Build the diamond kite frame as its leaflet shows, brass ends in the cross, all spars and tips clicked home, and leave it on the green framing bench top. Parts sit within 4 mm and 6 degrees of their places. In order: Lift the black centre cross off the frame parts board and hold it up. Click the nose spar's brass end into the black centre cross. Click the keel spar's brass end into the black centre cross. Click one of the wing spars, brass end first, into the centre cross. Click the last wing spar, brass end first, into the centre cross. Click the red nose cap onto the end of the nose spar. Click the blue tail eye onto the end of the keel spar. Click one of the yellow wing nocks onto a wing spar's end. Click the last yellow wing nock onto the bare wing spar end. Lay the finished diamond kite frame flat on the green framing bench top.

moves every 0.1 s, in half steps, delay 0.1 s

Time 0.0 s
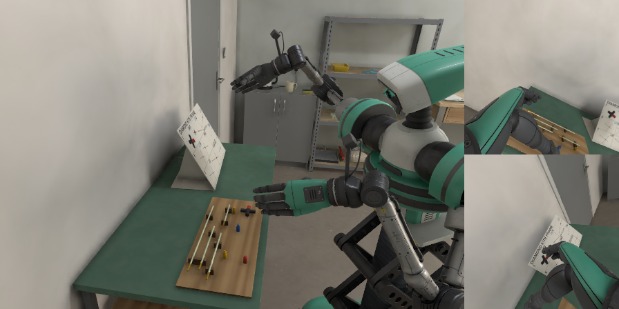C525 R509559536418544464473527593096t515488623i521606624m504606625r487607622l472604602e604572586 L531598416466550580593503537096t515512623i521394624m504394625r487393622l472396602e619645372

hold
B501501495
B505503484
B510507467
B516510452
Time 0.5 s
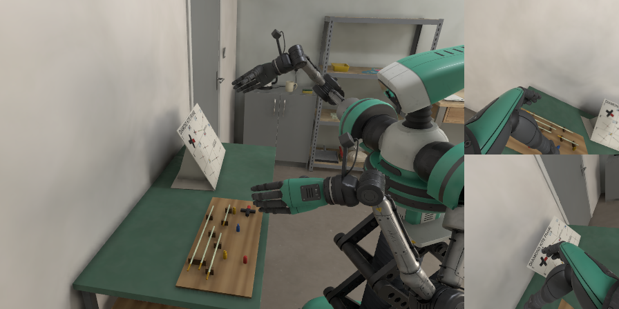C525 R511559541416543467477527594096t515488623i521606624m504606625r487607622l472604602e608572586 L528597419470550581594503533096t515512623i521394624m504394625r487393622l472396602e614645372

B519512439
B522513430
B524514425
B524515425
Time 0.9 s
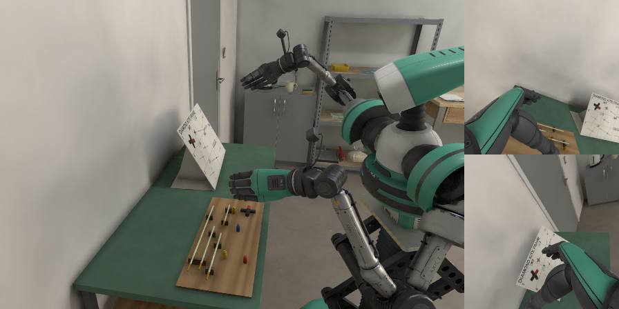C525 R520559557412544483495527596096t515488623i521606624m504606625r487607622l472604602e623572584 L514598435485550586599503515096t515512623i521394624m504394625r487393622l472396602e590645372

B522514429
B519512438
L503498499 B516510451
B510507466
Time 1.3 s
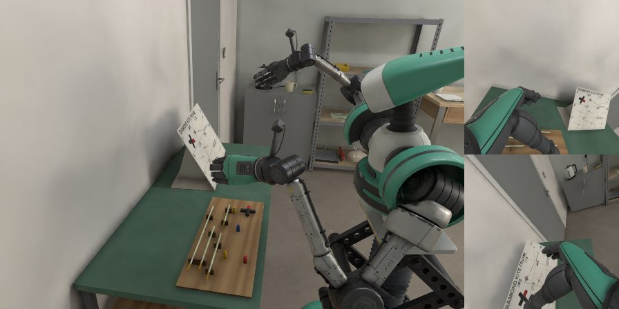C525 R530559571410544499512527596096t515488623i521606624m504606625r487607622l472604602e637572580 L503598452500550587600503498096t515512623i521394624m504394625r487393622l472396602e568645377

B505503483
hold
hold
hold
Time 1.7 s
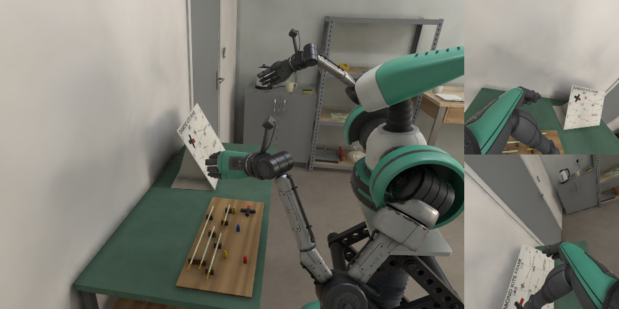C525 R533559574410544501515527595096t515488623i521606624m504606625r487607622l472604602e640572579 L502598455503550587600503495096t515512623i521394624m504394625r487393622l472396602e564645379

hold
hold
hold
hold
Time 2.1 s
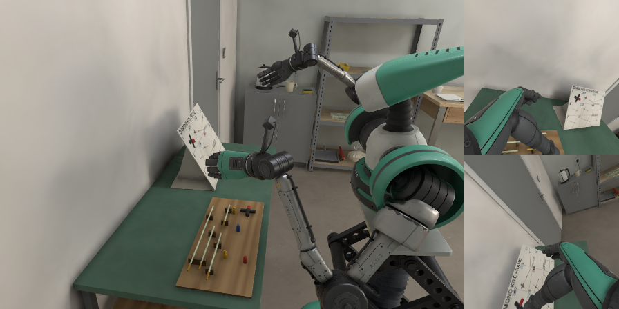C525 R533559573410544501515527595096t515488623i521606624m504606625r487607622l472604602e640572579 L502598455503550587600503495096t515512623i521394624m504394625r487393622l472396602e564645379

hold
Li499500500m500505500r500501500
Li497500500m500529496r500518501l500505503
Li496500500m501553477r501547490l503533506
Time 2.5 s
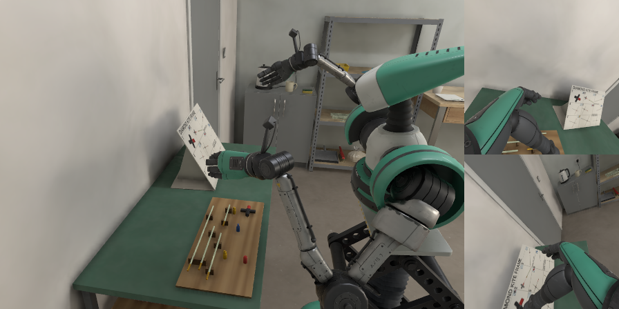C525 R533559573410544501514527595096t515488623i521606624m504606625r487607622l472604602e640572579 L502598455503550587600503495093t515512623i519394624m504414623r488405623l472399604e564645378

Li495500500m502552460r502562461l507560489
Lm502530456r502543450l507556460
Lr501516458l502528455
Lm500501489r501502481l500505470
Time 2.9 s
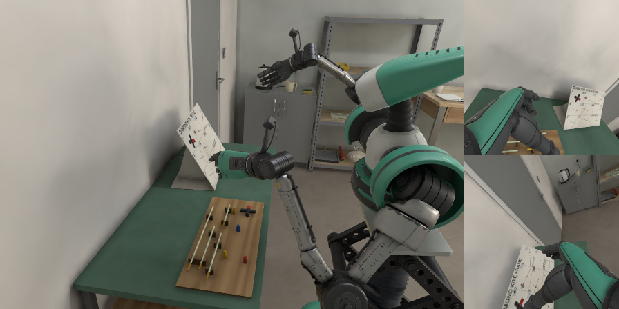C525 R533559573410544501514527595096t515488623i521606624m504606625r487607622l472604602e640572579 L502598455503550587600503495072t515512623i515395624m506456578r490459573l478462571e564645378

Lm500501497l501500492
Lr500500498l501500498
Lr500500499l501500498
Ll500500498
Ll500500499
Ll500499499
Ri498500500m500487500r500495501
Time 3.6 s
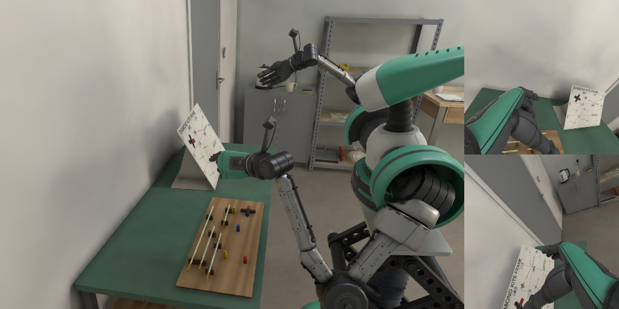C525 R533559573410544501514527595096t515488623i521606624m504606625r487607622l472604602e640572579 L502598455503550587600503495072t515512623i515395624m506457575r490460566l479461560e564645379

Ri496500500m500461491r500472499l501485506
Ri495500500m501444468r501440477l505454502
Rm502455454r502442452l507437477
Ri498500500m502478461r505468448l506454454
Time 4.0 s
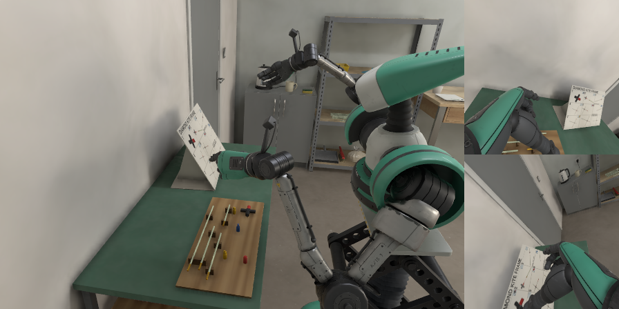C525 R533559573410544501514527595074t515488623i516604624m505549595r488547598l474556603e640572579 L502598455503550587600503495072t515512623i515395624m506457575r490460566l479461560e564645379

Rm501495480r502494469l504483458
Rr500500490l501500481
Rr500500498l500502495
Rr500500498l501500498
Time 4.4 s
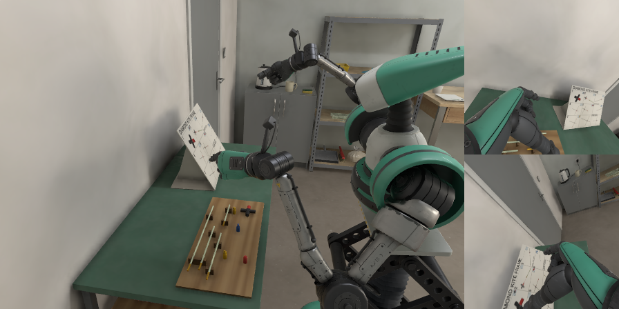C525 R533559573410544501514527595072t515488623i515606624m506544575r490540566l479539560e640572579 L502598455503550587600503495072t515512623i515395624m506457575r490460566l479461560e564645378

hold
Rr500500499
Rl500500499
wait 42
R500504500503498499500t500501500i500499500 L502504504497500501500t500499500i500504501
R499510502505496496500t500506502i500494502 L505508508493500503500t500494502i500512502
R496522502512490493500t500511501i500489501 L507518514487498508500t500489501i500517497
R495532504517486489500t500514500i500485498 L512526522481498511500t500486500i500514494
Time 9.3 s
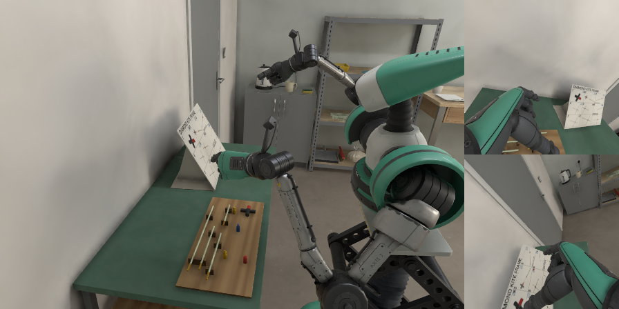C525 R533561574411545501513525596067t515491624i515602625m506544575r490540566l479539560e638576580 L503599456502552585600504495064t515509624i515404625m506457575r490460566l479461560e564644378

R491546503521480485500t500511498i500488496e435624515 L518540531474498514500t500489498i500511488
R488554504524478485500t500509493i500490489e431634503 L521546537470500516500t500491493i501511486
R487562506527478484500t500511486i500489484e455620492 L522552540470500516500t500489486i501511489
R488560504529478485500t501510485i501490487e485590486 L521552542470500516500t501489485i501503495
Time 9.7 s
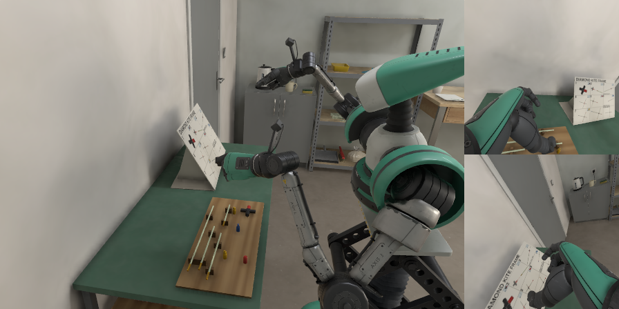C525 R531570574416553495500509600041t515507620i516583617m506544575r490540566l479539560e627600582 L506608462495566575599514494038t516493620i516422610m506457575r490460566l479461560e564644377

R488560504527478484500t501510489i501490494 L523554541470502516500t501489489i501502499
R491558503526476486500t501512495i501490499 L523552541470504516500t499499501i500504499m500500499
R491560503526476486500t501510498i502488500 L523554541471504515500t500492502i502513496m500500497r500500498l500500498
R489558502528476487500t501510499i501495500 L521552542472506513500t500497498i500500499m500499500r500500499l501500500
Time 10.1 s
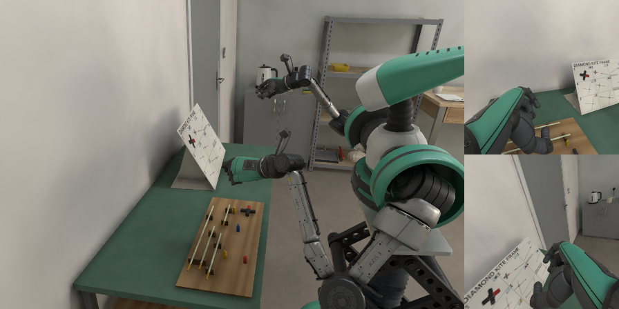C525 R529584574423564493482489598017t517523607i517567608m506544575r490540566l479539560e628614578 L510621471487581558596524488024t516482611i517430606m506457573r490460566l478461559e564644379

R489556502528476487500i501495500 L518550542474508511500t501489493i501505498m500500499r500500498l500500499
R489556502528474487500t500504500i500498500 L519550541474508511500t500506498i499494502m500500502r500500501l500500501
R490554501528474487500t499497500i500497499m500500499 L517550540475510510500t500503500m500500501
R492552502526474489500t500505497i501489495m500500497r500500498l500501498 L518548538476512511500
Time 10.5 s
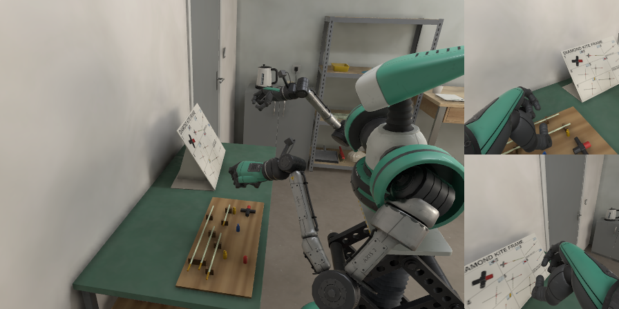C525 R527594575430571493466475591009t517530606i518563608m506544575r490540566l479539560e633623574 L513630477483588544594528479020t516479607i517430606m506457574r490460565l478461559e562644383

R493550500526472489500t501502500i500499500m500499500r500500501l500501500 L515546536477514509500
R493550500524472489500t501505499i501497499m500499500r500501500l500500499 L515544536476516508500
R492548497524472489500t500499501i499505502m500500502r500500501l500500501e528512490 L513542535477516506500
R493546496525472490500e529506492 L512540534478518505500
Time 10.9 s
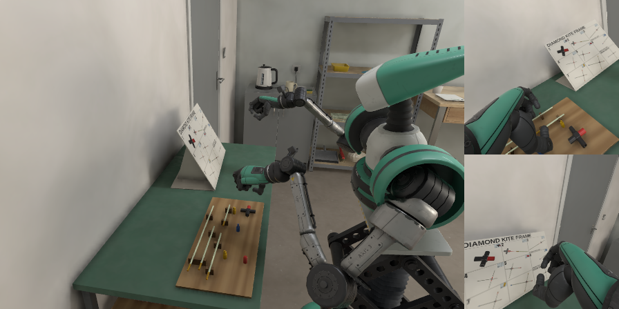C525 R525604575437578494447464577003t518533605i519559606m506543574r490540566l478539559e638627571 L516640484481593531589529465023t516480607i517427607m506456574r490460566l478461559e560644387

R495542497524472492500 L511538531480520501500
R496540495524470492500 L508536529480522501500
R496538495523470491500 L507534526481524500500
R497536493522470493500 L505532525481526497500
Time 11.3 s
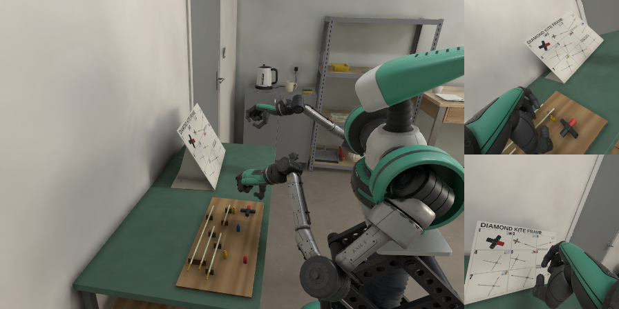C525 R524613574443582496431455557007t517531606i518562607m506543575r490540566l478539560e643628570 L518648490483597519583524449023t516480607i517427607m506456574r490460566l478461559e557643391

R497534493522468493500 L503528521482526495500
R500532493520468494500 L501528520483528494500
R500528493520468494500 L501526517485530490500
R501524491519468496500 L499524513486530489500
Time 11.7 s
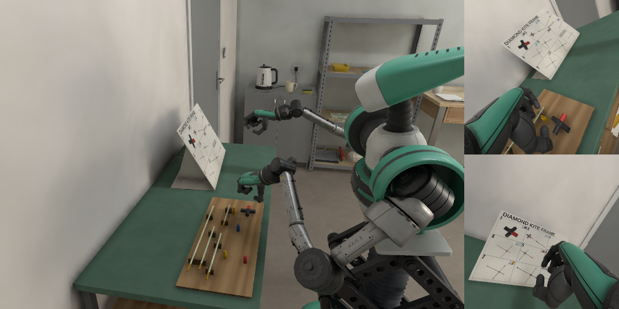C525 R524620573448586496419452534007t517531606i518562607m506543575r490540566l478539560e647626569 L519654494490599509572514432023t516480607i517427607m506456574r490460566l478461559e554640394

R501522491519468496500 L497520508486530489500
R503520492517468496500 L497520505488528490500
R502516494514474497500 L498522503491520492500
R502512494511478498500 L501526503
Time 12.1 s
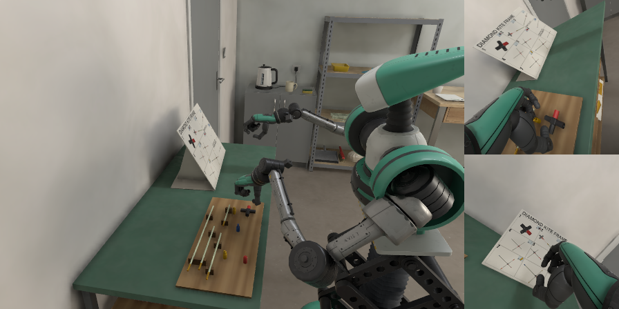C525 R525625571452587497413452509007t517531606i518562607m506543575r490540566l478539560e648623570 L519658495498600501557502418023t516480607i517427607m506456574r490460566l478461559e551637396

R502508497507486497500 L500522500499502497500
R501506498504490498500e501488506 L501514498
R501502498 L500506500
L500502500
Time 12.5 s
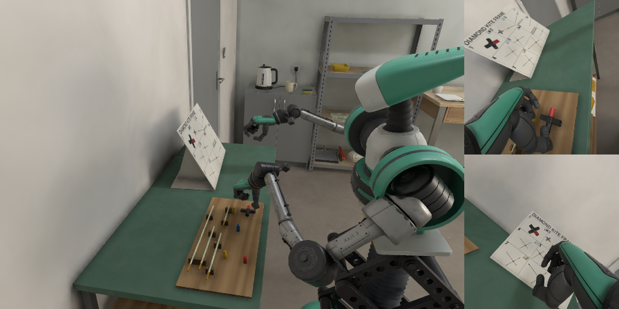C525 R525627571453588496412453498007t517531606i518562607m506543575r490540566l478539560e649621571 L519662496500600500556500417023t516480607i517427607m506456574r490460566l478461559e552638396

hold
R500500500
hold
L500504500
L499514502
L499522502
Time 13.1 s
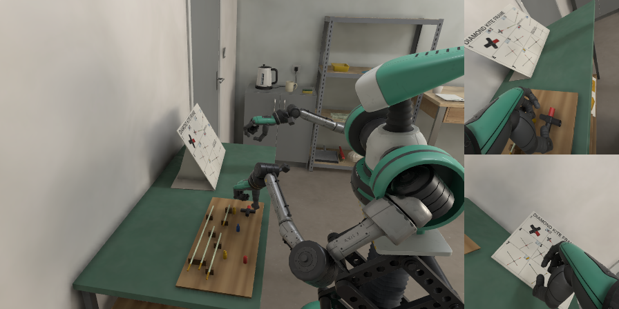C525 R525627571453588496412453498007t517531606i518562607m506543575r490540566l478539560e649621571 L519663496500600500556500417023t516480607i517427607m506456574r490460566l478461559e553638396

L499528502499500502500e503502495
L499528502
L500526500
L500524500
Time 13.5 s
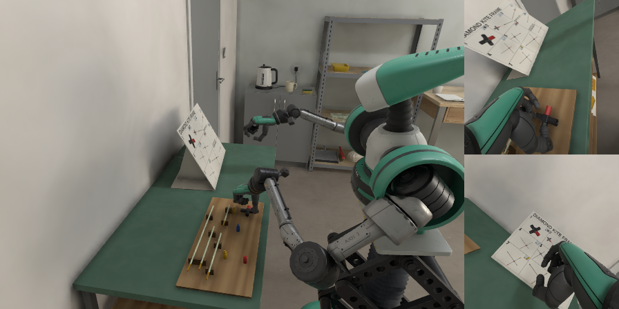C525 R525627571453588496412453498007t517531606i518562607m506543575r490540566l478539560e649621571 L518668496500600499556500417023t516480607i517427607m506456574r490460566l478461559e553639395

L500520500
L500514500
hold
hold
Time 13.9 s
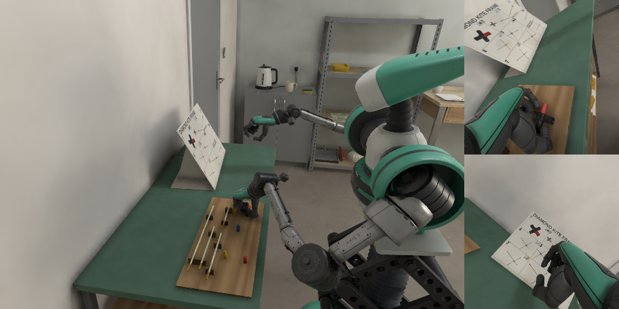C525 R525627571453588496412453499007t517531606i518562607m506543575r490540566l478539560e649621571 L518672496500600500556500417023t516480607i517427607m506456574r490460566l478461559e554640395

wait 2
Lt500497499i500502500
Lt501494499i501505500
Lt501495500
Li500505500
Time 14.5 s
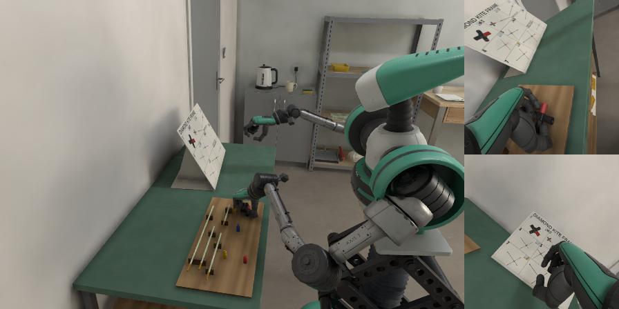C525 R525627571453588496412453499007t517531606i518562607m506543575r490540566l478539560e649621571 L518672496500600500556500417016t517475606i517431607m506456574r490460566l478461559e554640395

Li500504500
Lt500499500i500504501
Lt500498500i501505501
Lt500496500i501505500
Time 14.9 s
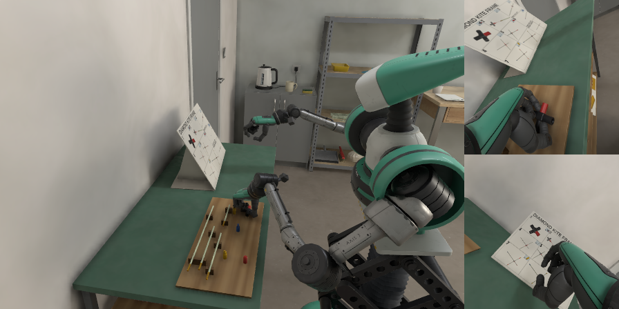C525 R525627571453588496412453499007t517531606i518562607m506543575r490540566l478539560e649621571 L518672496500600500556500417012t517473607i518436609m506456574r490460566l478461559e554640395

Lt500500499i500501499
Lt501491496i502509495m500500498r500500499l501500499
Lt502481491i503517489m500500497r500500497l501500497
Lt503475487i505522485m500500497
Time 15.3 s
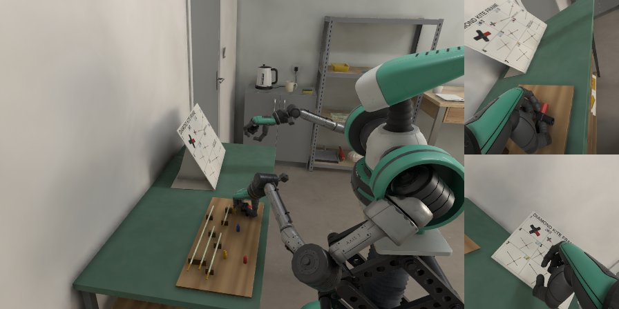C525 R525627571453588496412453499007t517531606i518562607m506543575r490540566l478539560e649621571 L518672496500600500556500417009t517470606i523438607m506456572r490460564l479461558e554640395

Lt503477488m500500497r500500497l501500497
Lt504476487i500523484m500500497r500500497l501500498
Li504524485m500500497l500500498
Lt504478488i505522486m500500497r500500497l500500498
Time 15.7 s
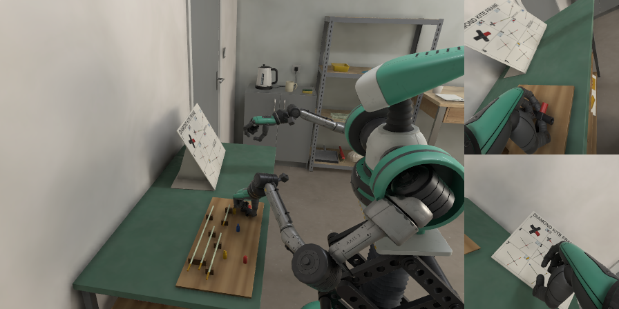C525 R525627571453588496412453499007t517531606i518562607m506543575r490540566l478539560e649621571 L518672496500600500556500417008t517469606i518437608m506456568r490460561l479461555e554640395

Lt503482490i503520488m500500497l500500498
Lt502484491i503519489m500500497r500499497l500499498
Ll502502504
Li502518489l502502504
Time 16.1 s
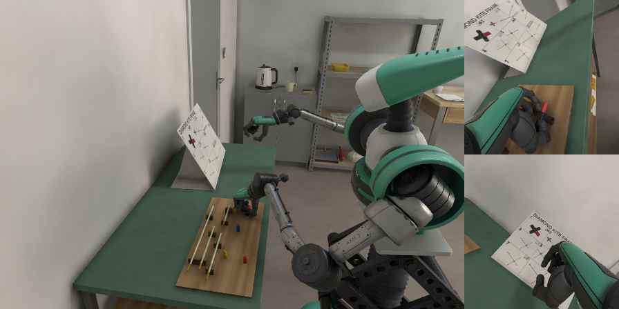C525 R525627571453588496412453499007t517531606i518562607m506543575r490540566l478539560e649621571 L518672496500600500556500417008t518470606i520437608m506456565r490459558l479461554e554640395

Ll502502504
Ll502502503
Ll502503503
Lt503483491l502502503
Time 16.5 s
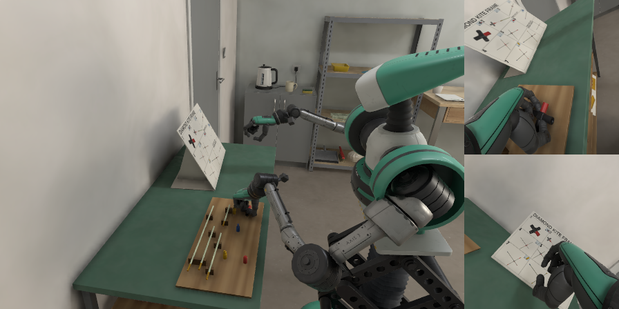C525 R525627571453588496412453499007t517531606i518562607m506543575r490540566l478539560e649621571 L518672496500600500556500417008t517470606i519437608m506456565r490459558l481464559e554640395

hold
hold
hold
hold
R497500491 L500496500
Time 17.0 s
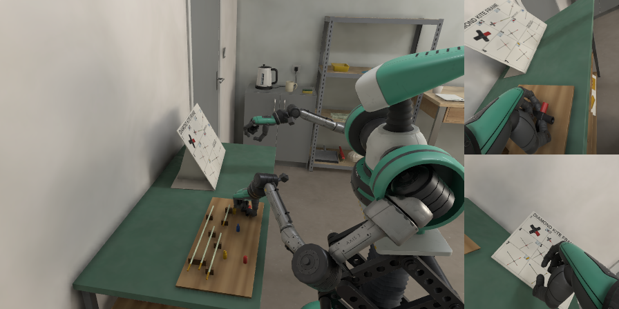C525 R525627571453588496412453499007t517531606i518562607m506543575r490540566l478539560e649621571 L518672496500600500556500417008t518470606i519437608m506456565r490459558l481465560e554640395

R491502477500502500500 L501488498
R481506456498502499500 L499464497502498501500
R472510437497504501500 L495444490503496502500
R463512417496504500500 L487436465508494503500
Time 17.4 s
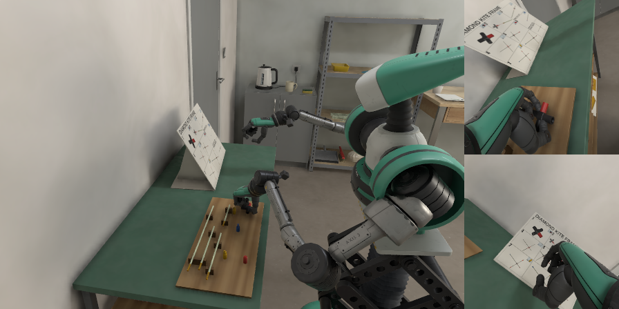C525 R521628563454588496411454500007t517531606i518562607m506543575r490540566l478539560e646620573 L518666495499600501557501418008t518470606i519437608m506456565r490459558l481465560e553639395

R458514399497506498500 L478444435511492505500
R457516393497506498500 L469450411511490505500
R460518393497506498500e422504509 L466454402512490503500
R463522395498506496500e414550485 L464458401512490500500
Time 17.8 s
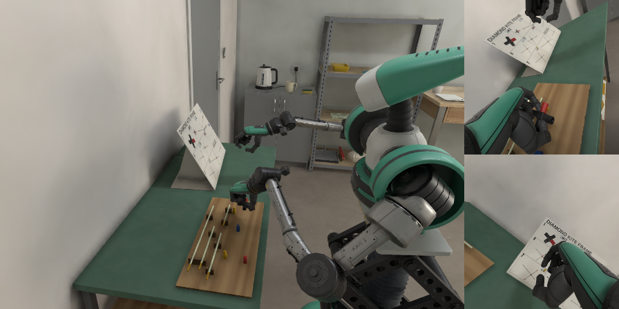C525 R513631543455589495411455505007t517531606i518562607m506543575r490540566l478539560e634616577 L512655480495600509562510422008t518470606i519437608m506456565r490459558l481465560e555637380

R463526392498506496500e406582461 L465464403512488500500
R465528389499506494500 L466468409512488500500
R470534388500506493500 L472474418512488500500
R473534387500506493500 L476478430513486499500
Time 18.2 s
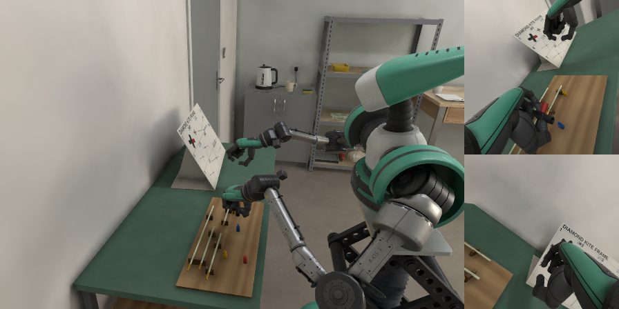C525 R506637521459591497409459509007t517531606i518562607m506543575r490540566l478539560e615633567 L506649462494598517568517428008t518470606i519437608m506456565r490459558l481465560e561633364

R476538389503506492500 L481480445512484496500
R480542392503508492500 L487486461513484494500
R485548395502508489500 L494490477514484493500
R489550403503508488500 L502494494514484490500
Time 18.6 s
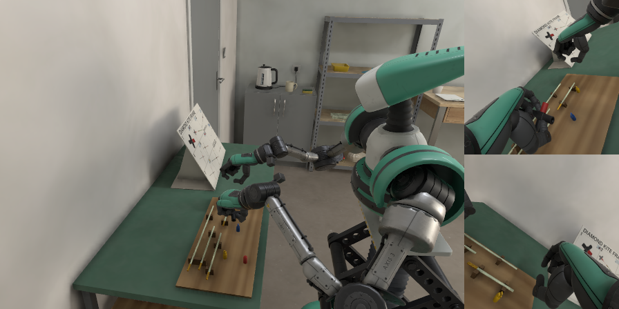C525 R502645499464593500408464514007t517531606i518562607m506543575r490540566l478539560e600643551 L503645454495597526576521438008t518470606i519437608m506456565r490459558l481465560e566632357

R491550418504506486500e454520435 L506494506514484490500
R494548443505506489500e470512454 L505496510510486492500
R495544471503506492500 L505498508506490494500
R498534489
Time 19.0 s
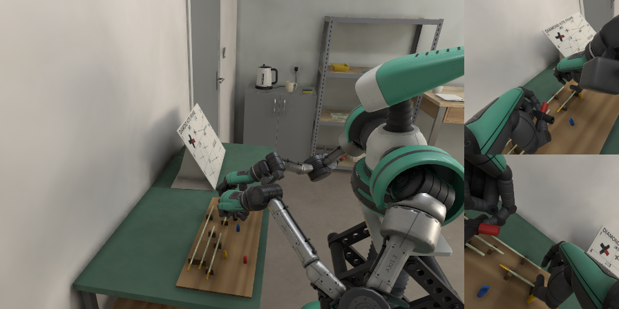C525 R501655487471596504406471517007t517531606i518562607m506543575r490540566l478539560e593647540 L504645455497595532582520447008t518470606i519437608m506456565r490459558l481465560e567634358

R498524499499500497500
R499514502
hold
R500500500
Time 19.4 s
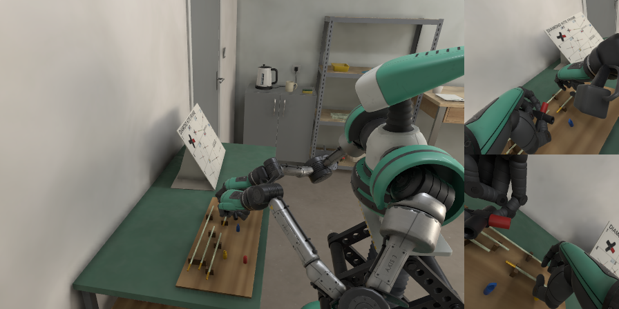C525 R500658487473596504405472517007t517531606i518562607m506543575r490540566l478539560e594647540 L504645455498595532583520448008t518470606i519437608m506456565r490459558l481465560e567634358

hold
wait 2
R500510500
R497520501502500501500
R497530501
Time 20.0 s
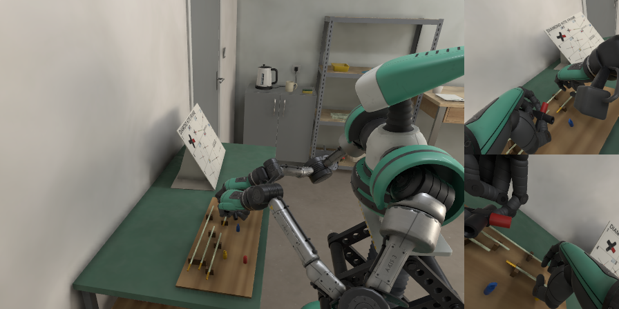C525 R500660487472596504405472517007t517531606i518562607m506543575r490540566l478539560e594648540 L504645455498595532583520448008t518470606i519437608m506456565r490459558l481465560e567634358

R496530500
R497528501
R497524501
R497522501
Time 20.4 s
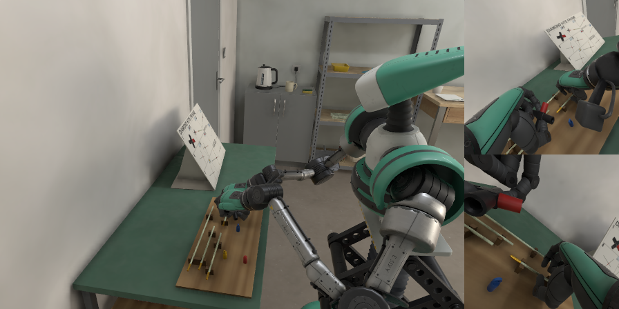C525 R499666487472596504406472517007t517531606i518562607m506543575r490540566l478539560e596649539 L504645455498595532583520448008t518470606i519437608m506456565r490459558l481465560e567634358

R498518499
R500510500
hold
hold
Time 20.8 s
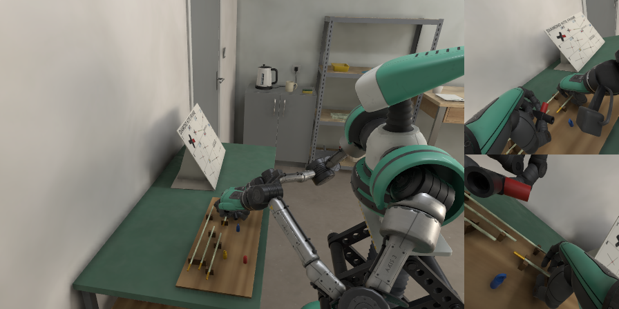C525 R499668487472596504406472517007t517531606i518562607m506543575r490540566l478539560e597649539 L504645455498595532583520448008t518470606i519437608m506456565r490459558l481465560e567634358

R500500500
hold
Rt500504501i500496501
R500498500
Rt500504500i501495500
Rt500503500i501494500
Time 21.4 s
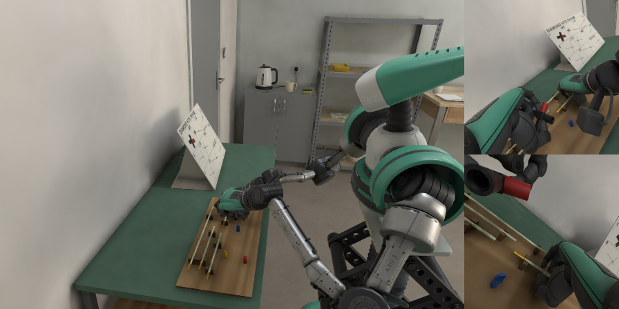C525 R499668487472596504406472517002t518535607i518558608m506543574r490540566l478539560e597649539 L504645455498595532583520448008t518470606i519437608m506456565r490459558l481465560e567634358

R500498500i501494500
Rt500502500i500495500
Rt500502499i500499499
Rt501507495i502491494m500500498r500500499l501500499
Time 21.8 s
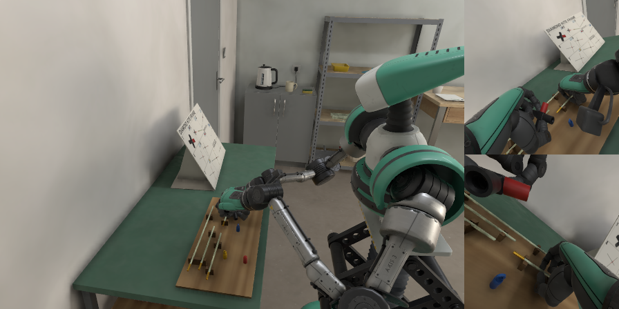C525 R499668487472596504406472517000t517536607i519554609m506543574r490540566l478539560e597649539 L504645455498595532583520448008t518470606i519437608m506456565r490459558l481465560e567634358

Rt502516489i504483487m500500497r500500497l501500497
Rt503522484i504478482m500500497
Rm500500497r500500497l500500497
Rt504521486i505480484m500500497r500500497l500500498
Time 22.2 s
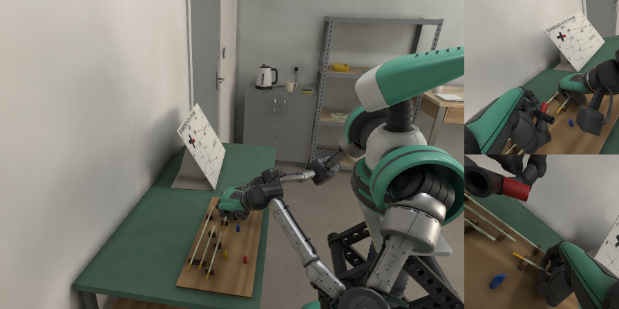C525 R499668487472596504406472517000t518540604i520549606m506543571r490540563l479540557e597649539 L504645455498595532583520448008t518470606i519437608m506456565r490459558l481465560e567634358

Rt504522485i505480483m500500497r500500497l500500498
Rm500500497r500500497l501501498
Rt503518489i503485488m500500497r500500497l501501498
Rt503517489i503486488m500500497r500501498l500501498
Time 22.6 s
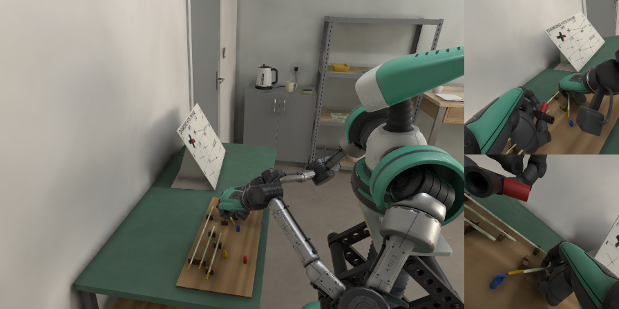C525 R499668487472596504406472517000t517541605i520549607m506544567r490540560l479540554e597649539 L504645455498595532583520448008t518470606i519437608m506456565r490459558l481465560e567634358

Rm500501498
Ri503485487r499502499
Rt504520486i504483485
Ri504482485m500500499
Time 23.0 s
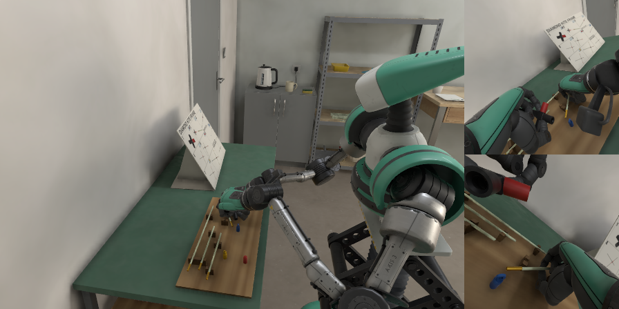C525 R499668487472596504406472517000t517541605i520549607m506544565r490541558l479541553e597649539 L504645455498595532583520448008t518470606i519437608m506456565r490459558l481465560e567634358

Rr500501499
Rl502497504
hold
hold
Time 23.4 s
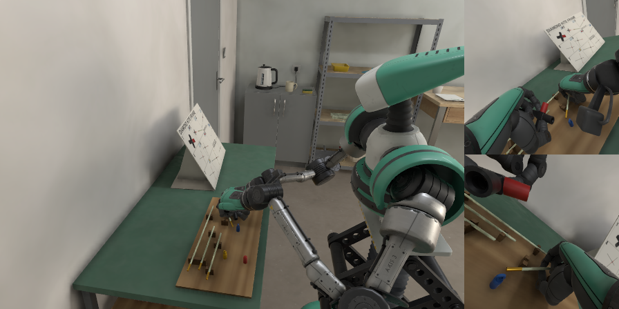C525 R499668487472596504406472517000t517541606i520549608m506544564r490542557l480538555e597649539 L504645455498595532583520448008t518470606i519437608m506456565r490459558l481465560e567634358

Rl502498504
Rl502498504
Rl502498504
hold
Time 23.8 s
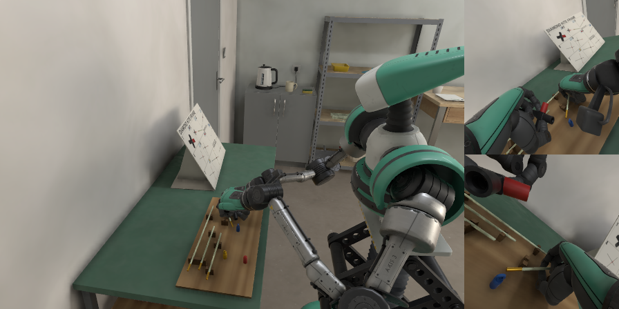C525 R499668487472596504406472517000t517541606i520549608m506544564r490543557l481535560e597649539 L504645455498595532583520448008t518470606i519437608m506456565r490459558l481465560e567634358

Rl501499501
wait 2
Rt500496501i499508501m500499506r500498505l499503500
Rt500489501i498514501
Rt500488502i498514501r500499504
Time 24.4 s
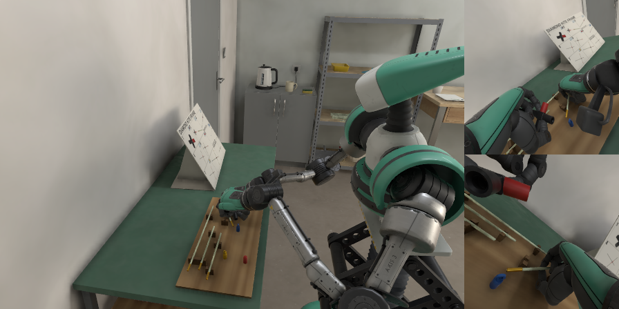C525 R499668487472596504406472517001t517535606i518559608m506543569r490541561l480537561e597649539 L504645455498595532583520448008t518470606i519437608m506456565r490459558l481465560e567634358

Rt500492500i499509500m500500502r500500502l500501500
Rm500500502r500500502l500501500
Ri500501500m500500504
Ri500499500r500500502
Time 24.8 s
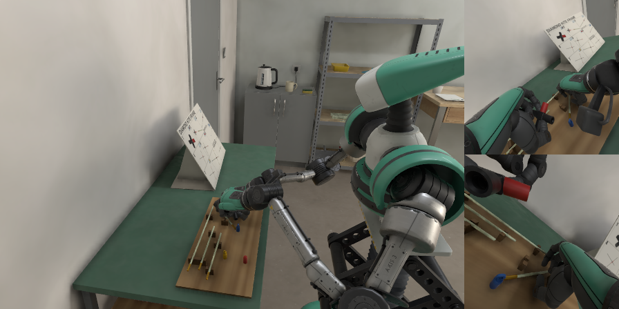C525 R499668487472596504406472517009t517530606i518564608m506543573r490541563l479538561e597649539 L504645455498595532583520448008t518470606i519437608m506456565r490459558l481465560e567634358

Rr500500502l500501499
Rt500501501
Ri500499500r500500502
Rr500499501
R500498500
R500492500
R501484498
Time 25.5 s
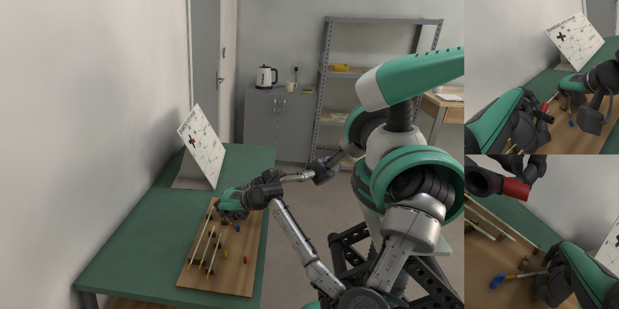C525 R499668487472596504406472517007t517531607i518563608m506543574r490540566l479539560e597649539 L504645455498595532583520448008t518470606i519437608m506456565r490459558l481465560e567634358

R503474499
R506470499
R506468499e490492505
R504468498 Le498494496
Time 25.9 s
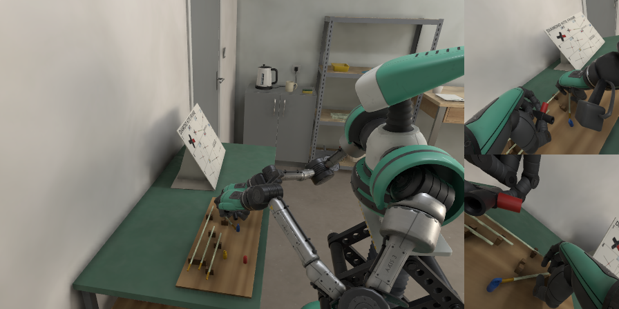C525 R500663487472596504406472517007t517531607i518563608m506543574r490540566l479539560e595648539 L504645455498595532583520448008t518470606i519437608m506456565r490459558l481465560e567634358

R503472499
R503476499
hold
hold
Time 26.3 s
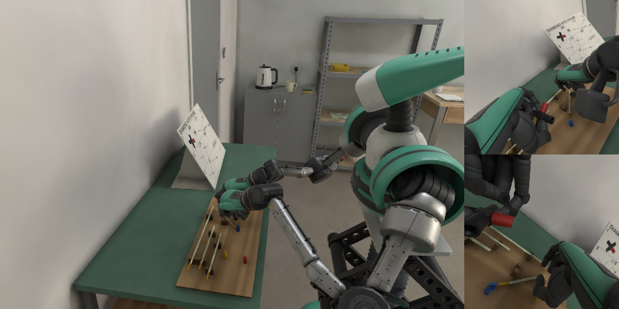C525 R500658487472596504406472517007t517531607i518563608m506543574r490540566l479539560e594647540 L504645455498595532583520448008t518470606i519437608m506456565r490459558l481465560e566633358

hold
R500492500
R500480500500498500500
R501466503500490500500 L500498500500502500500
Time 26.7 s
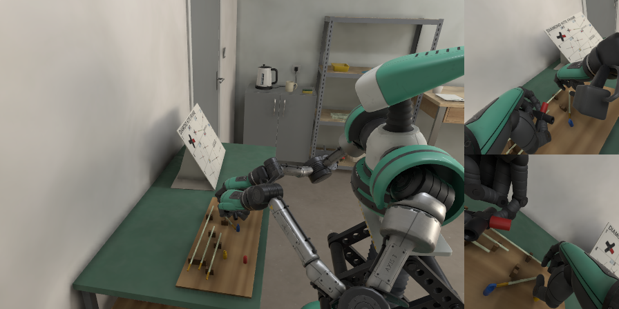C525 R500655487472596504405472516007t517531607i518563608m506543574r490540566l479539560e593647540 L504645455498595532583520448008t518470606i519437608m506456565r490459558l481465560e567633358

R501452506499480497500
R502430508499472494500 L500498500498502499500
R502414511500466493500 L500500500498502499500
R501418510500464493500e470458531
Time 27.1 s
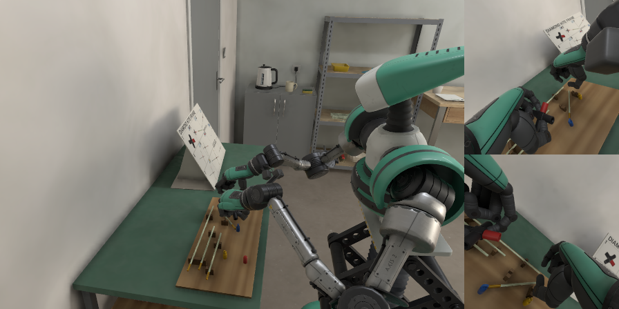C525 R501644488475597500403475499007t517531607i518563608m506543574r490540566l479539560e590642544 L504644455498595532582519446008t518470606i519437608m506456565r490459558l481465560e566633358

R500438507499464490500 L502500501500502500500
R497474501500466486500
R496510495503466485500
R493554488504468483500
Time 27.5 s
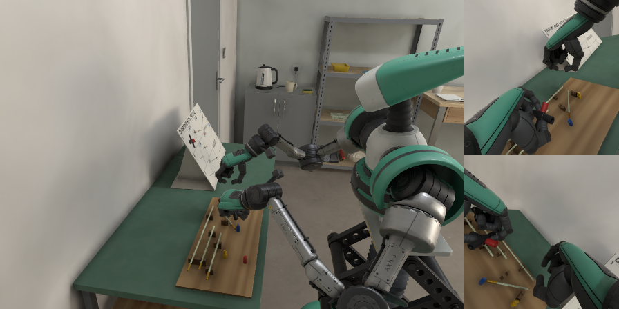C525 R501637488483599496405483476007t517531607i518563608m506543574r490540566l479539560e586636548 L504645456499595532582519445008t518470606i519437608m506456565r490459558l481465560e566633358

R493582486505472482500 L500500500500498500500
R493590486505478482500
R493580488504482486500 L500500500502498501500
R495560492504488491500 L500498500502498501500
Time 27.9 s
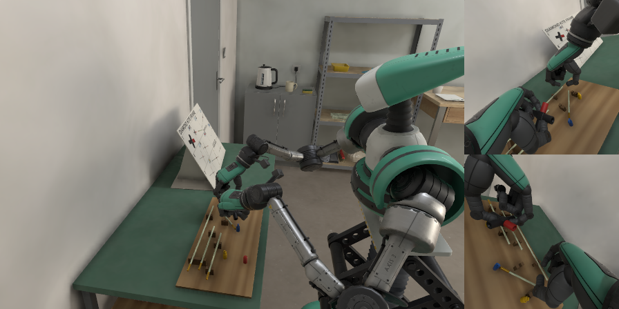C525 R500654485496600498409495459007t517531607i518563608m506543574r490540566l479539560e586638546 L504645456498595532582520446008t518470606i519437608m506456565r490459558l481465560e566633358

R498542496503492492500 L501498498
R499528497 L501498498500498500500
R500520500
hold
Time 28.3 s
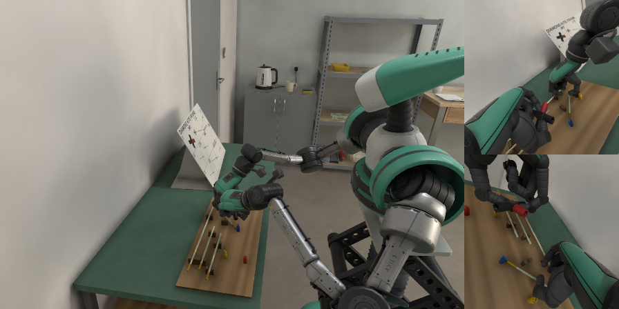C525 R499661485500600499410499456007t517531607i518563608m506543574r490540566l479539560e586639545 L504644455498595532583520448008t518470606i519437608m506456565r490459558l481465560e566633358

R502502501
hold
hold
hold
R500510500
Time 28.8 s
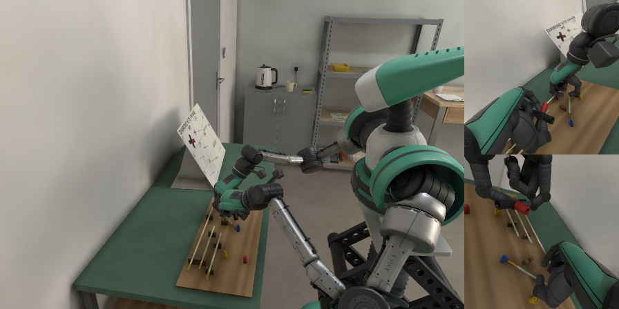C525 R499661485499600499410499456007t517531607i518563608m506543574r490540566l479539560e586639545 L504644455498595532583520448008t518470606i519437608m506456565r490459558l481465560e566633358

R501520498
R502530497502498501500
R502532497
R501532498
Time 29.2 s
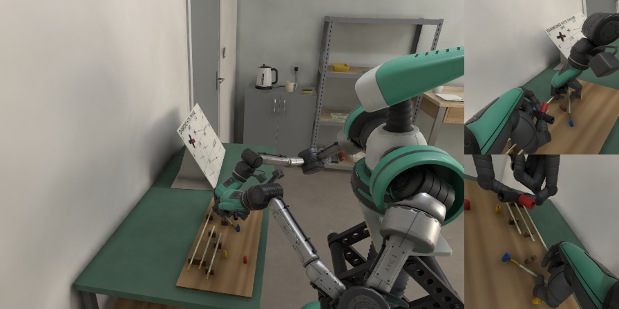C525 R500666484499600499411499455007t517531607i518563608m506543574r490540566l479539560e588641544 L504644455498595532583520448008t518470606i519437608m506456565r490459558l481465560e566633358

R502528501
R502522501
R502518501
R500510500
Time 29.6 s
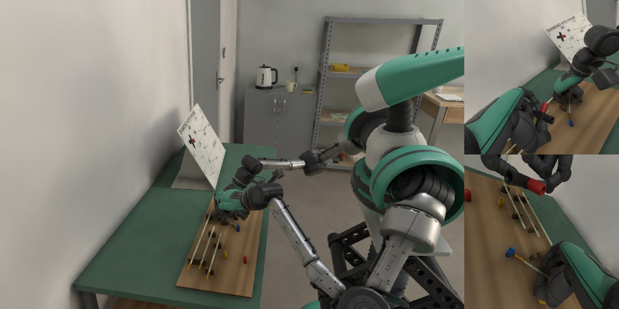C525 R500671484499600499411499455007t517531607i518563608m506543574r490540566l479539560e589642544 L504644455498595532583520448008t518470606i519437608m506456565r490459558l481465560e566633358

hold
hold
Rt500504500i500495500
hold
Ri501495500
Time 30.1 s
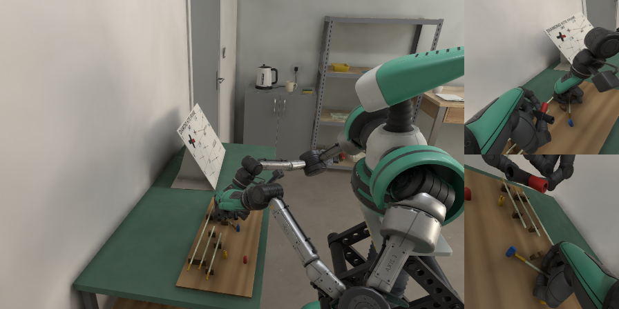C525 R500671484499600499411498455004t517533607i518561608m506543574r490540566l479539560e589642544 L504644455498595532583520448008t518470606i519437608m506456565r490459558l481465560e566633358

Rt501503500i501495500
Ri501495500
Rt500502500i500495500
Rt500502500i500495500
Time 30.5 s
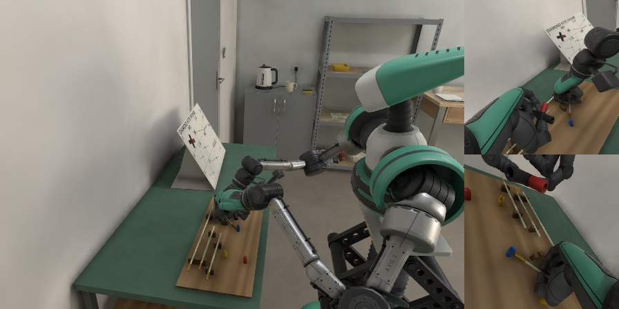C525 R500671484499600499411498455000t518536607i519554608m506543574r490540566l479539560e589642544 L504644455498595532583520448008t518470606i519437608m506456565r490459558l481465560e566633358

Rt500503500
Rt500500499i500501500
R502504501t500501498i500498498l500500499
Rt501503497i501495497m500500497r500500497l500500497
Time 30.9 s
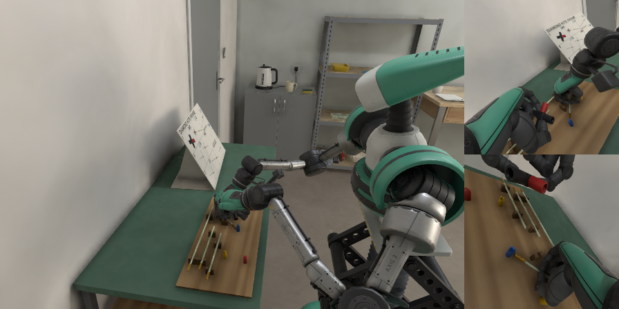C525 R500671484499600499411498455000t517537606i519553608m507543574r490540566l479539560e589642544 L504644455498595532583520448008t518470606i519437608m506456565r490459558l481465560e566633358

Ri501495498
Rm500500497r500500497l501500497
Rm500500497r500500497l501501497
Rm500500497r500500497
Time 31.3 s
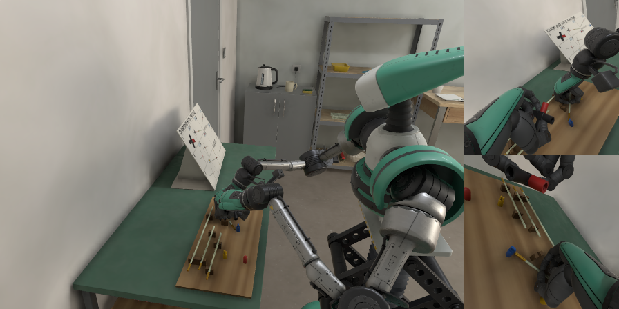C525 R499671484499600499411498455000t518537605i519552607m507543571r490540563l479539556e589642544 L504644455498595532583520448008t518470606i519437608m506456565r490459558l481465560e566633358

R502502501501500498500m500500497r500500497l500500498
Rm500500497r500500497l500500498
hold
Rt500506498i501494497m500500497r500501498l500501498
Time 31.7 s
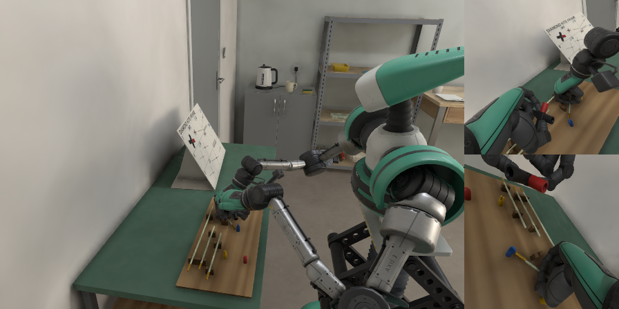C525 R500671484499600499411499455000t518537605i519552607m507543567r491540559l479540553e589642544 L504644455498595532583520448008t518470606i519437608m506456565r490459558l481465560e566633358

Rt501509496i502491495m500501499r499502500l500501500
Rt501510495i502490494m500501500
Rt501511495i502489494m500500502r500501502l500500502
Ri503489493
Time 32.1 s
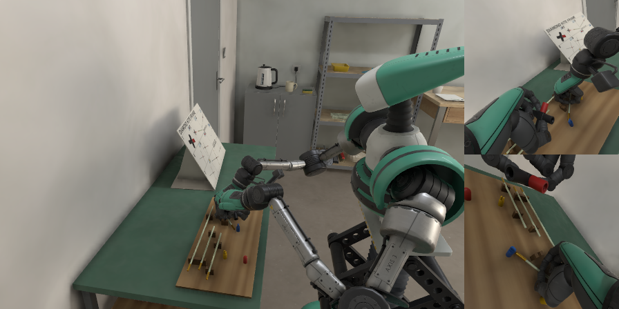C525 R500671484499600499411499455000t518538606i519552608m507544566r490541559l478541553e589642544 L504644455498595532583520448008t518470606i519437608m506456565r490459558l481465560e566633358

Rt501511494i503488492r500500501
Rt501512494
Rt501512493i503487491
Rl502497503
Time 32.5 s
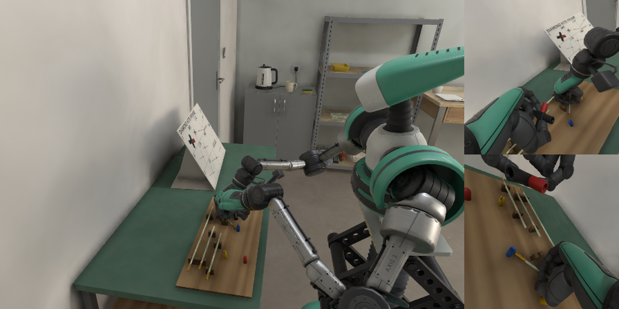C525 R500671484499600499411499455000t518538606i519552608m507544567r490541560l478540554e589642544 L504644455498595532583520448008t518470606i519437608m506456565r490459558l481465560e566633358

hold
Rl502497503
Rl502497503
Rl502497503
Rl502498503
hold
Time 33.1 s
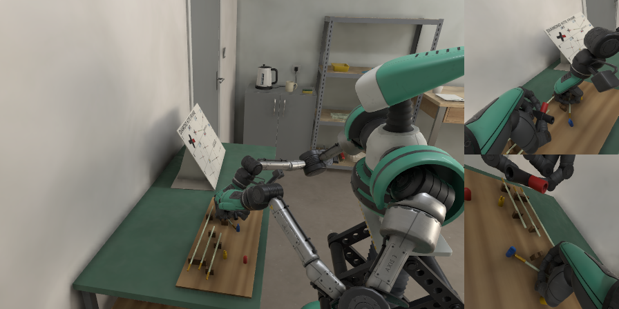C525 R500671484499600499411499455000t518538606i519552608m507544567r490541560l481534560e589642544 L504644455498595532583520448008t518470606i519437608m506456565r490459558l481465560e566633358

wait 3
R500494500
R500482500
R501462503501502506500
R503446507501506513500
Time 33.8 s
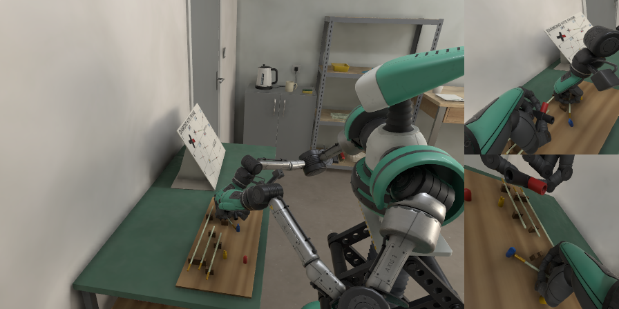C525 R500669484499600500411499455000t518538606i519552608m507544567r490541560l481534560e589641544 L504645455498595532583520448008t518470606i519437608m506456565r490459558l481465560e566633358

R509432515503510521500
R515426524503512528500
R519424534504512534500
R519428536503512535500
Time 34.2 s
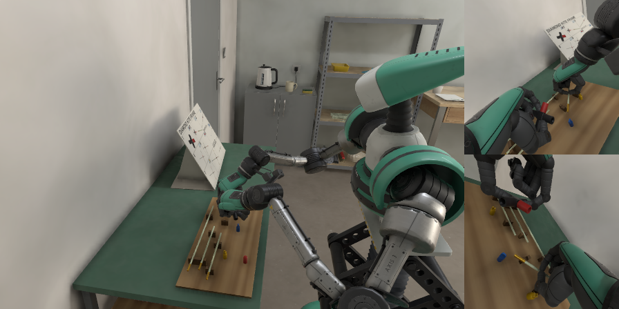C525 R501656488483599502409485462000t518538606i519552608m507544567r490541560l481534560e594640550 L504644455498595532583520448008t518470606i519437608m506456565r490459558l481465560e566633358

R516434534503512535500 L494502501499498497500
R514444530503510535500 L490506501498498496500
R510456525502510537500 L486510503495498492500
R507468519500508536500 L488514507494500491500
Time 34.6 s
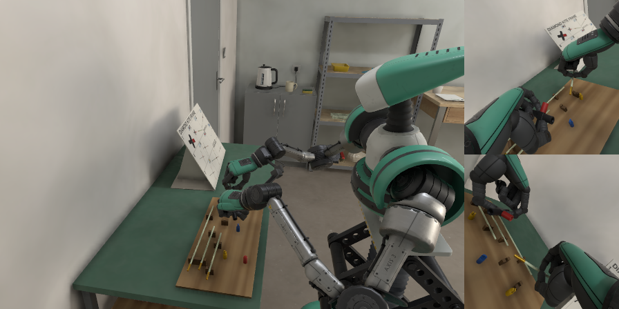C525 R503643495459591506413463468000t518538606i519552608m507544567r490541560l481534560e602641556 L503645455499595531584518448008t518470606i519437608m506456565r490459558l481465560e565633359

R503482507500508536500 L496516517496504488500
R501496498500506536500 L507518526497508486500
R499506490499504535500 L516516534501510484500
R500512486499502531500 L522516536501512484500
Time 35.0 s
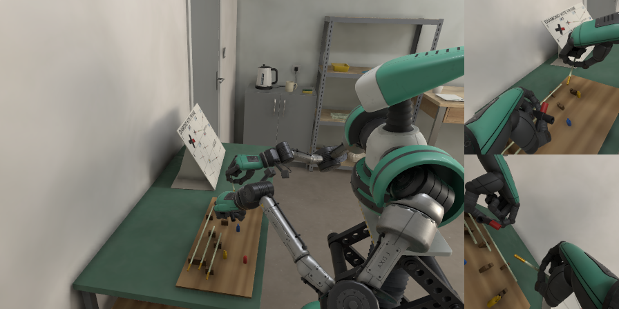C525 R503639496436577508425440473000t518538606i519552608m507544567r490541560l481534560e611645554 L504649460511595529583508444008t518470606i519437608m506456565r490459558l481465560e562634364

R501514479500502522500 L520512532501512487500
R504512476500502514500 L515508521501510491500
R502508478 L508504510
R503506481e500506488
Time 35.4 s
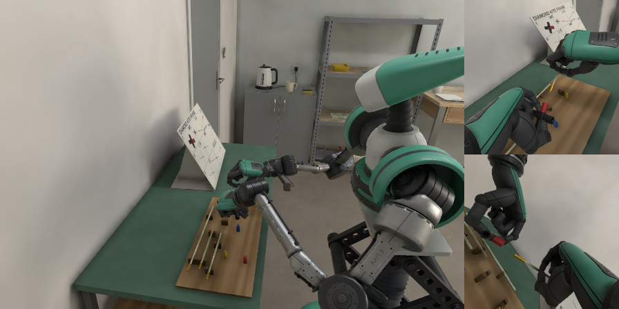C525 R503641493428569509431432474000t518538606i519552608m507544567r490541560l481534560e616650549 L507651465519594528579503439008t518470606i519437608m506456565r490459558l481465560e560635368

R500502488499500502500
R500500496 L500500500
hold
hold
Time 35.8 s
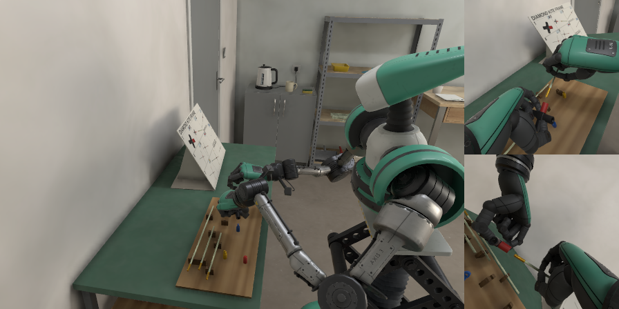C525 R503641491428568508432431475000t518538606i519552608m507544567r490541560l481534560e616650548 L507651465519594529579503439008t518470606i519437608m506456565r490459558l481465560e560635368

hold
R501500498499496497500
R501500498498492496500
R499500497495486497500
R500500496493484496500
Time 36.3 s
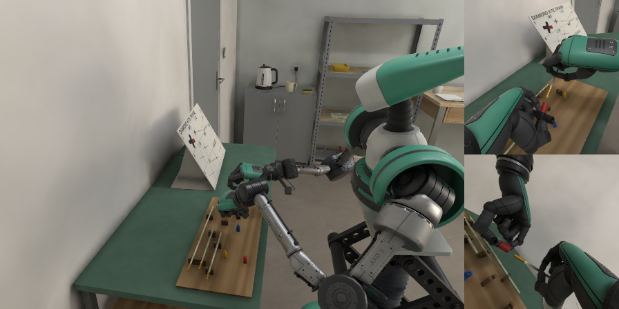C525 R503642490428570505432432473000t518538606i519552608m507544567r490541560l481534560e615648551 L507651465519594529579503439008t518470606i519437608m506456565r490459558l481465560e560635368

R500500493493488496500
R501500491
R500502493498498499500
hold
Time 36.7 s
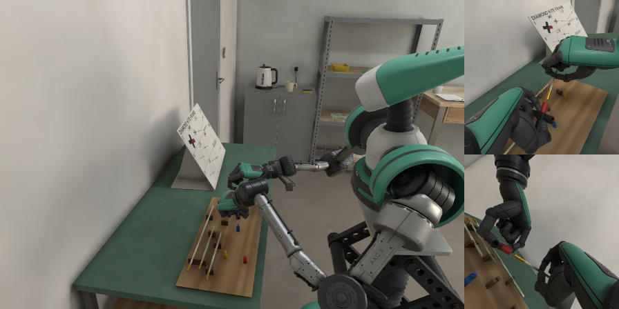C525 R503642489430571498432432471000t518538606i519552608m507544567r490541560l481534560e615647553 L507651465519594529579503439008t518470606i519437608m506456565r490459558l481465560e560635368

hold
hold
R502498497500498500500
R503498492
R503500488
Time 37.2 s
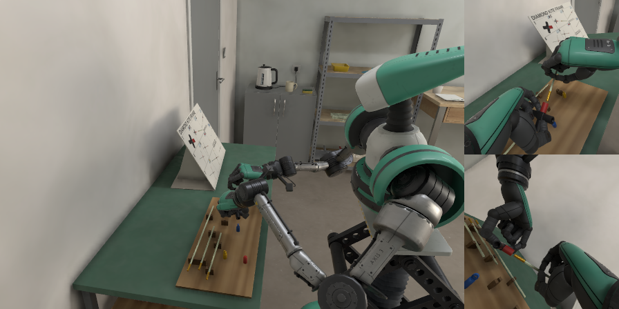C525 R503642488430571497433433470000t518538606i519552608m507544567r490541560l481534560e614647553 L507651465519594529579503439008t518470606i519437608m506456565r490459558l481465560e560635368

R501502487
R501504487
R502502489
R503502492
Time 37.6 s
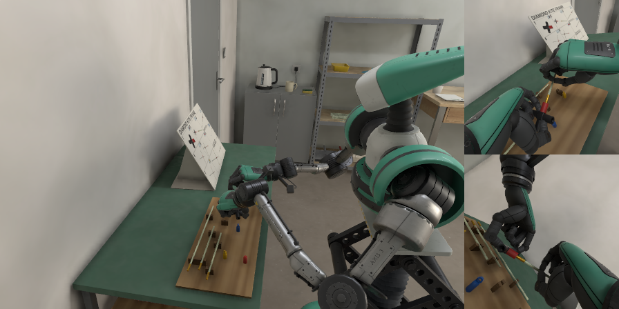C525 R504643485430571497433433470000t518538606i519552608m507544567r490541560l481534560e614648551 L507651465519594529579503439008t518470606i519437608m506456565r490459558l481465560e560635368

hold
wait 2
R500500496
R500502488
R502504482
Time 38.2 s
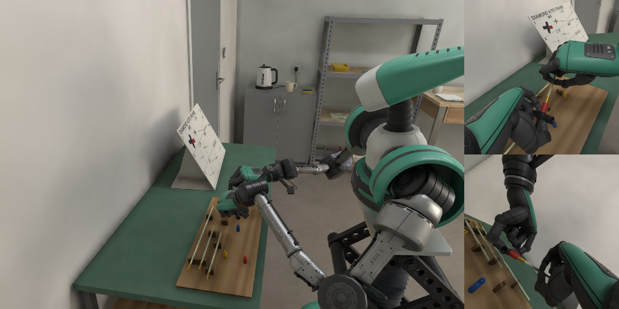C525 R504643484430571497433433470000t518538606i519552608m507544567r490541560l481534560e614649550 L507651465519594529579503439008t518470606i519437608m506456565r490459558l481465560e560635368

R503504481
R505504482
R504506479
R505506477
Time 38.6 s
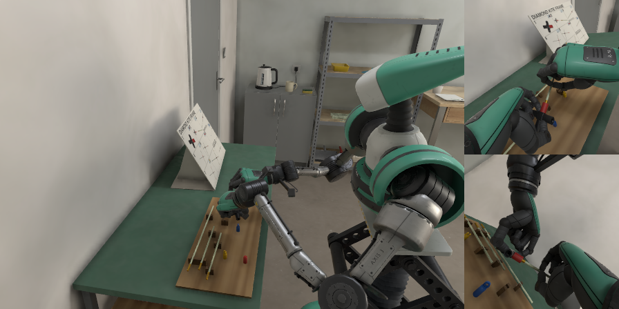C525 R504643481430571498433433470000t517538606i519552608m507544567r490541560l481534560e613651547 L507652464519594528579502439008t518470607i518438608m506456565r490459558l481465560e560635367

R505506477
R505506482
hold
hold
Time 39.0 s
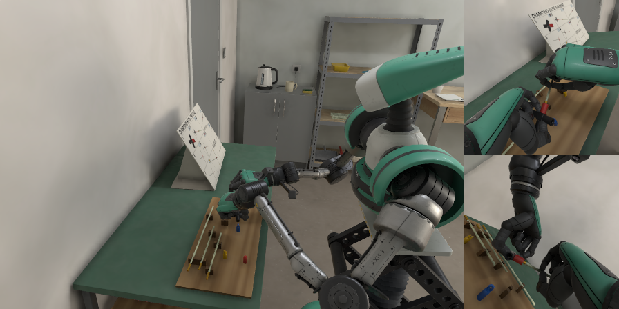C525 R504644480430571498433432470000t514539605i519552608m507544567r490541560l481534560e613651546 L507652464519594528579502439008t517471607i518438608m506456565r490459558l481465560e561635367

hold
R503504495
R504502500
R503500507
R501498510
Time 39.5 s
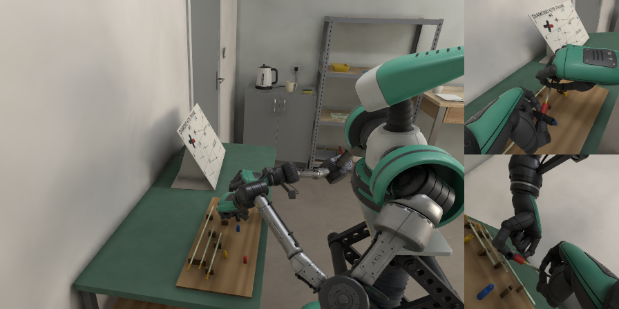C525 R504644481430571497433432470000t515539605i519552608m507544567r490541560l481534560e614651547 L507652464519594529579503439008t518470607i518438608m506456565r490459558l481465560e561635367

R499496513
R499496513
R498496511
hold
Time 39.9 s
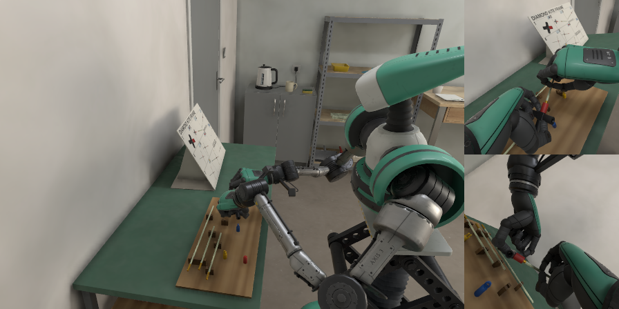C525 R504643482430571497433433470000t516538606i519552608m507544567r490541560l481534560e614650548 L507651465519594529579503439008t518470607i519438608m506456565r490459558l481465560e560635368

R498498506
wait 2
Rt501506497i501493496l499500500
Rt499500500i500499500l500501500
Rt500499500i500501500l501500500
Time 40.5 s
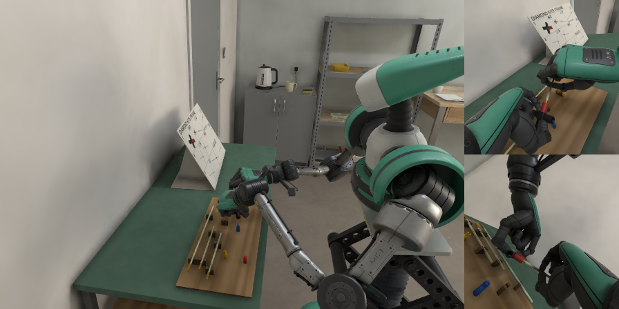C525 R504643482430571497433433470000t516538606i519552608m507544567r490541560l480534560e614650548 L507651465519594529579503439008t519470606i519437608m506456565r490459558l481465560e560635368

Rt500498500i500502500l501500500
Rt500498500i500503500
Rt500497500i500503500
Rt500493501i499509499m500500502r500500502l500501500
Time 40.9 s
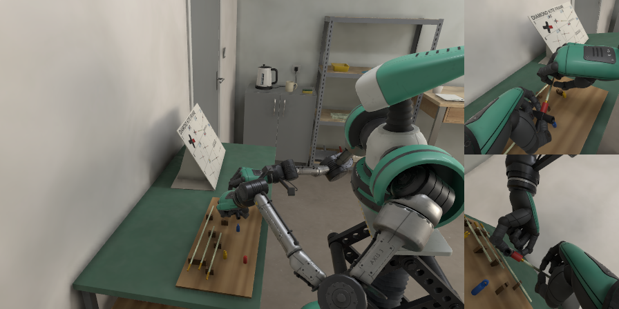C525 R504643483430571497433433470000t516535606i519556608m507544567r490541560l481534560e614650549 L507651465519594529579503439008t519470606i519437608m506456565r490459558l481465560e560635368

Rt501495501m500500505l499503500
Rt501498500i499505500m500500506r500500503
Rl499503500
Rm499500503r500500502l500502499
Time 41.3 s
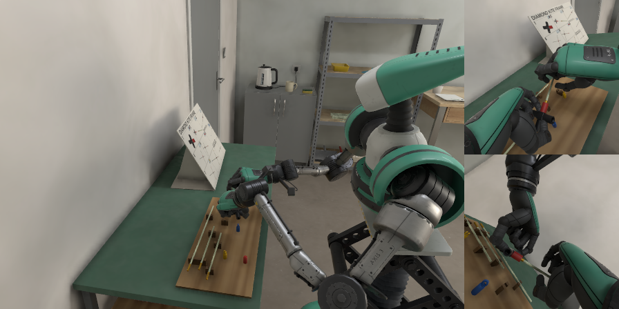C525 R504643483430571497433433470007t517532606i518563608m506543573r490541563l479538560e614650549 L507651465519594529579503439008t519470606i519437608m506456565r490459558l481465560e560635368

Rr500500502l500501500
Rl500501500
hold
Rr500499501
R503498499
R507492500r500499501
R514484500501500498500
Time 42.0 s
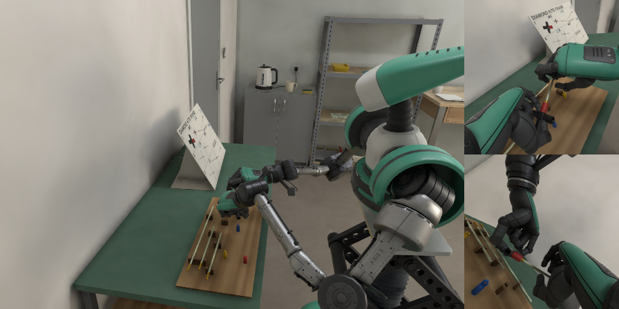C525 R504643483430571497433433470007t517532606i518563608m506543574r490540566l479539560e614649549 L507651465519594529579503439008t519470606i519437608m506456565r490459558l481465560e560635368

R521470501500496493500
R524462504497490486500e478466541
R519452508496486481500e467452550 L501496498497506505500
R513448509494486477500e461448546 L502492497494514513500
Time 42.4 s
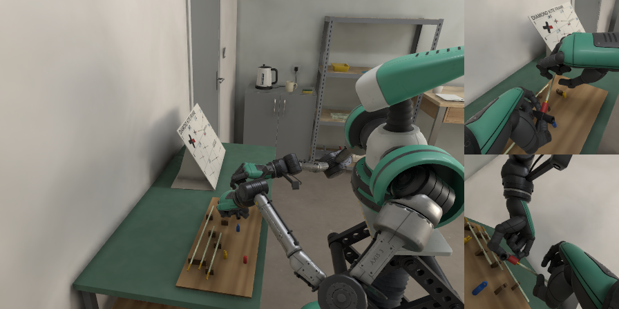C525 R509637483435575494430436467007t517532606i518563608m506543574r490540566l479539560e611644555 L507651465519594528579503439008t519470606i519437608m506456565r490459558l481465560e560635368

R509446508494488477500 L502488494490522520500
R506452506495488478500 L504488491488526523500
R503456502496490481500 L502486489486528525500
R501458503498492482500 L503486488486530525500
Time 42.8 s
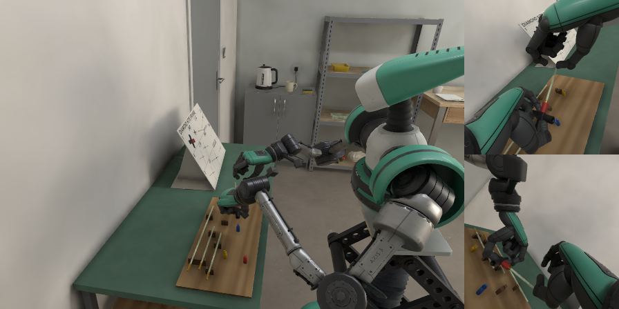C525 R511628484448584486424447463007t517532606i518563608m506543574r490540566l479539560e603635561 L507649463509598519568508427008t519470606i519437608m506456565r490459558l481465560e559632366

R499462502498492482500 L503484488486530525500
R497464501498492482500 L505484489488530523500
R496466500496494481500 L505484489488528523500
R496468500498496482500 L503484488488530523500
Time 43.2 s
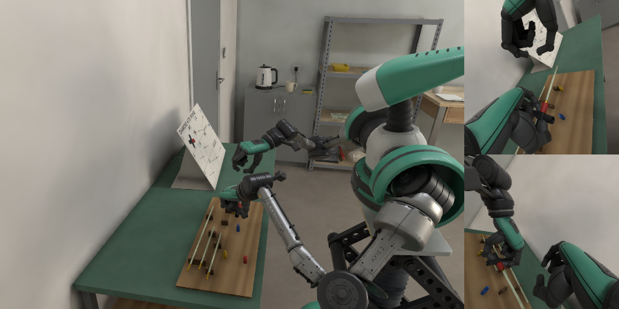C525 R511621484460590482420456459007t517532606i518563608m506543574r490540566l479539560e595630561 L507646460496599510550511414008t519470606i519437608m506456565r490459558l481465560e557629364

R492472497496498483500 L503484488488530523500
R492474495498498484500 L503484488486530522500
R489480495498498484500 L506484487486530522500
R488482492499498483500 L506486487486530522500
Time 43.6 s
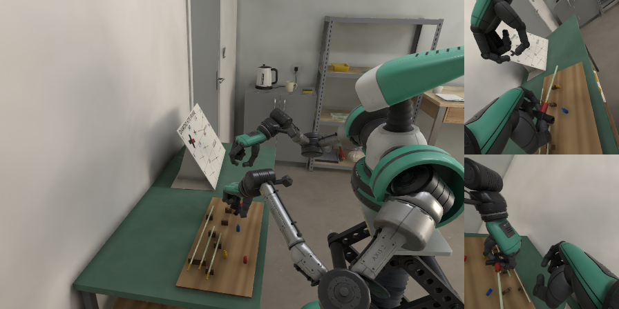C525 R510616484471594480416465458007t517532606i518563608m506543574r490540566l479539560e588627559 L507643458481598503529508405008t519470606i519437608m506456565r490459558l481465560e557626362

R485488490499500483500 L504486486488530523500
R483490489499502483500 L504484486488530523500
R482494488499504483500 L506484487487532520500
R480498487499504483500 L506484487485532519500
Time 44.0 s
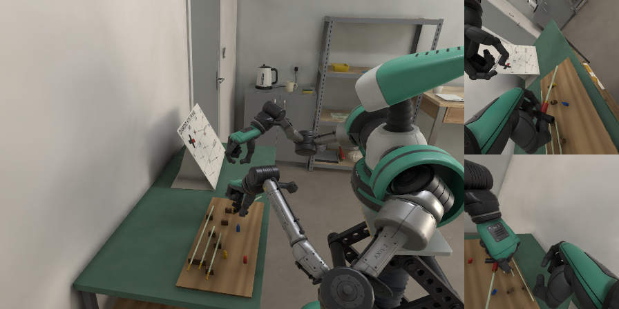C525 R507614482484597480412476459007t517532606i518563608m506543574r490540566l479539560e580623554 L508640454464593500505501400008t519470606i519437608m506456565r490459558l481465560e557622359

R479504484501504484500 L506484487485532519500
R476508482501506484500 L506484487487532520500
R473514480501508484500 L507484485487532520500
R471520479503508485500 L507484485485532519500
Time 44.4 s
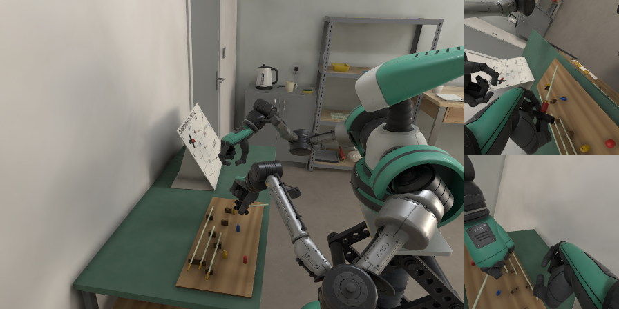C525 R503615479493598481409486462007t517532606i518563608m506543574r490540566l479539560e574621549 L508637452453588500485492401008t519470606i519437608m506456565r490459558l481465560e556619357

R469526478504510483500 L509482487485532516500
R467532474504512483500 L508482488485532516500
R464538472504514483500 L510482488485532516500
R460544469506516483500 L510482488484534514500
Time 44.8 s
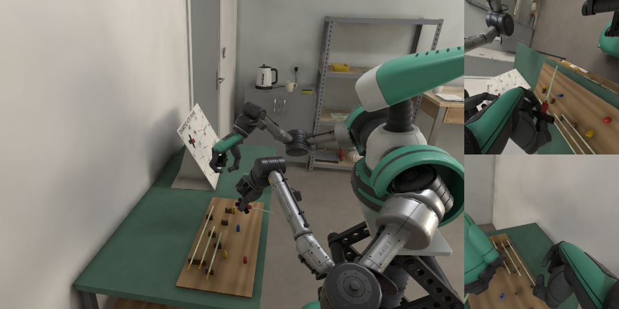C525 R497621474504598483405498468007t517532606i518563608m506543574r490540566l479539560e568619541 L510633450443582503466479408008t519470606i519437608m506456565r490459558l481465560e556616355

R460552467506518483500 L510480488484534514500
R456562465508520484500 L510482488482534512500
R453570462511524483500 L510482488482534510500
R452576460512526482500 L512480489482534510500
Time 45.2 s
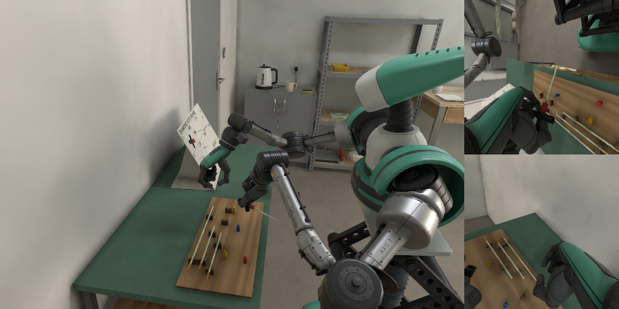C525 R489632467514598487403511481007t517532606i518563608m506543574r490540566l479539560e562617530 L512629447436577508448465422008t519470606i519437608m506456565r490459558l481465560e555613355

R455580459514530483500 L512480489481534507500
R458582461514530483500 L514480490481532507500
R466570468514530485500e480468425 L513482492483528504500
R475556476512526489500e484462437 L512484493484524502500
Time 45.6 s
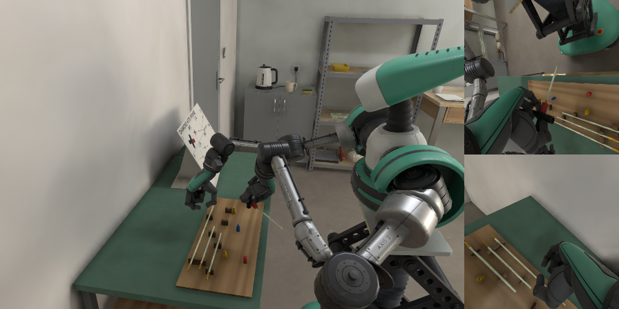C525 R479649459527596492404527504007t517532606i518563608m506543574r490540566l479539560e557613513 L514625445435575514433452443008t519470606i519437608m506456565r490459558l481465560e552610357

R486538489510520492500e491472459 L508490495487518501500
R496530495508514495500e497486475 L504492498492510502500
R503524499e500498493 L503498499
R503518499e501500503
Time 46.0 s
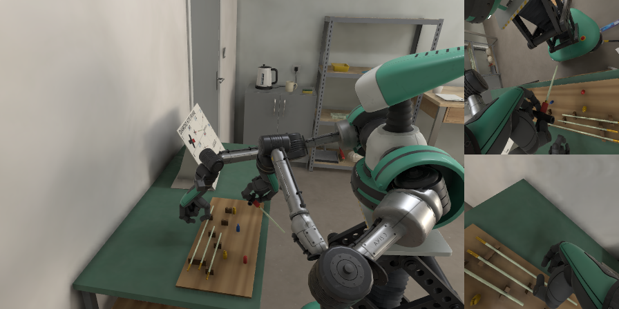C525 R478656457530595494406531516007t517532606i518563608m506543574r490540566l479539560e556609507 L515623445436575515429449452008t519470606i519437608m506456565r490459558l481465560e550609358

R503512499 L502498501500500500500
hold
hold
hold
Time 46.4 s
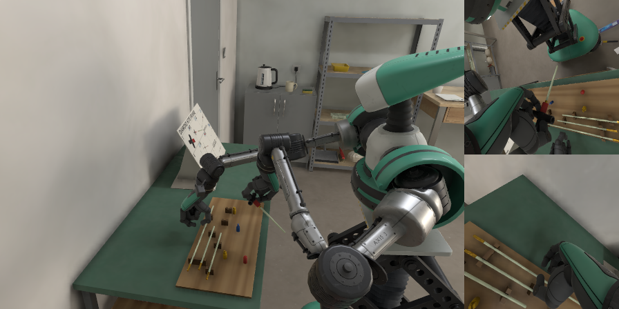C525 R478658457530595494406530516007t517532606i518563608m506543574r490540566l479539560e556609507 L515623445436575515429449452008t519470606i519437608m506456565r490459558l481465560e550609358

R504508500
R506518502e501504510
R509528501e501504513 L500500500
R509530501e500502514
R509530501e501502510
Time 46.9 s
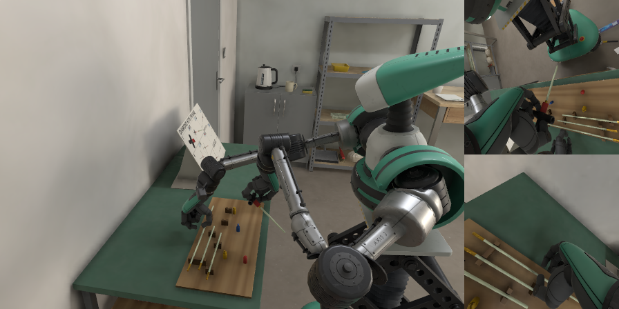C525 R480663457530595495406530516007t517532606i518563608m506543574r490540566l479539560e556610509 L515623445436575515429449452008t519470606i519437608m506456565r490459558l481465560e550609358

R506526502e500502507
R504520498e501500503
R504520498e501502503
Re500500500
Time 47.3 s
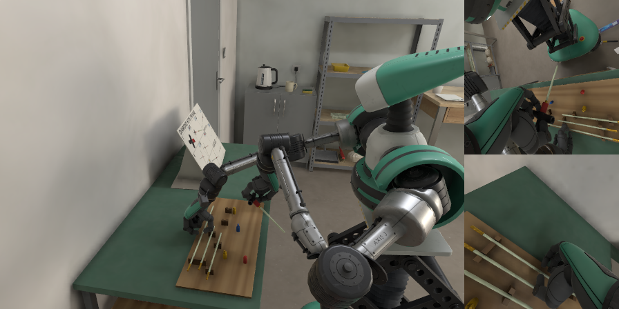C525 R480667457530595494406530516007t517532606i518563608m506543574r490540566l479539560e556610510 L515623445436575515429449452008t519470606i519437608m506456565r490459558l481465560e550609358

hold
hold
R502500501
hold
Rt500505500i500495500
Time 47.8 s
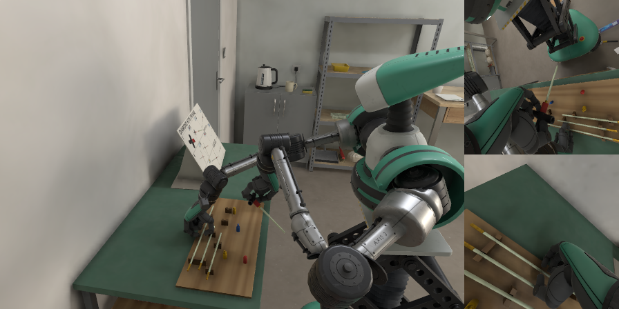C525 R481668458530595494406530516006t517532606i518563608m506543574r490540566l479539560e557610510 L515623445436575515429449452008t519470606i519437608m506456565r490459558l481465560e550609358

R501500498
Ri501494500e499494502
Ri501494499
Ri501494499
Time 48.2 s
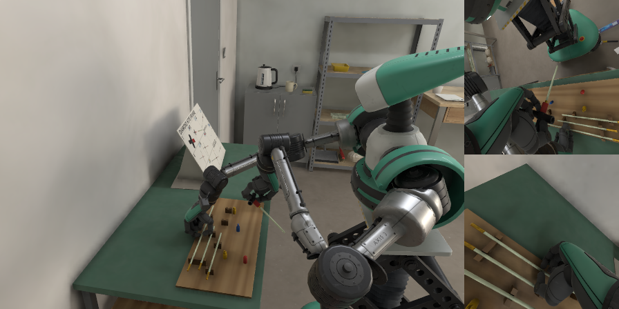C525 R481668457530595494406530516000t517537606i519556608m506543574r490540566l479539560e556610511 L515623445436575515429449452008t519470606i519437608m506456565r490459558l481465560e550609358

Rt500501500i500495499
Rt501502500i499500500
Rt500499500i500499500
Rt501508495i502491494m500500499r500500499l500500498
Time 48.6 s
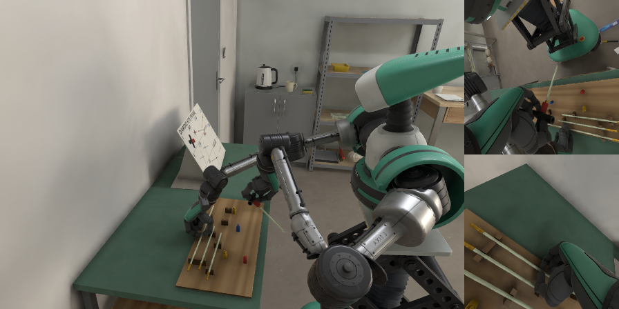C525 R481668457530595494406530516000t517537607i519555608m506543574r490540566l479539560e556610511 L515623445436575515429449452008t519470606i519437608m506456565r490459558l481465560e550609358

Rt502517488i504482487m500500497r500500497l501500497
Rt504522484i506478482
Rt504520486i505480484m500500497r500500497l501501497
R502500501t504521486i505479484m500500497r500500497
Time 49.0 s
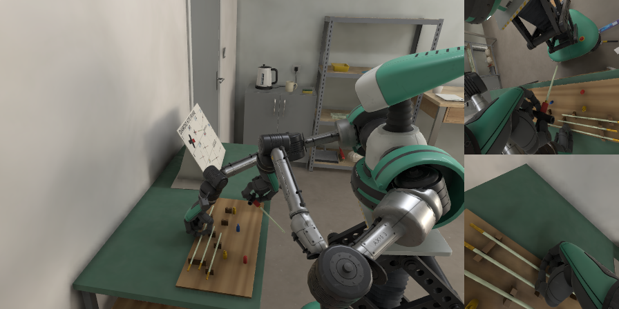C525 R481668457530595494406530516000t518539604i519552607m506543571r490540563l479539557e556610511 L515623445436575515429449452008t519470606i519437608m506456565r490459558l481465560e550609358

Rm500500497r500500497l500500498
Rl502497502
hold
Rm500500499l502497503
Rl502498504
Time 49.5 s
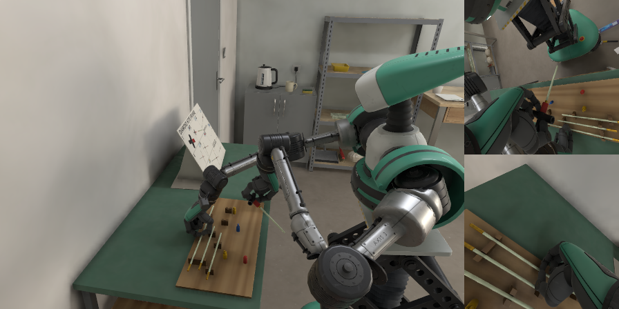C525 R481668457530595494406530516000t518539605i519552607m506543568r490540561l481536558e556610511 L515623445436575515429449452008t519470606i519437608m506456565r490459558l481465560e550609358

hold
hold
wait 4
R502488501
R502476501e496484509
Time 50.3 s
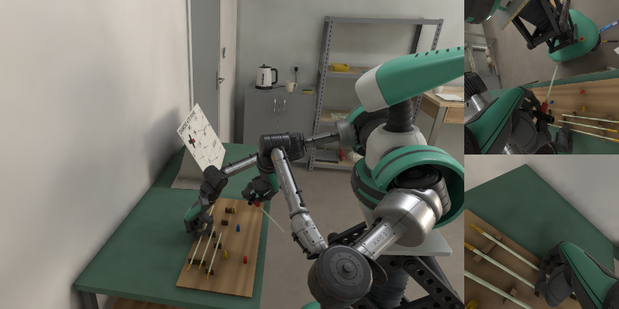C525 R481668457530595494406531516000t518539605i519551607m506543567r490540560l481535560e556609511 L515623445436575515429449452008t519470606i519437608m506456565r490459558l481465560e550609358

R500460500498494503500e495478518
R498454503497486508500
R495452508497474512500
R494454517497466515500
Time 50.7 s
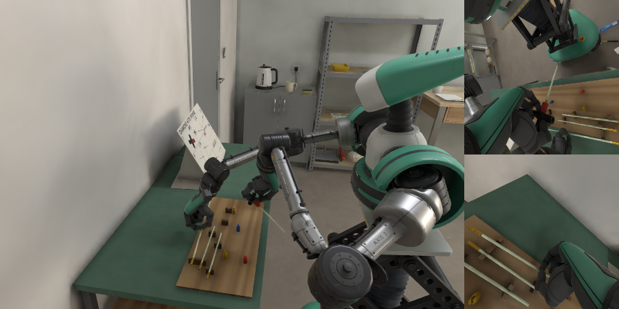C525 R480658459525597497403525504000t518539605i519551607m506543567r490540560l481535560e556606516 L515623445436575515429449452008t519470606i519437608m506456565r490459558l481465560e551609358

R492454523498464518500
R490450527498464518500
R489450528498464518500
R489448528497464519500
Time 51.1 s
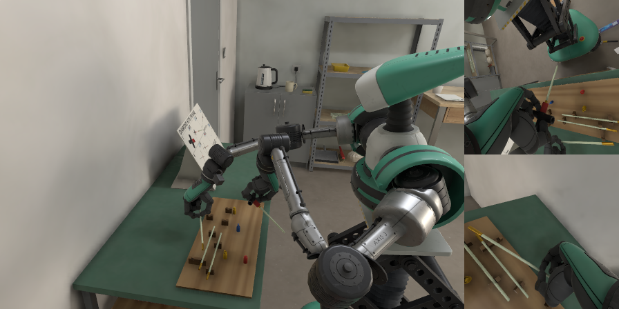C525 R478650463515599500403514482000t518539605i519551607m506543567r490540560l481535560e557604527 L515623445436575515429449452008t519470606i519437608m506456565r490459558l481465560e551609358

R490448530497464519500
R492448531497464519500e513486549
R492448531499464521500
R493448529500466522500 L501500498
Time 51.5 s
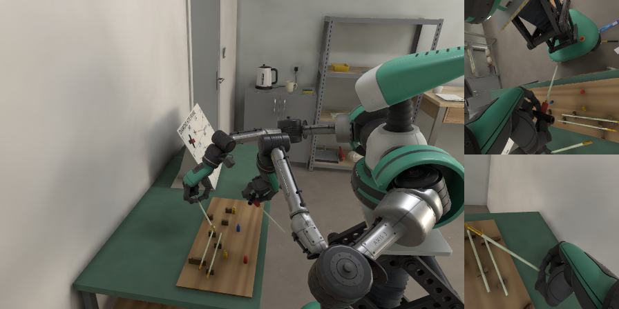C525 R476640469500600501409501458000t518539605i519551607m506543567r490540560l481535560e560602537 L515623445436575515429449452008t519470606i519437608m506456565r490459558l481465560e551609358

R496448528499466523500 L504502491
R497448527499466523500 L508504484500502500500
R501450524499468523500 L511506476
R503450521501470524500 L513508473500504500500
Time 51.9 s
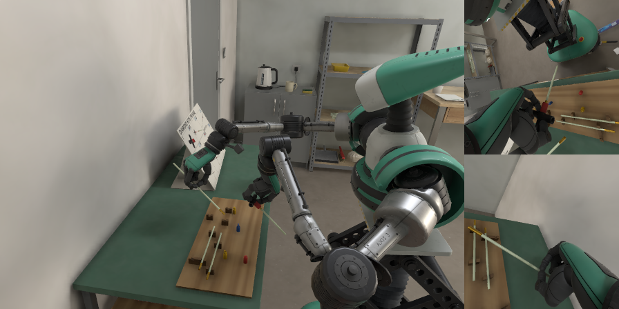C525 R474628475482598499424485436000t518539605i519551607m506543567r490540560l481535560e564601544 L517624441436575516428449453008t519470606i519437608m506456565r490459558l481465560e553609355

R507454519501470527500 L513510473500504500500
R509456515500470529500 L512514477498506499500
R515460510500472529500 L513522484497508498500
R518462505501474532500 L512528493494510494500
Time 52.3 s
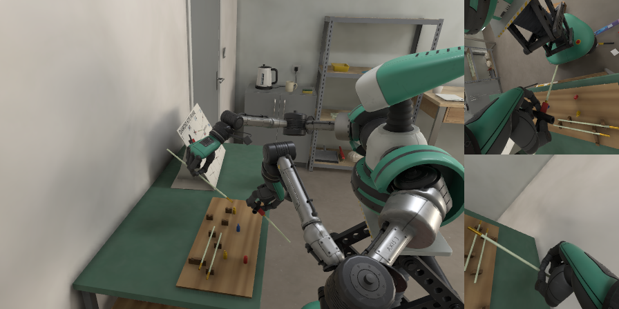C525 R476621477466594495441474424000t518539605i519551607m506543567r490540560l481535560e568602551 L519627437437575518426448456008t519470606i519437608m506456565r490459558l481465560e557609350

R524468496503476533500 L511538509494512491500
R527476491502480534500e529508533 L507546526492516490500
R530486486503482533500 L503554543490518489500
R531496485501486532500 L501554550490520486500
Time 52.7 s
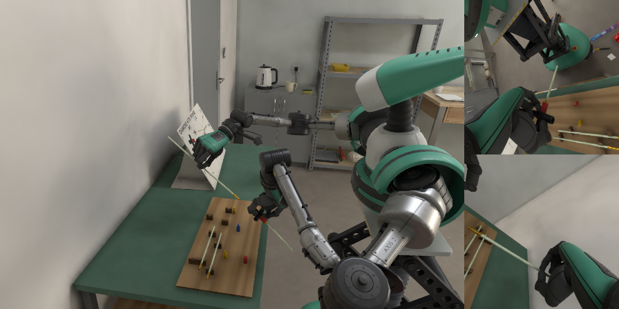C525 R480615476446583490460464416000t518539605i519551607m506543567r490540560l481535560e574604558 L521636442444580520419452467008t519470606i519437608m506456565r490459558l481465560e554613355

R528504482501490524500 L501546546492518487500
R525510483500494519500 L502532534492514490500
R521510485 L501516517
R518510488
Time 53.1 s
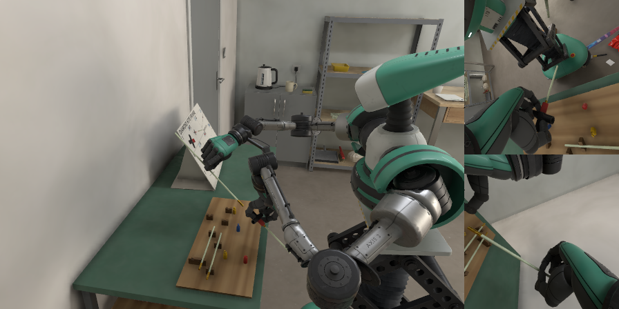C525 R485616472435575487470459414000t518539605i519551607m506543567r490540560l481535560e578607561 L521644449452585521413456478008t519470606i519437608m506456565r490459558l481465560e550616364

R510504492 L500500500
hold
hold
hold
R504504498498498496500
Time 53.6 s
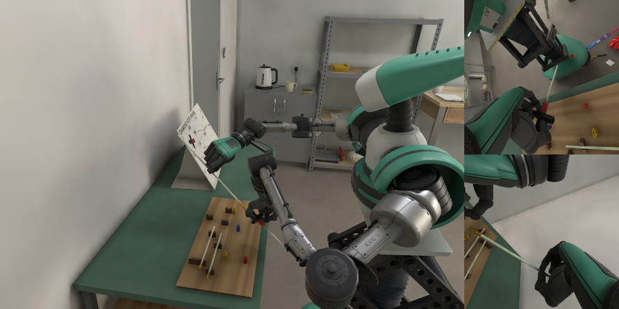C525 R486617471436575487469459414000t518539605i519551607m506543567r490540560l481535560e578608561 L521644449452585521413456477008t519470606i519437608m506456565r490459558l481465560e550616364

R508506495496498495500
R510508495496500495500
R510506492
R508504495499500497500
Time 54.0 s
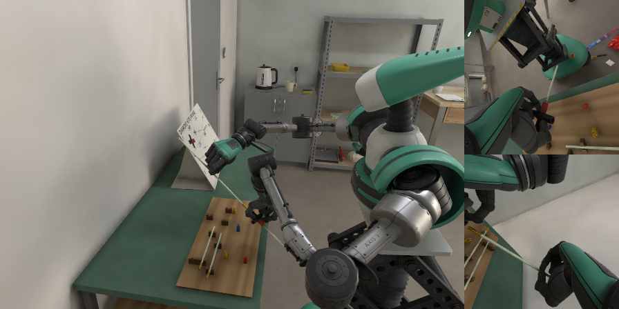C525 R488618470438577485469458415000t518539605i519551607m506543567r490540560l481535560e579609561 L521644449452585521413456477008t519470606i519437608m506456565r490459558l481465560e550616364

hold
R500500500
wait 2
R503500499
R505502496499502502500
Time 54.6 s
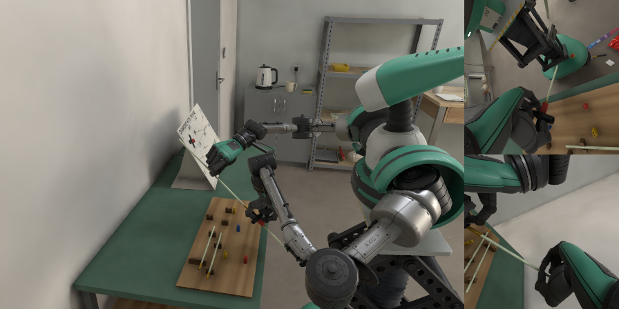C525 R488619470438577485468458415000t518539605i519551607m506543567r490540560l481535560e579609561 L521644449452585521413456477008t519470606i519437608m506456565r490459558l481465560e550616364

R508504495
R509504494
R509504494
R509506494
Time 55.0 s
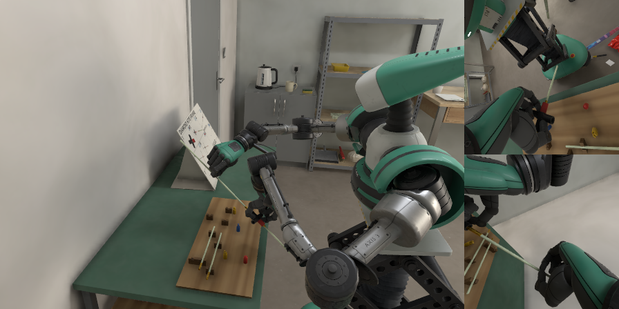C525 R490620469438577485468457415000t518539605i519551607m506543567r490540560l481535560e579610561 L521644449452585521413456477008t519470606i519437608m506456565r490459558l481465560e550616364

hold
hold
hold
R505502496
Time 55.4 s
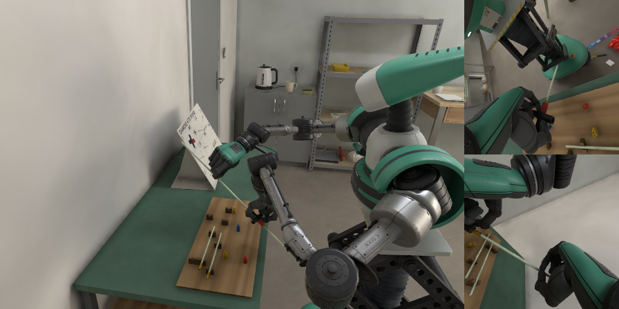C525 R490620468438577485468457415000t518539605i519551607m506543567r490540560l481535560e579611561 L521644449452585521413456477008t519470606i519437608m506456565r490459558l481465560e550616364

R510506492
R514510490
R515510491
R515510491
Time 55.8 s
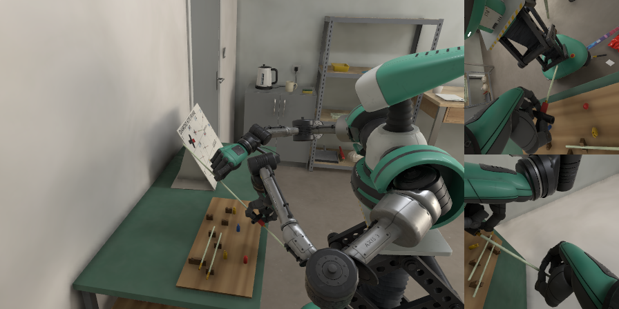C525 R492622467437577485468457416000t517539605i519551607m506543567r490540560l481535560e580612561 L521644449452585521413456478008t519470606i519437608m506456565r490459558l481465560e550616364

R518512488
R519514486
R520516484
hold
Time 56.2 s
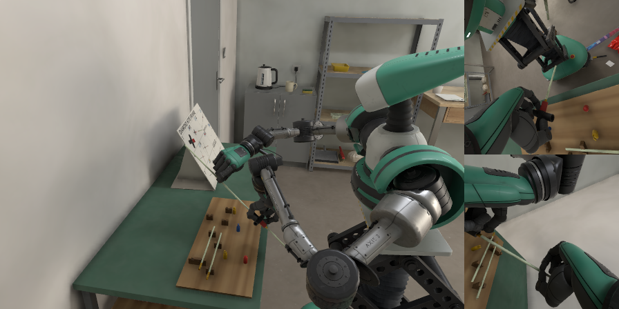C525 R494623466437576485468457416000t516539605i519551607m506543567r490540560l481535560e581613561 L522645449452585520413456478007t520467606i519435609m506456565r490459558l481465560e550617363

hold
hold
R506506494
R501502498
R494498501
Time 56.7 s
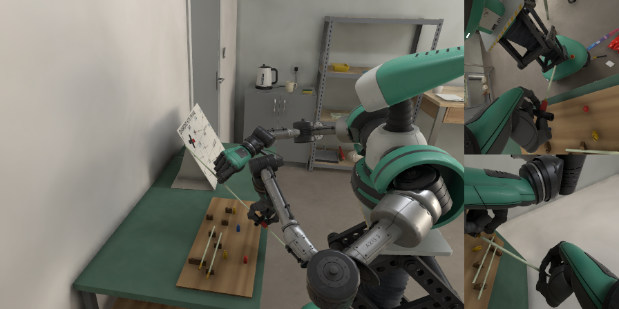C525 R494622466438577485468457416000t516539605i519551607m506543567r490540560l481535560e580613561 L522645449452585521413456478007t520467606i519435609m506456565r490459558l481465560e550617363

R491496506
R488494507
R489492510
hold
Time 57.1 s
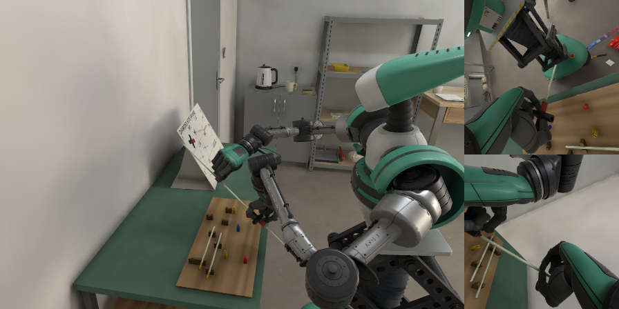C525 R492622467438577484468457416000t517539605i519551607m506543567r490540560l481535560e580612561 L521644449451585521413456477008t519469606i518437609m506456565r490459558l481465560e550616364

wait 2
Rt504516489i504484488l500499500
Rt501506497i501494497l500499500
Rt500499500i500500501l500501500
Rt500499500i500501500l500501500
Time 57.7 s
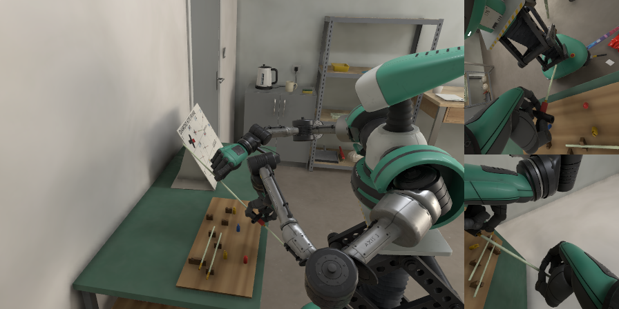C525 R492621467438577485468457415000t517539606i519551608m506543567r490540560l480534560e580612561 L521644449451585521413456477008t519469606i518437608m506456565r490459558l481465560e549616364

Rt500498499i500502499
Rt500498499i500503499
Rt500495501i499507500m500500501r500500501
Rt500493501i499509500m500500502r500500502l500502500
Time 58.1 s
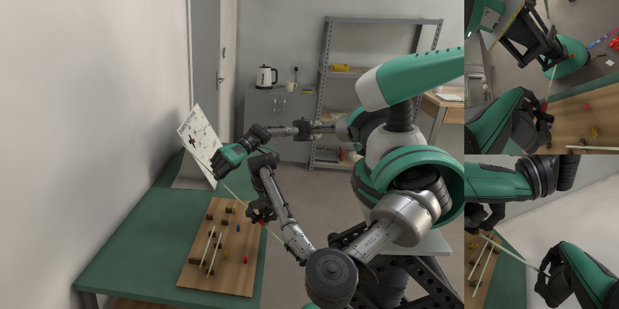C525 R491621468438577485468457415000t517536605i519554607m506543567r490540560l480535560e580611561 L521644449452585521413456477008t519469606i518437608m506456565r490459558l481465560e550616364

Rt500496501m500501504l500503499
Rm500501504r500500502l500503499
Rm500501503r500500502l500502500
Rm500500502r500500502
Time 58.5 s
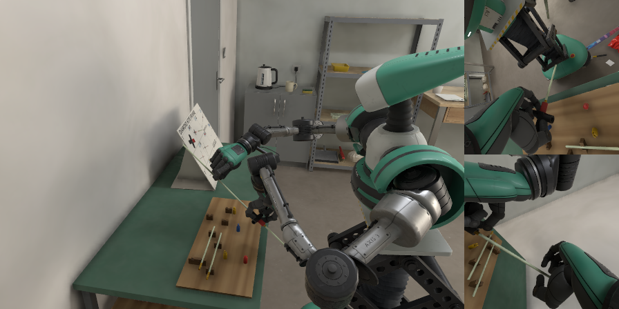C525 R491621468438577485468457415007t517531606i518562607m506544572r490540563l479538559e580611561 L521644449452585521413456477008t519469606i518437608m506456565r490459558l481465560e550616364

Rm500500502r500500502l500501500
Rr500500502
hold
Rm500500501
R504494500
R511486502
R516480505499502497500 L499498497500496500500
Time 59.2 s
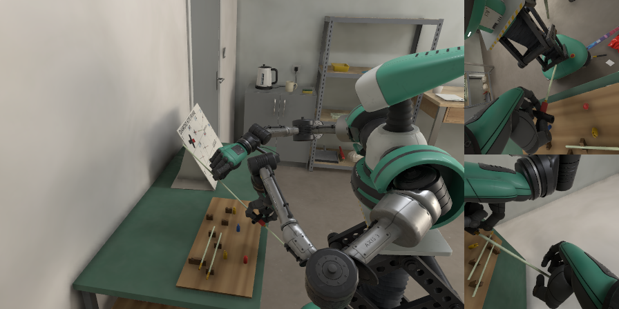C525 R492621468438577485468457415007t517531606i518563607m506544574r491540565l479539560e580611561 L521644449452585521413456477008t519469606i518437608m506456565r490459558l481465560e550616364

R518478505496504495500 L495496492499490497500
R518482505492508490500 L489494483499480494500
R513496506488514485500 L481492474497470493500
R508510505486516484500 L477492469498464492500
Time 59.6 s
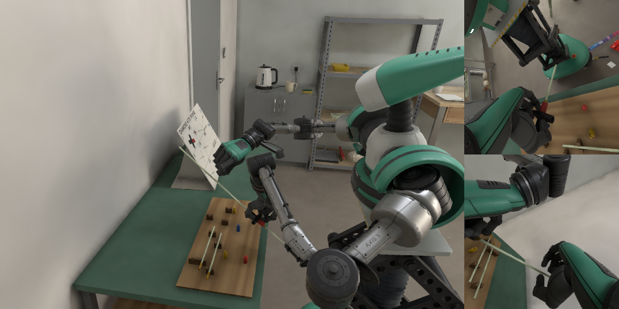C525 R496617469442580484461456419007t517531606i518563607m506544574r491540565l479539560e581611562 L519643446452587514415458467008t519469606i518437608m506456565r490459558l481465560e550616362

R507522504486516484500 L477492466497462491500
R507526504488516485500 L475492465497462491500
R505530503489516483500 L473490464498460492500
R503532502489516483500 L473490464498460492500
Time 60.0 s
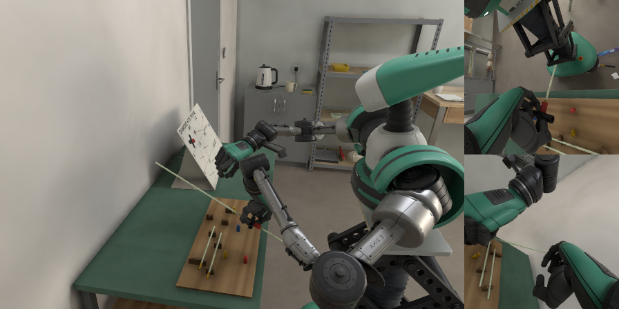C525 R497622470449584483447454429007t517531606i518563607m506544574r491540565l479539560e583615562 L514642439456590500424463446008t519469606i518437608m506456565r490459558l481465560e552614359

R502534501491516485500e502514497 L473490464498460492500e506486483
R500534500491516485500 L474490467498462492500e506486483
R500534500491516485500 L474492467501460491500
R498536499491514485500 L475492469502460494500
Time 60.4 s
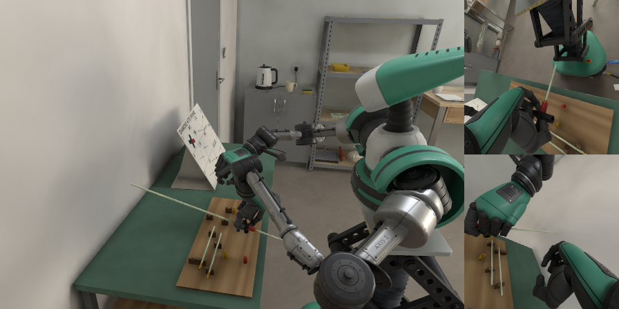C525 R497629470456588483436456437007t517531606i518563607m506544574r491540565l479539560e583618561 L510640432462592489437466430008t519469606i518437608m506456565r490459558l481465560e553612356

R497534498493514486500 L475492469500460493500
R497532498495516485500 L475490469500462493500
R496530495495516485500 L474490471503460492500
R496530495495516485500 L475492472503460495500
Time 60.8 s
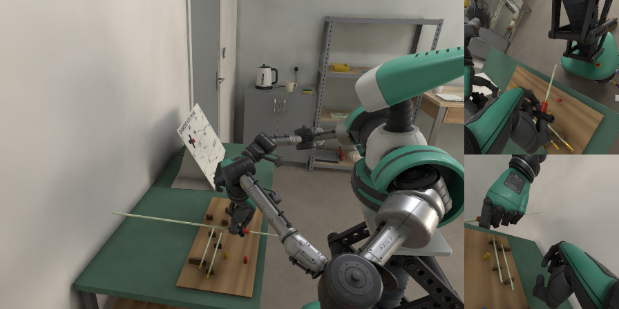C525 R497635470464591482426460446007t517531606i518563607m506544574r491540565l479539560e582621558 L505639425472594481457470415008t519469606i518437608m506456565r490459558l481465560e555611354

R494530494495516485500 L475494472502460494500
R494526494495514485500 L477494473502462494500
R493526493497514486500 L476492475503462495500
R494524491497514486500 L476494478505460496500
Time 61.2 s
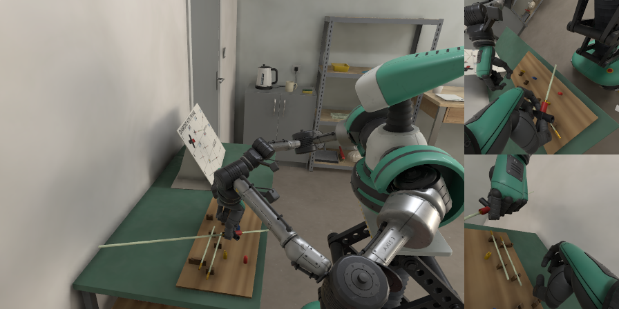C525 R496641468472594482417467456007t517531606i518563607m506544574r491540565l479539560e580624554 L500637420482595476481473406008t519469606i518437608m506456565r490459558l481465560e556610352

R492522490497516486500 L476494478505460496500
R492520490497516486500 L476494478503460495500
R490520489498514484500 L476492478503460495500
R492518487500514486500 L477494480505460496500
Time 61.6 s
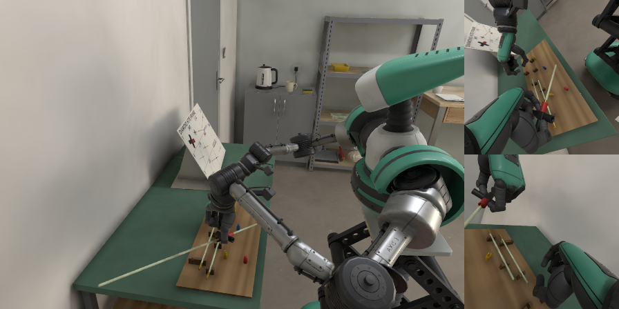C525 R494647466480597483409476467007t517531606i518563607m506544574r491540565l479539560e577626549 L495636415494597476510476403008t519469606i518437608m506456565r490459558l481465560e557609350

R490514486500514486500 L476494482506460499500
R490514486500514486500 L478494483506462499500
R489512488500514486500 L478494483506462499500e505490492
R490512486501514487500 L478494483506460499500
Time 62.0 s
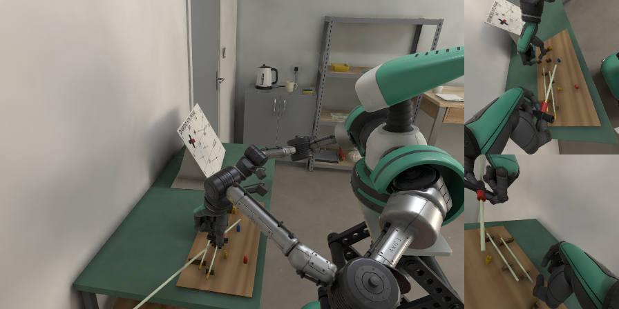C525 R493649464488598484405484475007t517531606i518563607m506544574r491540565l479539560e573626543 L491635412501598479533479408008t519469606i518437608m506456565r490459558l481465560e558608349

R488510485501514487500 L478494483506460499500
R489508483503514485500 L478496486506460499500
R488506485503514485500 L480496487506460499500
R486504484503514485500 L479496489507460500500
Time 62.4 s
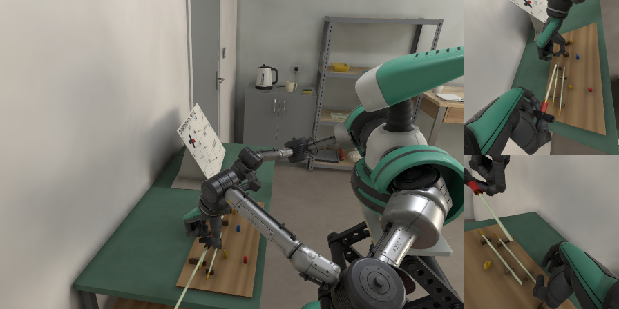C525 R491652461497599486401495484007t517531606i518563607m506544574r491540565l479539560e569625536 L487635409508598484557482420008t519469606i518437608m506456565r490459558l481465560e559607348

R486504484504514486500 L480496487507462500500
R488504482504514486500 L479496489507462500500
R489502483504514486500 L480494490506460502500
R489502483504512483500 L479496491506460502500
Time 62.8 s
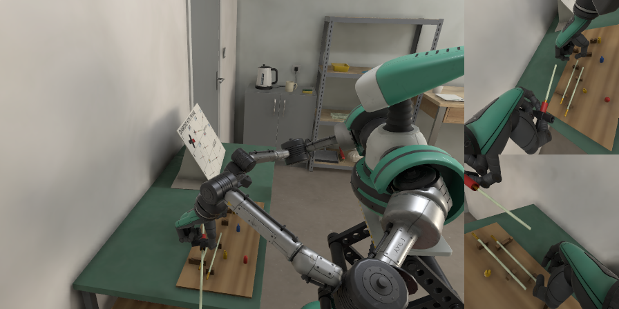C525 R488653458505599488400505494007t517531606i518563607m506544574r491540565l479539560e564623528 L483634407512599491577485437008t519469606i518437608m506456565r490459558l481465560e560607347

R489500483505512484500 L481496492506460502500
R488500485505512484500 L481496492508460503500
R488500485505514484500 L483496494508460503500
R490500486505514484500 L484496492508462503500
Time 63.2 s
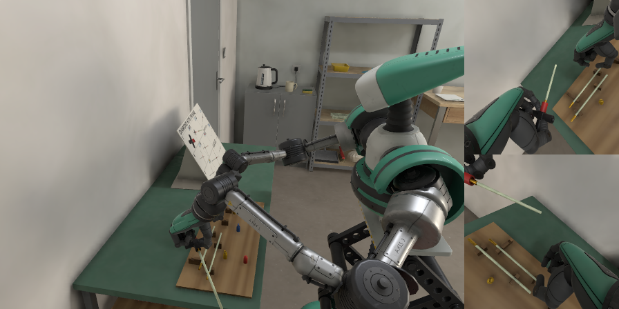C525 R486653455516598491401516503007t517531606i518563607m506544574r491540565l479539560e560619519 L479633405512599500591489461008t519469606i518437608m506456565r490459558l481465560e560608347

R493500486507512485500e482468458 L483498494506462502500
R493502488507512485500e483462463 L483498494505462503500
R494504491507512485500e487464465 L484496495505464503500
R498508496505510489500e489474474 L487496494505470503500
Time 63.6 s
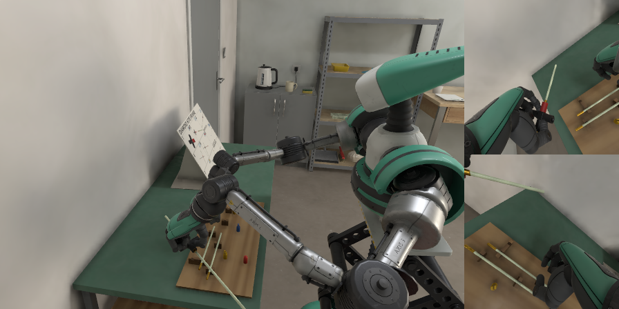C525 R485653452526596493404526512007t517531606i518563607m506544574r491540565l479539560e557612511 L475633404509599507599492486008t519469606i518437608m506456565r490459558l481465560e560608348

R501512498504506493500e494486487 L492498495505476503500
R503514499e498494496 L495498497503484502500e499494497
R503518499e499498502
R503514499e500498504
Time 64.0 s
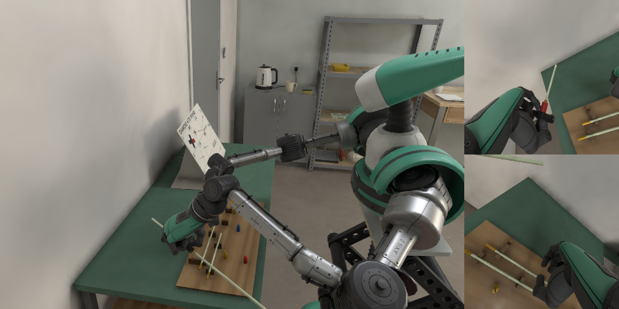C525 R485656452530595495406530517007t517531606i518563607m506544574r491540565l479539560e556610510 L473633403506599511600493501008t519469606i518437608m506456565r490459558l481465560e560607347

hold
hold
hold
R503510502 L500498500
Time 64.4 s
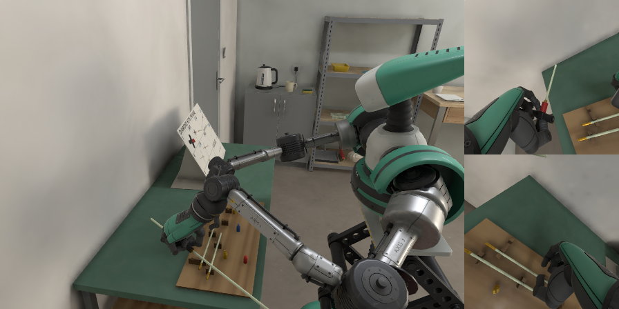C525 R485658452530595495406530517007t517531606i518563607m506544574r491540565l479539560e556610510 L473633403506599511600493501008t519469606i518437608m506456565r490459558l481465560e560608347

R506520502e501504506
R509530501e501500510
R507528500500498500500e498494511
R507530500e499498509
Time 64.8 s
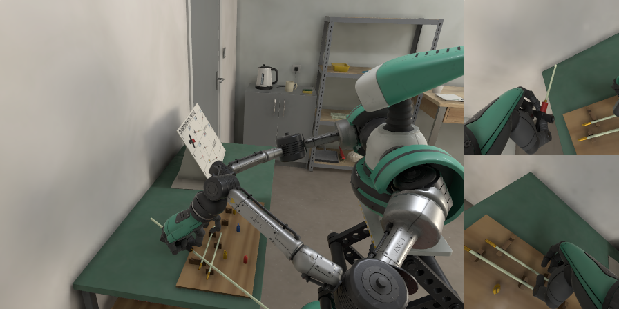C525 R487663452530595495406530516007t517531606i518563607m506544574r491540565l479539560e557610512 L473633403506599511600493501008t519469606i518437608m506456565r490459558l481465560e560607347

R506526499e500500504
R504522500
R504516500
R503512502
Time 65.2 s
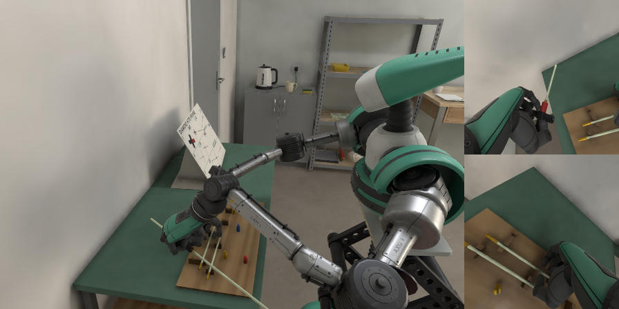C525 R487667452530595495406530516007t517531606i518563607m506544574r491540565l479539560e557611512 L473633403506599511600494501008t519469606i518437608m506456565r490459558l481465560e560607347

hold
R500500500
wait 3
Rt500503500i500498500
Rt500505500i500496500
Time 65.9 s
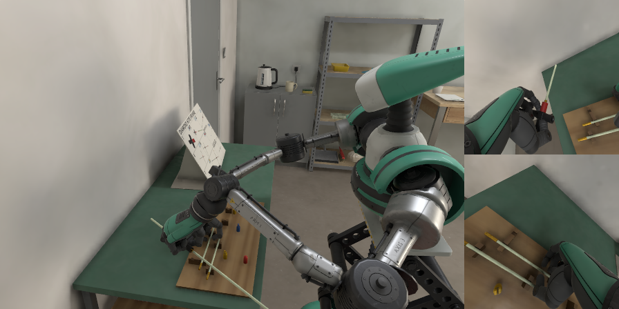C525 R488668452530595495406530516007t517531606i518562607m506544574r491540565l479539560e557611512 L473633403506599511600493501008t519469606i518437608m506456565r490459558l481465560e560608347

Ri500496500
Ri500495500
Ri500495500
Rt500501500i500495500
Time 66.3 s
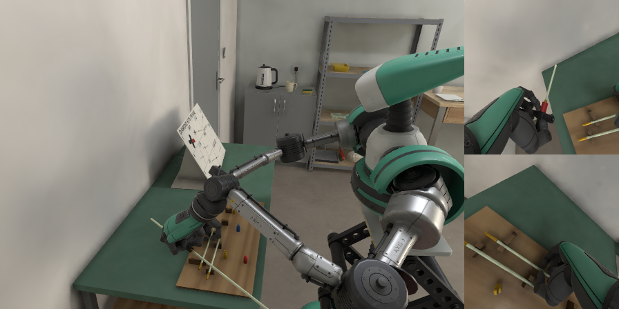C525 R488668452530595495406530516000t517536606i518557608m506544574r491540565l479539560e557611512 L473633403506599511600493501008t519469606i518437608m506456565r490459558l481465560e560608347

Rt500502500i500495500
Rt500503500i500496500
Ri500500499
Rt501503498i501495497
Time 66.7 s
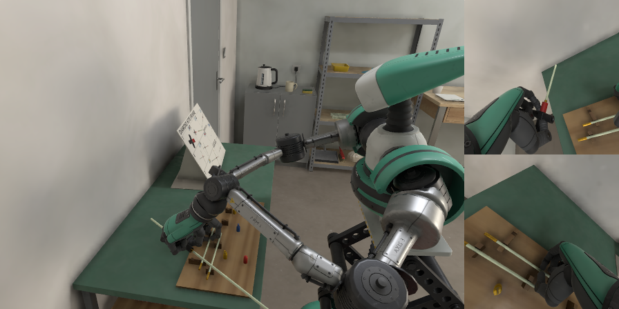C525 R487668452530595495406530516000t517537607i519554609m506544574r491540565l479539560e557611512 L473633403506599511600493501008t519469606i518437608m506456565r490459558l481465560e560607347

Rt502513491i503486490m500500497r499501498l500500498
Rt503520484i505479484r500500497
Rt503522484i505479483m500500497r500500497l501500497
Rt503519487i504480485m500500497r500500497
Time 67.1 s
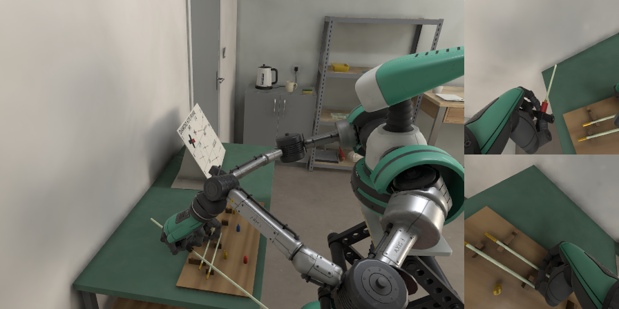C525 R488668452530595495406531516000t518540605i519552607m506544571r490540563l479539558e557611512 L473633403506599511600493501008t519469606i518437608m506456565r490459558l481465560e560608347

Rt503517490i504483488m500500497r500500497l501500498
Rt502514491i503485490m500500497r500500497l500500498
Rt502511493i503487492m500500497r500501498l500500498
Rt501508495i502490494l500501499
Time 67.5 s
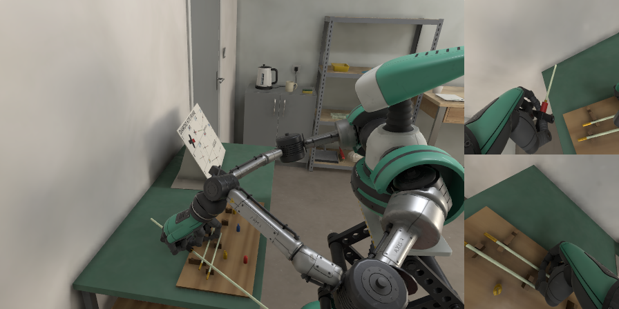C525 R487668452530595495406531516000t518540605i519552607m506544568r490540560l479539555e557611512 L473633403506599511600493501008t519469606i518437608m506456565r490459558l481465560e560608347

Rt501505497i502493496
Rt501502499i501496498m500500501r499501501
Rt500502499i499497498m500500503r499500502l500500501
Rr500500503l500500502
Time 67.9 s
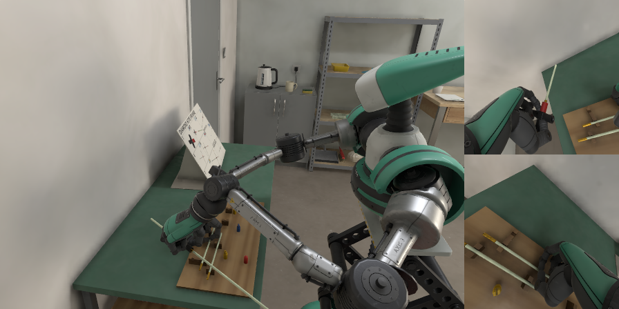C525 R487668452530595495406531516000t518538606i521552607m506544567r490541560l479540554e557611512 L473633403506599511600493501008t519469606i518437608m506456565r490459558l481465560e560607347

Rm500500503
hold
Ri501496498l502497502
hold
Rl502497502
Rl502497503
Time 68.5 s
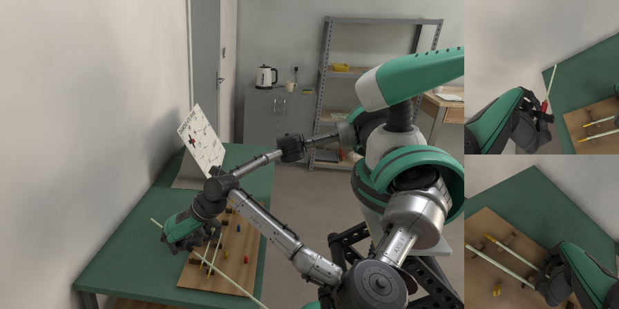C525 R488668452530595495406531516000t518538605i520552607m507544570r490541563l481535560e557611512 L473633403506599511600493501008t519469606i518437608m506456565r490459558l481465560e560608347

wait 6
R502490501
R502476501
R500460500498500506500
R498450503499498513500
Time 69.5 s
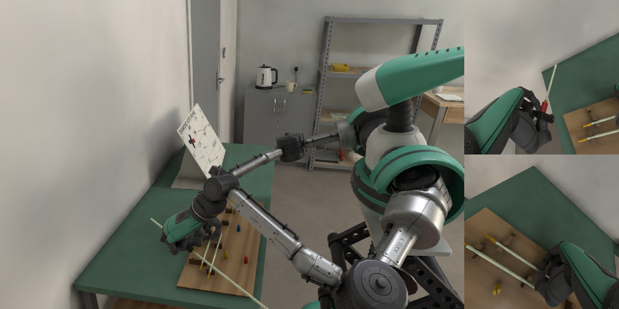C525 R488665452530595495406530516000t518538606i520552607m507544570r490541563l481535560e557610513 L473633403506599511600493501008t519469606i518437608m506456565r490459558l481465560e560608347

R492442512501496524500
R486438517503494533500
R486440522505494537500
R486442522505494537500e505480551
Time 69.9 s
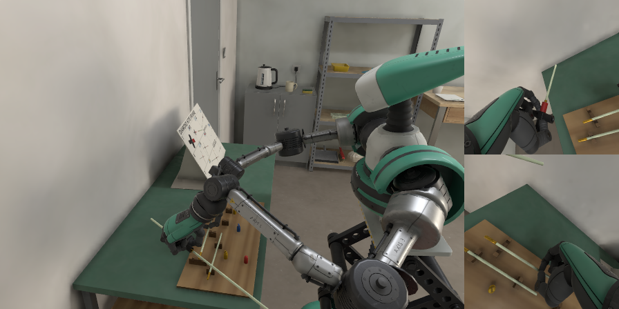C525 R485654454512599496402513513000t518538606i520552608m507544570r490541563l481535560e557607523 L473633403506599511600493500008t519469606i518437608m506456565r490459558l481465560e560607347

R489446521507494538500e506480547 L508504495500492500500
R494454520508496539500e507484540 L515508491499484502500
R500462514509496537500 L523514486500474504500
R505470510510498535500 L529518485500468504500
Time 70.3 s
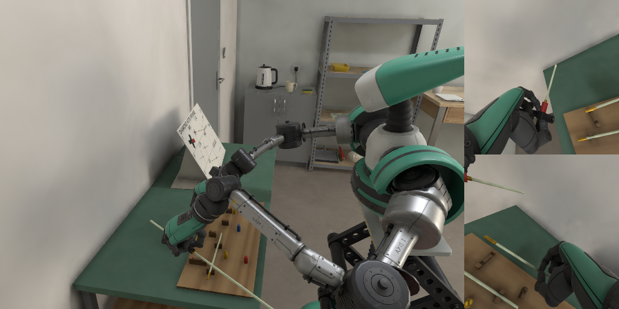C525 R482643459483598502402483509000t518538606i520552608m507544570r490541563l481535560e558604531 L475634402504599512599495510008t519469606i518437608m506456565r490459558l481465560e562607345

R511480505512498536500 L529526488501464503500
R514486500514500538500 L527532496499462502500
R518496495515500536500 L521538511499462502500
R520502491516502534500e498504492 L514542526498462499500
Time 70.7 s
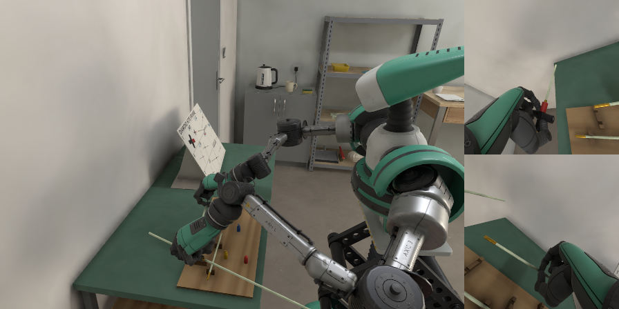C525 R484640460459590510410458506000t518538606i520552608m507544570r490541563l481535560e559605534 L480640401499599512593497536008t519469606i518437608m506456565r490459558l481465560e564609344

R520508487517502533500e495504485 L507544538498466499500
R518508483516502530500 L502540542498470499500
R511508479512502522500 L502530534498476499500
R504506479507502514500 L501520524498484499500
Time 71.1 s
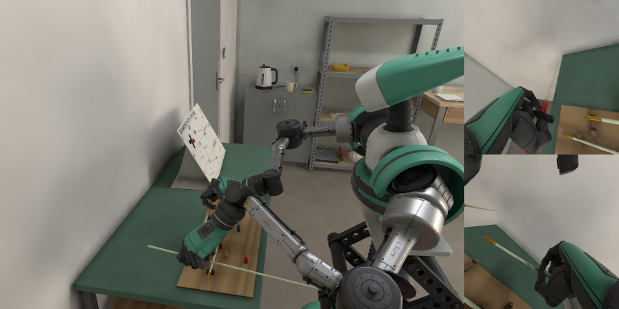C525 R487641457443580519419441502000t518538606i520552608m507544570r490541563l481535560e558606530 L481648407497599511585497553008t519469606i518437608m506456565r490459558l481465560e559615352

R500504478 L501510513498492499500
R500504481
R500502488
R500500496502500501500
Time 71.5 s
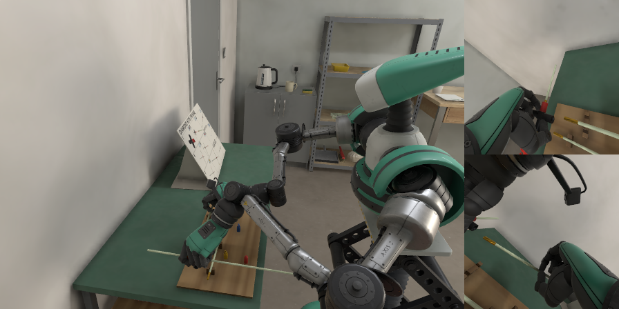C525 R487642454440577521422438502000t518538606i520552608m507544570r490541563l481535560e558607526 L481650410497599510581497558008t519469606i518437608m506456565r490459558l481465560e557617354

hold
R500498500500500500500
hold
hold
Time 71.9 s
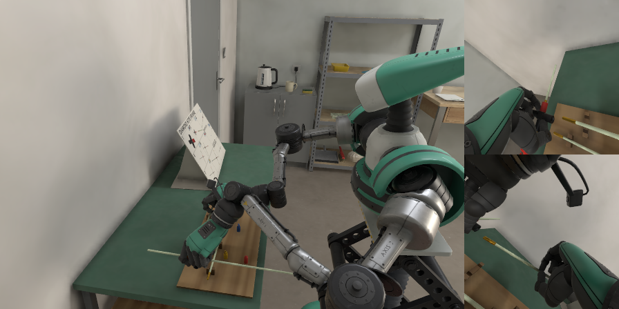C525 R486642453439577521422438501000t518538606i520552608m507544570r490541563l481535560e558607526 L481650410497599510582497558008t519469606i518437608m506456565r490459558l481465560e557617354

R501500498497496501500
R501500498493494500500
R500498496488492500500
R502498494488492500500
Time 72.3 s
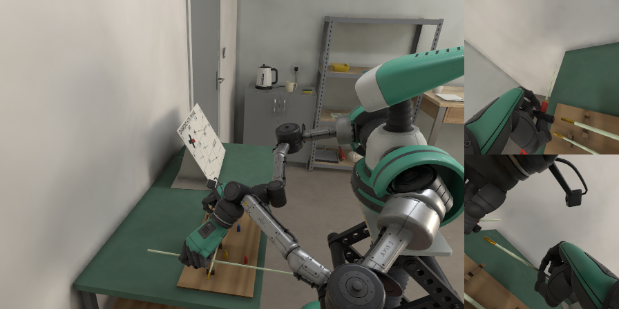C525 R487642453439577517422438501000t518538606i520552608m507544570r490541563l481535560e558608527 L481650410497599510582497558008t519469606i518437608m506456565r490459558l481465560e557617354

R501500491
R500500493497498501500
R499500494
hold
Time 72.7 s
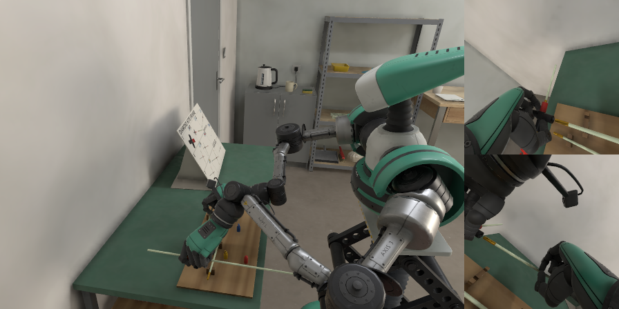C525 R486642451438578512422438501000t518538606i520552608m507544570r490541563l481535560e558608528 L481650410497599510582497558008t519469606i518437608m506456565r490459558l481465560e557617354

hold
hold
R502498497
R503500492500498500500
R500500488
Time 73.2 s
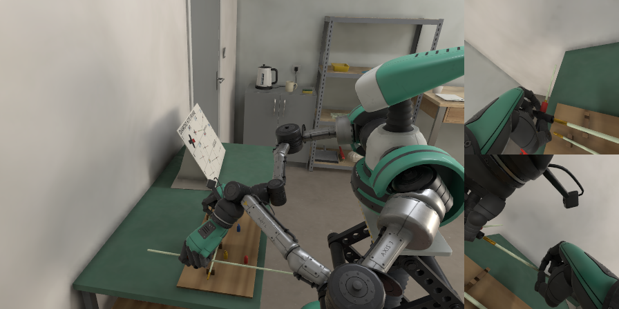C525 R487642450438578512422438501000t518538606i520552608m507544570r490541563l481535560e558608527 L481650410497599510582497558008t519469606i518437608m506456565r490459558l481465560e557617354

R499502487e496496488
R499500487
R499500490
R500500493
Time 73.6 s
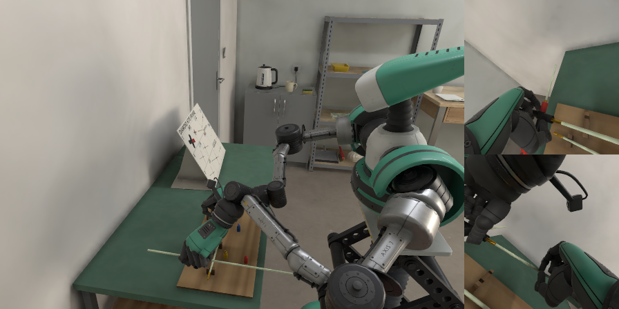C525 R486642448438578511422438501000t518538606i520552608m507544570r490541563l481535560e558608525 L481650410497599510582497558008t519469606i518437608m506456565r490459558l481465560e557617354

hold
hold
hold
R499500494
R499502487
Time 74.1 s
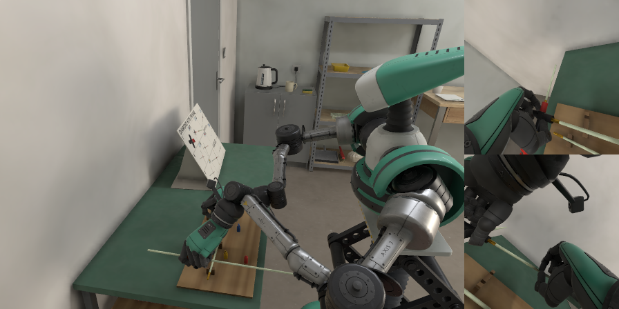C525 R486642447438578511422438501000t518538606i520552608m507544570r490541563l481535560e558608524 L481650410497599510582497558008t519469606i518437608m506456565r490459558l481465560e557617354

R498502482
R499502480
R497502479
R498502477500500500500
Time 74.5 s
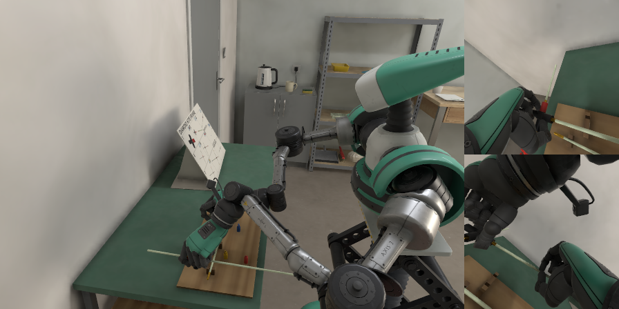C525 R485643444438578512422438501000t517538606i519552608m507544570r490541563l481535560e557609521 L481650409497599510581497558008t519469606i518437609m506456565r490459558l481465560e557617354

R498502477
R500502478
hold
hold
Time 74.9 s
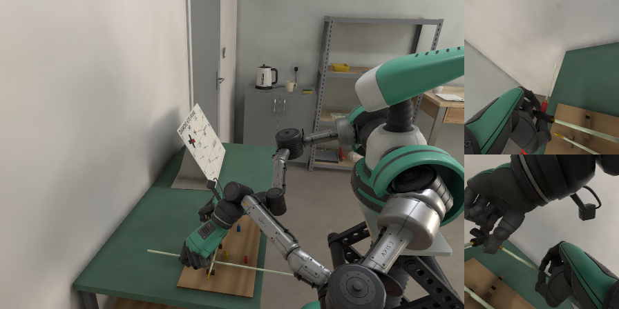C525 R485643440438578512422438501000t516538606i519552608m507544570r490541563l481535560e557610517 L481650409497599510581497558008t519469606i518437609m506456565r490459558l481465560e557617354

hold
R502500494
R499500490
R500500488
R500500488
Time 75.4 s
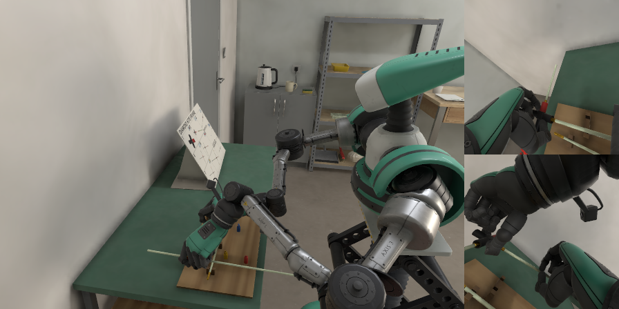C525 R485644439438578512422438501000t516538606i519552608m507544570r490541563l481535560e557610516 L481650409497599510581497558008t519469606i518437609m506456565r490459558l481465560e557617354

R501500491
R502500494
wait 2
R503498499
R502498504e498492503
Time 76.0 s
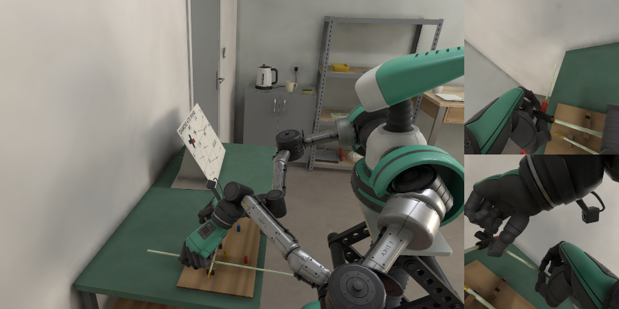C525 R485644439438578512422438501000t516538606i519552608m507544570r490541563l481535560e557610516 L481650409497599510581497558008t519469606i518437609m506456565r490459558l481465560e557617354

hold
hold
hold
Rt501503499i501497498l500499500
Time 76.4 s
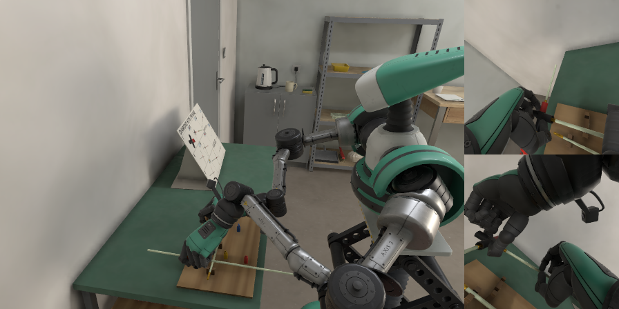C525 R485644439438578512422438501000t517538606i520552608m507544570r490541563l481535560e557609516 L481650410497599510582497558008t519469606i518437608m506456565r490459558l481465560e557617354

Rt500501500i500499500l500500501
Rt500499500i500501500l500501500
Rt500498500i500502500l500501500
Rt500498500i500502500
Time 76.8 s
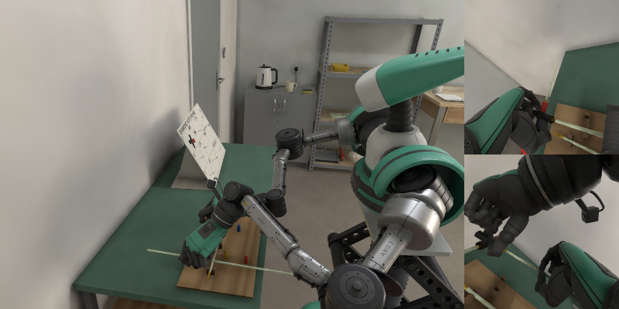C525 R485644439438578512422438501000t517537606i520553608m506544570r490541563l480535560e557609516 L481650410497599510582497558008t519469606i518437608m506456565r490459558l481465560e557617354

Rt500496500i499506500r500500501
Rt500493500i498509500m500500502r500500502l500502500
Rt501495501m500500503
Rt501498500
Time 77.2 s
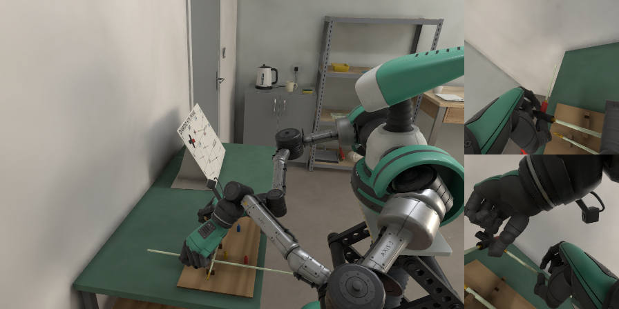C525 R485644439438578512422438501006t517531606i518560608m506544572r490541564l480536560e557609516 L481650410497599510582497558008t519469606i518437608m506456565r490459558l481465560e557617354

Rm500500502r500499501l500501500
Rt500501500l500501500
Rr500499501l500501500
Rl500501500
Rl500501500
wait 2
R499502497500502500500l500501499
R499504494502502501500
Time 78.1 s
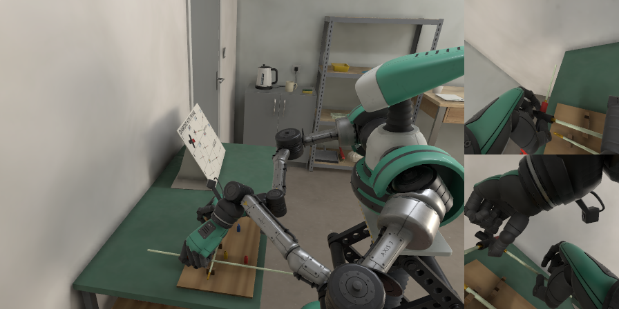C525 R485644439438578512422438501007t517531607i518563608m507544574r490540566l479538560e557609516 L481650410497599510582497558008t519469606i518437608m506456565r490459558l481465560e557617354

R501504491503504499500
R499504490503504499500
R499506490503506499500
R499506490e504516479
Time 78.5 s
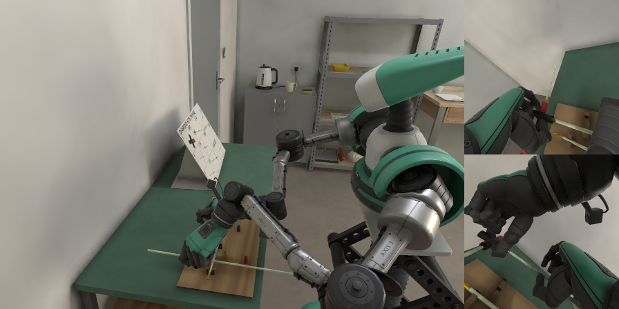C525 R485645438439578514422438502007t517531607i518563608m507544574r490540566l479539559e556610512 L481650410497599510582497558008t519469606i518437608m506456565r490459558l481465560e557617354

R499506490502504501500e506520483
R500506493502504501500e505520484
R499502497e504512491
hold
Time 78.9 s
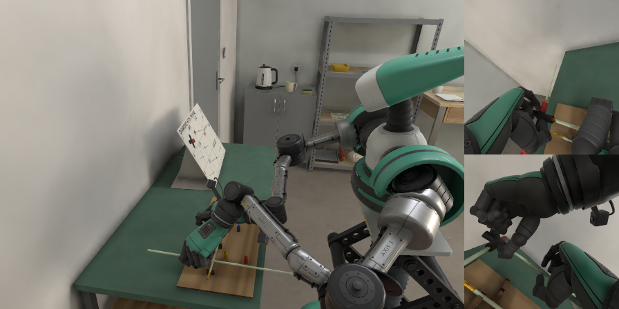C525 R484646436439577518422438504007t517531607i518563608m507544574r490540566l479539559e557614509 L481650410497599510582497558008t519469606i518437608m506456565r490459558l481465560e557617354

hold
hold
Rt500503500i500497500
Rt500505500i500495500
Ri501495500
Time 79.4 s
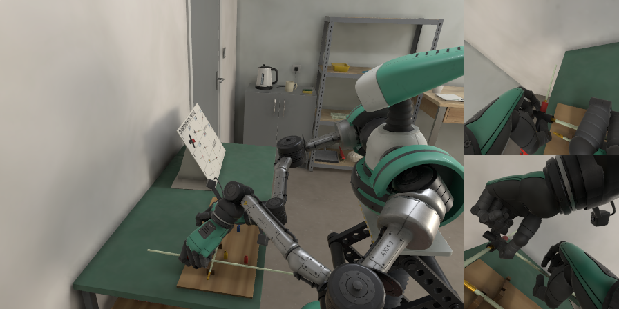C525 R484646436439577518422437504005t517533607i518561608m507544574r490540566l479539559e558614509 L481650410497599510582497558008t519469606i518437608m506456565r490459558l481465560e557617354

Ri501495500
Ri501495500
Rt500501500i500495500
Rt500502500i500495500
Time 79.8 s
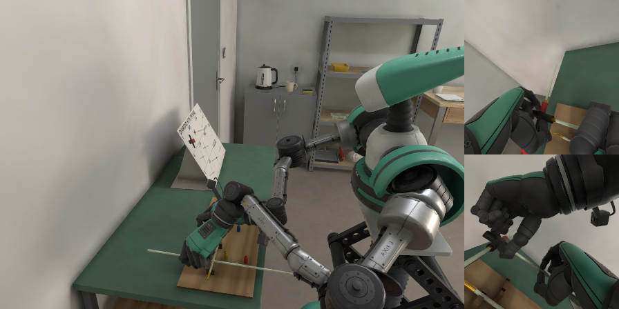C525 R484646436439577518422437504000t517536607i519555608m507544574r490540566l479539559e558614509 L481650410497599510582497558008t519469606i518437608m506456565r490459558l481465560e557617354

Rt500498499i500499499
Rt501508495i502491494m500500499r500500499l500500499
Rt503518488i504484487m500500497r500500497l500500497
Rt504524483i505480483
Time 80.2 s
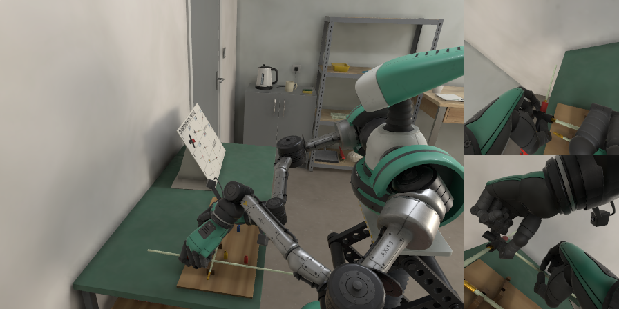C525 R484646436439577518422437504000t518537605i519552607m507544573r490540565l479539559e558614509 L481650410497599510582497558008t519469606i518437608m506456565r490459558l481465560e557617354

Rt503521486i504481485m500500497r500500497l501501497
Rt503519488i504481486m500500497r500500497l501501498
Rt502517490i503483488m500500497l501501498
Rt502514492i503486490m500500497r500500497l500500498
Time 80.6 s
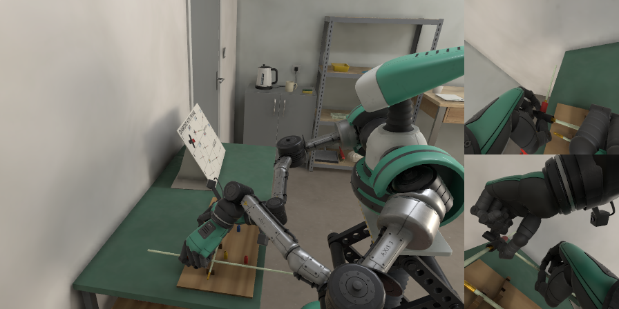C525 R484646436439577517422437504000t518539605i519551607m507544569r491540561l479540555e558614509 L481650410497599510582497558008t519469606i518437608m506456565r490459558l481465560e557617354

Rt501511494i502489493m500500497r499501498l500501498
Rl502497503
hold
Ri502489492
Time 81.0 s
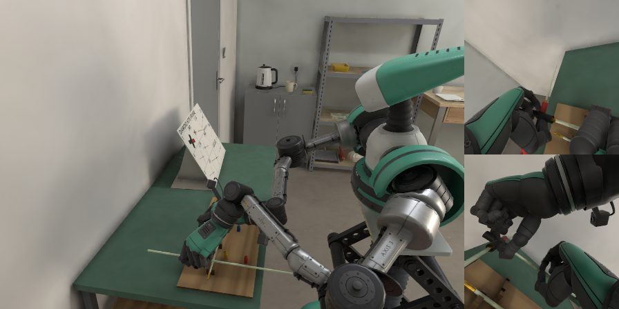C525 R484646436439577517422437504000t518538605i519551608m507544566r490541559l480538556e558614509 L481650410497599510582497558008t519469606i518437608m506456565r490459558l481465560e557617354

Rl502498504
Rl502498504
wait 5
R500502493
R498502484e505512484
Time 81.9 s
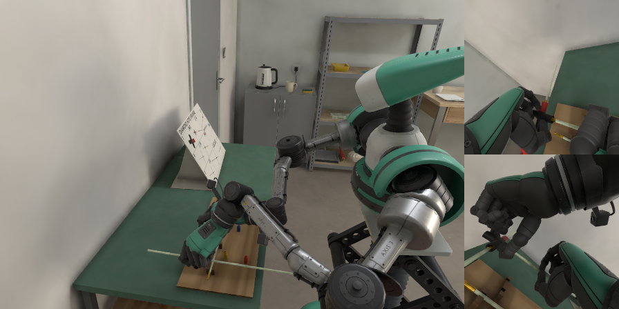C525 R484646436439577518422437504000t518538605i520551608m507544566r490541559l481535560e558614509 L481650409497600510582497558008t519469606i518437608m506456565r490459558l481465560e557617354

R497502479e507518478
R499504476e508518477
R500504474
R501502472
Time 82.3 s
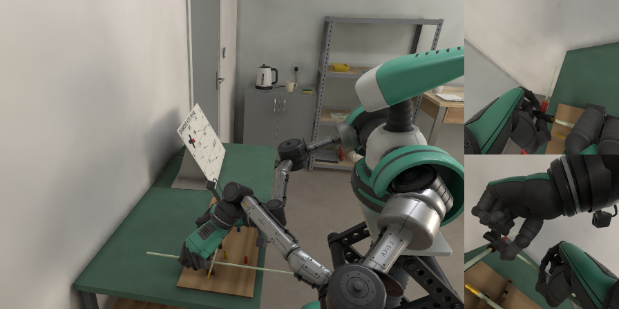C525 R483646433439577518422437504000t515538606i520551608m507544566r490541559l481535560e559617505 L481650408497600509581497559007t518468606i518436609m506456565r490459558l481465560e558616353

hold
Rl500499500
hold
hold
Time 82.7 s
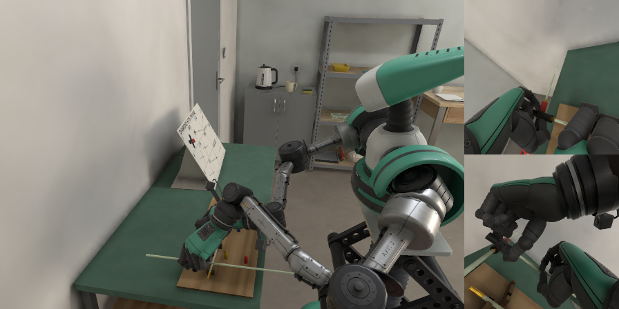C525 R483646432439577518422437505000t513538606i520552608m507544566r490541559l480534560e559617504 L481650408497600509581497559007t518467606i518435609m506456565r490459558l481465560e558616353

R505500492
R506498499
R506498506
R505498510 L502498511502502501500
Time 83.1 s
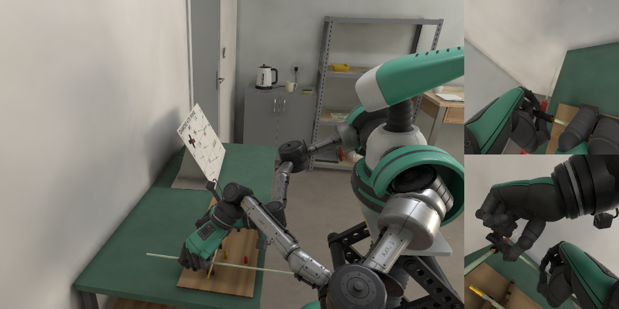C525 R484646433439577517422437504000t514538606i520552608m507544566r490541559l480534560e559617506 L481650409497599510581497558007t518468606i518435609m506456565r490459558l481465560e558617354

R504498512 L502498508
R504498512
R502498508
L500498500
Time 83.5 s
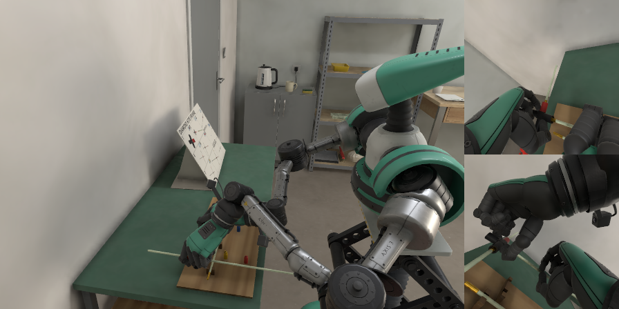C525 R484646435439577517422437504000t515538606i520551608m507544566r490541559l480534560e559617508 L481650410497599510582497558008t519469606i518437609m506456565r490459558l481465560e557617354

hold
hold
R501498506
R502498508
R502498508
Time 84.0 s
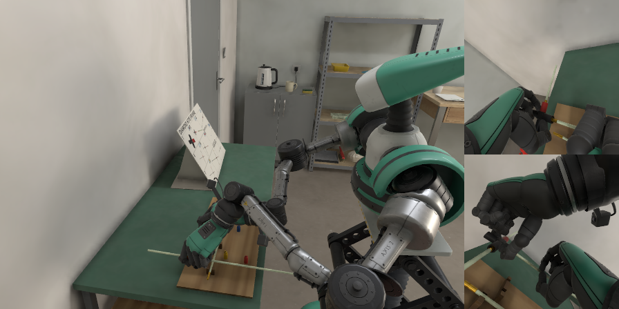C525 R484646436439577517422437504000t515538606i520551608m507544566r490541559l480534560e559617509 L481650410497599510581497558008t519469606i518437609m506456565r490459558l481465560e557617354

hold
hold
hold
R501500506
R502498511
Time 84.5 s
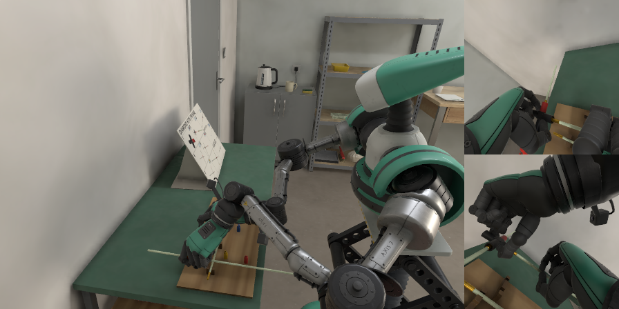C525 R484646437439577517422437504000t515538606i520551608m507544566r490541559l480534560e559617510 L481650410497599510581497558008t519469606i518437609m506456565r490459558l481465560e557617354

R502498518
R502498518
R502498518
R503498514
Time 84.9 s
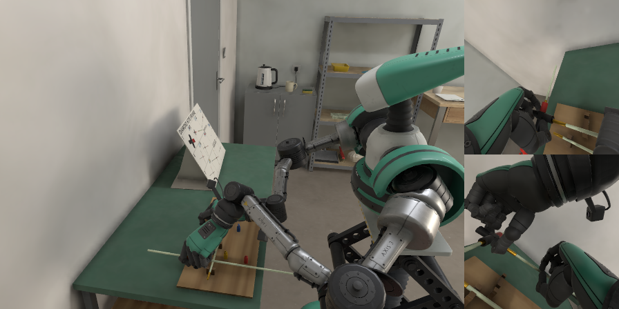C525 R485645440439577517422437504000t515538605i520551608m507544566r490541559l480534560e559617513 L481650410497599510581497558008t519469606i518437609m506456565r490459558l481465560e557617354

R502496508
hold
hold
hold
R500498500497502501500
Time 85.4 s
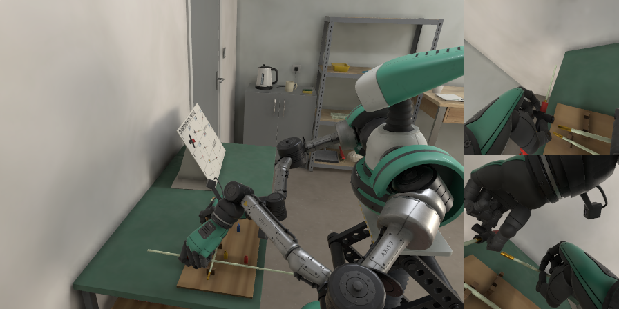C525 R485645441439577517422437504000t515538605i520551608m507544566r490541559l480534560e559617515 L481650410497599510581497558008t519469606i518437609m506456565r490459558l481465560e557617354

R500498500494506501500
R502496501492510502500
R501494498491510503500
R502494494493508503500
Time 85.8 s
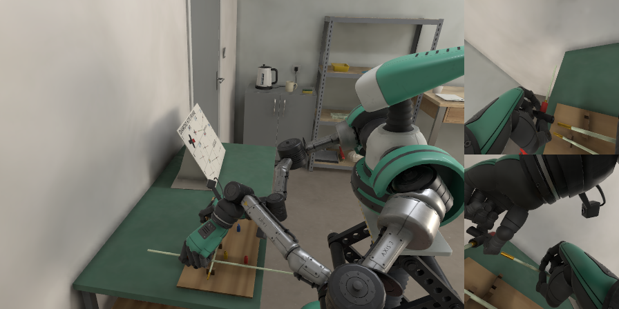C525 R485644441439577516424437512000t515538605i520551608m507544566r490541559l480534560e559618513 L481650410497599510581497558008t519469606i518437609m506456565r490459558l481465560e557617354

R500498493
R500500496497502501500
hold
R501500498500500500500
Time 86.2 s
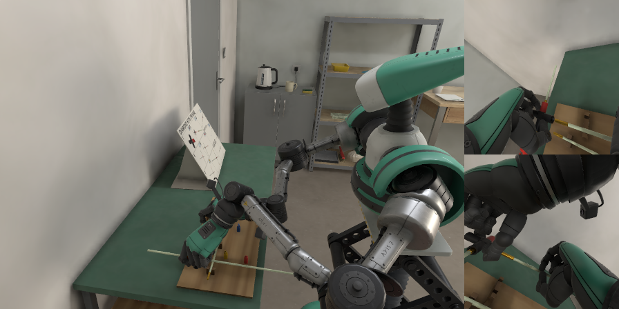C525 R485644440439577516424437514000t515538605i520551608m507544566r490541559l480534560e560619511 L481650410497599510581497558008t519469606i518437609m506456565r490459558l481465560e557617354

R500498500e496492500
hold
hold
hold
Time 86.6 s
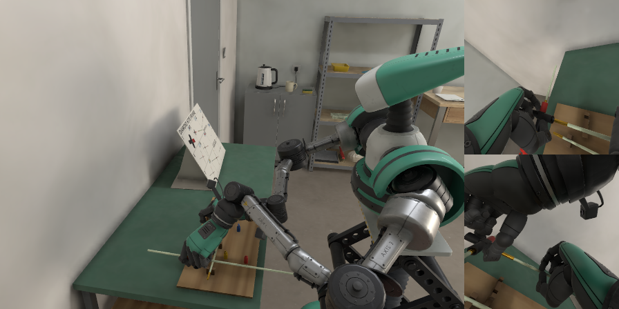C525 R485644440439577517424437514000t515538605i520551608m507544566r490541559l480534560e559618511 L481650410497599510581497558008t519469606i518437609m506456565r490459558l481465560e557617354

R499498497
R500500493
R500500488
R500502488
R498502489
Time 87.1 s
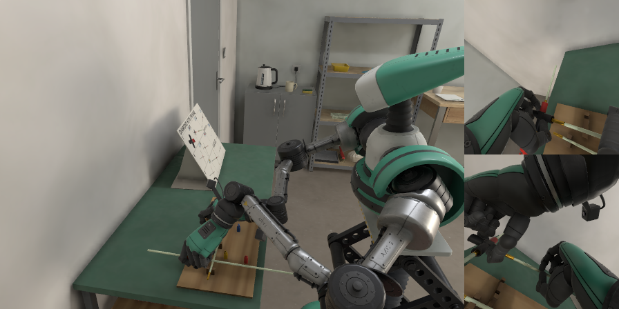C525 R485644438439577517424437514000t515538605i520551608m507544566r490541559l480534560e559618509 L481650410497599510581497558008t519469606i518437609m506456565r490459558l481465560e557617354

R499502490
R500500493
hold
hold
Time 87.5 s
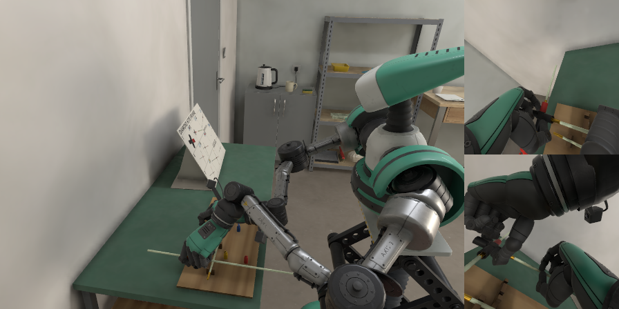C525 R485645437439577517424437514000t515538605i520551608m507544566r490541559l480534560e559618508 L481650410497599510581497558008t519469606i518437609m506456565r490459558l481465560e557617354

hold
R500500496
R499500490
R499502483
R498502482
R498502482
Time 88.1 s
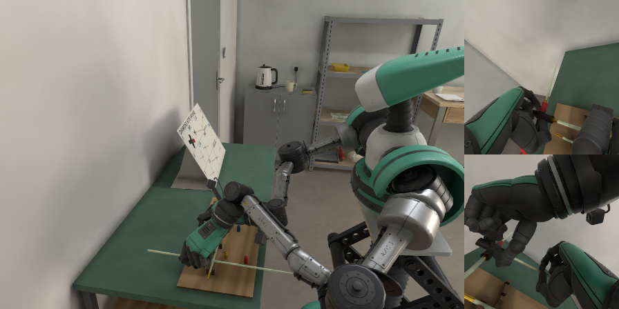C525 R484645435439577517424437514000t515538605i520551608m507544566r490541559l480534560e559618505 L481650410497599510581497558008t519469606i518437609m506456565r490459558l481465560e557617354

R499502480
R501502477
R500502474
R500502474
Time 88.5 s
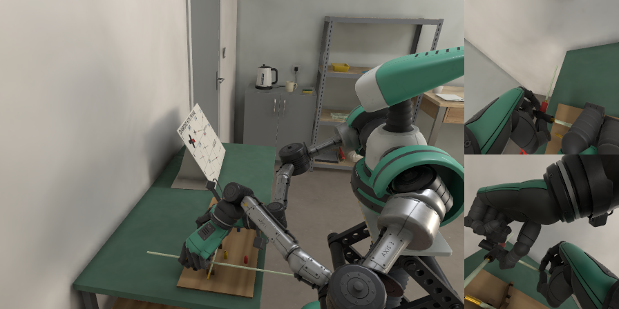C525 R483645432439577517424437514000t514539605i520551608m507544566r490541559l480534560e560618502 L481650408497599510581497559007t518468606i518436609m506456565r490459558l481465560e558617353

R501502472
hold
hold
hold
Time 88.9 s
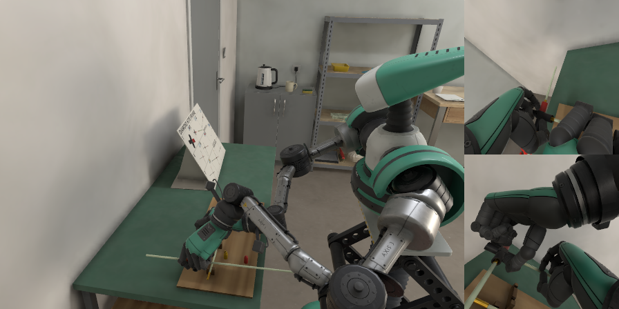C525 R483646430439577517424437515000t513539605i520552608m507544566r490541559l480534560e560618500 L481650408497599510581497559007t518468606i518435609m506456565r490459558l481465560e558617353

R503500485
R502500482
R503500481
R502502482
hold
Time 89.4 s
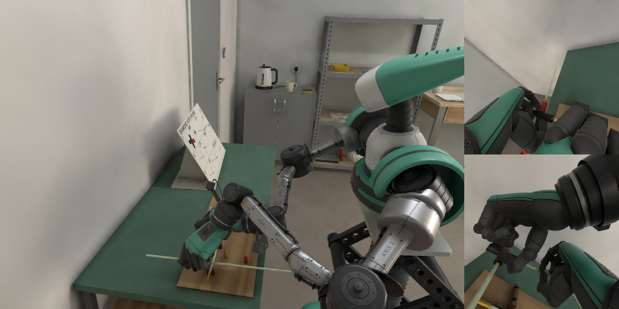C525 R483646429439577517424437515000t513539605i520552608m507544566r490541559l480534560e560618498 L481650408497599510581497559007t518468606i518435609m506456565r490459558l481465560e558617353

hold
hold
R504498493
R504498500
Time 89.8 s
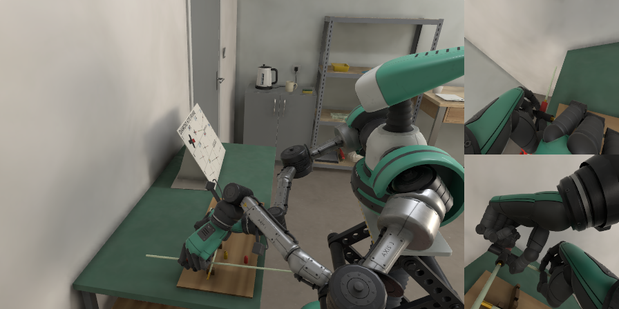C525 R483646429439577517424437515000t513539605i520552608m507544566r490541559l480534560e560618498 L481650408497599510581497559007t518468606i518435609m506456565r490459558l481465560e558617353

R506498506e496494509
R503498509
R504496512500500500500
R504498512
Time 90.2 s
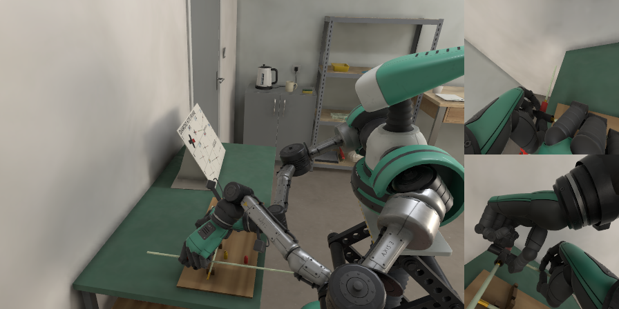C525 R484645430439577516424437514000t515539605i520552608m507544566r490541559l480534560e560618501 L481650410497599510581497558008t519469606i518436609m506456565r490459558l481465560e557617354

hold
hold
hold
R500500507
R501498510
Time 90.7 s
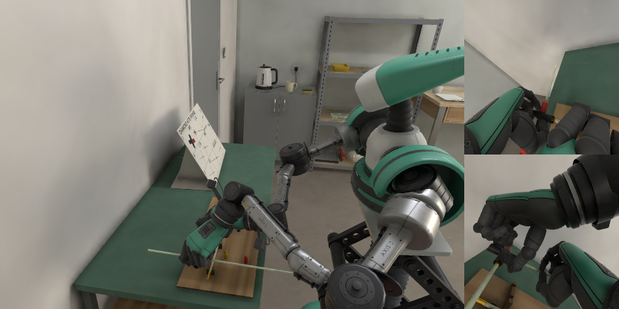C525 R484645431439577516424437514000t515538605i520552608m507544566r490541559l480534560e560618502 L481650410497599510582497558008t519469606i518437609m506456565r490459558l481465560e557617354

R501498510
hold
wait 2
Rt502506497i501494496
Rt500500501i500499500l500501500
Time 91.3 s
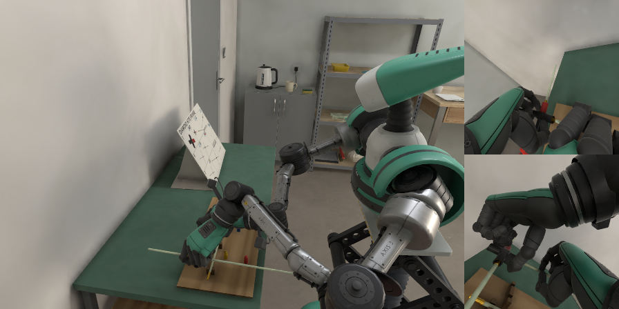C525 R484645432439577516424437514000t516538605i520552608m507544566r490541559l480534560e560618503 L481650410497599510582497557008t519470606i519437608m506456565r490459558l481465560e557617354

Rt500499500i500501500l500501500
Rt499498500i499502500l501500500
Rt500497500i500503500l501499500
Rt500497500i500503500
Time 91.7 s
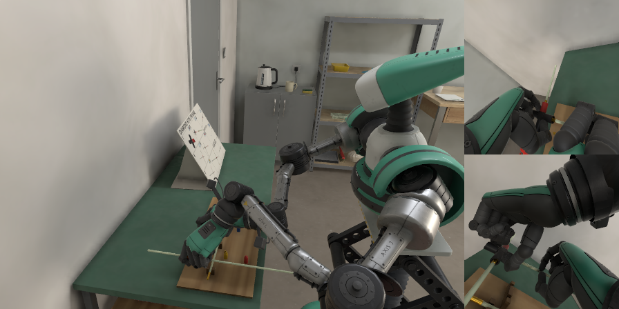C525 R484645433439577517424437514000t516536606i520554608m507544566r490541559l480534560e560618503 L481650410497599510581497558008t519470606i518437608m506456565r490459558l481465560e557617354

Rt501493502i499510500m500500503r500500502l500501500
Rt501495501i498508500m500500505r500498503l499503500
Rt501498500m500500506r500498503l500503501
Rm500500505r500499503l501502500
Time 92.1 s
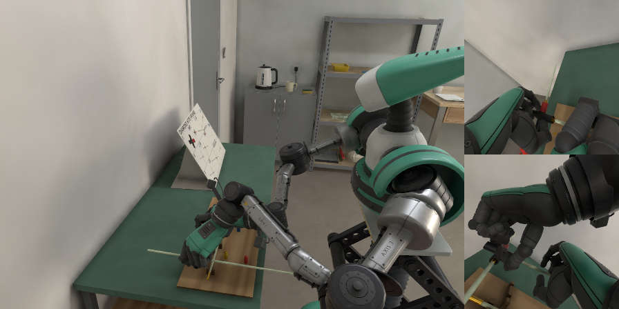C525 R484645433439577517424437514008t517531607i518563608m507544571r490539562l479536560e560618503 L481650410497599510581497558008t519470606i518437608m506456565r490459558l481465560e557617354

Rl501502500
Rr500500502
Rr500500502l500501500
Rl500501500
Rr500501501
Rr500501501l500501499
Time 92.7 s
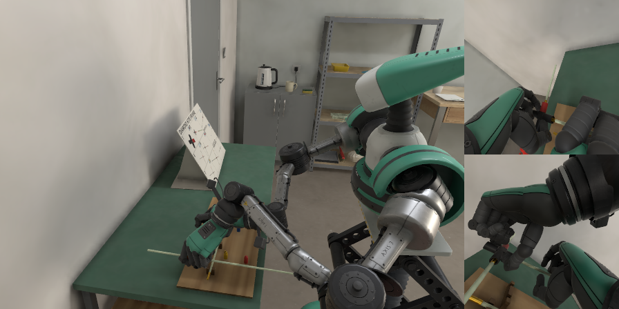C525 R484645433439577517424437514007t517532606i518563608m507544574r490540565l479539560e560618503 L481650410497599510581497558008t519470606i518437608m506456565r490459558l481465560e557617354

R508492498
R514482497 L498498499
R519478496499494502500 L486494496497506498500
R521480497499490502500 L469486489494514494500
R524488499499486502500 L443476482489524491500
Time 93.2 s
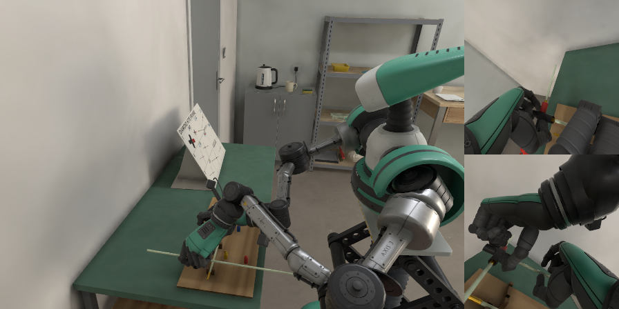C525 R487642432438577514424436512007t517532606i518563608m507544574r490540566l479539560e559617506 L479649409499600508584496554008t519470606i518437608m506456565r490459558l481465560e556616355

R526494500499482502500 L419466474485530490500
R531500501499482502500 L405462470484534492500
R533502500499482502500e500498536 L404462469484536492500
R536504500500484500500 L409462472483536494500
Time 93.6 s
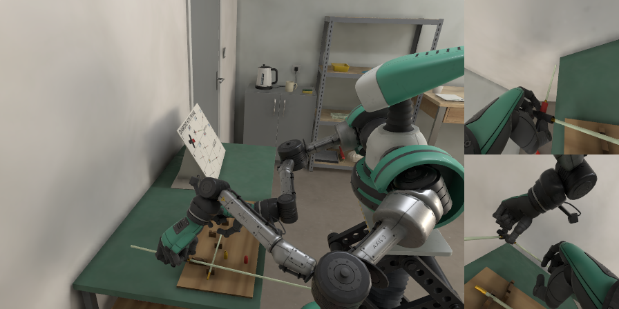C525 R492641432436576507424435505007t517532606i518563608m507544574r490540566l479539560e559618513 L464643404506600499592494538008t519470606i518437608m506456565r490459558l481465560e549611362

R536504500500484500500 L415464473482536495500
R537504498500484500500 L423466479482536495500
R536506500500486500500 L431468481482536495500
R533506500498486499500 L441472488482536498500
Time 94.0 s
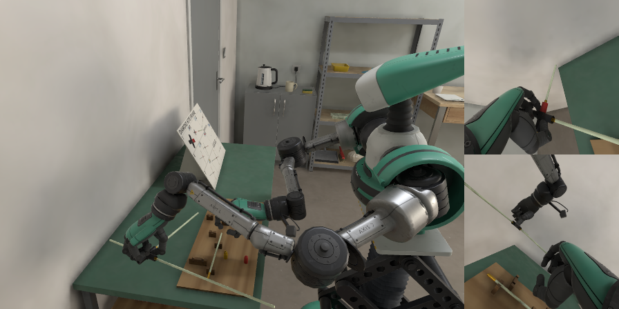C525 R500642431435576500424435496007t517532606i518563608m507544574r490540566l479539560e560618519 L448636398510598486599492514008t519470606i518437608m506456565r490459558l481465560e541604372

R532508499498488499500 L449476491483536501500
R532506499498490499500e501498520 L463480495483538501500
R530508498499490497500 L473482501483538501500
R526508500499490497500 L486486507483538501500
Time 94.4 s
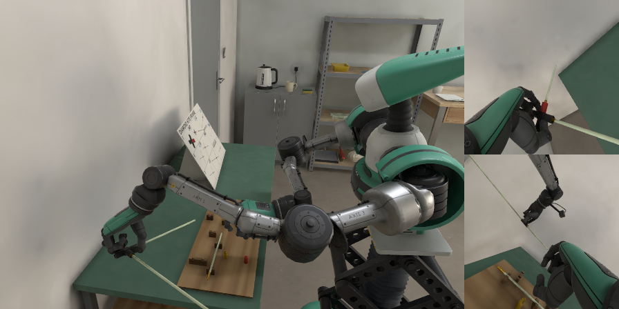C525 R507644431436577493424436490007t517532606i518563608m507544574r490540566l479539560e561619523 L438632396505596471599491487008t519470606i518437608m506456565r490459558l481465560e538599379

R522508500499492494500 L495490511484538502500
R519508500499494494500 L509494515485538505500e510504473
R514508500499496494500 L520500520487536506500e515510462
R510510499500496493500 L531502525487536506500
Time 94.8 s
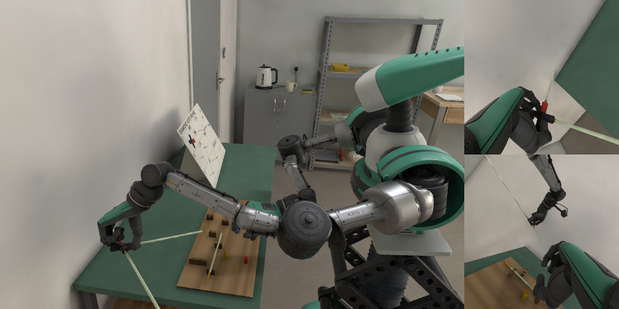C525 R510646431439578490423438487007t517532606i518563608m507544574r490540566l479539560e562619525 L438630398495592462593490465008t519470606i518437608m506456565r490459558l481465560e539599375

R504512500499498490500 L539506528487538506500
R494512501498502489500 L539504528488538507500
R483514501497506486500 L536506526490534508500
R462516499499514480500 L522504517495522504500
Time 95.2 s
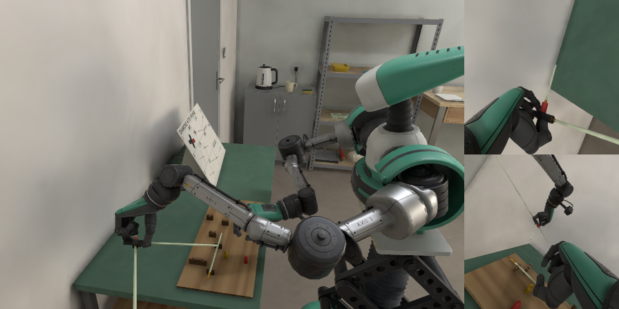C525 R511648431444582489419443487007t517532606i518563608m507544574r490540566l479539560e562620525 L444631404480588457582491444008t519470606i518437608m506456565r490459558l481465560e544603366

R442518501500522474500 L508500505497508501500
R432518501502528471500e487494446 L500498500
R432514501501528472500e486488441
R445510500501528477500e488486442
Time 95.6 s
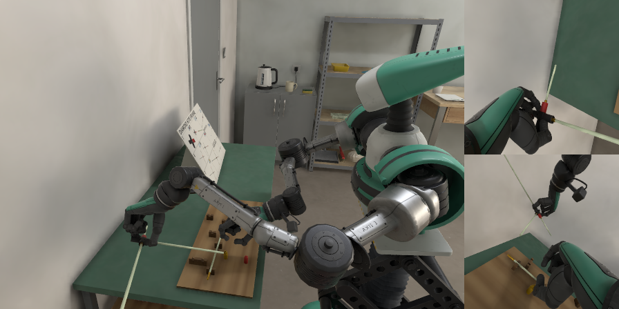C525 R498653431461592498408461502007t517532606i518563608m507544574r490540566l479539560e560620516 L446632405477587456578490439008t519470606i518437608m506456565r490459558l481465560e544604365

R460508500501526479500e489480447
R477510499503518485500e490478460
R487512501501512491500e494482477
R494518501500506496500
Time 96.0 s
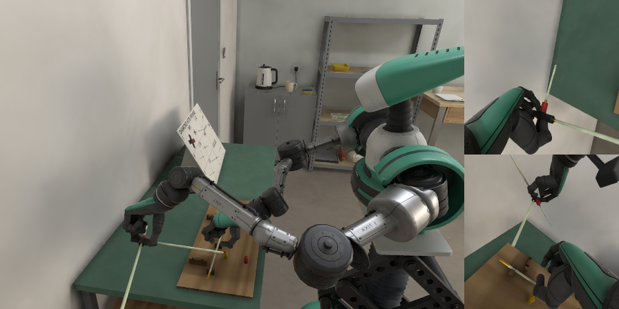C525 R493655431471596504405471514007t517532606i518563608m507544574r490540566l479539560e558616508 L446631405477587456579490439008t519470606i518437608m506456565r490459558l481465560e544604366

R496518502
R500512500
R500504500
hold
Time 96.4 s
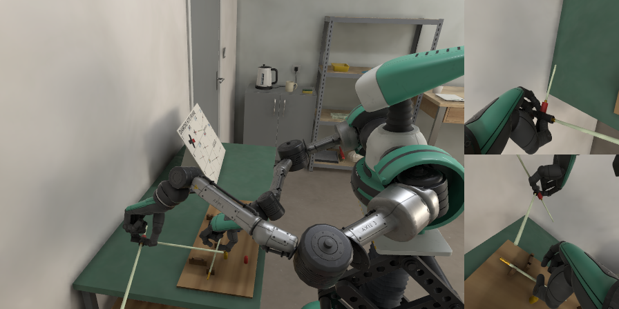C525 R492658431473596504405472516007t517532606i518563608m507544574r490540566l479539560e559616507 L446631405477587456579490439008t519470606i518437608m506456565r490459558l481465560e544604366

hold
hold
R500508500
R500518500
R499528502
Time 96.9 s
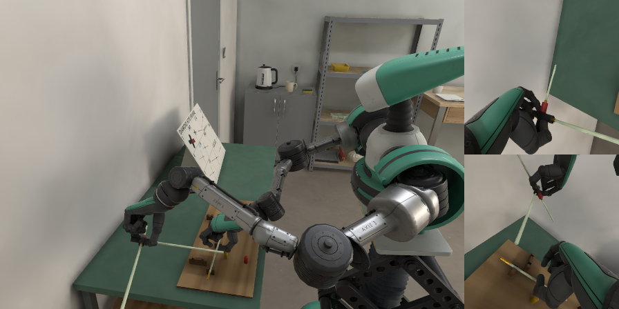C525 R492659431473596504405472516007t517532606i518563608m507544574r490540566l479539560e559617507 L446631405477587456579490439008t519470606i518437608m506456565r490459558l481465560e544604366

R499530502
R499530502
R497526501
R497522501
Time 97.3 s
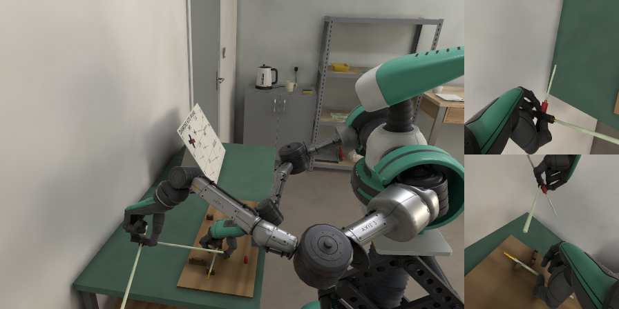C525 R491666432473596504405472516007t517532606i518563608m507544574r490540566l479539560e560620506 L446631405477587456579490439008t519470606i518437608m506456565r490459558l481465560e544604366

R499518502
R500510500
hold
hold
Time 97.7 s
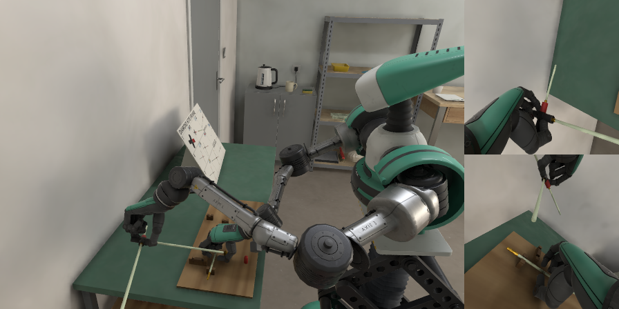C525 R491668432473596504405472516007t517532606i518563608m507544574r490540566l479539560e561621506 L446631405477587456579490439008t519470606i518437608m506456565r490459558l481465560e544604366

hold
Rt500505500i500495499
R499498502
Ri500495500
Ri500495500
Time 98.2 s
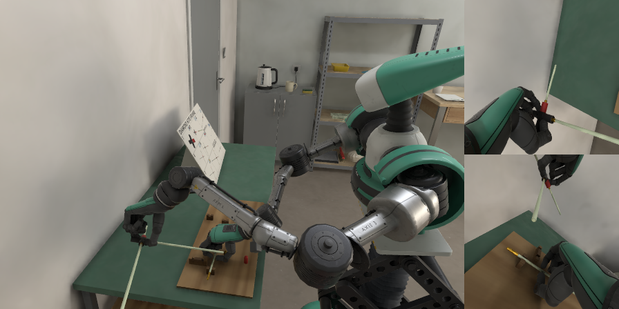C525 R491668432473596504405472516000t517536606i518558608m507544574r490540566l479539560e561621506 L446631405477587456579490439008t519470606i518437608m506456565r490459558l481465560e544604366

hold
Rt501501500i501495500
Rt500502500i500496500
Rt500503500i500499500
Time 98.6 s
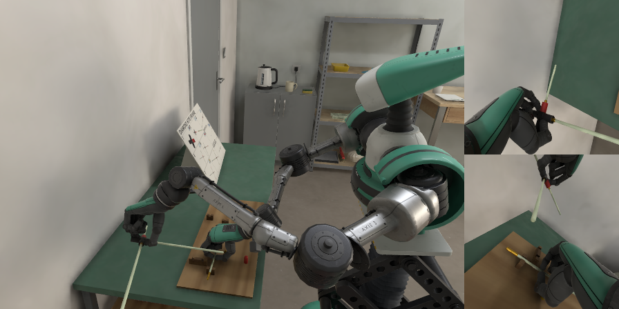C525 R491668432472596504405472516000t517537606i519554608m507544574r490540566l479539560e561621506 L446631405477587456579490439008t519470606i518437608m506456565r490459558l481465560e544604366

Rt501503498i501496497
Rt502512492i503487491m500500498r500500498l500500498
R500500500t503520485i505480484m500500497r500500497
Rt503521484i505480483m500500497r500500497l501500497
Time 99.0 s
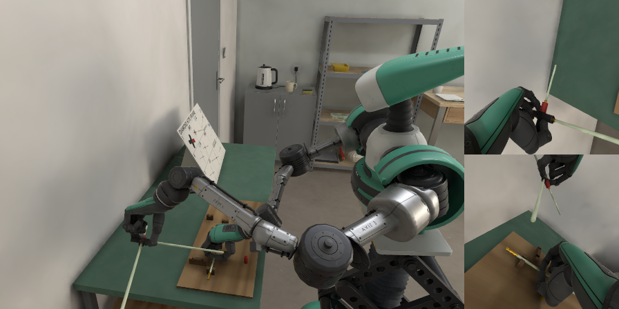C525 R491668432473596504405472516000t518539605i519552607m507544572r490540564l479539558e561621506 L446631405477587456579490439008t519470606i518437608m506456565r490459558l481465560e544604366

Rt503521485i505479483m500500497r500500497
Rt503522485m500500497r500500497l501501498
Rm500500497r500500497l500500498
Rm500500497r500500497l500500498
hold
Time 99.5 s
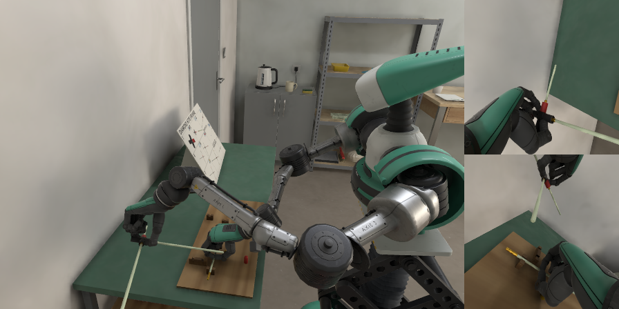C525 R491668432472596504405472516000t518540605i519552607m507544568r490540560l479540555e561621506 L446631405477587456579490439008t519470606i518437608m506456565r490459558l481465560e544604366

Ri505478482m500500497r500501498l500501498
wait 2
Rm500500498r500501499l502498504
hold
Rl502498504
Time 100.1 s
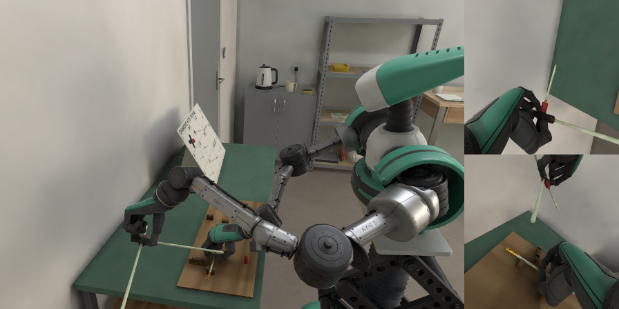C525 R491668432473596504405472516000t518540605i519552608m507544563r490541558l480539556e561621506 L446631405477587456579490439008t519470606i518437608m506456565r490459558l481465560e544604366

Rl502497503
Rl502497503
Rl502498503
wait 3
Rt501508496i502492495m499500510r500499507l498504499
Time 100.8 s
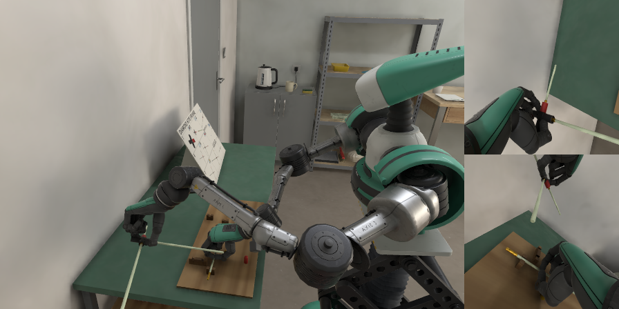C525 R491668432473596504405472516000t518540605i519552608m507544563r490541558l481535560e561621506 L446631405477587456579490439008t519470606i518437608m506456565r490459558l481465560e544604366

Rt502517490i503484489m499500507r500499505l498503498
Rt504524483i506478482m500500502r499500501l499502497
Rm500500497l501500497
Rm500500497r500500497l501501497
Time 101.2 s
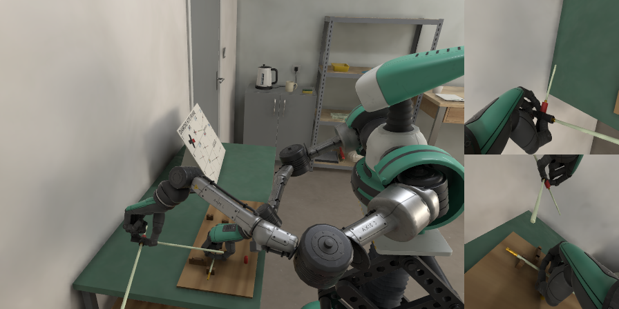C525 R491668432473596504405472516000t518540606i519552608m507544568r490541560l479538557e561621506 L446631405477587456579490439008t519470606i518437608m506456565r490459558l481465560e544604366

Rm500500497r500501497
Rm500500497l500500497
Rl502497503
Rr500500499
Rl502498504
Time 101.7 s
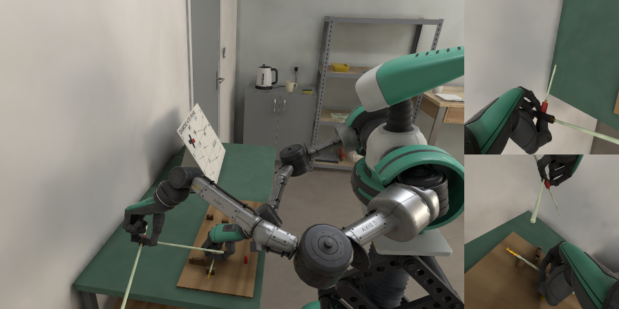C525 R491668432472596504405472516000t518540606i519552608m506543564r490542558l480536557e561621506 L446631405477587456579490439008t519470606i518437608m506456565r490459558l481465560e544604366

Rl502499503
hold
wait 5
R500490500 L501498498500502500500
R499478502e493486503 L505492496499504502500
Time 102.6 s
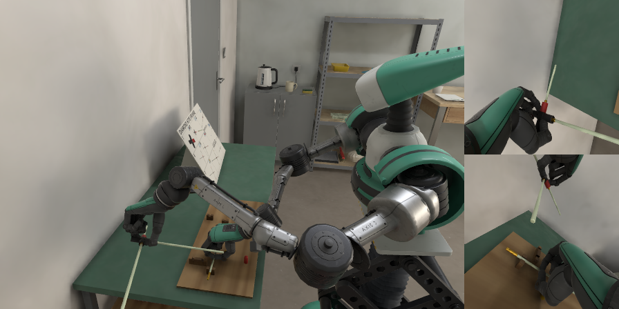C525 R491667432473596504405472516000t518540606i519552608m506543564r490542558l481535560e561620506 L446631405476587456578490439008t519470606i518437608m506456565r490459558l481465560e544604365

R493460503502496501500e489478510 L513472484498508503500
R485448505501492503500e487474516 L523448472497514505500
R462444514502486504500e488472523 L533426457493520507500
R436444525504480505500e489468528 L540418452490524508500
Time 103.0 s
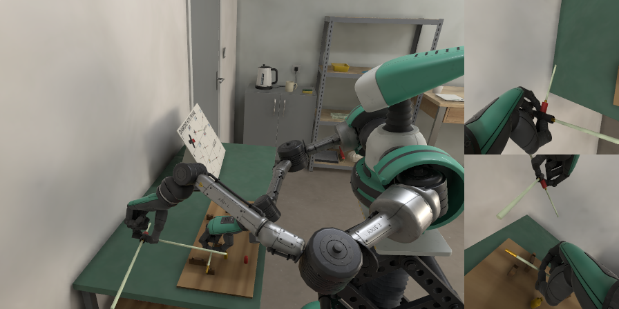C525 R487658433471596503405471511000t518540606i519552608m506543564r490542558l481535560e558616509 L450622400469585456573491432008t519470606i518437608m506456565r490459558l481465560e548601359

R416446534503474507500e489466531 L547420454487526508500
R409444534502472508500e490464530 L551432462483526508500
R412442533502470511500e491464525 L558448473481528507500
R420438527501470513500e492466523 L563464484480530506500
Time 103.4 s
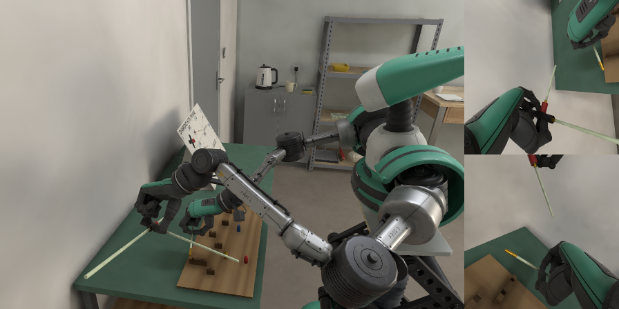C525 R470648439466594500406466492000t518540606i519552608m506543564r490542558l481535560e556609514 L459608392456577455560488421008t519470606i518437608m506456565r490459558l481465560e556597348

R435436520500468514500 L567482496477530506500
R453436510500468514500 L569500507474528507500
R472436503501468517500 L569518519472528506500
R489438495501468517500 L569532526473528504500
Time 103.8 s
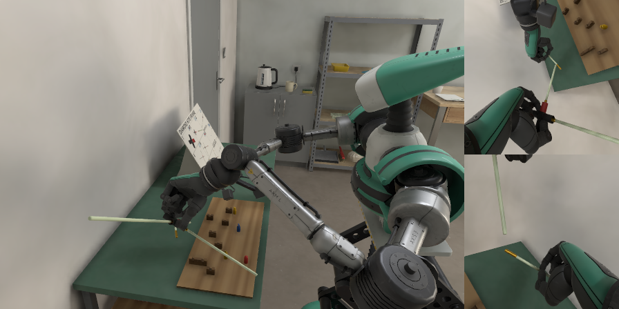C525 R459635441458590493414458472000t518540606i519552608m506543564r490542558l481535560e555603518 L472607392442566453544476413008t519470606i518437608m506456565r490459558l481465560e566595340

R505440484500466519500 L569544533473528504500
R520440477498466518500 L569550537471526505500
R533444471498466518500 L569554540471526505500
R541450470498468518500e506484535 L563554539471524505500
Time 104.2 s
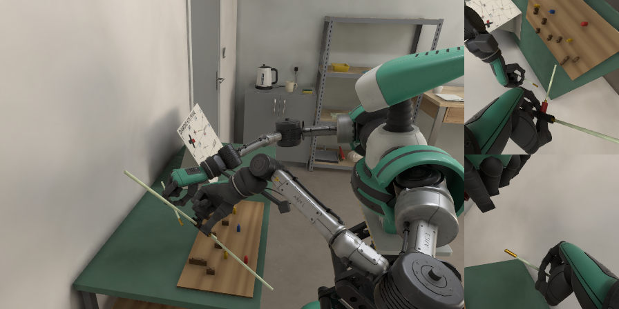C525 R463622436449584481431447452000t518540606i519552608m506543564r490542558l481535560e556600525 L486617400429553453527458413008t519470606i518437608m506456565r490459558l481465560e572595336

R544462469498470518500 L548540529479518503500
R541472470499472516500 L531526518484512502500
R533488474499478513500 L513510509
R524496477499486509500 L505504503
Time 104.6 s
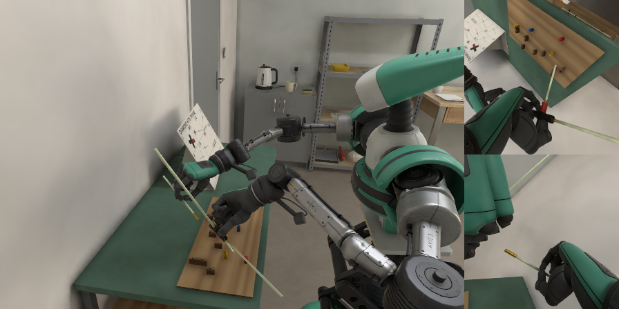C525 R471617430444578471446440442000t518540606i519552608m506543564r490542558l481535560e557599530 L492622404425547453522451416008t519470606i518437608m506456565r490459558l481465560e573596336

R516504482
R513502484500496500500
R509502489498498499500
hold
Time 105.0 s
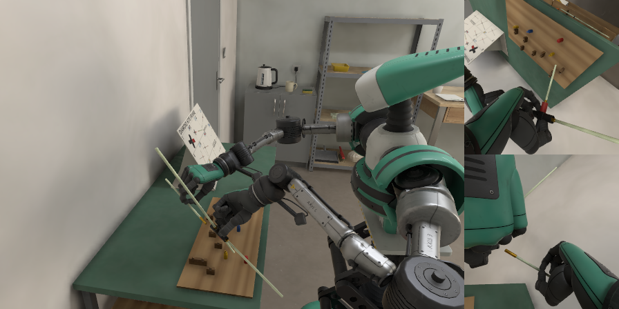C525 R473617427445577470448439440000t518540606i519552608m506543564r490542558l481535560e557600529 L492622404425547453522451416008t519470606i518437608m506456565r490459558l481465560e573596336

hold
hold
R506498499497500498500
R512498496496498495500
R513500494496498495500
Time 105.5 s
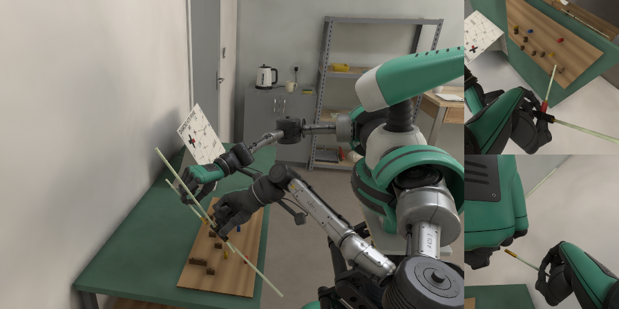C525 R474618427446578468447439441000t518540606i519552608m506543564r490542558l481535560e557601530 L492622404425547453522451416008t519470606i518437608m506456565r490459558l481465560e573596336

R512500493497498498500
hold
hold
hold
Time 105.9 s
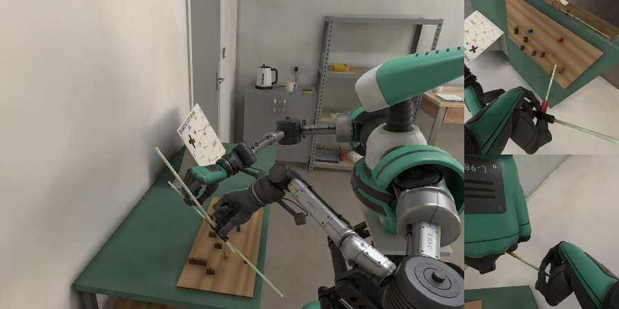C525 R476618426447578466447439442000t518540606i519552608m506543564r490542558l481535560e557601530 L492622404425547453522451416008t519470606i518437608m506456565r490459558l481465560e573596336

R502500497
R504500493498500499500
R508502491
R508502491
R508502491
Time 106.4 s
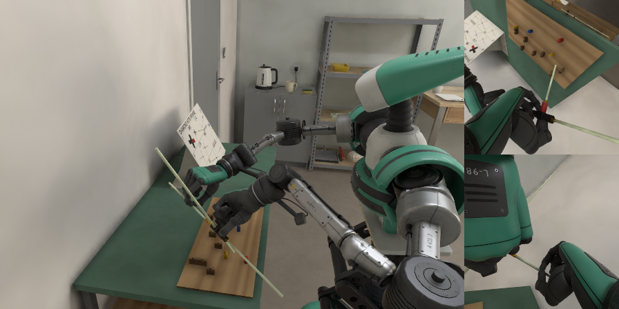C525 R477618424447578466446438442000t518540606i519552608m506543564r490542558l481535560e557602529 L492622404425547453522451416008t519470606i518437608m506456565r490459558l481465560e573596336

R508500491
hold
hold
hold
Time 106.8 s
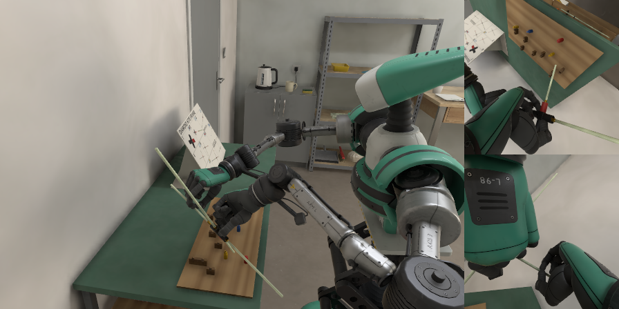C525 R478618423447578466446438442000t518540606i519552608m506543564r490542558l481535560e557603528 L492622404425547453522451416008t519470606i518437608m506456565r490459558l481465560e573596336

R505502496
R509502489
R515504484
R515502484
R515504484
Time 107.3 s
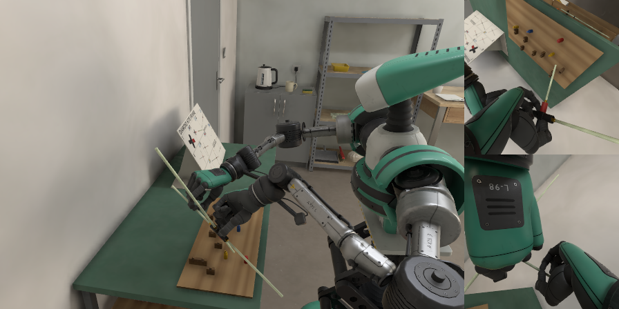C525 R479619421447578466446438443000t517540606i519552608m506543564r490542558l481535560e557605527 L492622403425547453522451416008t520470606i518437608m506456565r490459558l481465560e573596335

R519502479500500500500e498500489
R520504477
R521504475
R520506477
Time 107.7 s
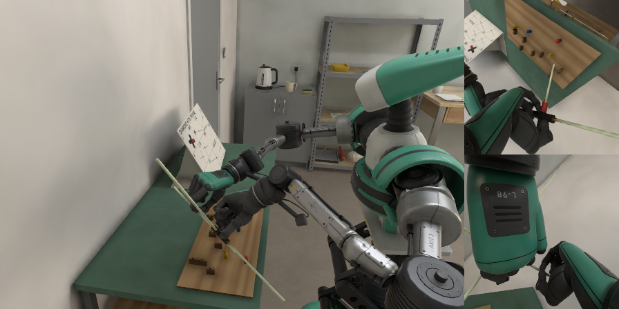C525 R481619420447578467445438443000t516540606i519553608m506543564r490542558l481535560e557605526 L492623403426547453522450416008t521470607i519438608m506456565r490459558l481465560e574595335

R517504480 L496494509501502503500
L495492511
hold
hold
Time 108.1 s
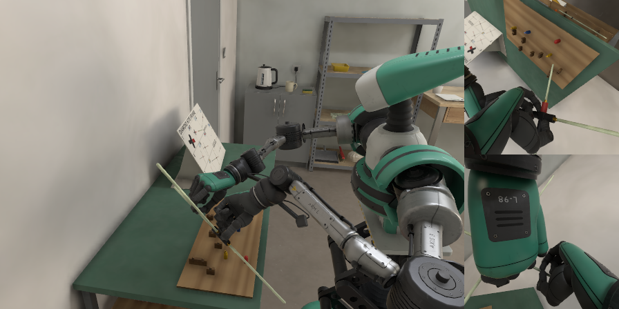C525 R481619419447578467445438443000t515540606i519553608m506543564r490542558l481535560e557605526 L493623403425547453521450416008t522471607i519439608m506456565r490459558l481465560e574595335

R512504489
R507502493
R504500498
R499500502
R497500505
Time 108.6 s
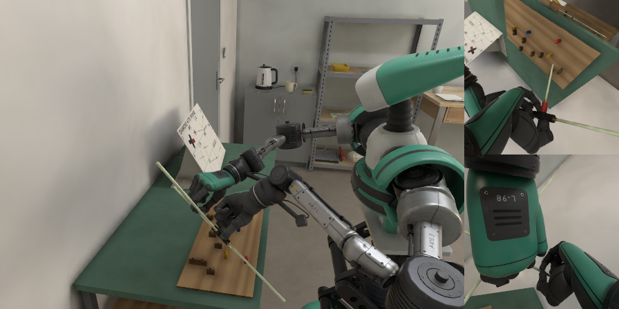C525 R480619420447578466446438443000t515540606i519553608m506543564r490542558l481535560e557604527 L492622403425547453521450416008t522471607i519438608m506456565r490459558l481465560e574596335

R495500508
R492500512
R490498512
hold
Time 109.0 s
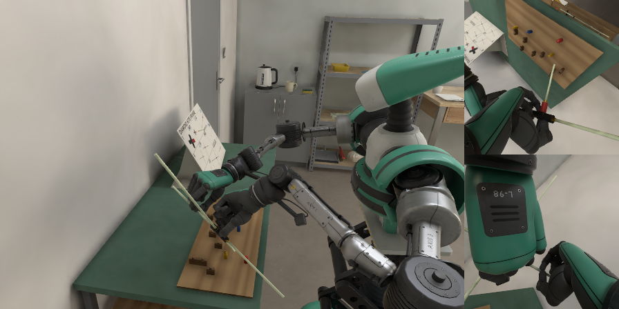C525 R479619421448578466446438443000t516540606i519552608m506543564r490542558l481535560e557604527 L492622404425547454521451416008t520469606i518437609m506456565r490459558l481465560e573596336

Rl500500501
hold
hold
Rt503513492i503487492
Rt499500500i500499500l501500500
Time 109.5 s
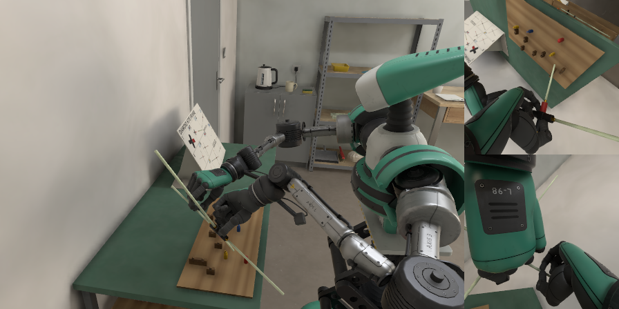C525 R479618421447578466446438443000t516540606i519552608m506543564r490542557l481535560e557603528 L492622404425547453522451416008t520469606i518437609m506456565r490459558l481465560e573596336

Rt500499500i500501500
Rt500498500i500502500
Rt500498499i500502499
Rt500497500i500503500
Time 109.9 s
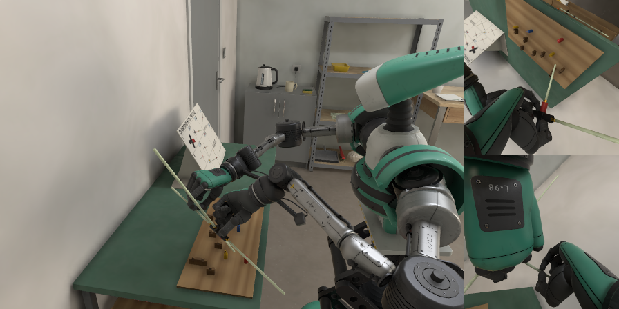C525 R479618422447578466446438443000t516538606i519554608m506543564r490542557l481534560e557603528 L492622404425547453522450416008t520470606i518437609m506456565r490459558l481465560e573596336

Rt501492500i499509499m500500504r500500502l499502500
Rt501494501i499508500m500500506l499502499
Rt501496500m500500506r500499506l499503500
Rm500500506l500502499
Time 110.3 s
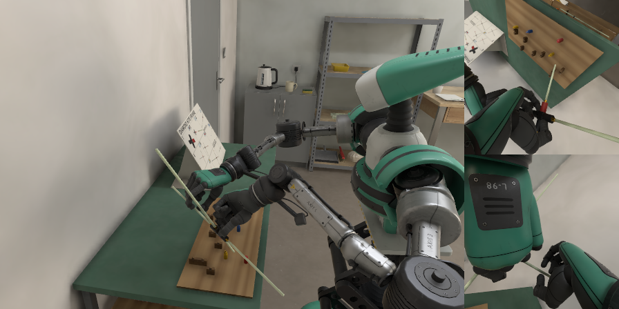C525 R478619422447578466446438443007t517531607i518563608m506543569r490541560l479537560e557603528 L492622404425547453522450416008t520470606i518437609m506456565r490459558l481465560e573596336

Rr500500504l500501500
Rm500500503r500500502l500501500
Rr500500502l500501500
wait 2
R507490504t500497500i499503499
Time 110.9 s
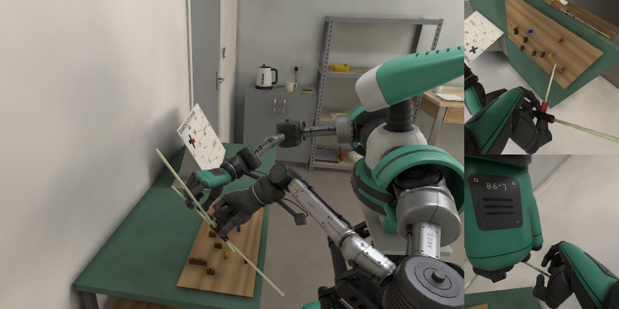C525 R479618422447578466446438443007t517531606i518563608m506543574r490541565l479539559e557603528 L492622404425547453522450416008t520470606i518437609m506456565r490459558l481465560e573596336

R513482509501498498500
R521470519502494494500i500502500 L500498500501500498500
R525466531503488488500 L496498500504502498500
R533468548508480481500 L484492495516504494500
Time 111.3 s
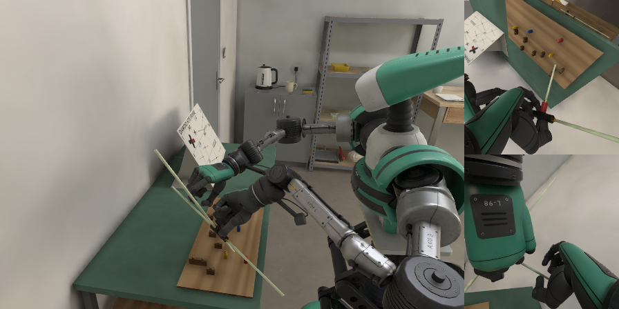C525 R483613426453581465446442439011t517528606i518566608m506543574r490541565l479539559e558598533 L491622404425548455520452415008t520470606i518437609m506456565r490459558l481465560e573596335

R540476564510474478500 L469488489526508489500
R545486574511472479500 L459482486536510485500
R549498575513470480500 L452480486539508485500
R554514568517468485500 L451480487539506485500
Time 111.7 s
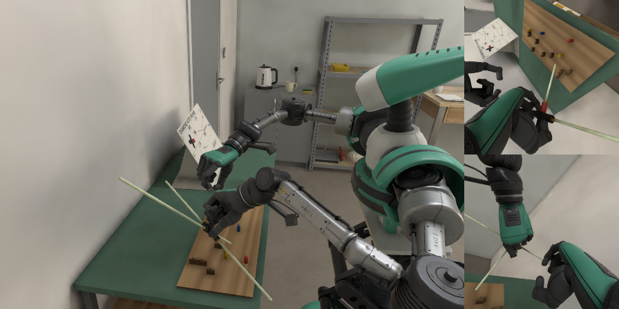C525 R492612439469589465451454426011t517528606i518566608m506543574r490541565l479539559e563585545 L484620402428563470512469406008t520470606i518437609m506456565r490459558l481465560e576594334

R556530558519464489500 L450482489536504485500
R557546541520464494500 L455484492533500486500
R553556525522464500500 L461486498530498486500
R550566504523464505500e502520504 L469490504526494486500
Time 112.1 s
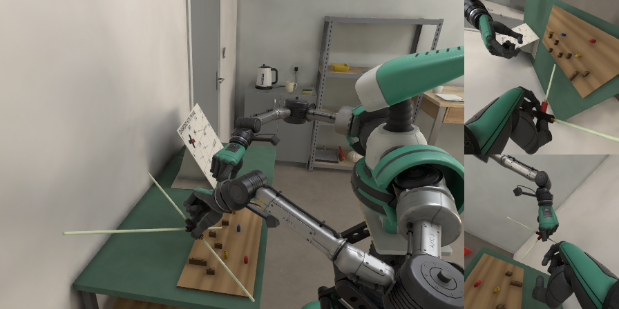C525 R503620448480594472468467411011t517528606i518566608m506543574r490541565l479539559e567589552 L475617402435575488509492401008t520470606i518437609m506456565r490459558l481465560e572595336

R544572488523466512500 L476494508522492488500e478500512
R536574473522468517500 L484496514517488489500e481500511
R533576464520470520500 L488496518513486492500
R527576455519472522500 L495500523508484491500
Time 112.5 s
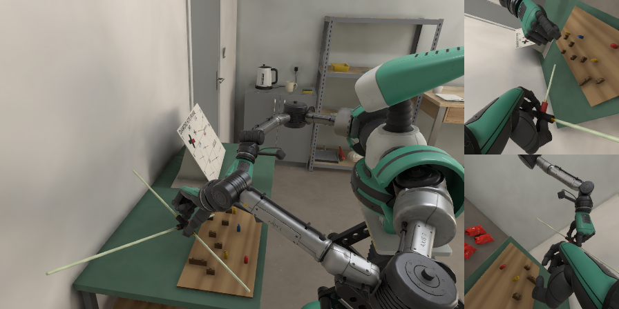C525 R511637443474595482495480402011t517528606i518566608m506543574r490541565l479539559e565592549 L471616405443582493517504402008t520470606i518437609m506456565r490459558l481465560e568596338

R523576450517474525500 L501504524505482492500
R518570450516474527500 L506504528502482494500
R515566450515474529500e479510458 L508504529499480494500
R513558458515476529500 L509504530497480493500
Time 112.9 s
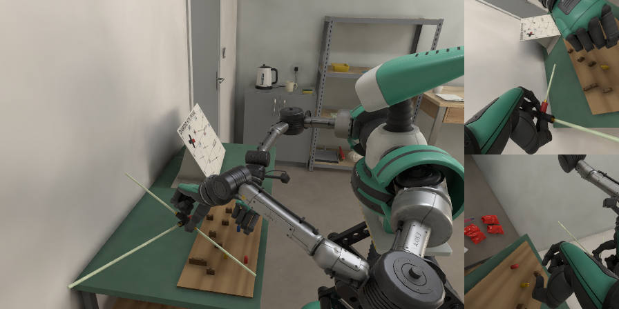C525 R513649435462591486513491401011t517528606i518566608m506543574r490541565l479539559e561596541 L472617409448584488529504404008t520470606i518437609m506456565r490459558l481465560e565597341

R509550468513478528500 L510504528497480493500
R505540482509484520500 L510506525494482494500
R503532492504490512500 L508504524493482496500
R503524499501496506500 L505502518495486497500
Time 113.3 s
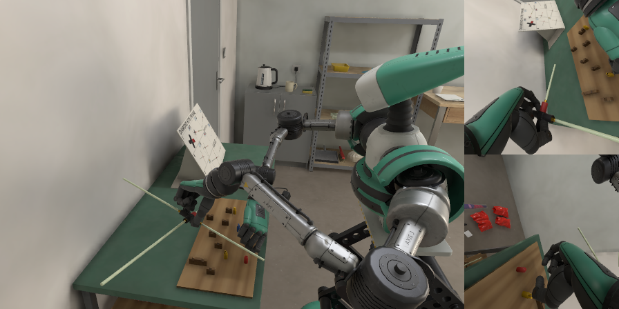C525 R514658430450586487526500403011t517528606i518566608m506543574r490541565l479539559e559598536 L474619414454586478543499410008t520470606i518437609m506456565r490459558l481465560e561598344

R502516501 L504500512497492498500
R500508500 L502498504498496499500
hold
hold
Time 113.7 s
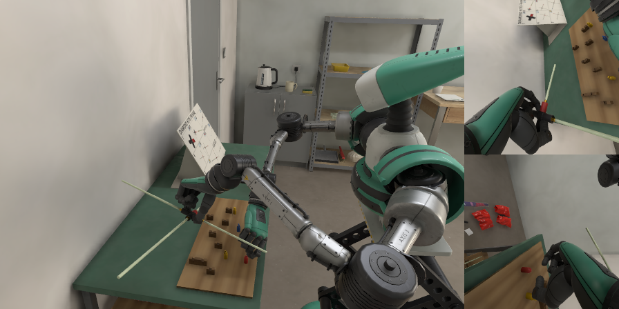C525 R514660430450585486526500404011t517528606i518566608m506543574r490541565l479539559e559599536 L475619415456586475545498411008t520470606i518437609m506456565r490459558l481465560e560598345

hold
R502510501
R502520501
R503530502 L500500500
R503530499501500503500
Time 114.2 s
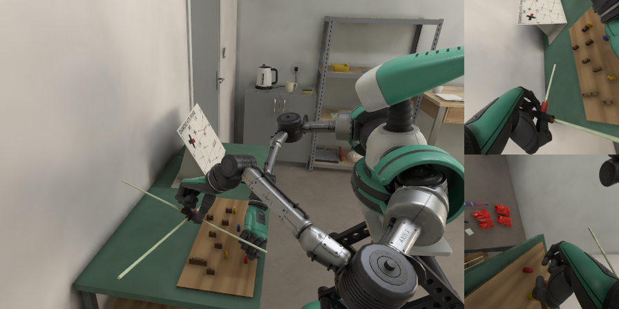C525 R514663430450585487526500403011t517528606i518566608m506543574r490541565l479539559e560601536 L475619415456586476545498411008t520470606i518437609m506456565r490459558l481465560e560598345

R503530499
R503526499
R502522501
R500518500
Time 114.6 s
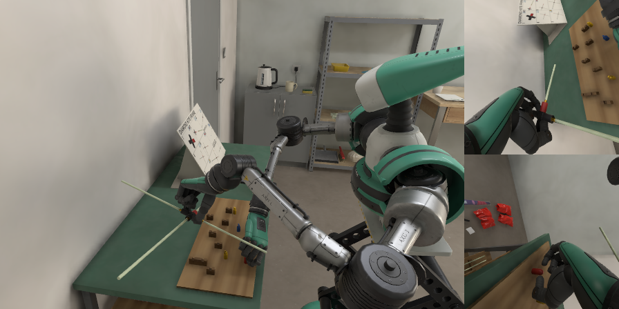C525 R515669430449585487526501403011t517528606i518566608m506543574r490541565l479539559e560604535 L475619415456586476545498411008t520470606i518437609m506456565r490459558l481465560e560598345

Re498498496
hold
hold
hold
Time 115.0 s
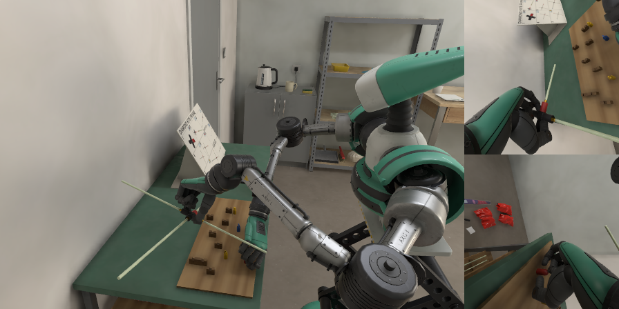C525 R514670430449585487526501403011t517528606i518566608m506543574r490541565l479539559e560604535 L475619415456586476545498411008t520470606i518437609m506456565r490459558l481465560e560598345

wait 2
Rt500503500i500497500
Rt500505500i500495500
Ri500495500
Ri501495500
Ri501495500
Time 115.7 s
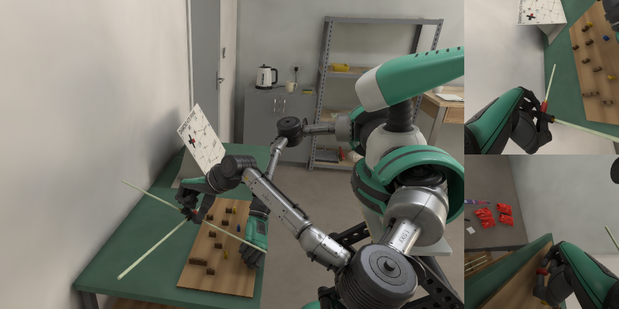C525 R514670430449585487526501403004t517533606i518560608m506543574r490541565l479539559e560604535 L475619415456586476545498411008t520470606i518437609m506456565r490459558l481465560e560598345

Rt501501500i501495500
Rt500502500i500495500
Rt500500499i500499499
Rt500502498i500497497m500500498r500500499l500501499
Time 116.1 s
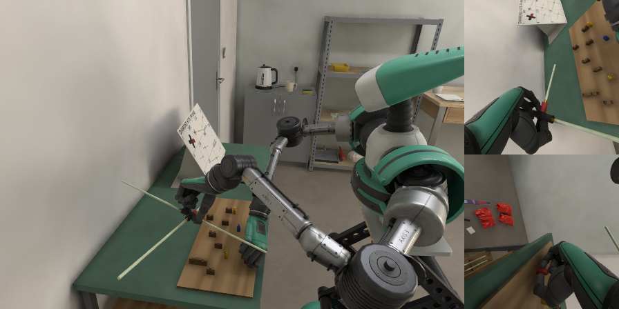C525 R514670430449585487526501403002t517533607i518557609m506543574r490541565l479539559e560604535 L475619415456586476545498411008t520470606i518437609m506456565r490459558l481465560e560598345

Rt501504498m500500497r500500497l501500497
Ri501497498m500500497l501500497
Ri501495498m500500497r500500497l501501497
R502500501t500504499m500500497r500500497l501500497
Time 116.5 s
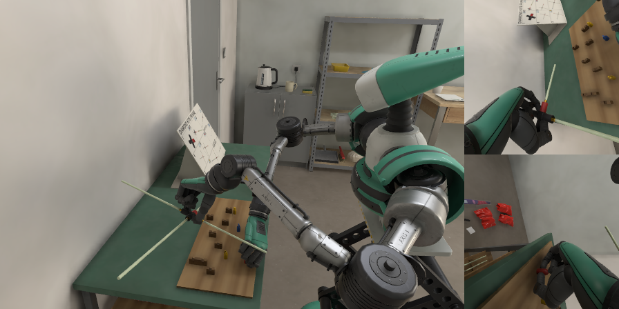C525 R514670430449585487526501403001t518534606i519557608m507543570r490541562l479539556e560604535 L475619415456586476545498411008t520470606i518437609m506456565r490459558l481465560e560598345

Rm500500497l500500498
Rm500500497r500500497l500500498
R500500500
Rm500500498l501500501
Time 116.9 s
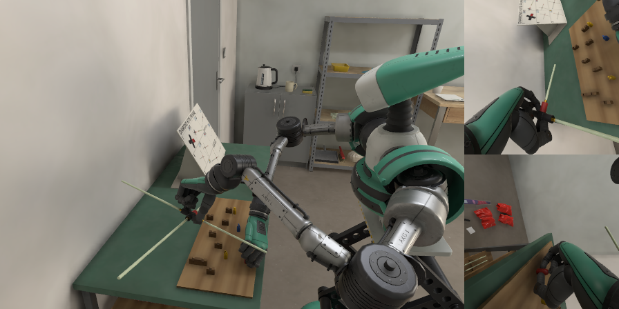C525 R515670430449585487526501403001t517534606i519557608m507543567r491540559l479539554e560604535 L475619415456586476545498411008t520470606i518437609m506456565r490459558l481465560e560598345

hold
hold
Rl501500501
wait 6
R500488500
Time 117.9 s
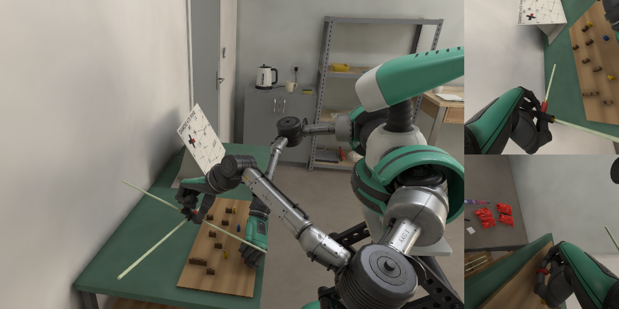C525 R515670430449585487526501403001t517534606i519556608m507543566r491541559l480539555e560604535 L475619415456586476545498411008t520470606i518437609m506456565r490459558l481465560e560598345

R500476500
R500460500494506501500
R501452503487512501500
R503448507480518501500
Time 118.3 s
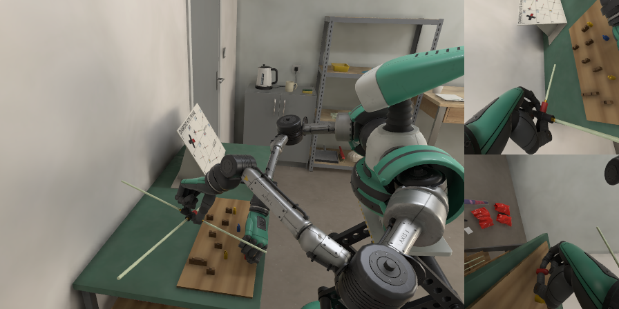C525 R514662430447584485521495402001t517534606i519556608m507543566r491541559l480539555e560602537 L475619415456586476545498411008t520470606i518437609m506456565r490459558l481465560e560598345

R506450509475524503500
R508450513470526502500 L502500501501500498500
R507446514469526504500 L501500498504500498500
R505442518467526503500 L502502494508500498500
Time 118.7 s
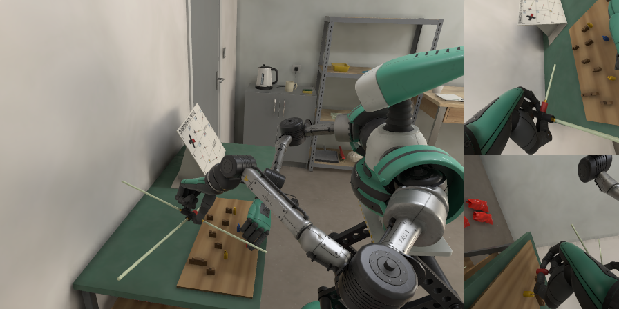C525 R516653432444580479506478403001t517534606i519556608m507543566r491541559l480539555e567610546 L475619415456587477545499411008t520470606i518437609m506456565r490459558l481465560e560598345

R506438520467526503500 L500506488516498498500
R505436525468526501500 L501510487522498495500
R504432527468526501500 L501510484525500495500
R502428530467524500500 L504512483525500495500
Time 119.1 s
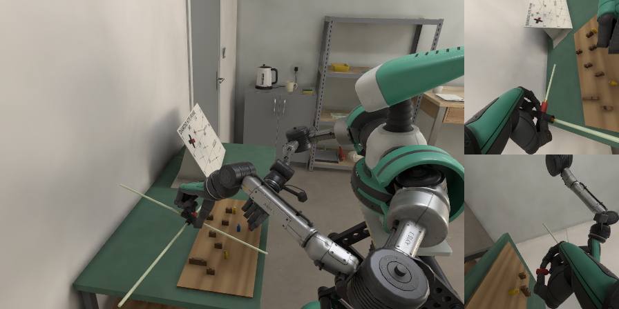C525 R516639436439574472490457410001t517534606i519556608m507543566r491541559l480539555e576620552 L475621413459590488546509411008t520470606i518437609m506456565r490459558l481465560e564599342

R501424532464522500500 L508512484526500493500
R498420532465520499500 L515510488529500492500
R497418534463520498500 L521508490532500492500
R493416536462518497500 L532506492532500492500
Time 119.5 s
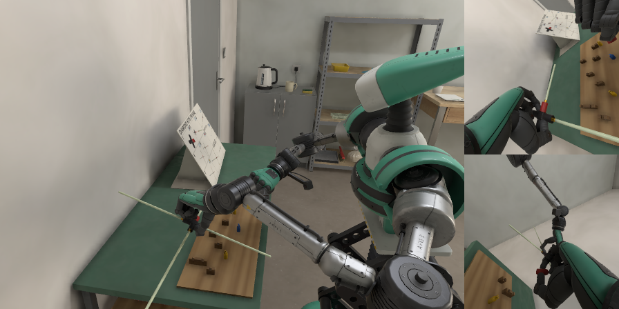C525 R516621444435566462475435428001t517534606i519556608m507543566r491541559l480539555e584627555 L478623411464593509547526415008t520470606i518437609m506456565r490459558l481465560e571598337

R493416536462516497500 L542502494533500490500
R489416536463512495500 L557496501535500490500
R487420535461510494500 L567494507536502488500
R486432529461508494500e512516496 L573490512536504488500
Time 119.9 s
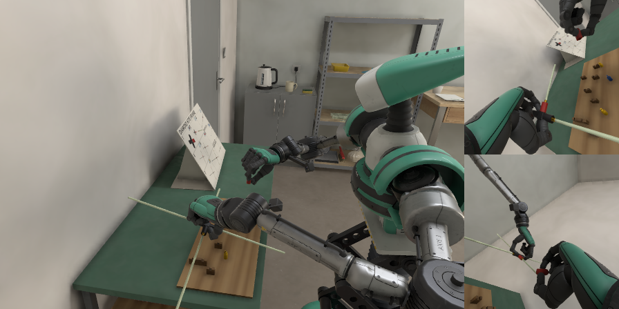C525 R514606449434558453468421447001t517534606i519556608m507543566r491541559l480539555e588631556 L488623412469591528548541422008t520470606i518437609m506456565r490459558l481465560e582593331

R485450519466504494500e510522488 L574490515534504488500
R487474501474502495500e507526478 L562490511526502489500
R490494489481502497500e504530472 L544492509520502491500
R495506482e500526474 L524498504
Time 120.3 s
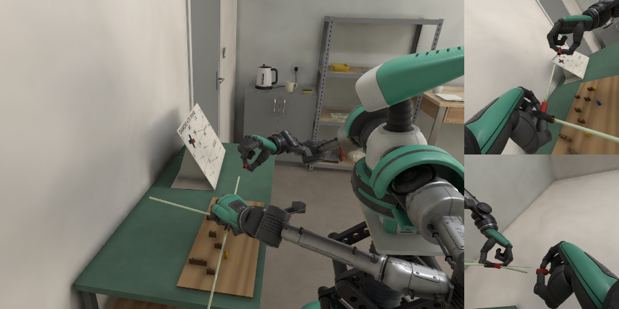C525 R512599450435550443464414464001t517534606i519556608m507543566r491541559l480539555e590635552 L501621415475586546550551430008t520470606i518437609m506456565r490459558l481465560e592585329

R495510482496500500500e498520477 L509500501
R496506488
R499502494
hold
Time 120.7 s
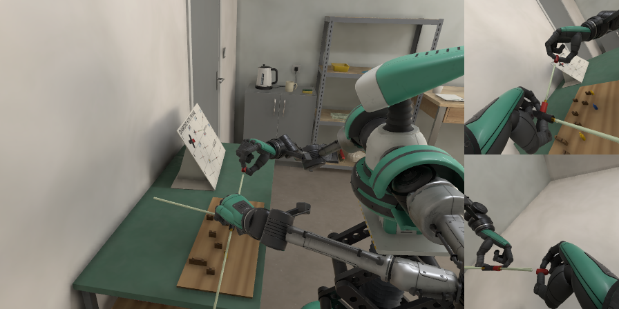C525 R511601448435549442464413466001t517534606i519556608m507543566r491541559l480539555e589638549 L502621415476585547550552431008t520470606i518437609m506456565r490459558l481465560e592585329

hold
hold
R500500496504502500500
R500500493507502500500
R499500490507502500500
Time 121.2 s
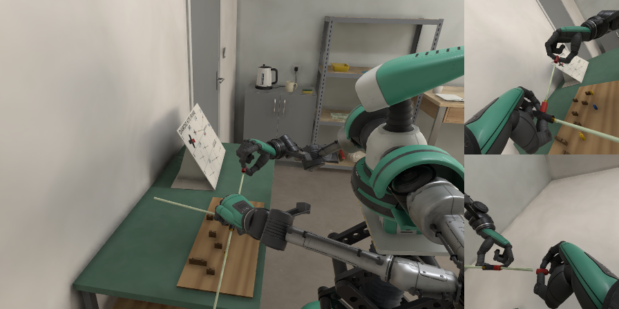C525 R511601447434551444464414464001t517534606i519556608m507543566r491541559l480539555e588637549 L502621415476585547550552431008t520470606i518437609m506456565r490459558l481465560e592585329

R498502489
R498504492
hold
hold
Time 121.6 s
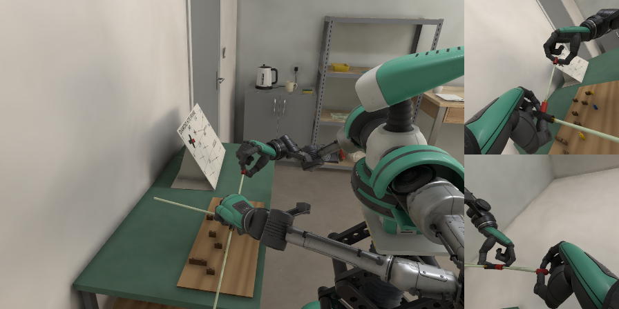C525 R510601446434552445464415463001t517534606i519556608m507543566r491541559l480539555e587638547 L502621415476585547550552431008t520470606i518437609m506456565r490459558l481465560e592585329

hold
R501500498503502499500
R500502493504502500500
R499504490
R498506489
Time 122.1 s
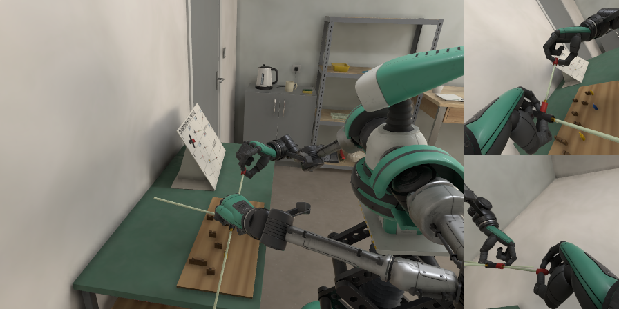C525 R510602445434553447464415462001t517534606i519556608m507543566r491541559l480539555e586638546 L502621415476585547550552431008t520470606i518437609m506456565r490459558l481465560e592585329

R498506489
R498506489
hold
hold
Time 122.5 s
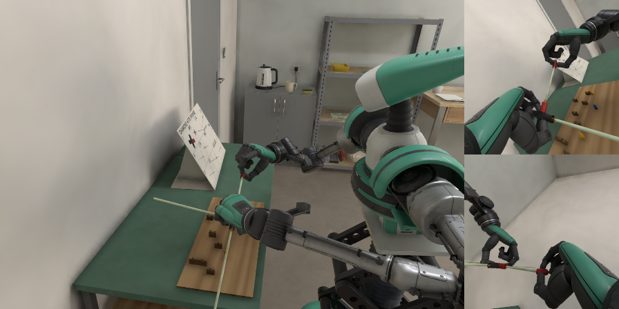C525 R510603443434553447463415462001t517534606i519556608m507543566r491541559l480539555e586639544 L502621415476585547550552431008t520470606i518437609m506456565r490459558l481465560e592585329

hold
R501500498t500503499i500497499m500500509r499500507l499500505
R499500497t501509496i501492496m500500506r499500505l499500503
R499502497t502515492i503486491m500501501r500501501l500501499
R499502497t502517491i503484490m500500497r500500497l501500497
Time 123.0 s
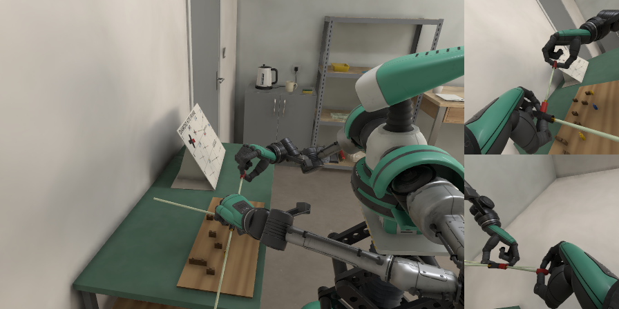C525 R510603443434553447463415462000t517535606i518556608m507543572r490540564l478539558e586639544 L502621415476585547550552431008t520470606i518437609m506456565r490459558l481465560e592585329

Rm500500497r500500497l501501498
Rm500500497r500500497l500500498
Rm500500497l500500498
Rm500500497r500501497l500500498
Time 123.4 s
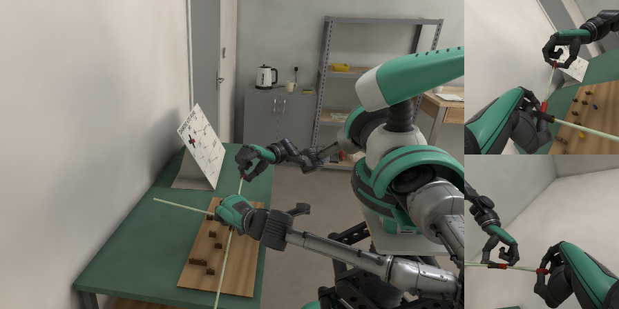C525 R510603442434552447464415462000t517535606i520556608m507543567r490541560l479540555e586639544 L502621415476585547550552431008t520470606i518437609m506456565r490459558l481465560e592585329

hold
Rm500500498l502499503
Rl502499503
Rl502499503
Rl501498502
Rl501498502
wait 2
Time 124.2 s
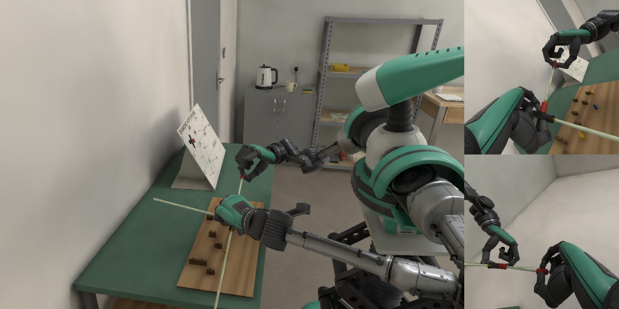C525 R510603442434552447464415462000t517535606i520557608m507543564r490541558l480537558e586639544 L502621415476585547550552431008t520470606i518437609m506456565r490459558l481465560e592585329

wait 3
R500504493
R498506489
R498510484
R496512481
R495514478
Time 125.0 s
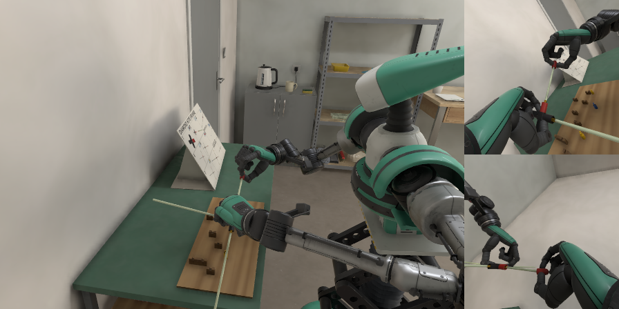C525 R509604441433552447464415462000t517535606i519557608m507543564r490541558l480537558e586640542 L501621414476585547550552431008t519470607i518438608m506456565r490459558l481465560e593585328

R495516478
R495516478501500498500
R496514481
R498514482i501490494l501498502
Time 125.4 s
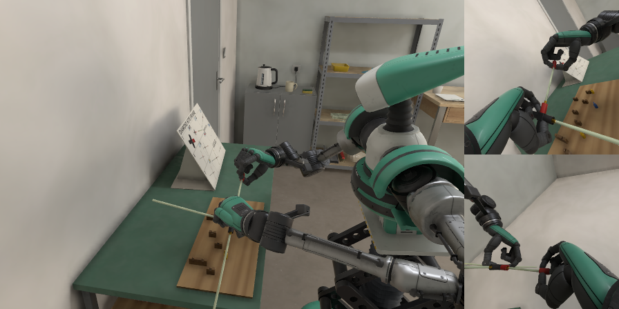C525 R509604439433552447464415462000t515536605i519557608m507544563r490541558l480537558e585641540 L501622414476585547550552431009t519471607i518439608m506456565r490459558l481465560e593585328

hold
Rl501498502
Ri502490495 Ll499500500
hold
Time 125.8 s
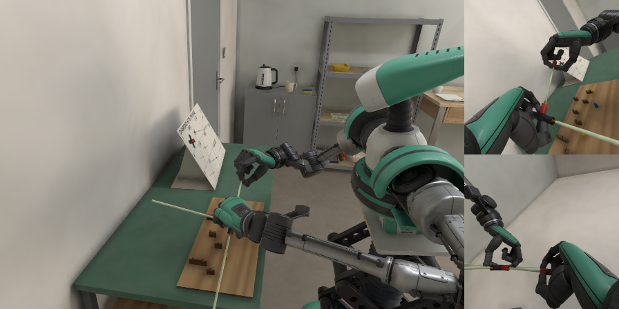C525 R509605438433552447464415462000t515536605i519556608m507544561r490542558l480534560e585641540 L501622414476585547550552431009t519471607i518439608m506456565r490459558l481465560e593585328

R498508492i501493497
R499506497
R499504502
R501500506
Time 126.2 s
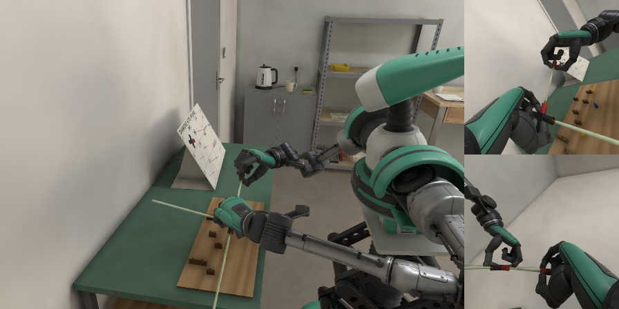C525 R509605439433553447463415462000t515536605i519557608m507544562r490542558l481534560e585641540 L501621414476585547550552431009t519471607i518439608m506456565r490459558l480465560e593585328

R502498508
R502494511
R501494513i501493497
R501492513i501492496 L501498503500500500500
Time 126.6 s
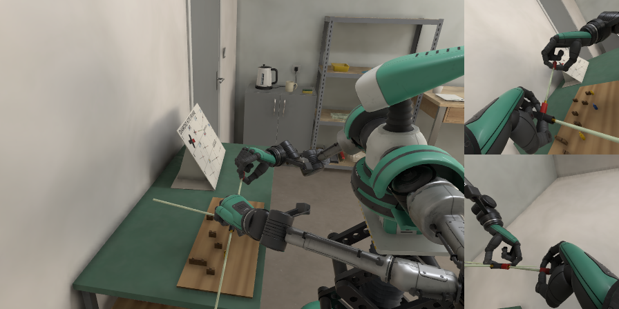C525 R509604441434553447463415462000t516538605i518558609m507544563r490542558l481534560e586640543 L502621415477585547550552431008t520470607i518438608m506456565r490459558l480465560e592585329

R502492511 L500500500
hold
Rt502512492i502490495
hold
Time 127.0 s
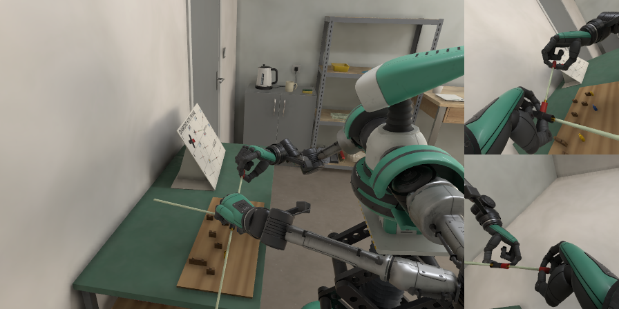C525 R510604442434553447463415462000t517538606i518560610m507543564r490542558l481534560e586640543 L502620416477585548550552431008t520470606i518437609m506456565r490459558l480465560e592585329

hold
Rt501506496i501495498
Rt499500500i499500500
Rt500499500i500501500
Rt500499500i500501500
Rt500498499i500502499
Rt500497500i499503499
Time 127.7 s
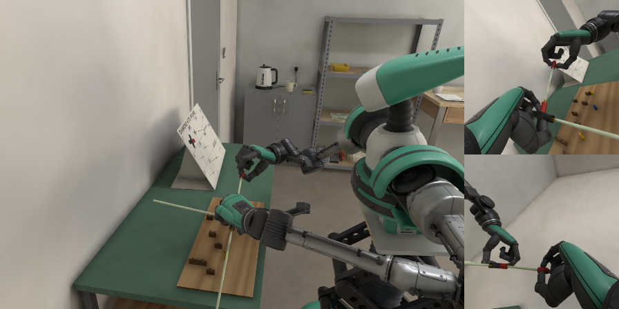C525 R510603442434553447463415462001t517536606i518561610m507543564r490542558l481534560e586639544 L502621415477585547550552431008t520470606i518437608m506456565r490459558l480465560e592585329

Rt500491500i499506498m500500504r500500502l500501500
Rt500493501i499504499m500500506r500500504l499502501
Ri500502499m500500506r500499503l500502502
Rm499500506l500501500
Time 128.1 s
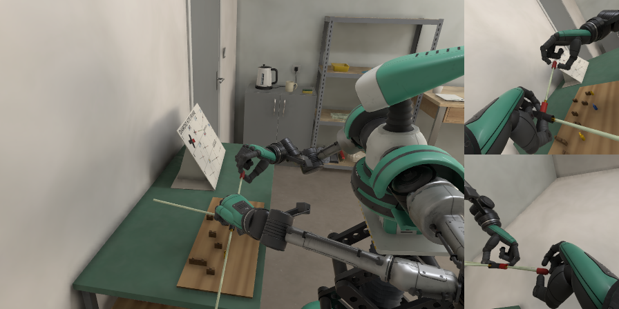C525 R510603442434553447463415462011t517529606i517567609m507543568r490541560l480535561e586639544 L502621415477585547550552431008t520470606i518437609m506456565r490459558l480465560e592585329

Rr500500502l500502500
Rm500500503r500500502
Ri500499500
Rr500500502
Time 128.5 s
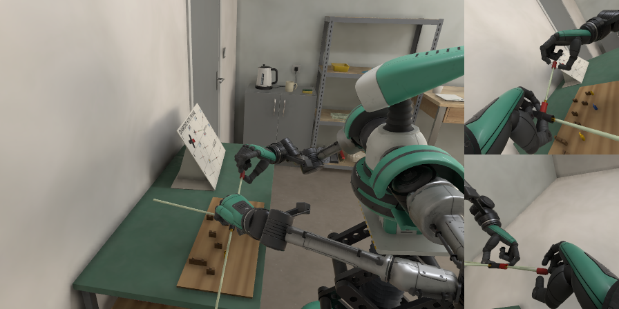C525 R510603442434553447463415462012t517528607i517566608m506543574r490541563l479538561e586639544 L502621415477585547550552431008t520470606i518437609m506456565r490459558l480465560e592585329

Rl500501499
Rr500500502
R503494509
R506488520r500500502
R508478536506500499500r500499501 L497500498496504502500
R508476543512498496500 L492502495491510506500
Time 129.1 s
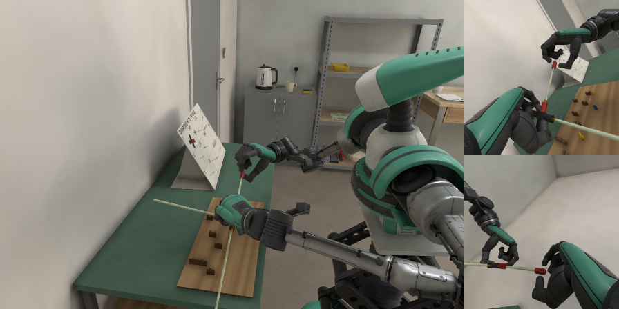C525 R510602445434553447463415461011t517528607i517566608m507543574r490541566l479538560e586637547 L502621415477585547550552431008t520470606i518437609m506456565r490459558l480465560e592585329

R508478543522494493500 L480506487483516511500
R508490536528492490500 L468510479479522515500
R508500532533492490500 L459512476475526517500
R509510527533492490500e494420546 L457514474475528517500
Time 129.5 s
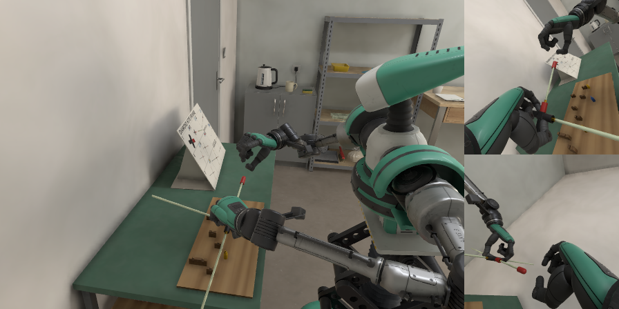C525 R513600454439566456461426445011t517528607i517566608m507543574r490540566l479538560e584622559 L496623411475589539534546418008t520470606i518437609m506456565r490459558l480465560e586590330

R507518526532490492500e498430537 L461514475475528517500
R505526525532488492500 L463512476473528516500
R504536524533486493500 L466510478473528516500
R502544523534486496500 L470510480474528514500e454516523
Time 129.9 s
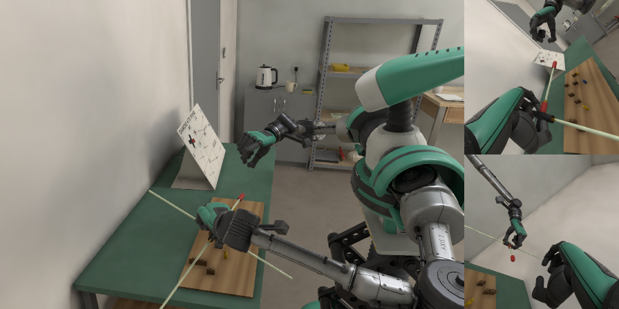C525 R514605458445576466462441429011t517528607i517566608m507543574r490540566l479538560e584610565 L489625407472591529515534407008t520470606i518437609m506456565r490459558l480465560e577597334

R500554519533484497500 L475510484474530514500e460510522
R498564518533484497500 L482510488474530514500
R496574517533482497500 L488508492475530513500
R496582514532480499500 L495506497474530511500
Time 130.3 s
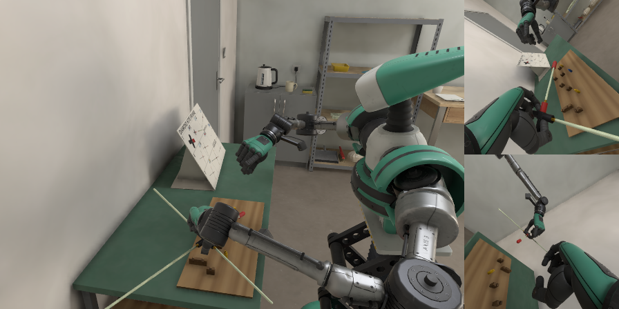C525 R514619463449584481471462412011t517528607i517566608m507543574r490540566l479538560e584607566 L484628403467593519490516402008t520470606i518437609m506456565r490459558l480465560e569599338

R492590512531478501500 L502502504475530510500
R490598512532474502500 L511502509473530509500
R486602510531472503500 L522500514474530507500
R486602507530472505500 L529498518475530505500
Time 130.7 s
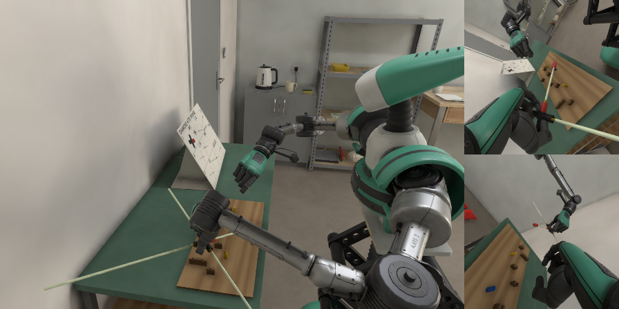C525 R511638466451587491487482402011t517528607i517566608m507543574r490540566l479538560e583609564 L485629404464593509469497405008t520470606i518437609m506456565r490459558l480465560e564599342

R488594504526472507500 L535496523479528503500
R490580505522472507500 L539494525480526501500
R495562504516478505500 L537494524483522501500
R499544502511486505500e493502493 L529494521486516500500
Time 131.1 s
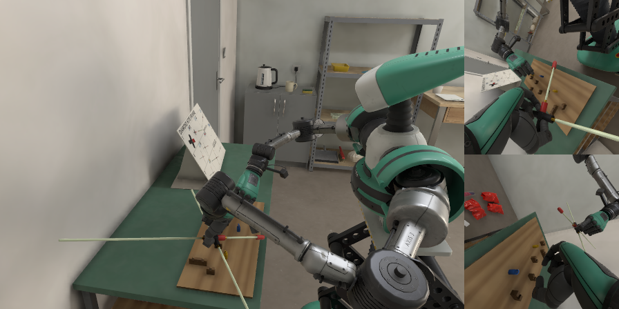C525 R509653467449586494504496400011t517528607i517566608m507543574r490540566l479538560e581613561 L492628408463593503454485413008t520470606i518437609m506456565r490459558l480465560e562599343

R500530500506492502500 L520496513491512499500
R500518500 L513498509494508498500
R500512500500500500500
hold
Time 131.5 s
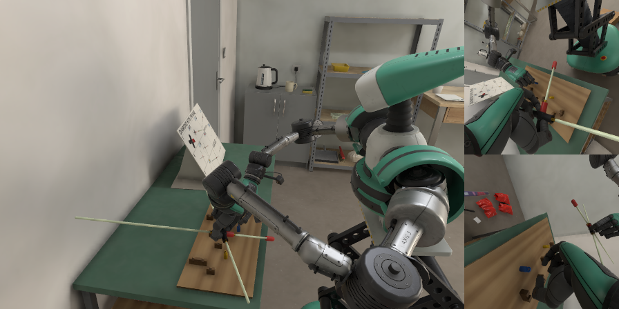C525 R509659467448585495509500400011t517528607i517566608m507543574r490540566l479538560e580613560 L495628410464593500447479418008t520470606i518437609m506456565r490459558l480465560e561599344

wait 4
R500498500
hold
hold
R502508501
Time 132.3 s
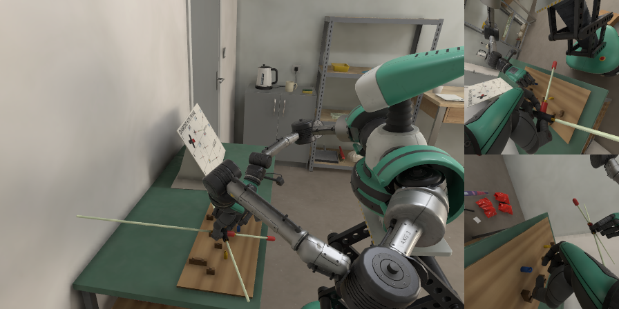C525 R509659467448585495509500400011t517528607i517566608m507543574r490540566l479538560e580613560 L495628411464593500447480418008t520470606i518437609m506456565r490459558l480465560e561599344

R502518501
R502528501
R503530499
R504530500502498501500
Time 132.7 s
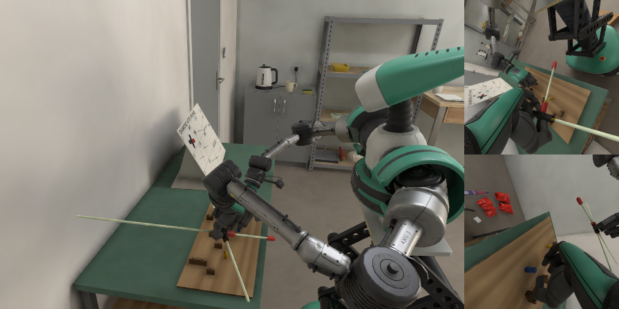C525 R509664467448585495509500400011t517528607i517566608m507543574r490540566l479538560e581615560 L495628411464593500447480418008t520470606i518437609m506456565r490459558l480465560e561599344

R502526501
R500522500
R500518500
R502510501
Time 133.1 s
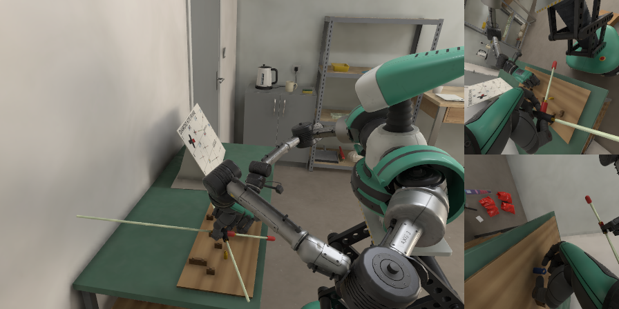C525 R509669467447585495510500400011t517528607i517566608m507543574r490540566l479538560e581617559 L495628411464593500447480418008t520470606i518437609m506456565r490459558l480465560e561599344

hold
hold
hold
R498502499m499501501
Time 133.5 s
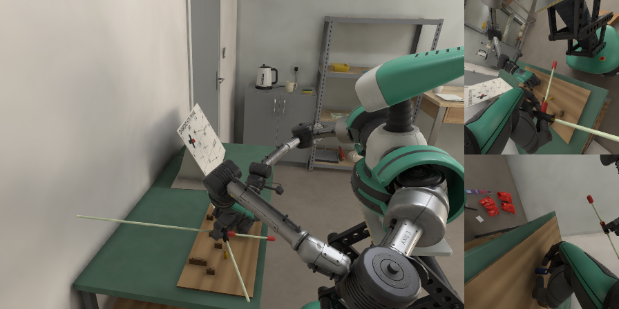C525 R509669467447585495510500400011t517528607i517566608m506543574r490540566l479538560e581617559 L495628410464593500447480418008t520470606i518437609m506456565r490459558l480465560e561599344

R498504499498502499500
hold
hold
Rm500500502
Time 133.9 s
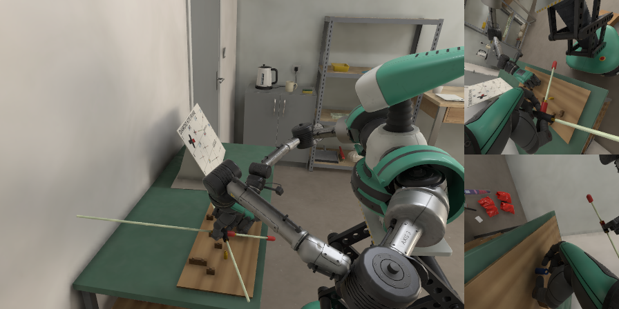C525 R509669467447585495509500400011t517528607i517566608m506544573r490540566l479538560e581617559 L496628411464593500447480418008t520470606i518437609m506456565r490459558l480465560e561599344

Rm500500503
hold
Rt501505500i501495500m500500501
R500504500
Ri500494500
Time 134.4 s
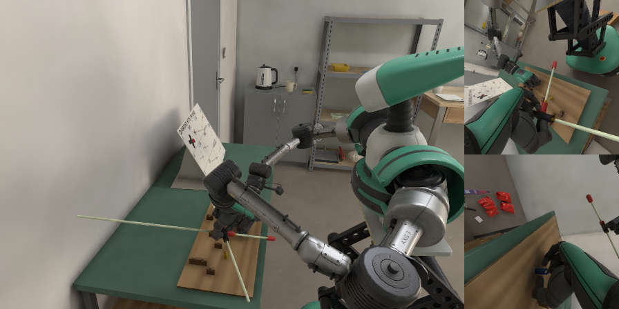C525 R509669467447585495509500400008t517531607i518563608m506543573r490540566l479538560e581617559 L496628411464593500447480418008t520470606i518437609m506456565r490459558l480465560e561599344

Ri500494500
Rt500499500i501494500
Rt500496499i501494499
Rt500499499i500498499
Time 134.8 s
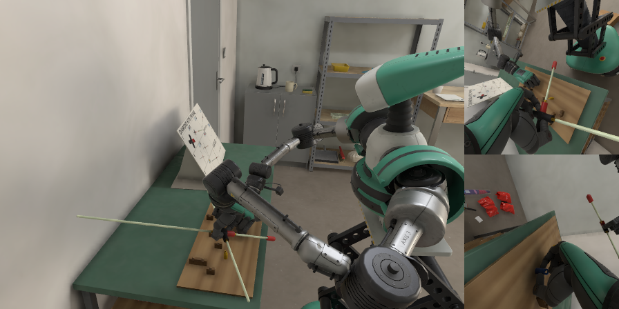C525 R509669467448585495509500400004t518531607i519557609m506543573r490540566l479538560e581617559 L496628410464593500447480418008t520470606i518437609m506456565r490459558l480465560e561599344

Rt500503499i500497498m500501500r500500499l500501498
Rt500506498i501496497m501500497r500500497l501500497
Rl501500497
Rt500504498i501495497m500500497r500500497l501500497
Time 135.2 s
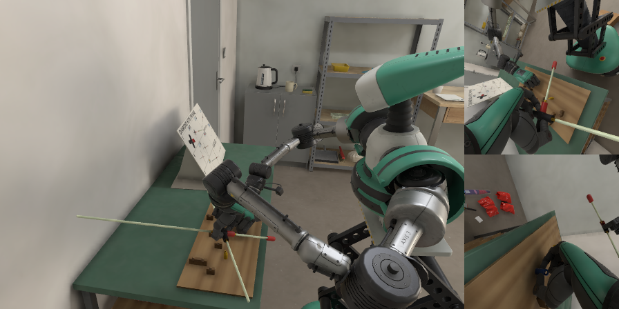C525 R509669467448585495509500400001t518534606i519556608m507543570r491540563l479539557e581617559 L495628411464593500447480418008t520470606i518437609m506456565r490459558l480465560e561599344

Rm500500497r500500497
Ri501495498m500500497l500500497
Rm500500497r500500497
hold
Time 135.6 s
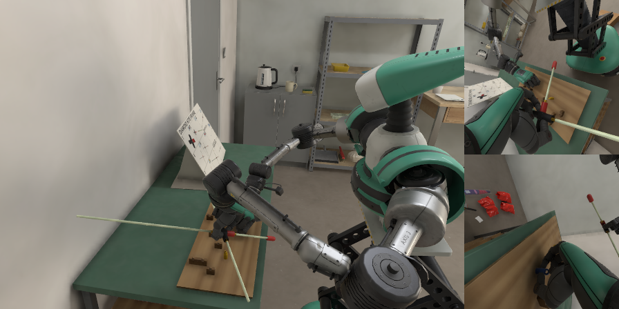C525 R509669467448585495509500400001t518534606i519556608m507543567r491540561l479539555e581617559 L495628411464593500447480418008t520470606i518437609m506456565r490459558l480465560e561599344

Rm500500497r499501498l501500502
Rt500502499m500500498l501500502
hold
Rr500500499
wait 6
R500490500 L500500500497500501500
R500476500 L502500501494500501500
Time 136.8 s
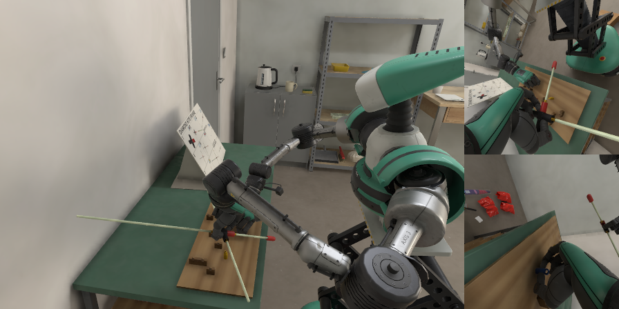C525 R509669467448585495509500400001t518534606i519556608m506543564r490540558l479539555e581617559 L495628411464593500447480418008t520470606i518437609m506456565r490459558l480465560e560599344

R501450498496506502500 L502500504489500502500
R504428498492512505500 L502500504483502504500
R503406499486518507500 L506500506478506505500
R499392502481520507500 L507500507476510508500e485490512
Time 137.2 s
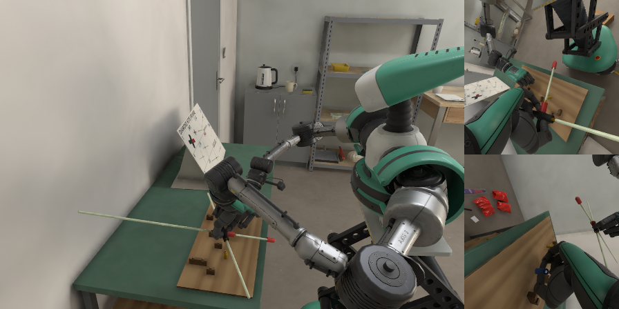C525 R509659467446584495504496400001t518534606i519556608m506543564r490540558l479539555e582614562 L496628411462592492447472420008t520470606i518437609m506456565r490459558l480465560e558598346

R492384505479518503500 L509500508478514512500
R487382506479514499500 L510500507481518514500
R480384509481510497500e496462509 L510500507486520515500
R474384511480508494500e491460506 L511498505486522515500
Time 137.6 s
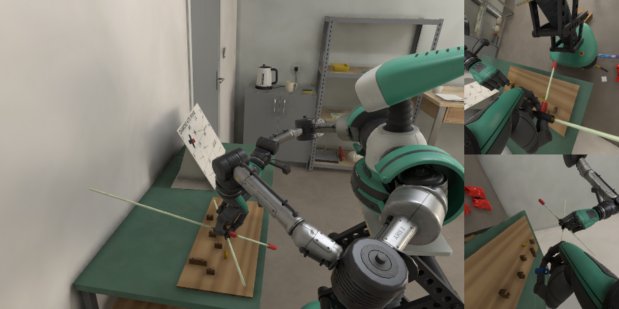C525 R508636468444582490492482402001t518534606i519556608m506543564r490540558l479539555e583608565 L497628412453587483442456431008t520470606i518437609m506456565r490459558l480465560e557597347

R470384514480506494500 L511498505487524516500
R467388514481504492500 L513498506487524516500
R464386515481504492500 L513496506490524515500
R464388515480502490500 L513496506490526515500
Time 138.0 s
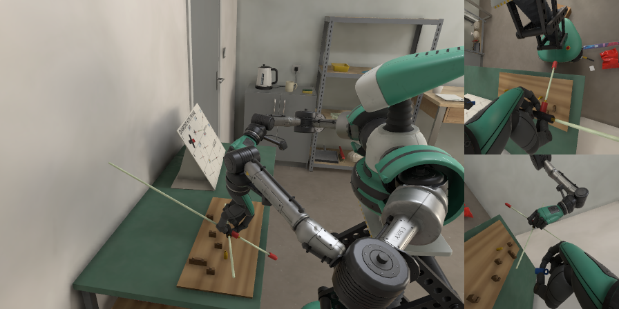C525 R502613470447583481487470405001t518534606i519556608m506543564r490540558l479539555e580602564 L499628413442580484438444445008t520470606i518437609m506456565r490459558l480465560e558596347

R463388517480502490500 L514496504490528515500
R461390515480500490500e469468475 L514496504492528516500
R459390516480498490500e466462471 L514496504492530516500
R457392515479498489500e462462463 L513496506491530518500
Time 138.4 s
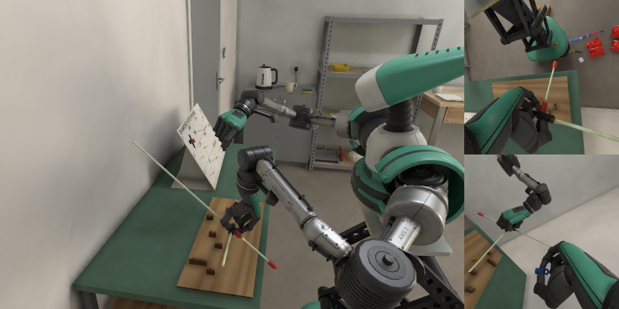C525 R494591473453583470484459410001t518534606i519556608m506543564r490540558l479539555e574595559 L501627414431572492436434461008t520470606i518437609m506456565r490459558l480465560e560596344

R457394515478498486500e462462459 L515496507491532518500
R457400515477496485500e463460454 L514496504492534519500
R461410513478496486500 L515496503492536519500
R466424512478496486500 L514494504492536519500
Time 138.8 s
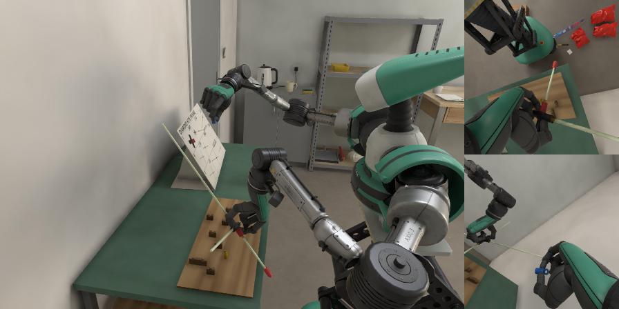C525 R486570475463582456482447417001t518534606i519556608m506543564r490540558l479539555e566587550 L503626416422562505438424480008t520470606i518437609m506456565r490459558l480465560e564595341

R474444507480496487500 L513494506494534517500
R482462502482494488500 L509496504495530516500
R491484496485496490500 L508498503496524514500
R498500492490498493500 L506498502496518509500
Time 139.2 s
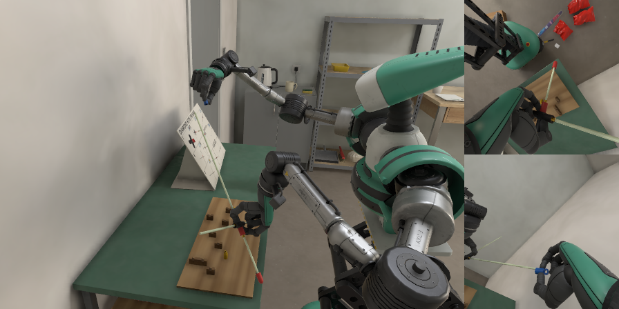C525 R482559476472578445480439424001t518534606i519556608m506543564r490540558l479539555e562584544 L505625417418553520445416497008t520470606i518437609m506456565r490459558l480465560e569594338

R503510488 L504498500
R506512487 L503498499499504502500
hold
R502504497
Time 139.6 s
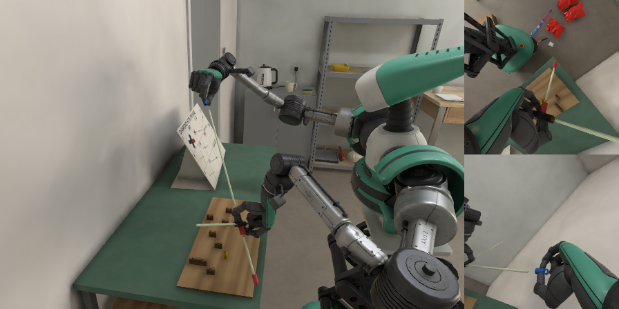C525 R482561473474577442479437425001t518534606i519557609m506543564r490540558l479539555e562586544 L506624417417550525448414502008t520470606i518437609m506456565r490459558l480465560e570594337

hold
hold
hold
R503502502498500499500
R506504502494500498500
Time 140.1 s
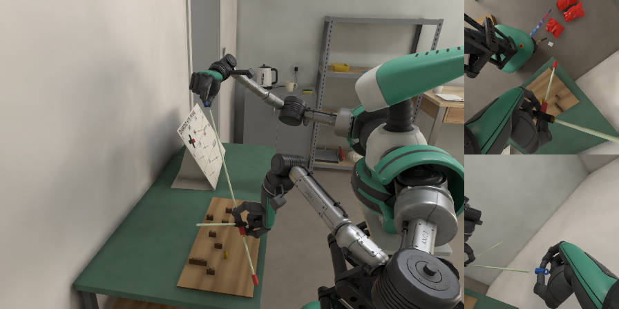C525 R482562473474577442478437425001t518534606i519557609m506543564r490540558l479539555e563586544 L506624417417551525448414502008t520470606i518437609m506456565r490459558l480465560e570594337

R509506504492500497500
R511508502491500496500
R510508499
R506508494
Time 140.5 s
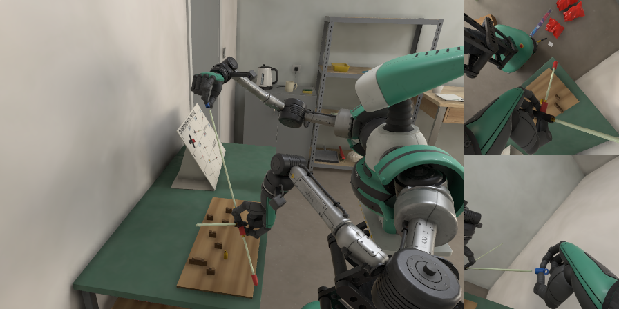C525 R484563473476574438477433429001t518534606i519557609m506543564r490540558l479539555e564590546 L506624417417551525448414502008t520470606i518437609m506456565r490459558l480465560e570594337

R503504495
hold
hold
hold
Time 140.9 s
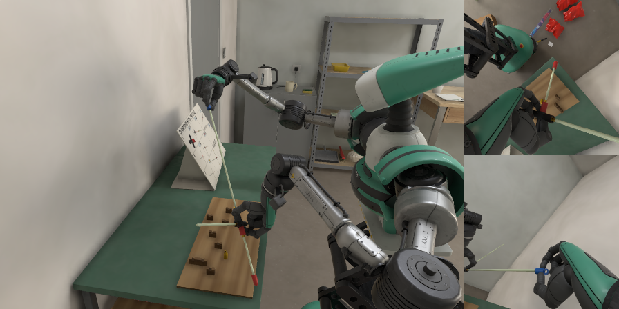C525 R485564473476574438477433429001t518534606i519557609m506543564r490540558l479539555e564591547 L506624417417551525448414502008t520470606i518437609m506456565r490459558l480465560e570594337

R500500500497498498500
R501500498495498497500
R502504497496498495500
R503504495498498496500
R503506492
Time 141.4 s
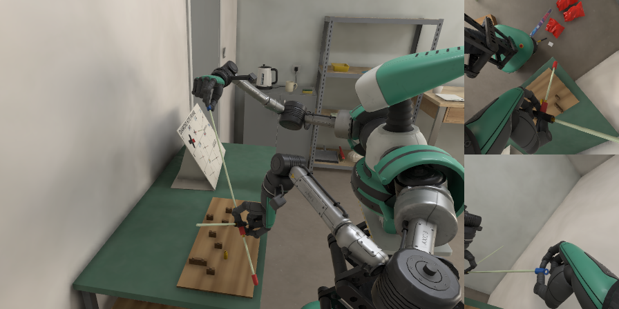C525 R485564472478574436476432430001t518534606i519557609m506543564r490540558l479539555e564592546 L506624417417551525448414502008t520470606i518437609m506456565r490459558l480465560e570594337

R503506492
R503506492
R504506493
hold
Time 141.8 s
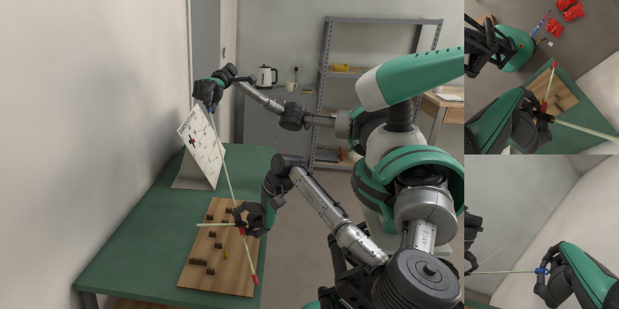C525 R485566470479573435476432431001t518534606i519557609m506543564r490540558l479539555e564593546 L506624417417551525448414502008t520470606i518437609m506456565r490459558l480465560e570594337

R501502498
hold
hold
Rt500505498m500500509r500500507l500500503
R501502498t501508497i501492496m500500506r500501503l500501501
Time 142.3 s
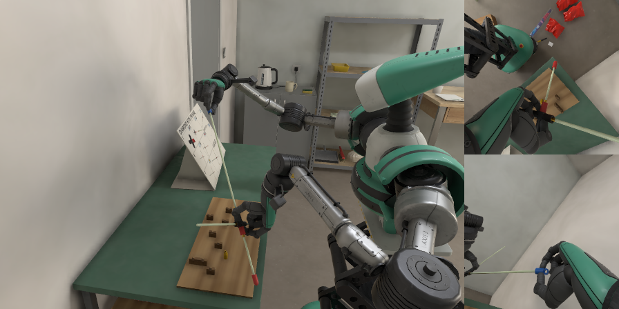C525 R486566470479573435476432431000t517534606i519557609m507543566r490540560l479539556e564593546 L506624417417551525448414502008t520470606i518437609m506456565r490459558l480465560e570594337

Ri501492495m500501501r500502499l500501498
R502502497m500500497r500500497
Rm500500497r500500497
Rt502509496i502491495m500500497r500501497l500501498
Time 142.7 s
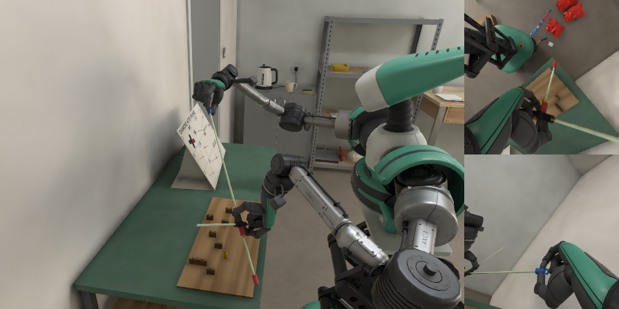C525 R486566470479573435476432431000t517535606i519556608m507544568r490541560l479540554e564593546 L506624417417551525448415502008t520470606i518437609m506456565r490459558l480465560e570594337

Rt502510495i502490494m500500497r500501498l500501498
Rt502512494i502488493m500500497r499501498l500501498
Rt502514493i502487492m500501498l500501498
Rl501499503
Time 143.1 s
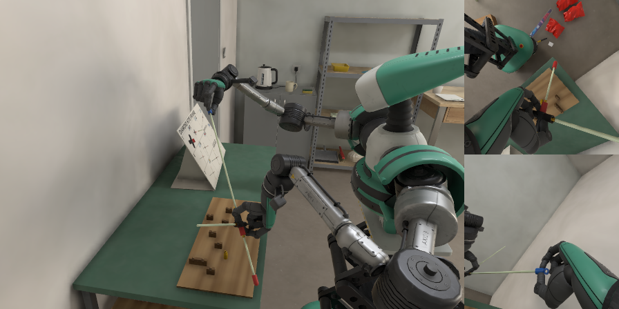C525 R486566470479573435476432431000t517535606i519556608m507544564r490542557l478541552e564593546 L506624417417551525448414502008t520470606i518437609m506456565r490459558l480465560e570594337

Rr500501499
hold
Rl502498502
Rl502498502
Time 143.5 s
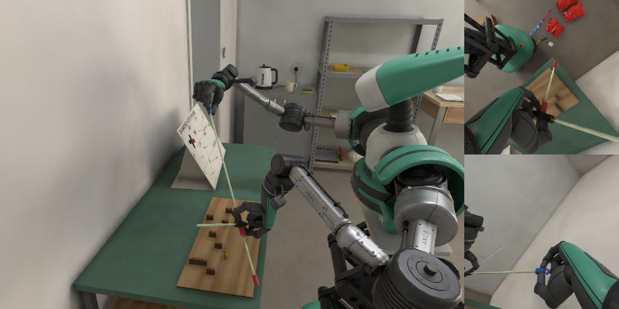C525 R486566470479573435476432431001t517535606i518556608m507545563r490543556l480538557e564593546 L506624417417551525448414502008t520470606i518437609m506456565r490459558l480465560e570594337

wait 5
R503506495
R504510491
R506514487
R506518483e504506505
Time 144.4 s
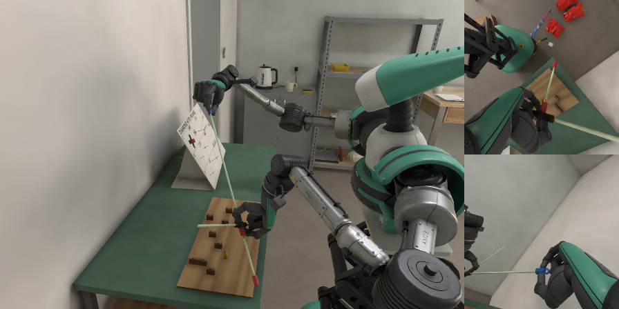C525 R486567469479573435476432431001t516535605i518557608m507545563r490543556l480538557e564594546 L506625417417551524448415502008t520469606i519436609m506456565r490459558l480465560e570594337

R508520481
R508522477
R508524477
R507524478l500498502
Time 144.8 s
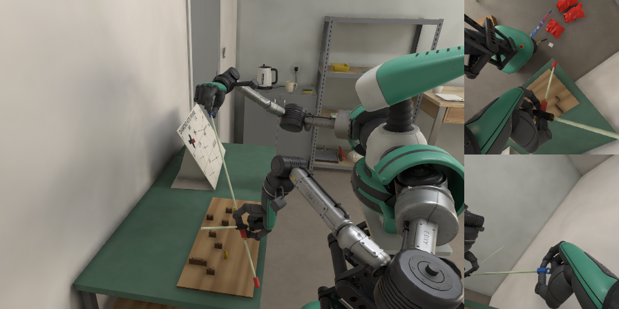C525 R487569467478573435476431431001t516535605i518557608m507545563r490543556l480538557e565595547 L506626416418551524448415502006t520467605i519434609m506456565r490459558l480465560e571594337

R505522482i502491496
Rl501498502
Rl501499502
Rl501499502
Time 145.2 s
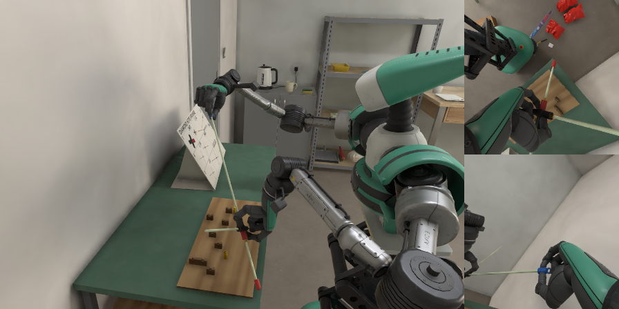C525 R487569467478573435476431431001t515536605i519557608m507546562r490543556l480535559e565595547 L506626416418551524448415502006t521466605i519433609m506456565r490459558l480465560e571594337

hold
R504514486
R503510492
R499504497
R497500501
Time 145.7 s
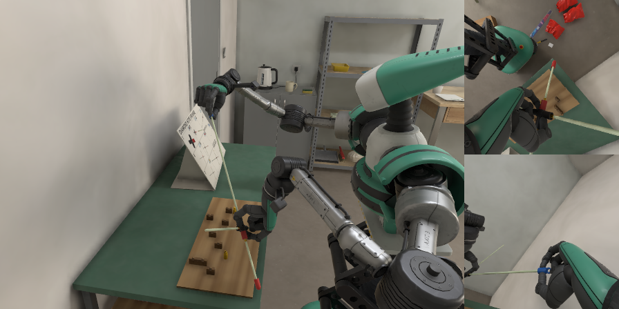C525 R487569467479573435476432431001t515536605i519557609m507546562r490543556l480534560e564595547 L506625416418551525448415502006t521466605i519434609m506456565r490459558l480465560e571594337

R498496503
R497492508i501492496
R496490509
R495488511
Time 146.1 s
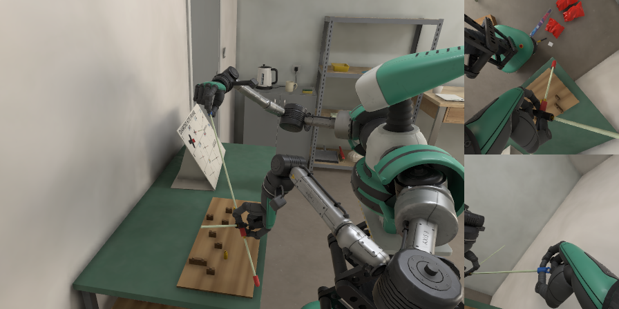C525 R486567469479573435476432431000t517537605i519559610m507545563r490543556l480534560e564593547 L506624417417550525448414502007t520468606i518436609m506456565r490459558l480465560e570594337

R496490509
R498492506t502511494i501490495
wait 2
Rt501505497i501495497
Rt501500500i501500500
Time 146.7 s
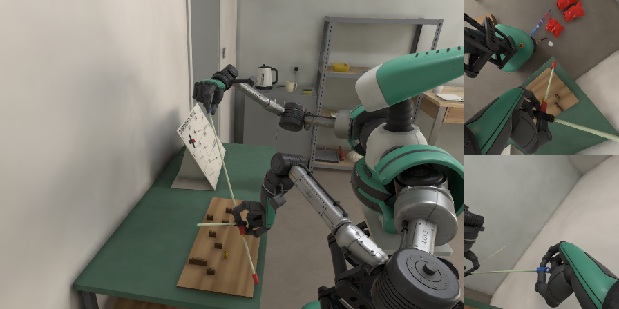C525 R486567470479573435476432430000t517538605i519559610m507545563r490543556l480534560e564593546 L506624417417550525448414502008t520469606i518437609m506456565r490459558l480465560e570594337

Rt500499500i500501500
Rt500498500i500501500
Rt500497500i500502499
Rt500497500i500503500
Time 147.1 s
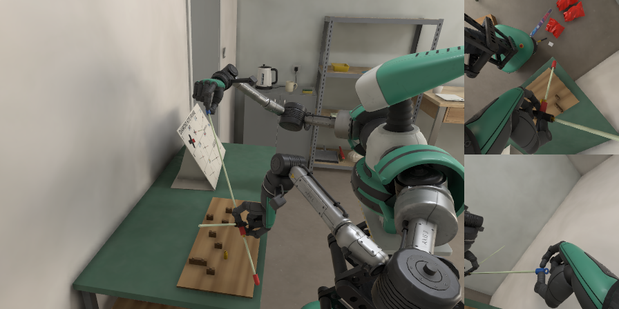C525 R486566470479573435476432431002t517535605i519561610m507545563r490543556l480534560e564593546 L506624417417551525448414502008t520469606i518437609m506456565r490459558l480465560e570594337

Rt500493501i499507499m500499504r500498503l500501500
Rt500493501i498505499m500499507r500497504l499503499
Rt500496500i498502498m500499507r500498506l499503500
Rt500499500m500500506l500503499
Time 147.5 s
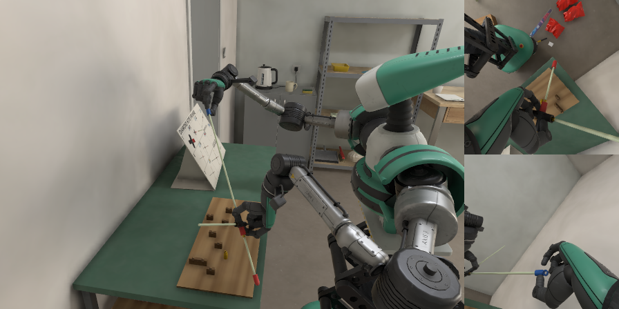C525 R486566470479573435476432431012t517528606i518566609m507543570r490540560l479537560e564593546 L506624417417551525448414502008t520469606i518437609m506456565r490459558l480465560e570594337

Rm500500504l500502500
Rr500500502
Rr500500502
Rm500500501r500500502
Rr500500502
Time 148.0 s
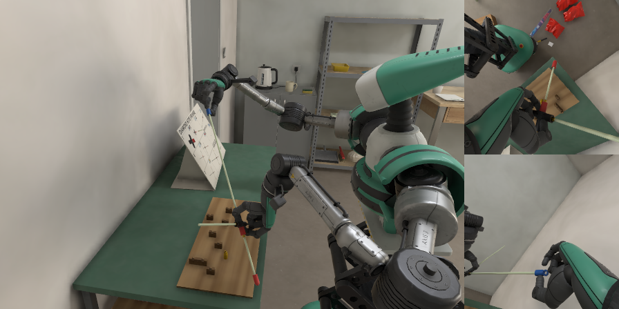C525 R486566470479573435476432431011t517529606i517566608m507543574r490540564l478539560e564593546 L506624417417551525448414502008t520469606i518437609m506456565r490459558l480465560e570594337

R501498503r500500502
R497490508
R495482516 L500498500
R492474523503498507500 L494498498503496499500
R493476526508494513500 L485496493507492497500
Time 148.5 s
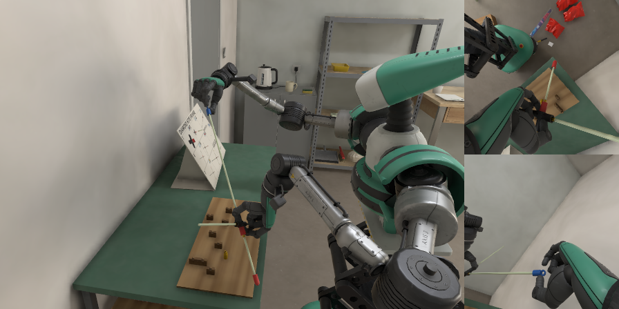C525 R485564472479573436476432430011t517529606i517566608m507543574r490540566l479539560e563591546 L506624417417551525448414502008t520469606i518437609m506456565r490459558l480465560e570594337

R496494517516490520500 L469490482516486494500
R502520501521488526500 L452486471522480493500
R508548484525486528500 L438484463525478490500
R512568474526488529500e505522510 L435482460525476490500
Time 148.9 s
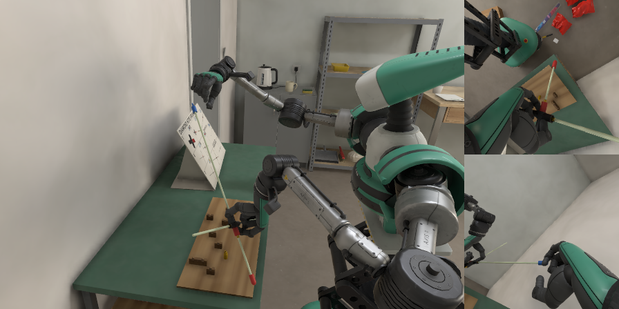C525 R484566474471577444494440421011t517529606i517566608m507543574r490540566l479539560e563589544 L497622412417552521445418483008t519469606i518437609m506456565r490459558l480465560e571594337

R515586467528488527500e509530515 L432480461526474489500
R519596460528490527500 L434480462526474489500
R520604454525490524500 L439478465526474489500
R520604451524492522500 L444478469526476489500
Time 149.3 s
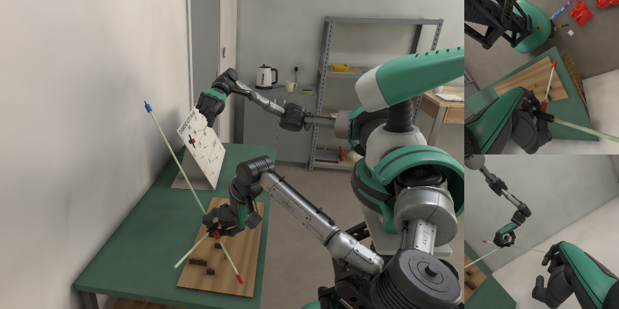C525 R487585467459580456510456411011t517529606i517566608m507543574r490540566l479539560e564597547 L484618404419556516443429459008t519469606i518437609m506456565r490459558l480465560e569594338

R521606449523494520500 L451480473524476489500
R521604449522498517500e510530507 L456482476524478489500e485496509
R521604449520500513500e508526503 L464482482524478489500
R521604449518500512500e506524499 L469480485524478489500
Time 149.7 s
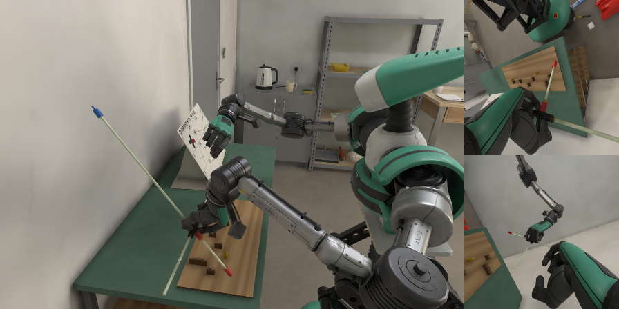C525 R490604459451580466516470406011t517529606i517566608m507543574r490540566l479539560e566603548 L475615400421559514445441441008t519469606i518437609m506456565r490459558l480465560e565594340

R522606448518502509500 L476482489522478488500
R520604446519506508500 L479482491523480486500
R521604445518508505500 L486480496523480486500
R520602444517510504500 L493480500523478486500
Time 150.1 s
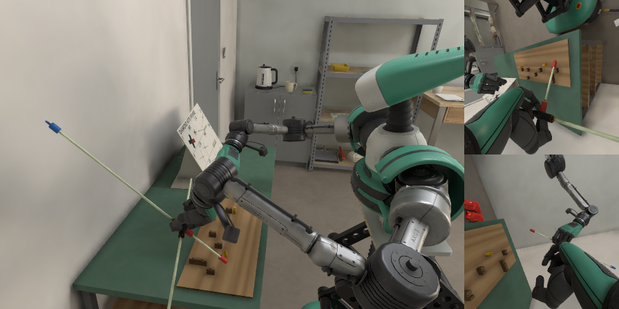C525 R494628447445581479514485402011t517529606i517566608m507543574r490540566l479539560e566608545 L471611398425565513451459424008t520469606i518437609m506456565r490459558l480465560e563594342

R520604444516514501500 L503480507524478485500
R518600447516520498500 L510480511527478484500
R515588455515522495500 L516480513527480484500
R511574464513524494500 L517482514524482485500
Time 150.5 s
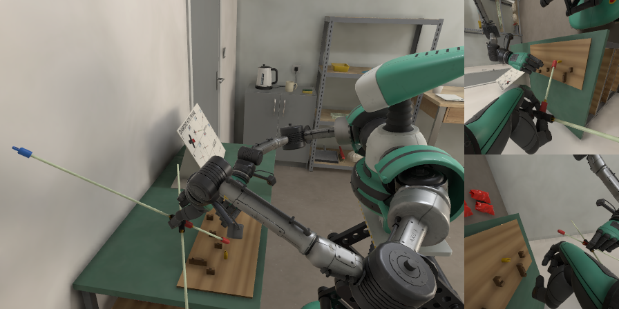C525 R497646438444583492504494400011t517529606i517566608m507543574r490540566l479539560e563614537 L471608399430570514459476412008t520469606i518437609m506456565r490459558l480465560e564594341

R506554480509520494500 L514486511518486488500
R502540489505514496500 L509488508513490492500
R501530498504508498500 L504494505508494495500
R501522498
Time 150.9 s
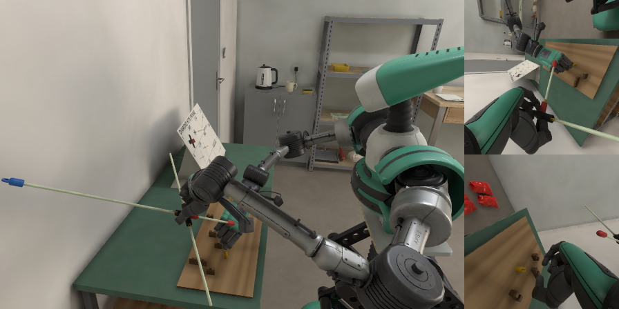C525 R498657435447585504492500400011t517529606i517566608m507543574r490540566l479539560e563617531 L474606401435574516465490407008t520469606i518437609m506456565r490459558l480465560e565594340

R502512501
R500504500
hold
hold
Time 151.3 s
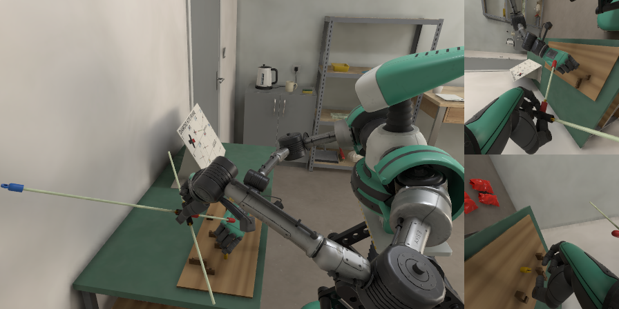C525 R498659435447585505491500400011t517529606i517566608m507543574r490540566l479539560e563618531 L474606401435574516466490407008t520469606i518437609m506456565r490459558l480465560e565594340

R502510501
R502520501
R502530501e503506502
R502530501
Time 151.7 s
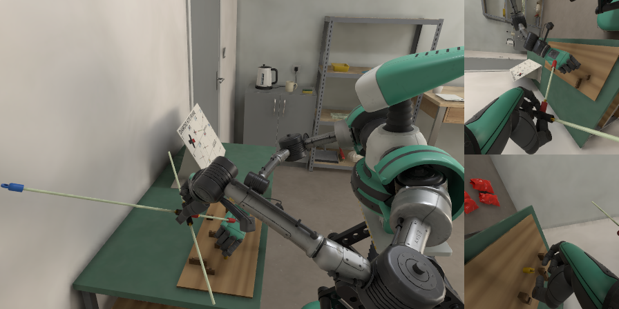C525 R498662435447585505491500400011t517529606i517566608m507543574r490540566l479539560e563619531 L474606401435574516466490407008t520469606i518437609m506456565r490459558l480465560e565594340

R502530501
R502526501
R503522499
R500518500
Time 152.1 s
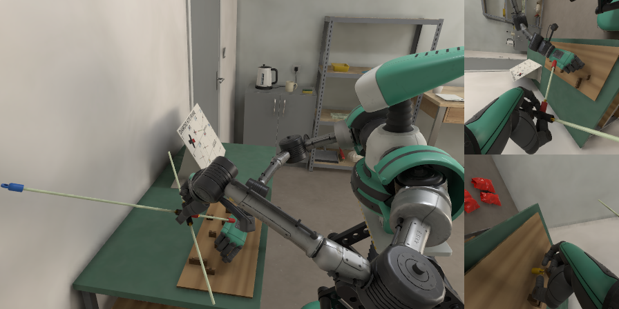C525 R498668435447585505491500400011t517529606i517566608m507543574r490540566l479539560e564621531 L474606401435574516466490407008t520469606i518437609m506456565r490459558l480465560e565594340

R500512500
hold
hold
hold
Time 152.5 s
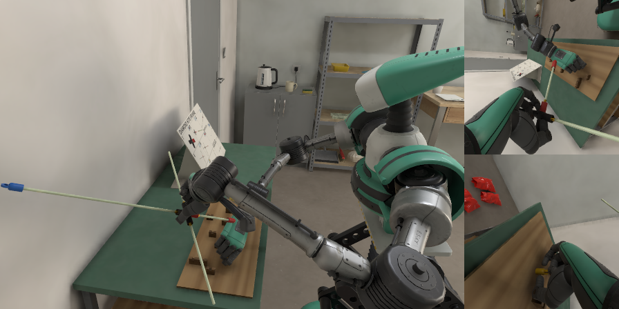C525 R498669435447585505491500400011t517529606i517566608m507543574r490540566l479539560e564622530 L474606401435574516466490407008t520469606i518437609m506456565r490459558l480465560e565594340

Rt500502500i500497500 L500498500
Rt500505500i500495500
Ri500495500
Ri501495500
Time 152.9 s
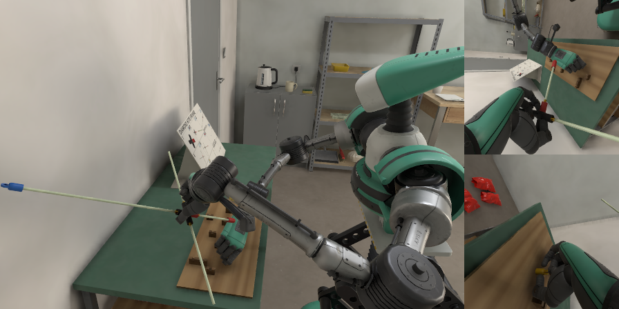C525 R498669435447585505491500400006t517532606i518562608m507543574r490540566l479539560e564622530 L474606401435574516466490407008t520469606i518437609m506456565r490459558l480465560e565594340

Rt500497500i501495500
Ri501495500
Ri500495500
Rt501500500i500499499
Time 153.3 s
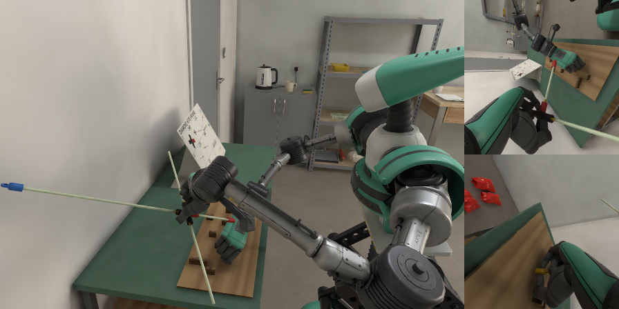C525 R498669435447585505491500400005t517530606i519556608m507543574r490540566l479539560e564622530 L474606401435574516466490407008t520469606i518437609m506456565r490459558l480465560e565594340

Rt500503499i500498498m500500499r500500499l500500499
Rt501505498i501496497m500500497r500500497l501500497
Ri500497498
Rt500503499i500497499m500500497r500500497l501501497
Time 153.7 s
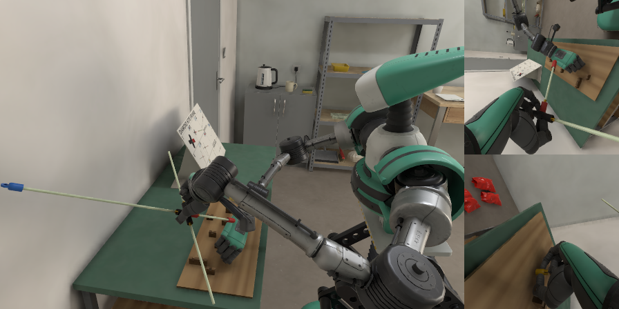C525 R498669435447585505491500400002t518533606i519555607m507543571r490540563l479539557e564622530 L474606401435574516466490407008t520469606i518437609m506456565r490459558l480465560e565594340

Rt499500500i500498500m500500497r500500497l500500497
Rr500501498l500501498
Ri501497499
hold
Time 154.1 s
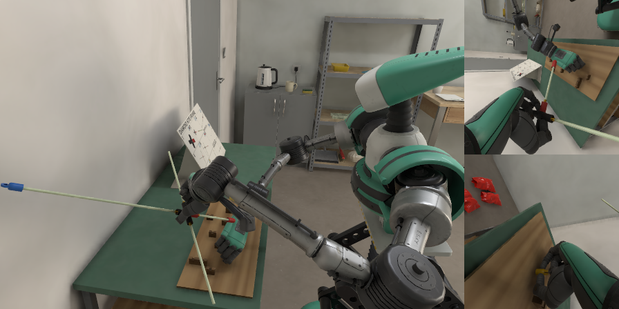C525 R498669435447585505491500400002t517532606i519555608m507543568r490541561l479540555e564622530 L474606401435574516466490407008t520469606i518437609m506456565r490459558l480465560e565594340

Rl501499501
hold
Ri500498499
hold
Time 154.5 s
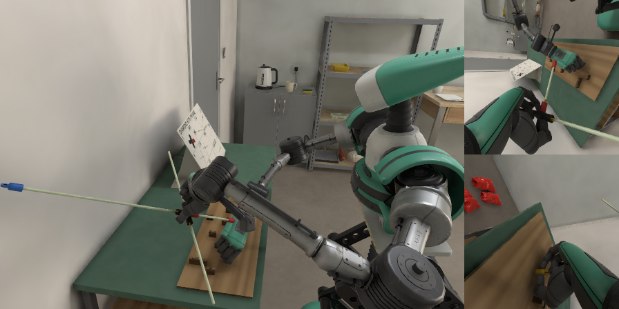C525 R498669435447585505491500400002t517532606i519555608m507543568r490541561l479539556e564622530 L474606401435574516466490407008t520469606i518437609m506456565r490459558l480465560e565594340

Rt501501499
Rl501499501
hold
hold
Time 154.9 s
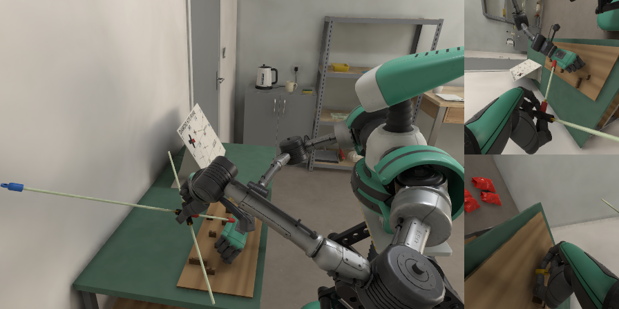C525 R498669435447585505491500400002t518532606i519555608m507543568r490541561l480538556e564622530 L474606401435574516466490407008t520469606i518437609m506456565r490459558l480465560e565594340

hold
hold
R500488500
R500474500498500499500
R498452503495506497500
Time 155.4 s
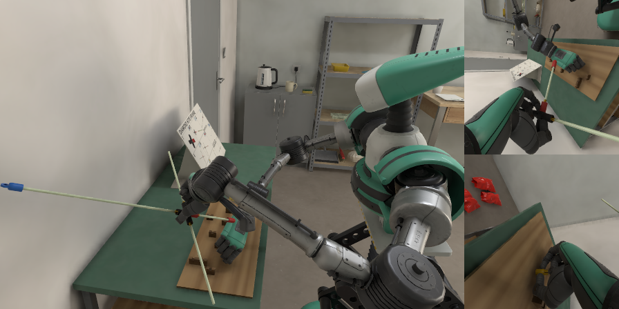C525 R498668435447585505491500400002t518532606i519555608m507543568r490541561l480538556e564621531 L474606401435574516466490407008t520469606i518437609m506456565r490459558l480465560e565594340

R496438509493512493500
R491418521487520487500
R487406535481526481500
R482396546479526481500
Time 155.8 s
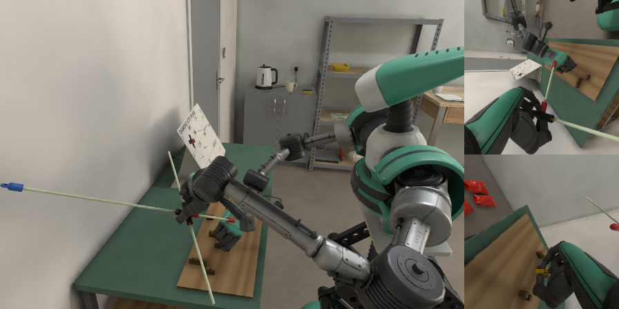C525 R497655437453588504482494402002t518532606i519555608m507543568r490541561l480538556e563617534 L474606401435574516466490407008t520469606i518437609m506456565r490459558l480465560e565594340

R482394550478524483500 L503500502498500499500
R482392553476522482500e505464537 L511508505497496498500
R483392551475520484500e504464534 L521518511494490498500
R486390548475518484500e505466532 L536534518493486500500
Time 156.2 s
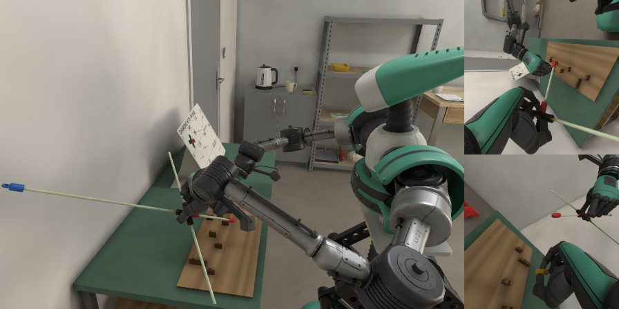C525 R494634447465594495464482408002t518532606i519555608m507543568r490541561l480538556e565610542 L475607402435575514467489406008t520469606i518437609m506456565r490459558l480465560e567594339

R490390546472516484500 L552550526492482502500
R490388546471516486500 L561558530493482503500
R492390542468514487500 L569556533498486503500
R492390538465512487500 L572550532507492507500
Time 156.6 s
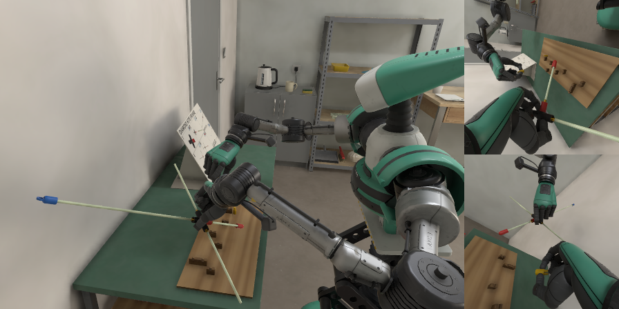C525 R492609457474594478451468419002t518532606i519555608m507543568r490541561l480538556e566605546 L487618407433574501480484403008t520469606i518437609m506456565r490459558l480465560e576593334

R494396532463510490500 L574542533514498511500
R496410524463508490500 L569526530522508514500
R500428514464506493500 L561514527527516517500
R501452506470504495500 L546504520529518518500
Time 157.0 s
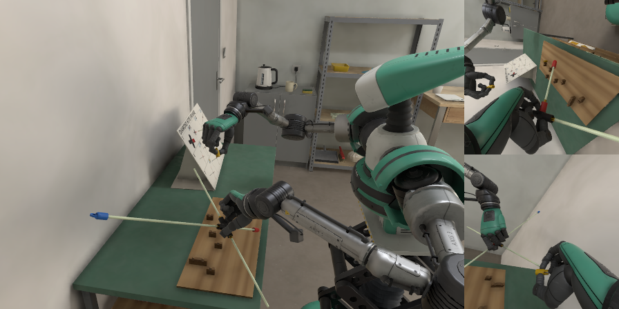C525 R492592461478589459444454431002t518532606i519555608m507543568r490541561l480538556e567605549 L499624413427568510480492402008t520469606i518437609m506456565r490459558l480465560e590588329

R503474499476504496500 L533500515527516517500
R504492493482502498500e508512505 L521496509522514514500
R505506489487502499500 L513498506517510511500
R505512484
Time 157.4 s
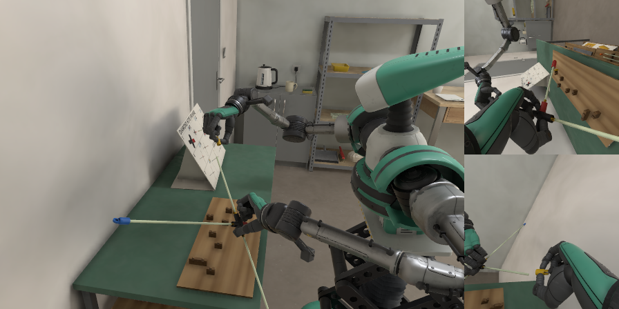C525 R493587459479581445442445440002t518532606i519555608m507543568r490541561l480538556e568607550 L505624417422555530469507405008t520469606i518437609m506456565r490459558l480465560e597584328

R505514484 L503500502503504502500
R503508488 L500498500
hold
hold
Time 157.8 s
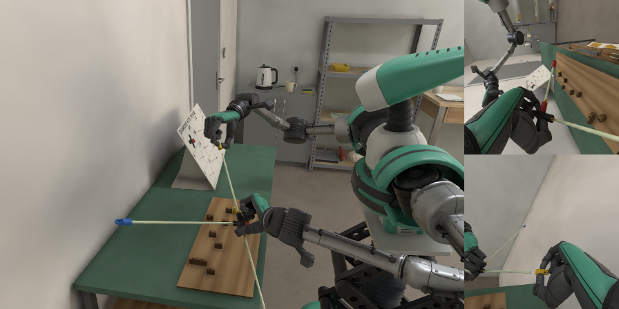C525 R493589457479581445441444441002t518532606i519555608m507543568r490541561l480538556e568608549 L505624417422554532467508406008t520469606i518437609m506456565r490459558l480465560e597585328

hold
R502500501502500501500
R503502499502502504500
R504502498503506507500
R505504496505508508500
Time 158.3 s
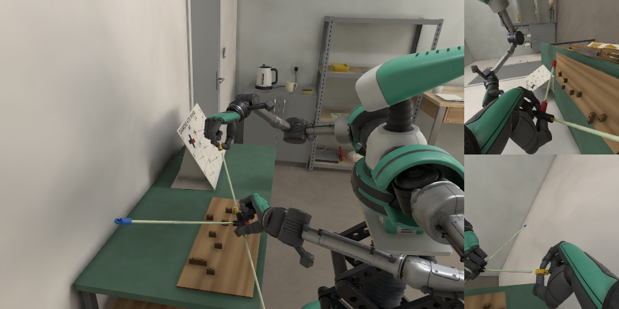C525 R494590457477581446442444441002t518532606i519555608m507543568r490541561l480538556e569609550 L505624417422554532467508406008t520469606i518437609m506456565r490459558l480465560e597585328

R504504493
R504506493
hold
R501502498
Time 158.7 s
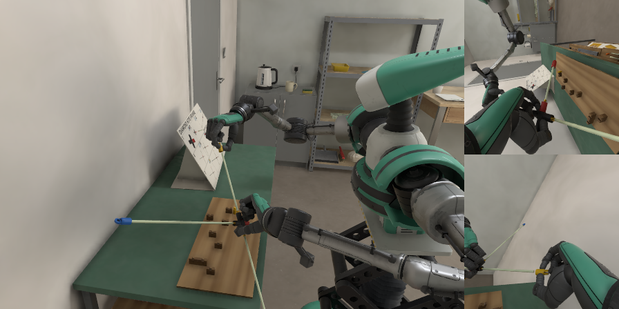C525 R494591456474581448442443442002t518532606i519555608m507543568r490541561l480538556e569609550 L505624417422554532467508406008t520469606i518437609m506456565r490459558l480465560e597585328

hold
hold
R501502498502502501500
R502504494503502502500
R504506491
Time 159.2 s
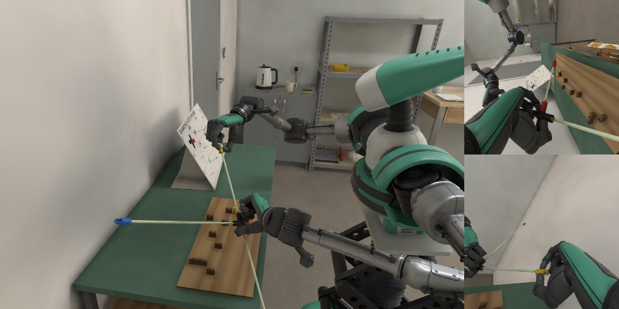C525 R494592455473581449441444442002t518532606i519555608m507543568r490541561l480538556e569609550 L505624417422554532467508406008t520469606i518437609m506456565r490459558l480465560e597585328

R505506489
R505508489
R504508491
R502506494
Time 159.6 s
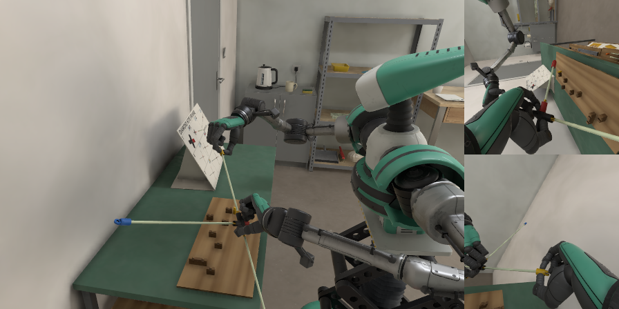C525 R495593453472582449442444441002t518532606i519555608m507543568r490541561l480538556e569609549 L505624417422554532467508406008t520469606i518437609m506456565r490459558l480465560e597585328

hold
R500500500
hold
hold
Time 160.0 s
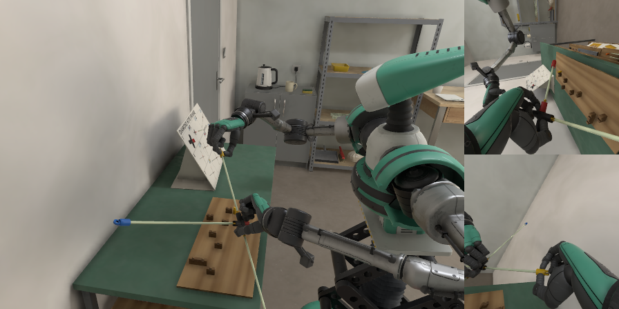C525 R495593453472582449442444441002t518532606i519555608m507543568r490541561l480538556e569610549 L505624417422554532467508406008t520469606i518437609m506456565r490459558l480465560e597585328

Rt499502500m499500505r500499505l499501503
R501500498t500505498i501495497m500500503r500499502l499501501
Rt500507497i501493496m500501499r500501498l500501499
R502502497m500500497r500500497
Rm500500497r500500497l501501497
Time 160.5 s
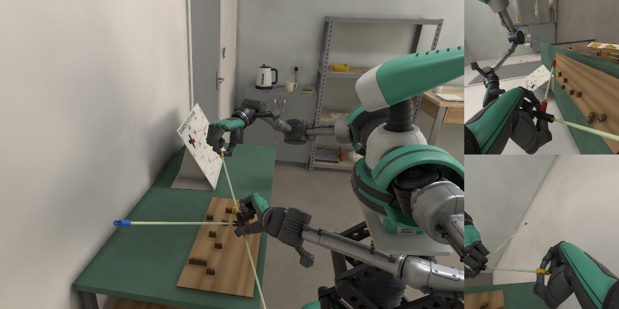C525 R495593453472582449442444441001t518534606i519556608m507544570r490541562l479539557e569610549 L505624417422554532467508406008t520469606i518437609m506456565r490459558l480465560e597585328

Rm500500497r500500497
Rt501508496i502491495m500500497l500501498
Rt501509495i502489494m500500497r500501497l500500498
Rt501511494i502488492m500500497l500500498
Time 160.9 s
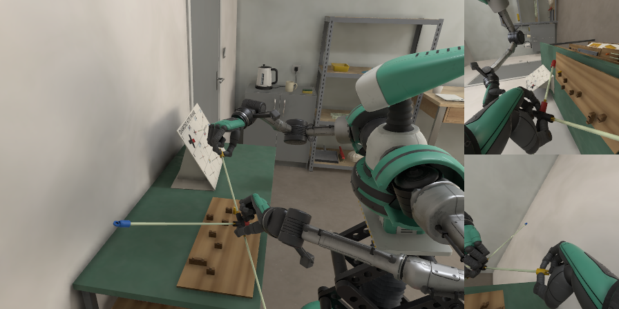C525 R495593453472582449442444441001t518534606i519556608m506544566r490541558l479540554e569610549 L505624417422554532467508406008t520469606i518437609m506456565r490459558l480465560e597585328

Rl502498502
hold
Rl501499503
Rl501499503
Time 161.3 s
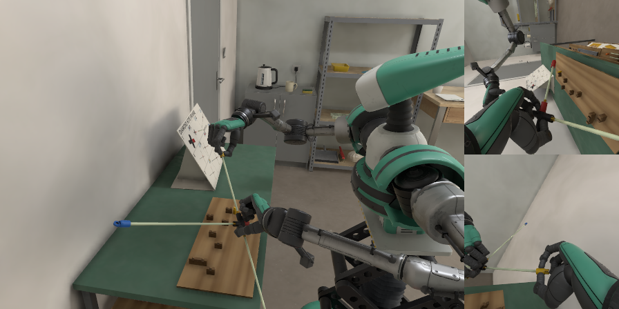C525 R495593453472582449442444442000t518534606i523556608m507544564r491542557l480538555e569610549 L505624417422554532467508406008t520469606i518437609m506456565r490459558l480465560e597585328

hold
Rl502498502
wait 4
R502504494
R504508491
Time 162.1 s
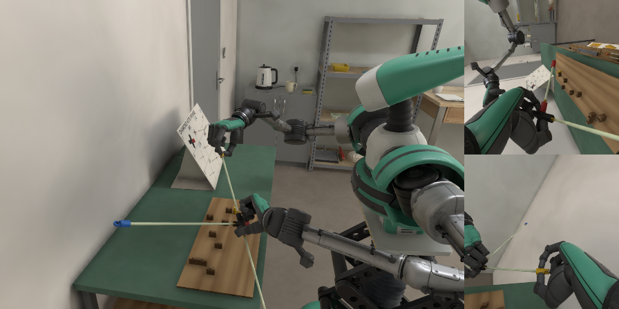C525 R495593453472582449442444442000t518534606i523556608m507544564r491542557l481536558e569610549 L505624417422554532467508406008t520469606i518437609m506456565r490459558l480465560e597585328

R505514484
R508516481
R509518479
R510520478
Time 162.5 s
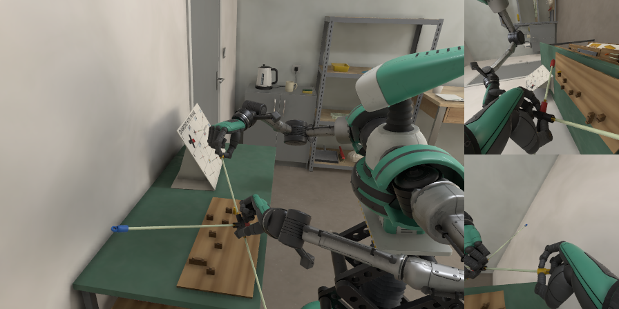C525 R495595451472581449442443442000t516535605i523556608m507544564r491542557l481536558e569611548 L505625417422555532467508406008t521470606i519438608m506456565r490459558l480465560e597585328

R510522478l500498503
R509522475i499492495
Ri499492496
R508520481
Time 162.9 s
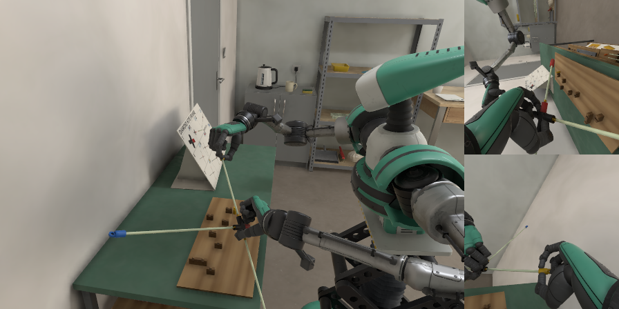C525 R496595449471581449442443442000t516535605i523556608m506545562r491542557l480534560e569611548 L506625416423555532467507406009t522471607i519439608m506456565r490459558l480465560e598584328

hold
hold
R508516488
R504512493
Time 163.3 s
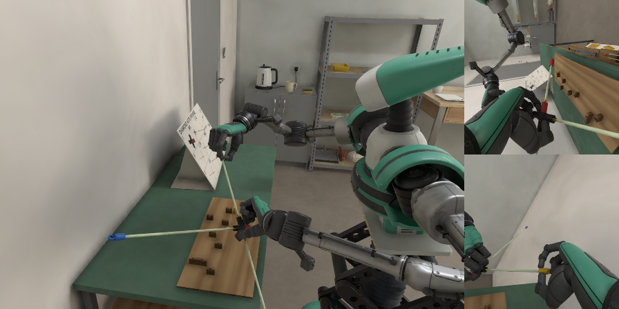C525 R496595449472581449442443442000t516536605i524556608m506545562r491542557l480534561e569611548 L506625416422555532467507406009t522471607i519439608m506456565r490459558l480465560e598584328

R502508497
R500506500
R501502503502500501500
R501498506
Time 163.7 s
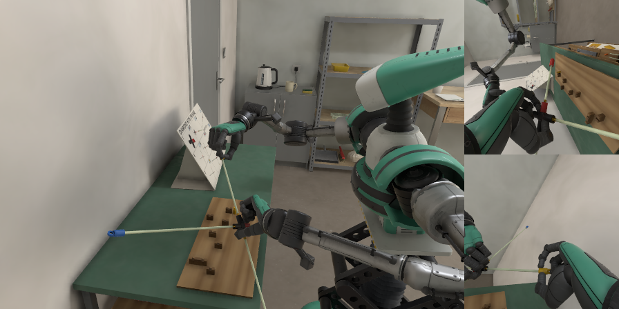C525 R496595451472581449442443442000t516536605i524556608m506544562r491542557l480534561e569611548 L505624417422554532467508406009t521471607i519439608m506456565r490459558l480465560e597585328

R499494509
R498492511
R495490511
R495488511
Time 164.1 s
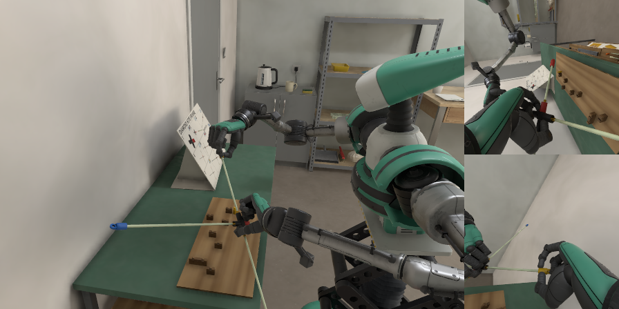C525 R495594452472581449442444442000t517536605i524557609m506544563r491542557l480534561e569610549 L505623417422554532467508406008t520470606i518437609m506456565r490459558l480465560e597585328

R496490509
hold
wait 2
Rt501504497i499495497
Rt501500500i500499500
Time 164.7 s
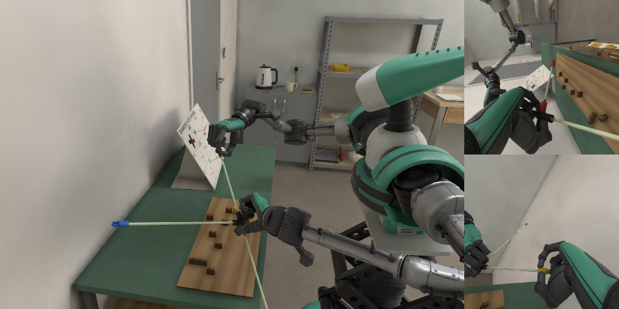C525 R495594453472582449442444441000t518536605i525557610m506544563r491542557l480534561e569610549 L505623417422554532467508406008t520469606i518437609m506456565r490459558l480465560e597585328

Rt500499500i500501500
Rt499498500i500502500
Rt499497501i500503500
Rt499496501i500504500
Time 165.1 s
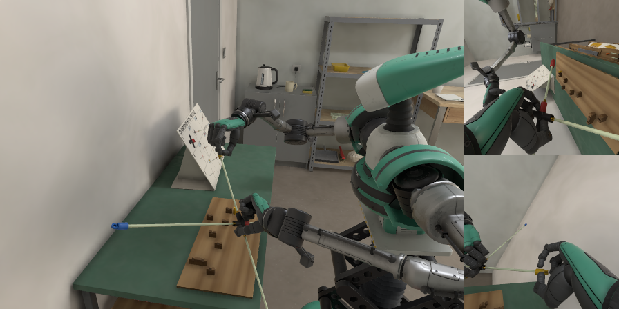C525 R495593453472581449442443442002t518534606i525559610m506544563r491542557l480534561e569610549 L505624417422554532467508406008t520469606i518437609m506456565r490459558l480465560e597585328

Rt499491501i498508499m500500505r500499504l500501500
Rt499490501i495507498m500499507
Rt500495500i495504499m500500508l499503498
Rt500501500m500500506r499500502l499503499
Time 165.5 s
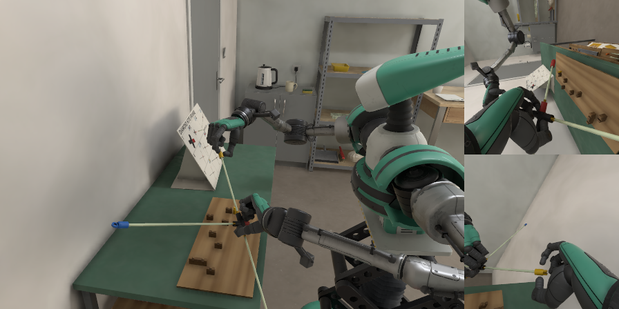C525 R495593453472581449442443442015t517525607i520566608m506543570r491541561l480535560e569610549 L505624417422554532467508406008t520469606i518437609m506456565r490459558l480465560e597585328

Ri498500500r499500502l500502501
Rt500502500l500502500
Ri498500500r500500502l500501500
Rr500500502l500501500
Rr500500502l500501500
R501498503r500500502
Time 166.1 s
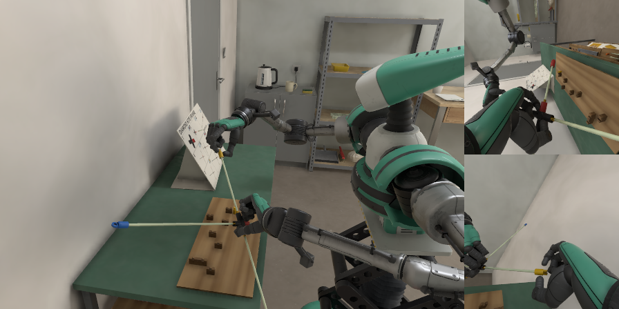C525 R495593453472581449442443442012t517528607i517566608m506543574r490541564l478539560e569610549 L505624417422554532467508406008t520469606i518437609m506456565r490459558l480465560e597585328

R497492508
R495486516 L500498500500498500500
R491478528502498501500 L497498501499496497500
R492476538505496503500 L494498498498494492500
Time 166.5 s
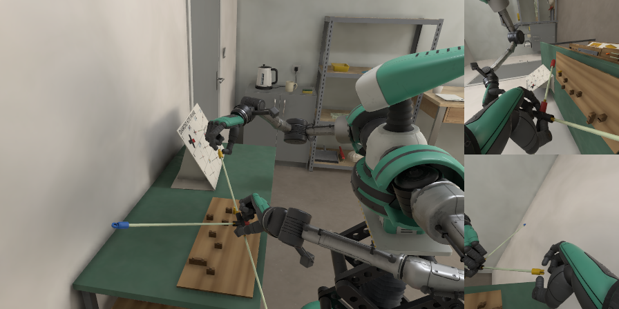C525 R493590457472582450443444441012t517528607i517566608m506543574r490541565l478539560e569609550 L505624417422555530469508405008t520469606i518437609m506456565r490459558l480465560e597585328

R496486543510492507500 L484498495498486484500
R503504543515490510500 L475496491496478476500
R512524544517490511500e522500529 L467496488497474472500
R519538544517490511500 L464494489497474472500
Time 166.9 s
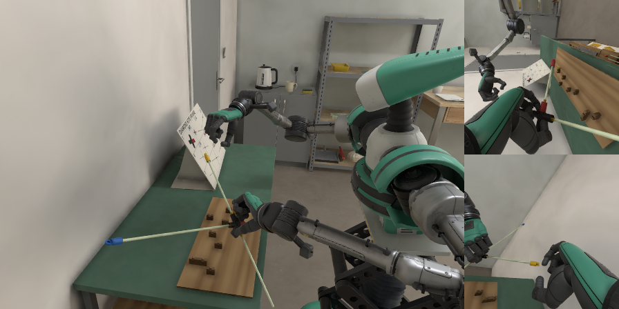C525 R494591465470584455449446433012t517528607i517566608m506543574r490541565l478539560e572607554 L501624415428566520482510402008t520469606i518437609m506456565r490459558l480465560e593586328

R523548546518488509500 L463494488497474472500
R526554545518488509500 L463494488499472473500
R526562545520488510500 L463496488501472472500
R527568543520488510500 L464496489501472472500
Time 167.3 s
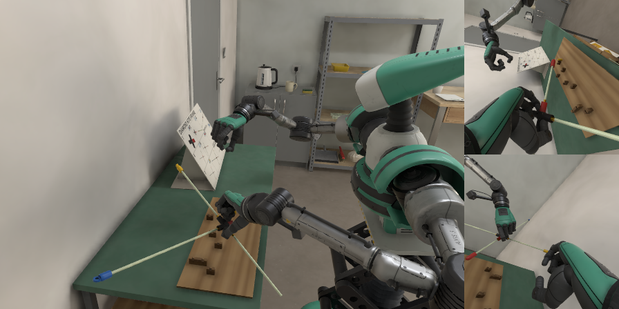C525 R499604476466587464460452422012t517528607i517566608m506543574r490541565l478539560e579611561 L493624412442581506505511401008t520469606i518437609m506456565r490459558l480465560e585590331

R525572542521488509500 L464496489501472472500
R525576542522488510500 L466496490503472473500
R523580541524486511500 L467498493507472474500
R523584539524486511500 L468498494509472475500
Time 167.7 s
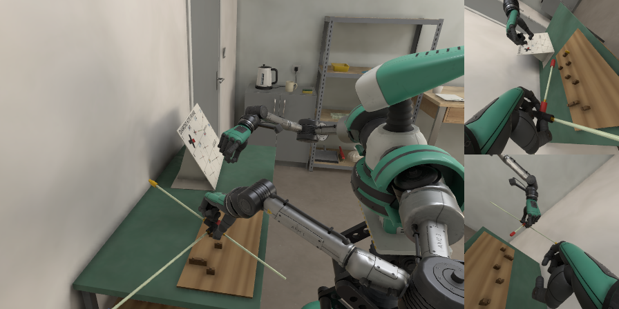C525 R504619484462589474470462412012t517528607i517566608m506543574r490541565l478539560e588615566 L486624410458591500526512404008t520469606i518437609m506456565r490459558l480465560e576595334

R520586535524488511500e539508521 L470500495511472476500
R518588531524488511500e534506517 L472500496512472477500
R513588528527488510500 L475502498516472479500e482500510
R509588523528488511500 L478502500516472482500
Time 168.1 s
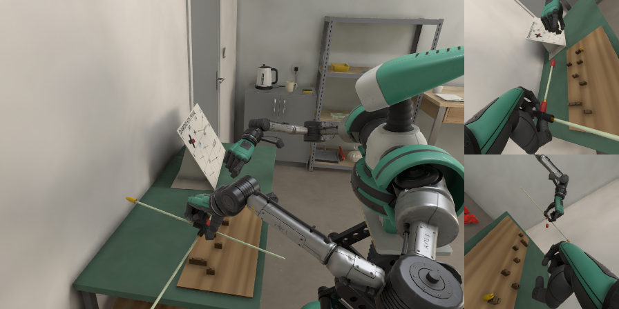C525 R506635490457589485479474406012t517528607i517566608m506543574r490541565l478539560e595617569 L482624409471596501543514411008t520469606i518437609m506456565r490459558l480465560e570597337

R505584515528488511500 L484502502519472486500
R501578510528488511500 L490502505522472488500
R498564503527490510500 L492504505523474491500
R497550501522492510500 L494504506520480494500
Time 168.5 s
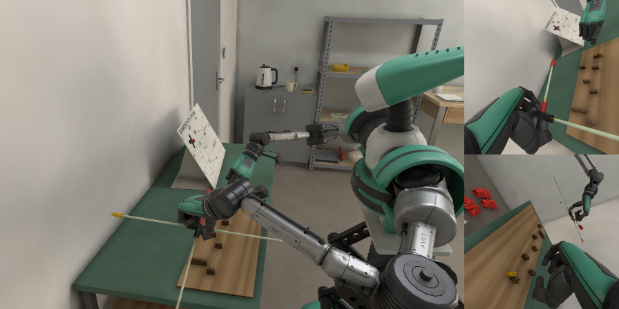C525 R506651493450587499489493401012t517528607i517566608m506543574r490541565l478539560e596619569 L479625411480597512562522425008t520469606i518437609m506456565r490459558l480465560e570597337

R498540499517494506500 L498504503517486496500
R498532499511496505500 L499500502510490499500
R501526498506498502500
R500520500
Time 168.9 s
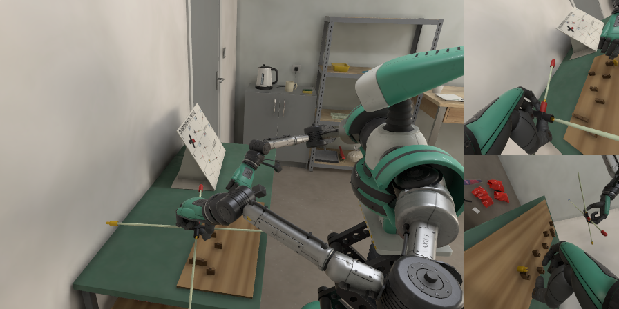C525 R506658493448585504492500400012t517528607i517566608m506543574r490541565l478539560e596621567 L479625411479596517567526430008t520469606i518437609m506456565r490459558l480465560e572597337

R500512500 L500500500500500500500
hold
hold
hold
R502508501
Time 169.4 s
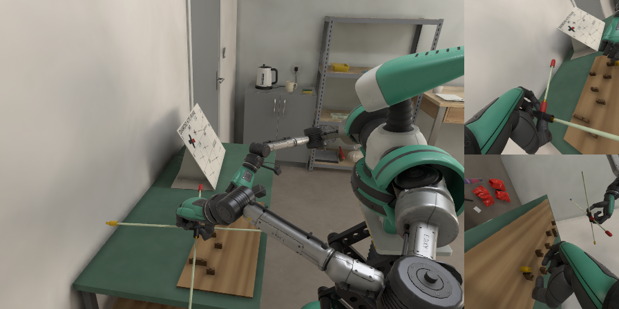C525 R505659493448585504492500400012t517528607i517566608m506543574r490541565l478539560e596622567 L479625411480596517567527430008t520469606i518437609m506456565r490459558l480465560e572597337

R504520500
R504530500
R504532500
R502528501
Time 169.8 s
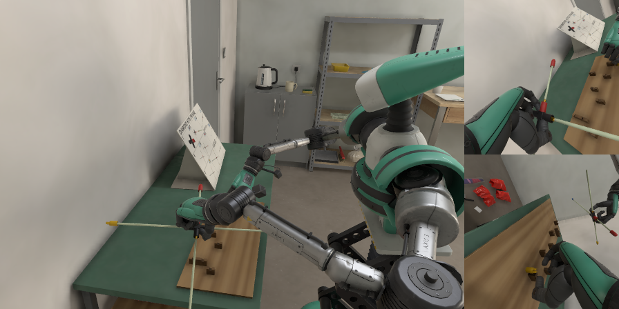C525 R506664493448585504492500400012t517528607i517566608m506543574r490541565l478539560e597623567 L479625411480596517567526430008t520469606i518437609m506456565r490459558l480465560e572597337

R502526501
R500522500
R500518500
R500510500
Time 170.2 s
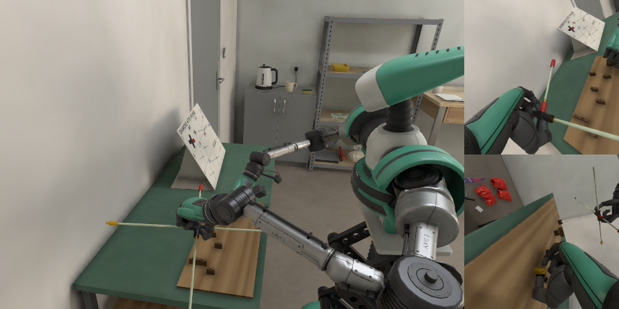C525 R506669493448585504491499400012t517528607i517566608m506543574r490541565l478539560e598625566 L479625411480596517567526430008t520469606i518437609m506456565r490459558l480465560e572597337

hold
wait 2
Rt501505500i501494500
hold
Ri501494500
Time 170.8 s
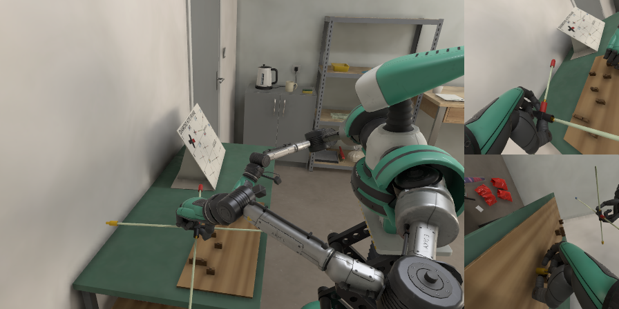C525 R506669493448585504491499400008t517530607i518563609m506543574r490541565l478539560e598625566 L479625411480596517567526430008t520469606i518437609m506456565r490459558l480465560e572597337

Ri501494500
Rt500501500i501494500
Rt500502500i501494500
Rt500499499i500499499
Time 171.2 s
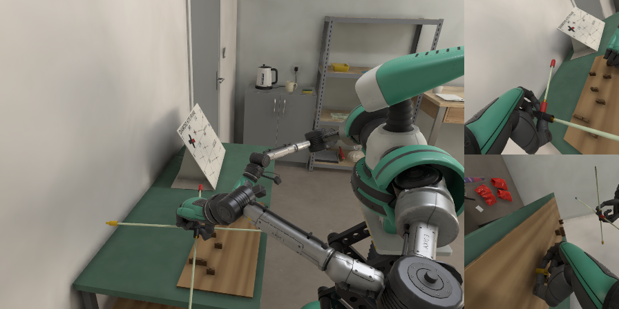C525 R506669493448585504491499400002t518533607i519556609m506543574r490541565l478539560e598625566 L479625411480596517567526430008t520469606i518437609m506456565r490459558l480465560e572597337

Rt500502498i500497497m500500499r500500499l501500499
Rt500504497i500496496m500500497r500500497l501500497
Ri500497498
Rt500504499i501495498m500500497r500500497l501500497
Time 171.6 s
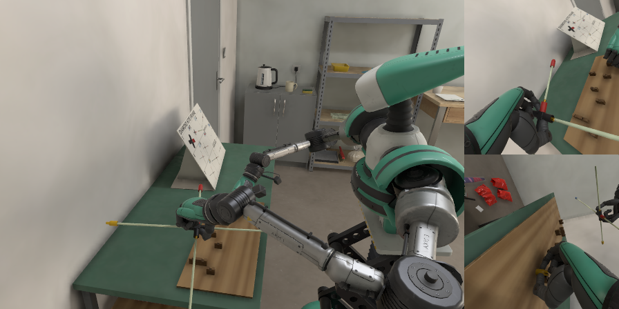C525 R506669493448585504491499400001t518534606i519556608m507543572r490541563l479539558e598625566 L479625411480596517567526430008t520469606i518437609m506456565r490459558l480465560e572597337

Rm500500497r500500497l501501497
Rm500500497
Rm500500497r500500497l500500498
Rm500500497l500500498
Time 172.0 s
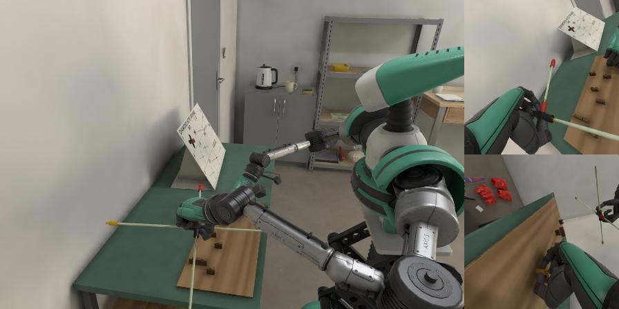C525 R506669493448585504491499400001t518534606i519556609m507543568r490541560l479540555e598625566 L479625411480596517567526430008t520469606i518437609m506456565r490459558l480465560e572597337

Rr500501498l501500501
hold
Rm500500499
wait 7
R500488500
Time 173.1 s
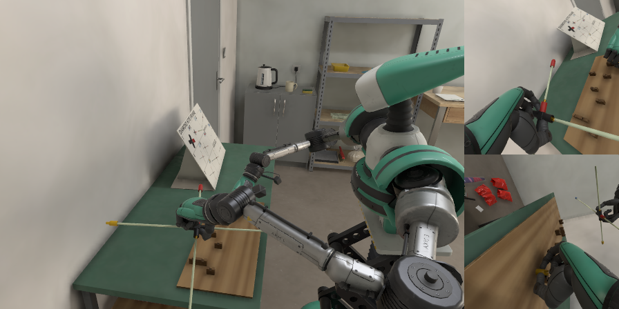C525 R506669493448585504491499400001t518534606i519556609m507543565r490541558l479540555e598625566 L479625411480596517567526430008t520469606i518437609m506456565r490459558l480465560e572597337

R500474500499500502500 L500500500499498497500
R498452496496506502500 L500500500498490492500
R495436492492514505500 L498500499498482484500
R489416483486522507500 L498502499500474481500
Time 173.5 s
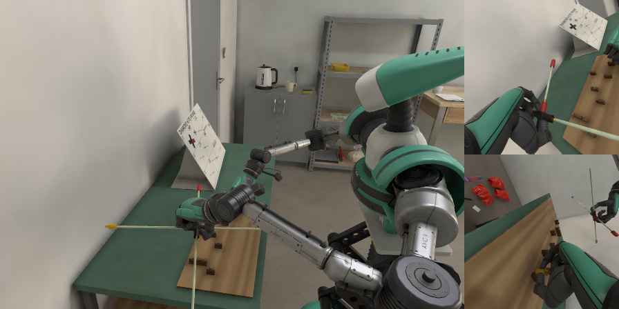C525 R506661492447584504487497401001t518534606i519556609m507543565r490541558l479540555e597623567 L479626411484598515572522435008t520469606i518437609m506456565r490459558l480465560e570597337

R485406471480526509500 L499504497501470479500
R483396463476526508500e482492495 L504504498504466479500
R488394459473524509500 L506502499506464480500
R494392461471520508500 L509502501508464484500
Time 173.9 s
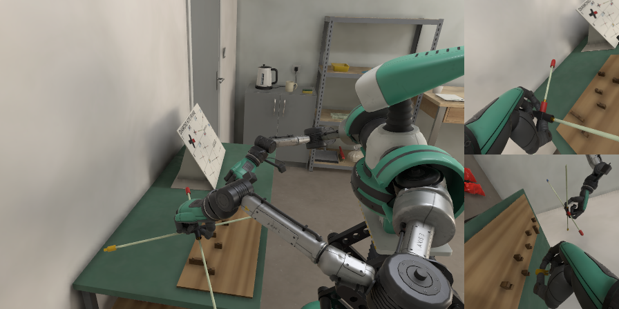C525 R503639485442582500469478407001t518534606i519556609m507543565r490541558l479540555e595622566 L480627411496599516589511456008t520469606i518437609m506456565r490459558l480465560e568597339

R502396461470518509500 L512500503510464485500
R507400464470514509500 L517500504512462489500
R511406464468512508500 L518500505514462490500
R516412468468510508500 L521502504515462491500
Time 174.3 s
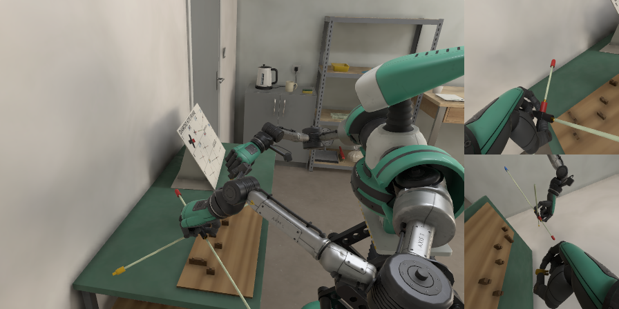C525 R504621478438578490463460416001t518534606i519556609m507543565r490541558l479540555e592623564 L483627411498597523597507478008t520469606i518437609m506456565r490459558l480465560e569597338

R520418470468508508500 L523500505515464491500
R521424471467504510500 L524500506516464494500
R524428475466502509500 L526500507518464495500
R525436476466502509500 L525500509519462496500
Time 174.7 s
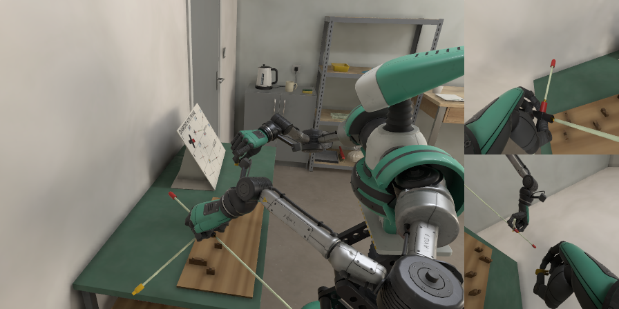C525 R508603471433569474463438431001t518534606i519556609m507543565r490541558l479540555e591626562 L488627413495593535600503507008t520469606i518437609m506456565r490459558l480465560e573596336

R524442477468502508500 L527500510519462496500
R524452477468500508500 L528500509518464498500
R523460479467498510500 L528500509518464498500
R518472483470498509500 L526500507517466499500
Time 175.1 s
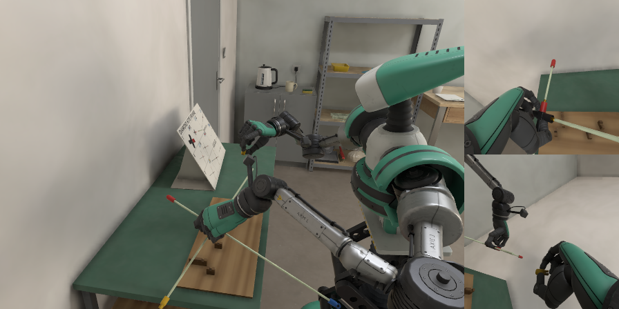C525 R513593466429558459467422447001t518534606i519556609m507543565r490541558l479540555e593632558 L493627415486588545594499533008t520469606i518437609m506456565r490459558l480465560e575596334

R511482486473498509500 L523500508517468499500
R504496486480498506500 L517500506513474499500
R498506484485498505500 L511500505510482499500
R495512482 L507500504504490500500
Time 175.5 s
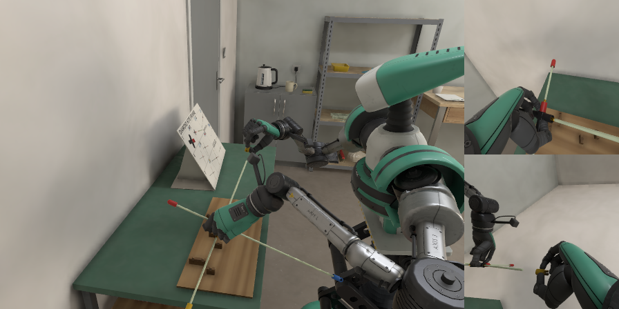C525 R514592464428550452471415456001t518534606i519556609m507543565r490541558l479540555e596639554 L495627417478585549588496547008t520469606i518437609m506456565r490459558l480465560e576596334

R495512482497500501500
hold
R498502496
R500500500
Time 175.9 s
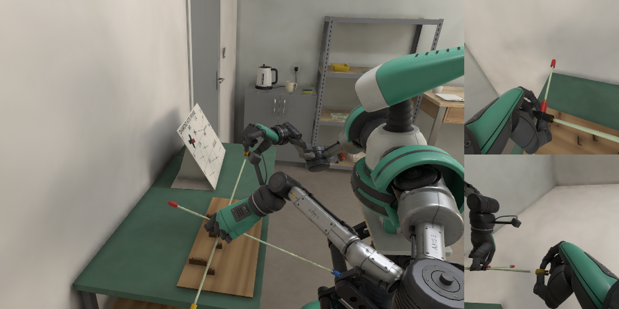C525 R513594461428549451471414457001t518534606i519556609m507543565r490541558l479540555e595641551 L496627417477584549587496548008t520469606i518437609m506456565r490459558l480465560e576596334

hold
hold
R503502495499502502500
R504506491501504503500
R502508489
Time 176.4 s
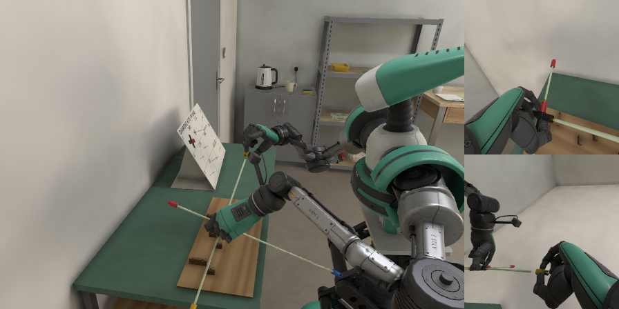C525 R513594460427548452471414458001t518534606i519556609m507543565r490541558l479540555e596642549 L496627417477584549588496548008t520469606i518437609m506456565r490459558l480465560e576596334

R499508490
hold
R499502497
hold
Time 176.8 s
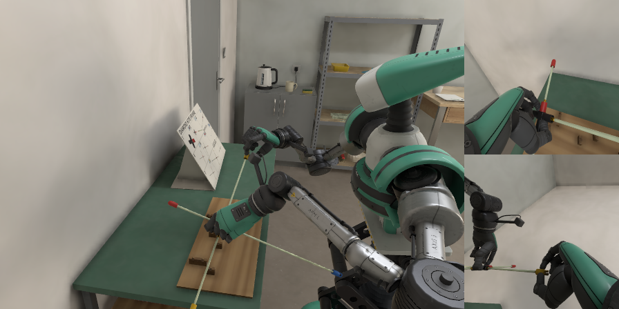C525 R513595459426548452471414458001t518534606i519556609m507543565r490541558l479540555e596643548 L496627417477584549588496548008t520469606i518437609m506456565r490459558l480465560e576596334

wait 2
R499500497
R496502495498498499500
R495504492
R497506491
R498506489
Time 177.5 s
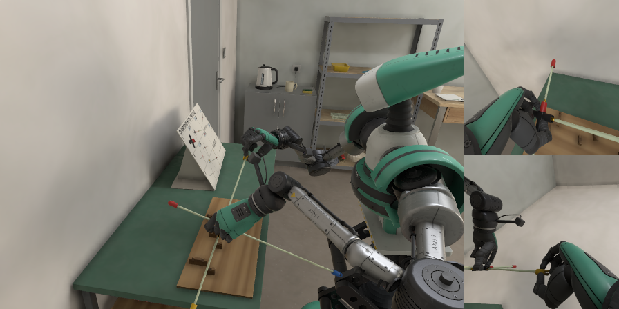C525 R512596458427548451471414458001t518534606i519556609m507543565r490541558l479540555e595644547 L496627417477584549588496548008t520469606i518437609m506456565r490459558l480465560e576596334

R498506492
R499504494
hold
hold
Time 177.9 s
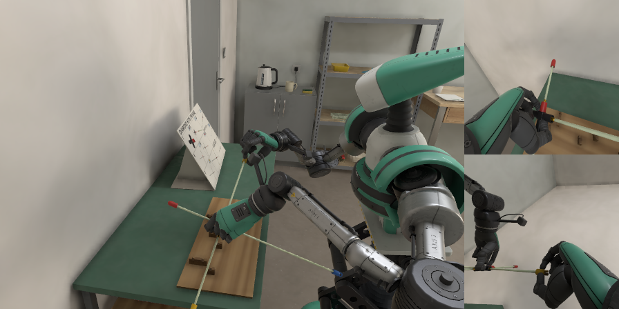C525 R512597456427548451471414458001t518534606i519556609m507543565r490541558l479540555e595644546 L496627417477584549587496548008t520469606i518437609m506456565r490459558l480465560e576596334

hold
Rt500506497i501494496m500500508r500499507l499499504
R498500499t501512494i502488493m500500506r500499504l500500502
R499500497t502517491i504484489m500501501r500501500l500501499
R499500497m500500497r500500497l501501497
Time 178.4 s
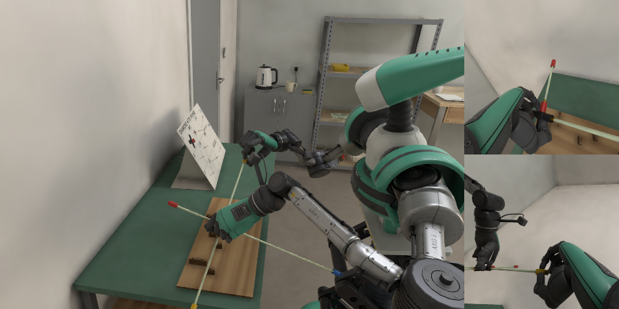C525 R512597456427548451471414458000t518534606i520556609m507544569r490541561l479540556e595644546 L496628417477584549587496548008t520469606i518437609m506456565r490459558l480465560e576596334

Rt502517491m500500497r500500497
Rt502515492i503485490m500500497r500500497l500500498
Rt502511495i503489493m500500497l500500498
Rt502508496i502491494m500500497r499501497l500500498
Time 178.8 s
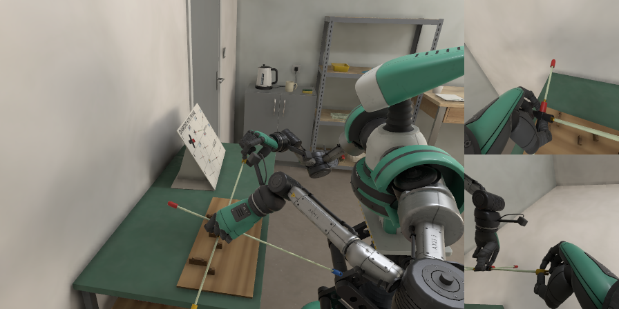C525 R512597456427548451471414458000t518535606i524555609m507543565r490541558l479540553e595644545 L496628417477584549587496548008t520469606i518437609m506456565r490459558l480465560e576596334

Rt501509496i499490494m500501498l500501498
Rl502499503
Rl502499503
hold
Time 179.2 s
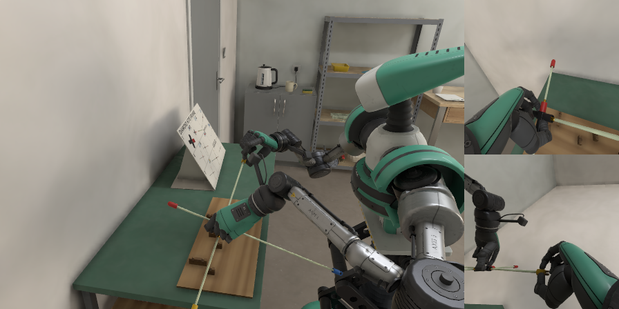C525 R512597456427548451471414458001t517535607i519556609m507544564r490542557l479540554e595645545 L496628417477584549587496548008t520469606i518437609m506456565r490459558l480465560e576596334

Rl501498502
hold
Rl501498502
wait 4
R499504494
R497506491
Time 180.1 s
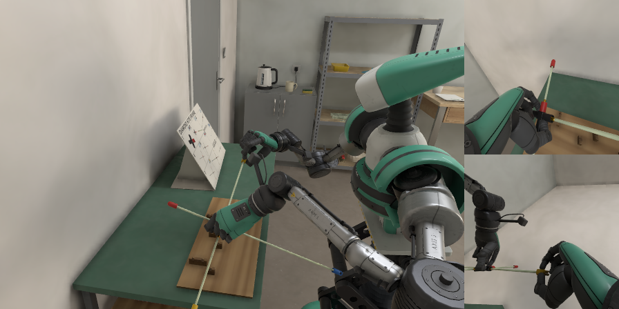C525 R512597456427548451471414458001t517535606i519556609m507544564r490542557l480537557e595645545 L496628417477584549587496548008t520469606i518437609m506456565r490459558l480465560e576596334

R494510487
R494512484
R493514481 L502496504
R494516480 L502494504502502501500
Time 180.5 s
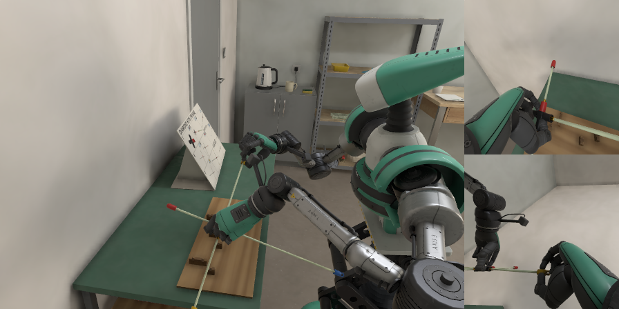C525 R511598454427547451472414458001t516534606i519556609m507544564r490542557l480537557e594646543 L495628416477584549587495549007t519468606i518436609m506456565r490459558l480465560e576596334

R493516481501500498500
R495516482l501498502
Ri501492496
R495512490l501499503
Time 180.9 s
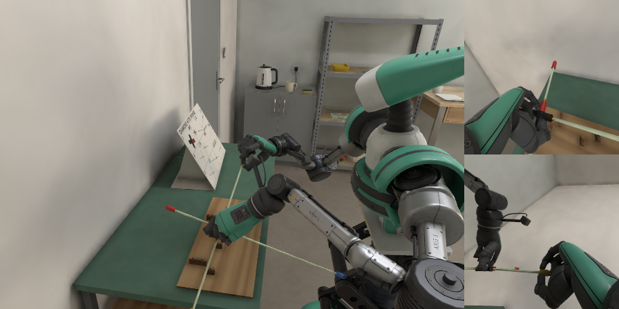C525 R510599452427548452472414458001t516534606i518556609m507545562r490542556l480535559e594646541 L495628415478584549587495549007t518467605i518435609m506456565r490459558l480465560e577595334

Rl501499502 L504492512
hold
hold
R498508496
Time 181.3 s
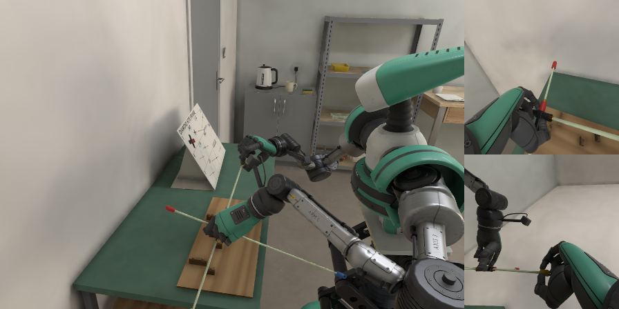C525 R510599452427548452472414458001t516534606i518556609m507545562r490542556l480534560e594646541 L495628415478584549587495549007t518467605i517435609m506456565r490459558l480465560e577596334

R500504500
R502500504
R503498507
R502496508
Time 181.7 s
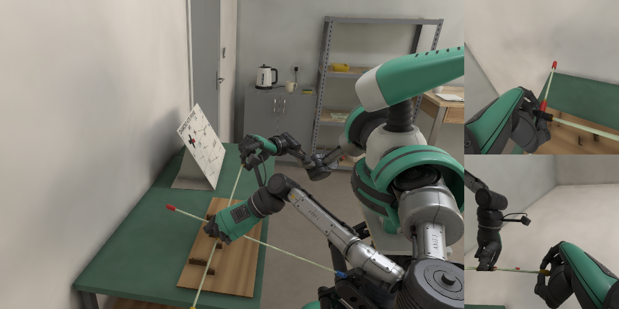C525 R511599453427548452471414458001t516534607i518556609m507545562r490542556l480534560e594646543 L496628416478584549587495548007t519467606i518435609m506456565r490459558l480465560e577596334

R502492511
R504492512
R504492512
hold
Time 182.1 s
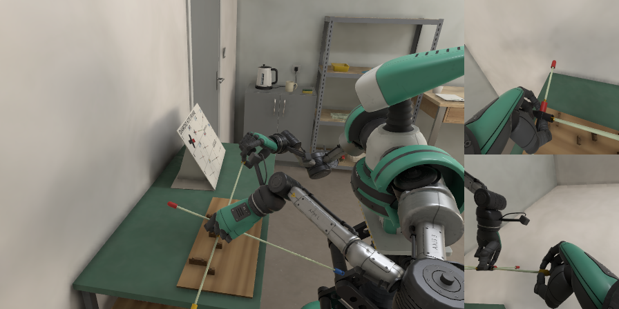C525 R511598455427549452471414458001t517535607i518556610m507545564r490542556l480534560e595645545 L496627417477584550588495548008t520469606i518437609m506456565r490459558l480465560e576596334

R502494504
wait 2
Rt500504498i501495498
Rt499500500i500499500l500501500
Rt500499500i500501500l500501500
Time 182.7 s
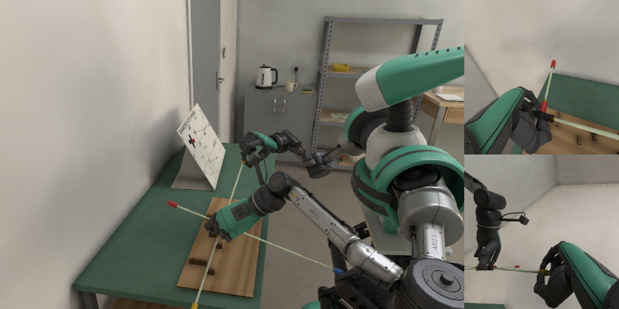C525 R511598456427548452471414458001t517535607i518556610m507545564r490542556l480534560e595645545 L496627417477584549588496548008t520469606i518437609m506456565r490459558l480465560e576596334

Rt500498500i500502500l501500500
Rt500497500i499503499l501499500
Rt500497500i499503500
Rt500492501i499509499m500499504r500499504l500501500
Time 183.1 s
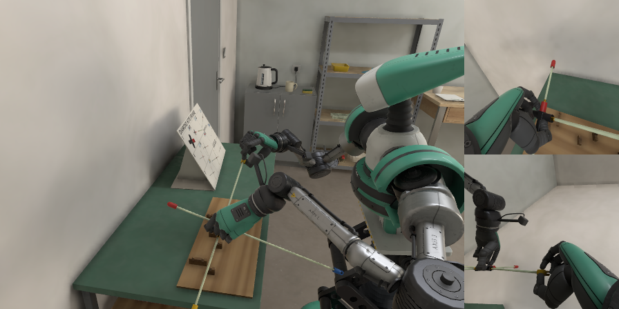C525 R511597456427548452471414458005t517532607i518559609m507545564r490542556l480534560e595645545 L496627417477584549588495548008t520469606i518437609m506456565r490459558l480465560e576596334

Rt500494501i499507499m500499507l500503499
Rt500498499m500499507r501498504
Ri500501499m499500506r500499505l500502500
hold
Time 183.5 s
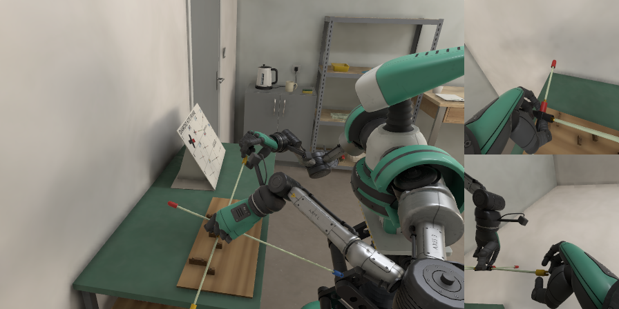C525 R511597456427548452471414458013t517527607i517566608m507543571r490540561l479537559e595645545 L496627417477584549588495548008t520469606i518437609m506456565r490459558l480465560e576596334

Rm500500502r500501503l500501500
Rm500500501r500500502l500502500
Rr500500502
hold
R502498501
R503492509
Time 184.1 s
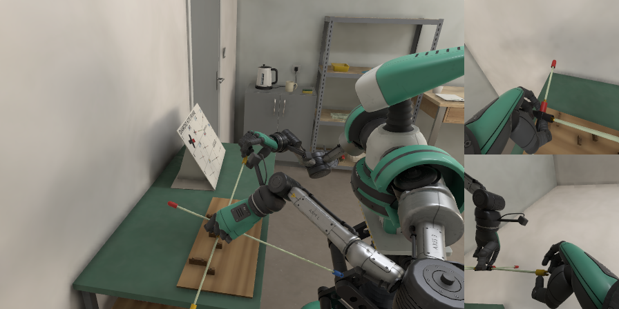C525 R512597456427548452471414458012t517528606i517566608m506543574r490540566l479539560e595645545 L496627417477584549588495548008t520469606i518437609m506456565r490459558l480465560e576596334

R509484520
R511474538505502496500
R508466553509504489500 L500500500498498499500
R496456576516506482500 L488504500495496497500
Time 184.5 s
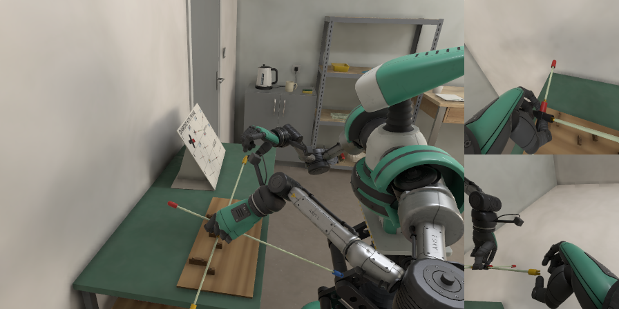C525 R513593463428552454468416456012t517528606i517566608m506543574r490540566l479539560e594640551 L496628417477584549587495548008t520469606i518437609m506456565r490459558l480465560e576596334

R485456593521508475500 L471512500491492492500e460510522
R476460604524510475500 L443524499484486487500e432522542
R470470605522512476500 L421534497478480483500
R470480602520512477500 L411542495474476478500
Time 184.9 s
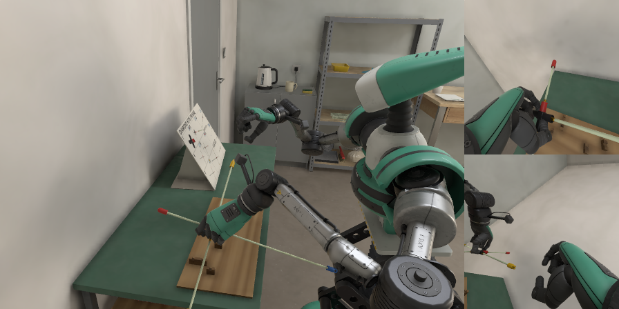C525 R509587482435569468452430447012t517528606i517566608m506543574r490540566l479539560e592623565 L486632416481590539582494556008t520469606i518437609m506456565r490459558l480465560e565600341

R472492594517512480500 L411542495474476478500
R476508582515512484500 L415540495473476480500
R479522572514512490500 L422538495473476480500
R484540558512514493500 L432536494473478480500
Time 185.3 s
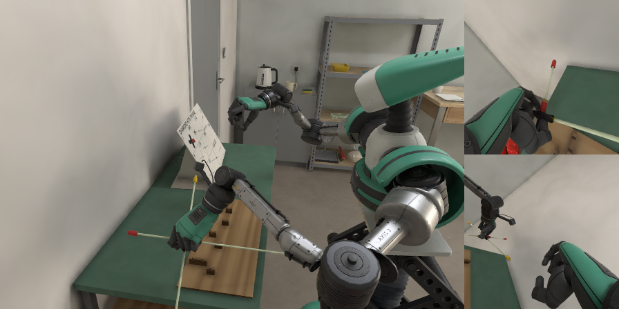C525 R504588500442579481440442444012t517528606i517566608m506543574r490540566l479539560e595616570 L469641414491598520571493570008t520469606i518437609m506456565r490459558l480465560e549604359

R490554546509516497500 L445532493471478479500
R496572528506516499500 L464526493473480480500
R503582514502516504500 L481520492474480481500
R509582504500514507500 L495512492478484483500
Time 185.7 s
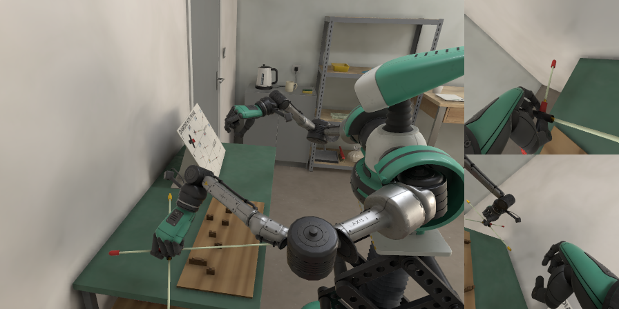C525 R503602507441580491434445449012t517528606i517566608m506543574r490540566l479539560e603619572 L462647412504600501560496580008t520469606i518437609m506456565r490459558l480465560e540604375

R512570496499512509500 L502506494482488488500
R509548497499510509500 L503504495487494491500
R505530496 L502504497492496495500
R501512498501502503500
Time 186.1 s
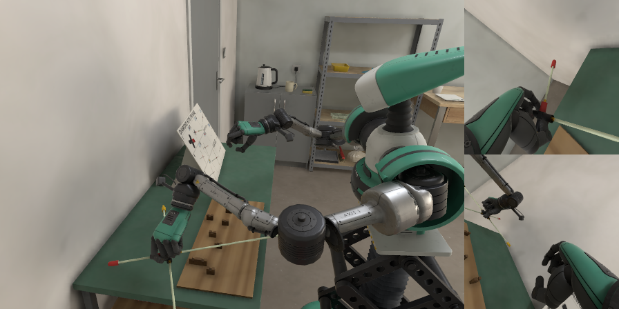C525 R504612507436576494434441454012t517528606i517566608m506543574r490540566l479539560e610624572 L463648411512599492555500584008t520469606i518437609m506456565r490459558l480465560e537603382

hold
hold
R503500499
hold
hold
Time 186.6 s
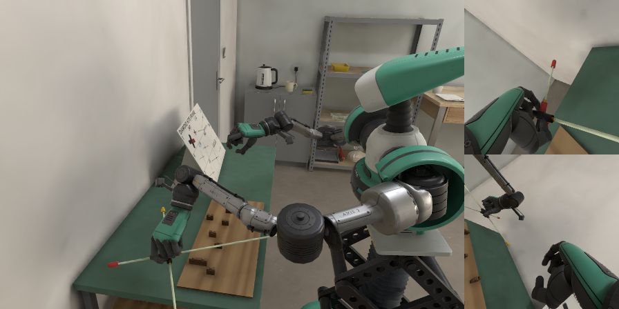C525 R504613507436576494434441454012t517528606i517566608m506543574r490540566l479539560e610624572 L463648411512599492554501584008t520469606i518437609m506456565r490459558l480465560e537603382

B501497500
B504489500
B507477500
B511464500
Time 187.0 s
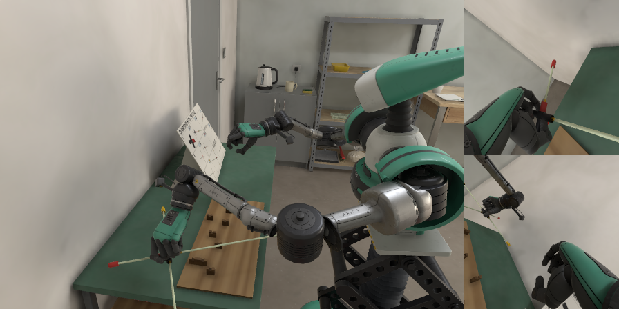C525 R504613508436576495434441453012t517528606i517566608m506543574r490540566l479539560e610624576 L462648413512599492554500584008t520469606i518437609m506456565r490459558l480465560e537603386

B514453500
B517444500
B519438501
B520435501
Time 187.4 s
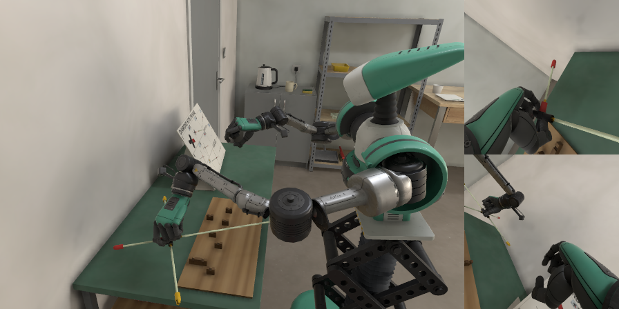C525 R502613529436576495434441454012t517528606i517566608m506543574r490540566l479539560e607624598 L460648434512599492555500584008t520469606i518437609m506456565r490459558l480465560e534603408

B520434501
B519436500
B518441500
B516449500
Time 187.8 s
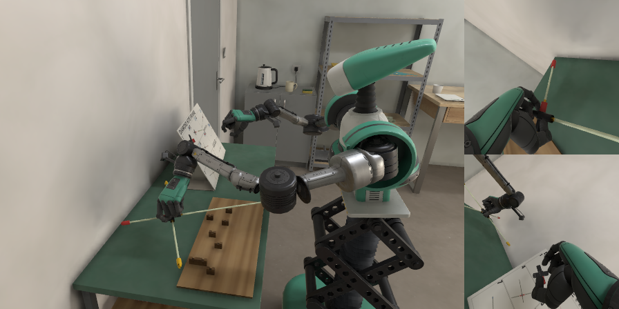C525 R498613556436576494434441454012t517528606i517566608m506543574r490540566l479539560e604624624 L457648461512599491554501584008t520469606i518437609m506456565r490459558l480465560e531603434

B513458500
B509470500
B505483500
hold
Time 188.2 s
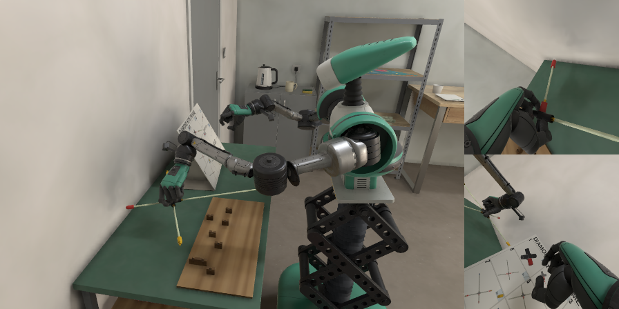C525 R496613573436576494434441454012t517528606i517566608m506543574r490540566l479539560e602624638 L455648477512599491554501584008t520469606i518437609m506456565r490459558l480465560e530603448

R501496491
hold
hold
hold
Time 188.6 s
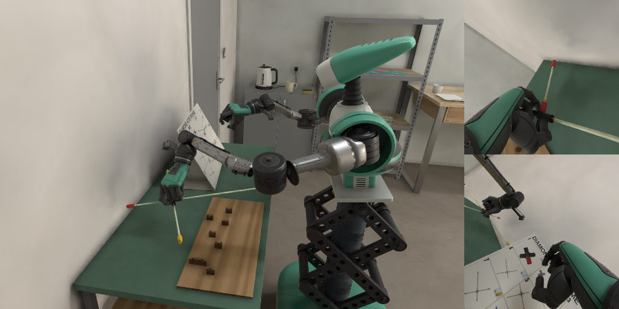C525 R496613572436576494434441453012t517528606i517566608m506543574r490540566l479539560e602624638 L455648476512599492554501584008t520469606i518437609m506456565r490459558l480465560e530603448

hold
hold
hold
hold
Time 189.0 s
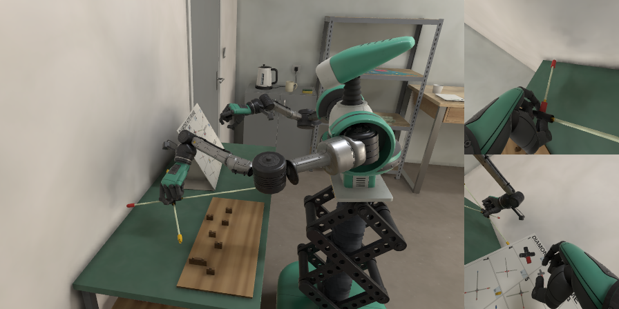C525 R496613573436576494434441454012t517528606i517566608m506543574r490540566l479539560e602624638 L455648477512599492554501584008t520469606i518437609m506456565r490459558l480465560e530603448

hold
L499508509
L499518521
L498536537
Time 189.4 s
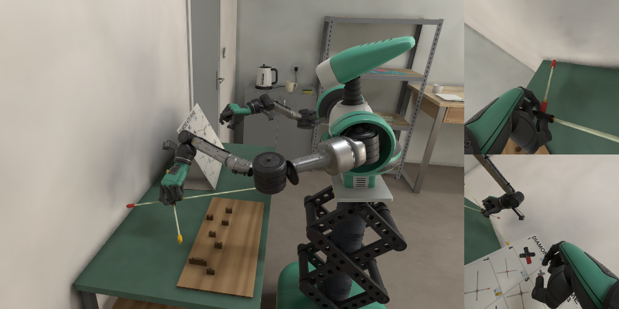C525 R496613573436576494434441454012t517528606i517566608m506543574r490540566l479539560e602624638 L455649478512599492554501584008t520469606i518437609m506456565r490459558l480465560e529604450

L493550551
L492560559
L492558559
L496552547
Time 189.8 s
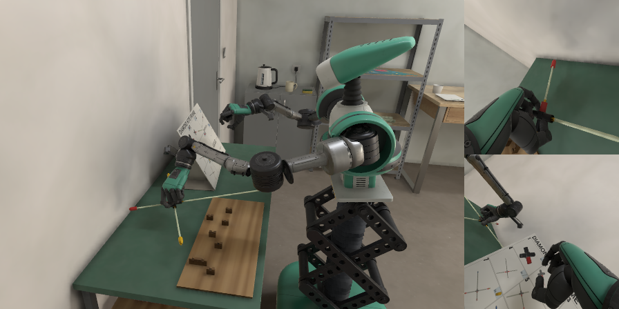C525 R496613573436576494434441454012t517528606i517566608m506543574r490540566l479539560e602624638 L453660489512599491554500584008t520469606i518437609m506456565r490459558l480465560e528608461

L498546532
L499538516
L498534506
L500528500
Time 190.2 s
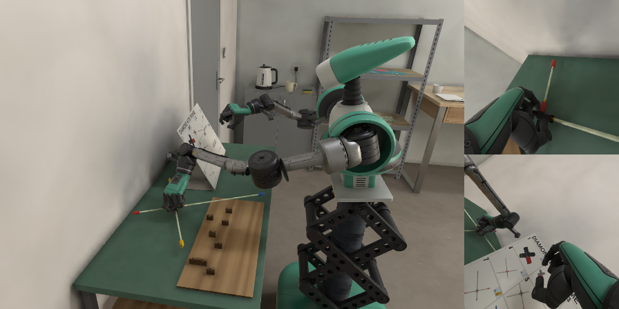C525 R496613573436576494434441454012t517528606i517566608m506543574r490540566l479539560e602624638 L453668493512599491554501584008t520469606i518437609m506456565r490459558l480465560e529611468

L502520501
L500514500
L500512500
hold
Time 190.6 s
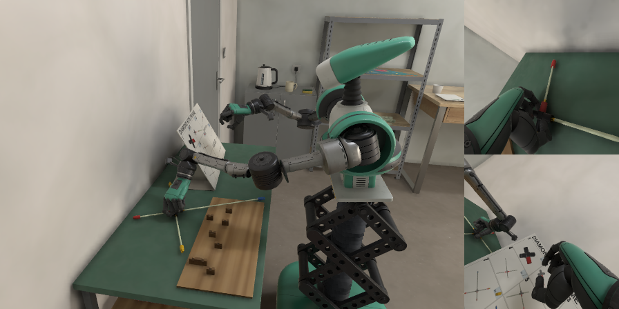C525 R496613573436576494434441454012t517528606i517566608m506543574r490540566l479539560e602624638 L453673494512599491554501584008t520469606i518437609m506456565r490459558l480465560e530613469

hold
hold
L500500500501500498500t500491496i501510495
Lt500500499i500501500
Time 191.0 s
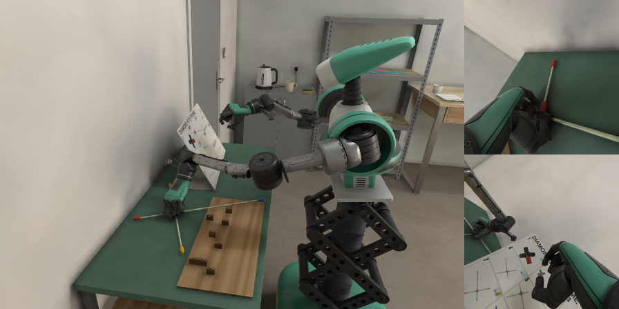C525 R496613573436576494434441454012t517528606i517566608m506543574r490540566l479539560e602624638 L453673494512599492554500584008t519469606i518437609m506456565r490459558l480465560e530613469

Lt500501500i500499500
Lt500502500i500498500
Lt500502500i500498500
Lt500503501i500498500
Lt498509500i499491499m500500504r500500502l500499500
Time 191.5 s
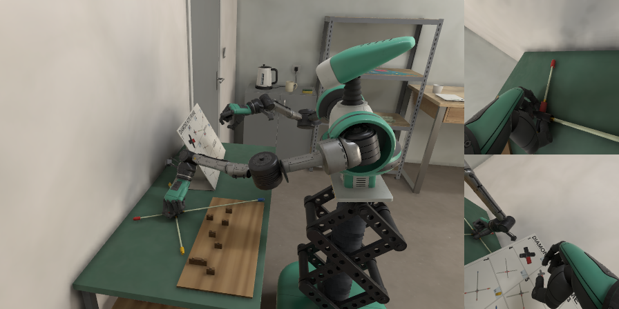C525 R496613573436576494434441454012t517528606i517566608m506543574r490540566l479539560e602624638 L453673494513599492554500584012t520472606i518434609m506456565r490459558l480465560e530613469

Lt497510500i499490498m500500506
Lt498505500i499494499m500500506r500499505l500498500
Lt499500500i499500500m500500505r500500504
Li500502500
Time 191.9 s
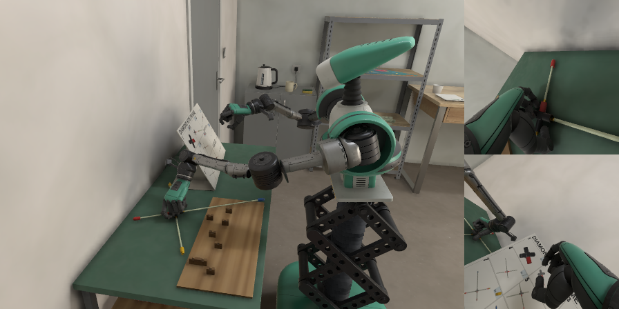C525 R496613573436576494434441454012t517528606i517566608m506543574r490540566l479539560e602624638 L453673494513599492554500584024t517480607i517426608m506457572r490459562l479464560e530613469

Lm500500502r499500502l500499500
Lr499500502l500499500
Lm500500501r500500502l500499500
Lr500500502l500499500
L500498500l500499500
L500488500r500501501
L500478500500502500500
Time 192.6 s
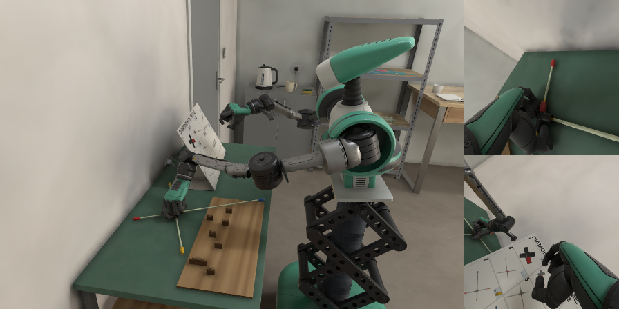C525 R496613573436576494434441454012t517528606i517566608m506543574r490540566l479539560e602624638 L453673494513599492554500584022t517479606i517427607m506457574r490459566l479462560e530612469

L501468498500506500500l500499499
L501468498502510501500
L498470499502520501500e497486460
L498478499503528499500
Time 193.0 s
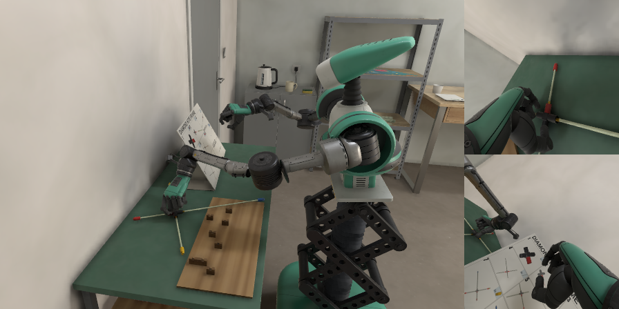C525 R496613573436576494434441454012t517528606i517566608m506543574r490540566l479539560e602624638 L453667494512599492558500581022t517479606i517427607m506457574r490460566l478461559e529610464

L499486497503534499500
L501492498504536500500
L500496500504536500500
L498498499504536500500
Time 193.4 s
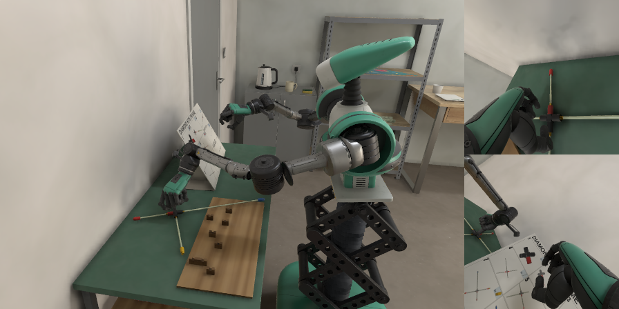C525 R496613573436576494434441454012t517528606i517566608m506543574r490540566l479539560e602625638 L452664493509599491576499565022t517479606i517427607m506457574r490460566l478461559e530610454

L498498499504536500500
L498498499504536500500
L500498500506536502500
L500500500506536502500
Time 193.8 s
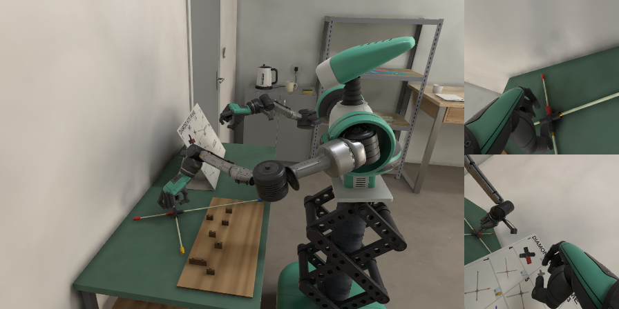C525 R496613573436576494434441454012t517528606i517566608m506543574r490540566l479539560e602625638 L452664493507599492590497544022t517479606i517427607m506457574r490460566l478461559e532610446

L500500500504538500500e512494463
L498500499504538500500
L498498499504536500500
L498502499504536500500
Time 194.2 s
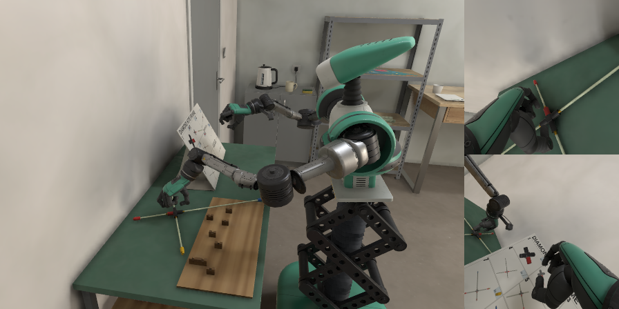C525 R496613573436576494434441454012t517528606i517566608m506543574r490540566l479539560e602624638 L451664493504600493598497519022t517479606i517427607m506457574r490460566l478461559e534610439

L499500502504536500500
L498500499504536500500
L498500499506536502500
L498502499506536502500
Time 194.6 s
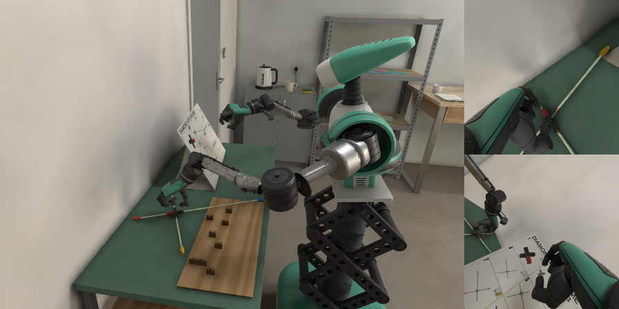C525 R496613573436576494434441454012t517528606i517566608m506543574r490540566l479539560e602624638 L451665493503600495600497494022t517479606i517427607m506457574r490460566l478461559e536610435

L500504500504536500500
L500504500504536500500
L498506499504536500500
L498508499504536500500
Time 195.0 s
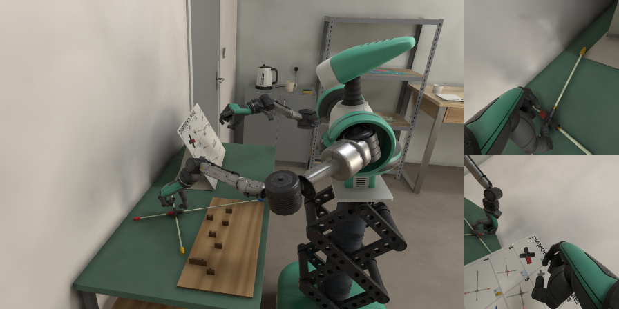C525 R496613573436576494434441454012t517528606i517566608m506543574r490540566l479539560e602624638 L450665493501600498595498469022t517479606i517427607m506457574r490460566l478461559e538610432

L500514500503530502500e503500495
L500520500503524502500e502502497
L500524500502514501500
L500526500
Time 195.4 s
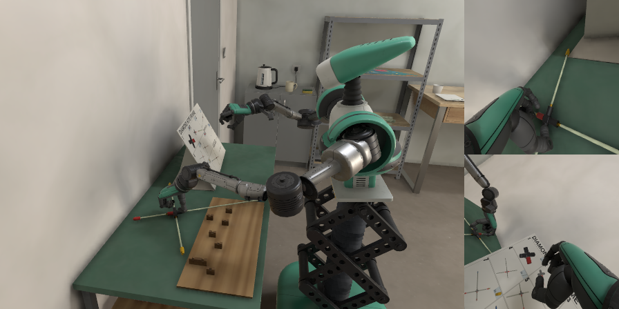C525 R496613573436576494434441454012t517528606i517566608m506543574r490540566l479539560e602624638 L450669494500600500587500451022t517479606i517427607m506457574r490460566l478461559e538611431

L500522500
L502518501
L502510501
hold
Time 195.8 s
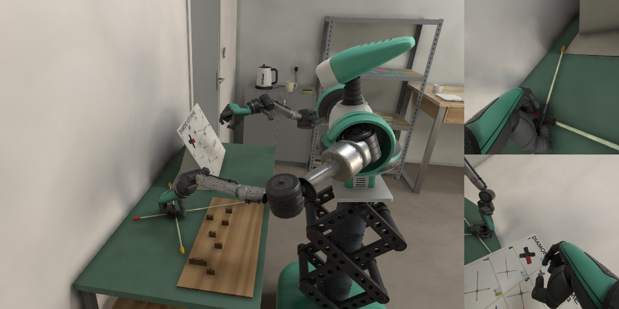C525 R496613573436576494434441454012t517528606i517566608m506543574r490540566l479539560e602624638 L450673494500600500587500450022t517479606i517427607m506457574r490460566l478461559e539612432

hold
hold
Lt500495500i500505500
hold
Li500505500
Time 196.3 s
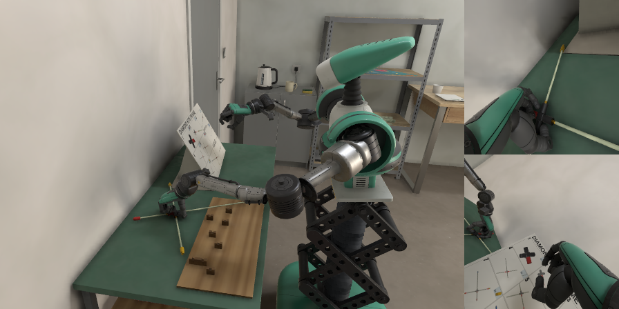C525 R496613573436576494434441454012t517528606i517566608m506543574r490540566l479539560e602624638 L450673494500600500587500450017t517476606i517431607m506457574r490460566l478461559e539612432

Li500505500
Lt500499500i500505500
Lt501498500i501505500
Lt500497500i500502500
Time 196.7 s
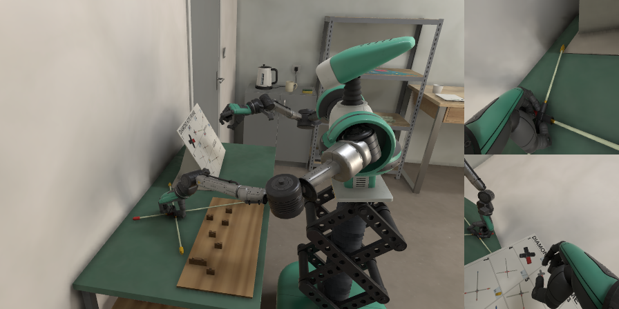C525 R496613573436576494434441454012t517528606i517566608m506543574r490540566l479539560e602624638 L450673494500600500587500450013t517474607i518436608m506457574r490460566l478461559e539612432

Lt500497499i500504499
Lt501487494i502513493m500500497r500499498l501500498
Lt502479489i504520487r500500497
Lt503477488i505522486m500500497r500500497l501500497
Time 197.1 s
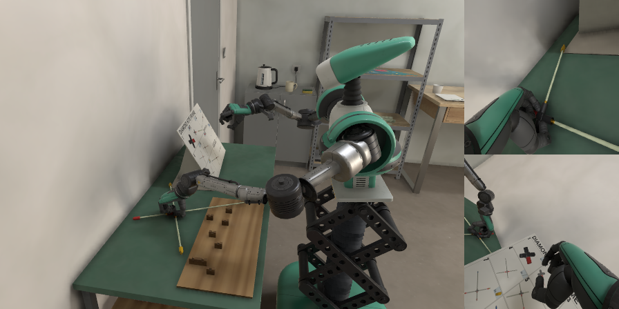C525 R496613573436576494434441454012t517528606i517566608m506543574r490540566l479539560e602624638 L450673494500600500587500450009t517471606i518438607m506457572r490460564l479461558e539612432

Lt503476487i505523485m500500497r500500497
Lt503477488i504522486m500500497r500500497l501500498
Lt502482491i504519489m500500497r500500497l500500498
Lt502487494i503515492m500500497r500500497l500500498
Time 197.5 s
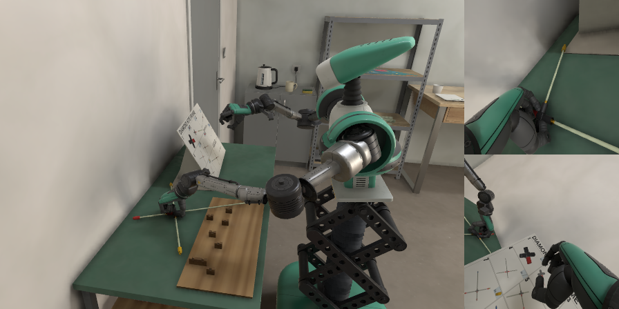C525 R496613573436576494434441454012t517528606i517566608m506543574r490540566l479539560e602624638 L450673494500600500587500450008t517470606i518437608m506457568r490460561l479461555e539612432

Lt502489495i503513493l502503503
Lt501489495
Lm500500499l502502504
Ll502502504
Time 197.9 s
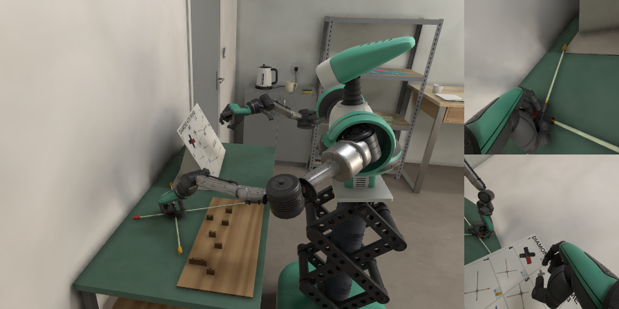C525 R496613573436576494434441454012t517528606i517566608m506543574r490540566l479539560e602624638 L450673494500600500587500450008t518470606i520437608m506456566r490460559l480464557e539612432

hold
hold
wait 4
L500490500
L500480500
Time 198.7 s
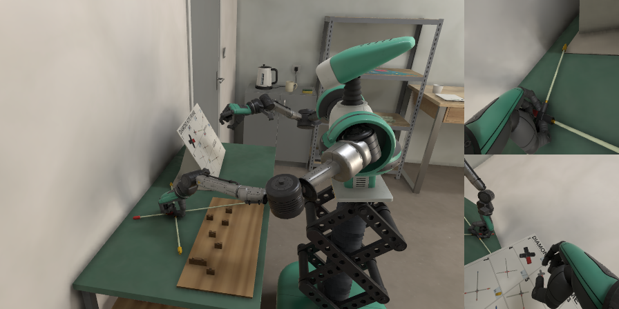C525 R496613573436576494434441454012t517528606i517566608m506543574r490540566l479539560e602624638 L450673494500600500587500450008t518470606i520437608m506456566r490460559l481466560e539612432

L498472506500498500500
L495474516500496500500
L490482534500490500500
L486492548500484500500
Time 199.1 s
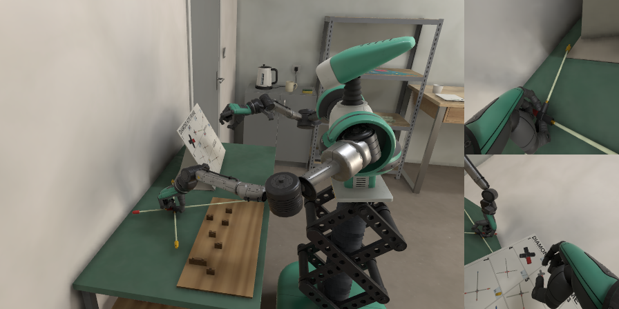C525 R496613573436576494434441454012t517528606i517566608m506543574r490540566l479539560e602624638 L449668496500600500588500453008t517470606i520437608m506456566r490460559l481466560e537611434

L484498558499480502500
L483502556499480502500
L488506545499484502500
L493512529500490500500
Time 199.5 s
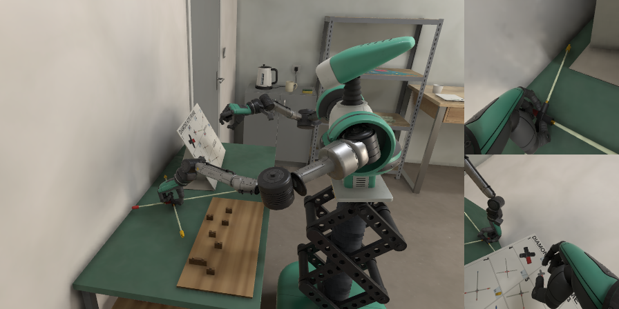C525 R496613573436576494434441454012t517528606i517566608m506543574r490540566l479539560e602624638 L446669508500600499594500466008t517470606i520437608m506456566r490460559l481466560e533612443

L497518515500494500500
L500520507
L500518500
L500512500e499498502
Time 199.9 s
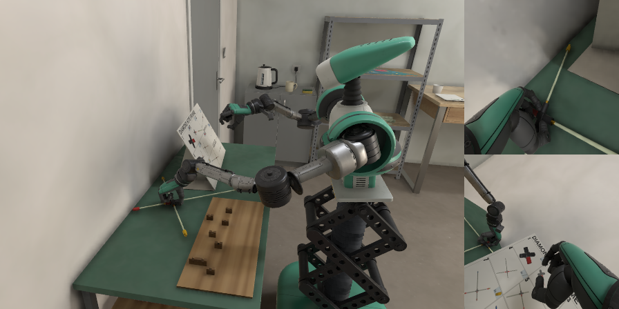C525 R496613573436576494434441454012t517528606i517566608m506543574r490540566l479539560e602624638 L446673509500600499595500468008t517470606i520437608m506456566r490460559l481466560e533614446

hold
L500500500
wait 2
Lt501494498i501507497l499500500
Lt500501500i500501500l500499500
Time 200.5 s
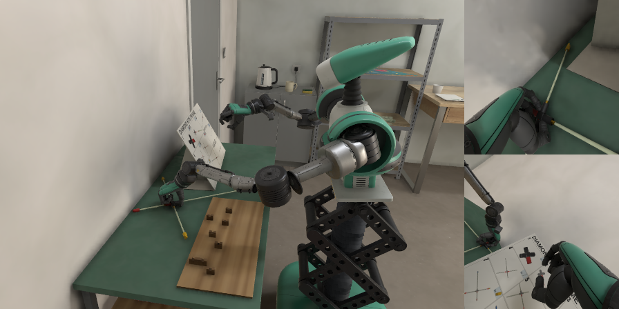C525 R496613573436576494434441454012t517528606i517566608m506543574r490540566l479539560e602624638 L445673509500600499595500467008t517470607i520437608m506456566r490460559l481466560e533613446

Li500499500l501500500
Lt500502500i500498500l501500500
Lt500502500i500498500
Lt500503500i500498500
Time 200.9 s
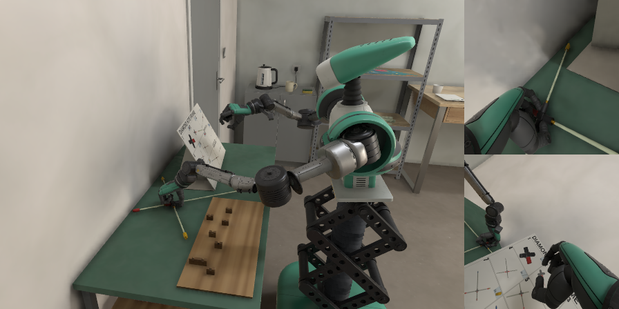C525 R496613573436576494434441454012t517528606i517566608m506543574r490540566l479539560e602624638 L446673509500600499595500467012t517472607i520435608m506456566r490460559l480466560e533613446

Lt499509499i499491499m500500503r500500502l500499500
Lt498510500i497487499m500500506
Lt499506500i496489499m500500506r500499504l500499500
Lt500501500i498497500m500500505r500500504l500499500
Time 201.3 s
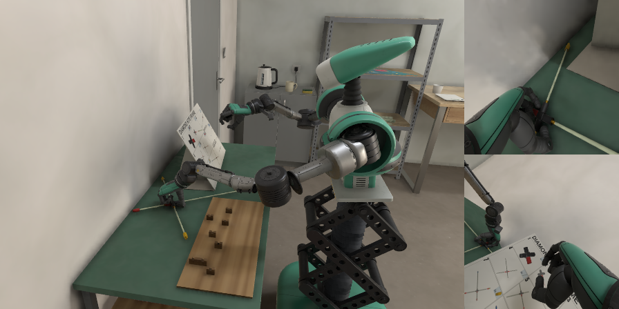C525 R496613573436576494434441454012t517528606i517566608m506543574r490540566l479539560e602624638 L445674509500600499595500467027t516482607i517423607m506457571r490460561l480465560e533613446

Li499501500m500500503r500500505l499496499
Lt500496499i500505499m500500501r500500502
Lt501492498i501508498m500500497r499499498l500499498
Lt501492498i501508498r500500497l501500497
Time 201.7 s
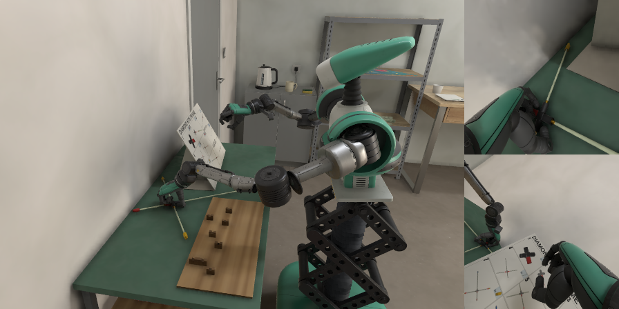C525 R496613573436576494434441454012t517528606i517566608m506543574r490540566l479539560e602624638 L445674509500600499595500467021t516478606i517428606m506457573r490459564l479461559e533613446

Lt500503501i500498502m500500502r500500502l500500501
L500498500r500500502l500500501
L500488500i499495502r500500502
L501476498r500500501l500499501
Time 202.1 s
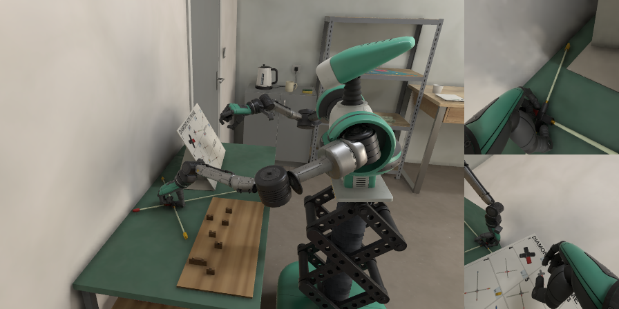C525 R496613573436576494434441454012t517528606i517566608m506543574r490540566l479539560e602624638 L445672509500600499595500467024t516480607i517426608m506457574r490460565l479462559e533613446

L502450497501500506500
L505430492503502509500
L522416474506502520500
L541414455509502527500
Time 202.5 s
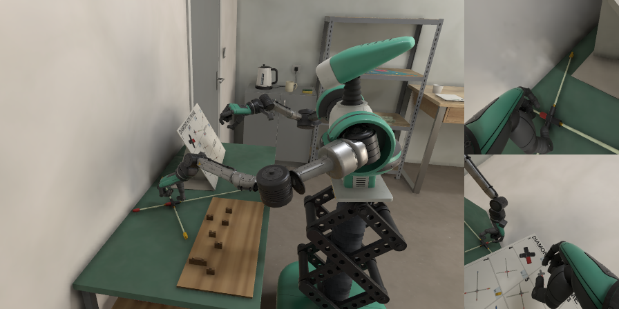C525 R496613573436576494434441454012t517528606i517566608m506543574r490540566l479539560e602624638 L448658506490599502594510467025t516481607i516426608m506457574r490460566l479461560e534610439

L556422443508502529500
L556428446505500522500e554474409
L550442456502498516500
L538452467500498507500
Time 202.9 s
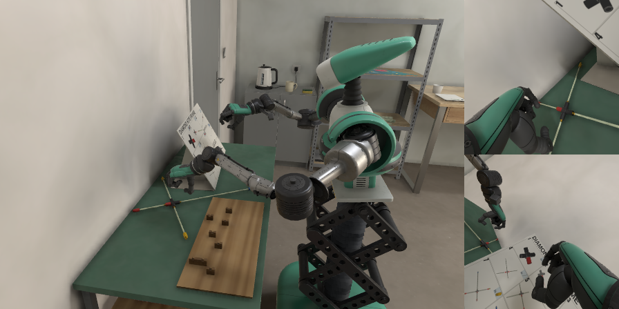C525 R496613572436576494434441454012t517528606i517566608m506543574r490540566l479539560e602624638 L456646497475597505591525468025t516481607i516426608m506457574r490460566l479461560e545605420

L526470479499498502500
L515478488
L508490495498500499500
hold
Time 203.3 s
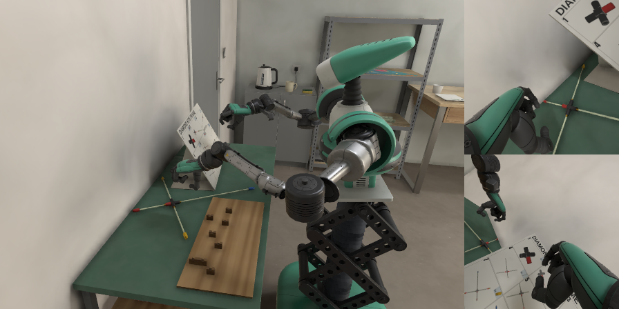C525 R496613573436576494434441454012t517528606i517566608m506543574r490540566l479539560e602624638 L460641494474596504591526468025t516481607i516426608m506457574r490460566l479461560e548603416

hold
hold
hold
hold
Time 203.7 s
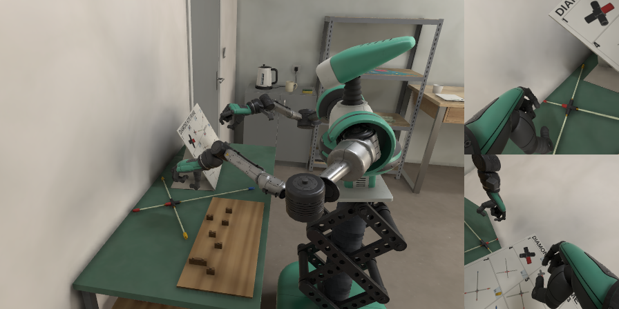C525 R496613573436576494434441454012t517528606i517566608m506543574r490540566l479539560e602624638 L460641494474597504591525468025t516481607i516426608m506457574r490460566l479461560e548603416

hold
L500498500
hold
hold
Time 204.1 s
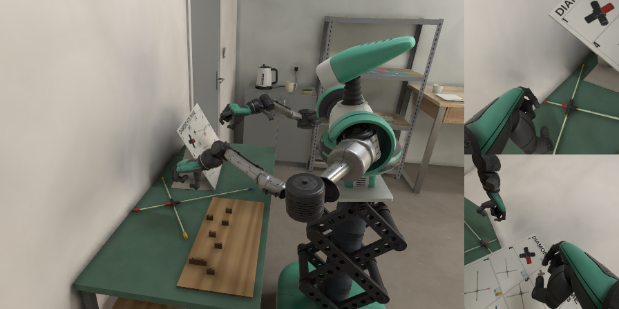C525 R496613573436576494434441454012t517528606i517566608m506543574r490540566l479539560e602624638 L460641494474597504591525468025t516481607i516426608m506457574r490460566l479461560e548603416

done
